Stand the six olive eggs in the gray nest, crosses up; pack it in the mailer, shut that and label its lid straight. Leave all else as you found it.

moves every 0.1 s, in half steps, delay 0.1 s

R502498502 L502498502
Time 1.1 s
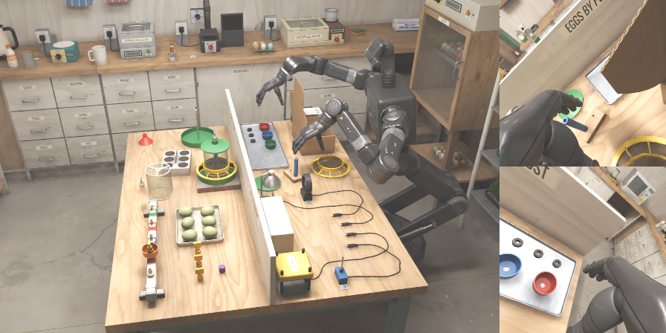C532 R520765826500600500400500499096t515488623i521606624m504606625r487607622l472604602e585739891 L557766713500600500600500501096t515512623i521394624m504394625r487393622l472396602e623757658

R502492502 L502492502
R504480501e504486499 L504482501e498492502
R504466501500500502500e509470496 L504468501500500502500e501480506
R504454501e513454495 L504456501e504468507
R504448501e513450493 L505448503e500462508
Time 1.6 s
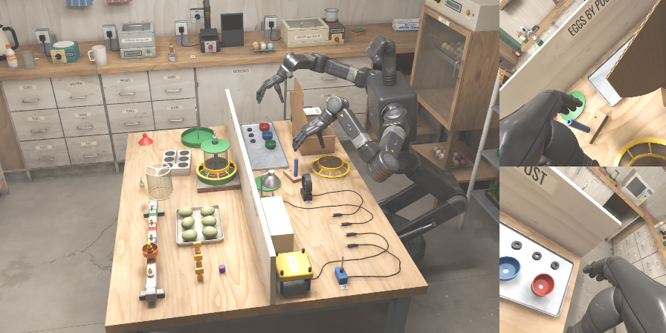C532 R520760826499600501400499499096t515488623i521606624m504606625r487607622l472604602e586736891 L558762713500600500600500501096t515512623i521394624m504394625r487393622l472396602e622755659

R502446502e511450493 L502444502e494460510
R500452502e511454493 L500450502e496464509
R500456502e511454495 L500454502e500464508
R502456502e511454495 L500456502e504460507
R502454502e511452495 L502454502e505458505
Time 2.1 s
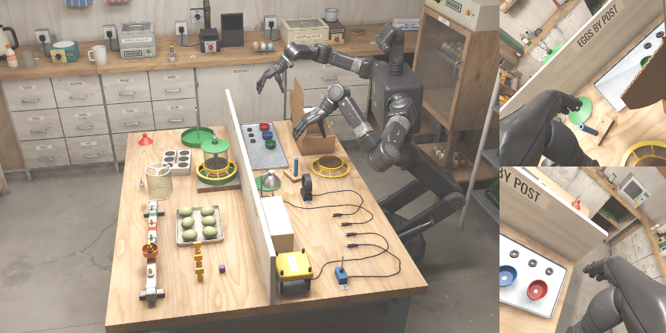C532 R520747826499600501400499499096t515488623i521606624m504606625r487607622l472604602e589723889 L558749713500600500600500501096t515512623i521394624m504394625r487393622l472396602e622745661

R502456502e509454496 L502456502e503460505
R500456502e509454496 L502456502e501462506
R500460502e507458496 L500460502e503462505
R500458502e507456496 L500456502e503460505
R500456502e507454496 L500454502e501458506
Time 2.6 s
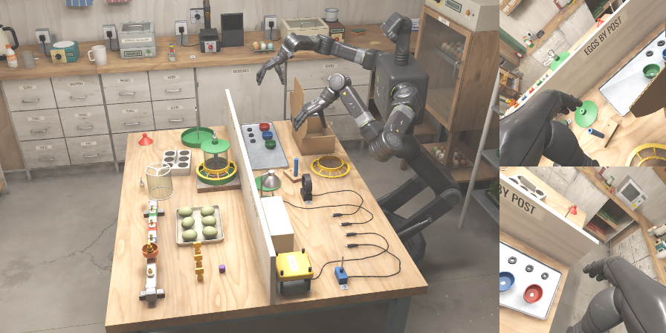C532 R520736826500600501400500499096t515488623i521606624m504606625r487607622l472604602e591711888 L558738713500600500600500501096t515512623i521394624m504394625r487393622l472396602e623734662

R500456502e507452496 L502456502e501460506
R502458502e505454497 L502458502e501460506
R502458502e505456497 L500456502e499462506
R500460502e503456497 L500458502e499462506
R500470502e504460499 L500468502e505466503
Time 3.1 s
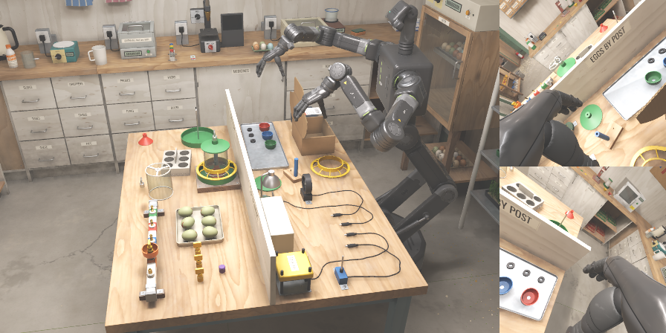C532 R520725826499600501400499499096t515488623i521606624m504606625r487607622l472604602e592699887 L557727713500600500600500501096t515512623i521394624m504394625r487393622l472396602e624724663

R502482502e502476500 L502480502
Re500494500 L502492502
R502500502500500498500 L502498502500500498500e495504503
L502496502
hold
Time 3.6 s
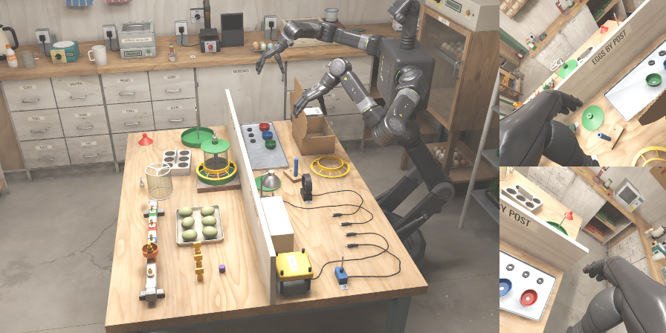C532 R520723826500600501400500499096t515488623i521606624m504606625r487607622l472604602e593694887 L557724713501600500600499501096t515512623i521394624m504394625r487393622l472396602e625719664

hold
hold
Li499500500m500505500r500501500
Li497500500m500529496r500518501l500505503
Li496500500m501553477r500547490l503533506
Li495500500m502552460r502562461l507560489
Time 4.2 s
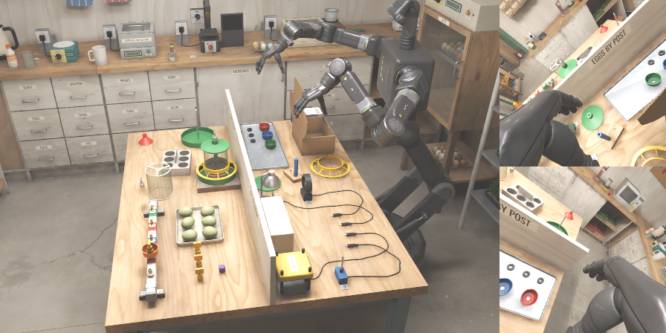C532 R520723826500600501400500499096t515488623i521606624m504606625r487607622l472604602e593694886 L557724713501600500600499501096t515512623i520394624m504404625r488398622l472397603e624720664

Lm502531456r503544450l507557460
Lm501511472r502518458l502529455
Ll501505470
Lm500500496l500499491
Lr500500497l501500496
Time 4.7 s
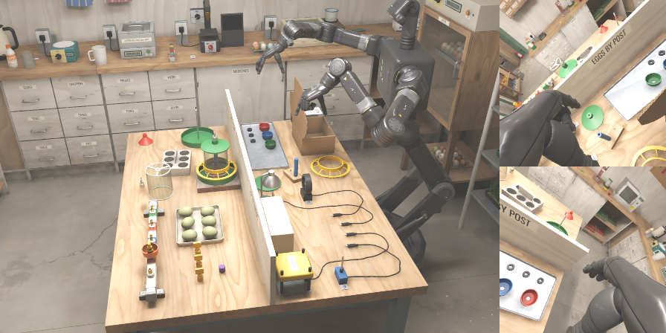C532 R520723826500600501400500499096t515488623i521606624m504606625r487607622l472604602e593694887 L557724713501600500600499501072t515512623i515395624m506457576r490460569l478461564e624720664

Lm500500499
Ri501500500m501500500r500484501l500495502
Ri502500500r500456492l502471507
Ri502500500m502500500r502438465l506442491
Rr503453448l507442463
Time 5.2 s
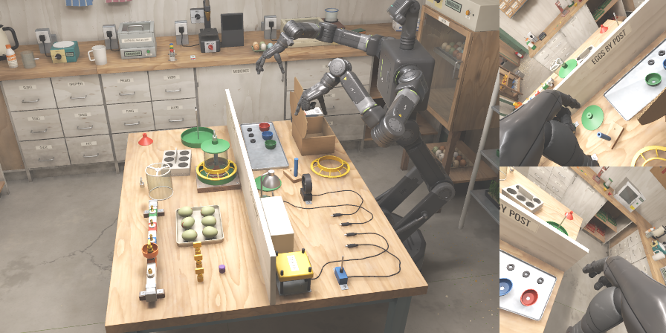C532 R520723826500600501400500499096t515488623i522605624m505606625r487574619l473585608e593694887 L557724713501600500600499501072t515512623i515395624m506456574r490460566l479461560e624720664

Rr502479458l505468455
Rl501493470
Rl500501487
Rr500500498 L505496503t500498501i500506502
Rr500500498l500501497 L530490508498516502500t500493502i500513502
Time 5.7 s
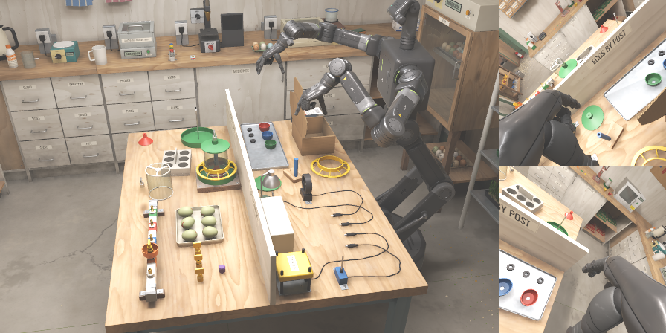C532 R520723826500600501400500499096t515488623i523606624m506606625r490539570l479539562e593694887 L557724713501600500600499501072t515512623i515395624m506456574r490460566l479461560e624720664

Rr500500498l500500498 L561484515498536502500t500488501i500516501
Rr500500498l500500499 L573478525500550500500t500487501i500512500
L564476537500556500500i500510500
Rr500501499 L538476549500558500500i500511500
L514476560500558500500t500496498i500511500
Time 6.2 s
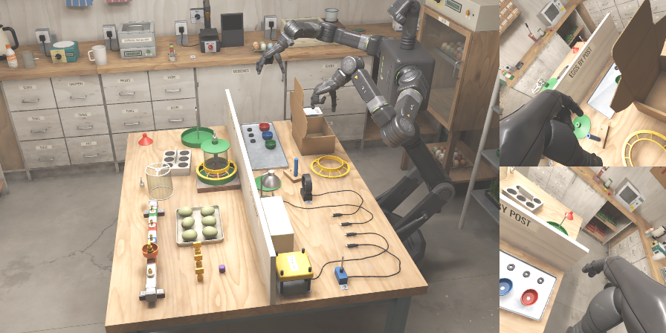C532 R520722826500600501400500499096t515488623i523606624m506606625r490539567l478539560e593694887 L571720719499600499593500465046t515497626i515415626m506456574r490460566l479461560e631718660

L490476572502556500500t500492499i500511500
L474478578500554500500t500490500i500512500
L478484556500536500500t500489500i500508500
Lt500489500i500506500
Lt500490500i500504500
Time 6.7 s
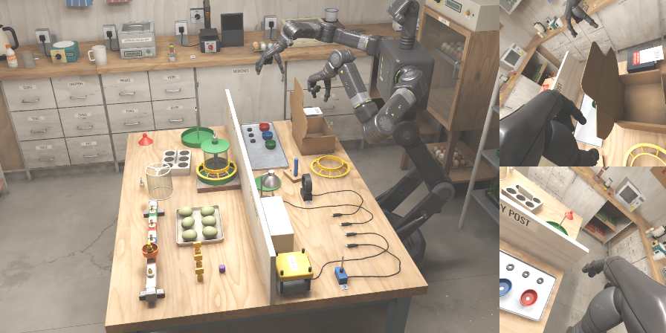C532 R520723826500600501400500499096t515488623i523606624m506606625r490540566l478539560e593694886 L567715734499600500571500430026t515485625i515431626m506457574r490460566l479461560e616720669

Lt500489500
L504498499t500495499i500508498l500500499
L500498502500500500500t500499500i500501500
Lt500497500
R502500502498500500500 Lt500490498i501507498m500500499r500500499l500500499
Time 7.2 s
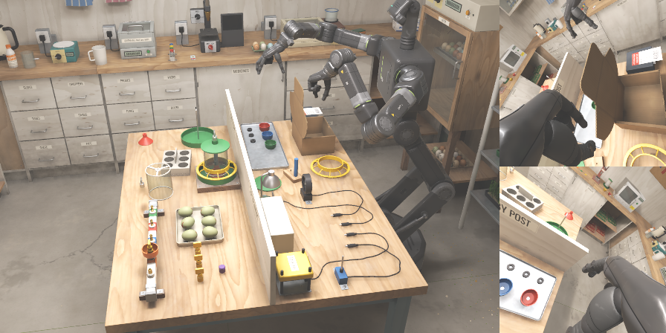C532 R520723826500600501400500499096t515488623i523606624m506606625r490540566l478539560e593694887 L568715734499600500571501430013t515475624i515437625m506457574r490460566l479461559e616720669

R505500497494500499500 Lt500497500i500499500m500500501r500499500l501500500
R510502490489500498500e503498505 Li499497500
R513506483485500495500e503500505 Lm500500501r500500501l500500501
R515508474476500493500e504506507
R518512469469500489500e505518511
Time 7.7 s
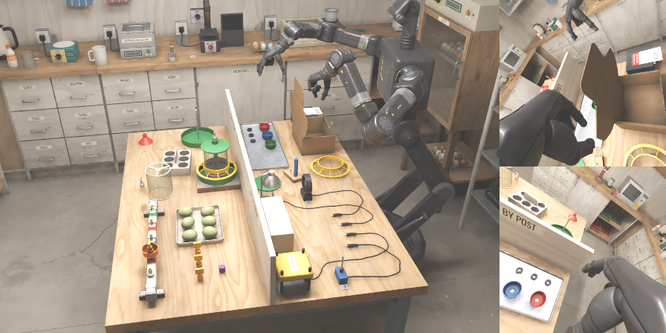C532 R522724823502600492400502499096t515488623i523606624m506606625r490540566l478539560e593694888 L568715734499600500571501430010t515471624i515435625m506456575r490460566l479461560e616720669

R523508464462500486500e505516513
R527506457457502483500e507518515
R534502451450504480500e507524515
R538494448446506477500e510526518
R538484450439508475500e515526523
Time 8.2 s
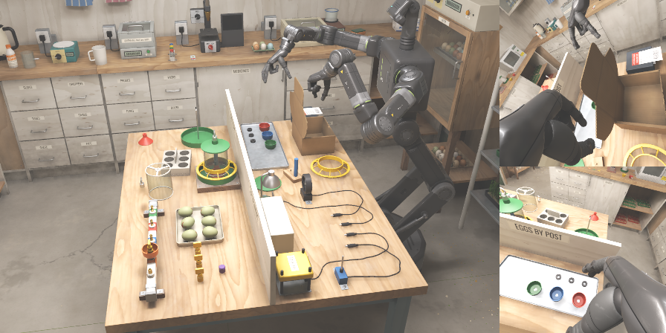C532 R528726810516588456401516497096t515488623i523606624m506606625r490540566l478539560e595699891 L568715734499600500571501430011t515472624i515435625m506457575r490460566l478461560e615720670

R539474452433510468500e515528523
R535460457428514463500e515532521
R533450464425516459500e517534523
R527436475422520454500e522532526
R519430492421522448500e524534525
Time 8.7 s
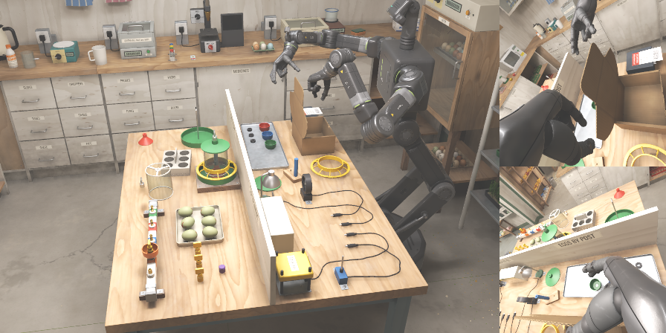C532 R538715797527538412410542490096t515488623i523606624m506606625r490540566l478539560e599706897 L568715734499600500571501430011t515472624i515435625m506457575r490460566l478461560e615720670

R508422506417524441500e529532528
R496420526414526435500e528530526
R483420543413528431500e533530529
R470426560414528427500e533528527
R462434576413528425500e532522526
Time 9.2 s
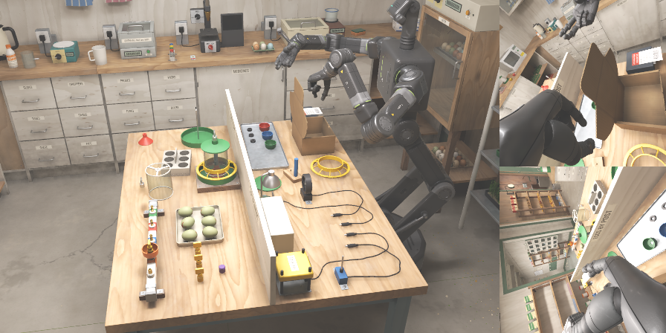C532 R536694800507464407434568468096t515488623i523606624m506606625r490540566l478539560e607714904 L568715734499600500571501430011t515472624i515435625m506456575r490460566l478461560e616720669

R454444588413528421500
R450454595412526417500
R450464597410524418500
R452472595407522416500
R460482587405518417500
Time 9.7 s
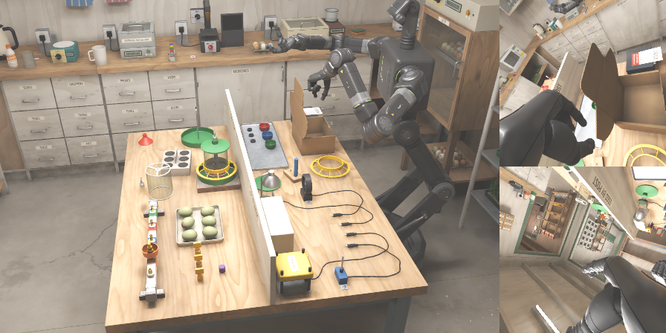C532 R520679828439427469473555421096t515488623i523606624m506606625r490540566l478539560e614717910 L568715734499600500571501430011t515472624i515435625m506457575r490460566l478461560e616720670

R472490574405514417500e508484508
R483500561408512418500e506480507
R494510548410512420500e503478505
R506520536413512423500e503474505
R518532525419512424500
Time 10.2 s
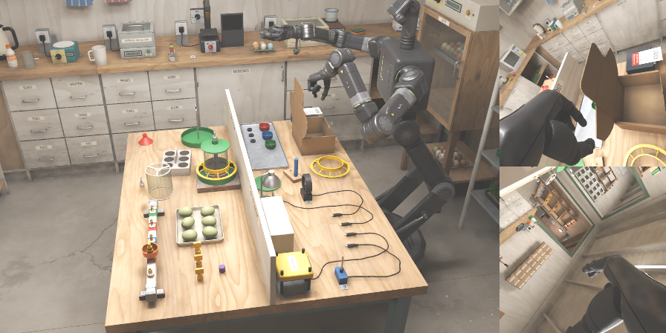C532 R513681847403487520481493402096t515488623i523606624m506606625r490540566l478539560e617712912 L568715734499600500571501430011t515472624i515435625m506457575r490460566l478461560e616720670

R531542518424512425500
R541550511430512426500
R550554503439510428500
R557556499443510429500
R563554498450510431500
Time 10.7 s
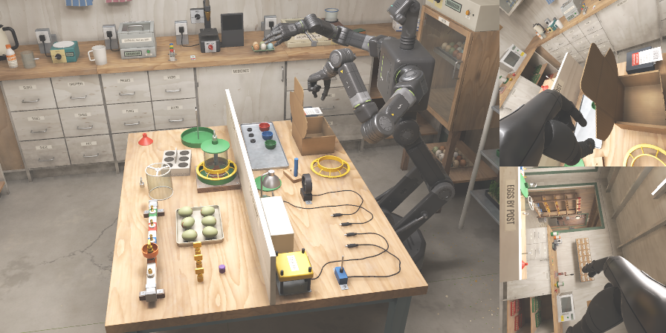C532 R523697850422561514452457424096t515488623i523606624m506606625r490540566l478539560e619708914 L568715734499600500571501430011t515472624i515435625m506456575r490460566l478461560e616720670

R569552495456510434500
R572546494463508437500
R572540492468506442500
R572532492471506445500
R572526492476506448500
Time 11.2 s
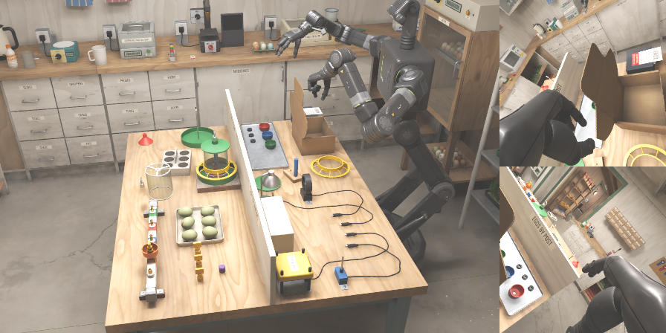C532 R542711847467594491424468443096t515488623i523606624m506606625r490540566l478539560e623708917 L568715734499600500571501430011t515472624i515435625m506456575r490460566l478461560e616720670

R568520493479504453500e509506504
R562514492483502459500e507508503
R556508494486500464500e507506503
R548504495489500470500
R542504497492500473500
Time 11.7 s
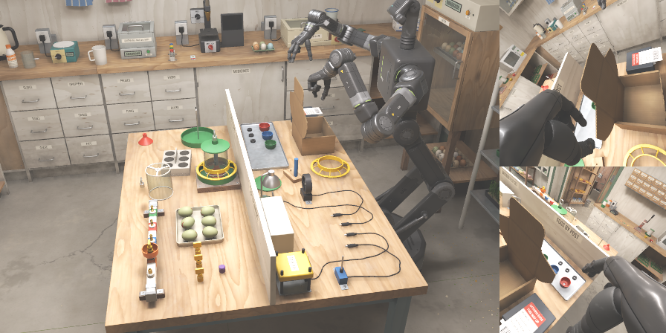C532 R559715845503597475415489449096t515488623i523606624m506606625r490540566l478539560e627709919 L568715735499600500571501430011t515472624i515435625m506456575r490460566l478461560e616720670

R534500498493500479500
R526498498496500484500
R516498498498500490500
R508498498
hold
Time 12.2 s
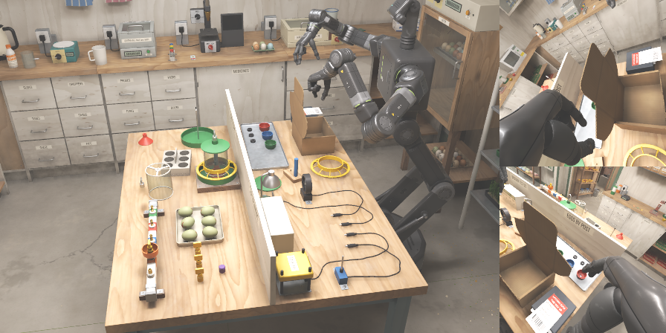C532 R567716844517594471414500450096t515488623i523606624m506606625r490540566l478539560e628708919 L568715735499600500571501430011t515472624i515435625m506456575r490460566l478461560e616720669

hold
hold
hold
R504498499
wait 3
B500499501
B499496506
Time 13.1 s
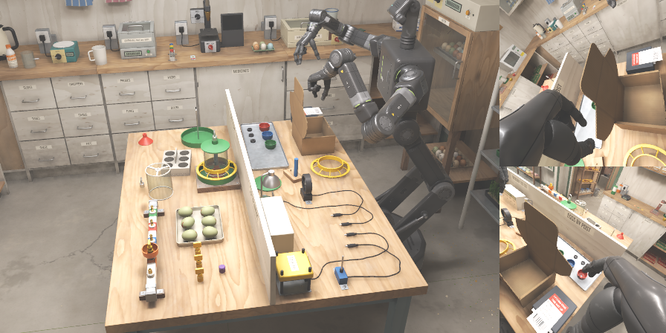C532 R567716844517594471414500450096t515488623i523606624m506606625r490540566l478539560e628708919 L568715734499600500571501430011t515472624i515435625m506457575r490460566l478461560e616719669

L502498500 B497492512
B496487518
B494483524
B493479530
B492474536
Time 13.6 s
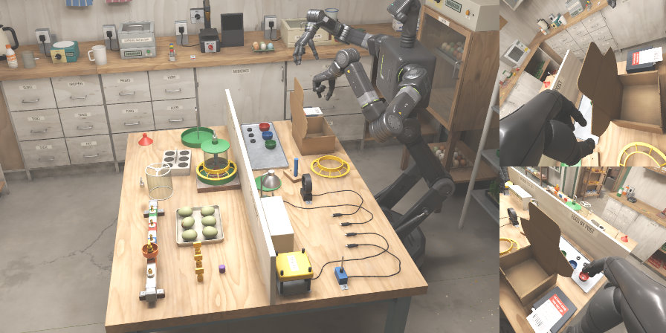C532 R566716844519594472417500444096t515488623i523606624m506606625r490540566l478539560e623708923 L574715734499600500576501435011t515472624i515435625m506457575r490460566l478461560e624719672

B492470541
B490467546
B489463552
R501498504 B489460556
B488456562
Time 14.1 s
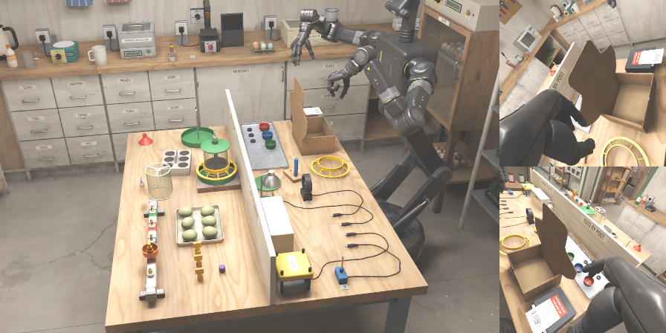C532 R563716844523594475427500432096t515488623i523606624m506606625r490540566l478539560e606708931 L587715737499600500585501447011t515472624i515435625m506456575r490460566l478461560e648720684

B487453566
B487451569
B486448573
B486447575
B485444578
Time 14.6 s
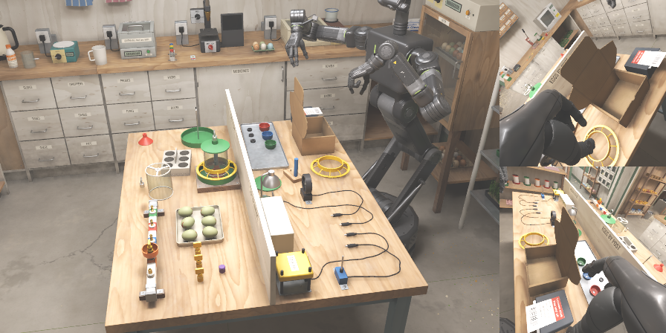C532 R557715842529594483449500414096t515488623i523606624m506606625r490540566l478539560e577708937 L611715746499600500596501473011t515472624i515435625m506456575r490460566l478461560e681720709

B485443579
B485441582
B485440584
B485440583
B484439584
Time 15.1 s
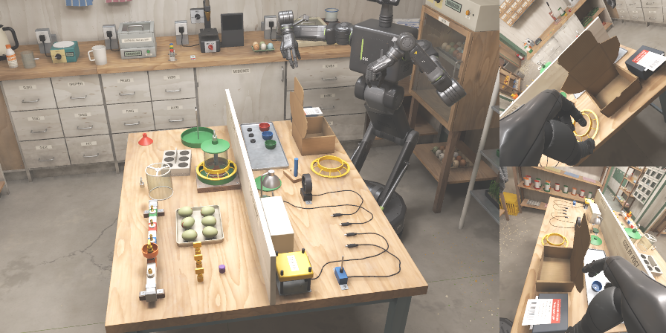C532 R552715839533594492478500403096t515488623i523606624m506606625r490540566l478539560e542708935 L633715764499600500600501504011t515472624i515435625m506457575r490460566l478461560e710720750

B484440585
B485441583
B485440583
B485442581
B485443579
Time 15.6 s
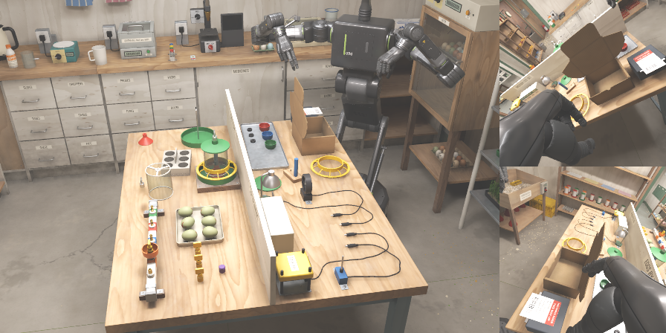C532 R548715833534594503510500400096t515488623i523606624m506606625r490540566l478539560e508708922 L648715788499600499594501535011t515472624i515435625m506456575r490460566l478461560e726720799

B486446576
B487448573
B487450570
B487452567
B487455563
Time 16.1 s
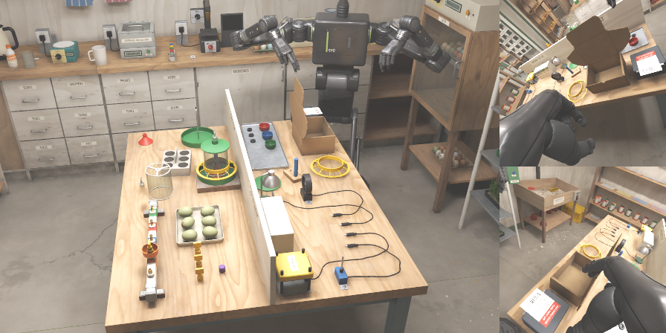C532 R545716828532594512537500407096t515488623i523606624m506606625r490540566l478539560e482708901 L654715812500600499580501560011t515472624i515435625m506457575r490460566l478461560e726720846

B488458559
B489462553
R504498499 B490465549
B491469543
B492473538
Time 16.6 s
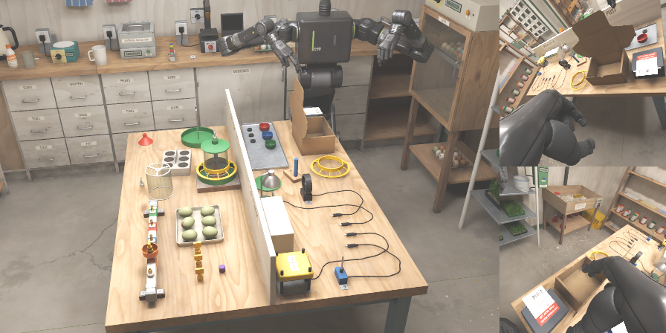C532 R545716823528594519556500417096t515488623i523606624m506606625r490540566l478539560e467708881 L654715831500600499566501575011t515472624i515435625m506457575r490460566l478461560e717720880

B493478532
B494482527
B496486521
B497490514
B498494508
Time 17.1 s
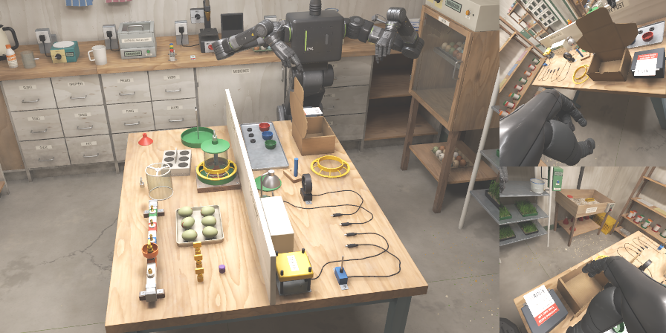C532 R545715821526594522564500423096t515488623i523606624m506606625r490540566l478539560e461708869 L653715840500600499557501582011t515472624i515435625m506457575r490460566l478461560e710720898

hold
B500497500
B500494499
B500490500
B500485500
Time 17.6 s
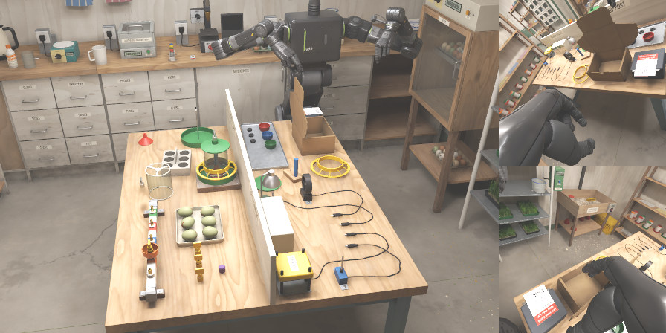C532 R544715820526594522565500424096t515488623i523606624m506606625r490540566l478539560e459708867 L652715841500600499557501582011t515472624i515435625m506457575r490460566l478461560e707719899

B500481500
B500478500
B500474500
B500470500
B500468500
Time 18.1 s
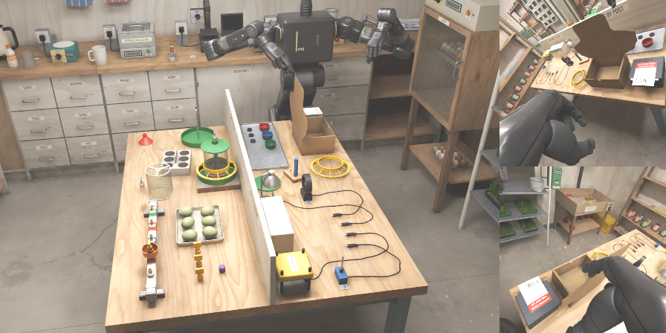C532 R532715818526594522565500424096t515488623i523606624m506606625r490540566l478539560e449708865 L640715838500600499557501582011t515472624i515435625m506457575r490460566l478461560e697719897

B500465500
B500461500
B500458500
B500455500
B500452500
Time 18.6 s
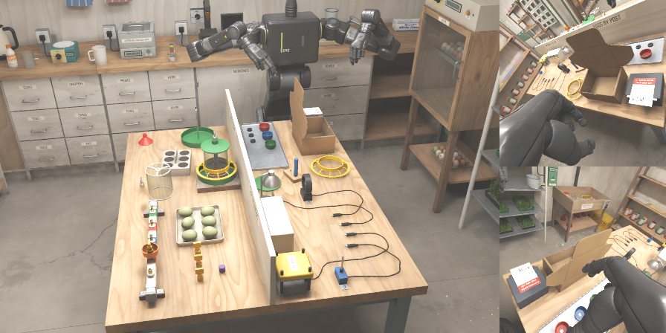C532 R511715814526594522565500424096t515488623i523606624m506606625r490540566l478539560e429708862 L619715835500600499557501582011t515472624i515435625m506457575r490460566l478461560e677720894

B500449500
B500447500
B500445500
B500443500
B500440500
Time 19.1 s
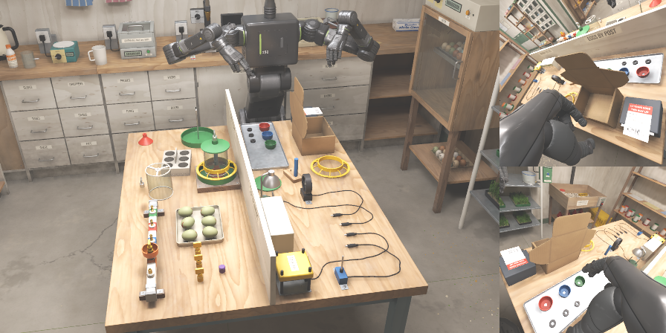C532 R482715809526594522565500424096t515488623i523606624m506606625r490540566l478539560e401708856 L590715829500600499557501582011t515472624i515435625m506457575r490460566l478461560e649719888

B500438500
B500438500
B500436500
B500434500
B500433500
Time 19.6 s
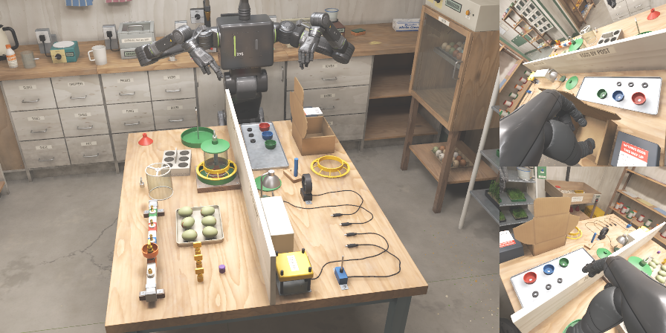C532 R452715803526594522565500424096t515488623i523606624m506606625r490540566l478539560e367708850 L560715824500600499557501582011t515472624i515435625m506457575r490460566l478461560e615719882

B500434500
B500433500
B500433500
B500433500
B500433500
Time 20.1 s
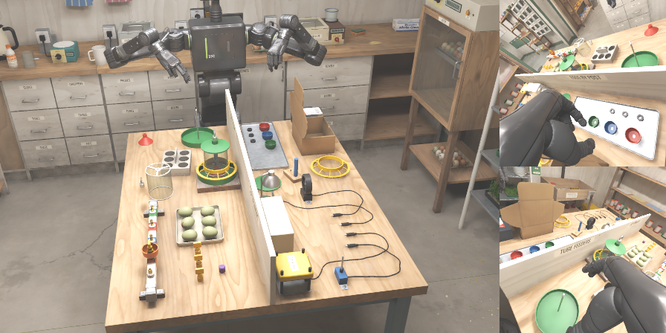C532 R412716796526594522565500424096t515488623i523606624m506606625r490540566l478539560e331708844 L520715816500600499557501582011t515472624i515435625m506457575r490460566l478461560e579719875

B500434500
B500435500
B500435500
B500436500
B500438500
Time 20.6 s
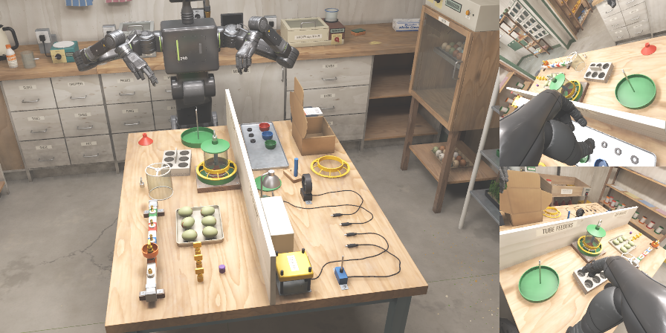C532 R376715789526594522565500424096t515488623i523606624m506606625r490540566l478539560e295708837 L484715810500600499557501582011t515472624i515435625m506457575r490460566l478461560e543719869

B500440500
B500440500
B500443500
B500444500
B500447500
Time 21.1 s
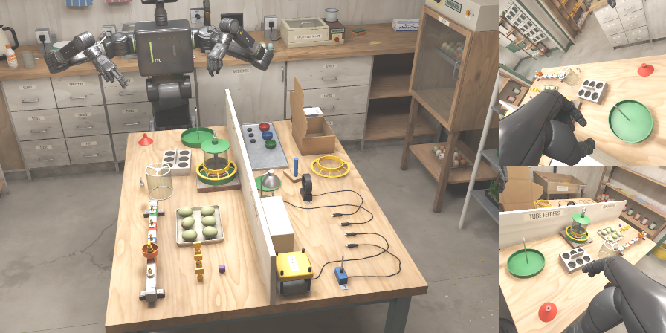C532 R343716783526594522565500424096t515488623i523606624m506606625r490540566l478539560e262708831 L451715804500600499557501582011t515472624i515435625m506457575r490460566l478461560e510719863

B500450500
B500453500
B500455500
B500457500
B500460500
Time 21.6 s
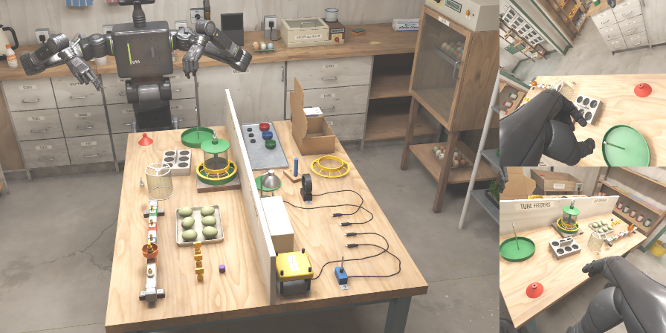C532 R317716778526594522565500424096t515488623i523606624m506606625r490540566l478539560e235708826 L425715799500600499557501582011t515472624i515435625m506457575r490460566l478461560e483719858

B500465500
B500468500
B500471500
B500474500
B500478500
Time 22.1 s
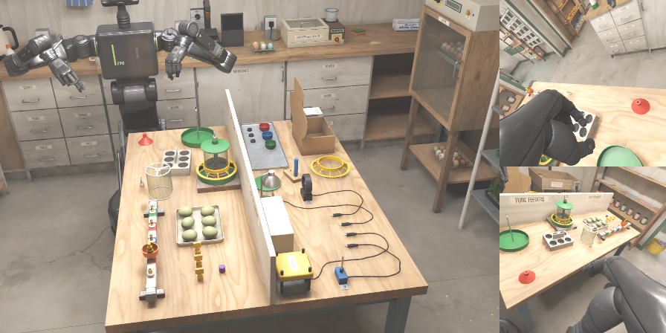C532 R299716775526594522565500424096t515488623i523606624m506606625r490540566l478539560e216708822 L407715795500600499557500582011t515472624i515435625m506457575r490460566l478461560e464719854

B500482500
B500486500
B500489500
B500494500
B500497500
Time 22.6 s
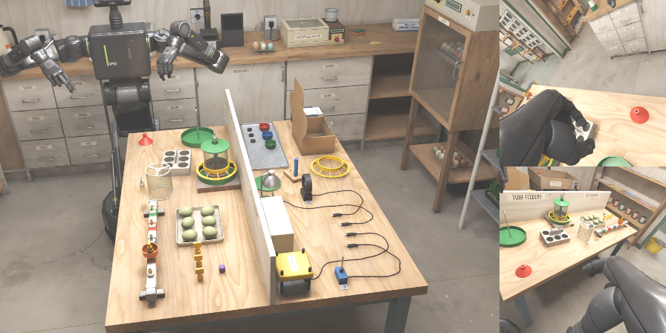C532 R291716774526594522565500424096t515488623i523606624m506606625r490540566l478539560e207708821 L399715794500600499557500582011t515472624i515435625m506457575r490460566l478461560e455719853

B500497502
B502494507
B505489514
B507483520
B509478526
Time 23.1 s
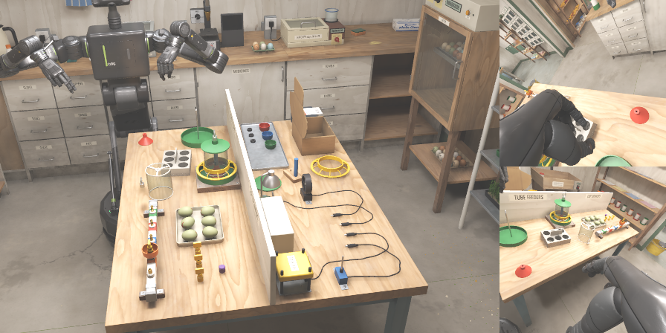C532 R292715771525594522567500426096t515488623i523606624m506606625r490540566l478539560e205708817 L399715795500600499554501584011t515472624i515435625m506456575r490460566l478461560e453719854

B511474531
B513470536
B515465541
B517462546
B520457551
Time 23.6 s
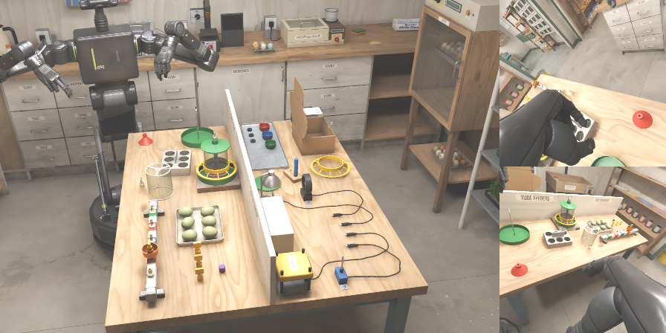C532 R292715757522594526576500435096t515488623i523606624m506606625r490540566l478539560e201708793 L395715795500600499542501591011t515472624i515435625m506457575r490460566l478461560e442719860

B521454555
B523450559
B524448563
B525446566
B527444569
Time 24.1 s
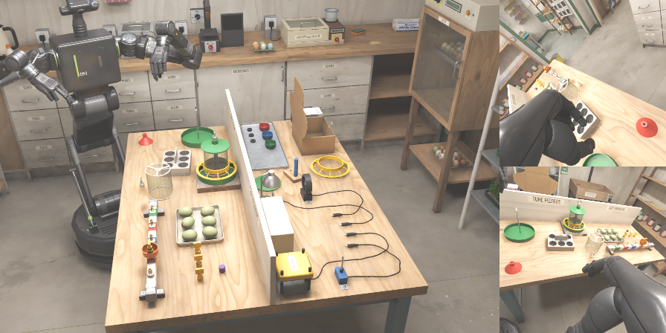C532 R297715734516594530589500454096t515488623i523606624m506606625r490540566l478539560e201708749 L389715793500600499521501598011t515472624i515435625m506456575r490460566l478461560e421720868

B528441571
B529439573
B530437576
B530437577
B530437576
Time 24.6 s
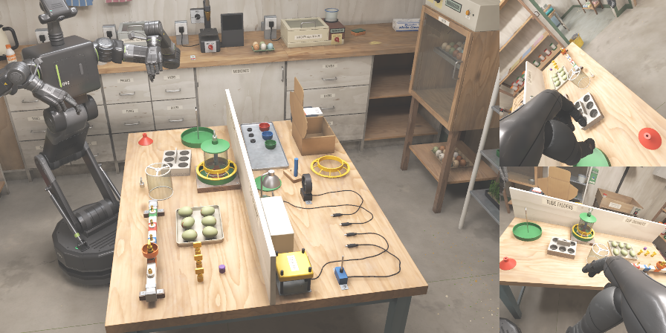C532 R311715707507594533598500481096t515488623i523606624m506606625r490540566l478539560e214708696 L383715791501600499493501600011t515472624i515435625m506457575r490460566l478461560e393720871

B531437577
B531436578
B530437577
B530438575
B529439574
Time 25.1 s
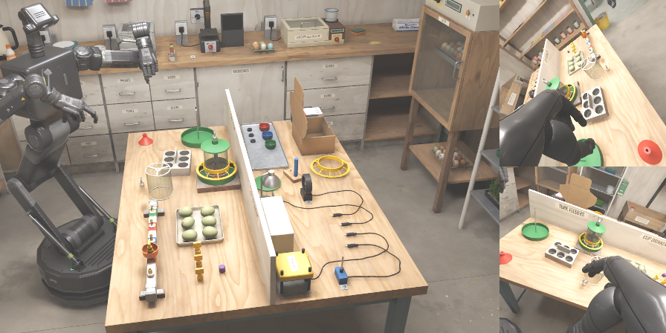C532 R334715685497594534599500511096t515488623i523606624m506606625r490540566l478539560e244708646 L378715786501600500464501593011t515472624i515435625m506457575r490460566l478461560e364720866

B528440572
B527443569
B527444568
B524448564
B523450560
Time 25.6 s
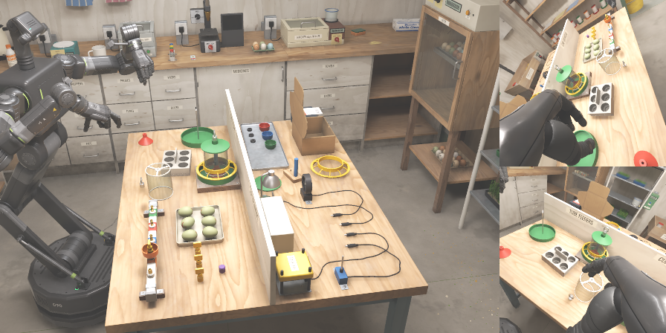C532 R359716671488594532593500537096t515488623i523606624m506606625r490540566l478539560e283708609 L375715780501600500440501580011t515472624i515435625m506457575r490460566l478461560e339719853

B522453557
B520456553
B517460548
B516464543
B514468538
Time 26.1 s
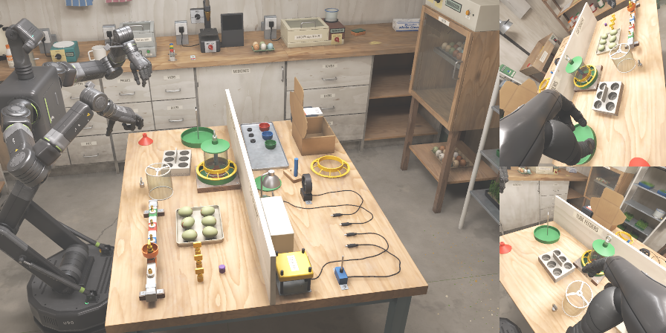C532 R380716666481594529584500555096t515488623i523606624m506606625r490540566l478539560e320708589 L373715775501600500425500567011t515472624i515435625m506457575r490460566l478461560e323720839

B512472533
B510477528
B508482521
B505487515
R495496503500500500500 B503491510
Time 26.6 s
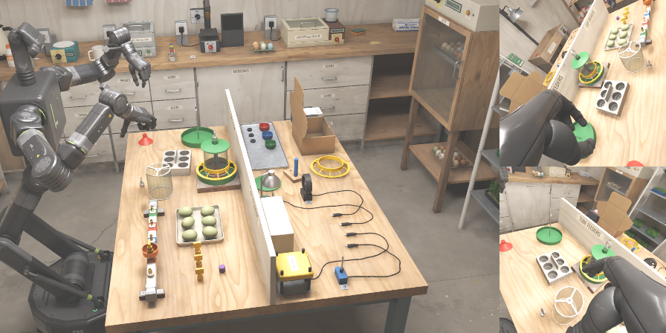C532 R392716664478594526577500564096t515488623i523606624m506606625r490540566l478539560e342708581 L373715773501600500419500558011t515472624i515435625m506457575r490460566l478461560e316720830

hold
R497498503
hold
hold
hold
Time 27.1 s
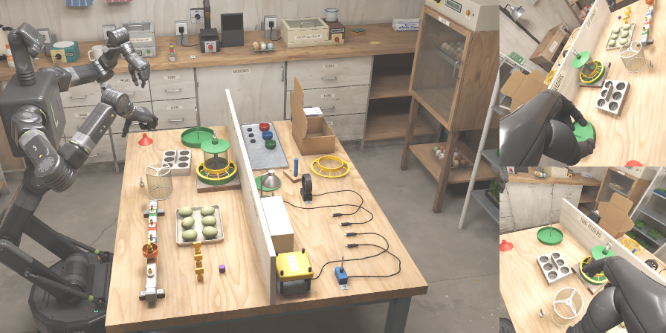C532 R392716665478594526576500565096t515488623i523606624m506606625r490540566l478539560e345708580 L373715773501600500418501557011t515472624i515435625m506457575r490460566l478461560e314719829

R500498498
hold
hold
hold
Rt500502501i500495501m500498500 L514522482500484500500
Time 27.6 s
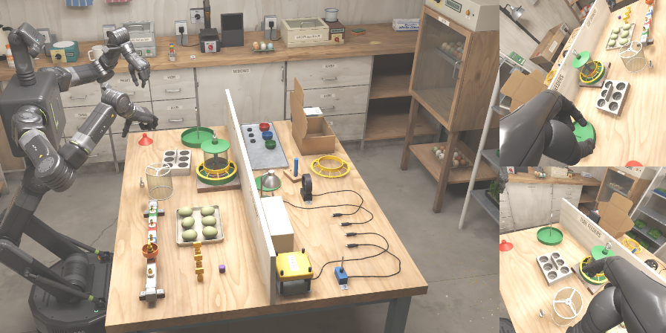C532 R393716665478594526576500564096t515488623i523606624m506606625r490540566l478539560e345708580 L373715773501600500418501557011t515472624i515435625m506457575r490460566l478461560e315719829

Rt500507501i500489501m500492500 L535546463500470500500
Rt500511501i501486501m500488500 L549566446500468500500
Rt500513501i501488500m500488500 L556574438500472500500
Rt500512500i500489500m500488500 L557578436500476500500
Rt500512500i500489500m500488500 L558578438500480498500
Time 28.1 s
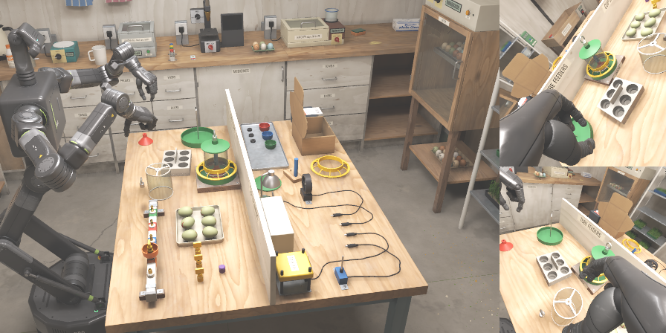C532 R393716665478594526576500564076t515501625i524589626m506593625r490540566l478539560e345708580 L384730761500600500407500537011t515472624i515435625m506456575r490460566l478461560e321725823

Rt500512500i500488500m500488500 L556578438500480498500
Rt500512500i500489500m500488500 L556580438500480500500
Rt500511500i500488500m500488500 L558580438500480500500
Rt500510500i500488500m500488500 L558580438500480498500
Rt500509500i500494500m500488500 L557580436500478498500
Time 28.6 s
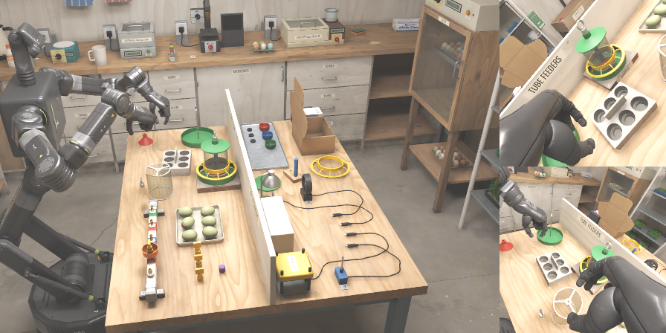C532 R393716665478594526576500564039t515518625i524571626m506574625r490540566l478539560e345708580 L399751745499600500402499520011t515472624i515435625m506456575r490460566l478461560e333735809

Rt500509500i500495500m500495500 L556578438500476498500
Rt500504500m500496500 L551570445500470498500
Rt500504500 L541558456502468498500
Rt500504499i499497499m500496499r500500499 L523534474502476500500
Rt500502500i500500499m500499500 L506510492500490500500
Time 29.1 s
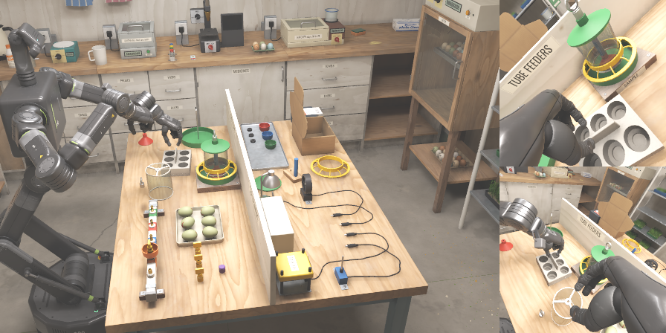C532 R393716664478594526576500564022t515528625i524564626m506565625r490540566l478539560e345708580 L412769730500600500400500496011t515472624i515435625m506456575r490460566l478461560e341744791

Ri500501500
hold
hold
hold
hold
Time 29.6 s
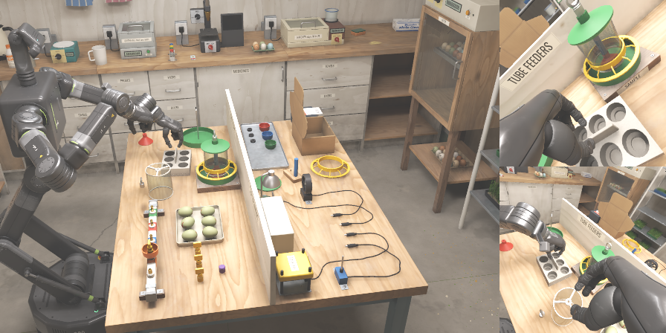C532 R393716665478594526576500565020t515529625i524565625m506564625r490540566l478539559e345708580 L412769730500600500400500494011t515472624i515435625m506457575r490460566l478461560e341745789

L497496503
hold
hold
hold
L498522502
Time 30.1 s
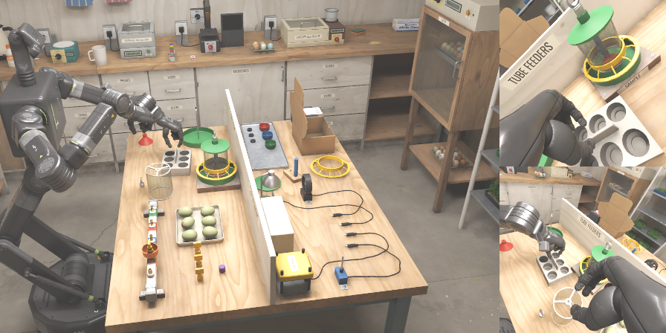C532 R393716664478594526576500564020t515529625i524565625m506564625r490540566l478539559e345708580 L412769730500600500400500494011t515472624i515435625m506457575r490460566l478461560e341745789

L498546502
L498552502
L498536502
L498518500
L496506501
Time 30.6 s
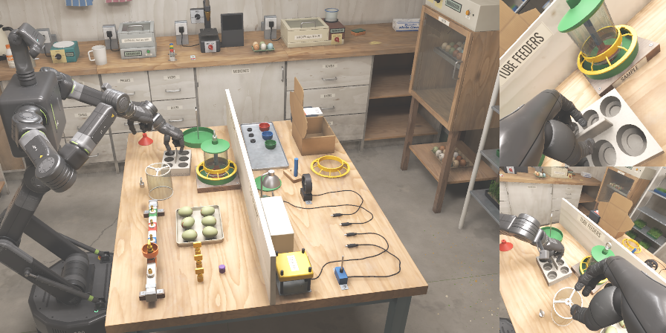C532 R393716664478594526576500564020t515529625i524565625m506564625r490540566l478539559e345708580 L412779730500600500400500494011t515472624i515435625m506456575r490460566l478461560e339748789

L498498500
Lt500497500i500502500
Lt500495500i500504500
Lt500495500i500504500
Lt500495500i501504500
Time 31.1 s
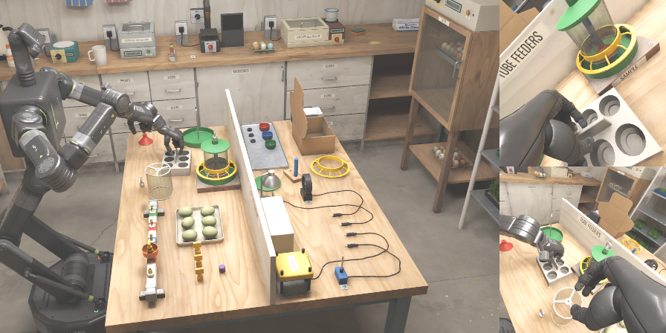C532 R393716664478594526576500564020t515529625i524565625m506564625r490540566l478539559e345708580 L412779730500600500400500494006t515468624i515437625m506457575r490460566l478461560e338749789

Lt500496500i501505500
Lt500496500
Lt500496500i500505500
Lt500496500i500505500
Lt499496500i500505500
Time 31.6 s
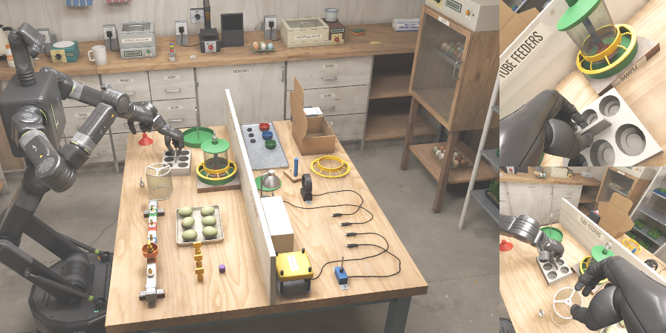C532 R393716664478594526576500564020t515529625i524565625m506564625r490540566l478539559e345708580 L412779730500600500400500494000t515463625i516443626m506457575r490460566l478461560e339749789

Lt500497499i501504499m500500499
Lt501491496i502509496m500500497r500500497l501500498
Lt502486494i503514494
Lm500500497r500500497l501500497
Lt501486495m500500497r500500497l501500497
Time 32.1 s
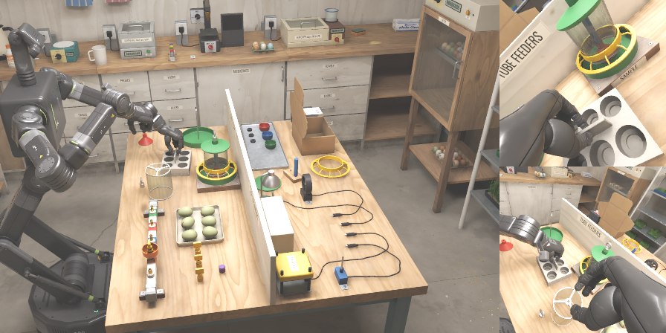C532 R393716664478594526576500564020t515529625i524565625m506564625r490540566l478539559e345708580 L412779730500600500400500494000t516461624i517445625m506457572r490460564l479461558e338749789

Lm500500497r500500497
Lm500500497r500500497l501500498
Lm500500497r500500497l500500498
hold
L498486502t502486495m500500497r500499497l500500498
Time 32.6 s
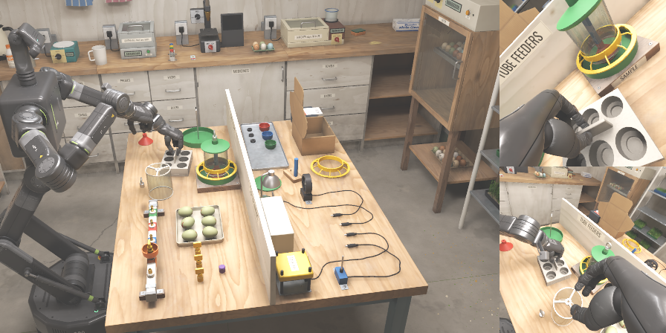C532 R393716664478594526576500564020t515529625i524565625m506564625r490540566l478539559e345708580 L412779730500600500400500494000t515461624i518445625m506456567r490460560l479461554e338749789

L496464501e511482504
L496446501m500500497l500499498
L495440503
L483438514500506498500m500499498r499499499l500499499
L458440532500514500500
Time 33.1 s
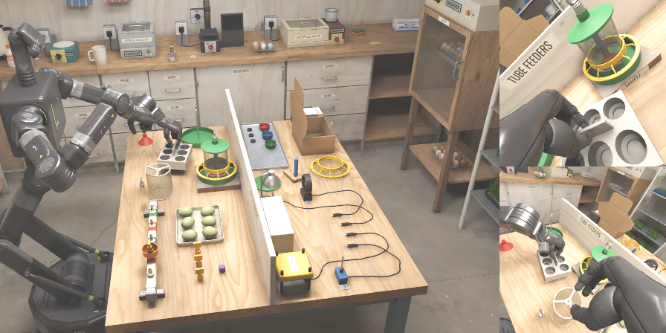C532 R393716664478594526576500564020t515529625i524565626m506564625r490540566l478539559e345708580 L412768730500600500400500494000t515461624i518445625m506456564r490459557l479460552e341745789

L439438549500520500500
L429434557498524500500m500499500r500498499l500499499
L427432557498526500500
L426432555500526502500
L424430556500526502500e456462569
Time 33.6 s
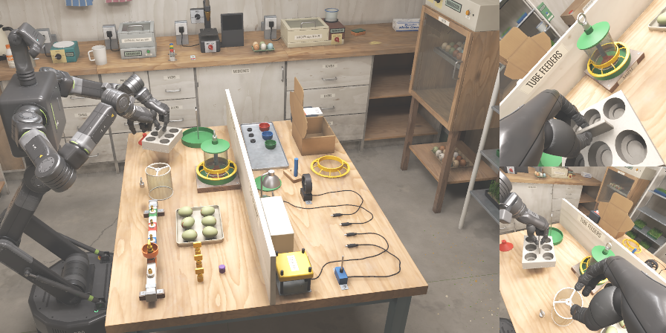C532 R393715665478594526576500565020t515529625i524565625m506564625r490540566l478539559e345708580 L396752743501600499401501514000t515461624i518445625m506455563r490457556l478459551e334740804

L425430558500526502500
L429432557500524500500
L432434554500522500500t503487495
L449452538500518502500
L473476518
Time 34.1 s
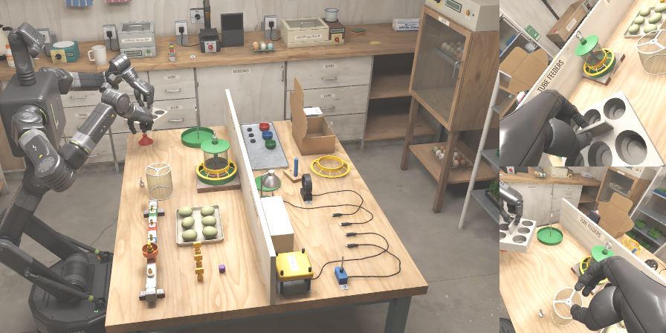C532 R393715665478594526576500564020t515529625i524565625m506564625r490540566l478539559e345708580 L379735757501600500406501534000t515461624i518445625m506455563r490457556l478459551e322731821

hold
hold
hold
hold
B501497498
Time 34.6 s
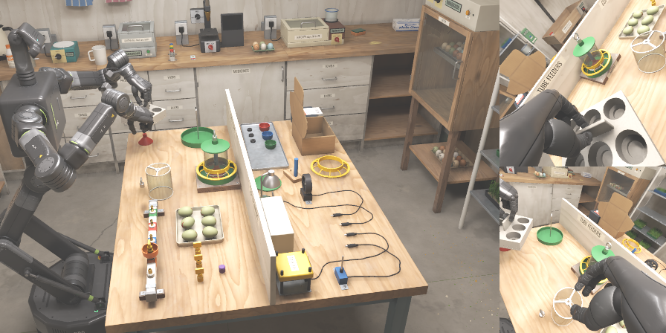C532 R393716665478594526576500564020t515529625i524565625m506564625r490540566l478539559e345708580 L377734758500600500407500536000t516461624i518445625m506455563r490457556l478459551e320729823

B502492495
B504485492
Lt504487496 B505479488
B506473485
B508468482
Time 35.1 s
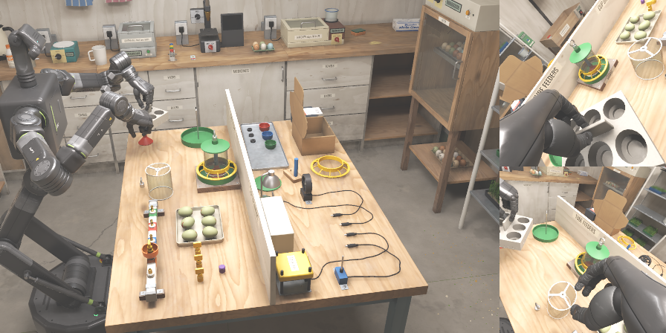C532 R394715655479594527578500562020t515529625i524565626m506564625r490540566l478539559e345708573 L381734749500600500408500539000t516461624i518445625m506455563r490457556l478459551e325729816

B509462479
B510458476
B511454473
B512449470
B512446469
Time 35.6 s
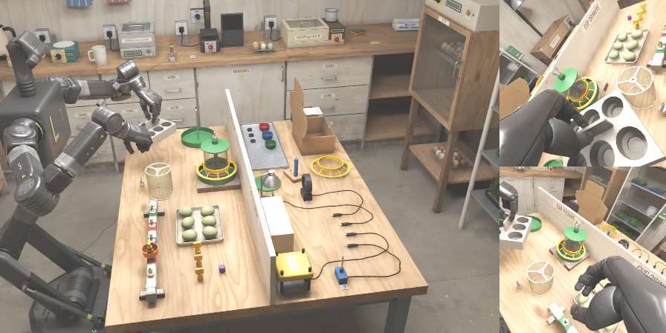C532 R399715624481594528584500555020t515529625i524565626m506564625r490540566l478539559e342708548 L394734718500600500412500547000t517461624i518445625m506455563r490457556l478459551e343729792

B513443468
B514439466
B514437464
B514437464
B514435463
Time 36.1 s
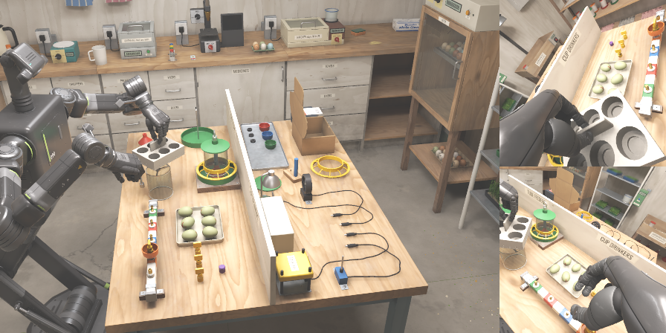C532 R400716577485594531590500543020t515529625i524565626m506564625r490540566l478539559e334708511 L408734672500600500419500558000t517461624i518445625m506455563r490457556l478459551e366729753

B514436463
B514435462
B514436464
B514438465
B514440466
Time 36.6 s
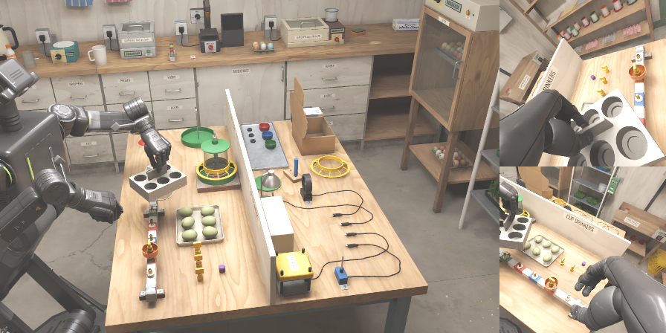C532 R394716528490594533595500530020t515529625i524565625m506564625r490540566l478539559e319708472 L415734620500600500428500569000t517461624i518445625m506455563r490457556l478459551e385729707

B513442466
B512446469
B512449471
B511453473
B510457475
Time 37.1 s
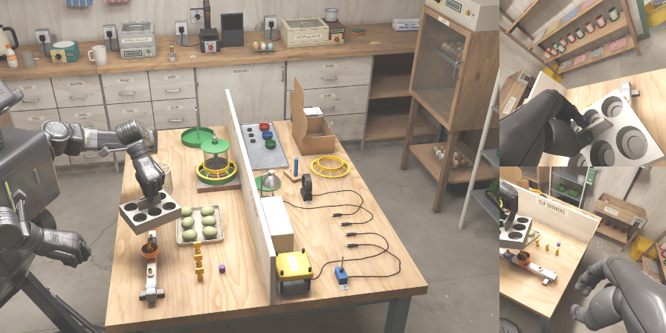C532 R383716488494594534598500519020t515529625i524565625m506564625r490540566l478539559e302708440 L415734577500600500437500577000t517461624i518445625m506455563r490457556l478459551e397729665

B509462478
B508467482
B507474485
B505479488
L500498508498500500500 B504485491
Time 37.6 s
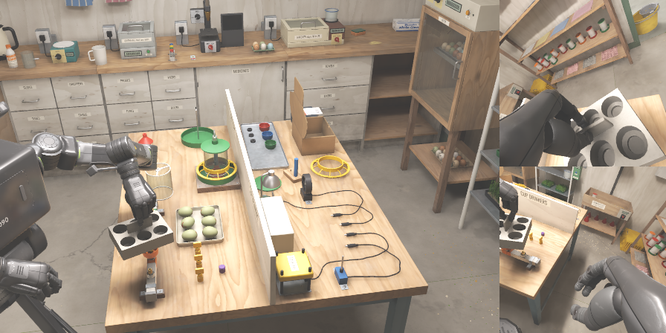C532 R374716463496594534599500511020t515529625i524565625m506564625r490540566l478539559e289708421 L413734549500600500442500582000t517461624i518445625m506455563r490457556l478459551e401729637

B502491495
hold
hold
hold
hold
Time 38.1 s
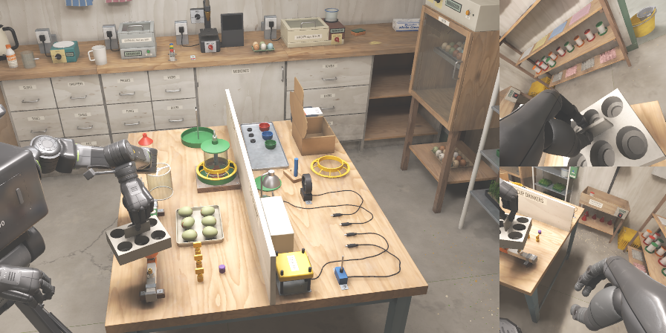C532 R373715460497594534599500510020t515529625i524565625m506564625r490540566l478539559e286708417 L412734546500600499443500582000t517461624i518445625m506455563r490457556l478459551e402729632

hold
hold
hold
hold
hold
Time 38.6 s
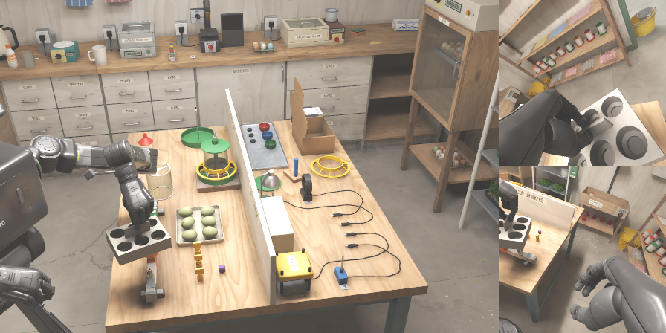C532 R373716459497594534599500510020t515529625i524565625m506564625r490540566l478539559e286708417 L412734545500600500444500583000t517461624i518445625m506455563r490457556l478459551e402729631

B501502494
B503508479
B505514463
B505516455
B505514459
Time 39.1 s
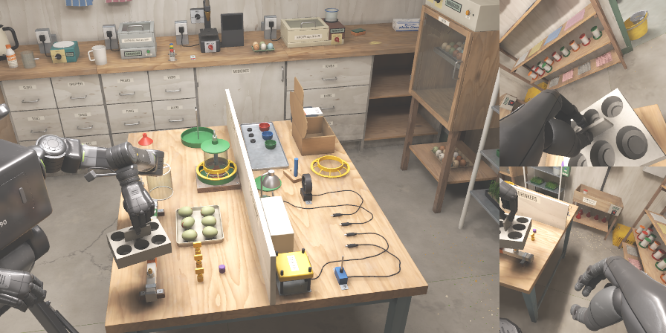C532 R368716457499594534600500502020t515529625i524565625m506564625r490540566l478539559e280708420 L414734540500600500450500587000t517461624i518445625m506455563r490457556l478459551e409729628

B503509475
hold
hold
hold
hold
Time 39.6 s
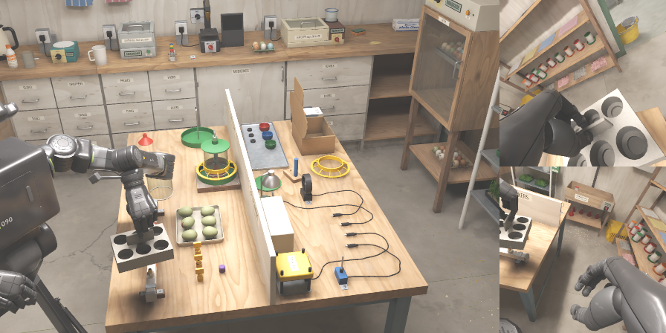C532 R365716456501594534600500496020t515529625i524565625m506564625r490540566l478539559e273708426 L416734536500600500455500590000t517461624i518445625m506455563r490457556l478459551e417729622

hold
hold
hold
hold
hold
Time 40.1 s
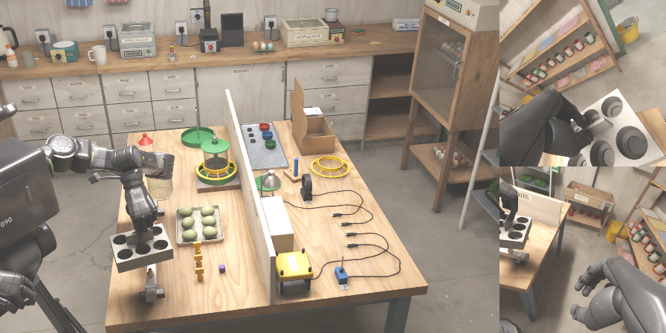C532 R365716456501594534600500496020t515529625i524565625m506564625r490540566l478539559e273708426 L416734536500600499455500590000t517461624i518445625m506455563r490457556l478459551e417729622

R535500509500490500500 L523508503500502500500
R573500516500482500500 L550518505500506500500
R597502523500476500500 L573526506500508500500
R601502522500474500500 L581528506500508500500
R597504523500474500500 L583530506500508500500
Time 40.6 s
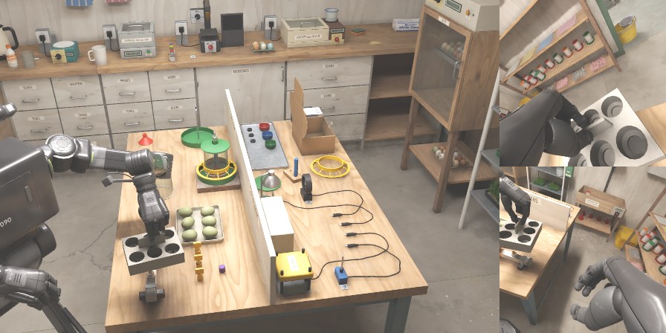C532 R379716459497594535600500509020t515529625i524565625m506564625r490540566l478539559e288710425 L427738536500600500459500591000t517461624i518445625m506455563r490457556l478459551e416730625

R585502522500478498500 L581530506500510498500
R550500513498488498500 L579530507500510498500
L579528507500510498500
R498496500500500498500 L577528505500508498500
L579528503500508498500
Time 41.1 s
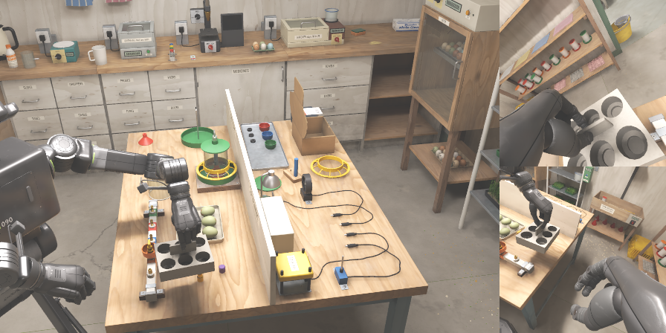C532 R394717462492594533597500522020t515529625i524565625m506564625r490540566l478539559e308710429 L449747538499600500467500594000t517461624i518445625m506455563r490457556l478459551e415732625

L580530502500508498500
L581530504500510500500
L581528506500510498500
L577526505500508498500
L571524505500508498500
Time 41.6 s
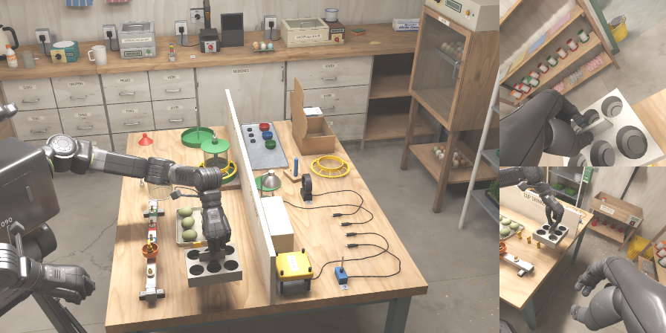C532 R394717462493594533597500522020t515529625i524565625m506564625r490540566l478539559e308710429 L470755539499600500475500597000t517461624i518445625m506455563r490457556l478459551e417732618

L559520505500506498500
L533512503500504498500
L511502502
hold
hold
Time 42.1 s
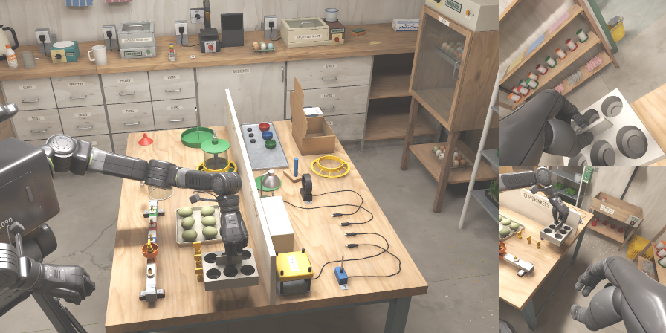C532 R394717462493594533597500522020t515529625i524565625m506564625r490540566l478539559e307710429 L481759539500600500479500598000t517461624i518445625m506455563r490457556l478459551e420730609

hold
hold
hold
L498496498
L496496499
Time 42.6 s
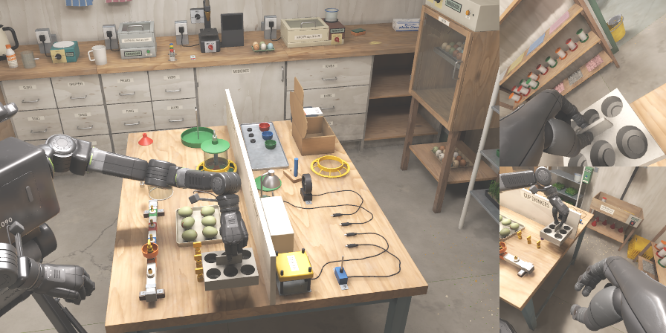C532 R394717462493594533598500522020t515529625i524565625m506564625r490540566l478539559e307710429 L481759539500600500479500598000t517461624i518445625m506455563r490457556l478459551e420730610

hold
hold
hold
L509514502
L517532504
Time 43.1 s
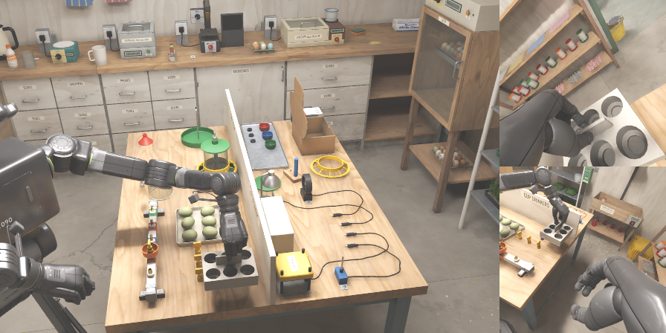C532 R394717462493594533597500522020t515529625i524565625m506564625r490540566l478539559e307710429 L481759539500600500479500598000t517461624i518445625m506455563r490457556l478459551e420730610

L515542503502502500500
L509542502
L502544502
L498544502
L498540500
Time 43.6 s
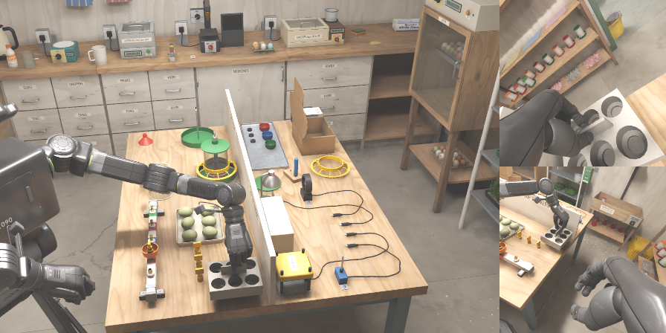C532 R394717462493594533597500522020t515529625i524565625m506564625r490540566l478539559e307710429 L484771539500600501480499598000t517461624i518445625m506455563r490457556l478459551e419732607

L498534500
L498526500
L496520501t503490497i500511496
L496510501t501497499i500504499
Lt500501500i500499500
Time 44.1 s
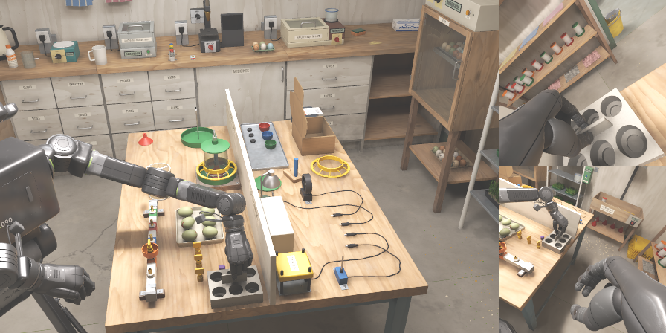C532 R394717462493594533597500522020t515529625i524565625m506564625r490540566l478539559e307710429 L484779539500600500480500598000t517461624i517445625m506455563r490457556l478459551e418736606

Lt500501500i501499500
Lt500501500i500498500
Lt500502500i500498500
Lt500506500i500494500m500500502r500501501l500501501
Lt500508500i499492500m500499504r500501502l501502503
Lt499507500m500501505r500502506l501501505
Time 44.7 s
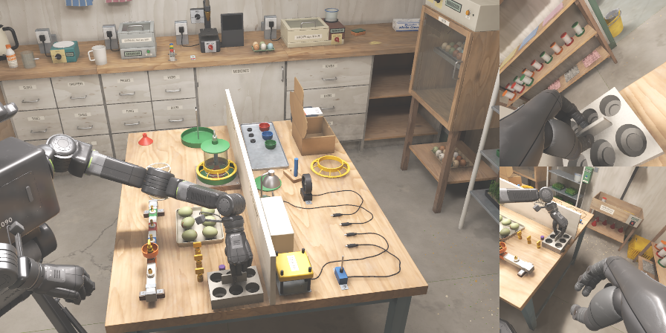C532 R394717462493594533597500522020t515529625i524565625m506564625r490540566l478539559e307710429 L484779539500600501480500598004t516466625i517440626m506455564r490458556l478459551e417736606

Lm500502507r500501504l501501504
Li499499500
Lm500501504r500502503l500500503
Lm500500502r500502503
Lm500500502r500501503l500500503
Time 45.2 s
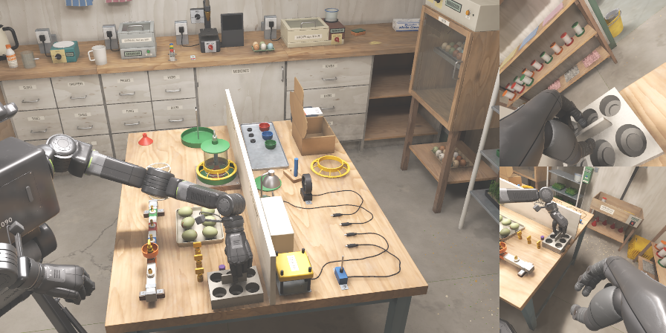C532 R394717462493594533597500522020t515529625i524565625m506564625r490540566l478539559e307710429 L484779539500600501480500598011t515472625i516435626m506457572r490460562l479461557e417736606

Lm500500502r500500502
hold
Lr500499501
Lr500499501
L492482500498508502500t499505500i499495500
L481454496499522504500t499510500i499489500
L470432496500536508500t500510500
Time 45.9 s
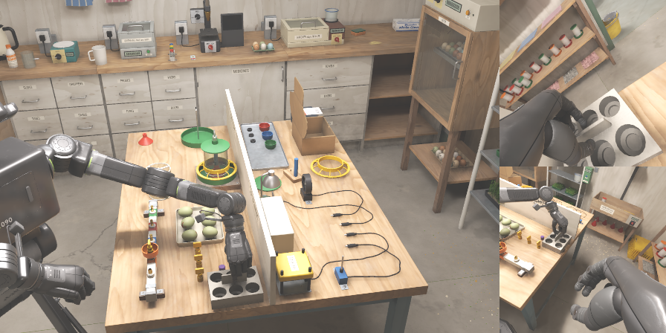C532 R394717462493594533597500522020t515529625i524565625m506564625r490540566l478539559e307710429 L483777539499600500484500599015t515474625i515432626m506457574r490460566l478461559e418735606

L464426504500544510500
L456430516500550510500
L451438529500554510500
L448450544503554512500
L447460555505554511500
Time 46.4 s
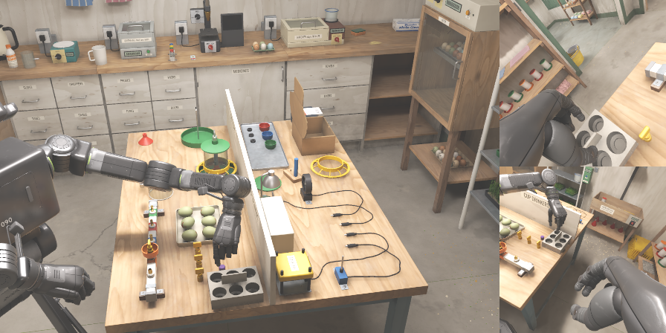C532 R394717462493594533597500522020t515529625i524565625m506564625r490540566l478539559e307710429 L472760543492600502525500597027t515483625i515424626m506457574r490460566l478461559e421727602

L443470566507556511500e504480518
L442480572507556511500e503480532
L440486581507556511500e503476549
L439492585508556510500e499472560
L438496588510554508500e497456570
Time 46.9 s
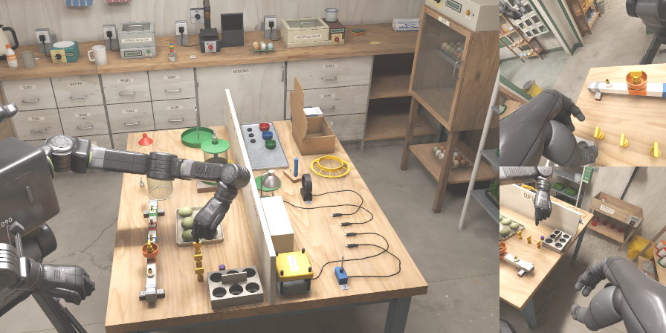C532 R394717462493594534597500522020t515529625i524565625m506564625r490540566l478539559e307710429 L458754561487598513568500573027t515483625i515424626m506457574r490460566l478461559e422721610

L436498590510556508500e492442576
L435500593510556508500e488434574
L437504592512554508500e487440562
L440506589512554508500e484444555
L442510587513554505500e482450549
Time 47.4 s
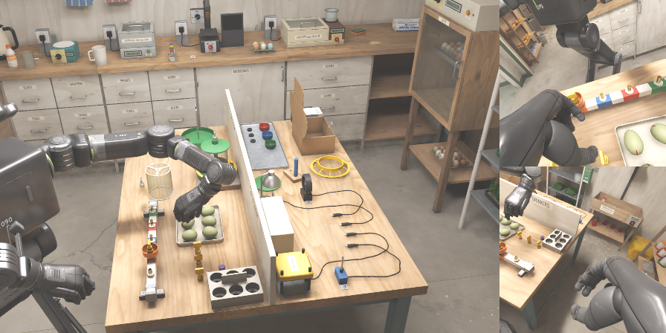C532 R394717462493594533597500522020t515529625i524565625m506564625r490540566l478539559e307710429 L443754585492596527595499531027t515483625i515424626m506457574r490460566l478461559e420708628

L445516584513554503500e480458548
L452524578513554501500e481474541
Re500498500 L461534572513554501500e483484533
L470544568512554499500e484496528
L481552560512554497500e489508523
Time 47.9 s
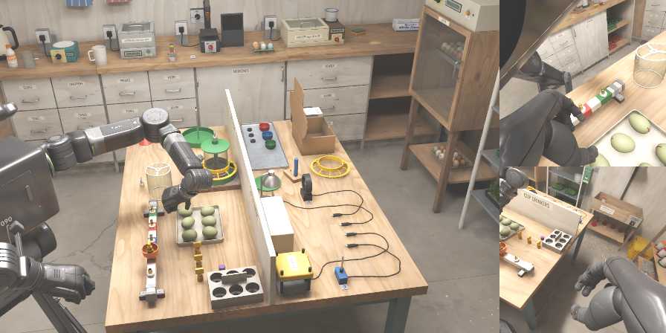C532 R394717462493594533597500522020t515529625i524565625m506564625r490540566l478539559e307710429 L433761605507592538599500483027t515483625i515424626m506457574r490460566l478461559e415698640

L491560551510552498500e491518514
L501568541510548498500e497516507
L509572531507542496500
L509556521505532497500
L504526509
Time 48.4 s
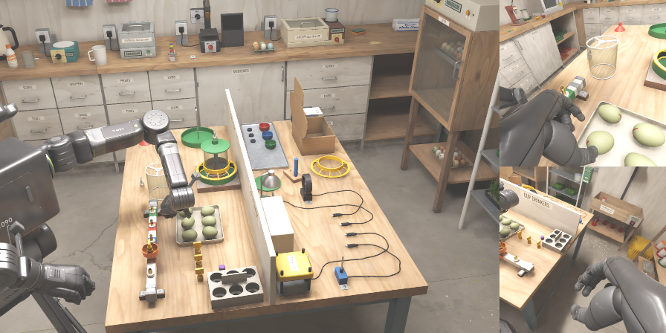C532 R394717462493594533597500522020t515529625i524565625m506564625r490540566l478539559e308711429 L433776616524589539584501446027t515483625i515424626m506457574r490460566l478461559e413702643

hold
L498496498500500498500
hold
hold
L500516502500502500500
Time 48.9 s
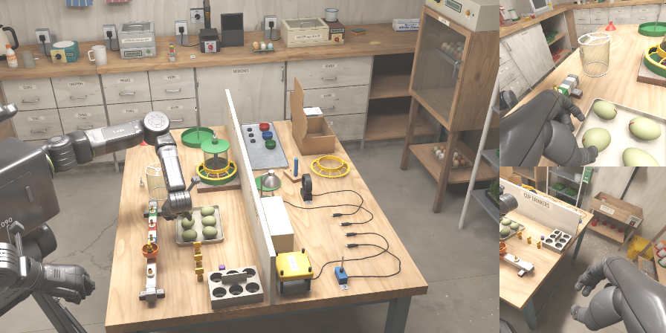C532 R394717462493594533597500522020t515529625i524565625m506564625r490540566l478539559e308710429 L434779617528588538580500440027t515483625i515424626m506457574r490460566l478461559e413703643

L503534503
L503538503500502500500
L502530500500502498500
L500524500
L498520500
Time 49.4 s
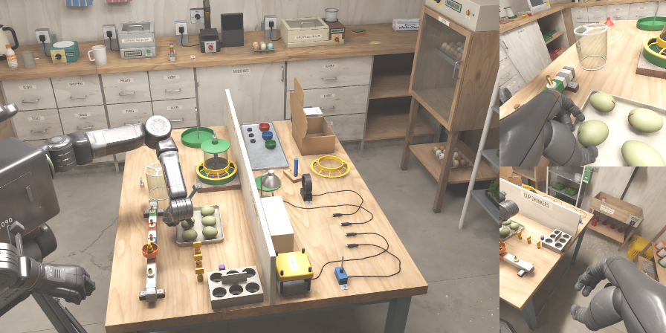C532 R394717462493594533598500522020t515529625i524565625m506564625r490540566l478539559e308710429 L435787618529588538579500439027t515483625i515424626m506457574r490460566l478461559e414706641

hold
hold
L498498498
Lt500494500i500506500
hold
Lt500494500i500507500
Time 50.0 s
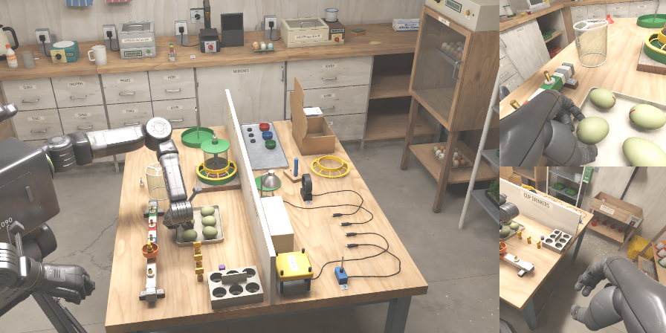C532 R394717462493594533597500522020t515529625i524565625m506564625r490540566l478539559e308710429 L435789618529588537579500439023t515480625i515426626m506457574r490460566l478461559e415707640

Lt500499499i500503499
Lt500495499i501507499m500500499r500500499
Lt501490498i502511498m500500497r500500497l501500497
Lt501488498
Lt501488498i501511498m500500497r500500497
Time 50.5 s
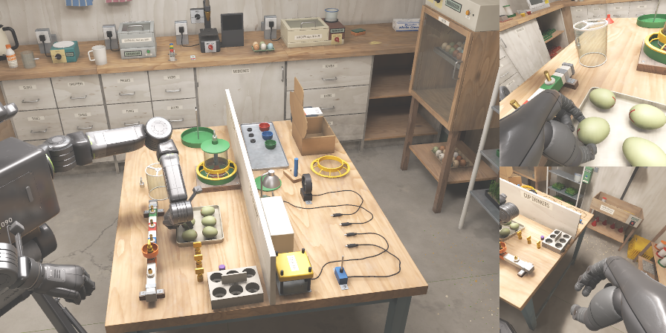C532 R394717462493594533597500522020t515529625i524565625m506564625r490540566l478539559e308710429 L435789618529588537579500439020t515479624i515429626m506457572r490460564l479461558e415707640

Lt501488498m500500497r500500497l501500498
Li501512497m500500497l501499498
Lm500500497r500500497l500500498
L498492500t501487497m500500497r500500497l500500498
L500470500m500500497l500500498
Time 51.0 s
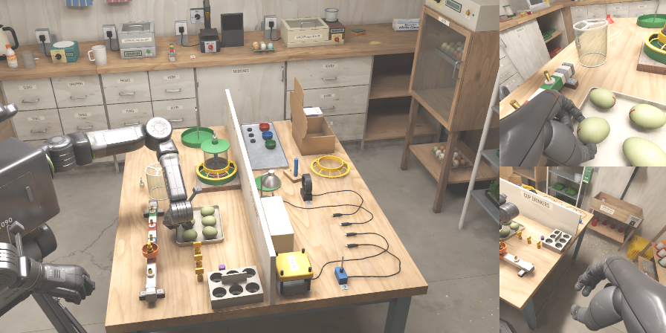C532 R394717462493594533597500522020t515529625i524565625m506564625r490540566l478539559e308710429 L435789618529588537579500439020t515478625i515430625m506457568r490460560l479460554e415707640

L503446495497498503500m500500497r500499498l500499498
L514434482489488507500
L528436469484478512500m500499498r499499499l500499499
L544440457477470515500e512478479
L552440449471464515500m500499499r499499499l500499499e514478472
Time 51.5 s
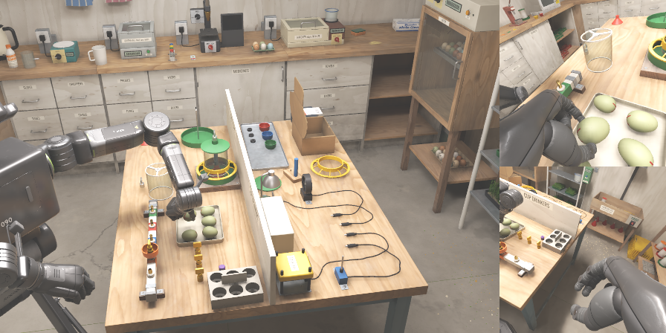C532 R394717462493594533598500522020t515529625i524565625m506564625r490540566l478539559e308710429 L439776613520593532585500448020t515478624i515429625m506456564r490459557l479459552e414703641

L555440445466460514500
L555446445464460512500
L555452443461460511500r500498499
L553460445461460507500
L553468445460458503500
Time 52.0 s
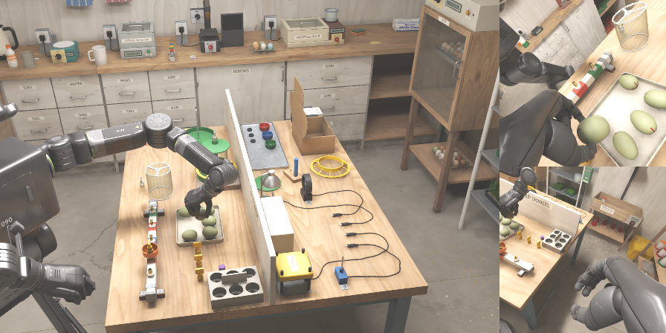C532 R394717462493594533597500522020t515529625i524565625m506564625r490540566l478539559e307710429 L453763597501600505598500481020t515478624i515429625m506455563r490457556l478458551e418700633

L553474445459458501500
L553482443461458499500e508510474
L553488443460458495500e508508480
L551496443461460490500
L547504444462460488500
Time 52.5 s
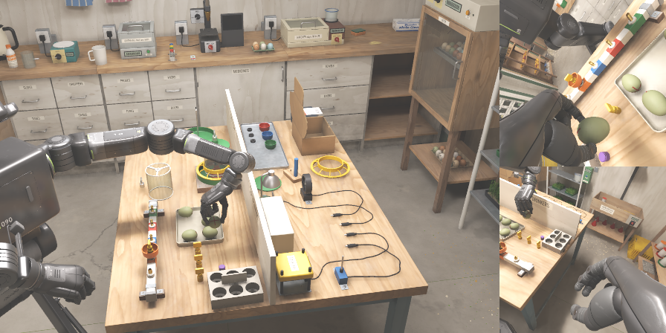C532 R394717462493594533598500522020t515529625i524565625m506564625r490540566l478539559e307710429 L468759581506595470598500519020t515478624i515429625m506455563r490457556l478458551e421702626

L547512442462458486500
L548518442462458484500
L547526442465458481500
L544532441467460479500e485556524
L544538441468460476500e482568520
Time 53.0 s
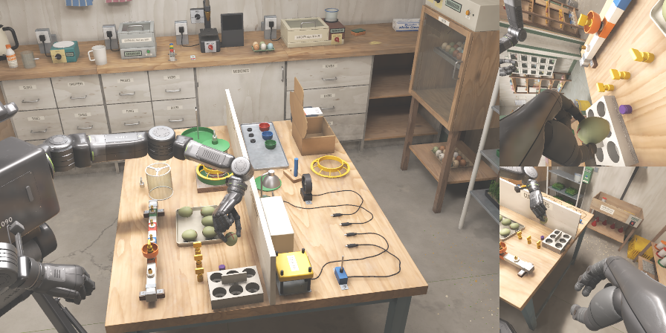C532 R394717462493594533598500522020t515529625i524565625m506564625r490540566l478539559e307710429 L482763565533579448585500553020t515478624i515430625m506455563r490457556l478458551e420710629

L543542443470460474500e481568517
L537542447476464475500e479564509
L531538454480470476500e483564498
L518524469488482484500
hold
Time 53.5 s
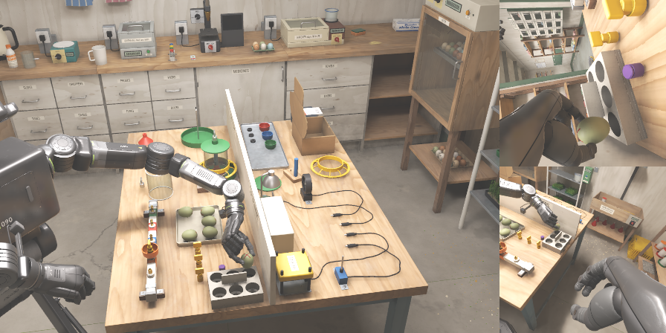C532 R394717462493594533598500522020t515529625i524565625m506564625r490540566l478539559e307710429 L493773552562558447564500576020t515478624i515429625m506455563r490457556l478458551e415726631

L498498498499498496500
hold
hold
L496496499
hold
hold
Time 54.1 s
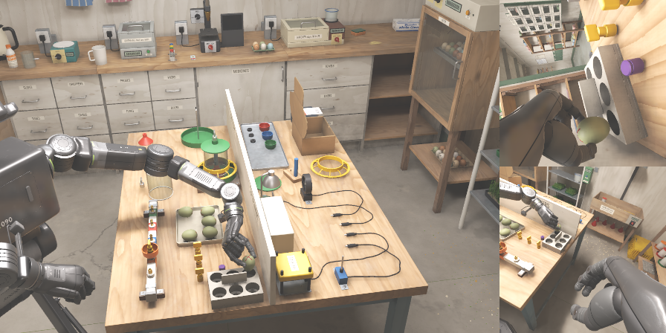C532 R394717462493594533597500522020t515529625i524565625m506564625r490540566l478539559e307710429 L494773551565556448563500578020t515478624i515429625m506455563r490457556l478458551e415728631

hold
L498516498
L498536498500500502500e496530480
L496542499
L496532499500498500500
L498522500
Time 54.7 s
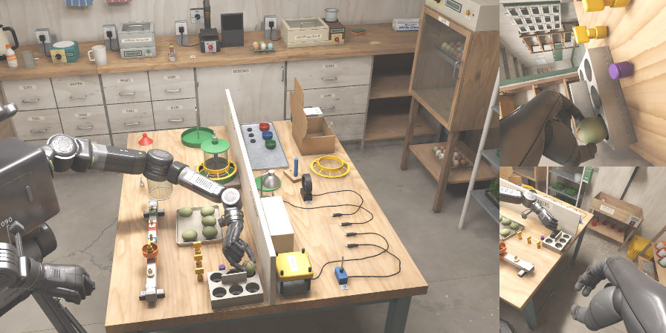C532 R394717462493594533598500522020t515529625i524565625m506564625r490540566l478539559e307710429 L494780551564557448563500577020t515478624i515429625m506455563r490457556l478458551e414733628

L496520499t500491498i501509498
Lt500497500i500503500
L498502500t500501500i500499500
Lt500501500i500499500
Lt500502500i500498500
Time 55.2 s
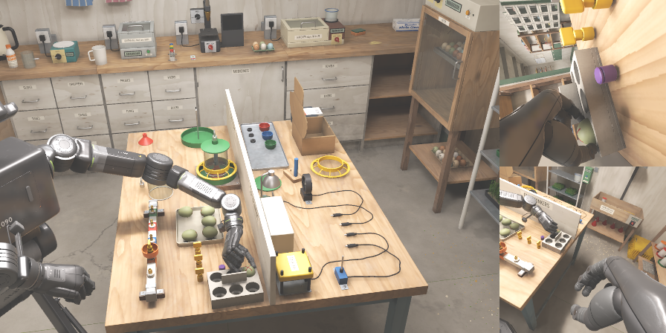C532 R394717462493594533597500522020t515529625i524565625m506564625r490540566l478539559e307710429 L494784551565556448563500578022t515479624i515428626m506455563r490457556l478458551e413735627

Lt500503500i500497500
Lt500504500i500497500
Lt501503500
hold
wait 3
L496466501t501501500i500499500
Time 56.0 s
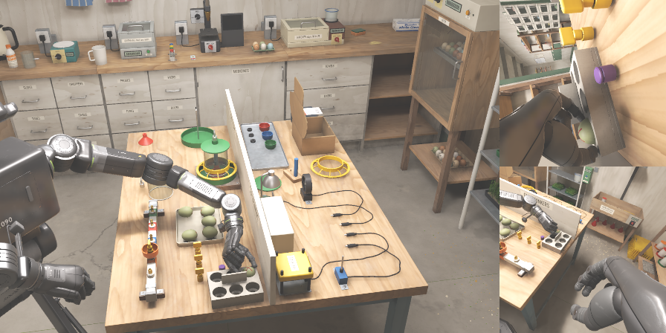C532 R394717462493594533597500522020t515529625i524565625m506564625r490540566l478539559e307710429 L494784551565556448563500578027t515483624i515425626m506455563r490457556l478458551e413735627

L497438503500496502500
L494440508503484505500m500501504r500501502l500501501
L486466511506472509500t499500500m500501507r500502506l501502505
L483480514507462511500m500501507r500501504l500501504e493458549
L481484515507458513500m500500506r500503504l500501503
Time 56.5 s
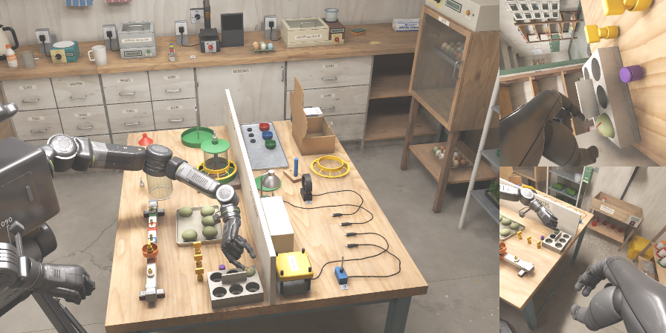C532 R394717462493594533597500522020t515529625i524565625m506564625r490540566l478539559e307710429 L493775553568560457554500584028t516483624i515424626m506456567r490458558l478460553e413729635

L481486515505460513500m500500504r500502504l500500502
L483488514503462514500m500500503e501444522
L485490514501462514500l501500502e505440513
L485490514501464514500r500500502e502454510
L484492512501466514500r500499502l500500502e498476509
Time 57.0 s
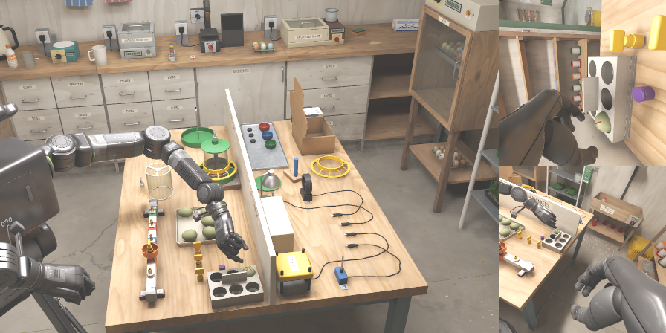C532 R394717462493594533597500522020t515529625i524565625m506564625r490540566l478539559e307710429 L489773558571569485521500598028t515483624i515424626m506457574r490461564l478460557e412715643

L485492514501466512500l500500502e494498510
L486490518499458515500
L484490522498450519500
L485488524496444519500
L483488524494442520500
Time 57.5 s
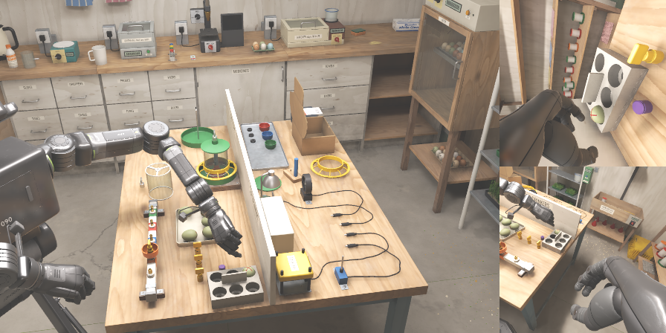C532 R394717462493594533597500522020t515529625i524565625m506564625r490540566l478539559e307710429 L485771563562578508487500599028t515483624i515424626m506457574r490460566l478460559e411713645

L483490524492442518500
L481492525492444518500
L481494527489444517500
L483494526487444515500
L483494526487444513500
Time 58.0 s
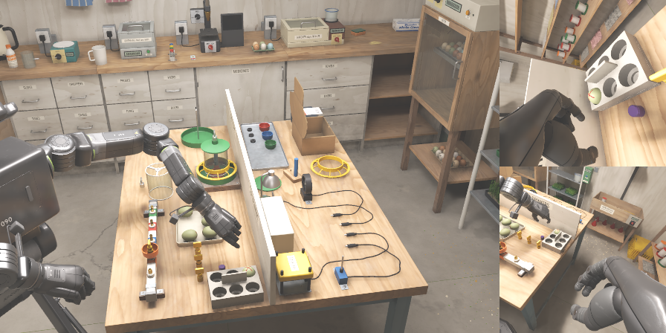C532 R394717462493594533597500522020t515529625i524565625m506564625r490540566l478539559e307710429 L480770570538588528440500580028t515483624i515424626m506457574r490460566l478460559e411715645

L481494527485446514500
L482496529484444512500
L482498531484444510500e500494502
L482500529481446508500
L482498531481444506500
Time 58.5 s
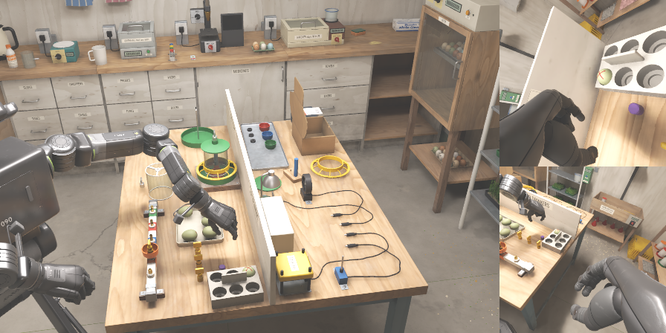C532 R394717462493594533597500522020t515529625i524565625m506564625r490540566l478539559e307710429 L475770578513595528409500541028t515483624i515424626m506457574r490460566l478460559e411715645

L480500531480444504500
L480502531480444502500
L478502532480444500500
L478502532481444498500
L478504532481444496500
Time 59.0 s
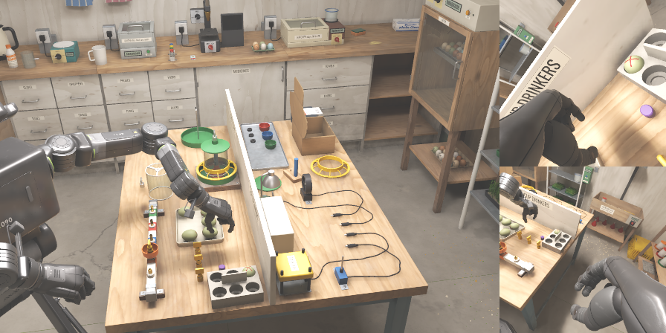C532 R394717462493594533597500522020t515529625i524565625m506564625r490540566l478539559e308710429 L470771585499599513400500492028t515483624i515424626m506457574r490460566l478460559e409715647

L478506532482444494500
L476506532482444492500
L476506530483444489500
L476508530483446487500
L476508530485444487500
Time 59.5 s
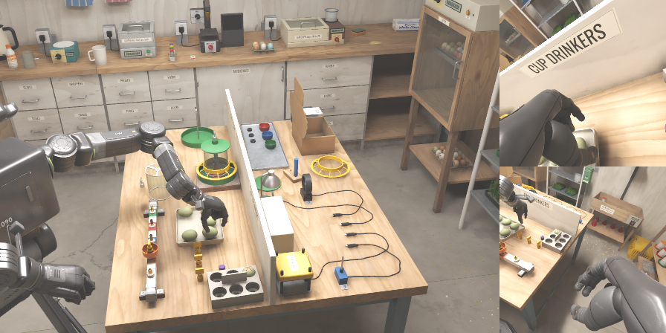C532 R394717462493594533597500522020t515529625i524565625m506564625r490540566l478539559e308710429 L465773593503600496416500445028t515483624i515424626m506457574r490460566l478460559e406716651

L476510530487444487500e495502505
L476510528488444484500e498498502
L475512526490446484500e498502502
L475512524490448484500e500510498
L477512524493452485500
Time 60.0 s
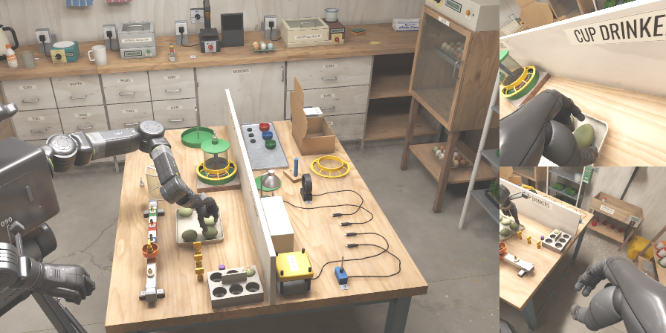C532 R394717462493594533597500522020t515529625i524565625m506564625r490540566l478539559e308710429 L460776600520597490453501412028t515483624i515424626m506457574r490460566l478460559e405717652

L480510521495456485500
L480510519497458486500
L483508516499462486500
L488506511500476492500
L495500503499490496500
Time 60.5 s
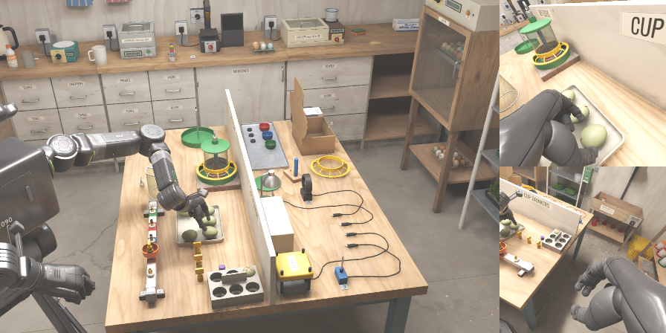C532 R394717462493594533597500522020t515529625i524565625m506564625r490540566l478539559e308710429 L456779606536593497490500400028t515483624i515424626m506457574r490460566l478460559e405720651

hold
hold
L496522501500498500500
L494546501500496500500
L494550501502496502500
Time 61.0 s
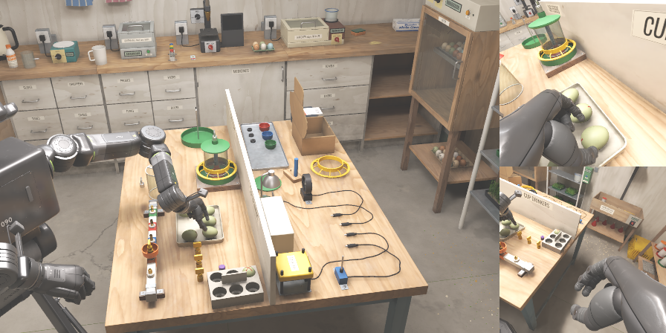C532 R394717462493594533597500522020t515529625i524565625m506564625r490540566l478539559e308710429 L456781607538593498495500400028t515483624i515424626m506457574r490460566l478460559e406721651

L498538500
L498518498500500500500
hold
hold
Lt500497500i500504500
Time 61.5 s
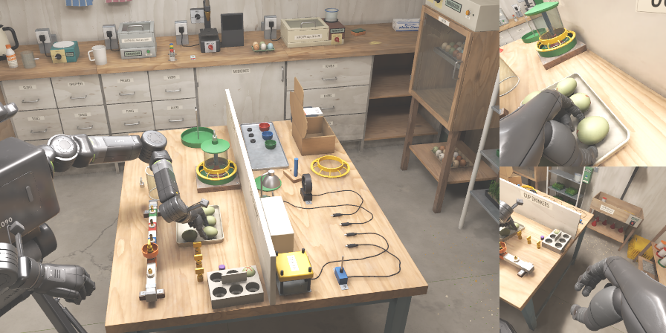C532 R394717462493594533597500522020t515529625i524565625m506564625r490540566l478539559e308710429 L455789607537593499497501400028t515483624i515424626m506457574r490460566l478460559e406725649

L498498500t500495500i500506500
Lt500495500i500506500
Lt500496500i500506500
Lt500499500i500503500
Lt500495499i501507498m500500499r500500499l501500499
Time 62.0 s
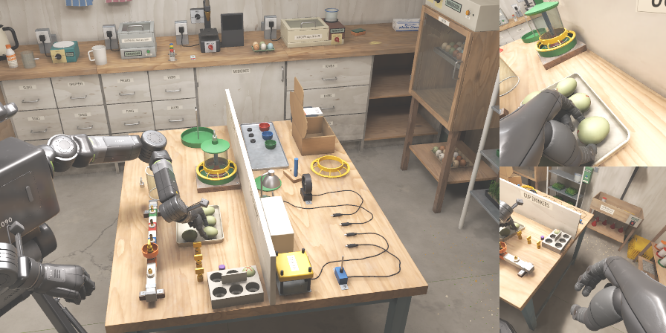C532 R394717462493594533597500522020t515529625i524565625m506564625r490540566l478539559e308710429 L455789607537593499497500400022t515479625i514429626m507457574r490460566l478460559e406725649

Lt501491498i502510497m500500497r500500497l501500497
Lt501489498i502510498
Lt501488498i501510498m500500497r500500497
Lm500500497r500500497l500500498
Li501511498m500500497l500500498
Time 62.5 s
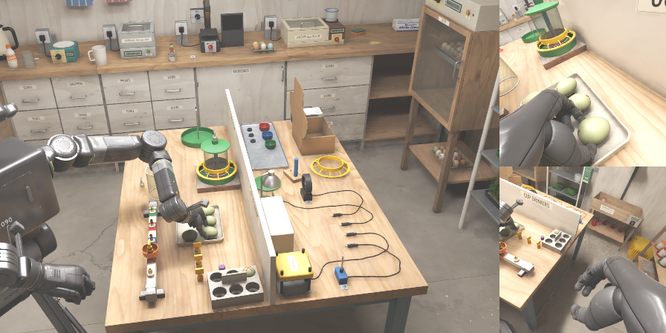C532 R394717462493594533597500522020t515529625i524565625m506564625r490540566l478539559e308710429 L455789607537593499497500400020t515478624i515431625m507457570r490460563l479460556e406725649

Lm500500497r500500497l500499498
Lm500500497r500500497l501499498
Lm500500497l500499498
L498482500t501488498m500500497r500499497l500499498
L498456500
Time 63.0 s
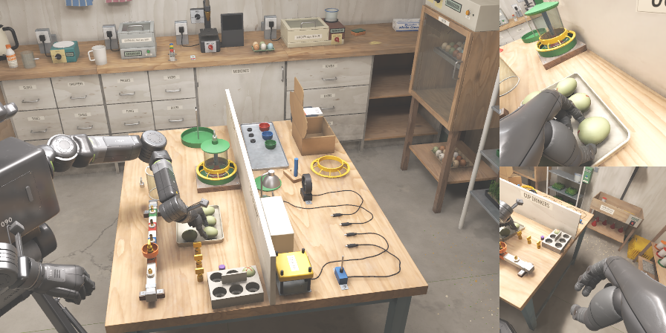C532 R394717462493594533597500522020t515529625i524565625m506564625r490540566l478539559e308710429 L455789607537593499497500400020t515479624i515431625m507457565r490460559l479459553e406725649

L500432500501508504500
L501422496501518512500m500499499r500499499l500500499
L504422491502528520500
L509422484504536526500
L514426472507542529500m500499499r499499499e514474489
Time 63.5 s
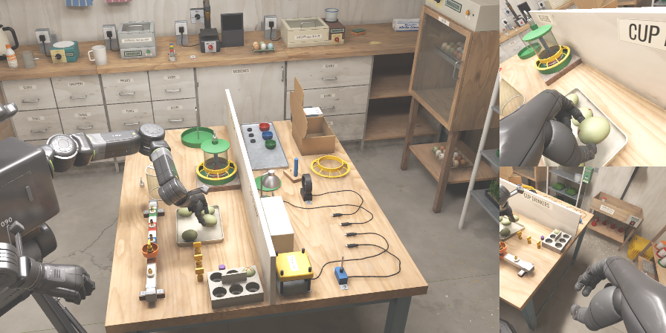C532 R394717462493594533597500522020t515529625i524565625m506564625r490540566l478539559e308710429 L456772605527596496483501402020t515478624i515431626m507456563r490458557l478459551e405719652

L519432459509544531500e524482472
L525442445513546530500e535486455
L528452434515548529500e542484441
L529462428518548527500e545478428
L530468422520546526500e545476418
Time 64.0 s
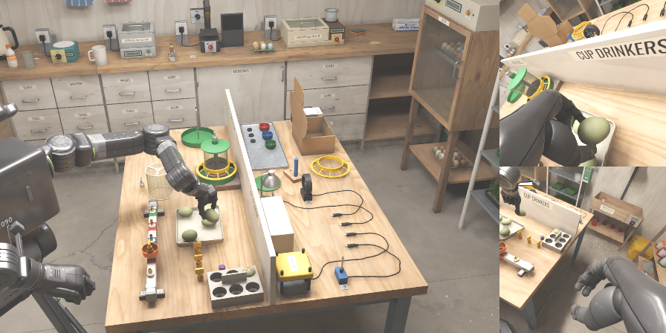C532 R394717462493594533598500522020t515529625i524565625m506564625r490540566l478539559e308710429 L461758593498600501445500416020t515478624i515431626m507455562r490458556l478459551e412714643

L532476415522546524500e542470413
L531482411523546521500e538456405
L532484407525548519500e534446394
L534484406526548517500e526452388
L532488407528548516500e516468388
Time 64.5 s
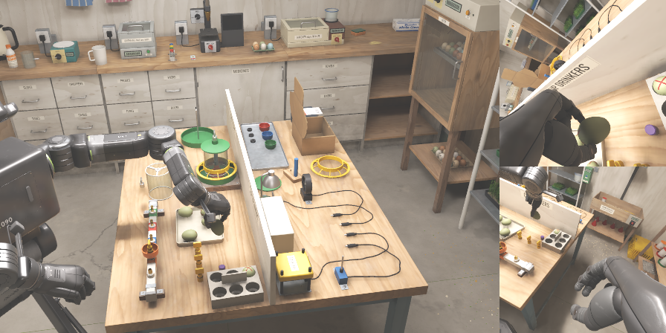C532 R394717462493594533597500522020t515529625i524565625m506564625r490540566l478539559e307710429 L469753571483595526416500446020t515478624i515431626m507455562r490458556l478459551e422704619

L530492407530546514500
L529496409531546509500
L528502414532548505500
L525510419532548505500
L522518423531546503500
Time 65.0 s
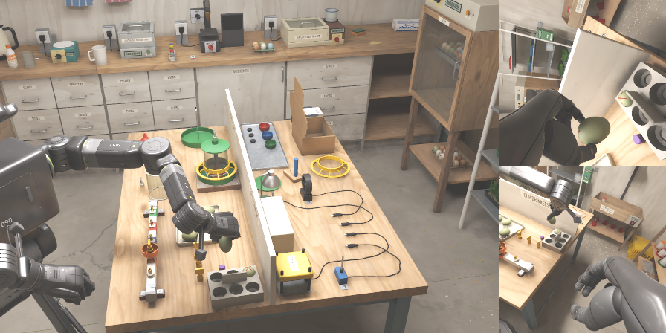C532 R394717462493594533597500522020t515529625i524565625m506564625r490540566l478539559e307710429 L478751548492581558401500486020t515478624i515431626m507455562r490458556l478459551e424700590

L518530432533548499500
L514542442532548495500
L510554455531546493500
L507564466529544493500
L501572479527540492500
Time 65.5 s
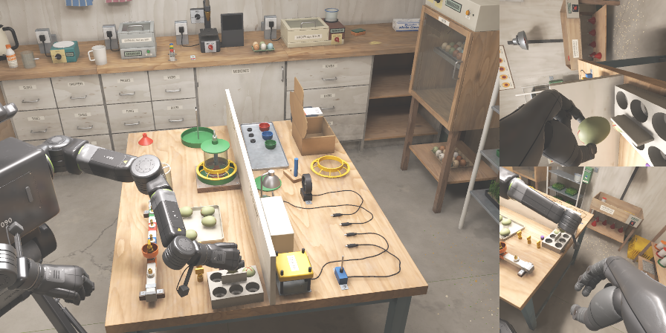C532 R394717462493594534597500522020t515529625i524565625m506564625r490540566l478539559e307710429 L483760533521561577404500526020t515478624i515431626m507455562r490458556l478459551e419706573

L497576488523538491500
L497558495515528493500
L498530500507514496500
hold
hold
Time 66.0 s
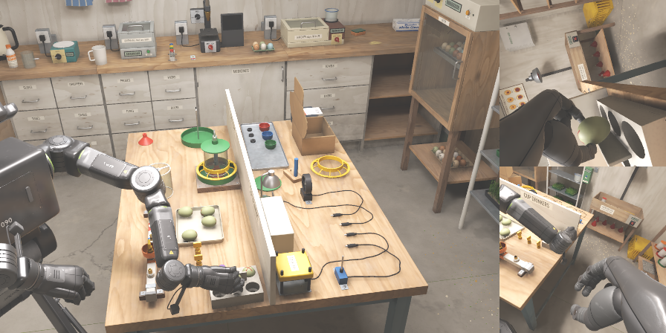C532 R394717462493594534597500522020t515529625i524565625m506564625r490540566l478539559e307710429 L484774530542547577412500548020t515478624i515431626m507455562r490458556l478459551e418714571

hold
hold
hold
L501496504
L501496506
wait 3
L497518503500498498500
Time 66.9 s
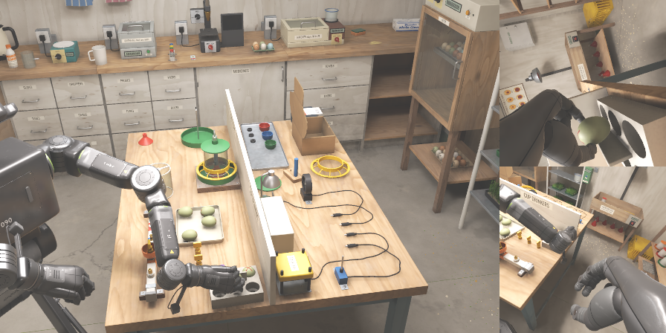C532 R394717462493594534597500522020t515529625i524565625m506564625r490540566l478539559e307710429 L485774530542548577412500548020t515478624i515431626m507455562r490458556l478459551e418714572

L497536503
L497542503
L498532502
L498526502
L498520502t501491498i501509498e492512483
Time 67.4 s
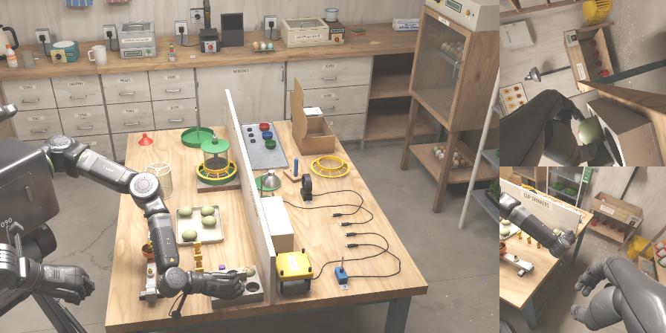C532 R394717462493594534597500522020t515529625i524565625m506564625r490540566l478539559e307710429 L484781531542547578412500547020t515478624i515431626m507455562r490458556l478459551e416720570

L497512503t500497500i500503500
L498502500t500501500i500499500
L498498500500500500500t500501500i500499500
L498498502t500502500i500498500
Lt500503500i500498500
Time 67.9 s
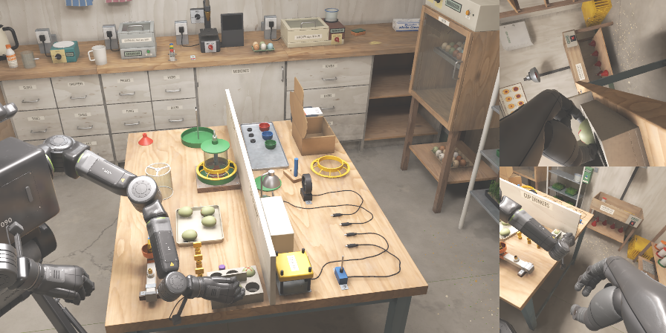C532 R394717462493594534597500522020t515529625i524565625m506564625r490540566l478539559e307710429 L484784530542547578412500547022t515479625i515429626m507455562r490458556l478459551e415721568

Lt500504500i500495500m500501502r500501501l500501501
Lm500501506r501503503l500501504
Lr500501506l500501503
Lm500500506r500501505l501501506
Lm500500506
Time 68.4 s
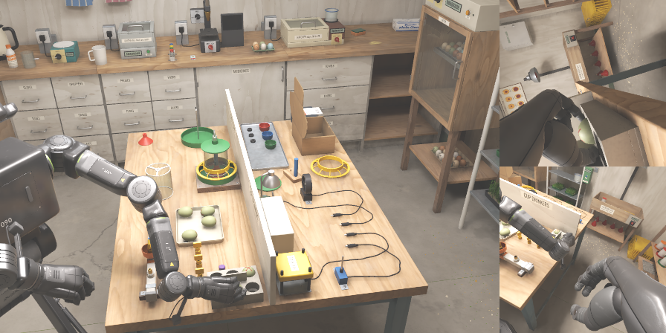C532 R394717462493594534597500522020t515529625i524565625m506564625r490540566l478539559e307710429 L484784531542547578412500547028t515483624i515424626m507456567r490460559l478460554e415721568

Lr500500502l501501504
Li500501500m500500503r500500502
Lr500500502
Lr500500502
Lr500500502
L498480502i500499500
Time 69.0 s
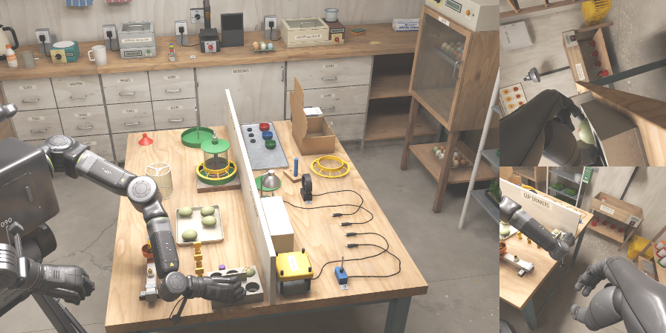C532 R394717462493594534597500522020t515529625i524565625m506564625r490540566l478539559e307710429 L484784531542547578412500547028t515483624i515424626m507456574r490460565l479461559e415721568

L498448502498502500500
L497428507493508504500t500499500
L495432513484516510500
L490444527475526516500
L481452541468532520500e529438639
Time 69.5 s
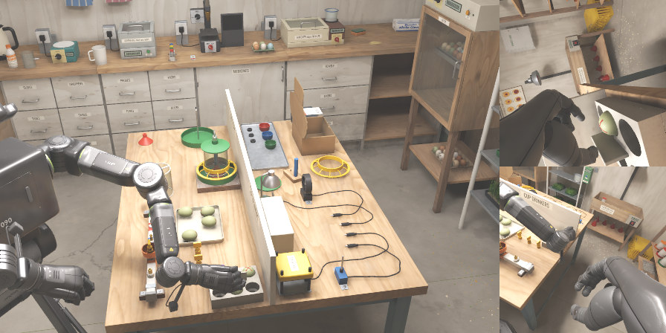C532 R394717462493594534597500522020t515529625i524565625m506564625r490540566l478539559e307710429 L484773531545552572415500552028t515483625i515424626m507456574r490460566l479461559e420712577

L472458560464536522500
L464468576463538527500
L457478590463540529500
L449486600463540529500
L445494609464538531500
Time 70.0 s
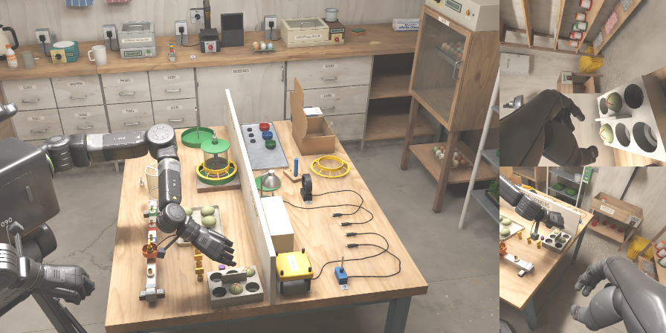C532 R394717462493594534597500522020t515529625i524565625m506564625r490540566l478539559e307710429 L477765545549579537435504576028t515483625i515423626m507456574r490460566l479461559e422701619

L441498614465538535500
L446500606468534532500
L458500585475528526500
L467502571481522523500
L471504564482520520500
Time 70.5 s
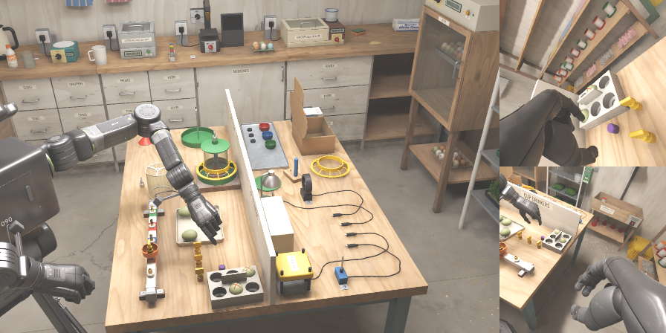C532 R394716463493594533598500522020t515529625i524565625m506564625r490540566l478539559e308710429 L463765570531595499459514590028t515483625i515423626m507456574r490460566l479461559e402702658

L469506564482520520500
L469506564482520522500
L467506563482522522500
L466510569481526527500
L462518576479530535500
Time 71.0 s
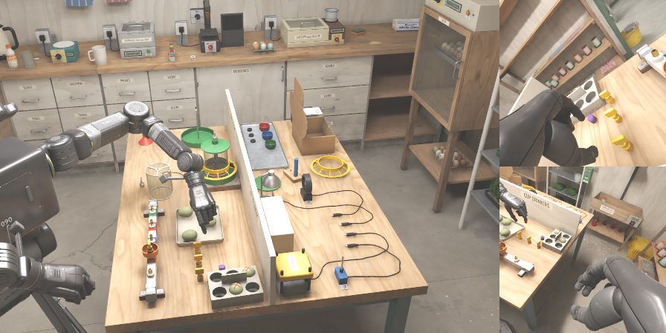C532 R394717463493594533597500522020t515529625i524565625m506564625r490540566l478539559e308710429 L454767586511597480473522594028t515483625i515423626m507456574r490460566l479461559e390704668

L466520569479528535500
L477518544483522526500
L487516523490516519500
L490516519492514518500
L490516519494512518500
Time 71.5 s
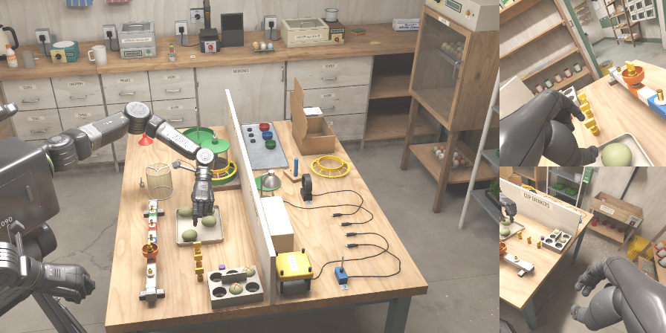C532 R394717463493594533597500522020t515529625i524565625m506564625r490540566l478539559e308710429 L447772600482592466486531594028t515483625i515423626m507456574r490460566l479461559e391705667

Re498500500 L491516516493512516500e526516478
L494520512493512516500e525530476
L494526510494512518500e528538471
L497526507494512518500e529542467
L497522505495510515500e524538470
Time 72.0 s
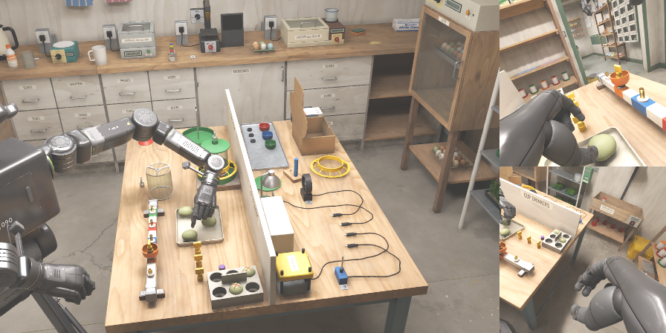C532 R394717463492594533598500522020t515529625i524565625m506564625r490540566l478539559e308710429 L445777604464586464491536593028t515483625i515423626m507456574r490460566l479461559e398710661

L496512501
L496502501498502502500
L496496501
hold
hold
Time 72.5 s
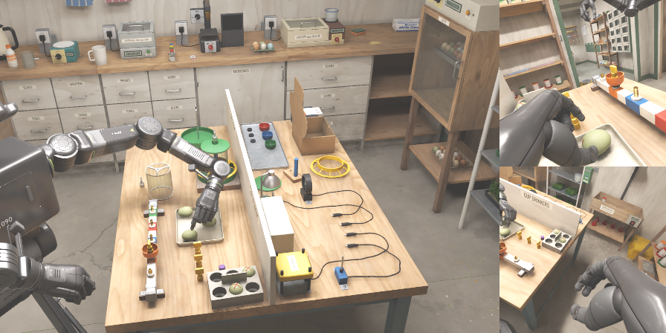C532 R394717462493594533597500522020t515529625i524565625m506564625r490540566l478539559e307710429 L445780605456582463493538592028t515483625i515423626m507456574r490460566l479461559e401715657

hold
L498498498
L497498495
hold
hold
hold
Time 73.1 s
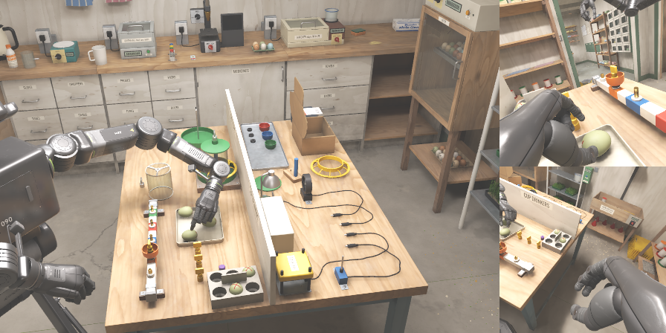C532 R394717462493594533597500522020t515529625i524565625m506564625r490540566l478539559e307710429 L444780604456582463493538592028t515483625i515423626m507456574r490460566l479461559e401715657

L496522501500496500500
L496544501502492500500
L497546497
L498532490e500530492
L498518490
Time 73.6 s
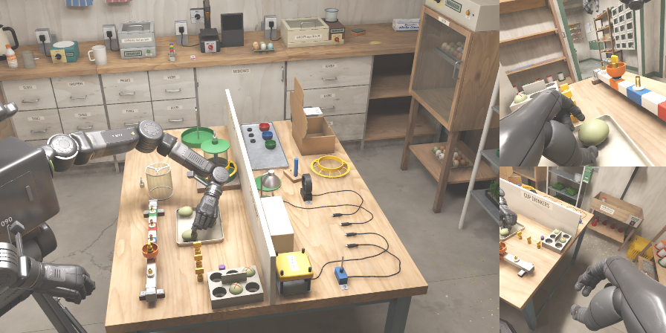C532 R394717463493594533597500522020t515529625i524565625m506564625r490540566l478539559e307710429 L444788604457582462489537592028t515483625i515423626m507456574r490460566l479461559e402718656

hold
hold
Lt499497500i500504500
Lt499495500i500507500
Li500507500
Lt500495500
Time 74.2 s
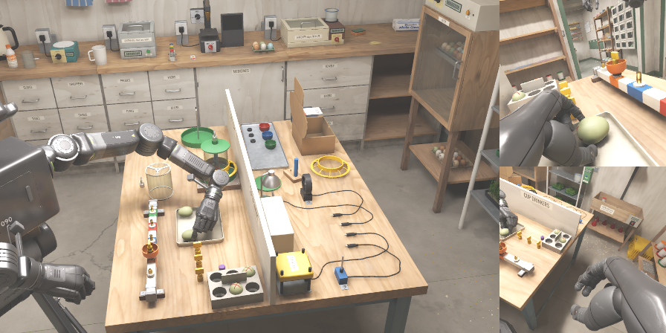C532 R394717462493594533598500522020t515529625i524565625m506564625r490540566l478539559e307710429 L444789603458582462490537592024t515480625i515427626m507456574r490460566l479461559e401721655

Lt500499500i500504499
Lt500495499i501509498m500500499r500499499l500500499
Lt501490498i502513497m500500497r500500497l500500497
Lt501489498l501500497
Lt501488498m500500497r500500497
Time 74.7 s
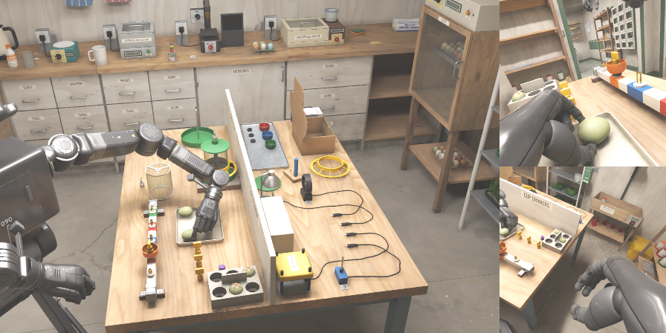C532 R394717463493594533597500522020t515529625i524565625m506564625r490540566l478539559e307710429 L444789603457582462490537592021t515479625i515430625m507456572r490460565l479461558e401721655

Lm500500497r500500497l501499498
Li501512497m500500497l501499498
Lt501488497m500500497r500500497l500500498
Lm500500497l500500498
Lm500500497r500499497l500500498
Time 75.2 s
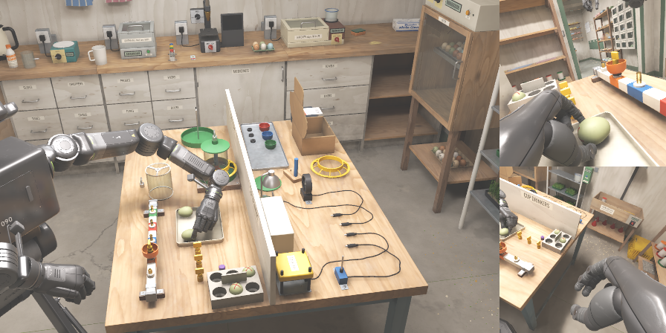C532 R394717463493594533597500522020t515529625i524565625m506564625r490540566l478539559e307710429 L444789603457582462490537592020t515478625i515431625m507456568r490460561l479460554e401721655

L498482498m500500497l500499498
L498454498
L506436488502504491500m500499498r500499498l500499499
L516434470507510478500
L525440449511518465500
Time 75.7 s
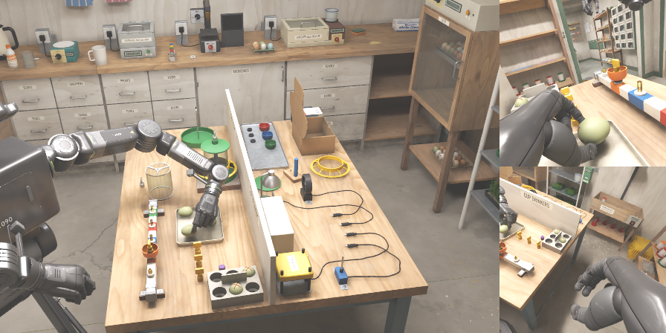C532 R394717463493594533597500522020t515529625i524565625m506564625r490540566l478539559e307710429 L445782603459583463491537593020t515478624i514431625m507456564r490459557l479459552e400717658

L533442437513522456500r499499499l500499499
L536446430511524450500
L538452430509522447500
L538460430506522445500
L538466430502522444500
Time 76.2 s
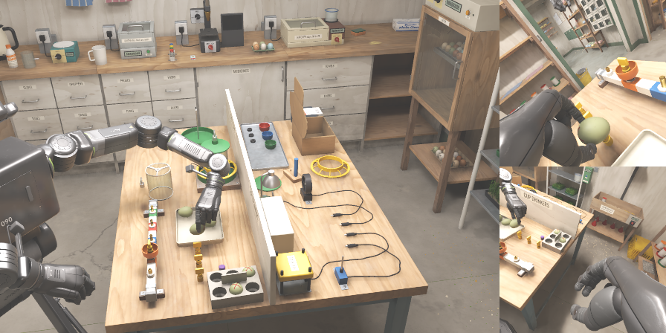C532 R394717462493594533598500522020t515529625i524565625m506564625r490540566l478539559e307710429 L455770588489597477521525595020t515478624i514431625m507455563r490458556l478458551e403713656

L536476430498520445500
L538486430496518444500
L538498430492518444500
L538506432488518445500
L538516432484516446500
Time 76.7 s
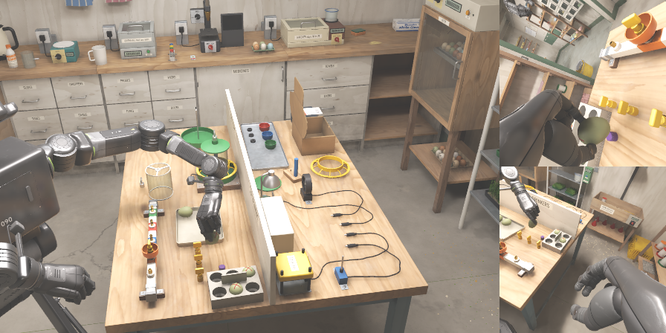C532 R394717462493594533597500522020t515529625i524565625m506564625r490540566l478539559e307710429 L467765569532591473546510588020t515478624i514431625m507455563r490458556l478458551e407715651

L540526432478516446500
L539534436477516452500
L536538443476514458500
L526532459481508469500
L513516483490504484500
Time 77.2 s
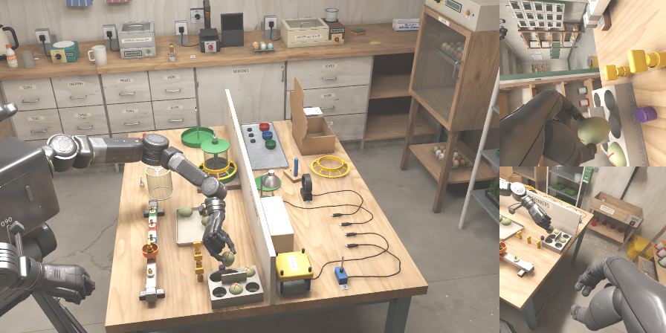C532 R394717462493594533598500522020t515529625i524565625m506564625r490540566l478539559e307710429 L479771551561562452561502579020t515478624i514431625m507455563r490458556l478458551e409727642

L501500496
hold
hold
Lt499488498r500499500
hold
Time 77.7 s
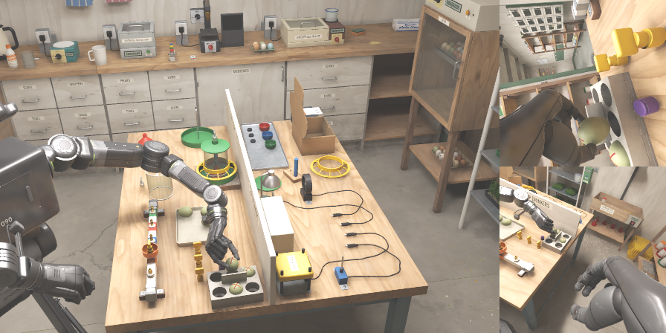C532 R394717462493594533597500522020t515529625i524565625m506564625r490540566l478539559e307710429 L481773549565556448563501578020t515478624i514431625m507455563r490458556l478458551e409730641

L498508500
L498526500
L498538498502498500500e500512492
L498536498
L498528500t501487498
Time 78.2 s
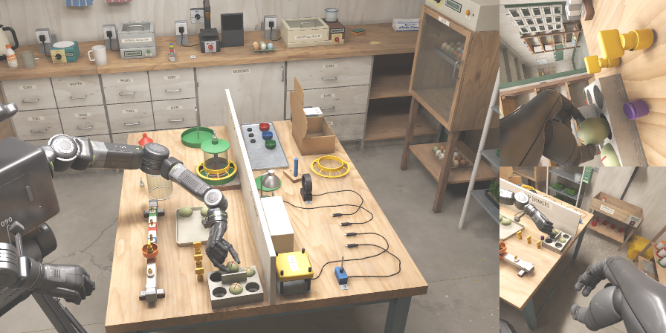C532 R394717462493594533597500522020t515529625i524565625m506564625r490540566l478539559e307710429 L481778549565556448562500578020t514478624i514431625m507455563r490457556l478458551e409732639

L496524501
L496516501t501494499i501506499
Lt500501500i500501500
L498498500i500499500
Lt500502500i500499500
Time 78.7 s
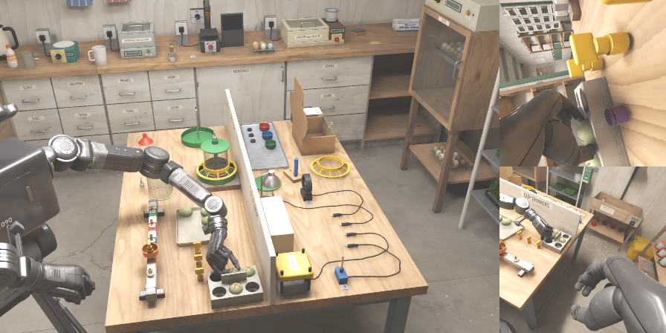C532 R394717462493594533597500522020t515529625i524565625m506564625r490540566l478539559e307710429 L481784549565556449562500579021t514479625i514430625m507455563r490457556l478458551e409735638

Lt500502500i500498500
Lt500503500i500497500
Li500496500m500501502r500501502l500501501
Lt501501500m500501506r500502504l500502504
Lr500501503l501503504
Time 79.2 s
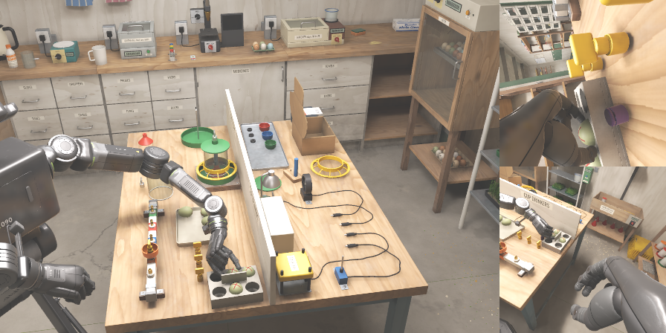C532 R394717462493594533597500522020t515529625i524565625m506564625r490540566l478539559e307710429 L481784549565556449562500579026t514482625i514426625m507455563r490457556l478458551e409735638

Li501499500m499500506r500501506l501501505
Lm499500506
Lr500501505l500500503
Lr500500502
Lr500500502l500500502
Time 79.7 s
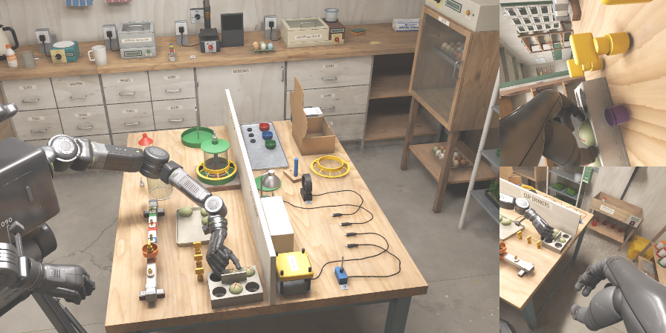C532 R394717462493594533597500522020t515529625i524565625m506564625r490540566l478539559e307710429 L481784549565556449562500579027t515482625i515424625m506456573r490459564l478461557e409735638

hold
L498492500l501500501
L496466501
L493440506502498502500
L483440526508488508500
L470458550515478519500m500500501
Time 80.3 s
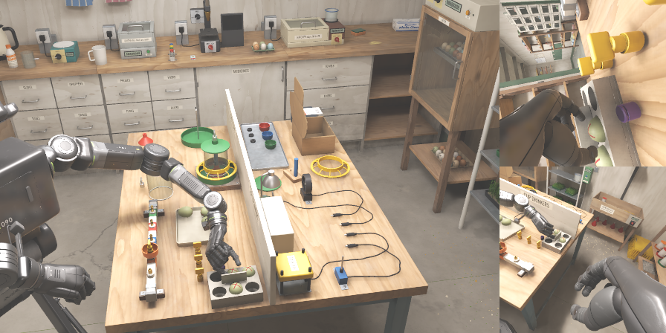C532 R394717462493594533597500522020t515529625i524565625m506564625r490540566l478539559e307710429 L480778549565557450561500579027t515482625i515424625m506456574r490459566l479461559e409732640

L460468570520472526500e481424562
L454474580524468532500
L452478589524464536500
L450482589525462537500
L451486591525462537500
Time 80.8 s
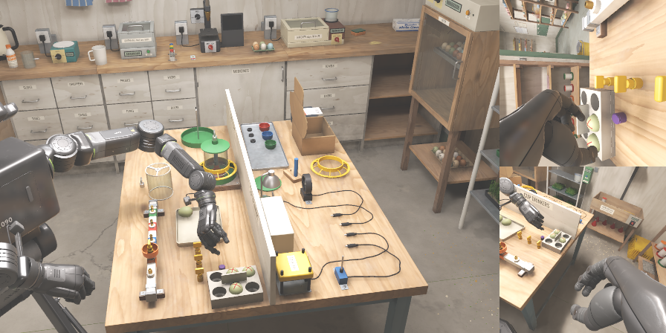C532 R394717462493594533597500522020t515529625i524565625m506564625r490540566l478539559e307710429 L472771565561575474543497590027t515482625i515424625m506456574r490459566l479461559e404715655

L453490591523462540500
L453494593522464542500
L453496593522464542500
L451502593522466542500
L452508595520466543500
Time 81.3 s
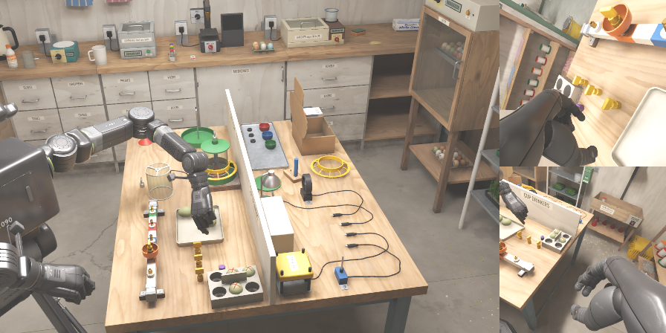C532 R394717462493594533597500522020t515529625i524565625m506564625r490540566l478539559e308710429 L459770591534594508515486598027t515482625i515424625m506456574r490459566l479461559e395707664

L454514596516468544500
L454518598516468544500
L454522598514468546500
L456526596512470546500
L459528589510474543500
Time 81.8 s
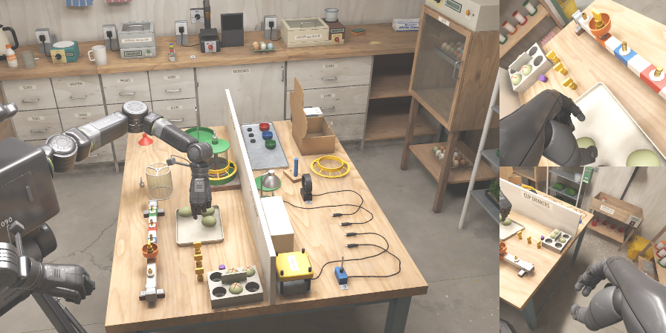C532 R394717463493594533597500522020t515529625i524565625m506564625r490540566l478539559e308710429 L445774620486595528492471595027t515482625i515424625m506456574r490459566l479461559e389704669

L462528578508478535500
L476516546505488521500
L489504517
hold
L500498498500500500500
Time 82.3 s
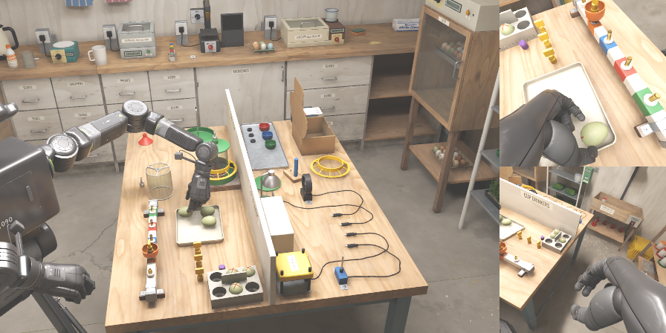C532 R394716463493594533597500522020t515529625i524565625m506564625r490540566l478539559e307710429 L437780636458586529486463592027t515482625i515424625m506456574r490459566l479461559e389704669

hold
hold
L498522500
L498546502
L497550507502502500500
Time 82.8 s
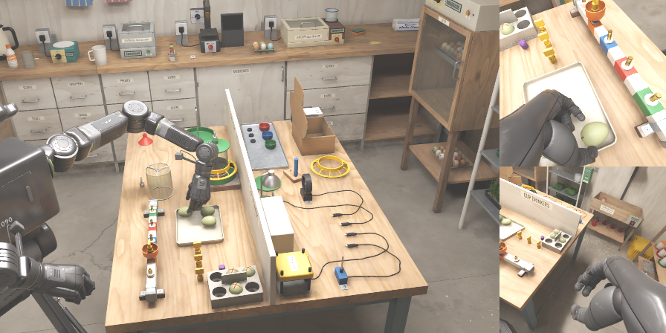C532 R394717463493594533597500522020t515529625i524565625m506564625r490540566l478539559e308710429 L437781636458586529486463592027t515482625i515424625m506456574r490459566l479461559e389704669

L498536509
L497516507
hold
L496500501l500500501
Lt501497500i500503500
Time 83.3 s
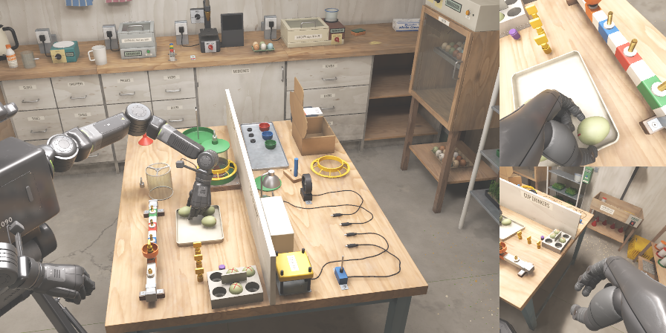C532 R394717462493594533597500522020t515529625i524565625m506564625r490540566l478539559e307710429 L437789637459586530487462592027t515482625i515424625m506456574r490459566l479461559e391706667

Lt501494500i500505500
hold
Lt500495500i500505500
Lt500498499i500503499
Lt500493499i500507499m500500498r500500499l500500499
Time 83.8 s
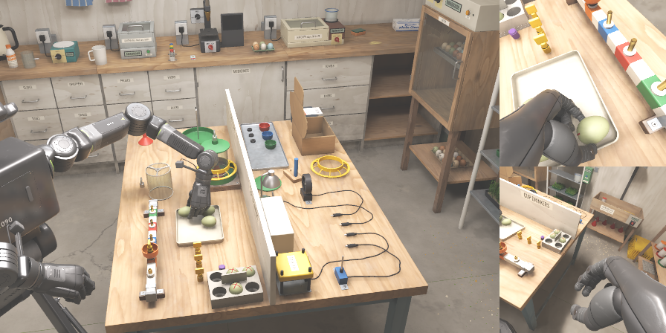C532 R394717463493594533597500522020t515529625i524565625m506564625r490540566l478539559e308710429 L437789637459586530487462592022t515479625i515428626m506456574r490459566l479461560e391706668

Lt501489498i501511498m500500497r500500497l500500497
Lt501492499i501508499m500500497l501500497
Lt501491498i501508498m500500497r500500497
Lm500500497r500500497l501499498
Lm500500497l500500498
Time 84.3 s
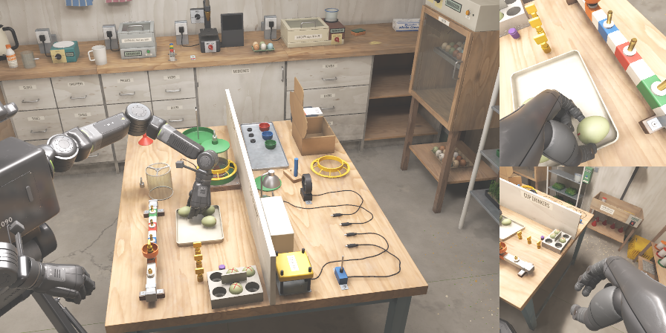C532 R394717463493594533597500522020t515529625i524565625m506564625r490540566l478539559e308710429 L437790637458586530487462592020t515478624i515429625m506456570r490460563l479461557e391706667

Lm500500497r500500497l500500498
Lm500500497l500500498
Lt500495499i500505499m500500497r500499498l500499498
L500490498
L500468498m501500500l500499500
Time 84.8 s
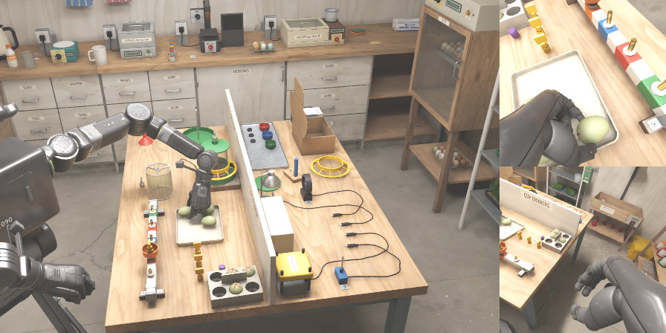C532 R394717463493594533597500522020t515529625i524565625m506564625r490540566l478539559e308710429 L436790637458586530487462592021t515478624i515428625m506456566r490459559l479460553e391706667

L505446493499500496500m500500501
L517440474497504486500
L532444452495510477500t500494499i501506499
L544448433494516466500t500492499i501508499r500499500
L553448416493518461500t500491499i501509499m500499499r500499499l500500499
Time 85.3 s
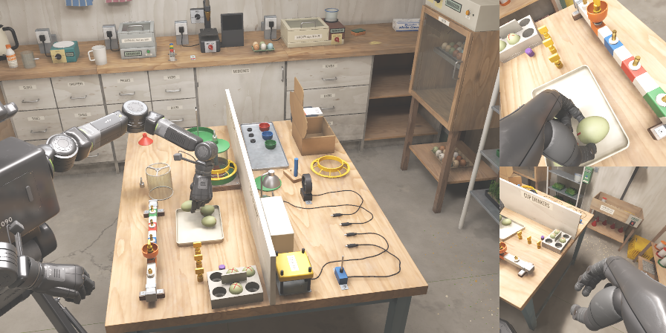C532 R394717463493594533597500522020t515529625i524565625m506564625r490540566l478539559e307710429 L442777631470591529487466593021t515478624i515428625m506456566r490459559l478459553e389704669

L555452406490520457500t501490498i502510498m500499498r500499498
L552456402488522454500t501489498i502511498l500499498
L547462399485526452500t501488498i502512498m500500498r499499498
L540470397485526452500
L534478396484526454500
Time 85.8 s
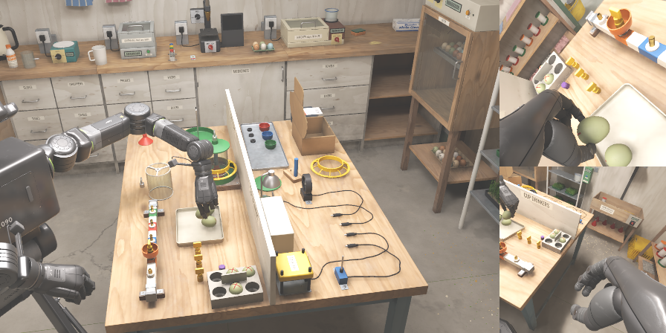C532 R394717462493594533598500522020t515529625i524565625m506564625r490540566l478539559e308710429 L457767606513597521495480598020t515477624i516429625m506455564r490457556l478458551e392705667

L529486393484528454500e521508485
L523494394484528454500e522510481
L521502393482530455500e524514478
L515512392480530455500
L510518391480530457500
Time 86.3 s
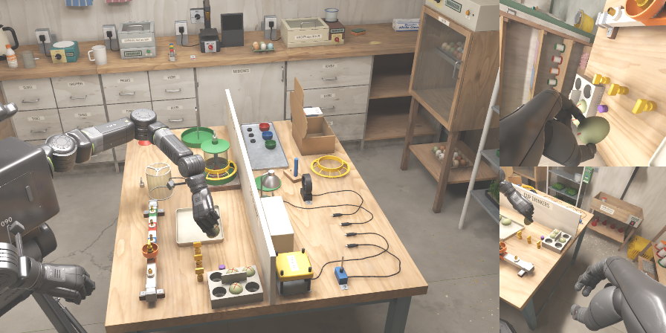C532 R394717462493594533597500522020t515529625i524565625m506564625r490540566l478539559e307710429 L466765577553585498515493599020t515477625i516429626m506455563r489457556l478458551e398708661

L504526390480530457500
L501532393481530459500
L497536404481528463500
L495532423485522471500
L494520454492512481500
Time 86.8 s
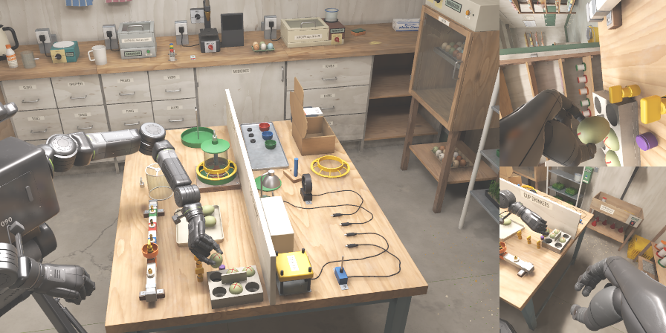C532 R394717462493594533597500522020t515529625i524565625m506564625r490540566l478539559e307710429 L468772549574559469539500592020t515477625i516429626m506455563r489457556l478458551e406718651

hold
Lt501492498i500508498
Lt502495499i500505499m500500501r500500501
Lm500500502r500501502l501501501
Lt501494499l501501502
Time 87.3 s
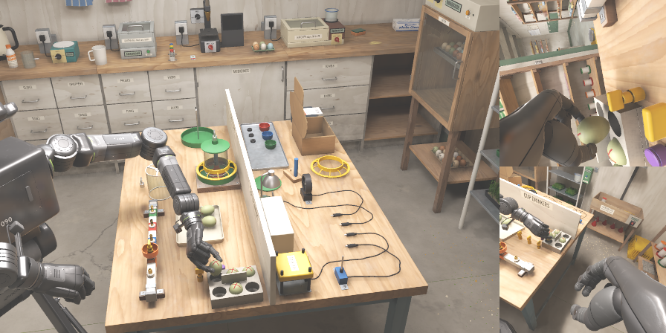C532 R394717462493594533597500522020t515529625i524565625m506564625r490540566l478539559e307710429 L468774546576554465542500591021t516478624i515429625m506455564r490457557l478458551e407721648

L498502500m500500502r500501502
L498518500
L498534502500502500500
L499538504
L498532502
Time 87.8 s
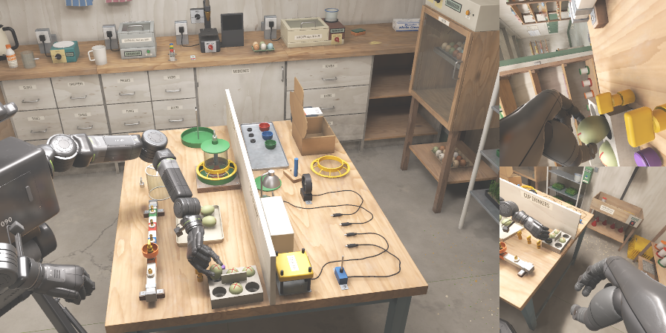C532 R394717462493594533597500522020t515529625i524565625m506564625r490540566l478539559e307710429 L468779546576555465542500591021t516478624i515429625m506455566r490458559l478459553e407723648

L498526500t499494499m500501501l500500501
L496520501t499496499i500504499m500500501
L496510501t500499500i500501500m500499500l501500500
L498500500t501501500i500499500m500499499l500500499
Lt501502500
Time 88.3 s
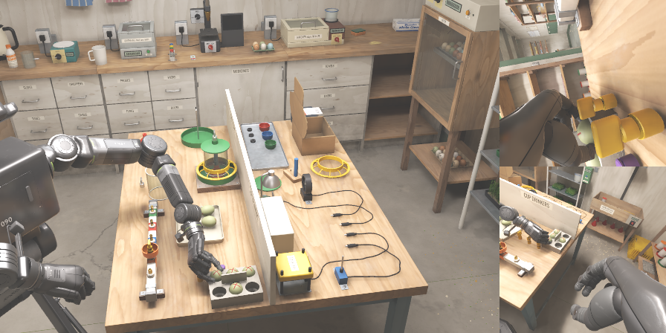C532 R394717462493594533597500522020t515529625i524565625m506564625r490540566l478539559e307710429 L468784546576554464542500591022t515479624i515428625m506455566r490459559l478459554e406729647

Lt501502500i500498500
Lt501503500i500497500
Lt501504500i500497500
Lt501504500
hold
Lt502503500
hold
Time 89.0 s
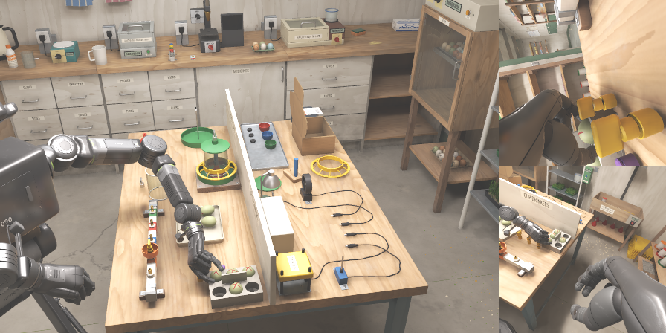C532 R394717462493594533598500522020t515529625i524565625m506564625r490540566l478539559e307710429 L468784546576555464542500591028t515483624i515424625m506455566r490459559l478459553e406729647

hold
L498466498e511466504
L498436502501498504500
L498432517506492517500t500499500m500501503r500500502l501500502
L494458536514486534500t499499500m500501505l501501504
L493474571518482543500t498498500m500501506
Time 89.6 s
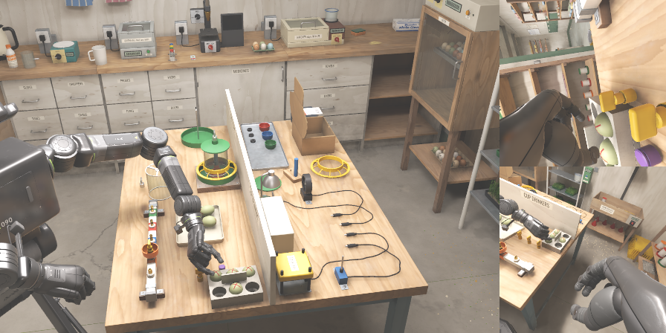C532 R394717462493594533597500522020t515529625i524565625m506564625r490540566l478539559e308710429 L468775547574559467541500591030t517484624i515424625m506455566r490459559l478459553e408719648

L491484605517482547500m500500505r500500502l500501504
L486492622514484544500r500500502
L486498628511484541500m500500502r500500502
L488502630509484539500r500500502l501500501
L490502627508486537500r500500502
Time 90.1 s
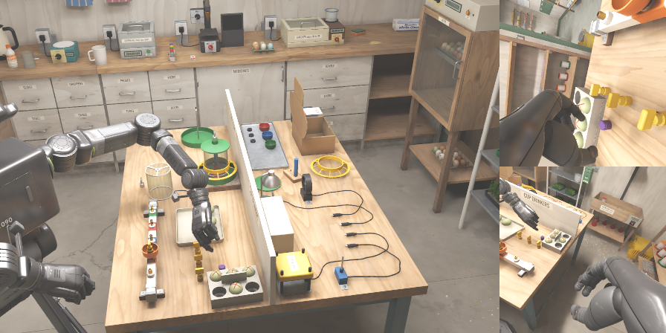C532 R394717463493594533597500522020t515529625i524565625m506564625r490540566l478539559e307710429 L465773574549586487526500597027t515483624i515424625m506456573r490459563l478461559e400711659

L490502627508486537500
L488506630509484539500r500501501
L489508625506484544500r500501501
L492512619505482548500
L495518589505482548500
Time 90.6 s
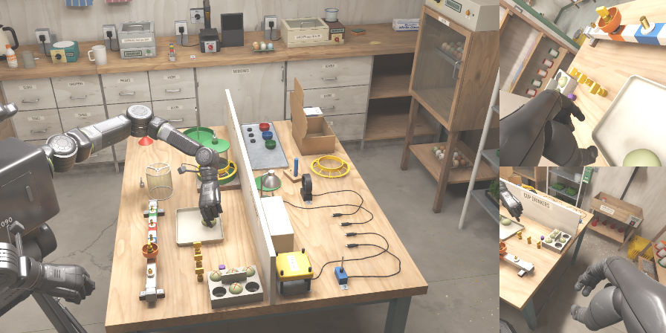C532 R394717463493594533597500522020t515529625i524565625m506564625r490540566l478539559e308710429 L461775608517598497512501599027t515483624i515424625m506456574r490459565l479461559e393707666

L498522556504484544500
L499514523502490528500
L497504507503496512500
hold
hold
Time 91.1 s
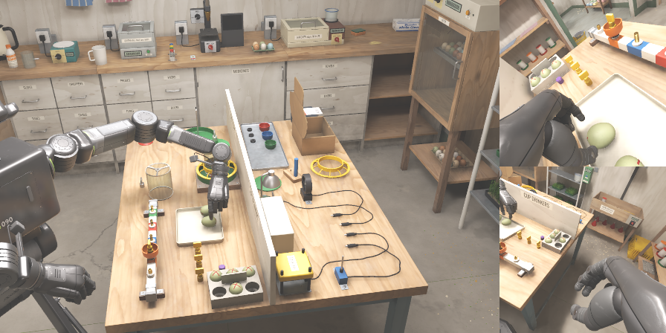C532 R394717462493594533597500522020t515529625i524565625m506564625r490540566l478539559e307710429 L460779622487599499501501600027t515483624i515424625m506456574r490460566l479461559e398710661

hold
L500522500502502498500
L500546498
L498550498e513510487
L498536498
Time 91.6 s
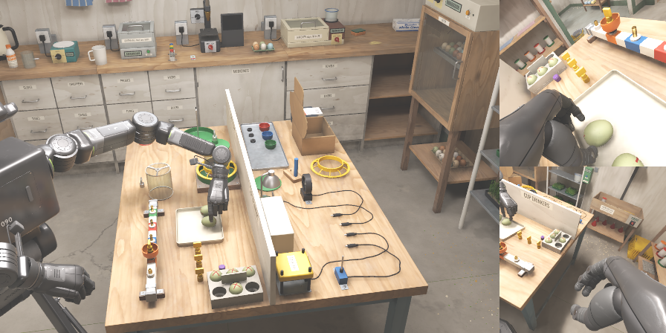C532 R394717463493594533598500522020t515529625i524565625m506564625r490540566l478539559e307710429 L460784622488599500502500600027t515483624i515424625m506456574r490460566l479461559e399712660

L500516500
hold
hold
Lt500497500i500503500
Lt500495500i500505500
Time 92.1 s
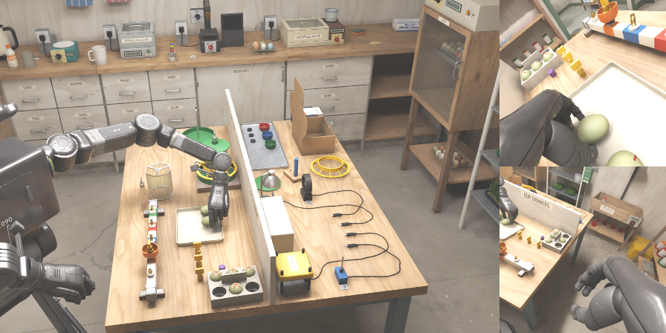C532 R394717462493594533597500522020t515529625i524565625m506564625r490540566l478539559e307710429 L460789622488599500502500600027t515483624i515424625m506456574r490460566l479461559e400713659

L498498498i500505500
Lt500496500i500506500
Lt500496500i500503500
Lt500498499i500504499
Lt501494499i501508498m500500498r500500498l500500498
Lt501491498i501510497m500500497r500500497
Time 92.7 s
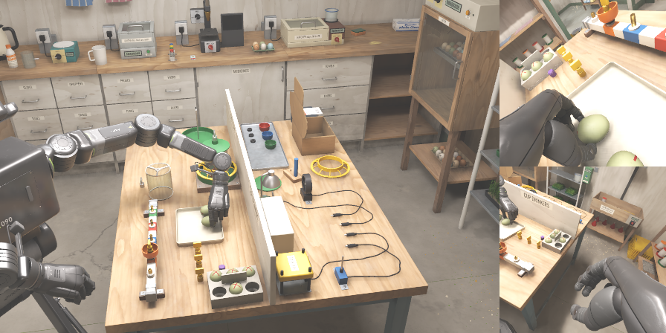C532 R394717462493594533598500522020t515529625i524565625m506564625r490540566l478539559e307710429 L460789622488599500502500600021t515478624i515429626m506456574r490460566l479461559e400713659

Lt501490498i501509498m500500497l501500497
Lt500489498i501509498m500500497r500500497
Lm500500497r500500497l501499498
Li501510498m500500497l500500498
Lt501489498m500500497r500500497l500500498
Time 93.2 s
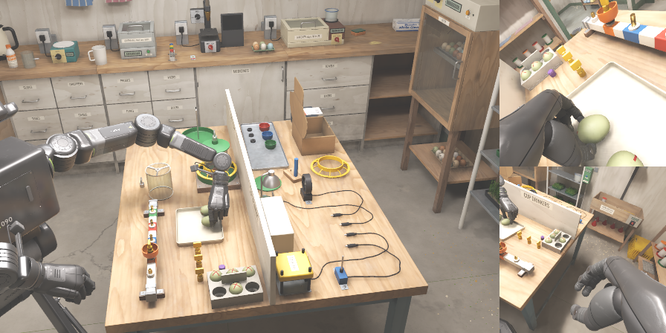C532 R394717462493594533597500522020t515529625i524565625m506564625r490540566l478539559e307710429 L460789622488599501502500600019t515478624i515431625m506456569r490460561l479461556e400713659

Lm500500497l500500498
Lm500500497r500499497l500499498
Le505490497
Lm500499498r500499498l500499498
Le505486497
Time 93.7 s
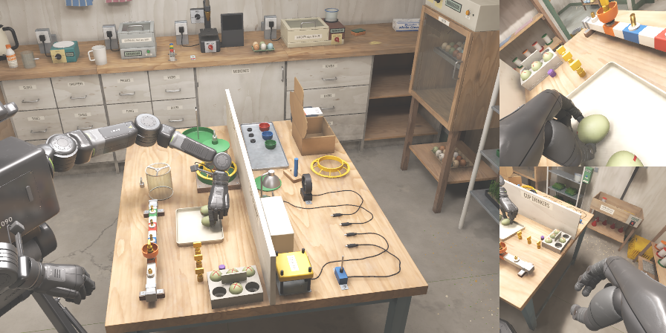C532 R394717463493594533597500522020t515529625i524565625m506564625r490540566l478539559e307710429 L460789622488599501502500600019t515477624i515430625m506456565r490459558l478460553e401712658

hold
Lm500499499r500498499l500499499e505486497
Le509480494
hold
Le509486494
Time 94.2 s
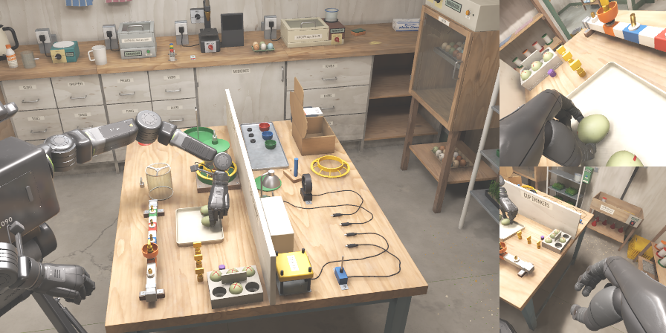C532 R394717462493594533597500522020t515529625i524565625m506564625r490540566l478539559e307710429 L460789622488599500502500600020t515477624i515430625m506455563r490457556l478458551e402708657

hold
Le510480492
hold
Le510482492
Le512480489
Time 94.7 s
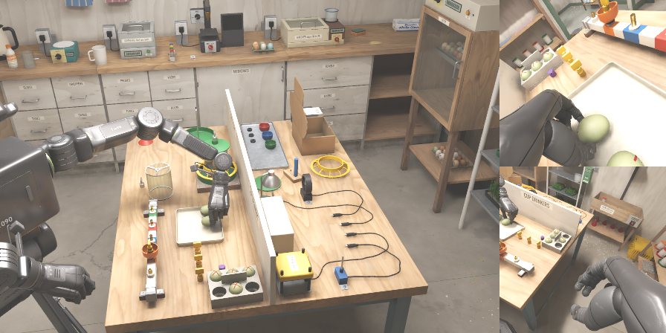C532 R394717463493594533597500522020t515529625i524565625m506564625r490540566l478539559e307710429 L460789622488599500502500600020t515477624i515430625m506454563r490457556l478458551e404705656

Le513478487
hold
hold
hold
hold
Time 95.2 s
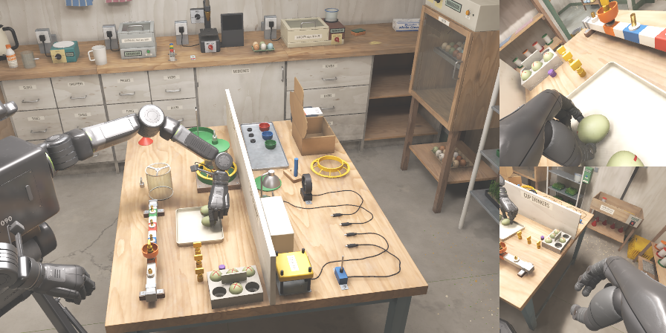C532 R394717462493594533597500522020t515529625i524565625m506564625r490540566l478539559e307710429 L460789622488599500502500600020t515477624i515430625m506455563r490457556l478458551e406701654

L496468499
L491442498502498498500e467496536
L478434493501492487500e429512569
L465442481501484477500e400534586
L462444459502476465500e395546579
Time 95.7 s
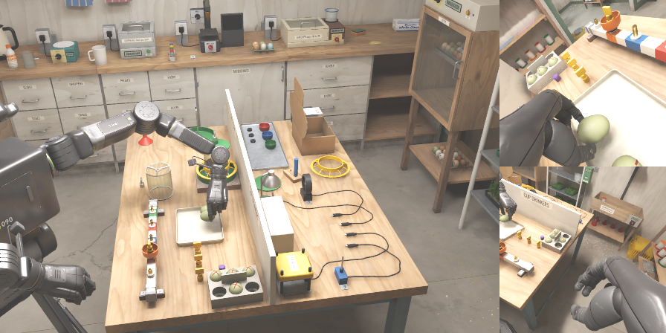C532 R394717462492594533598500522020t515529625i524565625m506564625r490540566l478539559e307710429 L459781621491600501499499600020t515477624i515430625m506455563r490457556l478458551e398701662

L466448438505472458500e407538560
L476456419507470457500
L486468409510472463500
L494474399509474465500
L498482398509478467500
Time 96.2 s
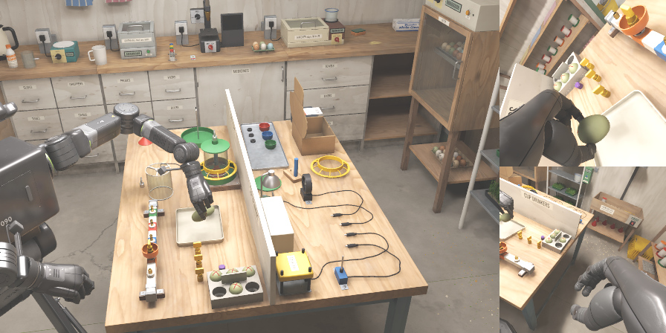C532 R394716463493594533598500522020t515529625i524565625m506564625r490540566l478539559e307710429 L453770606524597508475498597020t515477624i515430625m506455563r490457556l478458551e380708674

L502486401509478469500
L505488396512476471500
L509488387513474468500
L513486376515474466500
L514488370517474465500
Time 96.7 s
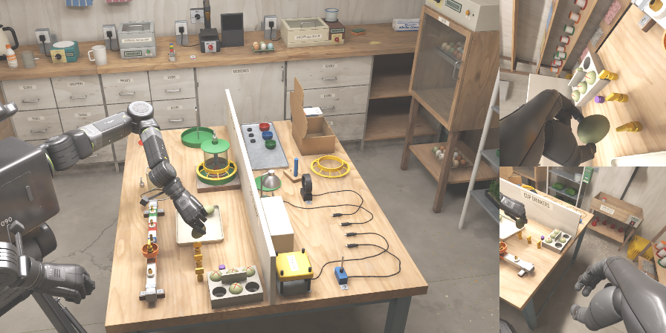C532 R394716463493594533597500522020t515529625i524565625m506564625r490540566l478539559e308710429 L455766580546585525456498590020t515477624i515430625m506455563r490457556l478458551e399702661

L515490367521472465500
L517494367523470466500
L520500370527470465500
L524508380529468467500e526526277
L530520397531468466500
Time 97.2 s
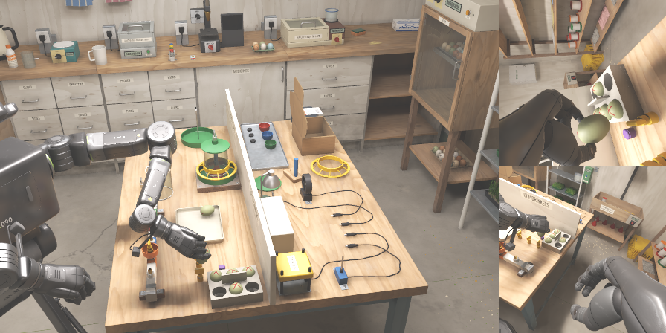C532 R394717462493594533597500522020t515529625i524565625m506564625r490540566l478539559e307710429 L460764547559561552434499575020t515477624i515430625m506455563r490457556l478458551e424701612

L536530416534468470500
L543542443535470474500
L544548470532474478500
L533536493521484485500
L517516502
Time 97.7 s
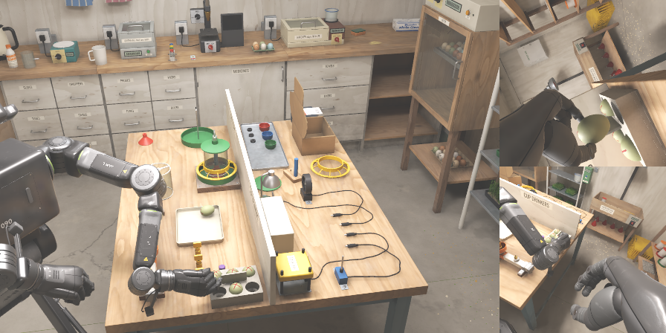C532 R394717462493594534597500522020t515529625i524565625m506564625r490540566l478539559e308710429 L469772528552528581416499555020t515477624i515430625m506454563r490457556l478458551e417715569

L506500509502498498500
L502498508
hold
L501504504
L503522503500502500500
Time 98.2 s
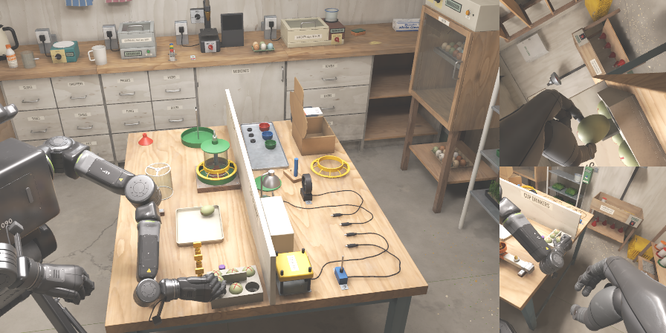C532 R394717462493594533597500522020t515529625i524565625m506564625r490540566l478539559e307710429 L471774528550523583414500552020t515477624i515430625m506455563r490457556l478458551e415719566

L503538505
L501540506
L501530506e487532497
L501524504e487528499
L499520504t500493499i501507499
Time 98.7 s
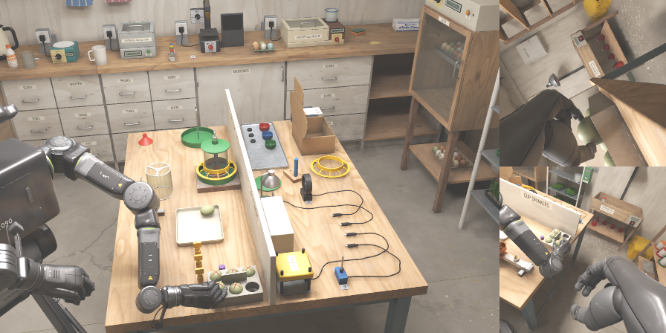C532 R394717462493594534597500522020t515529625i524565625m506564625r490540566l478539559e307710429 L471782529551522583415500552020t515477624i515430625m506454563r490457556l478458551e413725565

L498512502t500498500i500502500
Lt500501500i500499500
Lt500501500i500499500
Lt500502500i500498500
Lt500502500i500498500
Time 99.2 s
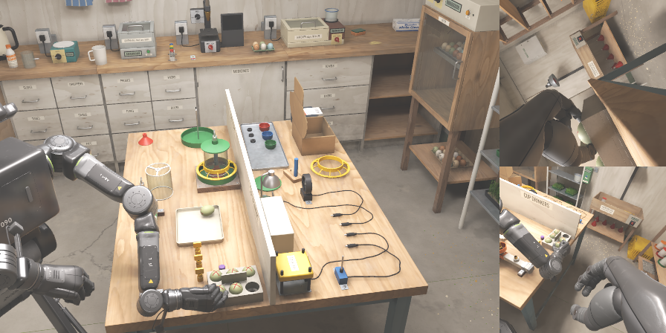C532 R394717462493594534597500522020t515529625i524565625m506564625r490540566l478539559e307710429 L472785529551522583415500553022t515479624i515429625m506455563r490457556l478458551e412727565

Lt500503500i500497500
Lt500502500m500501504r500501504l500501503
Li500498500m500502507
Lm500502507r500502507l501502506
Lm500500506l500501503
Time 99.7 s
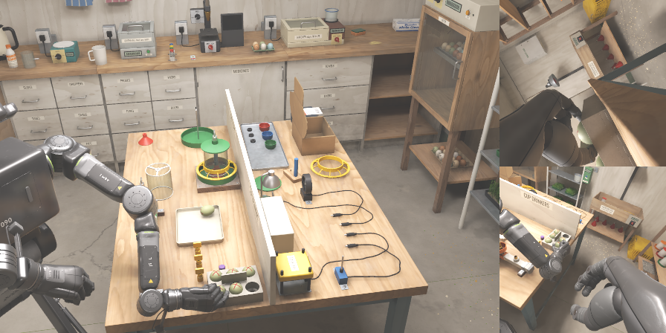C532 R394717462493594534597500522020t515529625i524565625m506564625r490540566l478539559e307710429 L472785529551523583415500553026t515482624i514425625m506456567r490458559l478459553e412727565

Lm500500505r499499503l500500503
Lr500500502l500500502
Lr500500502
hold
Lr500501501l501500501
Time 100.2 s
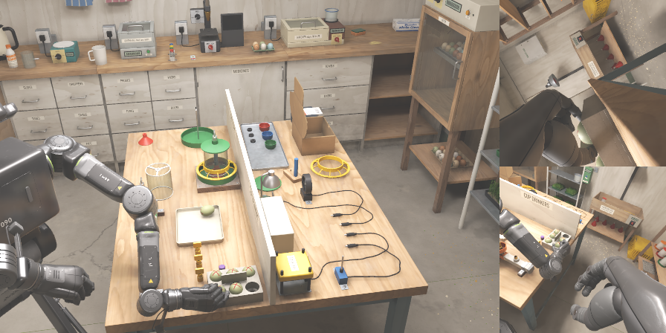C532 R394717462493594534597500522020t515529625i524565625m506564625r490540566l478539559e307710429 L472785529551523583415500553026t515482624i515425625m506457574r490459565l478460558e412727565

Lr500501501
hold
L499498506l500501501
hold
L501498504
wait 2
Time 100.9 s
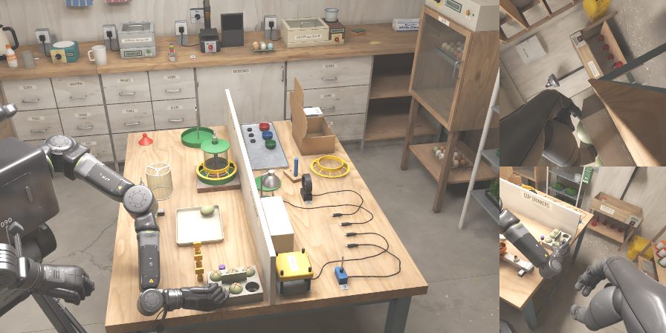C532 R394717462493594534597500522020t515529625i524565625m506564625r490540566l478539559e307710429 L472785529551523583415500553026t515482624i515425625m506457574r490460566l478461559e412727565

L497466505500502500500t500501500i500499500
L495438507498504502500
L492436518495514505500
L484458530490526508500
L478470540486534511500e540444596
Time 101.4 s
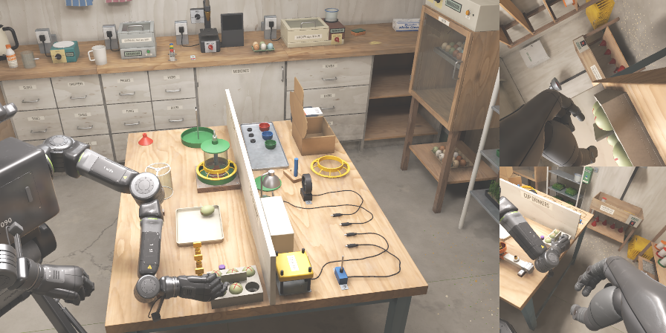C532 R394717462493594534597500522020t515529625i524565625m506564625r490540566l478539559e307710429 L471775531557526578419499559027t515483624i515424625m506457574r490460566l478461559e417720571

L477472542485538514500
L476472546486542518500
L476470550486546520500
L475472553486548522500
L475474555487550523500e481456652
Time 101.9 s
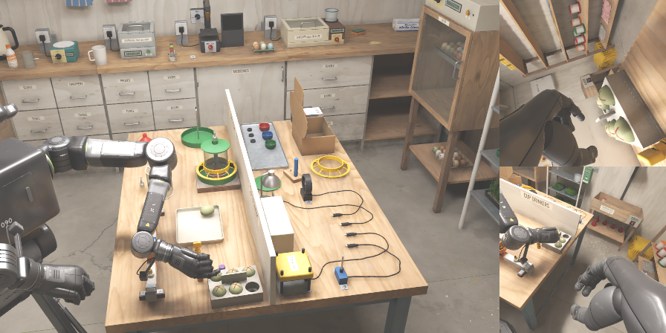C532 R394717462493594534597500522020t515529625i524565625m506564625r490540566l478539559e307710429 L466769541576544549446498584027t515483624i515424625m506457574r490460566l478461559e424706601

L476474557487552525500e462470660
L478476556491552525500e446486660
Re500500500 L480478556494552526500e432492646
Re500502500 L482480555496552528500e430494624
L485482544497544523500
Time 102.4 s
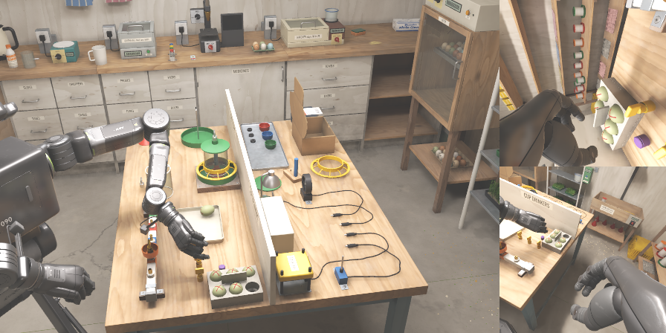C532 R394717462493594533597500522020t515529625i524565625m506564625r490540566l478539559e307710429 L460764553576564509490498599027t515483624i515424625m506457574r490460566l478461559e414699641

L491486533498532517500
L493490524499526515500
L495492524499524513500
L495492522500522510500e483472516
L497492523502518510500e488478509
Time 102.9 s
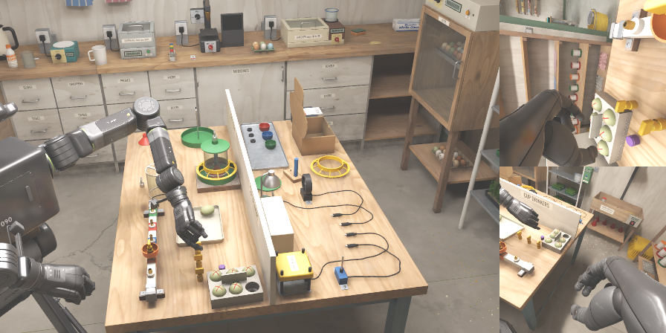C532 R394717462493594533598500522020t515529625i524565625m506564625r490540566l478539559e307710429 L457762560566574488517500598028t515483624i515424625m506457574r490460566l478461559e404695655

L496492519502518510500e490490508
L496494517502518510500e490510512
L493492516502518510500e489520515
L492494518502518510500e489522515
L490494529505528513500e492528512
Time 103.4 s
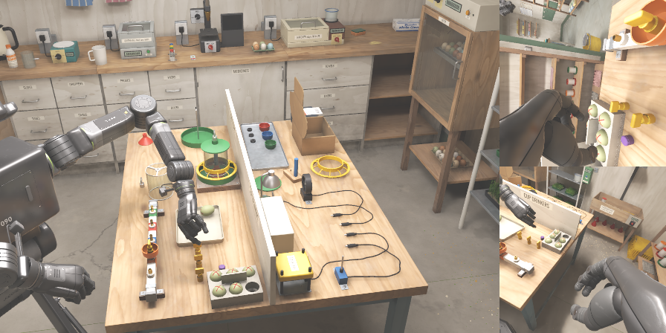C532 R394717462493594533597500522020t515529625i524565625m506564625r490540566l478539559e307710429 L456760565557580480533501595028t515483624i515424625m506457574r490460566l478461559e401694659

L491490541507542521500e499524506
L488490548510552524500e511516493
L490490547512554524500
L490492547514554524500
L492494547517554523500
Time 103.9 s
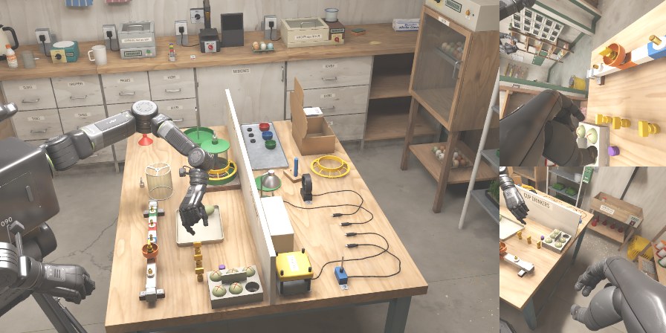C532 R394717463493594533597500522020t515529625i524565625m506564625r490540566l478539559e307710429 L453759576531590469566504575028t515483624i515424625m506457574r490460566l478461559e401699658

L492498547519554522500
L494500546523554519500
L494502546524552517500
L494504546526552515500
L494506546527552512500e535486437
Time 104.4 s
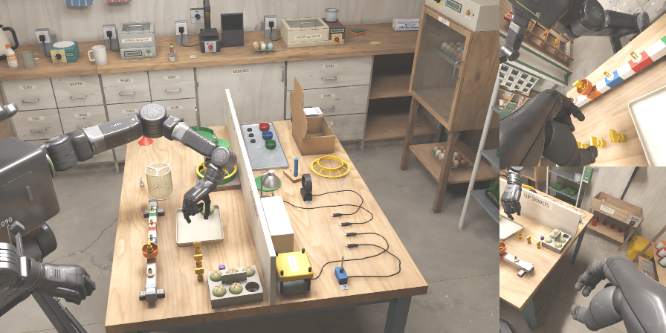C532 R394717462493594533598500522020t515529625i524565625m506564625r490540566l478539559e307710429 L451759588501597477592508538028t515483624i515424625m506457574r490460566l478461559e411697645

L494508546529554510500
L494508546530554508500
L494512546532554505500
L494514548531552503500
L494514548531552501500
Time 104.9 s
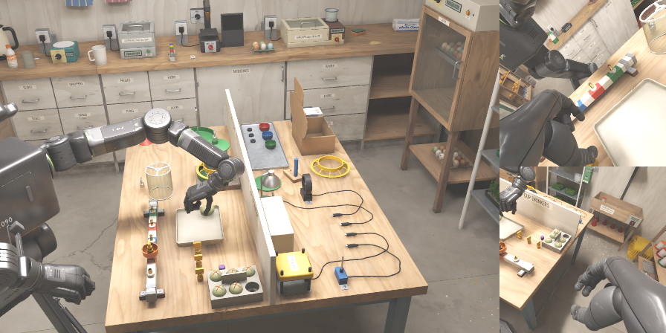C532 R394717462493594533597500522020t515529625i524565625m506564625r490540566l478539559e307710429 L450762601488599504599512494028t515483624i515424625m506457574r490460566l478461559e418695633

L494516548531552499500e506490480
L496518546532554495500
L496520546529552493500
L494520548529552491500
L495522550526552488500
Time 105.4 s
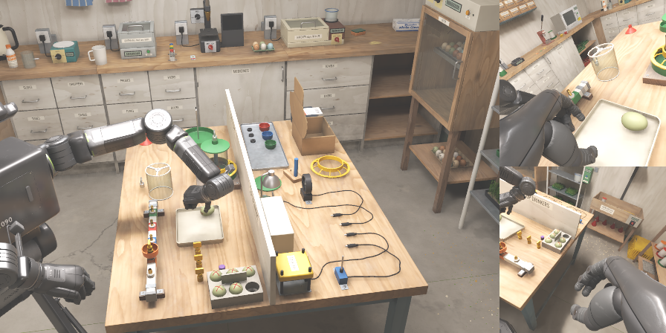C532 R394717462493594533597500522020t515529625i524565625m506564625r490540566l478539559e307710429 L449767614497595530589516457028t515483624i515424625m506457574r490460566l478461559e419694629

L495524550526552486500
L495528550524548486500
L496528548521546485500
L498526546519544483500e487516532
L497526542516542482500e483524541
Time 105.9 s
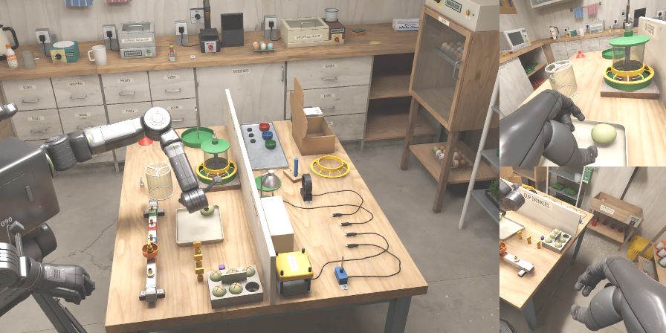C532 R394717462493594533597500522020t515529625i524565625m506564625r490540566l478539559e307710429 L450774628528584546561521423028t515483624i515424625m506457574r490460566l478461559e417695635

L497526540513538483500e481530543
L498522537511534485500e475532543
L499514525508524490500e482524531
L498504511
hold
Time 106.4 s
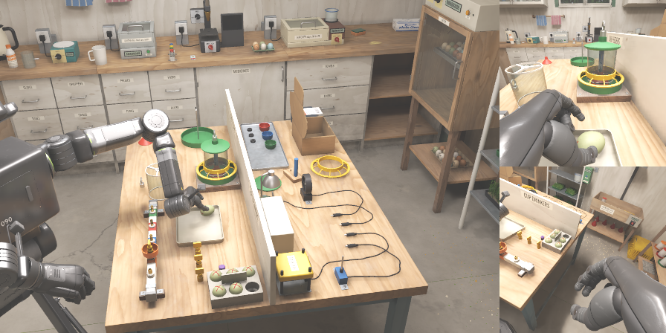C532 R394717463493594533598500522020t515529625i524565625m506564625r490540566l478539559e307710429 L451780637551575542540523411028t515483624i515424625m506457574r490460566l478461559e412702645

hold
hold
hold
L498496498
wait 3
L496522501500500498500
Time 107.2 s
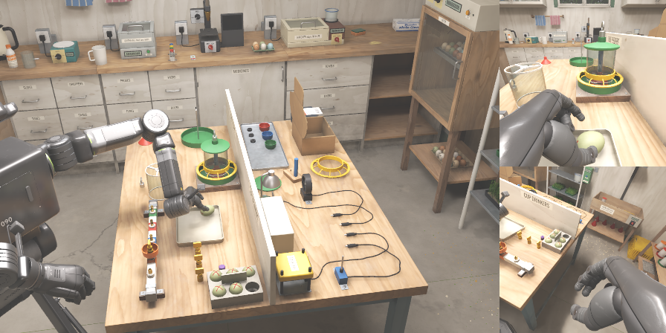C532 R394717462493594533597500522020t515529625i524565625m506564625r490540566l478539559e307710429 L451780637551575542540523411028t515483624i515424625m506457574r490460566l478461559e412702645

L494546501
L495550503502498498500e509528486
L495534505e503528493
L495516503e498514502
hold
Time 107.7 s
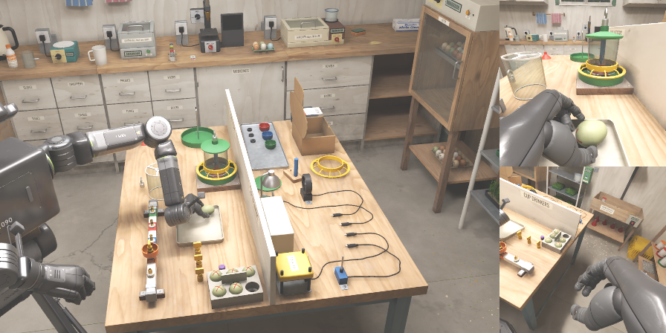C532 R394717462492594533598500522020t515529625i524565625m506564625r490540566l478539559e308710429 L451789638551574543541523412028t515483624i515424625m506457574r490460566l478461559e413707642

hold
Lt500497500i500503500
Lt500495500i500505500
hold
Lt500496500i500505500
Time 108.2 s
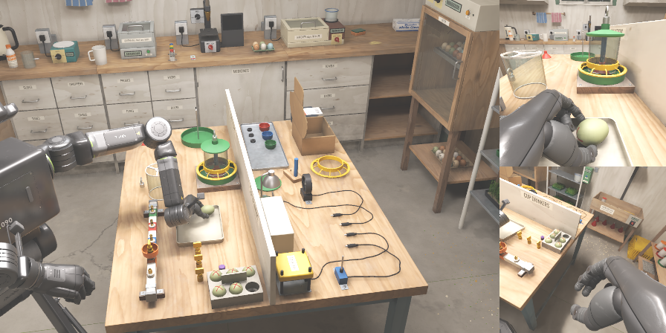C532 R394717462493594533597500522020t515529625i524565625m506564625r490540566l478539559e308710429 L450789638551574543541523412024t515480624i515426625m506457574r490460566l478461559e413707642

Lt500499500i500502500
L498498500t501495499i501506499m500500499r500500499l500500499
Li501505499m500500497r500500497l501500497
Lt501494499i501506499
Lt500494499m500500497r500500497l501499497
Li500506499m500500497r500500497
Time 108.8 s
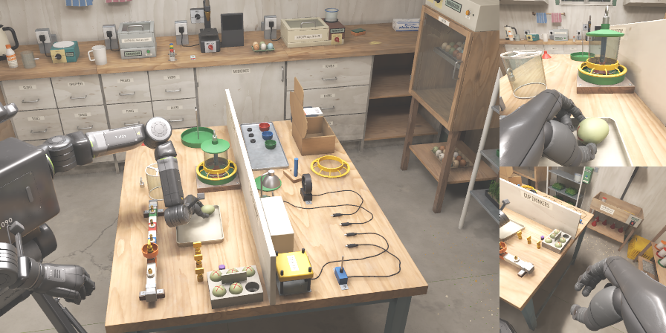C532 R394717462493594533597500522020t515529625i524565625m506564625r490540566l478539559e308710429 L450790638551574543541523412021t515478624i515428625m506457571r490460563l479461557e413707642

Lm500500497l500499498
Li501507499m500500497r500499498l500499498
L498482498t500493499m500500497r500499498
L495454497498500500500m500499498l500499498
L482436492497494503500t501493499m500499498r500499498
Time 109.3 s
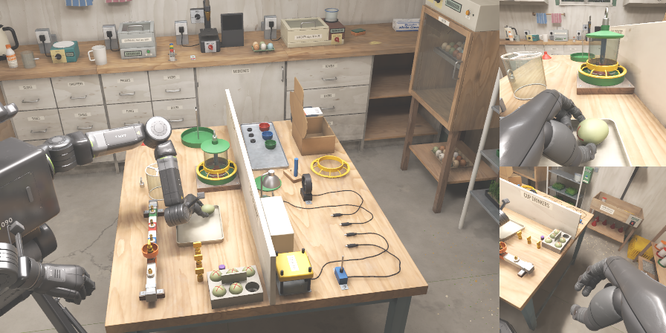C532 R394717462493594533597500522020t515529625i524565625m506564625r490540566l478539559e308710429 L450787637551574543541523412021t515478624i515429625m506456566r490459560l479459554e413707643

L461436480495484507500
L445438463490474510500t502491499i501509499m500500498r499499498l500500499
Re498500500 L440436450487468515500t501490498i501510498m500500498e506460488
L439432438484460518500t501489498i501511498l500499499e514440472
L446430426480454519500t501488498r500499499e519434459
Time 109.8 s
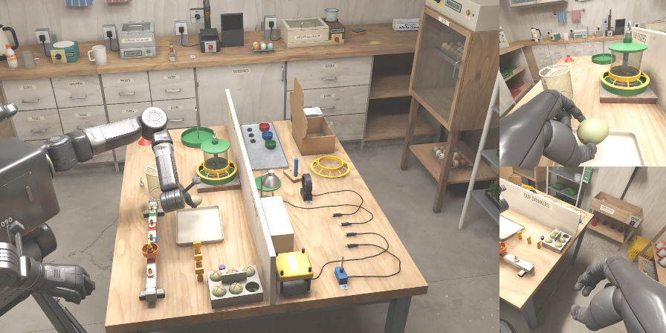C532 R394716463493594533598500522020t515529625i524565625m506564625r490540566l478539559e308710429 L439772630536582544555520419021t515478624i515429626m506456564r490458557l478459552e411701647

L459438417477450517500e517450459
L474444410473448516500m500499499r500499499e516464462
L491454406471446515500
L507460402470446513500
L518468400469448509500
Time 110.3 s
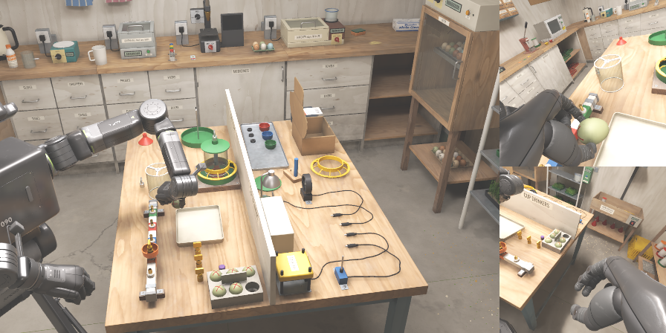C532 R394717462493594533597500522020t515529625i524565625m506564625r490540566l478539559e308710429 L431758607505594533583515446021t515477624i515429626m506455562r490457556l478458551e415689638

L528474397469448507500
L534480398468448505500e519502455
L540484397469448501500e517502455
L546486393469446497500e515504458
L546488395468446495500e512506464
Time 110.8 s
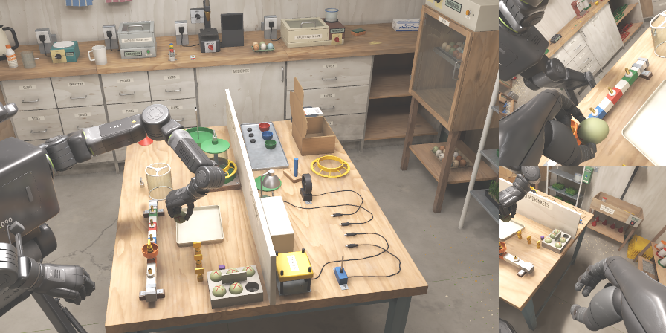C532 R394717462493594533597500522020t515529625i524565625m506564625r490540566l478539559e308710429 L439753580491599506598510485021t515477624i515429626m506455562r490457556l478458551e419689626

L548490395468446493500
L547492399469448491500
L548496403471448488500
L551498407472446486500
L554504412474446483500
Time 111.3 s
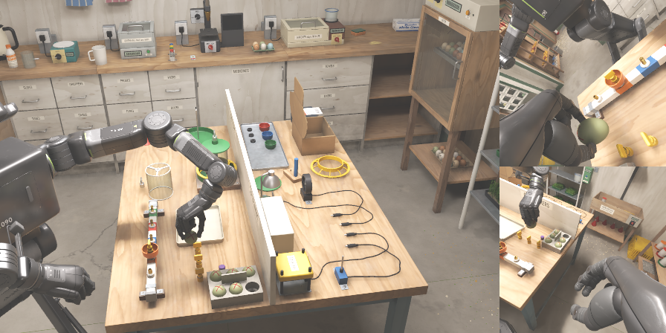C532 R394717462493594533597500522020t515529625i524565625m506564625r490540566l478539559e307710429 L451751553502597478596505529021t515477624i515429626m506455562r490457556l478458551e422692620

L558510419473446481500e502534508
L563516433475446479500e503536512
L569524443477446479500
L574534457478446476500
L579544470480446474500
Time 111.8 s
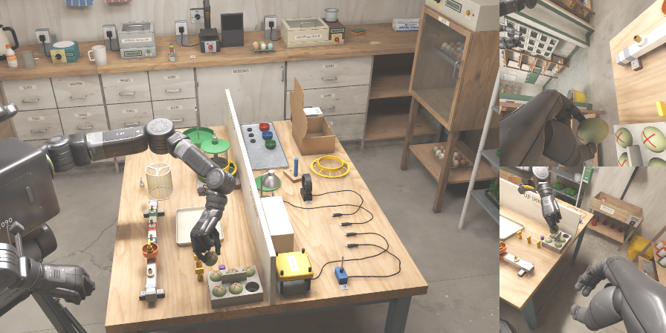C532 R394717462493594533598500522020t515529625i524565625m506564625r490540566l478539559e307711429 L469755534531589466573501569021t515477624i515429626m506455562r490457556l478458551e422698620

L585552487484448475500
L584558502486454476500e502532491
L581560513489458478500
L574558520491464479500
L553544519495474485500
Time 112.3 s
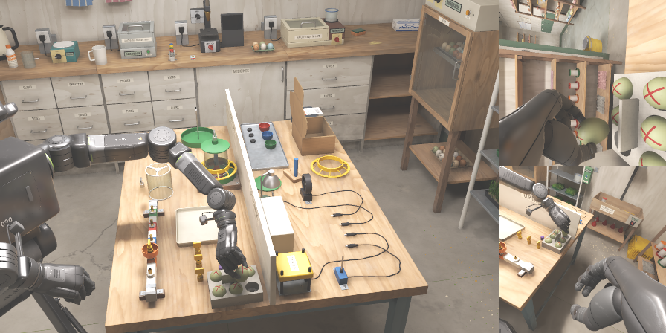C532 R394717462493594533597500522020t515529625i524565625m506564625r490540566l478539559e307710429 L491769533560576475539500592021t515477624i515429626m506455562r490457556l478458551e422706620

L525522511
L505506505499496496500
L498498500
hold
hold
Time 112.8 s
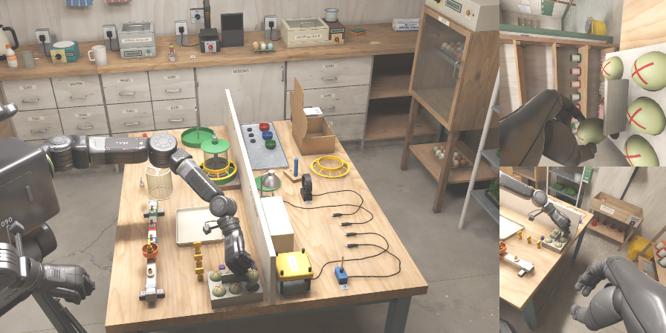C532 R394717462493594533597500522020t515529625i524565625m506564625r490540566l478539559e307710429 L496773535566572478532500595021t515477624i515429626m506455562r490457556l478458551e422711619

hold
L498516500
L498534502
L498540502500500498500
L498532500
L496524501
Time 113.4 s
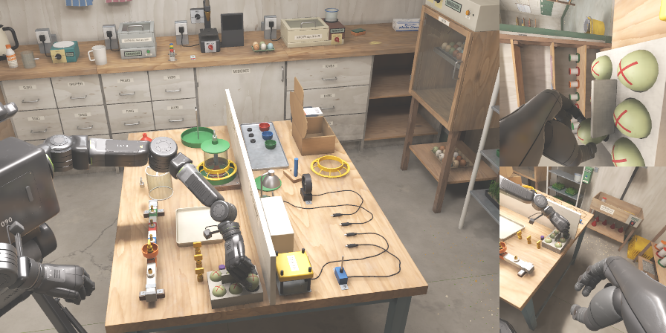C532 R394717462493594533598500522020t515529625i524565625m506564625r490540566l478539559e307710429 L497779535566572478532500595021t515477624i515429626m506455562r490457556l478458551e422716617

L496520501t500492498i501509498
L498510500t500497500i500503500
Lt500501500i500499500
Li500499500
Lt500502500i500498500
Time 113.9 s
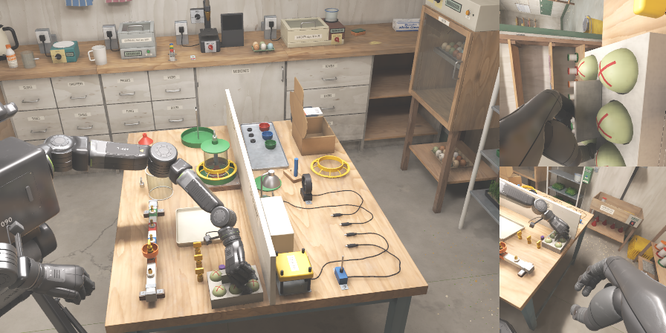C532 R394717462493594533597500522020t515529625i524565625m506564625r490540566l478539559e307710429 L497784535566572478531500595022t515478625i515428626m506455562r490457556l478458551e421719617

L498498500t500503500i500498500
Lt501505500i500496500
Li501496500
hold
Li501498500
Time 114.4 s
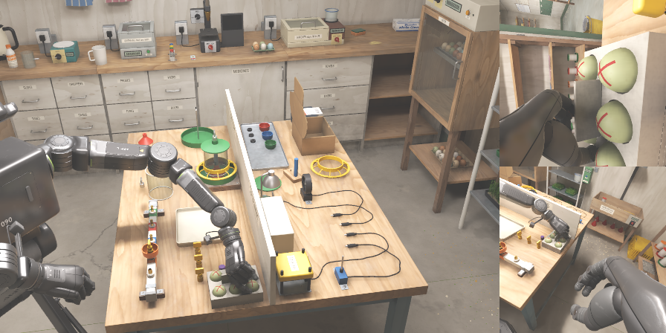C532 R394717462493594533597500522020t515529625i524565625m506564625r490540566l478539559e307710429 L497784535566572478531500595028t515482624i515424626m506455562r490457556l478458551e421719616

Li500498500
hold
hold
Li500501500
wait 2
L498466500t502500500i500501500
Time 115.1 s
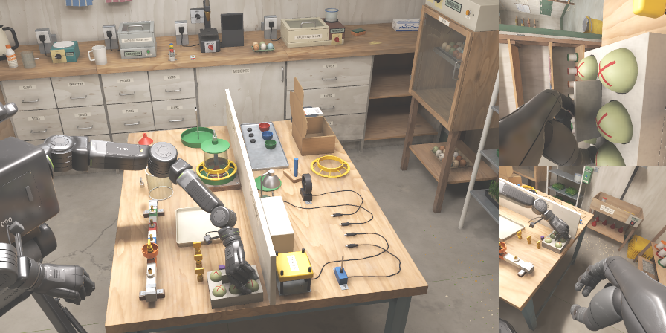C532 R394717462493594533597500522020t515529625i524565625m506564625r490540566l478539559e307710429 L497784535566572478531500595030t515483624i515423626m506455562r490457556l478458551e421719616

L496434501501498504500t501497500i500503500m500502512r500503510l501503508
L490414502504490516500t500493499i500507499m500502510r500502508l501503507e511420504
L482420504506482527500t499499500i500501500m500500506r500501504l500501503e510408492
L479424505508474537500m500500503r500500502l500500502
L475430506508470543500m500500502r500500502
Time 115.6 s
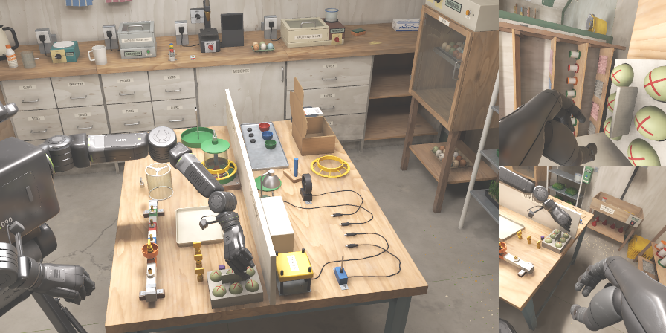C532 R394716462493594533597500522020t515529625i524565625m506564625r490540566l478539559e307710429 L494768536558580486523500597023t515480624i515426625m506456572r490459563l478460557e423705618

L475442508507468548500
L476456510505468548500t500501500m500500501e500466480
L476470510500468547500e502486483
L476484512498470546500e502502489
L478498511496470544500e504516491
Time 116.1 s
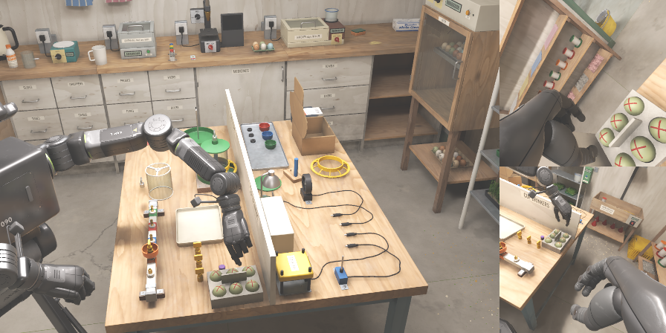C532 R394717462493594533597500522020t515529625i524565625m506564625r490540566l478539559e307710429 L487757539522598501495500600026t515482624i515425626m506457574r490459566l479461559e423692614

L479508509496474538500
L487504507497484523500
hold
hold
hold
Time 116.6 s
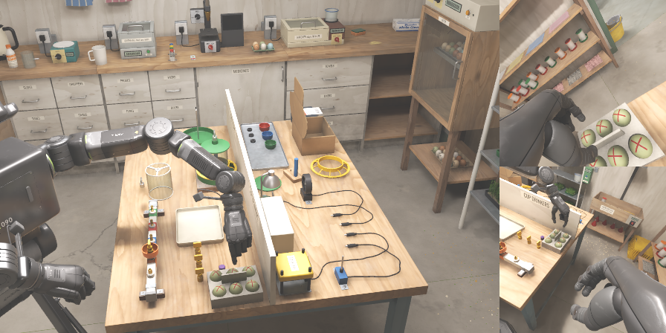C532 R394717462493594533597500522020t515529625i524565625m506564625r490540566l478539559e307710429 L483759540499600500480500598026t515482624i515425626m506457574r490459566l479461559e423694613

Lt500501500i500498500m500500501
Lt500507501i501491501m499499511
Lt500518501i504482501m498487533
Lt501521500i507475499m499456547
Lt500521498i505483498m501443537
Lt500514498i504492499m502451516
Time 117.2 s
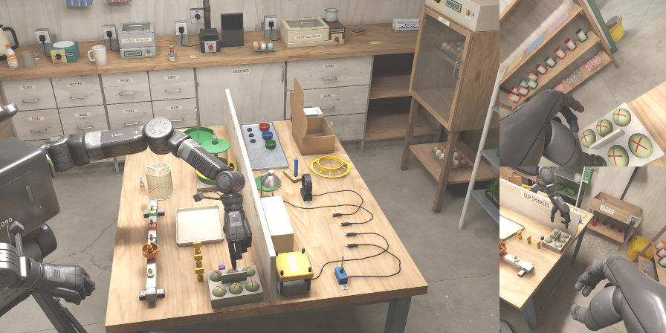C532 R394717462493594533597500522020t515529625i524565625m506564625r490540566l478539559e307710429 L483759540499600500480500598069t515501625i520402626m504431618r490459566l479461559e423694613

Lt500509498i502495499m501479502
Lm500491499
Lm500496500
Lt500491501i501506501m500505500
Lt500485501i501512501m500512500
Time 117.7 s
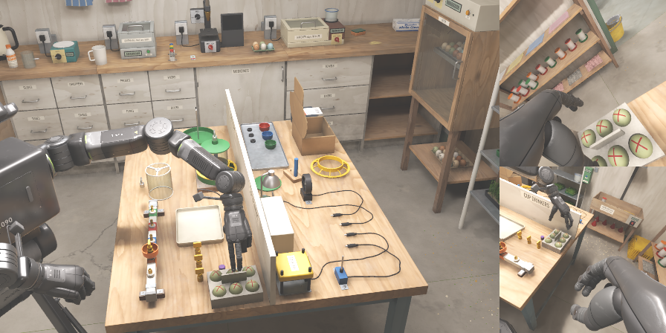C532 R394717462493594533597500522020t515529625i524565625m506564625r490540566l478539559e307710429 L483759540500600500480500598096t515512623i523395625m506394625r490459566l479461559e423694613

Lt500485501i500511500
Lt500487500i500506499m500512500
Lt500487500i500507499m500512500
Lt500486500i500511500m500512500
Lt500488500i500511500m500512500
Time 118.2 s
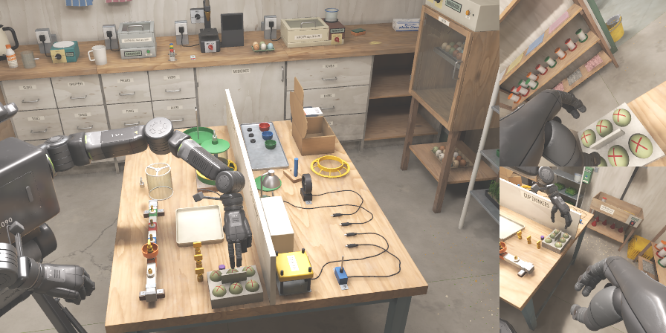C532 R394717462493594533597500522020t515529625i524565625m506564625r490540566l478539559e307710429 L483759540500600500480500598061t515489624i524412626m506414625r490459566l479461559e423694613

Lt500490500i500511500m500512500
Lt500491500i500512500m500512500
Lt500491500i500512500m500512500
Lt500493500i500511500m500505500
Lt500497500i500506500m500504500
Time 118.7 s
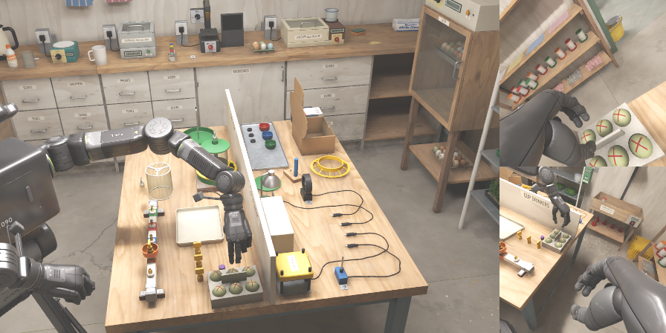C532 R394717462493594533597500522020t515529625i524565625m506564625r490540566l478539559e307710429 L483759540500600500480500598027t515474624i524430626m506433626r490459566l479461559e423694613

Li500502500
Lt500495499i500503499m500505499r500500499l500500499
L498502500t500499500i500502500m500501500r500500501l500500501
L498512500i500501500
L496520499r500500501
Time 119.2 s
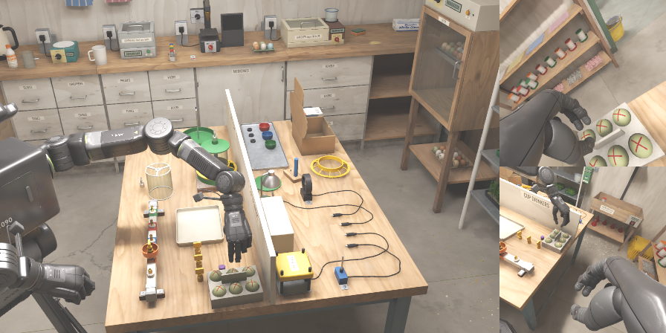C532 R394717462493594533597500522020t515529625i524565625m506564625r490540566l478539559e307710429 L483759540500600500480500598018t515470624i524436625m506437625r490460566l478461559e423694613

L496522499
L496522501
L498520500
L498522500
L498522500
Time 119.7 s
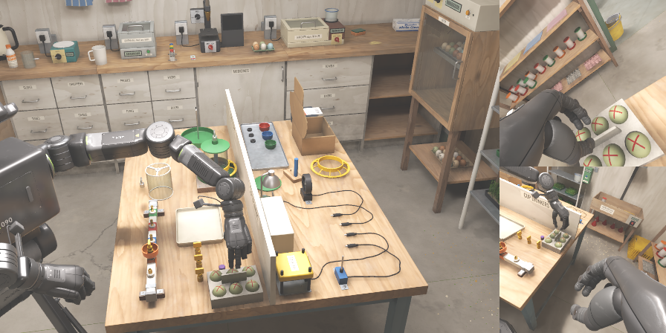C532 R394717462493594533597500522020t515529625i524565625m506564625r490540566l478539559e307710429 L483765540500600500480500598020t515471624i524436626m506436625r490460566l478461560e424698612

L498516500
L498508500
hold
hold
L497520503500500498500
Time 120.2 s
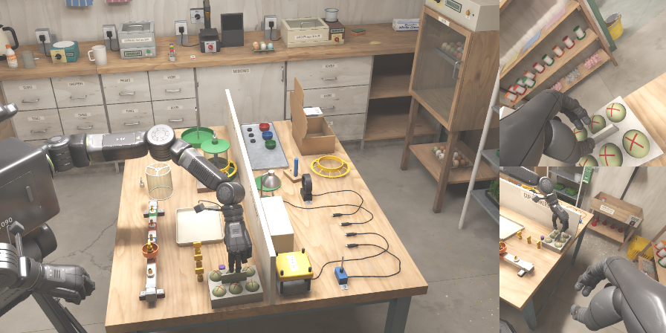C532 R394717462493594533597500522020t515529625i524565625m506564625r490540566l478539559e307710429 L483769540499600500480500598020t515471624i524436626m506436625r490460566l478461560e424700612

L497544503
L497550503
L498534500e502520489
L498516500e500506492
L498504500
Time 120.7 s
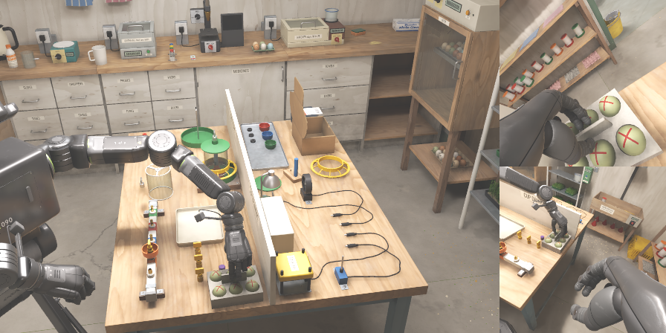C532 R394717462493594533598500522020t515529625i524565625m506564625r490540566l478539559e307710429 L483778540500600500480500598020t515471624i524436626m506436625r490460566l478461560e424705611

hold
Lt500497500i500503500m500503500
Lt500495500i500505500m500505500
Lt500495500i500506500m500505500
Lt500495500i500506500m500505500
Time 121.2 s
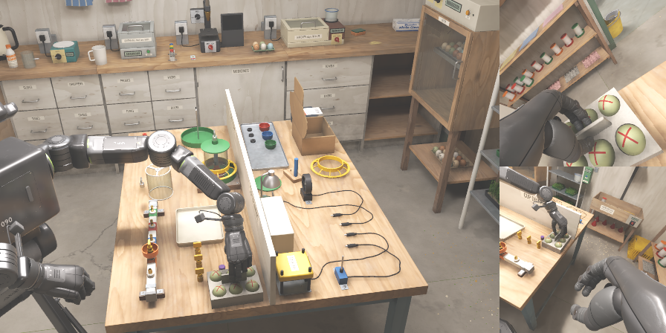C532 R394717462493594533597500522020t515529625i524565625m506564625r490540566l478539559e307710429 L483779540500600500480500598013t515467624i524439626m506439626r490460566l478461560e424705610

Lt500495500i500506500m500505500
Lt500495500i500506500m500505500
Lt500495500i500501500m500501500
Lt500499500i499503499m500502499
Lt501491496i498507497m500505497r500500499l501500499
Lt501484494i498511496m500509496r500500497l501500497
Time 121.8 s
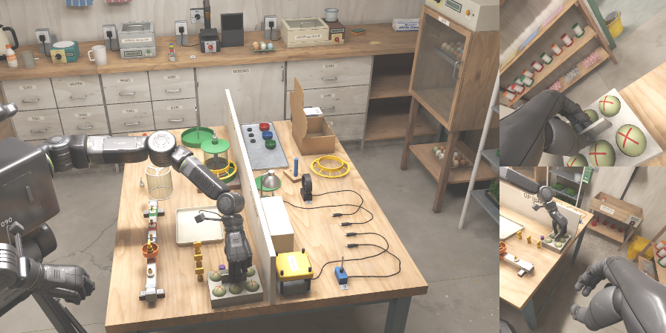C532 R394717462493594533597500522020t515529625i524565625m506564625r490540566l478539559e307710429 L483778540500600500480500598004t515462625i524444626m506443626r490460566l478461560e424705610

Lt502479491i497513495m499511494
Lr500500497l501500497
Lm499510495r500500497l501500497
hold
Lr500500497l500500498
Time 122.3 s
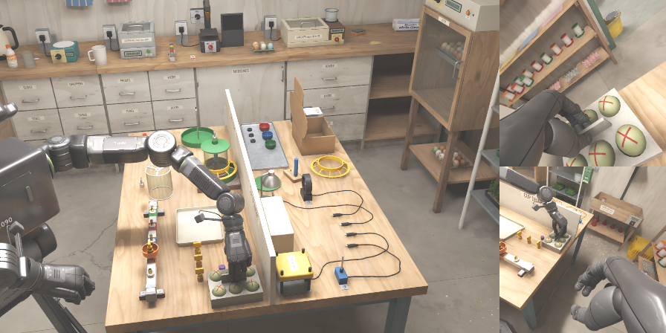C532 R394717462493594533597500522020t515529625i524565625m506564625r490540566l478539559e307710429 L483779540500600500480500598001t515461624i523445626m506445625r490460562l479461556e424705610

Lr500500497l500500498
R478502513489500498500t500495500i500505500m500506500 L498490498
R446510535472500494500t500494500i500506500 L499478496r500499497l500499498
R420516553457500491500m500505500 L502460489
R411518559452500488500 L500444484
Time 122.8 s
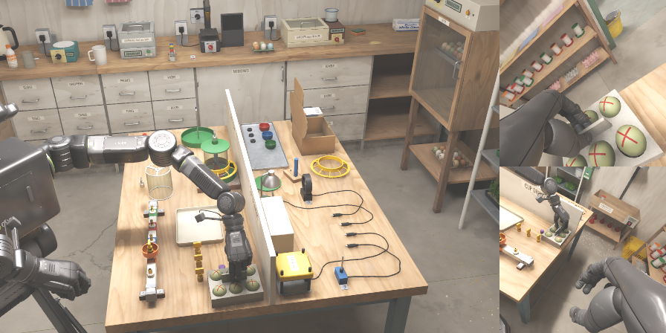C532 R388718466495598521598500522030t515525625i524569625m506569625r490540566l478539559e304710428 L484777540500600500480500598001t515461624i523445626m506445625r490459558l479460553e424704610

R428514545463498490500 L498430480r500499499l500499499
R464508520483498496500 L496426480
R489502505 L488426484e496456501
L474436494500498500500r499499499l500499499e494452520
Re500494500 L454438506500494500500e489448543
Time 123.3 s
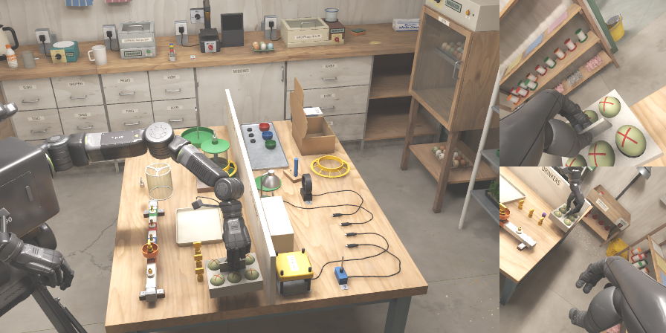C532 R377721473500600500597500523032t515523625i524570626m506570626r490540566l478539559e296708426 L482761535500600500480500598001t515461624i523445626m506445625r490458557l478459551e424697609

L434436515500492500500e479442562
L422430519498490500500e477452569
R497498503 L418430520500488500500e472458568
L420432518500488500500e471470564
L422430516500490500500
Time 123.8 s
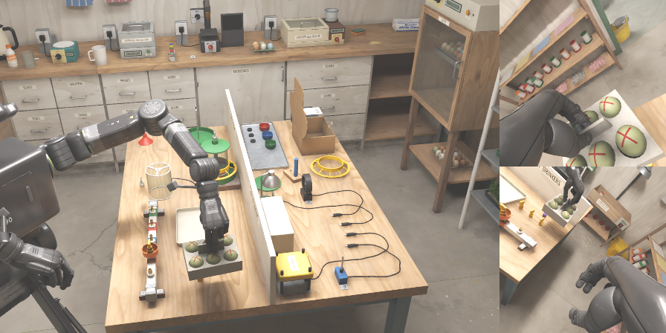C532 R377721473500600500597500523032t515523625i524570626m506570626r490540566l478539559e295707426 L465745540501600500472500596001t515461624i523445626m506445625r490458556l478458551e418684625

L420430518500490502500
L420432518500490502500e472486549
L420432518500488502500
L420430520500488502500
L420430518500488500500
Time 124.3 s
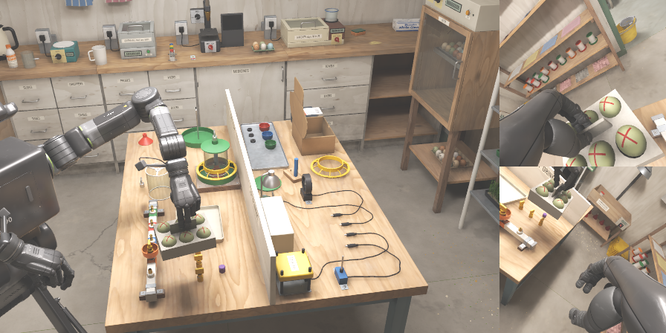C532 R377721473500600500597500523032t515523625i524570626m506570626r490540566l478539559e296707426 L445728544500600500462501593001t515461624i523445626m506445625r490458556l478458551e411678640

L418430518500490500500
L424434517500490502500
L430440516500490502500
L449456511e482482512
L475476506502498500500
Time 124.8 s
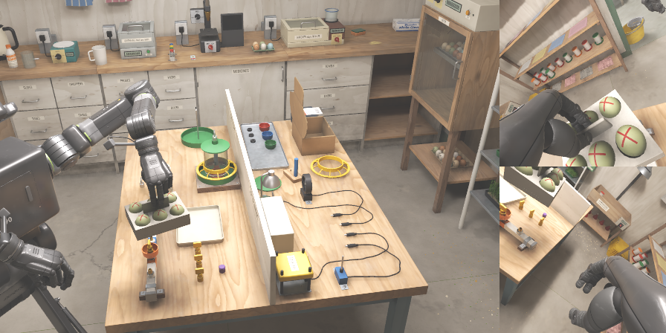C532 R377721473500600500597500523032t515523625i524570626m506570626r490540566l478539559e296707426 L426713549501600499454501589001t515461624i523445626m506445625r490458556l478458551e404675648

hold
hold
L500498500500500502500
hold
hold
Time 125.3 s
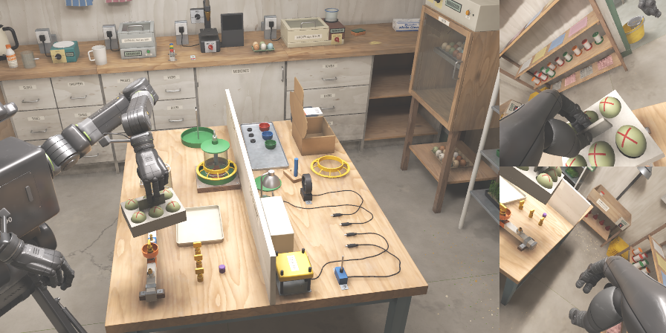C532 R377721473500600500597500523032t515523625i524570626m506570626r490540566l478539559e296707426 L425711549500600500453500588001t515461624i523445626m506445625r490458556l478458551e403673648

hold
R496498499
R496498499
hold
hold
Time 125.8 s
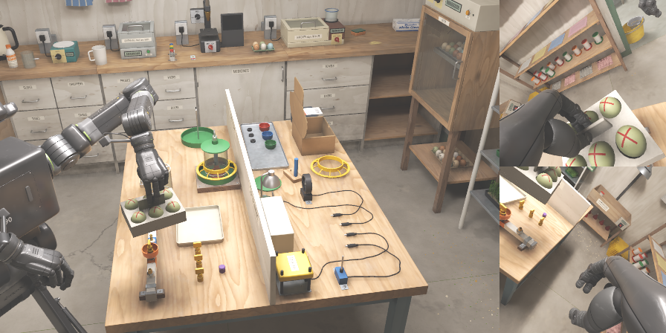C532 R377721473500600500597500523032t515523625i524570626m506570626r490540566l478539559e295707426 L425711550500600500453500588001t515461624i523445626m506445625r490458556l478458551e403673648

B500499501
B500497504
B500495509
R496498499 B500492515
B501488520
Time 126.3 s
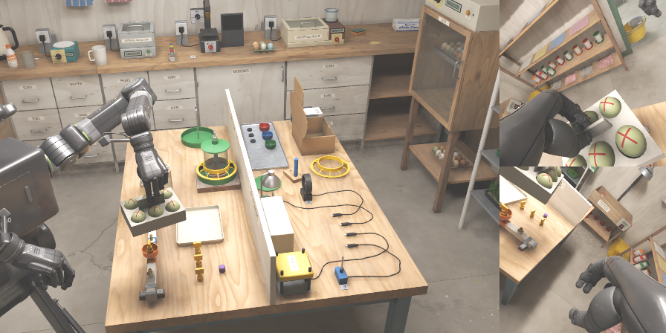C532 R378721473500600500597500525032t515523625i524570626m506570626r490540566l478539559e297707425 L424711551500600500452500588001t515461624i523445626m506445625r490458556l478458551e401673649

L495494497 B501485524
B501483529
B501480534
B501477538
B502474543
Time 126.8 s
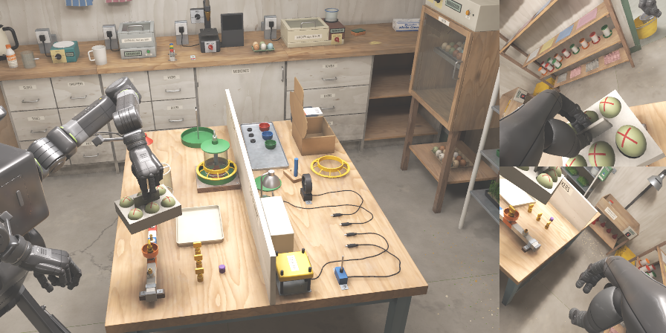C532 R382721472500600500594500535032t515523625i524570626m506570626r490540566l478539559e306707417 L420711555500600500443500582001t515461624i523445626m506445625r490458556l478458551e388673650

B502472547
B502470551
B502468554
B503466559
B504463563
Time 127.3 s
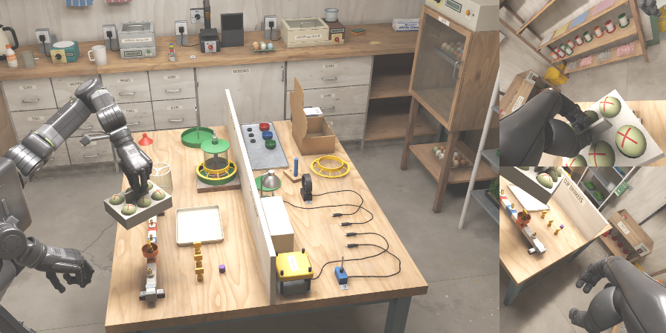C532 R389721473500600500585500552032t515523625i524570626m506570626r490540566l478539559e324707404 L411711561500600500428500569001t515461624i523445626m506445625r490458556l478458551e362673648

B504461566
B504459569
B504459570
B504457573
B504456575
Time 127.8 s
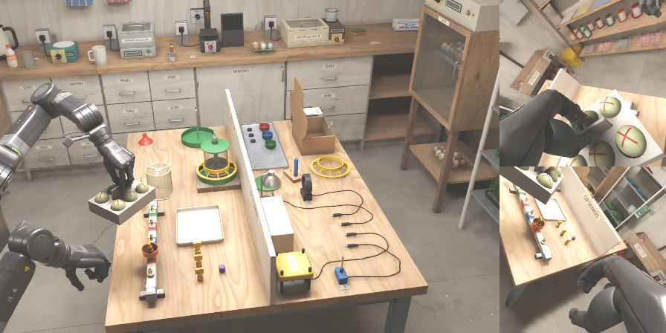C532 R399721476500600500569500573032t515523625i524570626m506570626r490540566l478539559e354707393 L397711566500600500412500548001t515461624i523445626m506445625r490458556l478458551e329673638

B504454578
B505452582
B505452581
B505451583
B505451583
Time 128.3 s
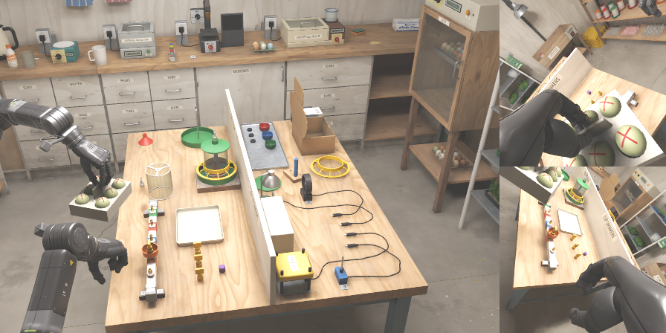C532 R409721483500600500543500590032t515523625i524570626m506570626r490540566l478539559e391707390 L380711568500600500402500519001t515461624i523445626m506445625r490458556l478458551e293673616

B505450584
B505450585
B506450586
B506449586
B505450584
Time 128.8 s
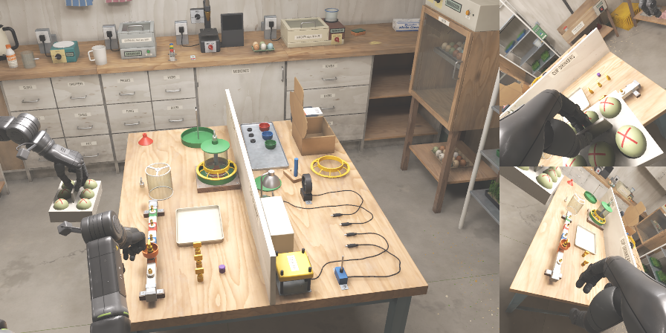C532 R418721493500600500512500599032t515523625i524570626m506570626r490540566l478539559e431707399 L362711564500600500401500487001t515461624i523445626m506445625r490458556l478458551e265673582

B505451584
B505452583
B505452581
B505452580
B505453579
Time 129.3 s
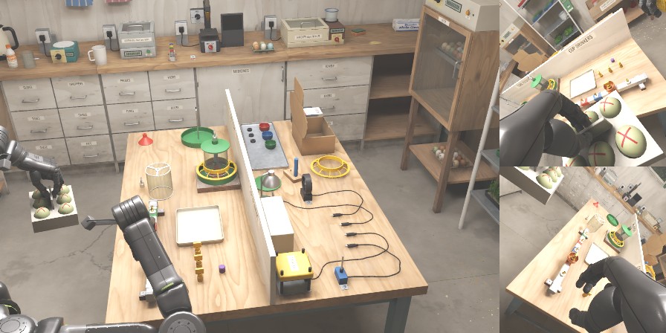C532 R422721505500600500480500598032t515523625i524570626m506570626r490540566l478539559e464707420 L347711555500600500410500456001t515461624i523445626m506445625r490458556l478458551e249673541

B504455577
B504456575
B504458571
B504459569
B504461566
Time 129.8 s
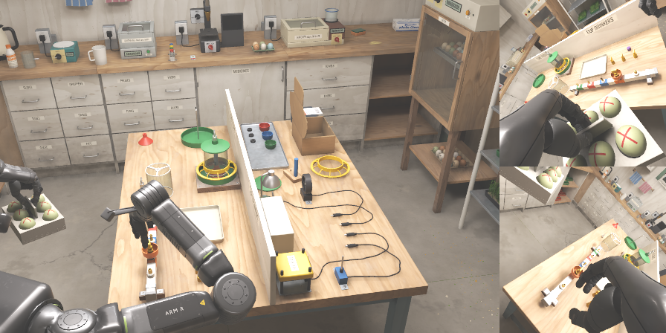C532 R423721516500600500453500588032t515523625i524570626m506570626r490540566l478539559e487707447 L337711543500600500426500432001t515461624i523445626m506445625r490458556l478458551e247673501

B503463563
B503466558
Lt501480492r500499500 B503468554
B502470552
B502472547
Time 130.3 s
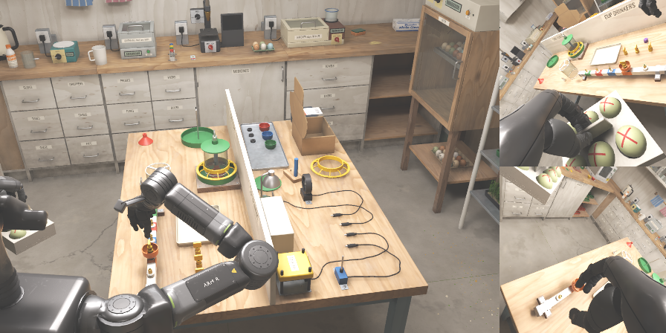C532 R422721525500600500434500575032t515523625i524570626m506570626r490540566l478539559e500707473 L331711532500600500444500417001t515461624i523445626m506445625r490457556l478458551e253673469

B502475543
B502477539
B501480534
B501482529
B500485526
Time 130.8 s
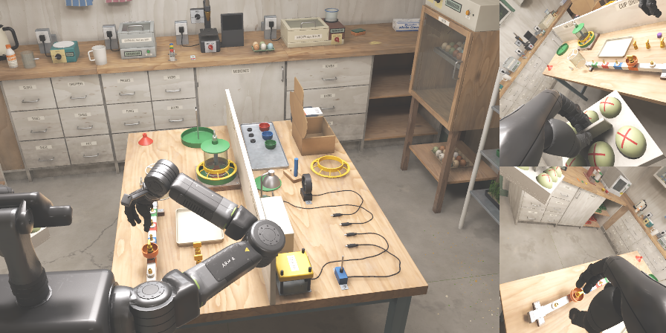C532 R419721531500600500424500565032t515523625i524570626m506570626r490540566l478539559e505707493 L329711524500600500457500410001t514461624i523446626m506445625r490457556l478458551e262673449

B500488520
B500491515
B501494510
B500497506
B500498501
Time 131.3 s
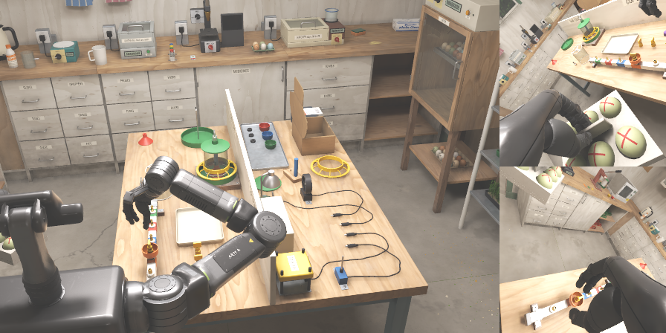C532 R418721533500600500420500560032t515523625i524570626m506570626r490540566l478539559e506707501 L329711521500600500463500407001t514461624i523446626m506445625r490457556l478458551e267673440

B500496500
B500493500
B500489500
B500484500
B500480500
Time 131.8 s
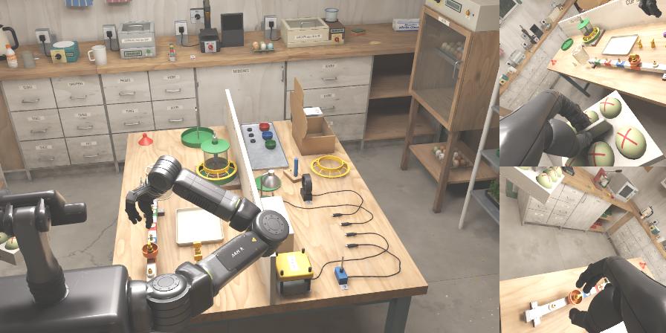C532 R421721534500600500420500560032t515523625i524570626m506570626r490540566l478539559e509707502 L331711521500600500463500407001t514461624i523446626m506445625r490457556l478458551e270673440

B500477500
B500473500
B500470500
B500466500
B500463499
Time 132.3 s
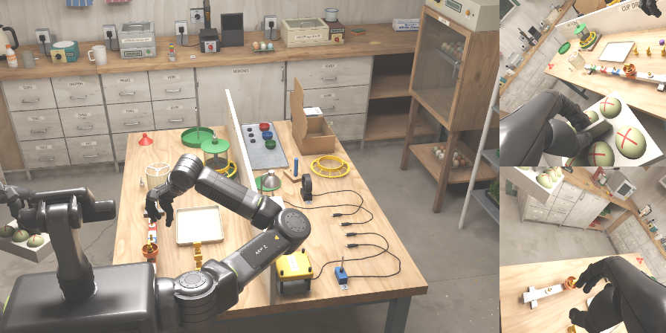C532 R434721536500600500420500560032t515523625i524570626m506570626r490540566l478539559e522707504 L344711523500600500463500407001t514461624i523446626m506445625r490457556l478458551e283673442

B500460499
B500456500
B500453500
B500451500
B500447500
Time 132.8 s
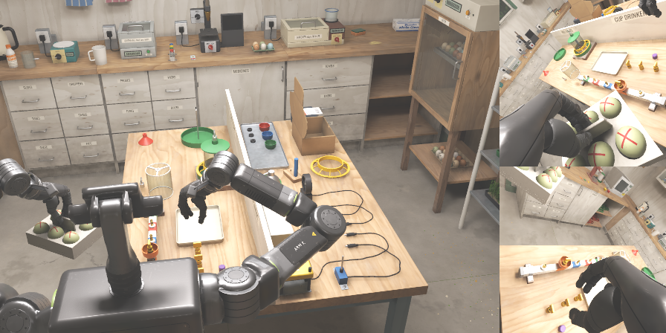C532 R460721539500600500420500560032t515523625i524570626m506570626r490540566l478539559e545707507 L370711527500600500462500407001t514461624i523446626m506445625r490457556l478458551e306673446

B500444500
B500443500
B500442500
B500438499
B500437499
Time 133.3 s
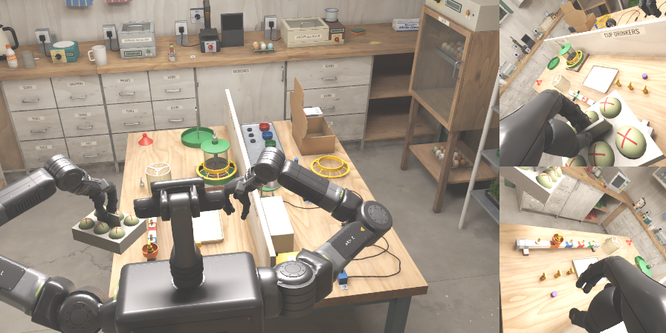C532 R490721544500600500420500560032t515523625i524570626m506570626r490540566l478539559e575707511 L401711531500600500462500407001t514461624i523446626m506445625r490457556l478458551e336673450

B500435500
Lt503480492i499511496m499509496 B500435500
B500433500
B500433500
Li497509496 B500432500
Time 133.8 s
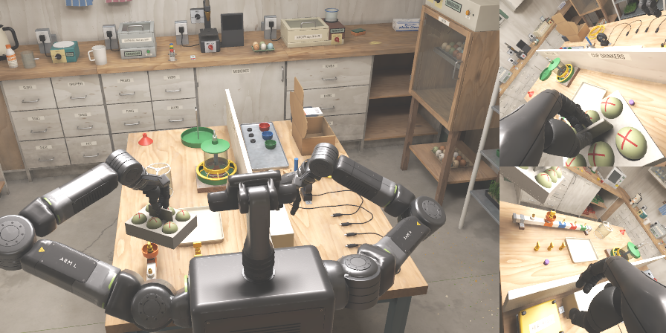C532 R527721549500600500420500560032t515523625i524570626m506570626r490540566l478539559e611707516 L437711536500600500462500407001t515461624i525446626m505444626r490457556l478458551e372673455

B500432499
B500431499
B500430500
B500431500
B500432500
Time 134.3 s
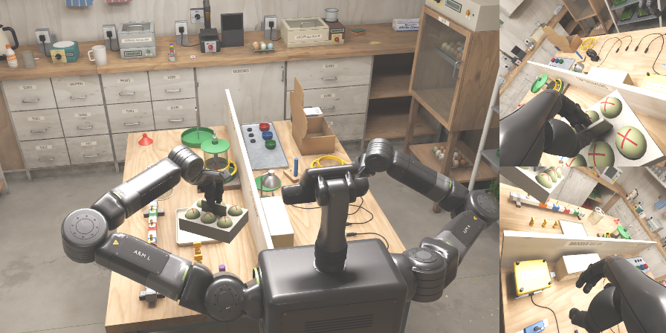C532 R564721554500600500420500560032t515523625i524570626m506570626r490540566l478539559e649707521 L475711541500600500462500407001t515461624i524445626m505444626r490457556l478458551e410673461

B500433500
B500433500
Li498511496 B500436499
B500437499
B500438500
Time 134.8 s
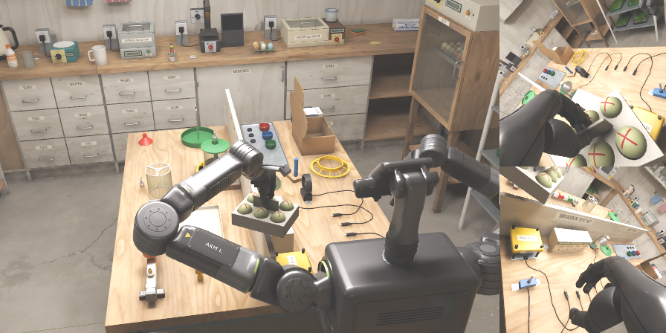C532 R601721559500600500420500560032t515523625i524570626m506570626r490540566l478539559e686707526 L512711546500600500462500407001t515461624i525446626m505444626r490457556l478458551e446673466

B500440500
B500441500
B500444500
B500446500
B500449499
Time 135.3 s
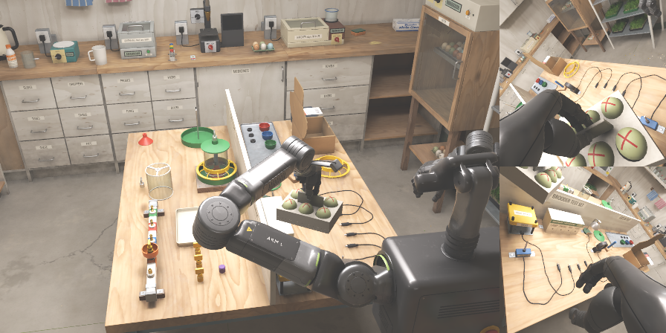C532 R634721563500600500420500560032t515523625i524570626m506570626r490540566l478539559e718707531 L544711551500600500462500407001t515461624i525446626m505444626r490457556l478458551e479673470

B500451499
B500455500
B500457500
B500461500
B500463500
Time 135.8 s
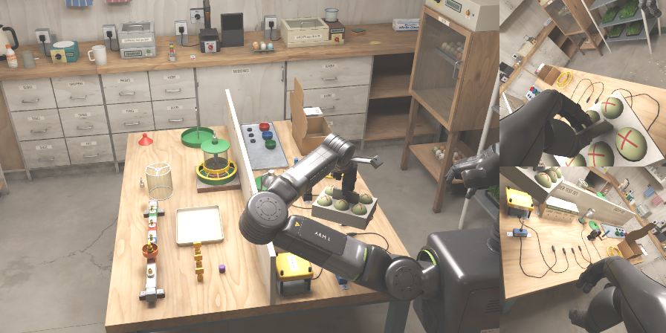C532 R659721567500600500420500560032t515523625i524570626m506570626r490540566l478539559e744707534 L569711554500600500462500408001t515461624i525446626m505444626r490457556l478458551e505673474

B500467500
B500471500
B500475500
B500478500
B500483500
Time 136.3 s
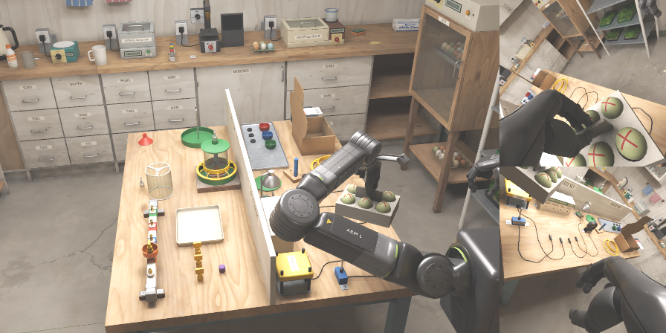C532 R676721569500600500420500560032t515523625i524570626m506570626r490540566l478539559e762707536 L586711557500600500462500408001t515461624i525446626m505444626r490457556l478458551e522673476

B500486500
Lt504480492m500510495 B500490500
B500493500
hold
B500498504
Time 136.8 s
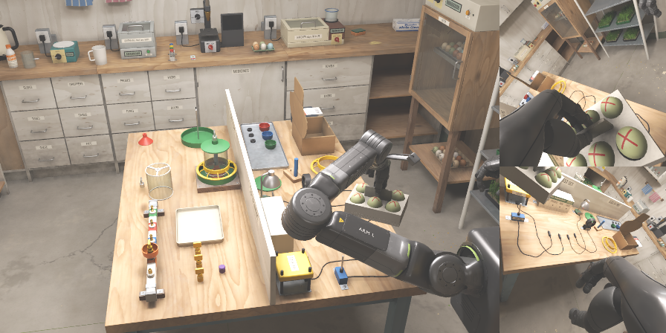C532 R682721570500600500420500560032t515523625i524570626m506570626r490540566l478539559e769707537 L592711557500600500462500408001t515461624i525446626m505445626r490457556l478458551e529673477

B500495511
B500490519
B500486527
B500482535
B501478542
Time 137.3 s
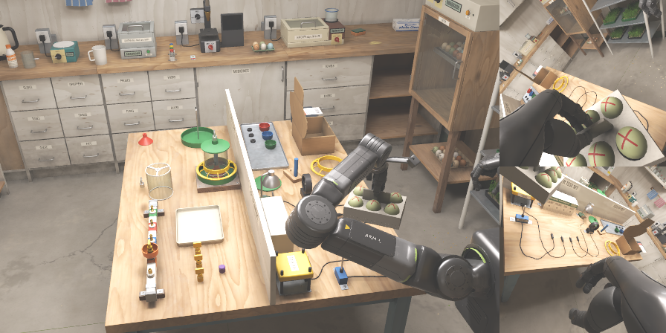C532 R678721571500600500416500555032t515523625i524570626m506570626r490540566l478539559e769707543 L590711553500600500468500405001t515461624i525446626m505445626r490457556l478458551e533673471

Li496511496 B501475548
B501472555
B502469560
Li497512495 B502466566
B502464570
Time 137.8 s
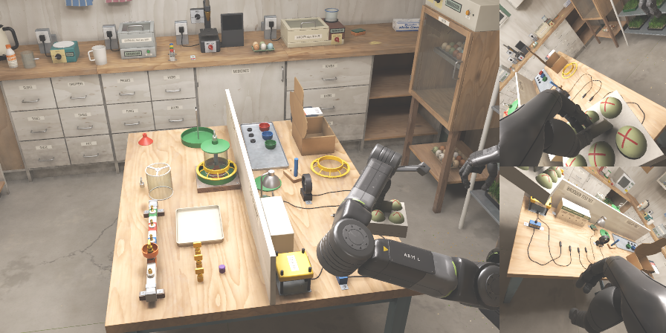C532 R671721576500600500407500537032t515523625i524570626m506570626r490540566l478539559e766707566 L588711540500600500488500401001t515461624i524446626m505445626r490457556l478458551e548673450

B503462575
B503461576
B503459579
B503459581
B503459582
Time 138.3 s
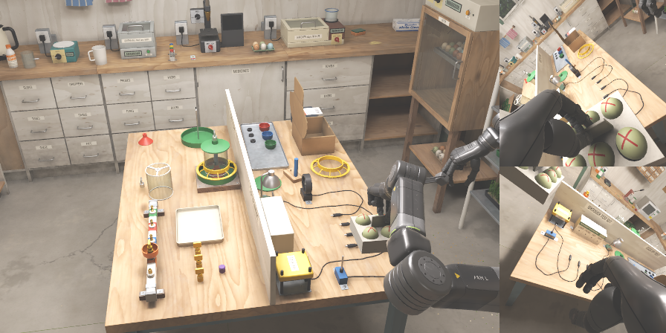C532 R660721581500600500400500508032t515523625i524570626m506570626r490540566l478539559e753707598 L590711522500600500517500402001t515461624i525446626m505445626r490457556l478458551e577673424

B503459581
B503458581
B503459579
B503460579
B503462574
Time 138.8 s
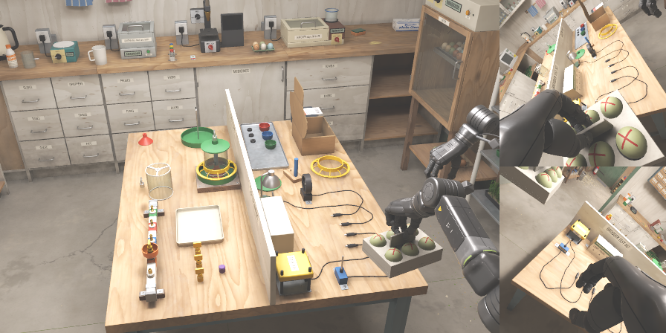C532 R646721582500600500403500477032t515523625i524570626m506570626r490540566l478539559e729707626 L598711505500600500547500412001t515461624i525446626m505445626r490457556l478458551e616673407

B503464571
B502466567
B502468562
B502471556
B501474551
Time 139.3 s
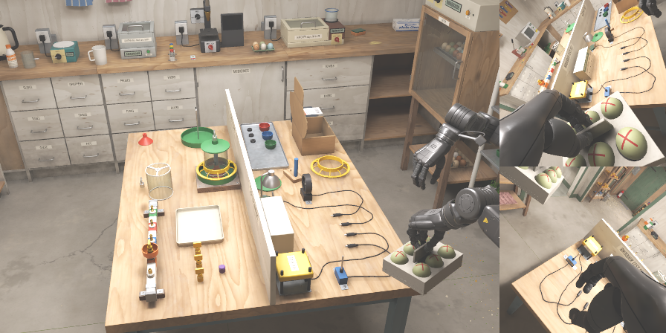C532 R635721579500600500412500453032t515523625i524570626m506570626r490540566l478539559e703707644 L608711493500600500568500427001t515461624i525446626m505445626r490457556l478458551e652673403

B500478543
B501481537
B501485529
B500490521
B500494513
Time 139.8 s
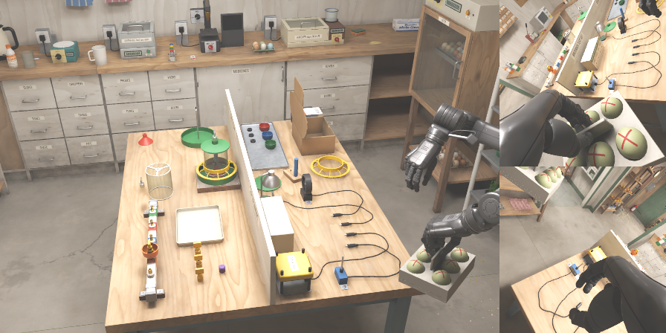C532 R629721577500600500420500441032t515523625i524570626m506570626r490540566l478539559e686707651 L615711488500600500578500437001t515461624i525446626m505445626r490457556l478458551e673673405

B500497506
Lt503480492i496512495 B500497501
B501495500
B501491501
B502487502
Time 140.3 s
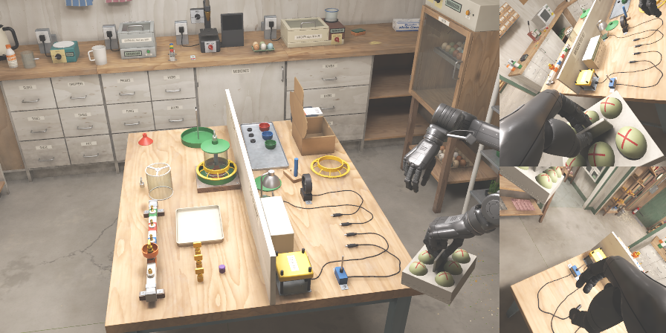C532 R628721577500600500421500439032t515523625i524570626m506570626r490540566l478539559e683707653 L616711487500600500579500438001t515461624i524446626m505445626r490457556l478458551e676673406

B502483503
B503479503
B503476504
B504472504
B505469505
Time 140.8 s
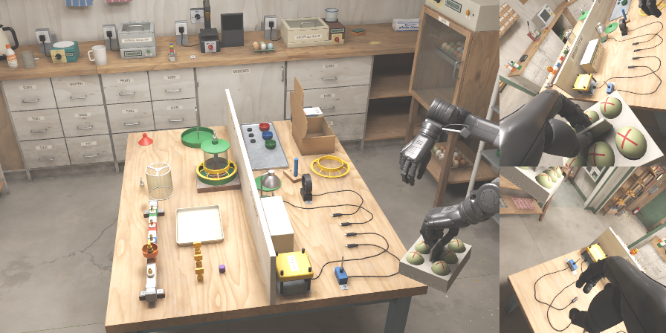C532 R628721587500600500421500438032t515523625i524570626m506570626r490540566l478539559e682707663 L616711498500600500580500439001t515461624i524446626m505445626r490457556l478458551e677673416

B505465505
B505462506
B506458506
B507455507
B507452508
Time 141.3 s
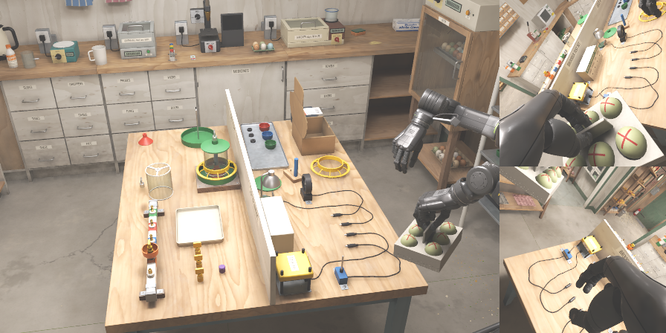C532 R626721606500600500423500437032t515523625i524570626m506570626r490540566l478539559e679707682 L617711516500600500581500441001t515461624i524446626m505445626r490457556l478458551e680673435

B507450508
B507447508
B508445508
B508443509
B509440509
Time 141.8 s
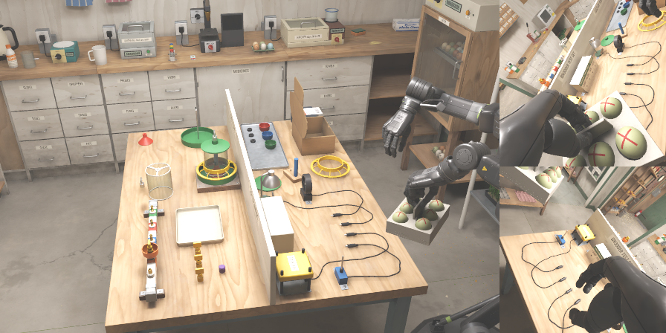C532 R623721632500600500425500434032t515523625i524570626m506570626r490540566l478539559e674707709 L617711542500600500583500444001t515461624i524446626m505445626r490457556l478458551e682673462

B509438509
B509437510
B509436510
B510433510
B510432510
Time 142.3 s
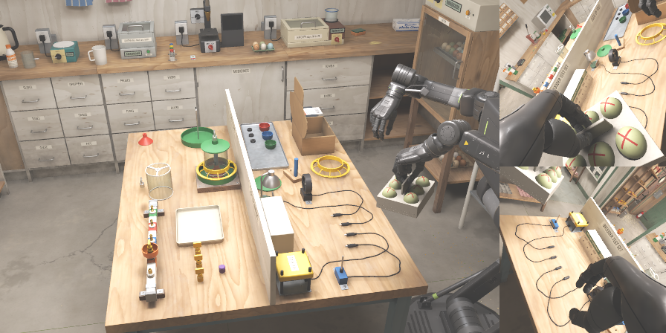C532 R619721664500600500427500431032t515523625i524570626m506570626r490540566l478539559e666707741 L616711573500600500585500447001t515461624i524446626m505445626r490457556l478458551e684673495

B510432511
B510432511
B510431511
B510432510
B510431510
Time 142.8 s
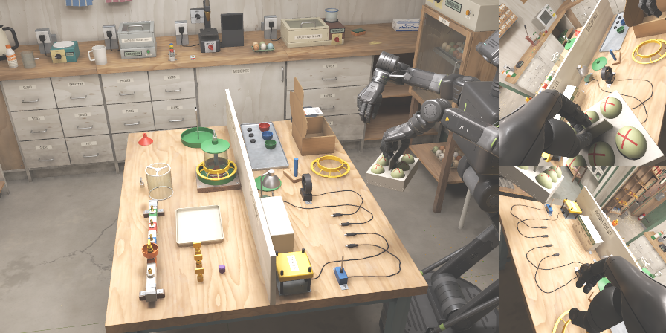C532 R613721698500600500430500428032t515523625i524570626m506570626r490540566l478539559e657707777 L614711607500600500587500450001t515461624i524446626m505445626r490457556l478458551e685673532

B510431511
B510432511
B510434510
B510434510
B510434510
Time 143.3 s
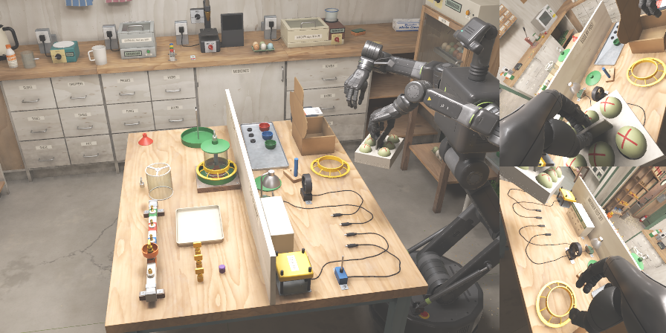C532 R606721731500600500433500426032t515523625i524570626m506570626r490540566l478539559e647707812 L610711641500600500589500454001t515461624i524446626m505445626r490457556l478458551e684673568

B509437510
B509438509
B509440509
B508441509
B508443509
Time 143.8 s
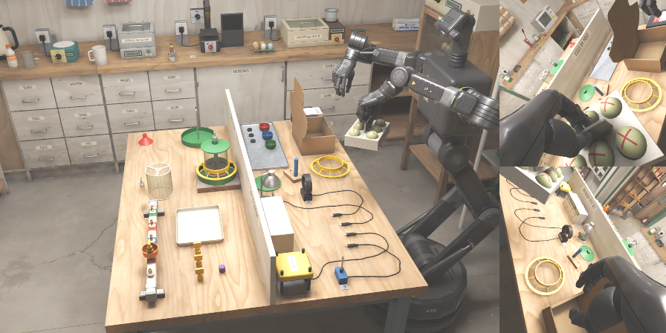C532 R598721761500600500436500423032t515523625i524570626m506570626r490540566l478539559e635707844 L605711671500600500590500457001t515461624i524446626m505445626r490457556l478458551e682673602

B508447508
Lt502481492i497513494m500510494 B507450508
B507451508
B507453507
B506457506
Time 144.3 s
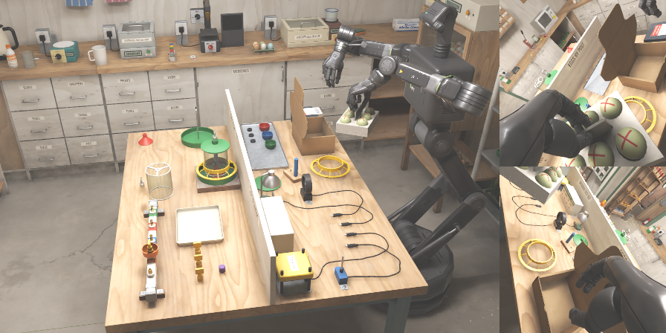C532 R590721786500600500438500421032t515523625i524570626m506570626r490540566l478539559e625707871 L600711696500600500592500460001t514462624i523447625m505445625r490457556l478458551e680673630

B505461506
B505464506
B505468505
B504470504
B504474504
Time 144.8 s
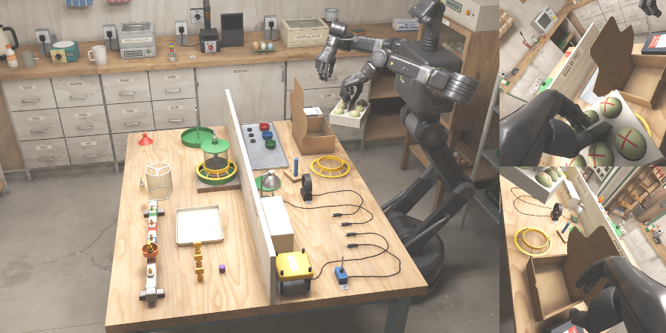C532 R584721804500600500440500420032t515523625i524570626m506570626r490540566l478539559e617707890 L597711714500600500592500462001t514462624i523447625m505446625r490457556l478458551e677673651

B503478504
B502482503
B502485502
B502490501
B501494501
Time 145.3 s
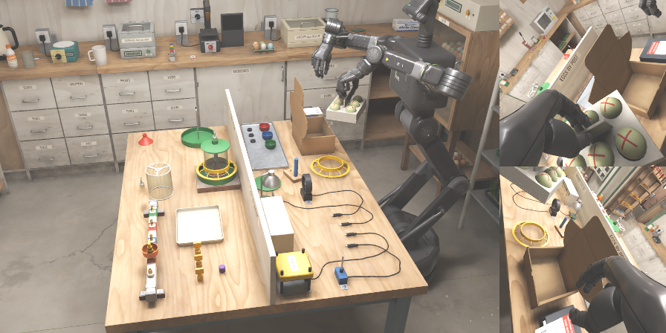C532 R581721813500600500441500419032t515523625i524570626m506570626r490540566l478539559e613707901 L595711724500600500593500463001t514462624i523447625m505446625r490457556l478458551e675673662

hold
hold
hold
Lt503479492m500509496
hold
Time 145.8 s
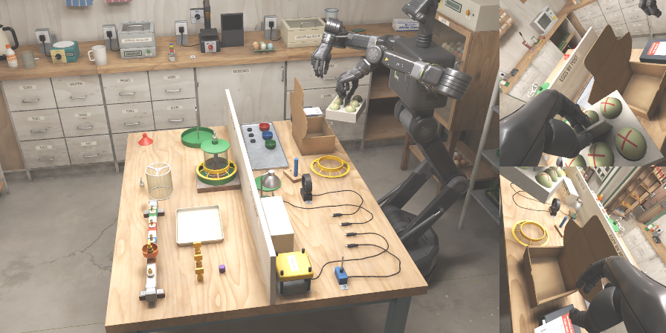C532 R581721813500600500441500419032t515523625i524570626m506570626r490540566l478539559e612707902 L594711724500600500593500463001t514462624i523447625m505446625r490457556l478458551e675673663

hold
Le496506499
Le490522494
Le486534491
Le482536492
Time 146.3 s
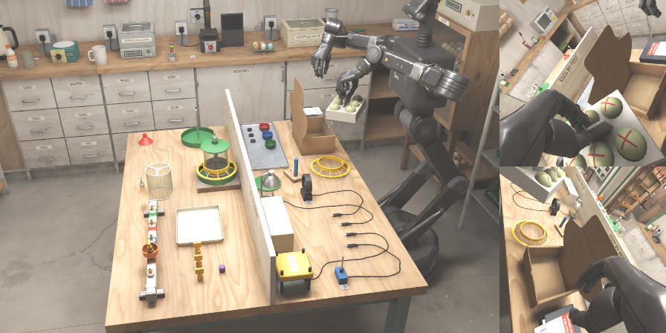C532 R581721814500600500441500419032t515523625i524570626m506570626r490540566l478539559e612707902 L594711724500600500593500463001t514461624i523447625m506445626r490457556l478458551e674675663

Le484536491
Le482536494
Le483534496
Le481532498
Le481532498
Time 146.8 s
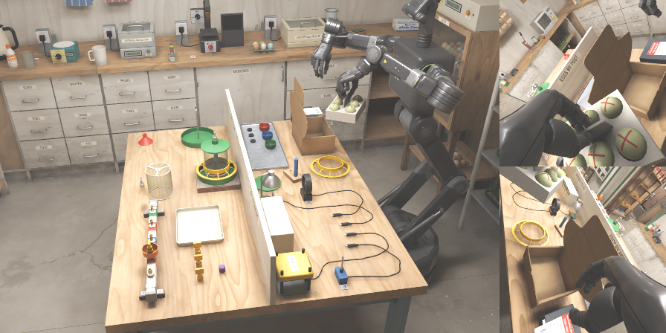C532 R581721814500600500441500419032t515523625i524570626m506570626r490540566l478539559e612707902 L594711724500600500593500463001t514461624i523447625m506445626r490457556l478458551e670685661

Le481534498
Lt504479492i498511496m500510495e480534500
Le482534500
Le478534503
Le475534506
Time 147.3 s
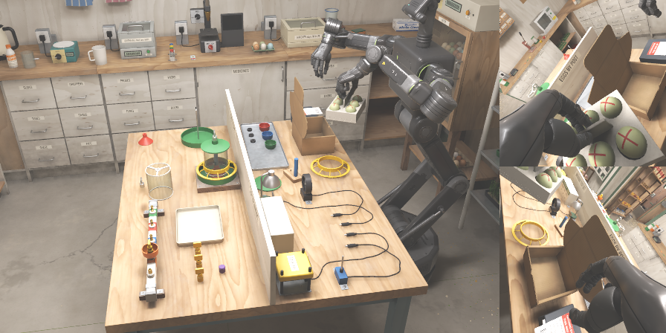C532 R581721814500600500441500419032t515523625i524570626m506570626r490540566l478539559e612707902 L594711724500600500593500463001t515461624i524446626m506445626r490457556l478458551e665694661

Re500500500 Le475540506
Le475540508
hold
hold
hold
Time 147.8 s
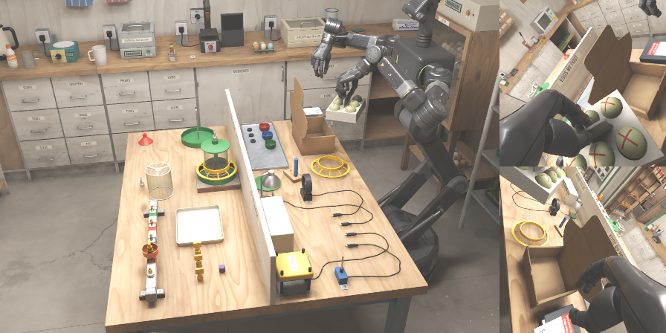C532 R581721814500600500441500419032t515523625i524570626m506570626r490540566l478539559e612707902 L594711724500600500593500463001t515461624i524446626m507445626r490457556l478458551e660702662

hold
R491498514501486506500 L506508527500494500500
R477498526501470512500 L506524554500488500500
R466500532499458515500 L505536575500484500500
R462502533500452516500 L500542584500480500500
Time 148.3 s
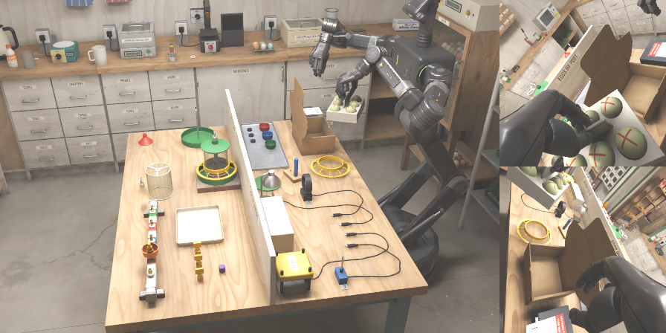C532 R578721816495600500453498412032t515523625i524570626m506570626r490540566l478539559e614708903 L595715731500600500595500468001t515461624i524446626m507445626r490457556l478458551e657703664

R461504529498450519500 L495546585500478500500
R463506525496450519500 L490546582500478500500
R463508519494450520500 L483546580500478500500
R463510510494448518500 L477548579500478500500
R464512506491448516500 L470548574500478500500
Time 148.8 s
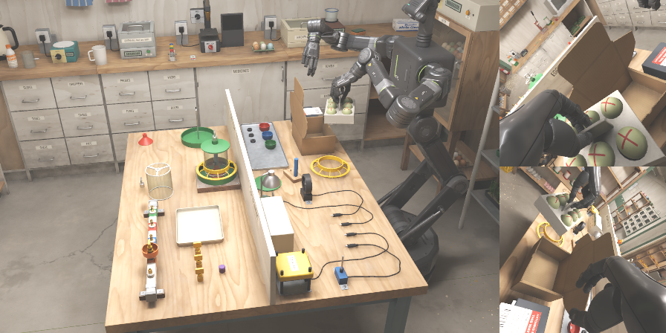C532 R567723823481598492496491401032t515523625i524570626m506570626r490540566l478539559e616713905 L592728752500600500599500487001t515461624i524446626m507445626r490457556l478458551e639706675

R463514500491450516500 L462548570500478502500
R464516496489450517500 L457546565500476502500
R465518489487450515500 L452546562500478500500
R466520485487450513500 L447544557500478500500
R463522480486448511500 L442544552500480502500
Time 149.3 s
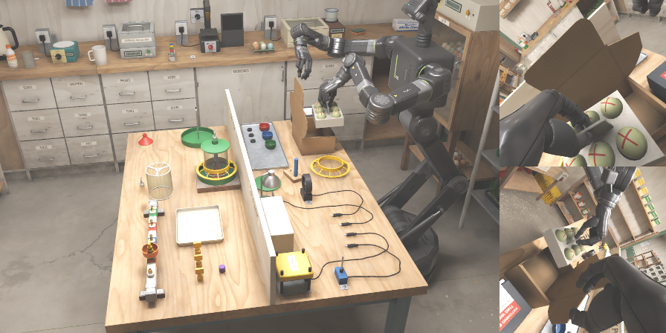C532 R556728821476593472542483411032t515523625i524570626m506570626r490540566l478539559e610719897 L580742770501600500600499507001t515461624i524446626m507445626r490457556l478458551e622711694

R463524473486448509500 L445538545500482502500e470514560
R464524469485450507500 L451532536500484502500e477508552
R470522468487456507500 L471514519
R475520471489464507500
R487512480493478504500 L503494497
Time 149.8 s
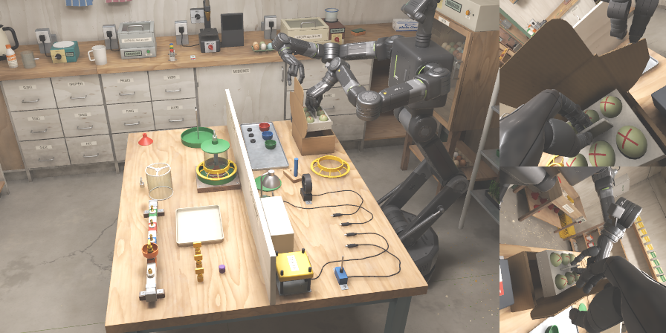C532 R547734814487587452576477439032t515523625i524570626m506570626r490540566l478539559e600720879 L568751779500600499598500520001t515461624i524446626m507445626r490457556l478458551e615715709

hold
hold
hold
R502498500
hold
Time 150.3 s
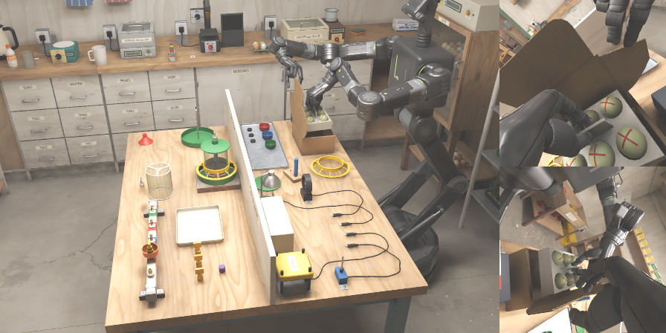C532 R546735813490585449580477445032t515523625i524570626m506570626r490540566l478539559e598718873 L569750779500600500598500520001t515461624i524446626m507445626r490457556l478458551e615715709

hold
R503496493 L503496495
hold
hold
hold
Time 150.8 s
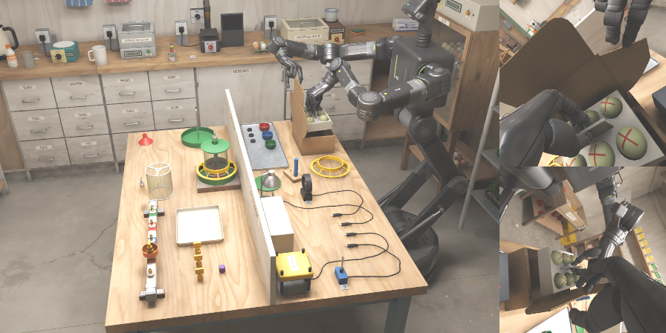C532 R546735812490585449580477445032t515523625i524570626m506570626r490540566l478539559e597718872 L569750779500600500598500520001t515461624i524446626m507445626r490457556l478458551e615715708

L501520496500498500500
L498546492
L498562492
L499560494
L500560498
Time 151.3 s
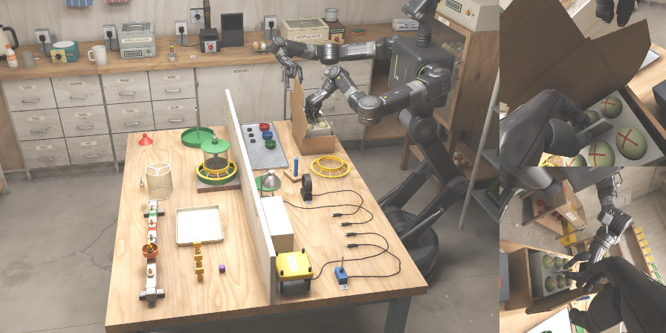C532 R546735812490585449580477445032t515523625i524570626m506570626r490540566l478539559e597718872 L568760778500600500598500521001t515461624i524446626m507445626r490457556l478458551e616720708

L500560498e508528498
L500554498e506522499
L502546498e506520501
L502532498e506518501
L502522500t503485494i498509496m499508496e504512501
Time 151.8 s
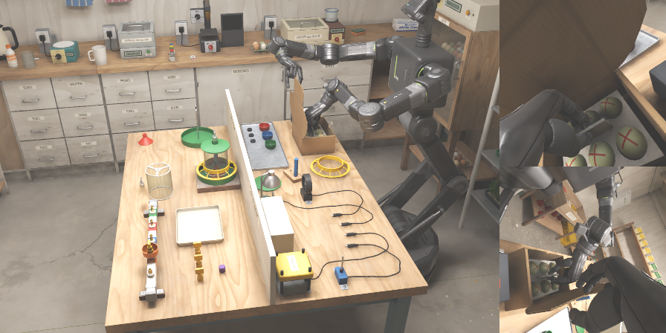C532 R546735812490585449580477445032t515523625i524570626m506570626r490540566l478539559e597718872 L567776778500600500598500521001t515461624i524446626m507445626r490457556l478458551e618727708

Lt501495499i499503499m500503499
L504500499t500501500i500499500m500499500
L504500499t500501500i500498500m500498500
Lt500501500i500498500m500498500
Lt500502500i500498500m500498500
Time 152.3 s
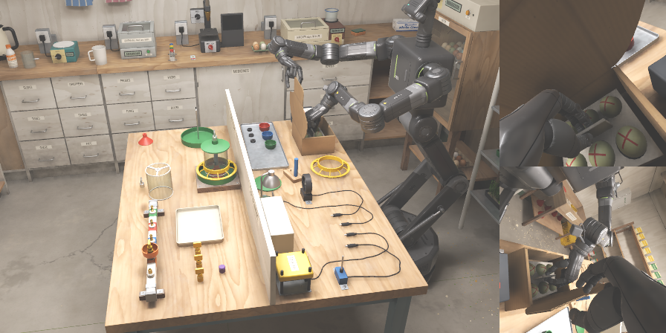C532 R546735812490585449580477445032t515523625i524570626m506570626r490540566l478539559e597718872 L567778778500600500598500521005t515463625i524444626m507443626r490457556l478458551e619729708

Lt500505500i500493500m500495500r500501501l500501501
Lt500508500i499491500m500493500r500500503
Lt500506500i499493500r500501504l501502505
Lt500503500r500503505l501501503
Li500500499m500499499r500502506l501501506
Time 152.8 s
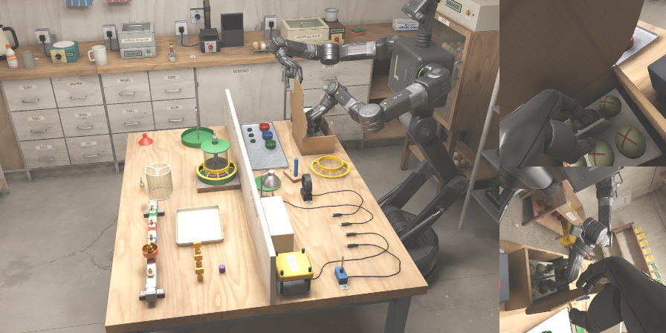C532 R546735812490585449580477445032t515523625i524570626m506570626r490540566l478539559e597718872 L567778778500600500598500521020t515471625i523435626m507436626r490458559l478460554e619729708

hold
Lr500499503l500501504
Lr500500502
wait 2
R505498497500500502500 L504460499
R507498496 L508424498t500502499i500497500m500497500
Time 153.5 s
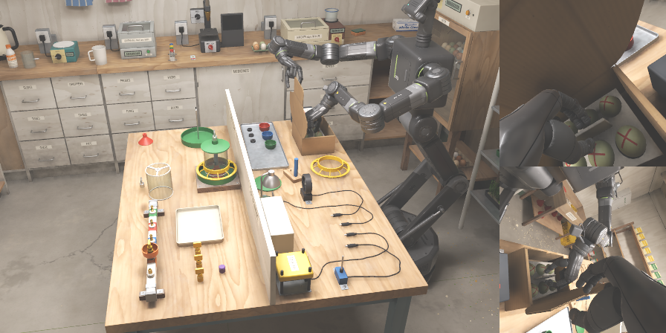C532 R546735812490585449580477445032t515523625i524570626m506570626r490540566l478539559e597718872 L567778778500600500598500521020t515471625i524436625m507436625r490460566l478461559e619729708

R505498497500500502500 L509412494500506500500t500506499i500494500m500494500
R504498499 L512428489498516500500t500506500e499458476
L514444480494528501500
L516454472490538502500
L519460467491546504500
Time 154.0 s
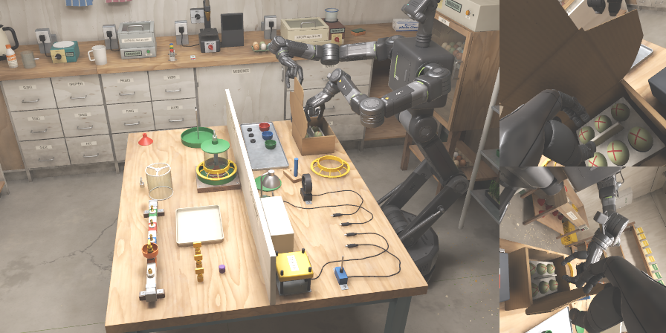C532 R546735812489585449580478445032t515523625i524570626m506570626r490540566l478539559e598719873 L569760776499600498599501510032t515477624i524430625m507430625r490460566l478461559e618719703

L518458463489554507500
L516460464489556507500
L514460462490556508500
L511464465492556508500
L509466465492556510500e545478447
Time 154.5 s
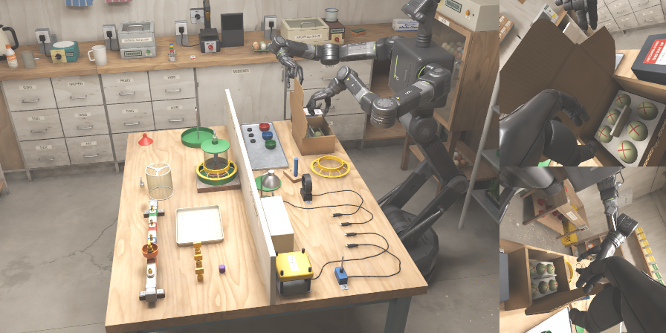C532 R546735811489585449580478445032t515523625i524570626m506570626r490540566l478539559e598719873 L573750767491599490593505464033t515477625i524430625m507430625r490460566l478461559e627713688

L504468464494556512500e548476448
L502470465494556512500
L500474465494556512500
L498472466497558513500
L494476464499558513500
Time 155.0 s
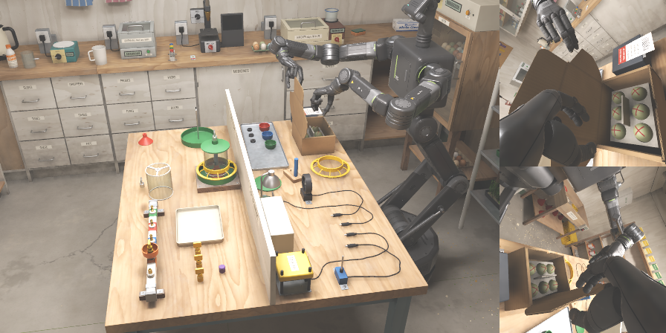C532 R546735811489585449580478445032t515523625i524570626m506570626r490540566l478539559e598719873 L573743758477597493563510423033t515477625i524430625m507430625r490460566l478461559e638708675

L490480465499556513500
L489482468501556514500
L485484471503558514500
L483486469503558514500
L479486470503558512500
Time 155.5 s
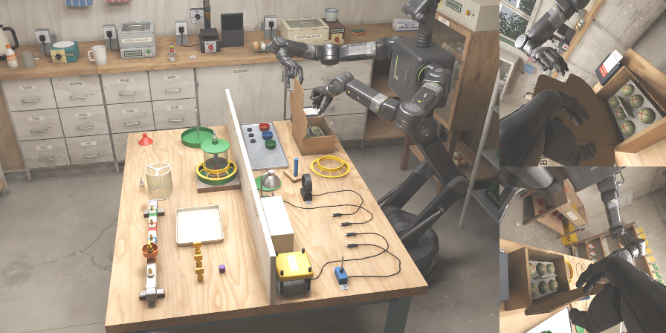C532 R546735811489585449580478445032t515523625i524570626m506570626r490540566l478539559e598719873 L569738750465593508517515403033t515477625i524430625m507430625r490460566l478461559e644710671

L477490472505558511500
L473492473507558511500
L472494476508554510500
L470496476508552508500e446498551
L471498480508548508500e445490555
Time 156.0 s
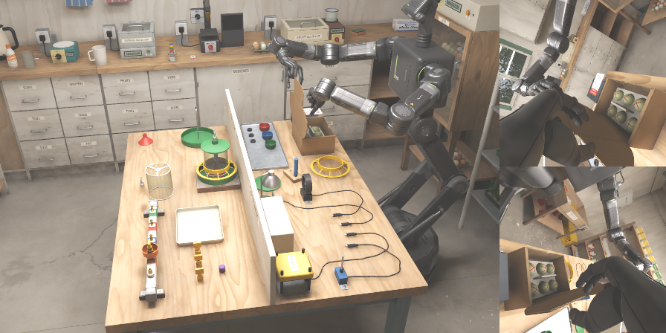C532 R546735811489585449580478445032t515523625i524570626m506570626r490540566l478539559e598719873 L563735743466589531466520408033t515477625i524430625m507430625r490460566l478461559e636715678

L474498483506540507500e447486557
L485498489503524503500e466488538
hold
hold
hold
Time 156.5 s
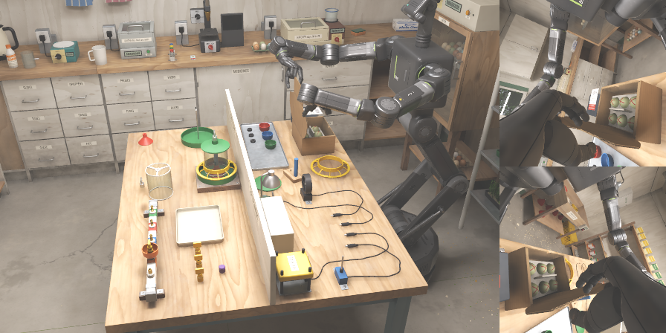C532 R546735811489585449580478445032t515523625i524570626m506570626r490540566l478539559e598719873 L557735740474585545441523422033t515477625i524430625m507430625r490460566l478461559e626712689

hold
hold
hold
R503498503 L501500504
R503498503
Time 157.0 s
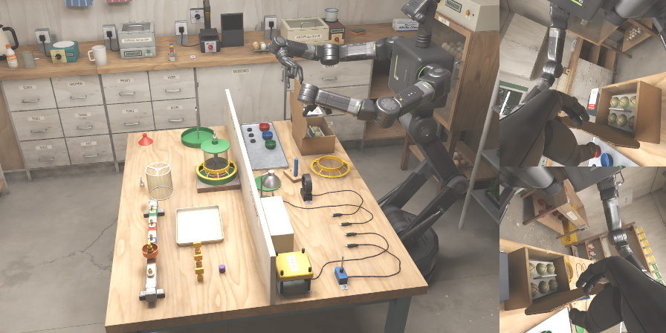C532 R546735811489585449580478445032t515523625i524570626m506570626r490540566l478539559e598719873 L557735740474586544441522422033t515477625i524430625m507430625r490460566l478461559e626712688

L503498503
hold
hold
hold
R502522500e502504502 L504522499
R502546500 L504546499
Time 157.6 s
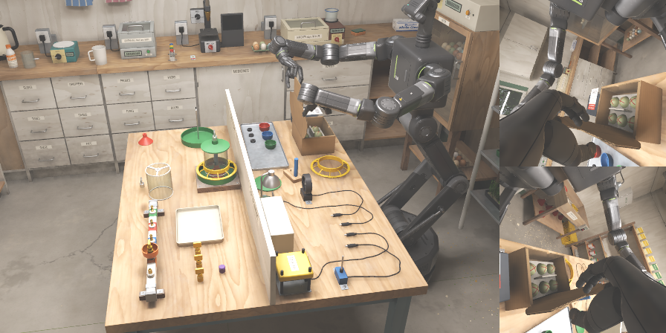C532 R546735812489585449580478445032t515523625i524570626m506570626r490540566l478539559e598719873 L557735740474586544441522422033t515477625i524430625m507430625r490460566l478461559e626712689

R502552500500506500500 L504552499502496500500
R503540497500514500500 L504540501502488500500
R506522499500526500500 L507522503500474500500
R510508500502534498500 L511508504500464500500
R516500500502540498500 L515502505500458498500
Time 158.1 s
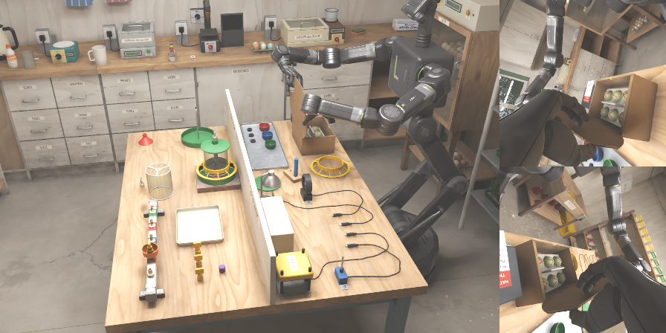C532 R546746811483586451572478435032t515523625i524570626m506570626r490540566l478539559e601725878 L558746740469586541452523415033t515477625i524430625m507430625r490460566l478461559e630719685

R518500498503544495500 L516500507499456494500
R520500496505544493500e532510552 L517498511498456492500e541494462
R521498493504546491500 L519498512500456490500e539486465
R523498493504544489500 L520496514499456488500t501498499
R523498491505544485500 L518496516500458484500
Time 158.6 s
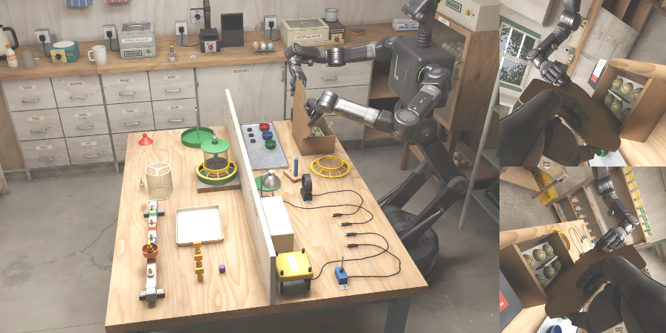C532 R550746811472588463544478413034t514522625i524570626m506571625r490540566l478539559e609729891 L561746742461588527485523404033t514478625i524430625m507430625r490460566l478461559e642719674

R520496489504542481500t502503500 L517496519502458481500
R518496488503542479500 L514496517504458481500
R517496486501542479500t502504499 L512496518506458480500t501493499i500502500m500502500r500500499
R515496486500540480500 L512496518507460478500t502488498i500504499m499504499r500500497l501499498
R515498486499540478500t502505499 L511496520510460479500t502485497i499505499m499506498
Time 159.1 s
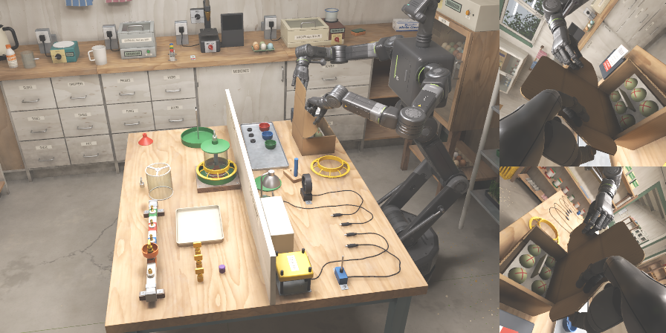C532 R555747808476594477501477403034t514521625i524570626m506570625r490540566l478539559e613728897 L565747746470594514529524407032t514478624i524431625m507430625r490460565l478461559e646715670

R515496484497542476500t503505499 L509496521510458479500t502488498m500505499r500500497l501499497
R514496482496542480500 L506496519511458483500t501494499i500501500m500503499r500500497
R513496483494544483500 L506496519511456485500t501499500m500502500l500500498e496484501
R512498481495546489500t502504500 L507498521508454492500t501502501i501499501m500501500r500500497l500500498e493486504
R512498481497546495500 L505498521505452495500i500498501r500499498
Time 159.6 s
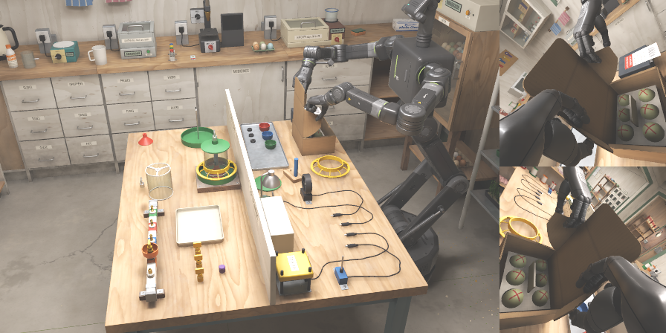C532 R557747805484597481466476409032t515523624i524570626m506570625r490540566l478539559e614727898 L566746750479597513561524424022t514471623i523435624m506433624r490460561l479460556e646711670

R512498479500546498500 L505500523502454498500m500500501r500499499
R510498479500546500500 L501498522500454500500t503500500r500499501l500500501
R507498478500546500500 L499500523500452500500t502500500i500499500r500500502
R504498481500542500500 L499498521502458500500t502501500m500499500r500500503l500500502
R503498493500508500500 L502498508500492500500l501501502
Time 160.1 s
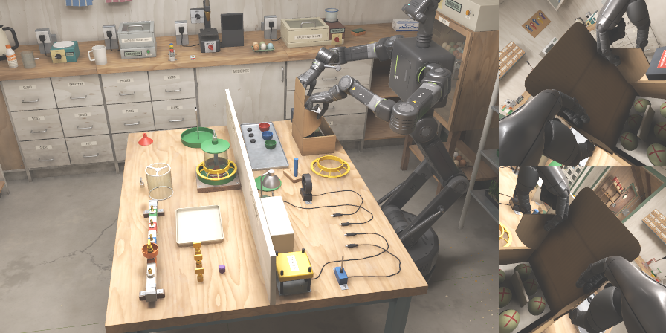C532 R560746799479597487429476433032t515524624i524570626m506570626r490540566l478539559e611729894 L566746756476597505588524459026t513473624i523432625m506433625r490459561l478460555e640712674

R500498508500472500500 L504500491500528500500t502503501i500498500m500497500r500500502l500500502
R498498519500452500500 L506500480500548500500t502504501r500500502l500500502
R496498519500448500500t501502499 L504498481500552500500i500498500r500500502l500500502
R494496520500448502500 L501498479498552502500t502502500r500500502
R494496518501448504500t500501500 L500498480497552503500t502501500
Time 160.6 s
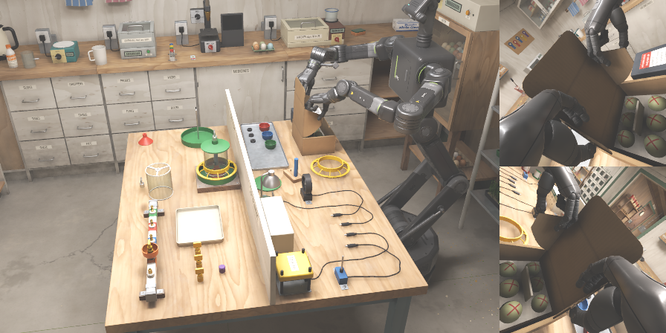C532 R559747802484597483450477416030t516525624i524570626m506570626r490540566l478539559e613727897 L567746753479597511573524436033t514478625i523430625m506430625r490459564l478460559e643711672

R494496518501448506500 L500498480495552505500r500501501l501500501
R494494518502448508500t500499500 L500494482495552507500
R493482516502452510500 L500482484496548509500t501499500
R495466513501458512500t500497500i500502500m500502500 L499466488496542509500t500502500i500497500m500497500
R496452511500466508500t499492500i500508500m500508500 L499452488497534507500t500507500i500492500m500492500e484488510
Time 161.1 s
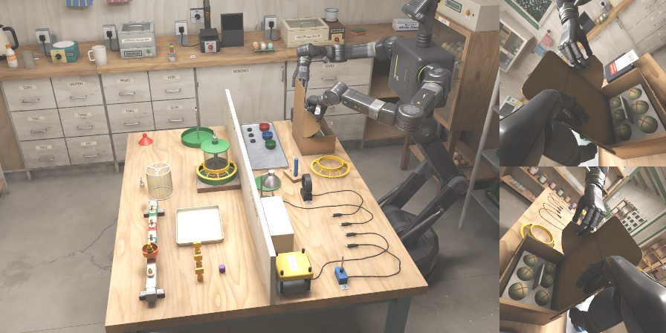C532 R557745806486597478489476404031t516524624i524570626m506570626r490540566l478539559e612726896 L566745749480597517541524412034t516478625i523430625m506430625r490460566l479461560e644712671

R494448512498476502500t499492500 L499448486500524502500t499506500e484484510
R489462515497494486500 L494460483510506488500e486490509
R484480518493512469500t500497500 L489480478519488473500e491498506
R480494519492524455500 L486492474522476462500
R477498517491528453500 L486498474523472458500
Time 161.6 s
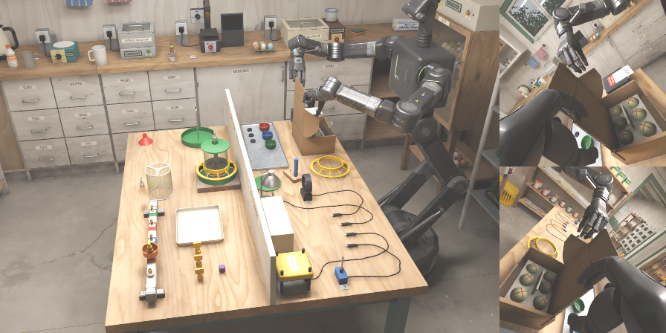C532 R554736809499596472497472404048t515516624i524578626m506578626r490540566l478539559e608722892 L564736744491596527534528410047t515484625i523422625m506422625r490460566l479461560e641710673

R479502517491528453500e494496493 L487502478523472458500
R481504515491528453500 L488506482523472458500
R484508510491528453500 L489510486523472458500
R485516505491528453500 L488514490525472457500
R486522501491528453500 L486520493524472460500
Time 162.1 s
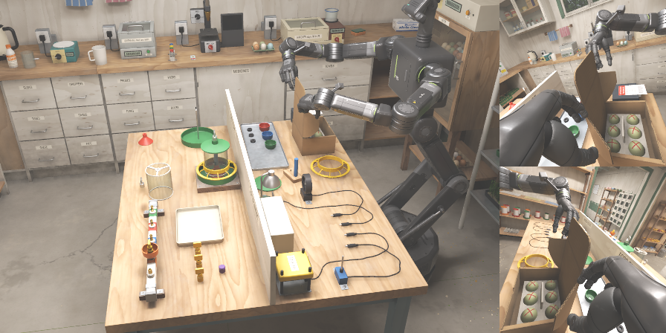C532 R550737812531587461461474412048t515516624i524578626m506578626r490540566l478539559e606723890 L561737740517587547565526429047t515484625i523422625m506422625r490460566l479461560e640712675

R487524499491528453500 L487524497524472460500
R489526496491528453500 L488526501524472460500e494518508
R488526494492528455500 L488528503523474458500e497512507
R488528494491528453500 L488528503523474458500
R492528494490526455500 L490526502522474462500
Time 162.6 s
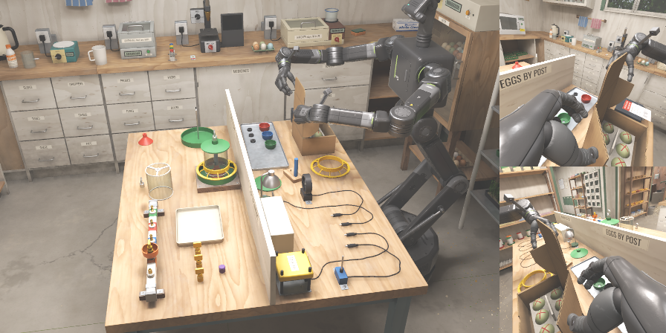C532 R547743811552564444433490427048t515516624i524578626m506578626r490540566l478539559e607727888 L558743741532564570587510451047t515484625i523422625m506422625r490460566l479461560e639716676

R495516497494516473500 L494516501515482476500
hold
hold
hold
hold
R502498500
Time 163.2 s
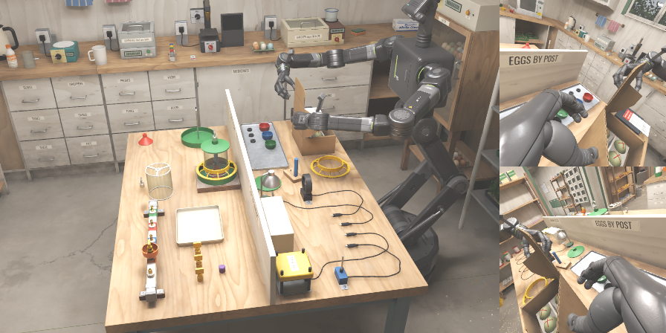C532 R546746810556553436425500434048t515516624i524578626m506578626r490540566l478539559e607730887 L557746741533553578592501461047t515484625i523422625m506422625r490460566l479461560e639719677

R503498497 L503498503
R510498479e498496498 L503498522
R516498462500500502500 L503498540
R518496453 L503498551498498502500
R518498453499500504500 L506498552
R526498461496500511500 L513498548498500509500
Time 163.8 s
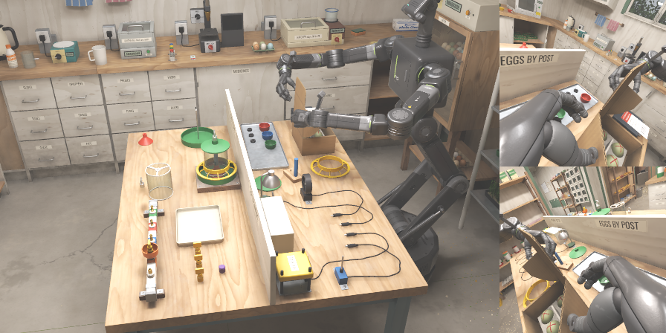C532 R548746804556554437425500434048t515515624i524578626m506578626r490540566l478539559e607730887 L557746748532554578592501462048t514485625i523422625m506422625r490460566l479461560e638719678

R535500472496500517500 L521498540498500517500
R538502487496500526500 L530502526496498526500t501499499
R539504499494500530500 L536502514494498530500t502499499
R538506506494500530500t501502501 L539506508495500532500e536506476
R536508506494500530500 L536508506495500532500t502498500
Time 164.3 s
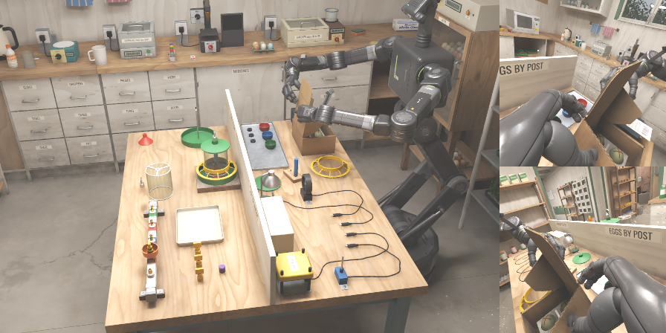C532 R555747798546561435427484434049t514515624i524578626m506578626r490540566l478539559e612734891 L562747756522561576591515462049t514486624i523422625m506422625r490460566l479461560e642721674

R534510505494500530500t502501501 L534510507494500530500t503498500
R534514505494500530500t502500500 L532512507494500530500t503499501
R532514505494500530500 L530514508494500530500t503499501
R530516504494500530500 L530514508496500530500
R530518504492500530500t502499500e533518521 L530516508495500532500
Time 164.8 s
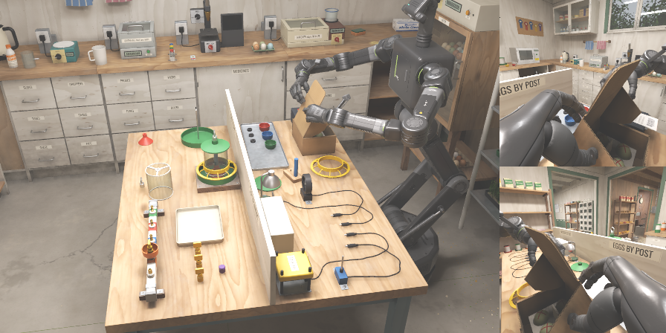C532 R562750799529568432434462435047t515516625i524578626m506578626r490540566l478539559e621739899 L569750757504568573584537460048t515485624i523422625m506422625r490460566l479461560e652724669

R528518504492500530500e535520519 L530518506494500530500
R528520504494500530500 L528520506494500530500
R525518509496500528500t501500500i500497500m500497500 L526520504496500528500
R510510526496500519500t499500500i500495500m500495500 L515512505498500519500
R492496547i500495500m500495500 L507504503
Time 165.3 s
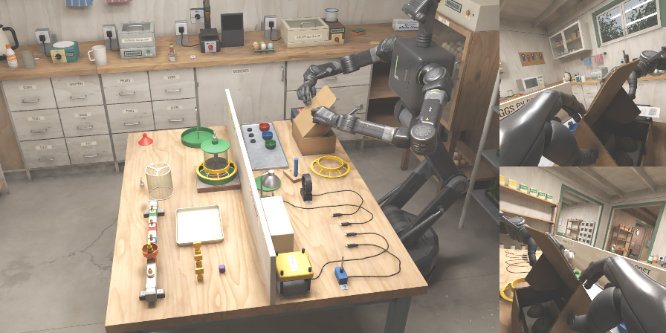C532 R568755800510570429447443437047t515516625i524578626m506578626r490540566l478539559e630744904 L576755758485570570571557458047t515484625i523422625m506422625r490460566l479461560e661732668

R483486563494496501500i500499500m500498500
R485480571485492499500t501511499i499495499m500496499l501500499 Lt501500500
R493470571471484500500t502524495i499490498m500490497r500500497l501500497
R504460565462478502500t500501500i500498500m500498500r500500501l501500500 Li501501500
R517454541454476504500t499497501r500500501l500500501
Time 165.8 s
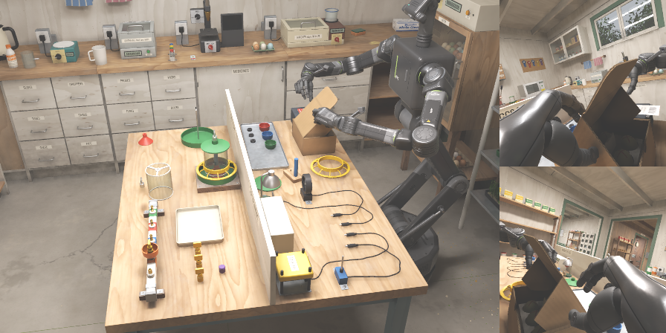C532 R566751815511562422453434441029t516526623i523570625m506569624r490540565l479539558e636748906 L576756758483570570569559458048t516484625i523421625m506422625r490460566l479461560e662733668

R529454510454474504500i501503501e503554450 Lt501501500
R539458475456474504500e502570428
R545462453460476503500i500499500e502570418
R532474462474486502500e504546444 Lt500500499
R515488484490494500500e501516477
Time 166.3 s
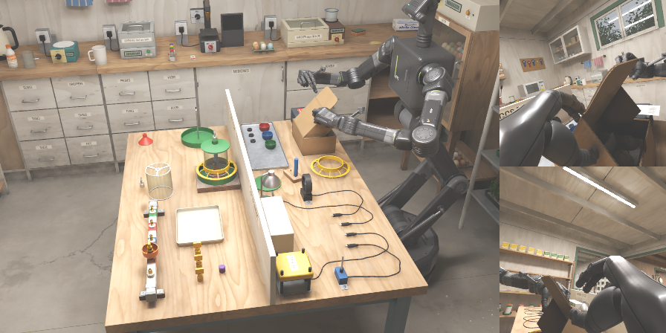C532 R574740815528529408466414462033t515523624i524571625m506570625r490540566l479539559e637762892 L576756758483570570569559458048t516485624i524422625m506422625r490460566l479461560e662733668

Re499502496 Li499501501
R501498504 Lt500499501
Li499501500
hold
hold
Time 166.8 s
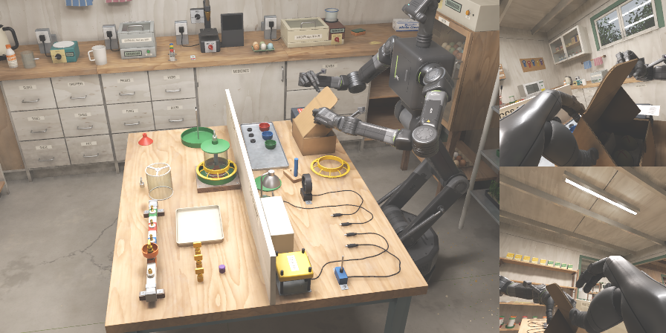C532 R576738813530525408467412466032t515523624i524570625m506570625r490540566l479539559e637764889 L576756758483570570569559458049t515485624i523422626m506422625r490460566l479461560e662733668

R502500498
R506500480
R512500460500500502500
R515500447
R515500449499500504500
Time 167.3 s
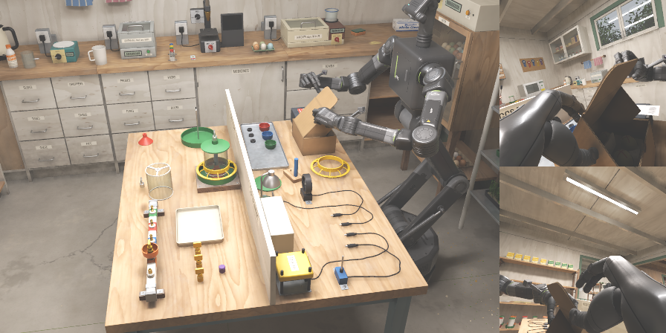C532 R577738808530525408468412465032t515523624i524570625m506570625r490540566l479539559e637765887 L576756758483570570569559458048t515485625i523421626m506422625r490460566l479461560e662733668

R512500462497500513500 Li501501500
R509500477495500524500
R506498488495500534500
R505498497494500538500
R504498499493500541500e488500484
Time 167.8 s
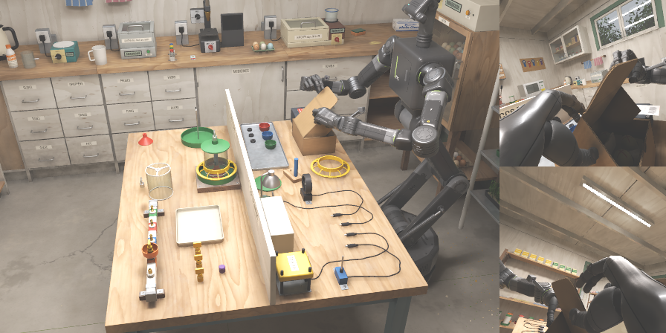C532 R579739800525528407485406468032t515523624i524570625m506570625r490540566l479539559e636768881 L576756758483570570569559458048t515485625i524421626m506422625r490460566l479461560e662733668

R504500501491500541500
R506498499491500543500 Lt500499499i499502499
R506500499493500543500 L502498500t500502499i499499499m500497500
R508502500497500542500 L503494477t500508500i499492500m500492500
R513504503499502541500 L502486452t500516500i500484500m500487500
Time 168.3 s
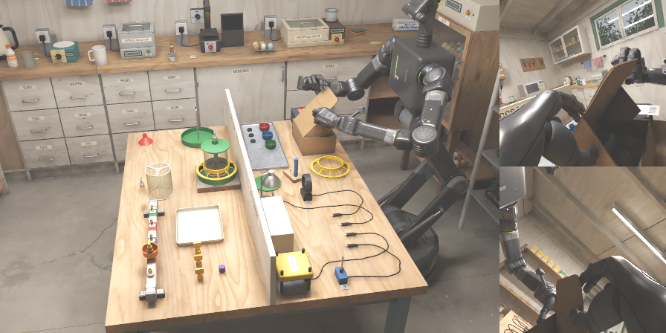C532 R579739800514529405521406474033t515523624i524570625m506570625r490540566l479539559e633768876 L576756758484570570569559458050t515486624i523421625m506420625r490460566l479461560e662733668

R517508502499502541500 L504476452501498496500i500488500m500489500
R519510502497502542500e505500505 L506462470502500489500t500507500e507464484
R515512501497504542500 L506444501503500479500t500501500
R513512501497504542500 L503428524505500468500t500499500
R510514500497504542500 L504424538507500457500
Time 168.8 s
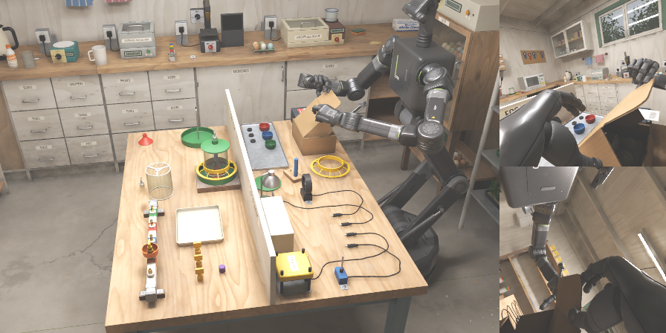C532 R582742800500530405553419475034t517522625i523571625m506570625r490540566l479539559e634769876 L577746751491570571575552459077t515500624i523407625m507408625r490460566l479461560e664727664

R510516500497506544500t497502500i501498500 L506426546509500451500
R510516500497506544500 L507444548511500446500
R508516498497506542500t494502499i501497500 L507462550510500444500e451458517
R506518499497506542500 L507488550512500442500e451470521
R506518499495506542500t493502499i501496500 L509510549510500444500
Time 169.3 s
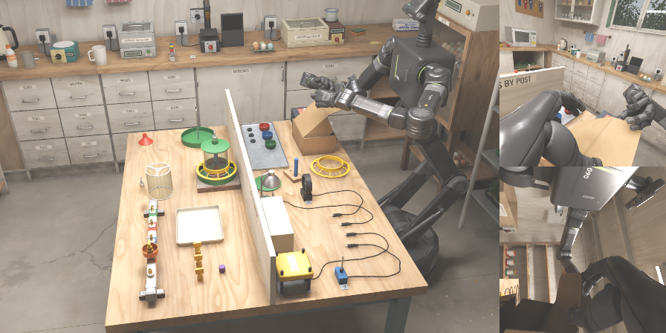C532 R584746800485524404578443474033t518523625i524572626m506570625r490540566l479539559e636770875 L580732763521561576591516462077t515499624i523407625m507408625r490460566l479461560e653713666

R505518497495508542500 L507532541510500453500
R505518497497512540500t493501499i501496499 L505540532506498464500
R505518495499518539500 L504544518503500479500
R507518494498524537500 L503538505
R507520494496526536500i500497500 L502524500
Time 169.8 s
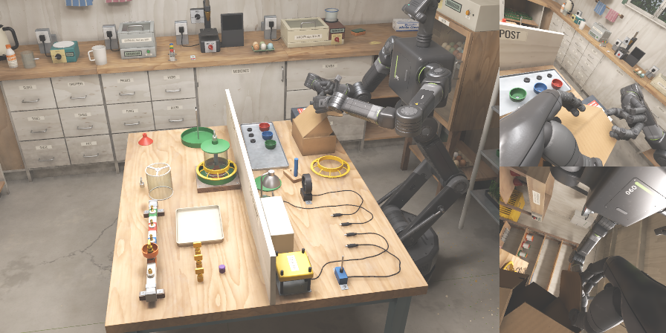C532 R585750800469513406590472466033t515522624i524570625m506570625r490540566l479539559e642774875 L582741771539546579592488462077t515499624i523407625m507408625r490460566l479461560e644714672

R505522493495526534500t495503499e555522498
R503522493493528532500t500504500i500499500m500498500e558522493
R503520493494526526500t502509499i499497499m500496499r500500498l500500498
R502504498498506500500t502510499r500500497l501500497
R498484502504484472500t501507499
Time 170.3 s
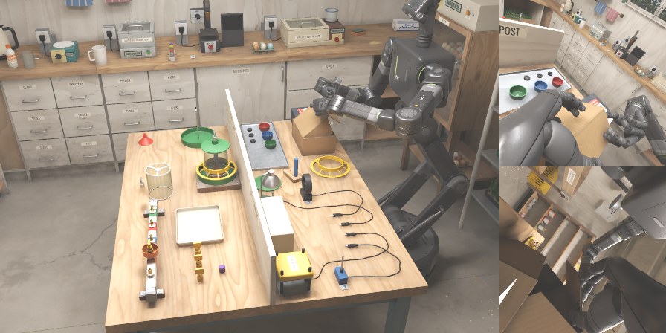C532 R585755798447498415585492448030t515524624i523570625m506568625r490540565l478539558e656779873 L582743771539547579592488462077t515499624i523407625m507408625r490460566l479461560e644716672

R495472507509472457500t500503499r500500497l501501497
R494470508510470453500t499501500i501498500m500502500r500500497
R494472508507474451500t499499500i501499500r500501498l500501499
R495474505505480450500i501498500m500501500r500501500
R497476505505484448500t499498500m500500501r500501501l500500501
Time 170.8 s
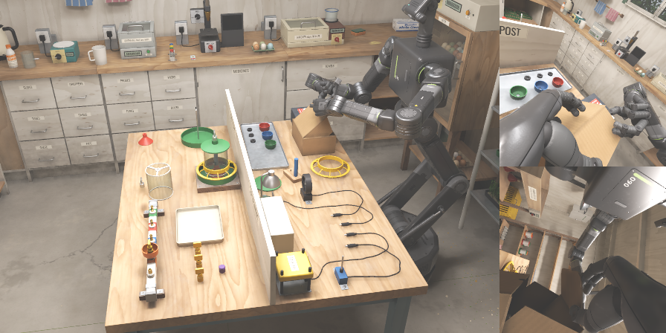C532 R584750799471519406585461466027t517527624i524570625m506568624r490540561l479540555e643774875 L582743771539546580592488462077t515499624i523407625m507408625r490460566l479461560e644716672

R495476507505488448500i500499500r500500502l500499502
R493480516504490454500
R490482529504492462500t499499500r500500502l500499502
R489488554503496477500t499497500i500501500m500502500r500500502l500500502
R485492569502500489500r500500502e496480538
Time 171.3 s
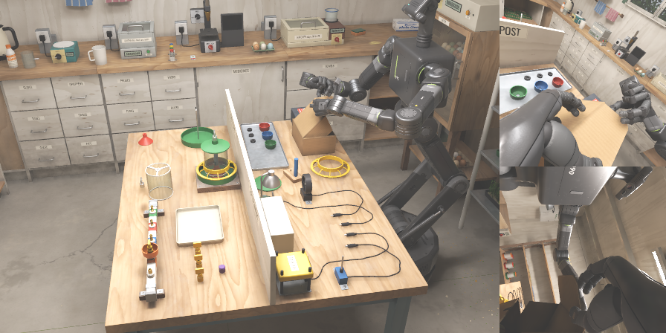C532 R583745804491530405566431471028t516525624i524569625m506568625r490541563l478539557e637770877 L582743771539546580592488462077t515499624i523407625m507408625r490460566l479461560e644716672

R473484555508502490500r500500502l500500502
R460472523518506488500
R445462484533512482500
R433458456544516476500
R429462440548518475500l501500500
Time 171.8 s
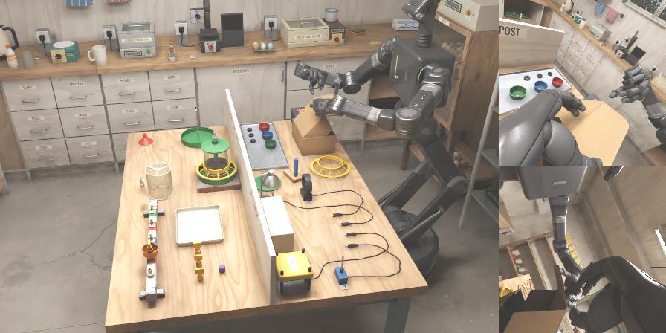C532 R572740810491547412555429456032t515523624i524570625m506570625r490541566l478539560e630762883 L582743771539547579592488462077t515499624i523407625m507408625r490460566l479461560e644716672

R432476433550518475500
R439492428550518475500
R446506422550520475500
R453524416550520475500
R458540413550518475500
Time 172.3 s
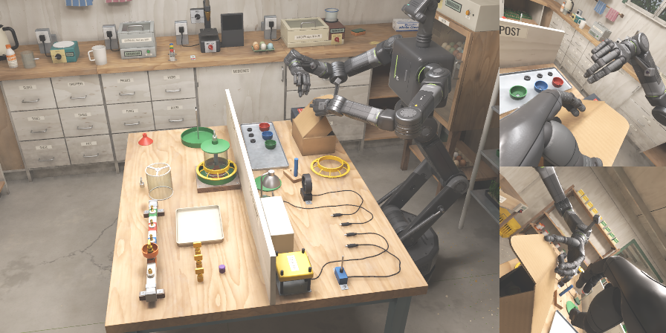C532 R555739794495582443529446421032t515523624i524570625m506570625r490541566l479539560e610745876 L582743771539547579592488462077t515499624i523407625m507408625r490460566l479461560e644716672

R465558409549518473500
R472572404552518474500
R480586404550518476500
R485592407546516477500
R492588418539514481500
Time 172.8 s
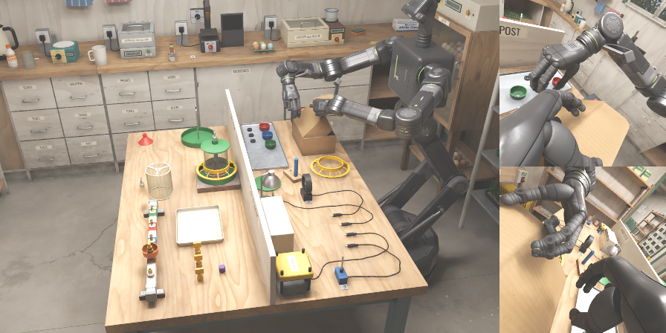C532 R547758772512598482506481402032t515523624i524570625m506570625r490541566l479539560e598732853 L582743771539546580592488462076t515499624i523407625m507408625r490460566l479461560e644716672

R499574433529510485500
R503548458519506492500e506464419
R503518485
R500502502
hold
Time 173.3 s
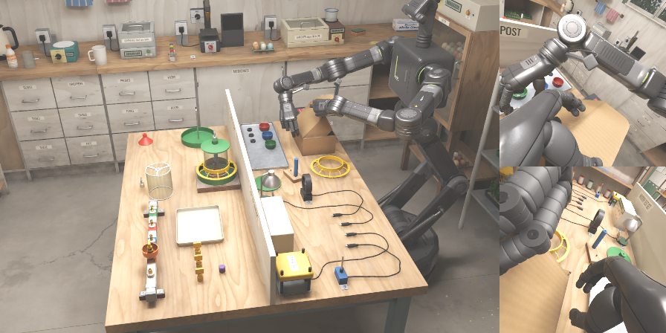C532 R547771761521598499499500400032t515523624i524570625m506570625r490541566l479539560e597723829 L582743771539546580592488462076t515499624i523407625m507408625r490460566l479461560e644716672

hold
hold
hold
R504496501
R505496503
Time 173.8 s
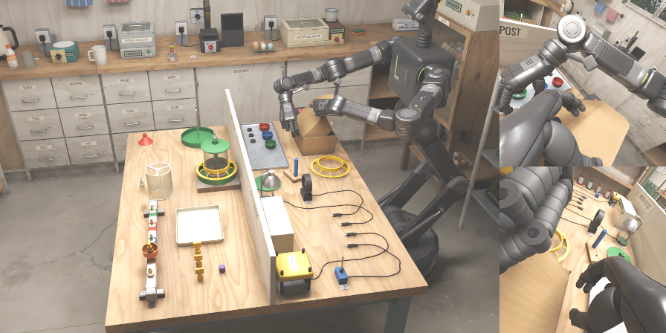C532 R547771761521598499499499400032t515523624i524570625m506570625r490541566l479539560e597723829 L582743771539546580592488462076t515499624i523407625m507408625r490460566l479461560e644716672

hold
hold
hold
R507520503500502500500
R511538504e504516507
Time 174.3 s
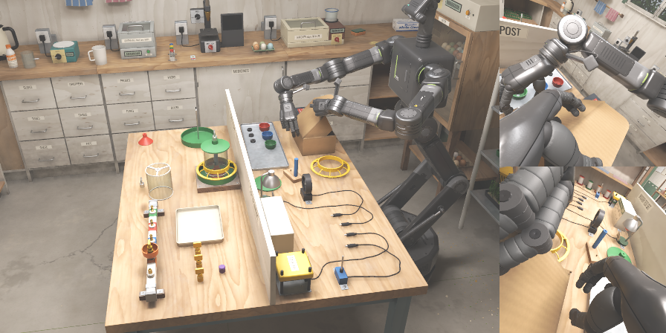C532 R547771761521598499499499400032t515523624i524570625m506570625r490541566l479539560e597724829 L582743771539546580592488462076t515499624i523407625m507408625r490460566l479461560e644716672

R515540505e503520514
R515522505 L503498503498500502500
R513510505 L505500503497500515500
R507500505 L506502501494500530500
Rt500500501 L508504500492502539500t499499500
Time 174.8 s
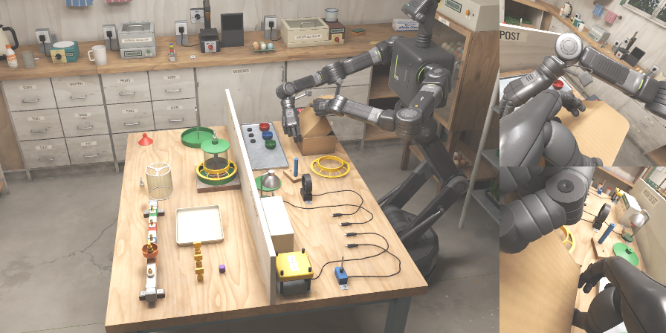C532 R549778761521598499498500400032t515523624i524570625m506570625r490541566l479539560e598728833 L582743771536550579592494462077t516499624i523407625m507408625r490460566l479461560e645716671

L509504502493502543500
L509504504493500543500e518502490
Rt501500500 L507506505493500541500
L507506505493500541500
Rt502500500 L507508503493500541500t497499501
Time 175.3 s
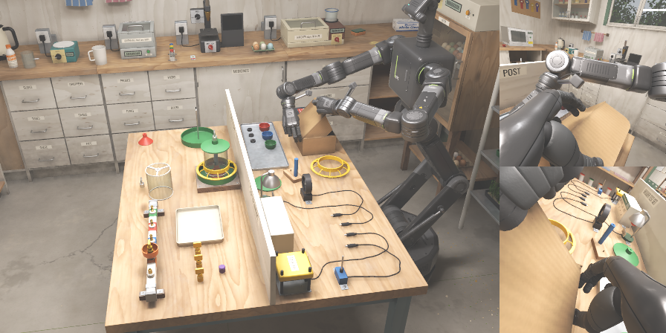C532 R550778761521598499498500400032t514523624i524570625m506570625r490541566l479539560e598728833 L583745771515564575588525461077t517499624i523407625m507408625r490460566l479461560e650716669

L507508503493500541500
L505510503493500541500t496499500
L505512503495500540500t495499500
L503514503494500538500
Ri500501500 L497520503496500526500
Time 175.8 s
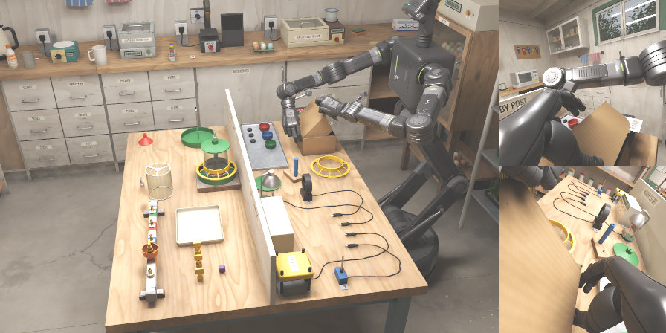C532 R550778761521598499498500400032t514524624i524570625m506570625r490541566l479539560e598728833 L583748771491570571574552459076t517499625i523407625m507408625r490460566l479461560e654720667

Rt502499500 L490526502t495499499
Rt503499500 L486534501500500498500t495499499
L486536501502500491500r499500502
L495534503t495498499
L503534503500500500500
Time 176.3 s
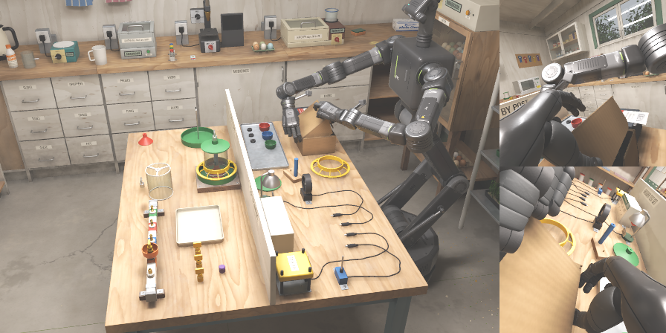C532 R550778761521598499498500400033t515523624i524571625m506570625r490541566l479539560e598728833 L580755770488570571572555458076t515499624i523407625m507408625r490460566l479460560e655729669

L509534504498500509500r500499501
L513530503499500513500
L515522501500500500500t496499500
Rt503499501i500499500 L514512497502500483500
L511506495504500472500r500501500e492476492
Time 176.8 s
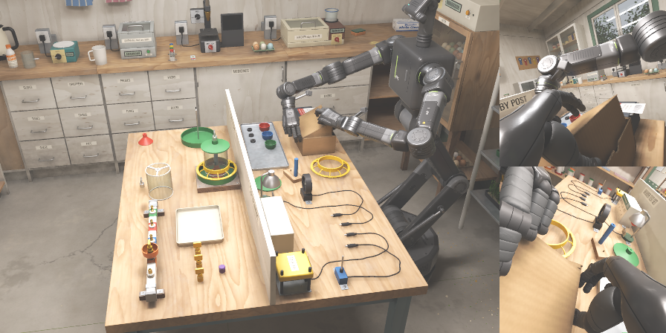C532 R550778761521598499498500400032t515523624i524571625m506570625r490541566l479539560e598728833 L583762770486570570571557458076t514499624i523407625m507408625r490459567l479460560e659736670

L512506497506500470500r500501499e492478494
L512508499506500470500t500500501e493484495
L513510503506500470500t503501501e490488500
L511514504506500470500r500501499
Rt501500499 L509514504506500470500t503500500
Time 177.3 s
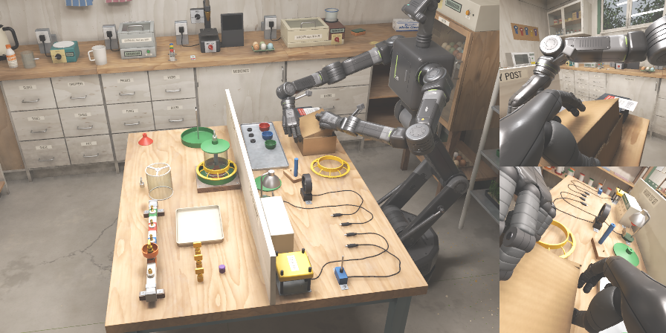C532 R550778761521598499498500400032t516523625i524570625m506570625r490541566l479539560e598728833 L585765769504568573583538460076t513499625i523407625m507408625r490459567l479461560e657731669

L507520505506500472500r500501499
L507524505505500476500
Rt500499500 L505528503502498483500
L503528503502498489500l500501500
L503520503
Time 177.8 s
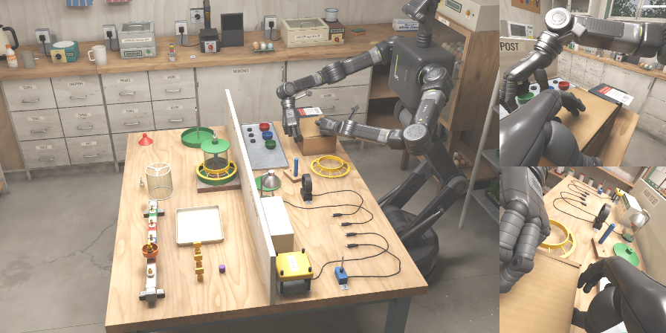C532 R550778761521598499498500400032t516524624i524570625m506570625r490541566l479539560e598728833 L587771770517563576590522461076t515498624i523407625m507408625r490460566l479460560e655732670

Rt499499500 L503508503502500498500
hold
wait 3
R500496502t500501500
R501496504
hold
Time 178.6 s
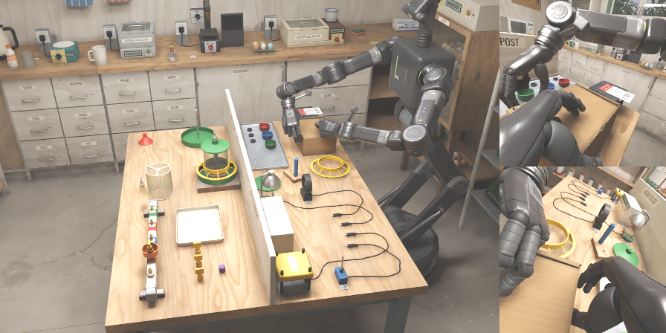C532 R550778761521598499498500400032t515523624i524570625m506570625r490541566l479539560e598728833 L587772770518563576590521461076t515498624i523407625m507408625r490460566l479461560e655734671

R501498504
Ll499500500
hold
R502492502 L503498503t500498500i500504500m500503500
R498468500 L503482503t500496500i500506500m500505500
R493442504498502500500t500502500i500498500m500497500 L501466504500500500500t500496500i500507500l501500500
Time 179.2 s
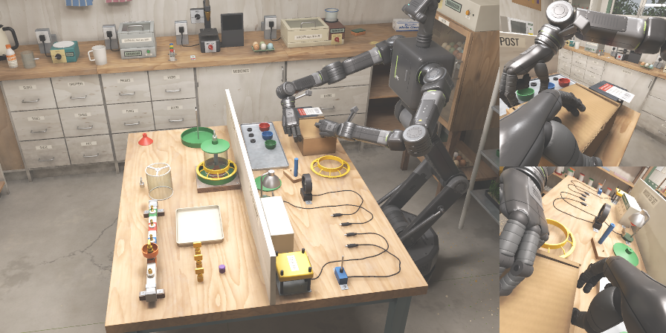C532 R550778761521598499498500400032t515524624i524570625m506570625r490541566l479539560e598728833 L587772770518563576590521461075t515498624i523408625m507408625r490460566l478461559e655734671

R502428518493506504500i500499500m500498500 L492462500496502501500t500496500i500506500m500505500l501500500
R517430537487512505500t500506499i500497500m500497499r500500498l500500498 L483468498490504500500t500496500i500506500m500505500
R529442557479518507500t500499500i500501500m500499500r500499500l500499500 L477478497486504501500t500496500i500506500m500505500e468466505
R535452566471520509500t500503500i500498500m500497500l500500499e521544639 L475486499484506502500t500496500i500505500m500505500
R543460574467524509500t500498500i500500501m500501500r500500501l500500501 L474492496484506502500t500496500i500505500m500505500
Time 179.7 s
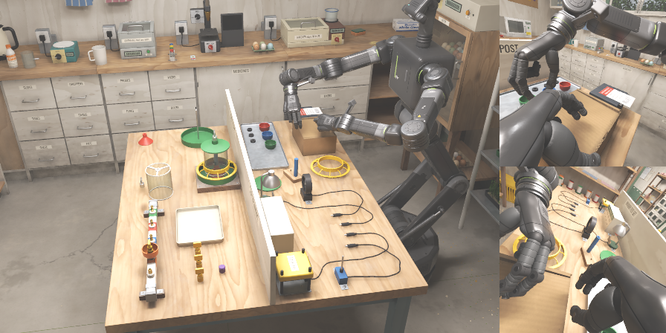C532 R551763767517598489490491401025t516527624i524568625m506567625r490540565l479539559e597730850 L584766769520567572589518458059t515492624i523419625m506416626r490460566l479461559e651727671

R552462585463526510500t500504500i500497500m500499500r500501500l500501500 L470492492482506502500t500496500i500504500m500505500
R558468594458530514500t499499501i500499500m500501500l500500501 L469490491480506502500t500496500i500504500m500505500
R559476597456532514500 L468488493478506503500t500496500i500504500m500505500
R558490596458530514500i500501500r500500501 L468490495480506502500t500496500i500504500m500505500
R558502594458530514500 L466492493480506502500t500495500i500504500m500506500
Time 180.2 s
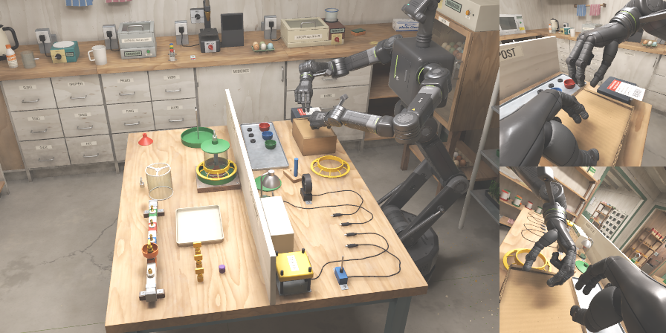C532 R563754788498589455470457415025t515527625i524566625m506567625r490541565l479539559e615743889 L576764766522578558586512451046t515486624i523425625m506424626r490460566l479461559e643721674

R554512586460528513500e630510602 L469492491480506502500t500495500i500504500m500506500
R547520573465526510500e616502578 L474492492482506502500t500495500i500504500m500506500
R538524561469522509500e607516546 L478492493486504501500t500495500i500504500m500506500
R535528556473520508500e616548515 L478494495488504501500t500495500i500504500m500506500
R533532554476520510500e631578481 L480494492488504501500t500495500i500504501m500506500
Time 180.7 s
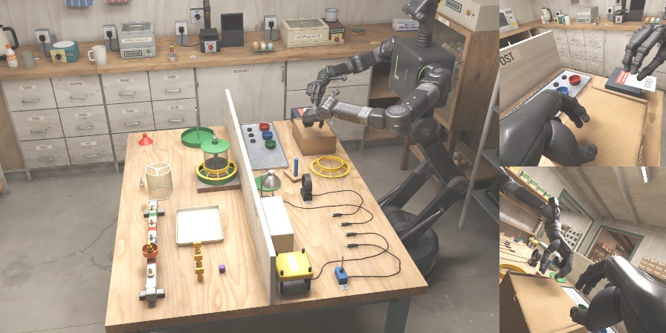C532 R575756807476569432459429443026t515526625i524567625m506567625r490541566l479539560e647747912 L568763764524587544583505445032t515479625i523432625m506433626r490460566l479461559e636716679

R535538554475520508500e640594450 L482494494488504501500t500495500i500504501m500506500
R535542556473520508500e646594422 L484494493488504501500t500495500i500505500m500506500
R541554565470522511500e657590385 L489494496t500495500i500507500m500506500
R545568572468526511500 Lt500495500i500507500m500506500
R544574570468526511500 Lt500495500i500506500m500506500
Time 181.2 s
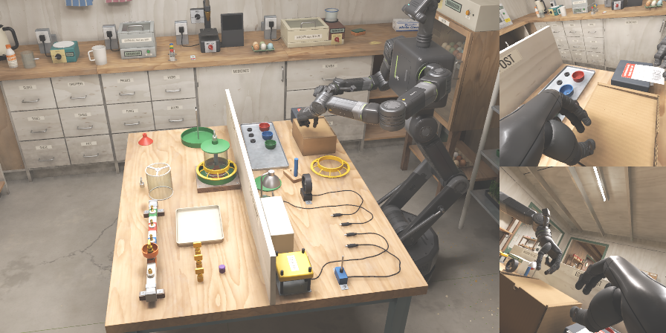C532 R584765822458549424457415470026t515526625i524567625m506567625r490541566l479539560e683768897 L564762762525591534582499442016t515472625i523439626m506443626r490460566l479461559e631713683

R539568557472522510500 L502500500t500495500i500507500m500505500
R524544534481514506500 Lt500494500i500507500
R509520512 Lt500494500m500502499
R500504500 Lt500494500i500503499
Lt500494500
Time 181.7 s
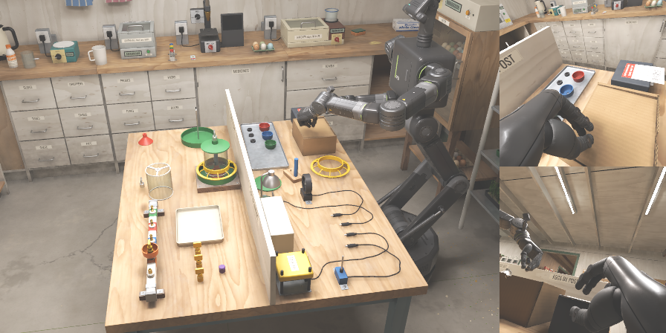C532 R591777834443530424460408494026t515526625i524567625m506567625r490541566l479539560e702776873 L564762762525591534582500442000t515464625i523449626m506449626r490460566l479461559e631713683

Lt500498499i500499500
Lt500495498i500500499m500501499r500499499l500500499
Lr500499498l500500498
R499500496 Lt500494499m500502500r500499498
Lm500501500r500500497l500499498
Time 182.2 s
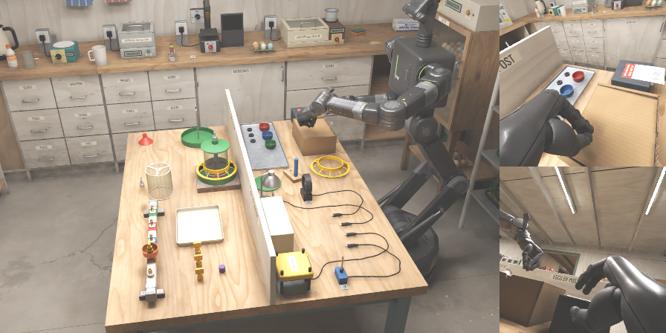C532 R591778834443530424460409494026t515526625i524567625m506567625r490541566l479539560e701776873 L564762762525591534582500442000t515461624i523452625m506450624r490460565l479461559e631713683

Lr500500497l500499498
Lt501496498
Lr500499500
Lr500500501l501500501
R496500499 Lt501494499l501500500
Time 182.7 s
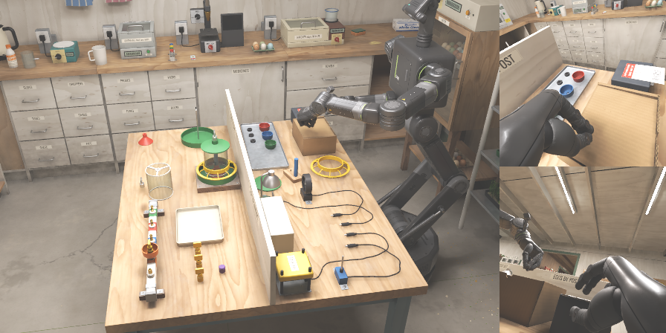C532 R591778834443530424460409494026t515526625i524567625m506567625r490541566l479539560e701776873 L564762762525591535582500442000t515461624i523453625m507451625r490459562l478460556e631713683

R477500497 Lt501494499r500500499
R459500493e459510509 Ll500500499
R456498494e457510510 Lt501495498
R466498495
R483498498
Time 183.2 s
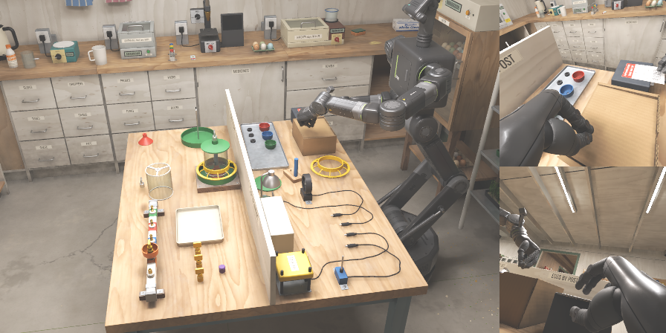C532 R583778833443530423460409494026t515526625i524567625m506567625r490541566l479539560e695778874 L564762762525591534582500442000t515461625i523453625m507451625r490459561l479460556e631713683

hold
hold
Rt500505500i500497500m500498500
Rt500507500i500495500m500495500
Ri500495500 Li501498500
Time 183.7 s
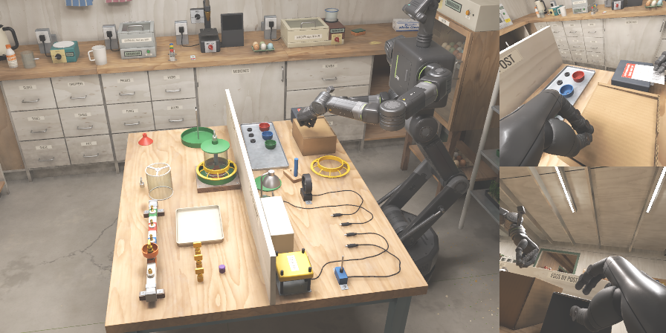C532 R582778833443530424460409494023t515529625i524566625m506566625r490541566l479539560e693779874 L564762762525591534582500442000t515461624i523453625m507451625r490459561l479460555e631713683

Rt500506500i500495500m500495500 Ll500500499
Rt500506500i500495500m500495500 Lr500499499
Rt500506500i500495500m500495500
Rt500506500i500494500m500495500
Rt500506500i500494500m500499500 Lt500496498
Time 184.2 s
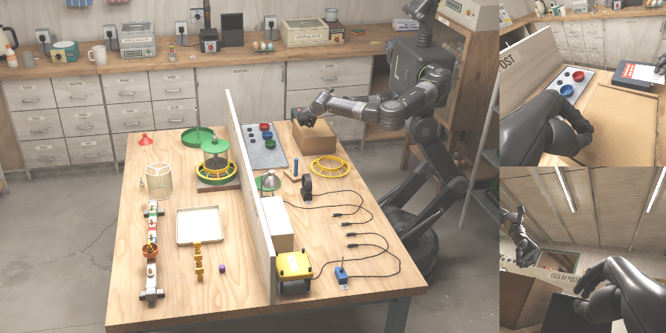C532 R582778833443530424460409494005t515538625i524558626m506559626r490541566l479539560e693779874 L564762762525591534582500442000t515461624i523453625m507451625r490458560l478460555e631713683

Ri500494500
Rt500504498i500499499m500498499
Rt501507497i499498498m500494498r500500498l500500499 Lt500495499
Rt501511495i498496497m500492496r500500497l501500497
Rt501511496m500493497
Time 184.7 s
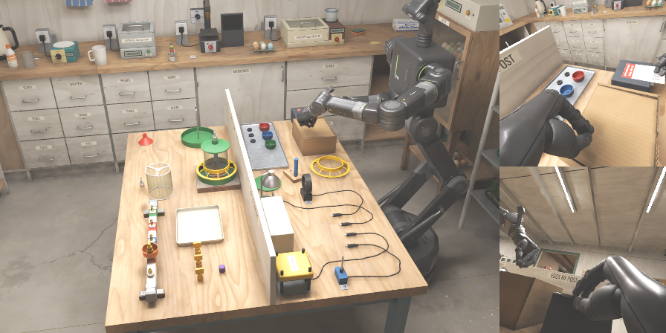C532 R582778833443530424460409494000t515542624i524554625m506558626r490541565l479539559e693779874 L564762762525591535582500442000t514461624i523453625m507451625r490458560l478460555e631713683

Rm499493497r500500497l501501497
R500492500r500500497l501500497
R498478500500498498500
R496462501r499500497l500500498 Lt501495499
R492448502i499494498l500500498
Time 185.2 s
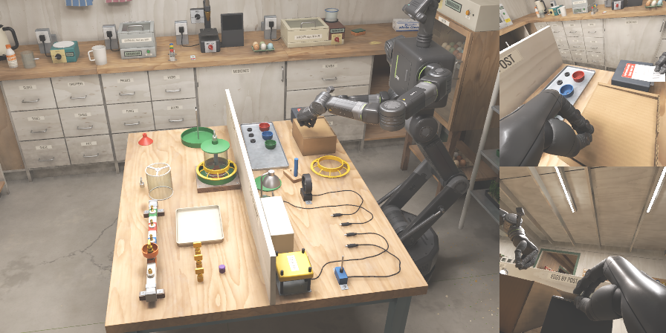C532 R582775832444530423459409494000t515543624i523554625m506556625r491540561l480539555e693778875 L564762762525591535582500442000t514461624i523453625m507451625r490458560l478460555e631713683

R491436498m500497499r500500497l500500498
R490424494t501507498i499495499r500501497l500501498e484488538
R491428471t501505498i500496499m500498499e481490533
R494446438e476498514
R498464410t500506498r500502499l500501499e474508492 Ll501500501
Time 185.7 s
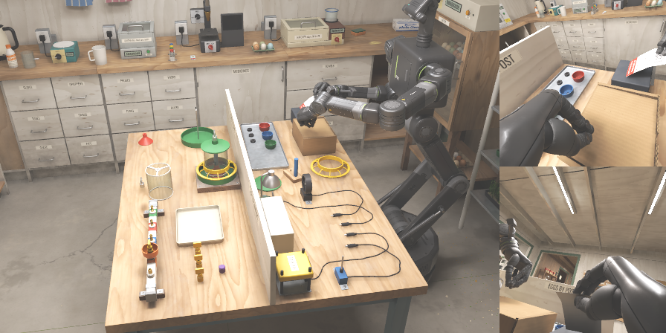C532 R579759829444531423459409493000t515543624i524554625m506556625r490541557l479540552e689776883 L564762763525591534582500442000t515461625i523453625m507451625r490458560l478460555e631713683

R499474396e467512483 Lr500500501
R500480391t500507498m500497499e461514480
R500486391t501508497i499496498l500501500e453512482
R501492397500498500500t501510497i498495498m500496498e449510483
R501498405502498498500e447508483 Lt500496498
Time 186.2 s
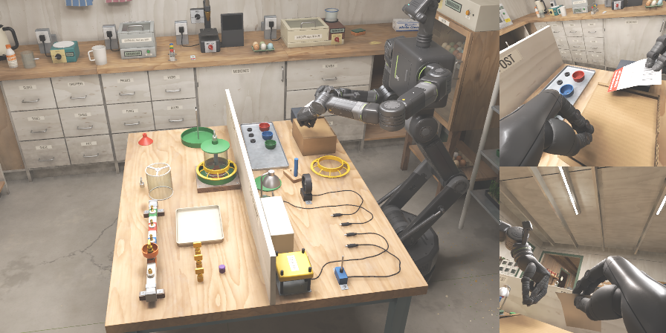C532 R579753802444530423459409494000t515543624i524554625m506556625r490543556l478542551e680779880 L564762762525591534582500442000t515461625i523453625m507451625r490458561l479460556e631713683

R500504410501496496500m500495498e447506481
R499506414501496496500i499494498e446504479
R500508436e457502483 Lr500500499
R503504469500498498500t500507497m499496498e478502493 Lt501495499
Rt500506497i499495498m499497498e494500501 Ll500500499
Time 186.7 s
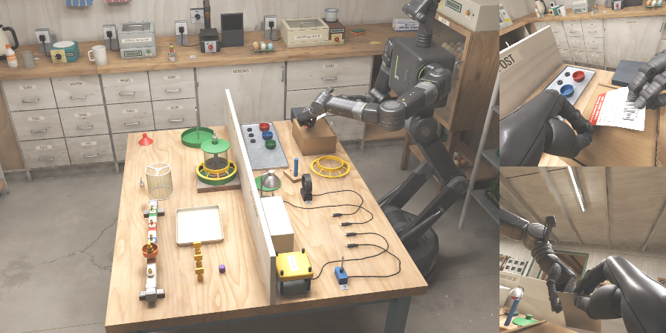C532 R578755781447532422457410492000t515544624i523554625m507556625r490543556l478542551e667780874 L563763762525590535582500442000t514461624i523453625m507451625r490458561l479460555e631713683

Rt500506498
Ri499496499
Rm500498499
R500498500
R500506500 L499498506
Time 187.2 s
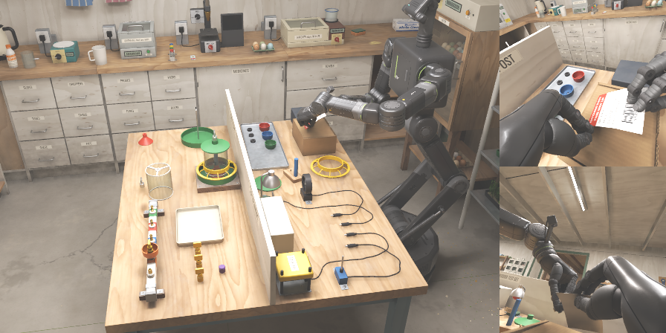C532 R579755781447532422457410492000t515543624i523554626m506556625r490543556l478542551e666780875 L563762762525591535582500442000t514461624i523453625m507451625r490458560l479460555e631713683

R498522498502502502500e531512464 L495500515
R500534498e546516449 L491500523498500502500
R502536500500502500500e547514446 L489500523
R504532501 L489500525
R505526503 L491500525500498500500
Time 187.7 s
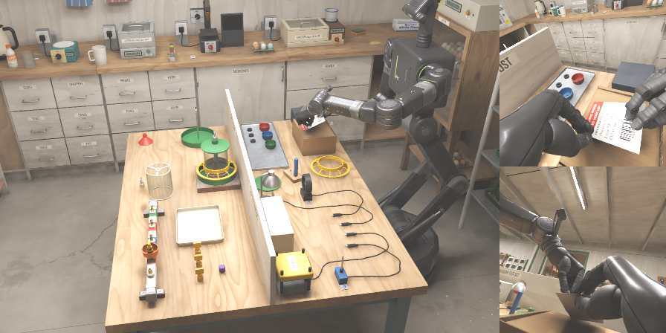C532 R578762780446533422457410492000t515543624i523554626m506556625r490543556l478542551e674783866 L561763767524591534582500442000t514461624i523453625m507451625r490458560l479460555e629713685

R504518501 L492504530
R502508502 L497514540e482500522
L501524539e484504522
L502530528e489510517
L501528514
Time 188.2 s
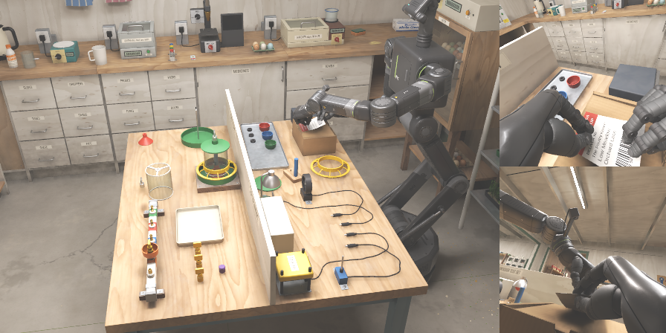C532 R579765781446533422457410492000t515543624i523554626m506556625r490543556l478542551e679784860 L560766775524591534582500443000t514461624i523453625m507451625r490458560l479460555e625713691

L503524505
L502514502
L502508500
hold
hold
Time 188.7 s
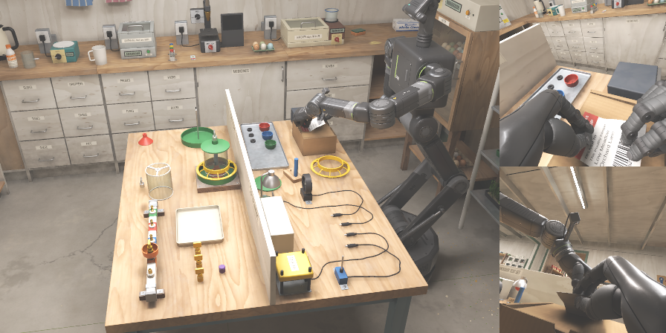C532 R579765781446533423457410492000t514543624i523554626m506556625r490543556l478542551e679784860 L560770776523591535582501443000t515461624i523453625m506452624r490458560l479460555e624716692

R500500500t500503499i500498499m500499500 L510508500
Rt500500499i500499500m500500501 L518508500
R500502500t500499500i500501500m500501500 L523508503
Rt500498500i500502500m500502500 L525506503
R498502500t500498500i500503500m500503499 L526506504
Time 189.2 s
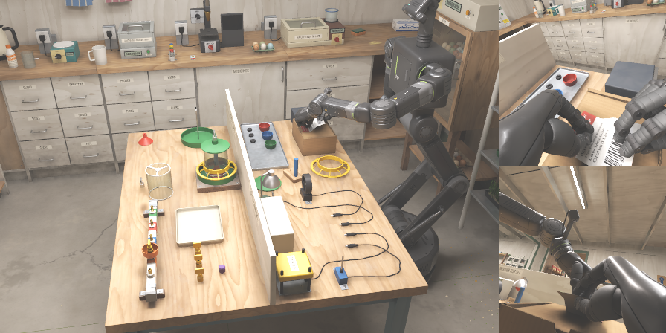C532 R579766780446533422457410492000t514541624i523554626m506556625r490543556l478542551e679784860 L562770777523591535582501443000t514460624i523452625m506451624r490458560l479460555e625715691

Rt499497500i500503500m500503500 L526508504t501493497i500501499m499502499
Rt499490500i500506499m500506500r500499502l501498502 L526508504t502489496i499503498m499504498r500500498l500499499
Rt499490500i500505500m500504501r500498506l500499503 L523506503l500499498
Rt500491500i500503500m500501501r500499505l501498506 L526506504m500504499r500499497
Rt500493500i500502500m500501500r500499503 L524506505l500499498
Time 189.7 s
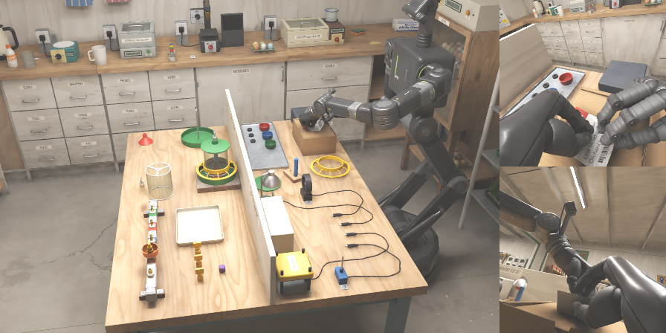C532 R578766780446533422457410492015t514532624i523561625m506563625r490541560l478541553e679784859 L567770777523591534582501443000t514459624i523453624m506452623r490458559l478459553e626715689

Rt501495500i500502500r500500502l500500503 L515506503r499499498l500499498
Rr500500502l500500502 L506506501
Rt501499499l500500502 L500506500
Rt500501499r500500502 L498508498r500499499
Rt500503500 L498510498t501496499i500498500m500499501
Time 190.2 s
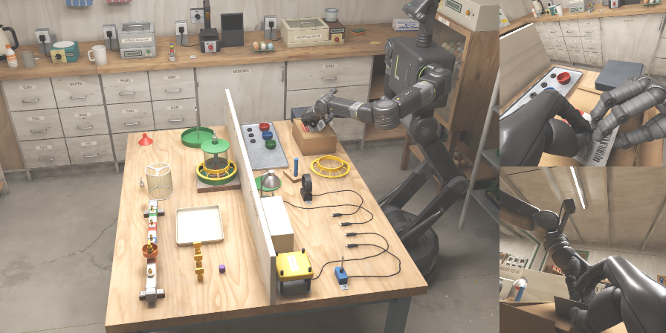C532 R578766781446533422457410492024t515525624i523563625m506563625r490541564l479540559e679784859 L569770778523591534582501443000t514460624i523453624m506453623r490457556l478458551e627715688

Rt500504500r500500502 L497514497r500500501l501501501
R502498502t501505500r500499501 L497514497m500498502r500501503l501501502
R506500501t501505500r500499501 Li501498500m500497502l501501503
R509498502t501506500 Lr500501502
R509498502 L499514494t501495498
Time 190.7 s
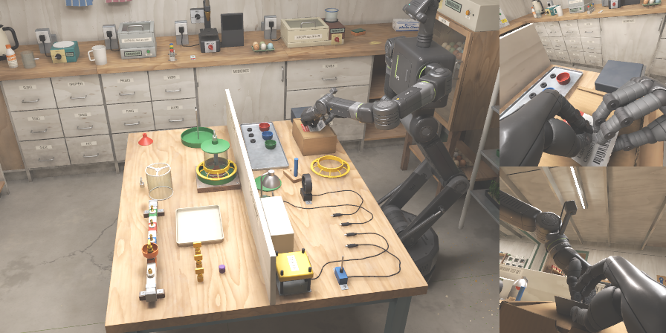C532 R579766781446533423457410492022t514527625i523563625m506563625r490540566l479540559e680784859 L569771778523591535582501443000t515461624i523453624m506454622r490458559l479459553e627715688

R511496504t502506499 Lr500501501
R515496503t503507498 Ll500500501
R524496505
R534494507t505508498 Lm500496503
R541492509t506508498 Lt501493498m500497503
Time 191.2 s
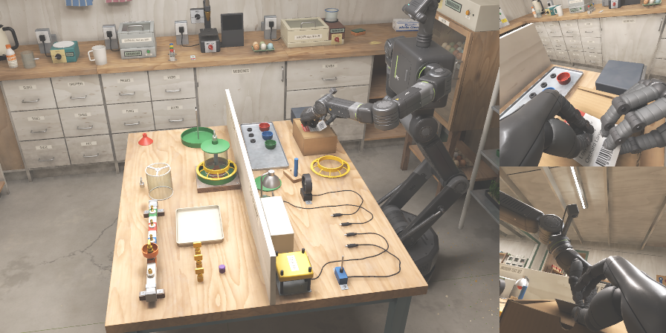C532 R582767781446533423457410492021t511528625i523563625m506563625r490540566l479540559e683784859 L569771778524591535582501443000t515462624i523453624m505455621r490459560l478459555e627715688

R541492509t507508498 Lt501489496i500501499m500498502l501500499
Rt503503499 Lt501487496i499502499m500499502r500499498l500500498
R507500503t499497501 Lr500499497
Rt498496501 Ll500499498
Lr500499498
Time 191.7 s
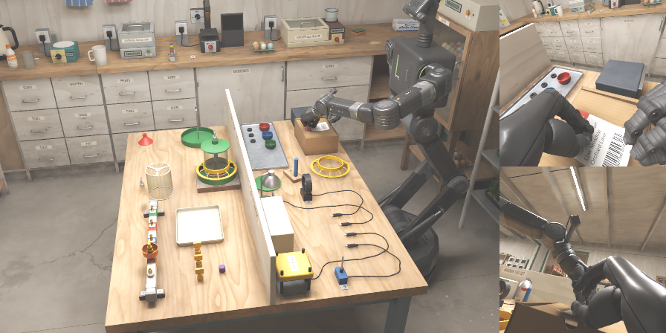C532 R589766783446533423457410492016t516533624i523563625m506563625r490540566l479540559e690783860 L569771778523591535582501443000t515460624i523453624m505455621r490458558l478459553e627715688

Ll500499498
Lt501488496
Lr500499499
R496500499
hold
R496500501
hold
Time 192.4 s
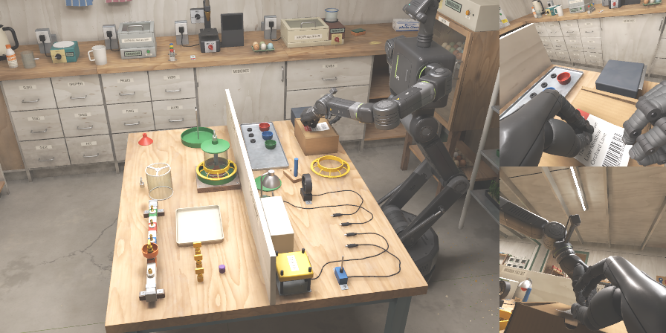C532 R589766782446533422457410492018t516531624i523563625m506563625r490540566l479540559e690783860 L569771778523591535582501443000t515460624i523453624m505455621r490457556l478458551e627715688

hold
hold
R509492523 L503508497
R519484547t499496500i500503500m500503500 L505504497e503496495
R522480561t499491500i500509500m500509500 L509500496e505494493
R520478563t500486500i500514500m500514500 L514500497e506492490
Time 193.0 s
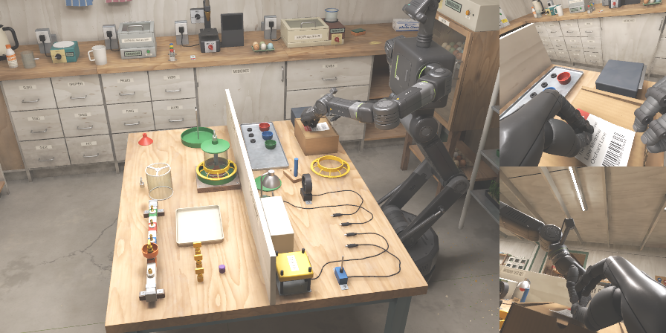C532 R591764789446533423457410492021t515529624i523565625m506565625r490540566l479540559e692781864 L569771778523591534582501443000t515460624i523453624m505454622r490457556l478458551e627715688

R514476564t500486500i500513500m500514500 L520500498
R507474566 L523500495
R499472568e507478552 L528502496
R497472570e505476550 L530502497
R497472570i500501500e508478543 L531504501t501492498i500500499m501500501r499500499
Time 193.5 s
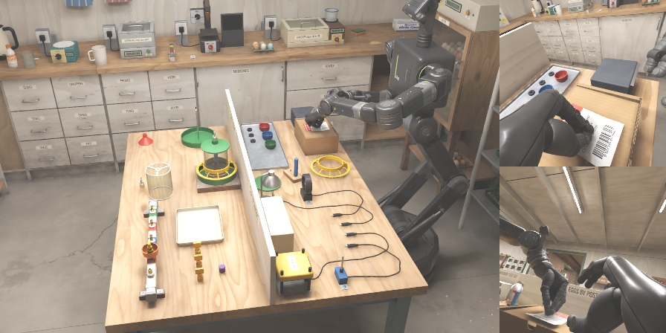C532 R593758806446533422457410492051t515514624i523580626m506580625r490540566l479540559e697777877 L574771777524591534582500443000t515460624i523453624m505454623r490457556l478458551e629713685

R499474570e510478537 L531504503t500496499i501498500m501498501r500501500l501500501
R497474570e510478535 L532502505t500496499m500497502r500501502l501501502
R498474564e509480531 L532502505t500494498i500499500m500498501r500501503l501501503
R499482539e506488517 L532502507t501489497i499502499m500501500
Re503496505 L530504506t501488496i499503499m500502500r500500499l500499500
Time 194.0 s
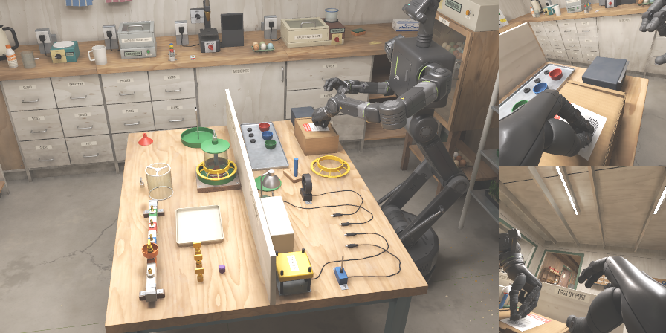C532 R593751823446533422457410492052t515513624i523580626m506581625r490540566l479540559e699771888 L582771778523591534582500443000t515460624i523453625m506453623r490458558l479459553e631712682

L523504503l500499498
L517506502t501490497i499502499m500501500r500499498
hold
L504506501t501493498i499501499m500500501r500499499l500500499
Lt500498499i501498500m500497502r500501501l501501501
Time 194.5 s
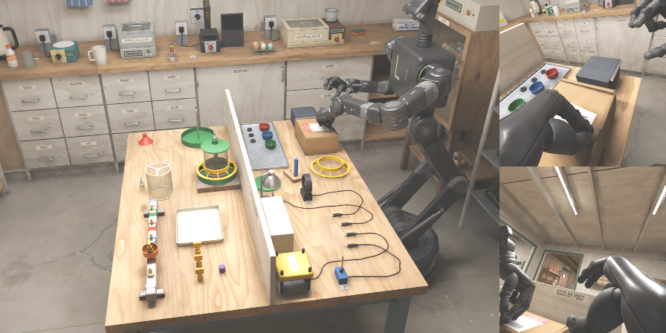C532 R593751824446533422457410492052t515513624i523580626m506581625r490540566l479540559e699770888 L587771779523591534582501443000t515460625i523452625m506454623r490457556l478458551e633712681

Lr500501503l501501503
Lr500502504
Lt500496498l500501503
L502496500
L502474500
L498452490t500498499i502493502m500496502
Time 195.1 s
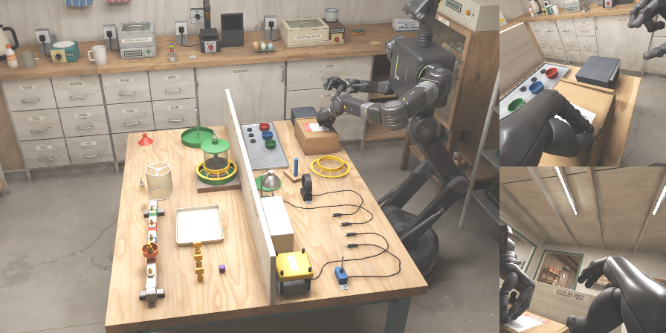C532 R593751824446533422457410492052t515513624i523580626m506581625r490540566l479540559e699770888 L587771779524591534582500443000t515460624i523453625m506453623r490459560l478460555e633712681

L497440468t500509501i503484504m500486503r500500502l501500502
L496442448t500522501i503473502m500474502l500500502
L495440433t500526500i501474500m500473500r500500502
L496442427i500481498m500481499r500500502l500500502
L495440425i498490498r500500502e547476465
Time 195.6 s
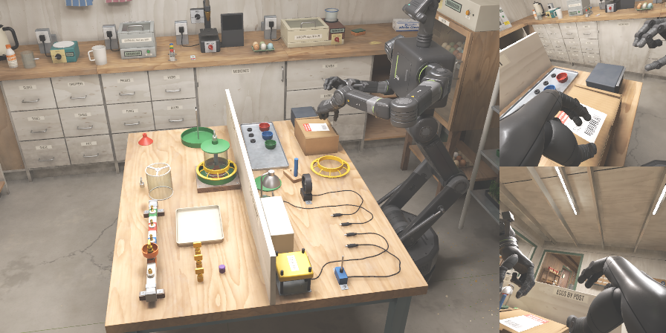C532 R593751824446533422457410492052t515513624i523580626m506581625r490540566l479540559e699770888 L586756768524591534582500443041t515482625i526426627m506425626r490459563l478460557e639706675

L496442427t500503500i498496499r500500502e544476470
L496442429r500500502l500500501
L497452441
L497472468r500501501
Ll501501501
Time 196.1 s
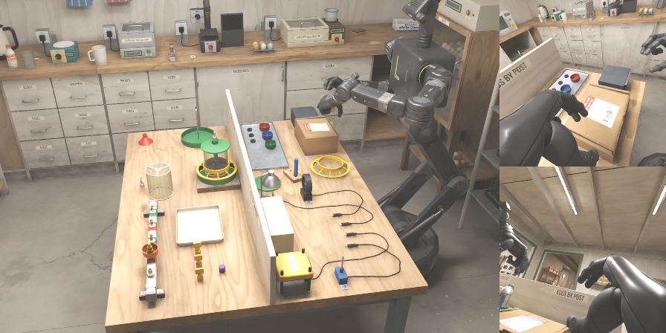C532 R593751824446533422457410492052t515513624i523580626m506581625r490540566l479540559e699770889 L586742751523591534582501443053t515487624i524420626m506419626r490459566l478460559e650701667

hold
R498500502
hold
hold
L498500500
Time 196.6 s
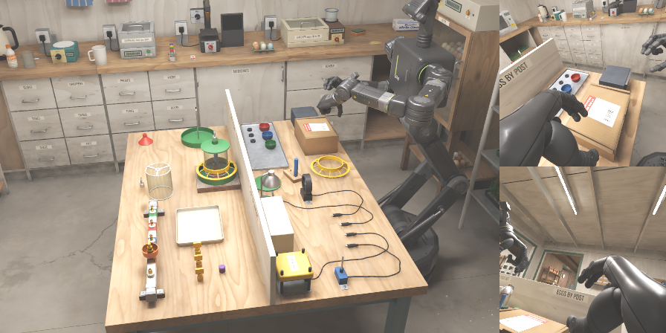C532 R593751824446533422457410492052t515513624i523580626m506581625r490540566l479540559e699770889 L585742750524591534582500443053t515487624i524420626m506419626r490460566l479461560e651701667

hold
L498500500
hold
hold
hold
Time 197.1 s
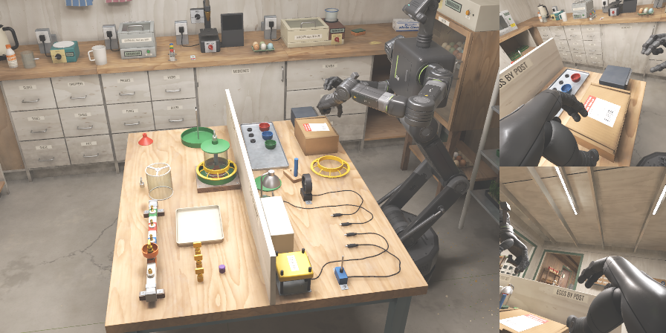C532 R593751824446533422457410492052t515513624i523580626m506581625r490540566l479540559e699770889 L585742750524591534582500443053t515487624i524420626m506419626r490460566l479461560e650701667

done
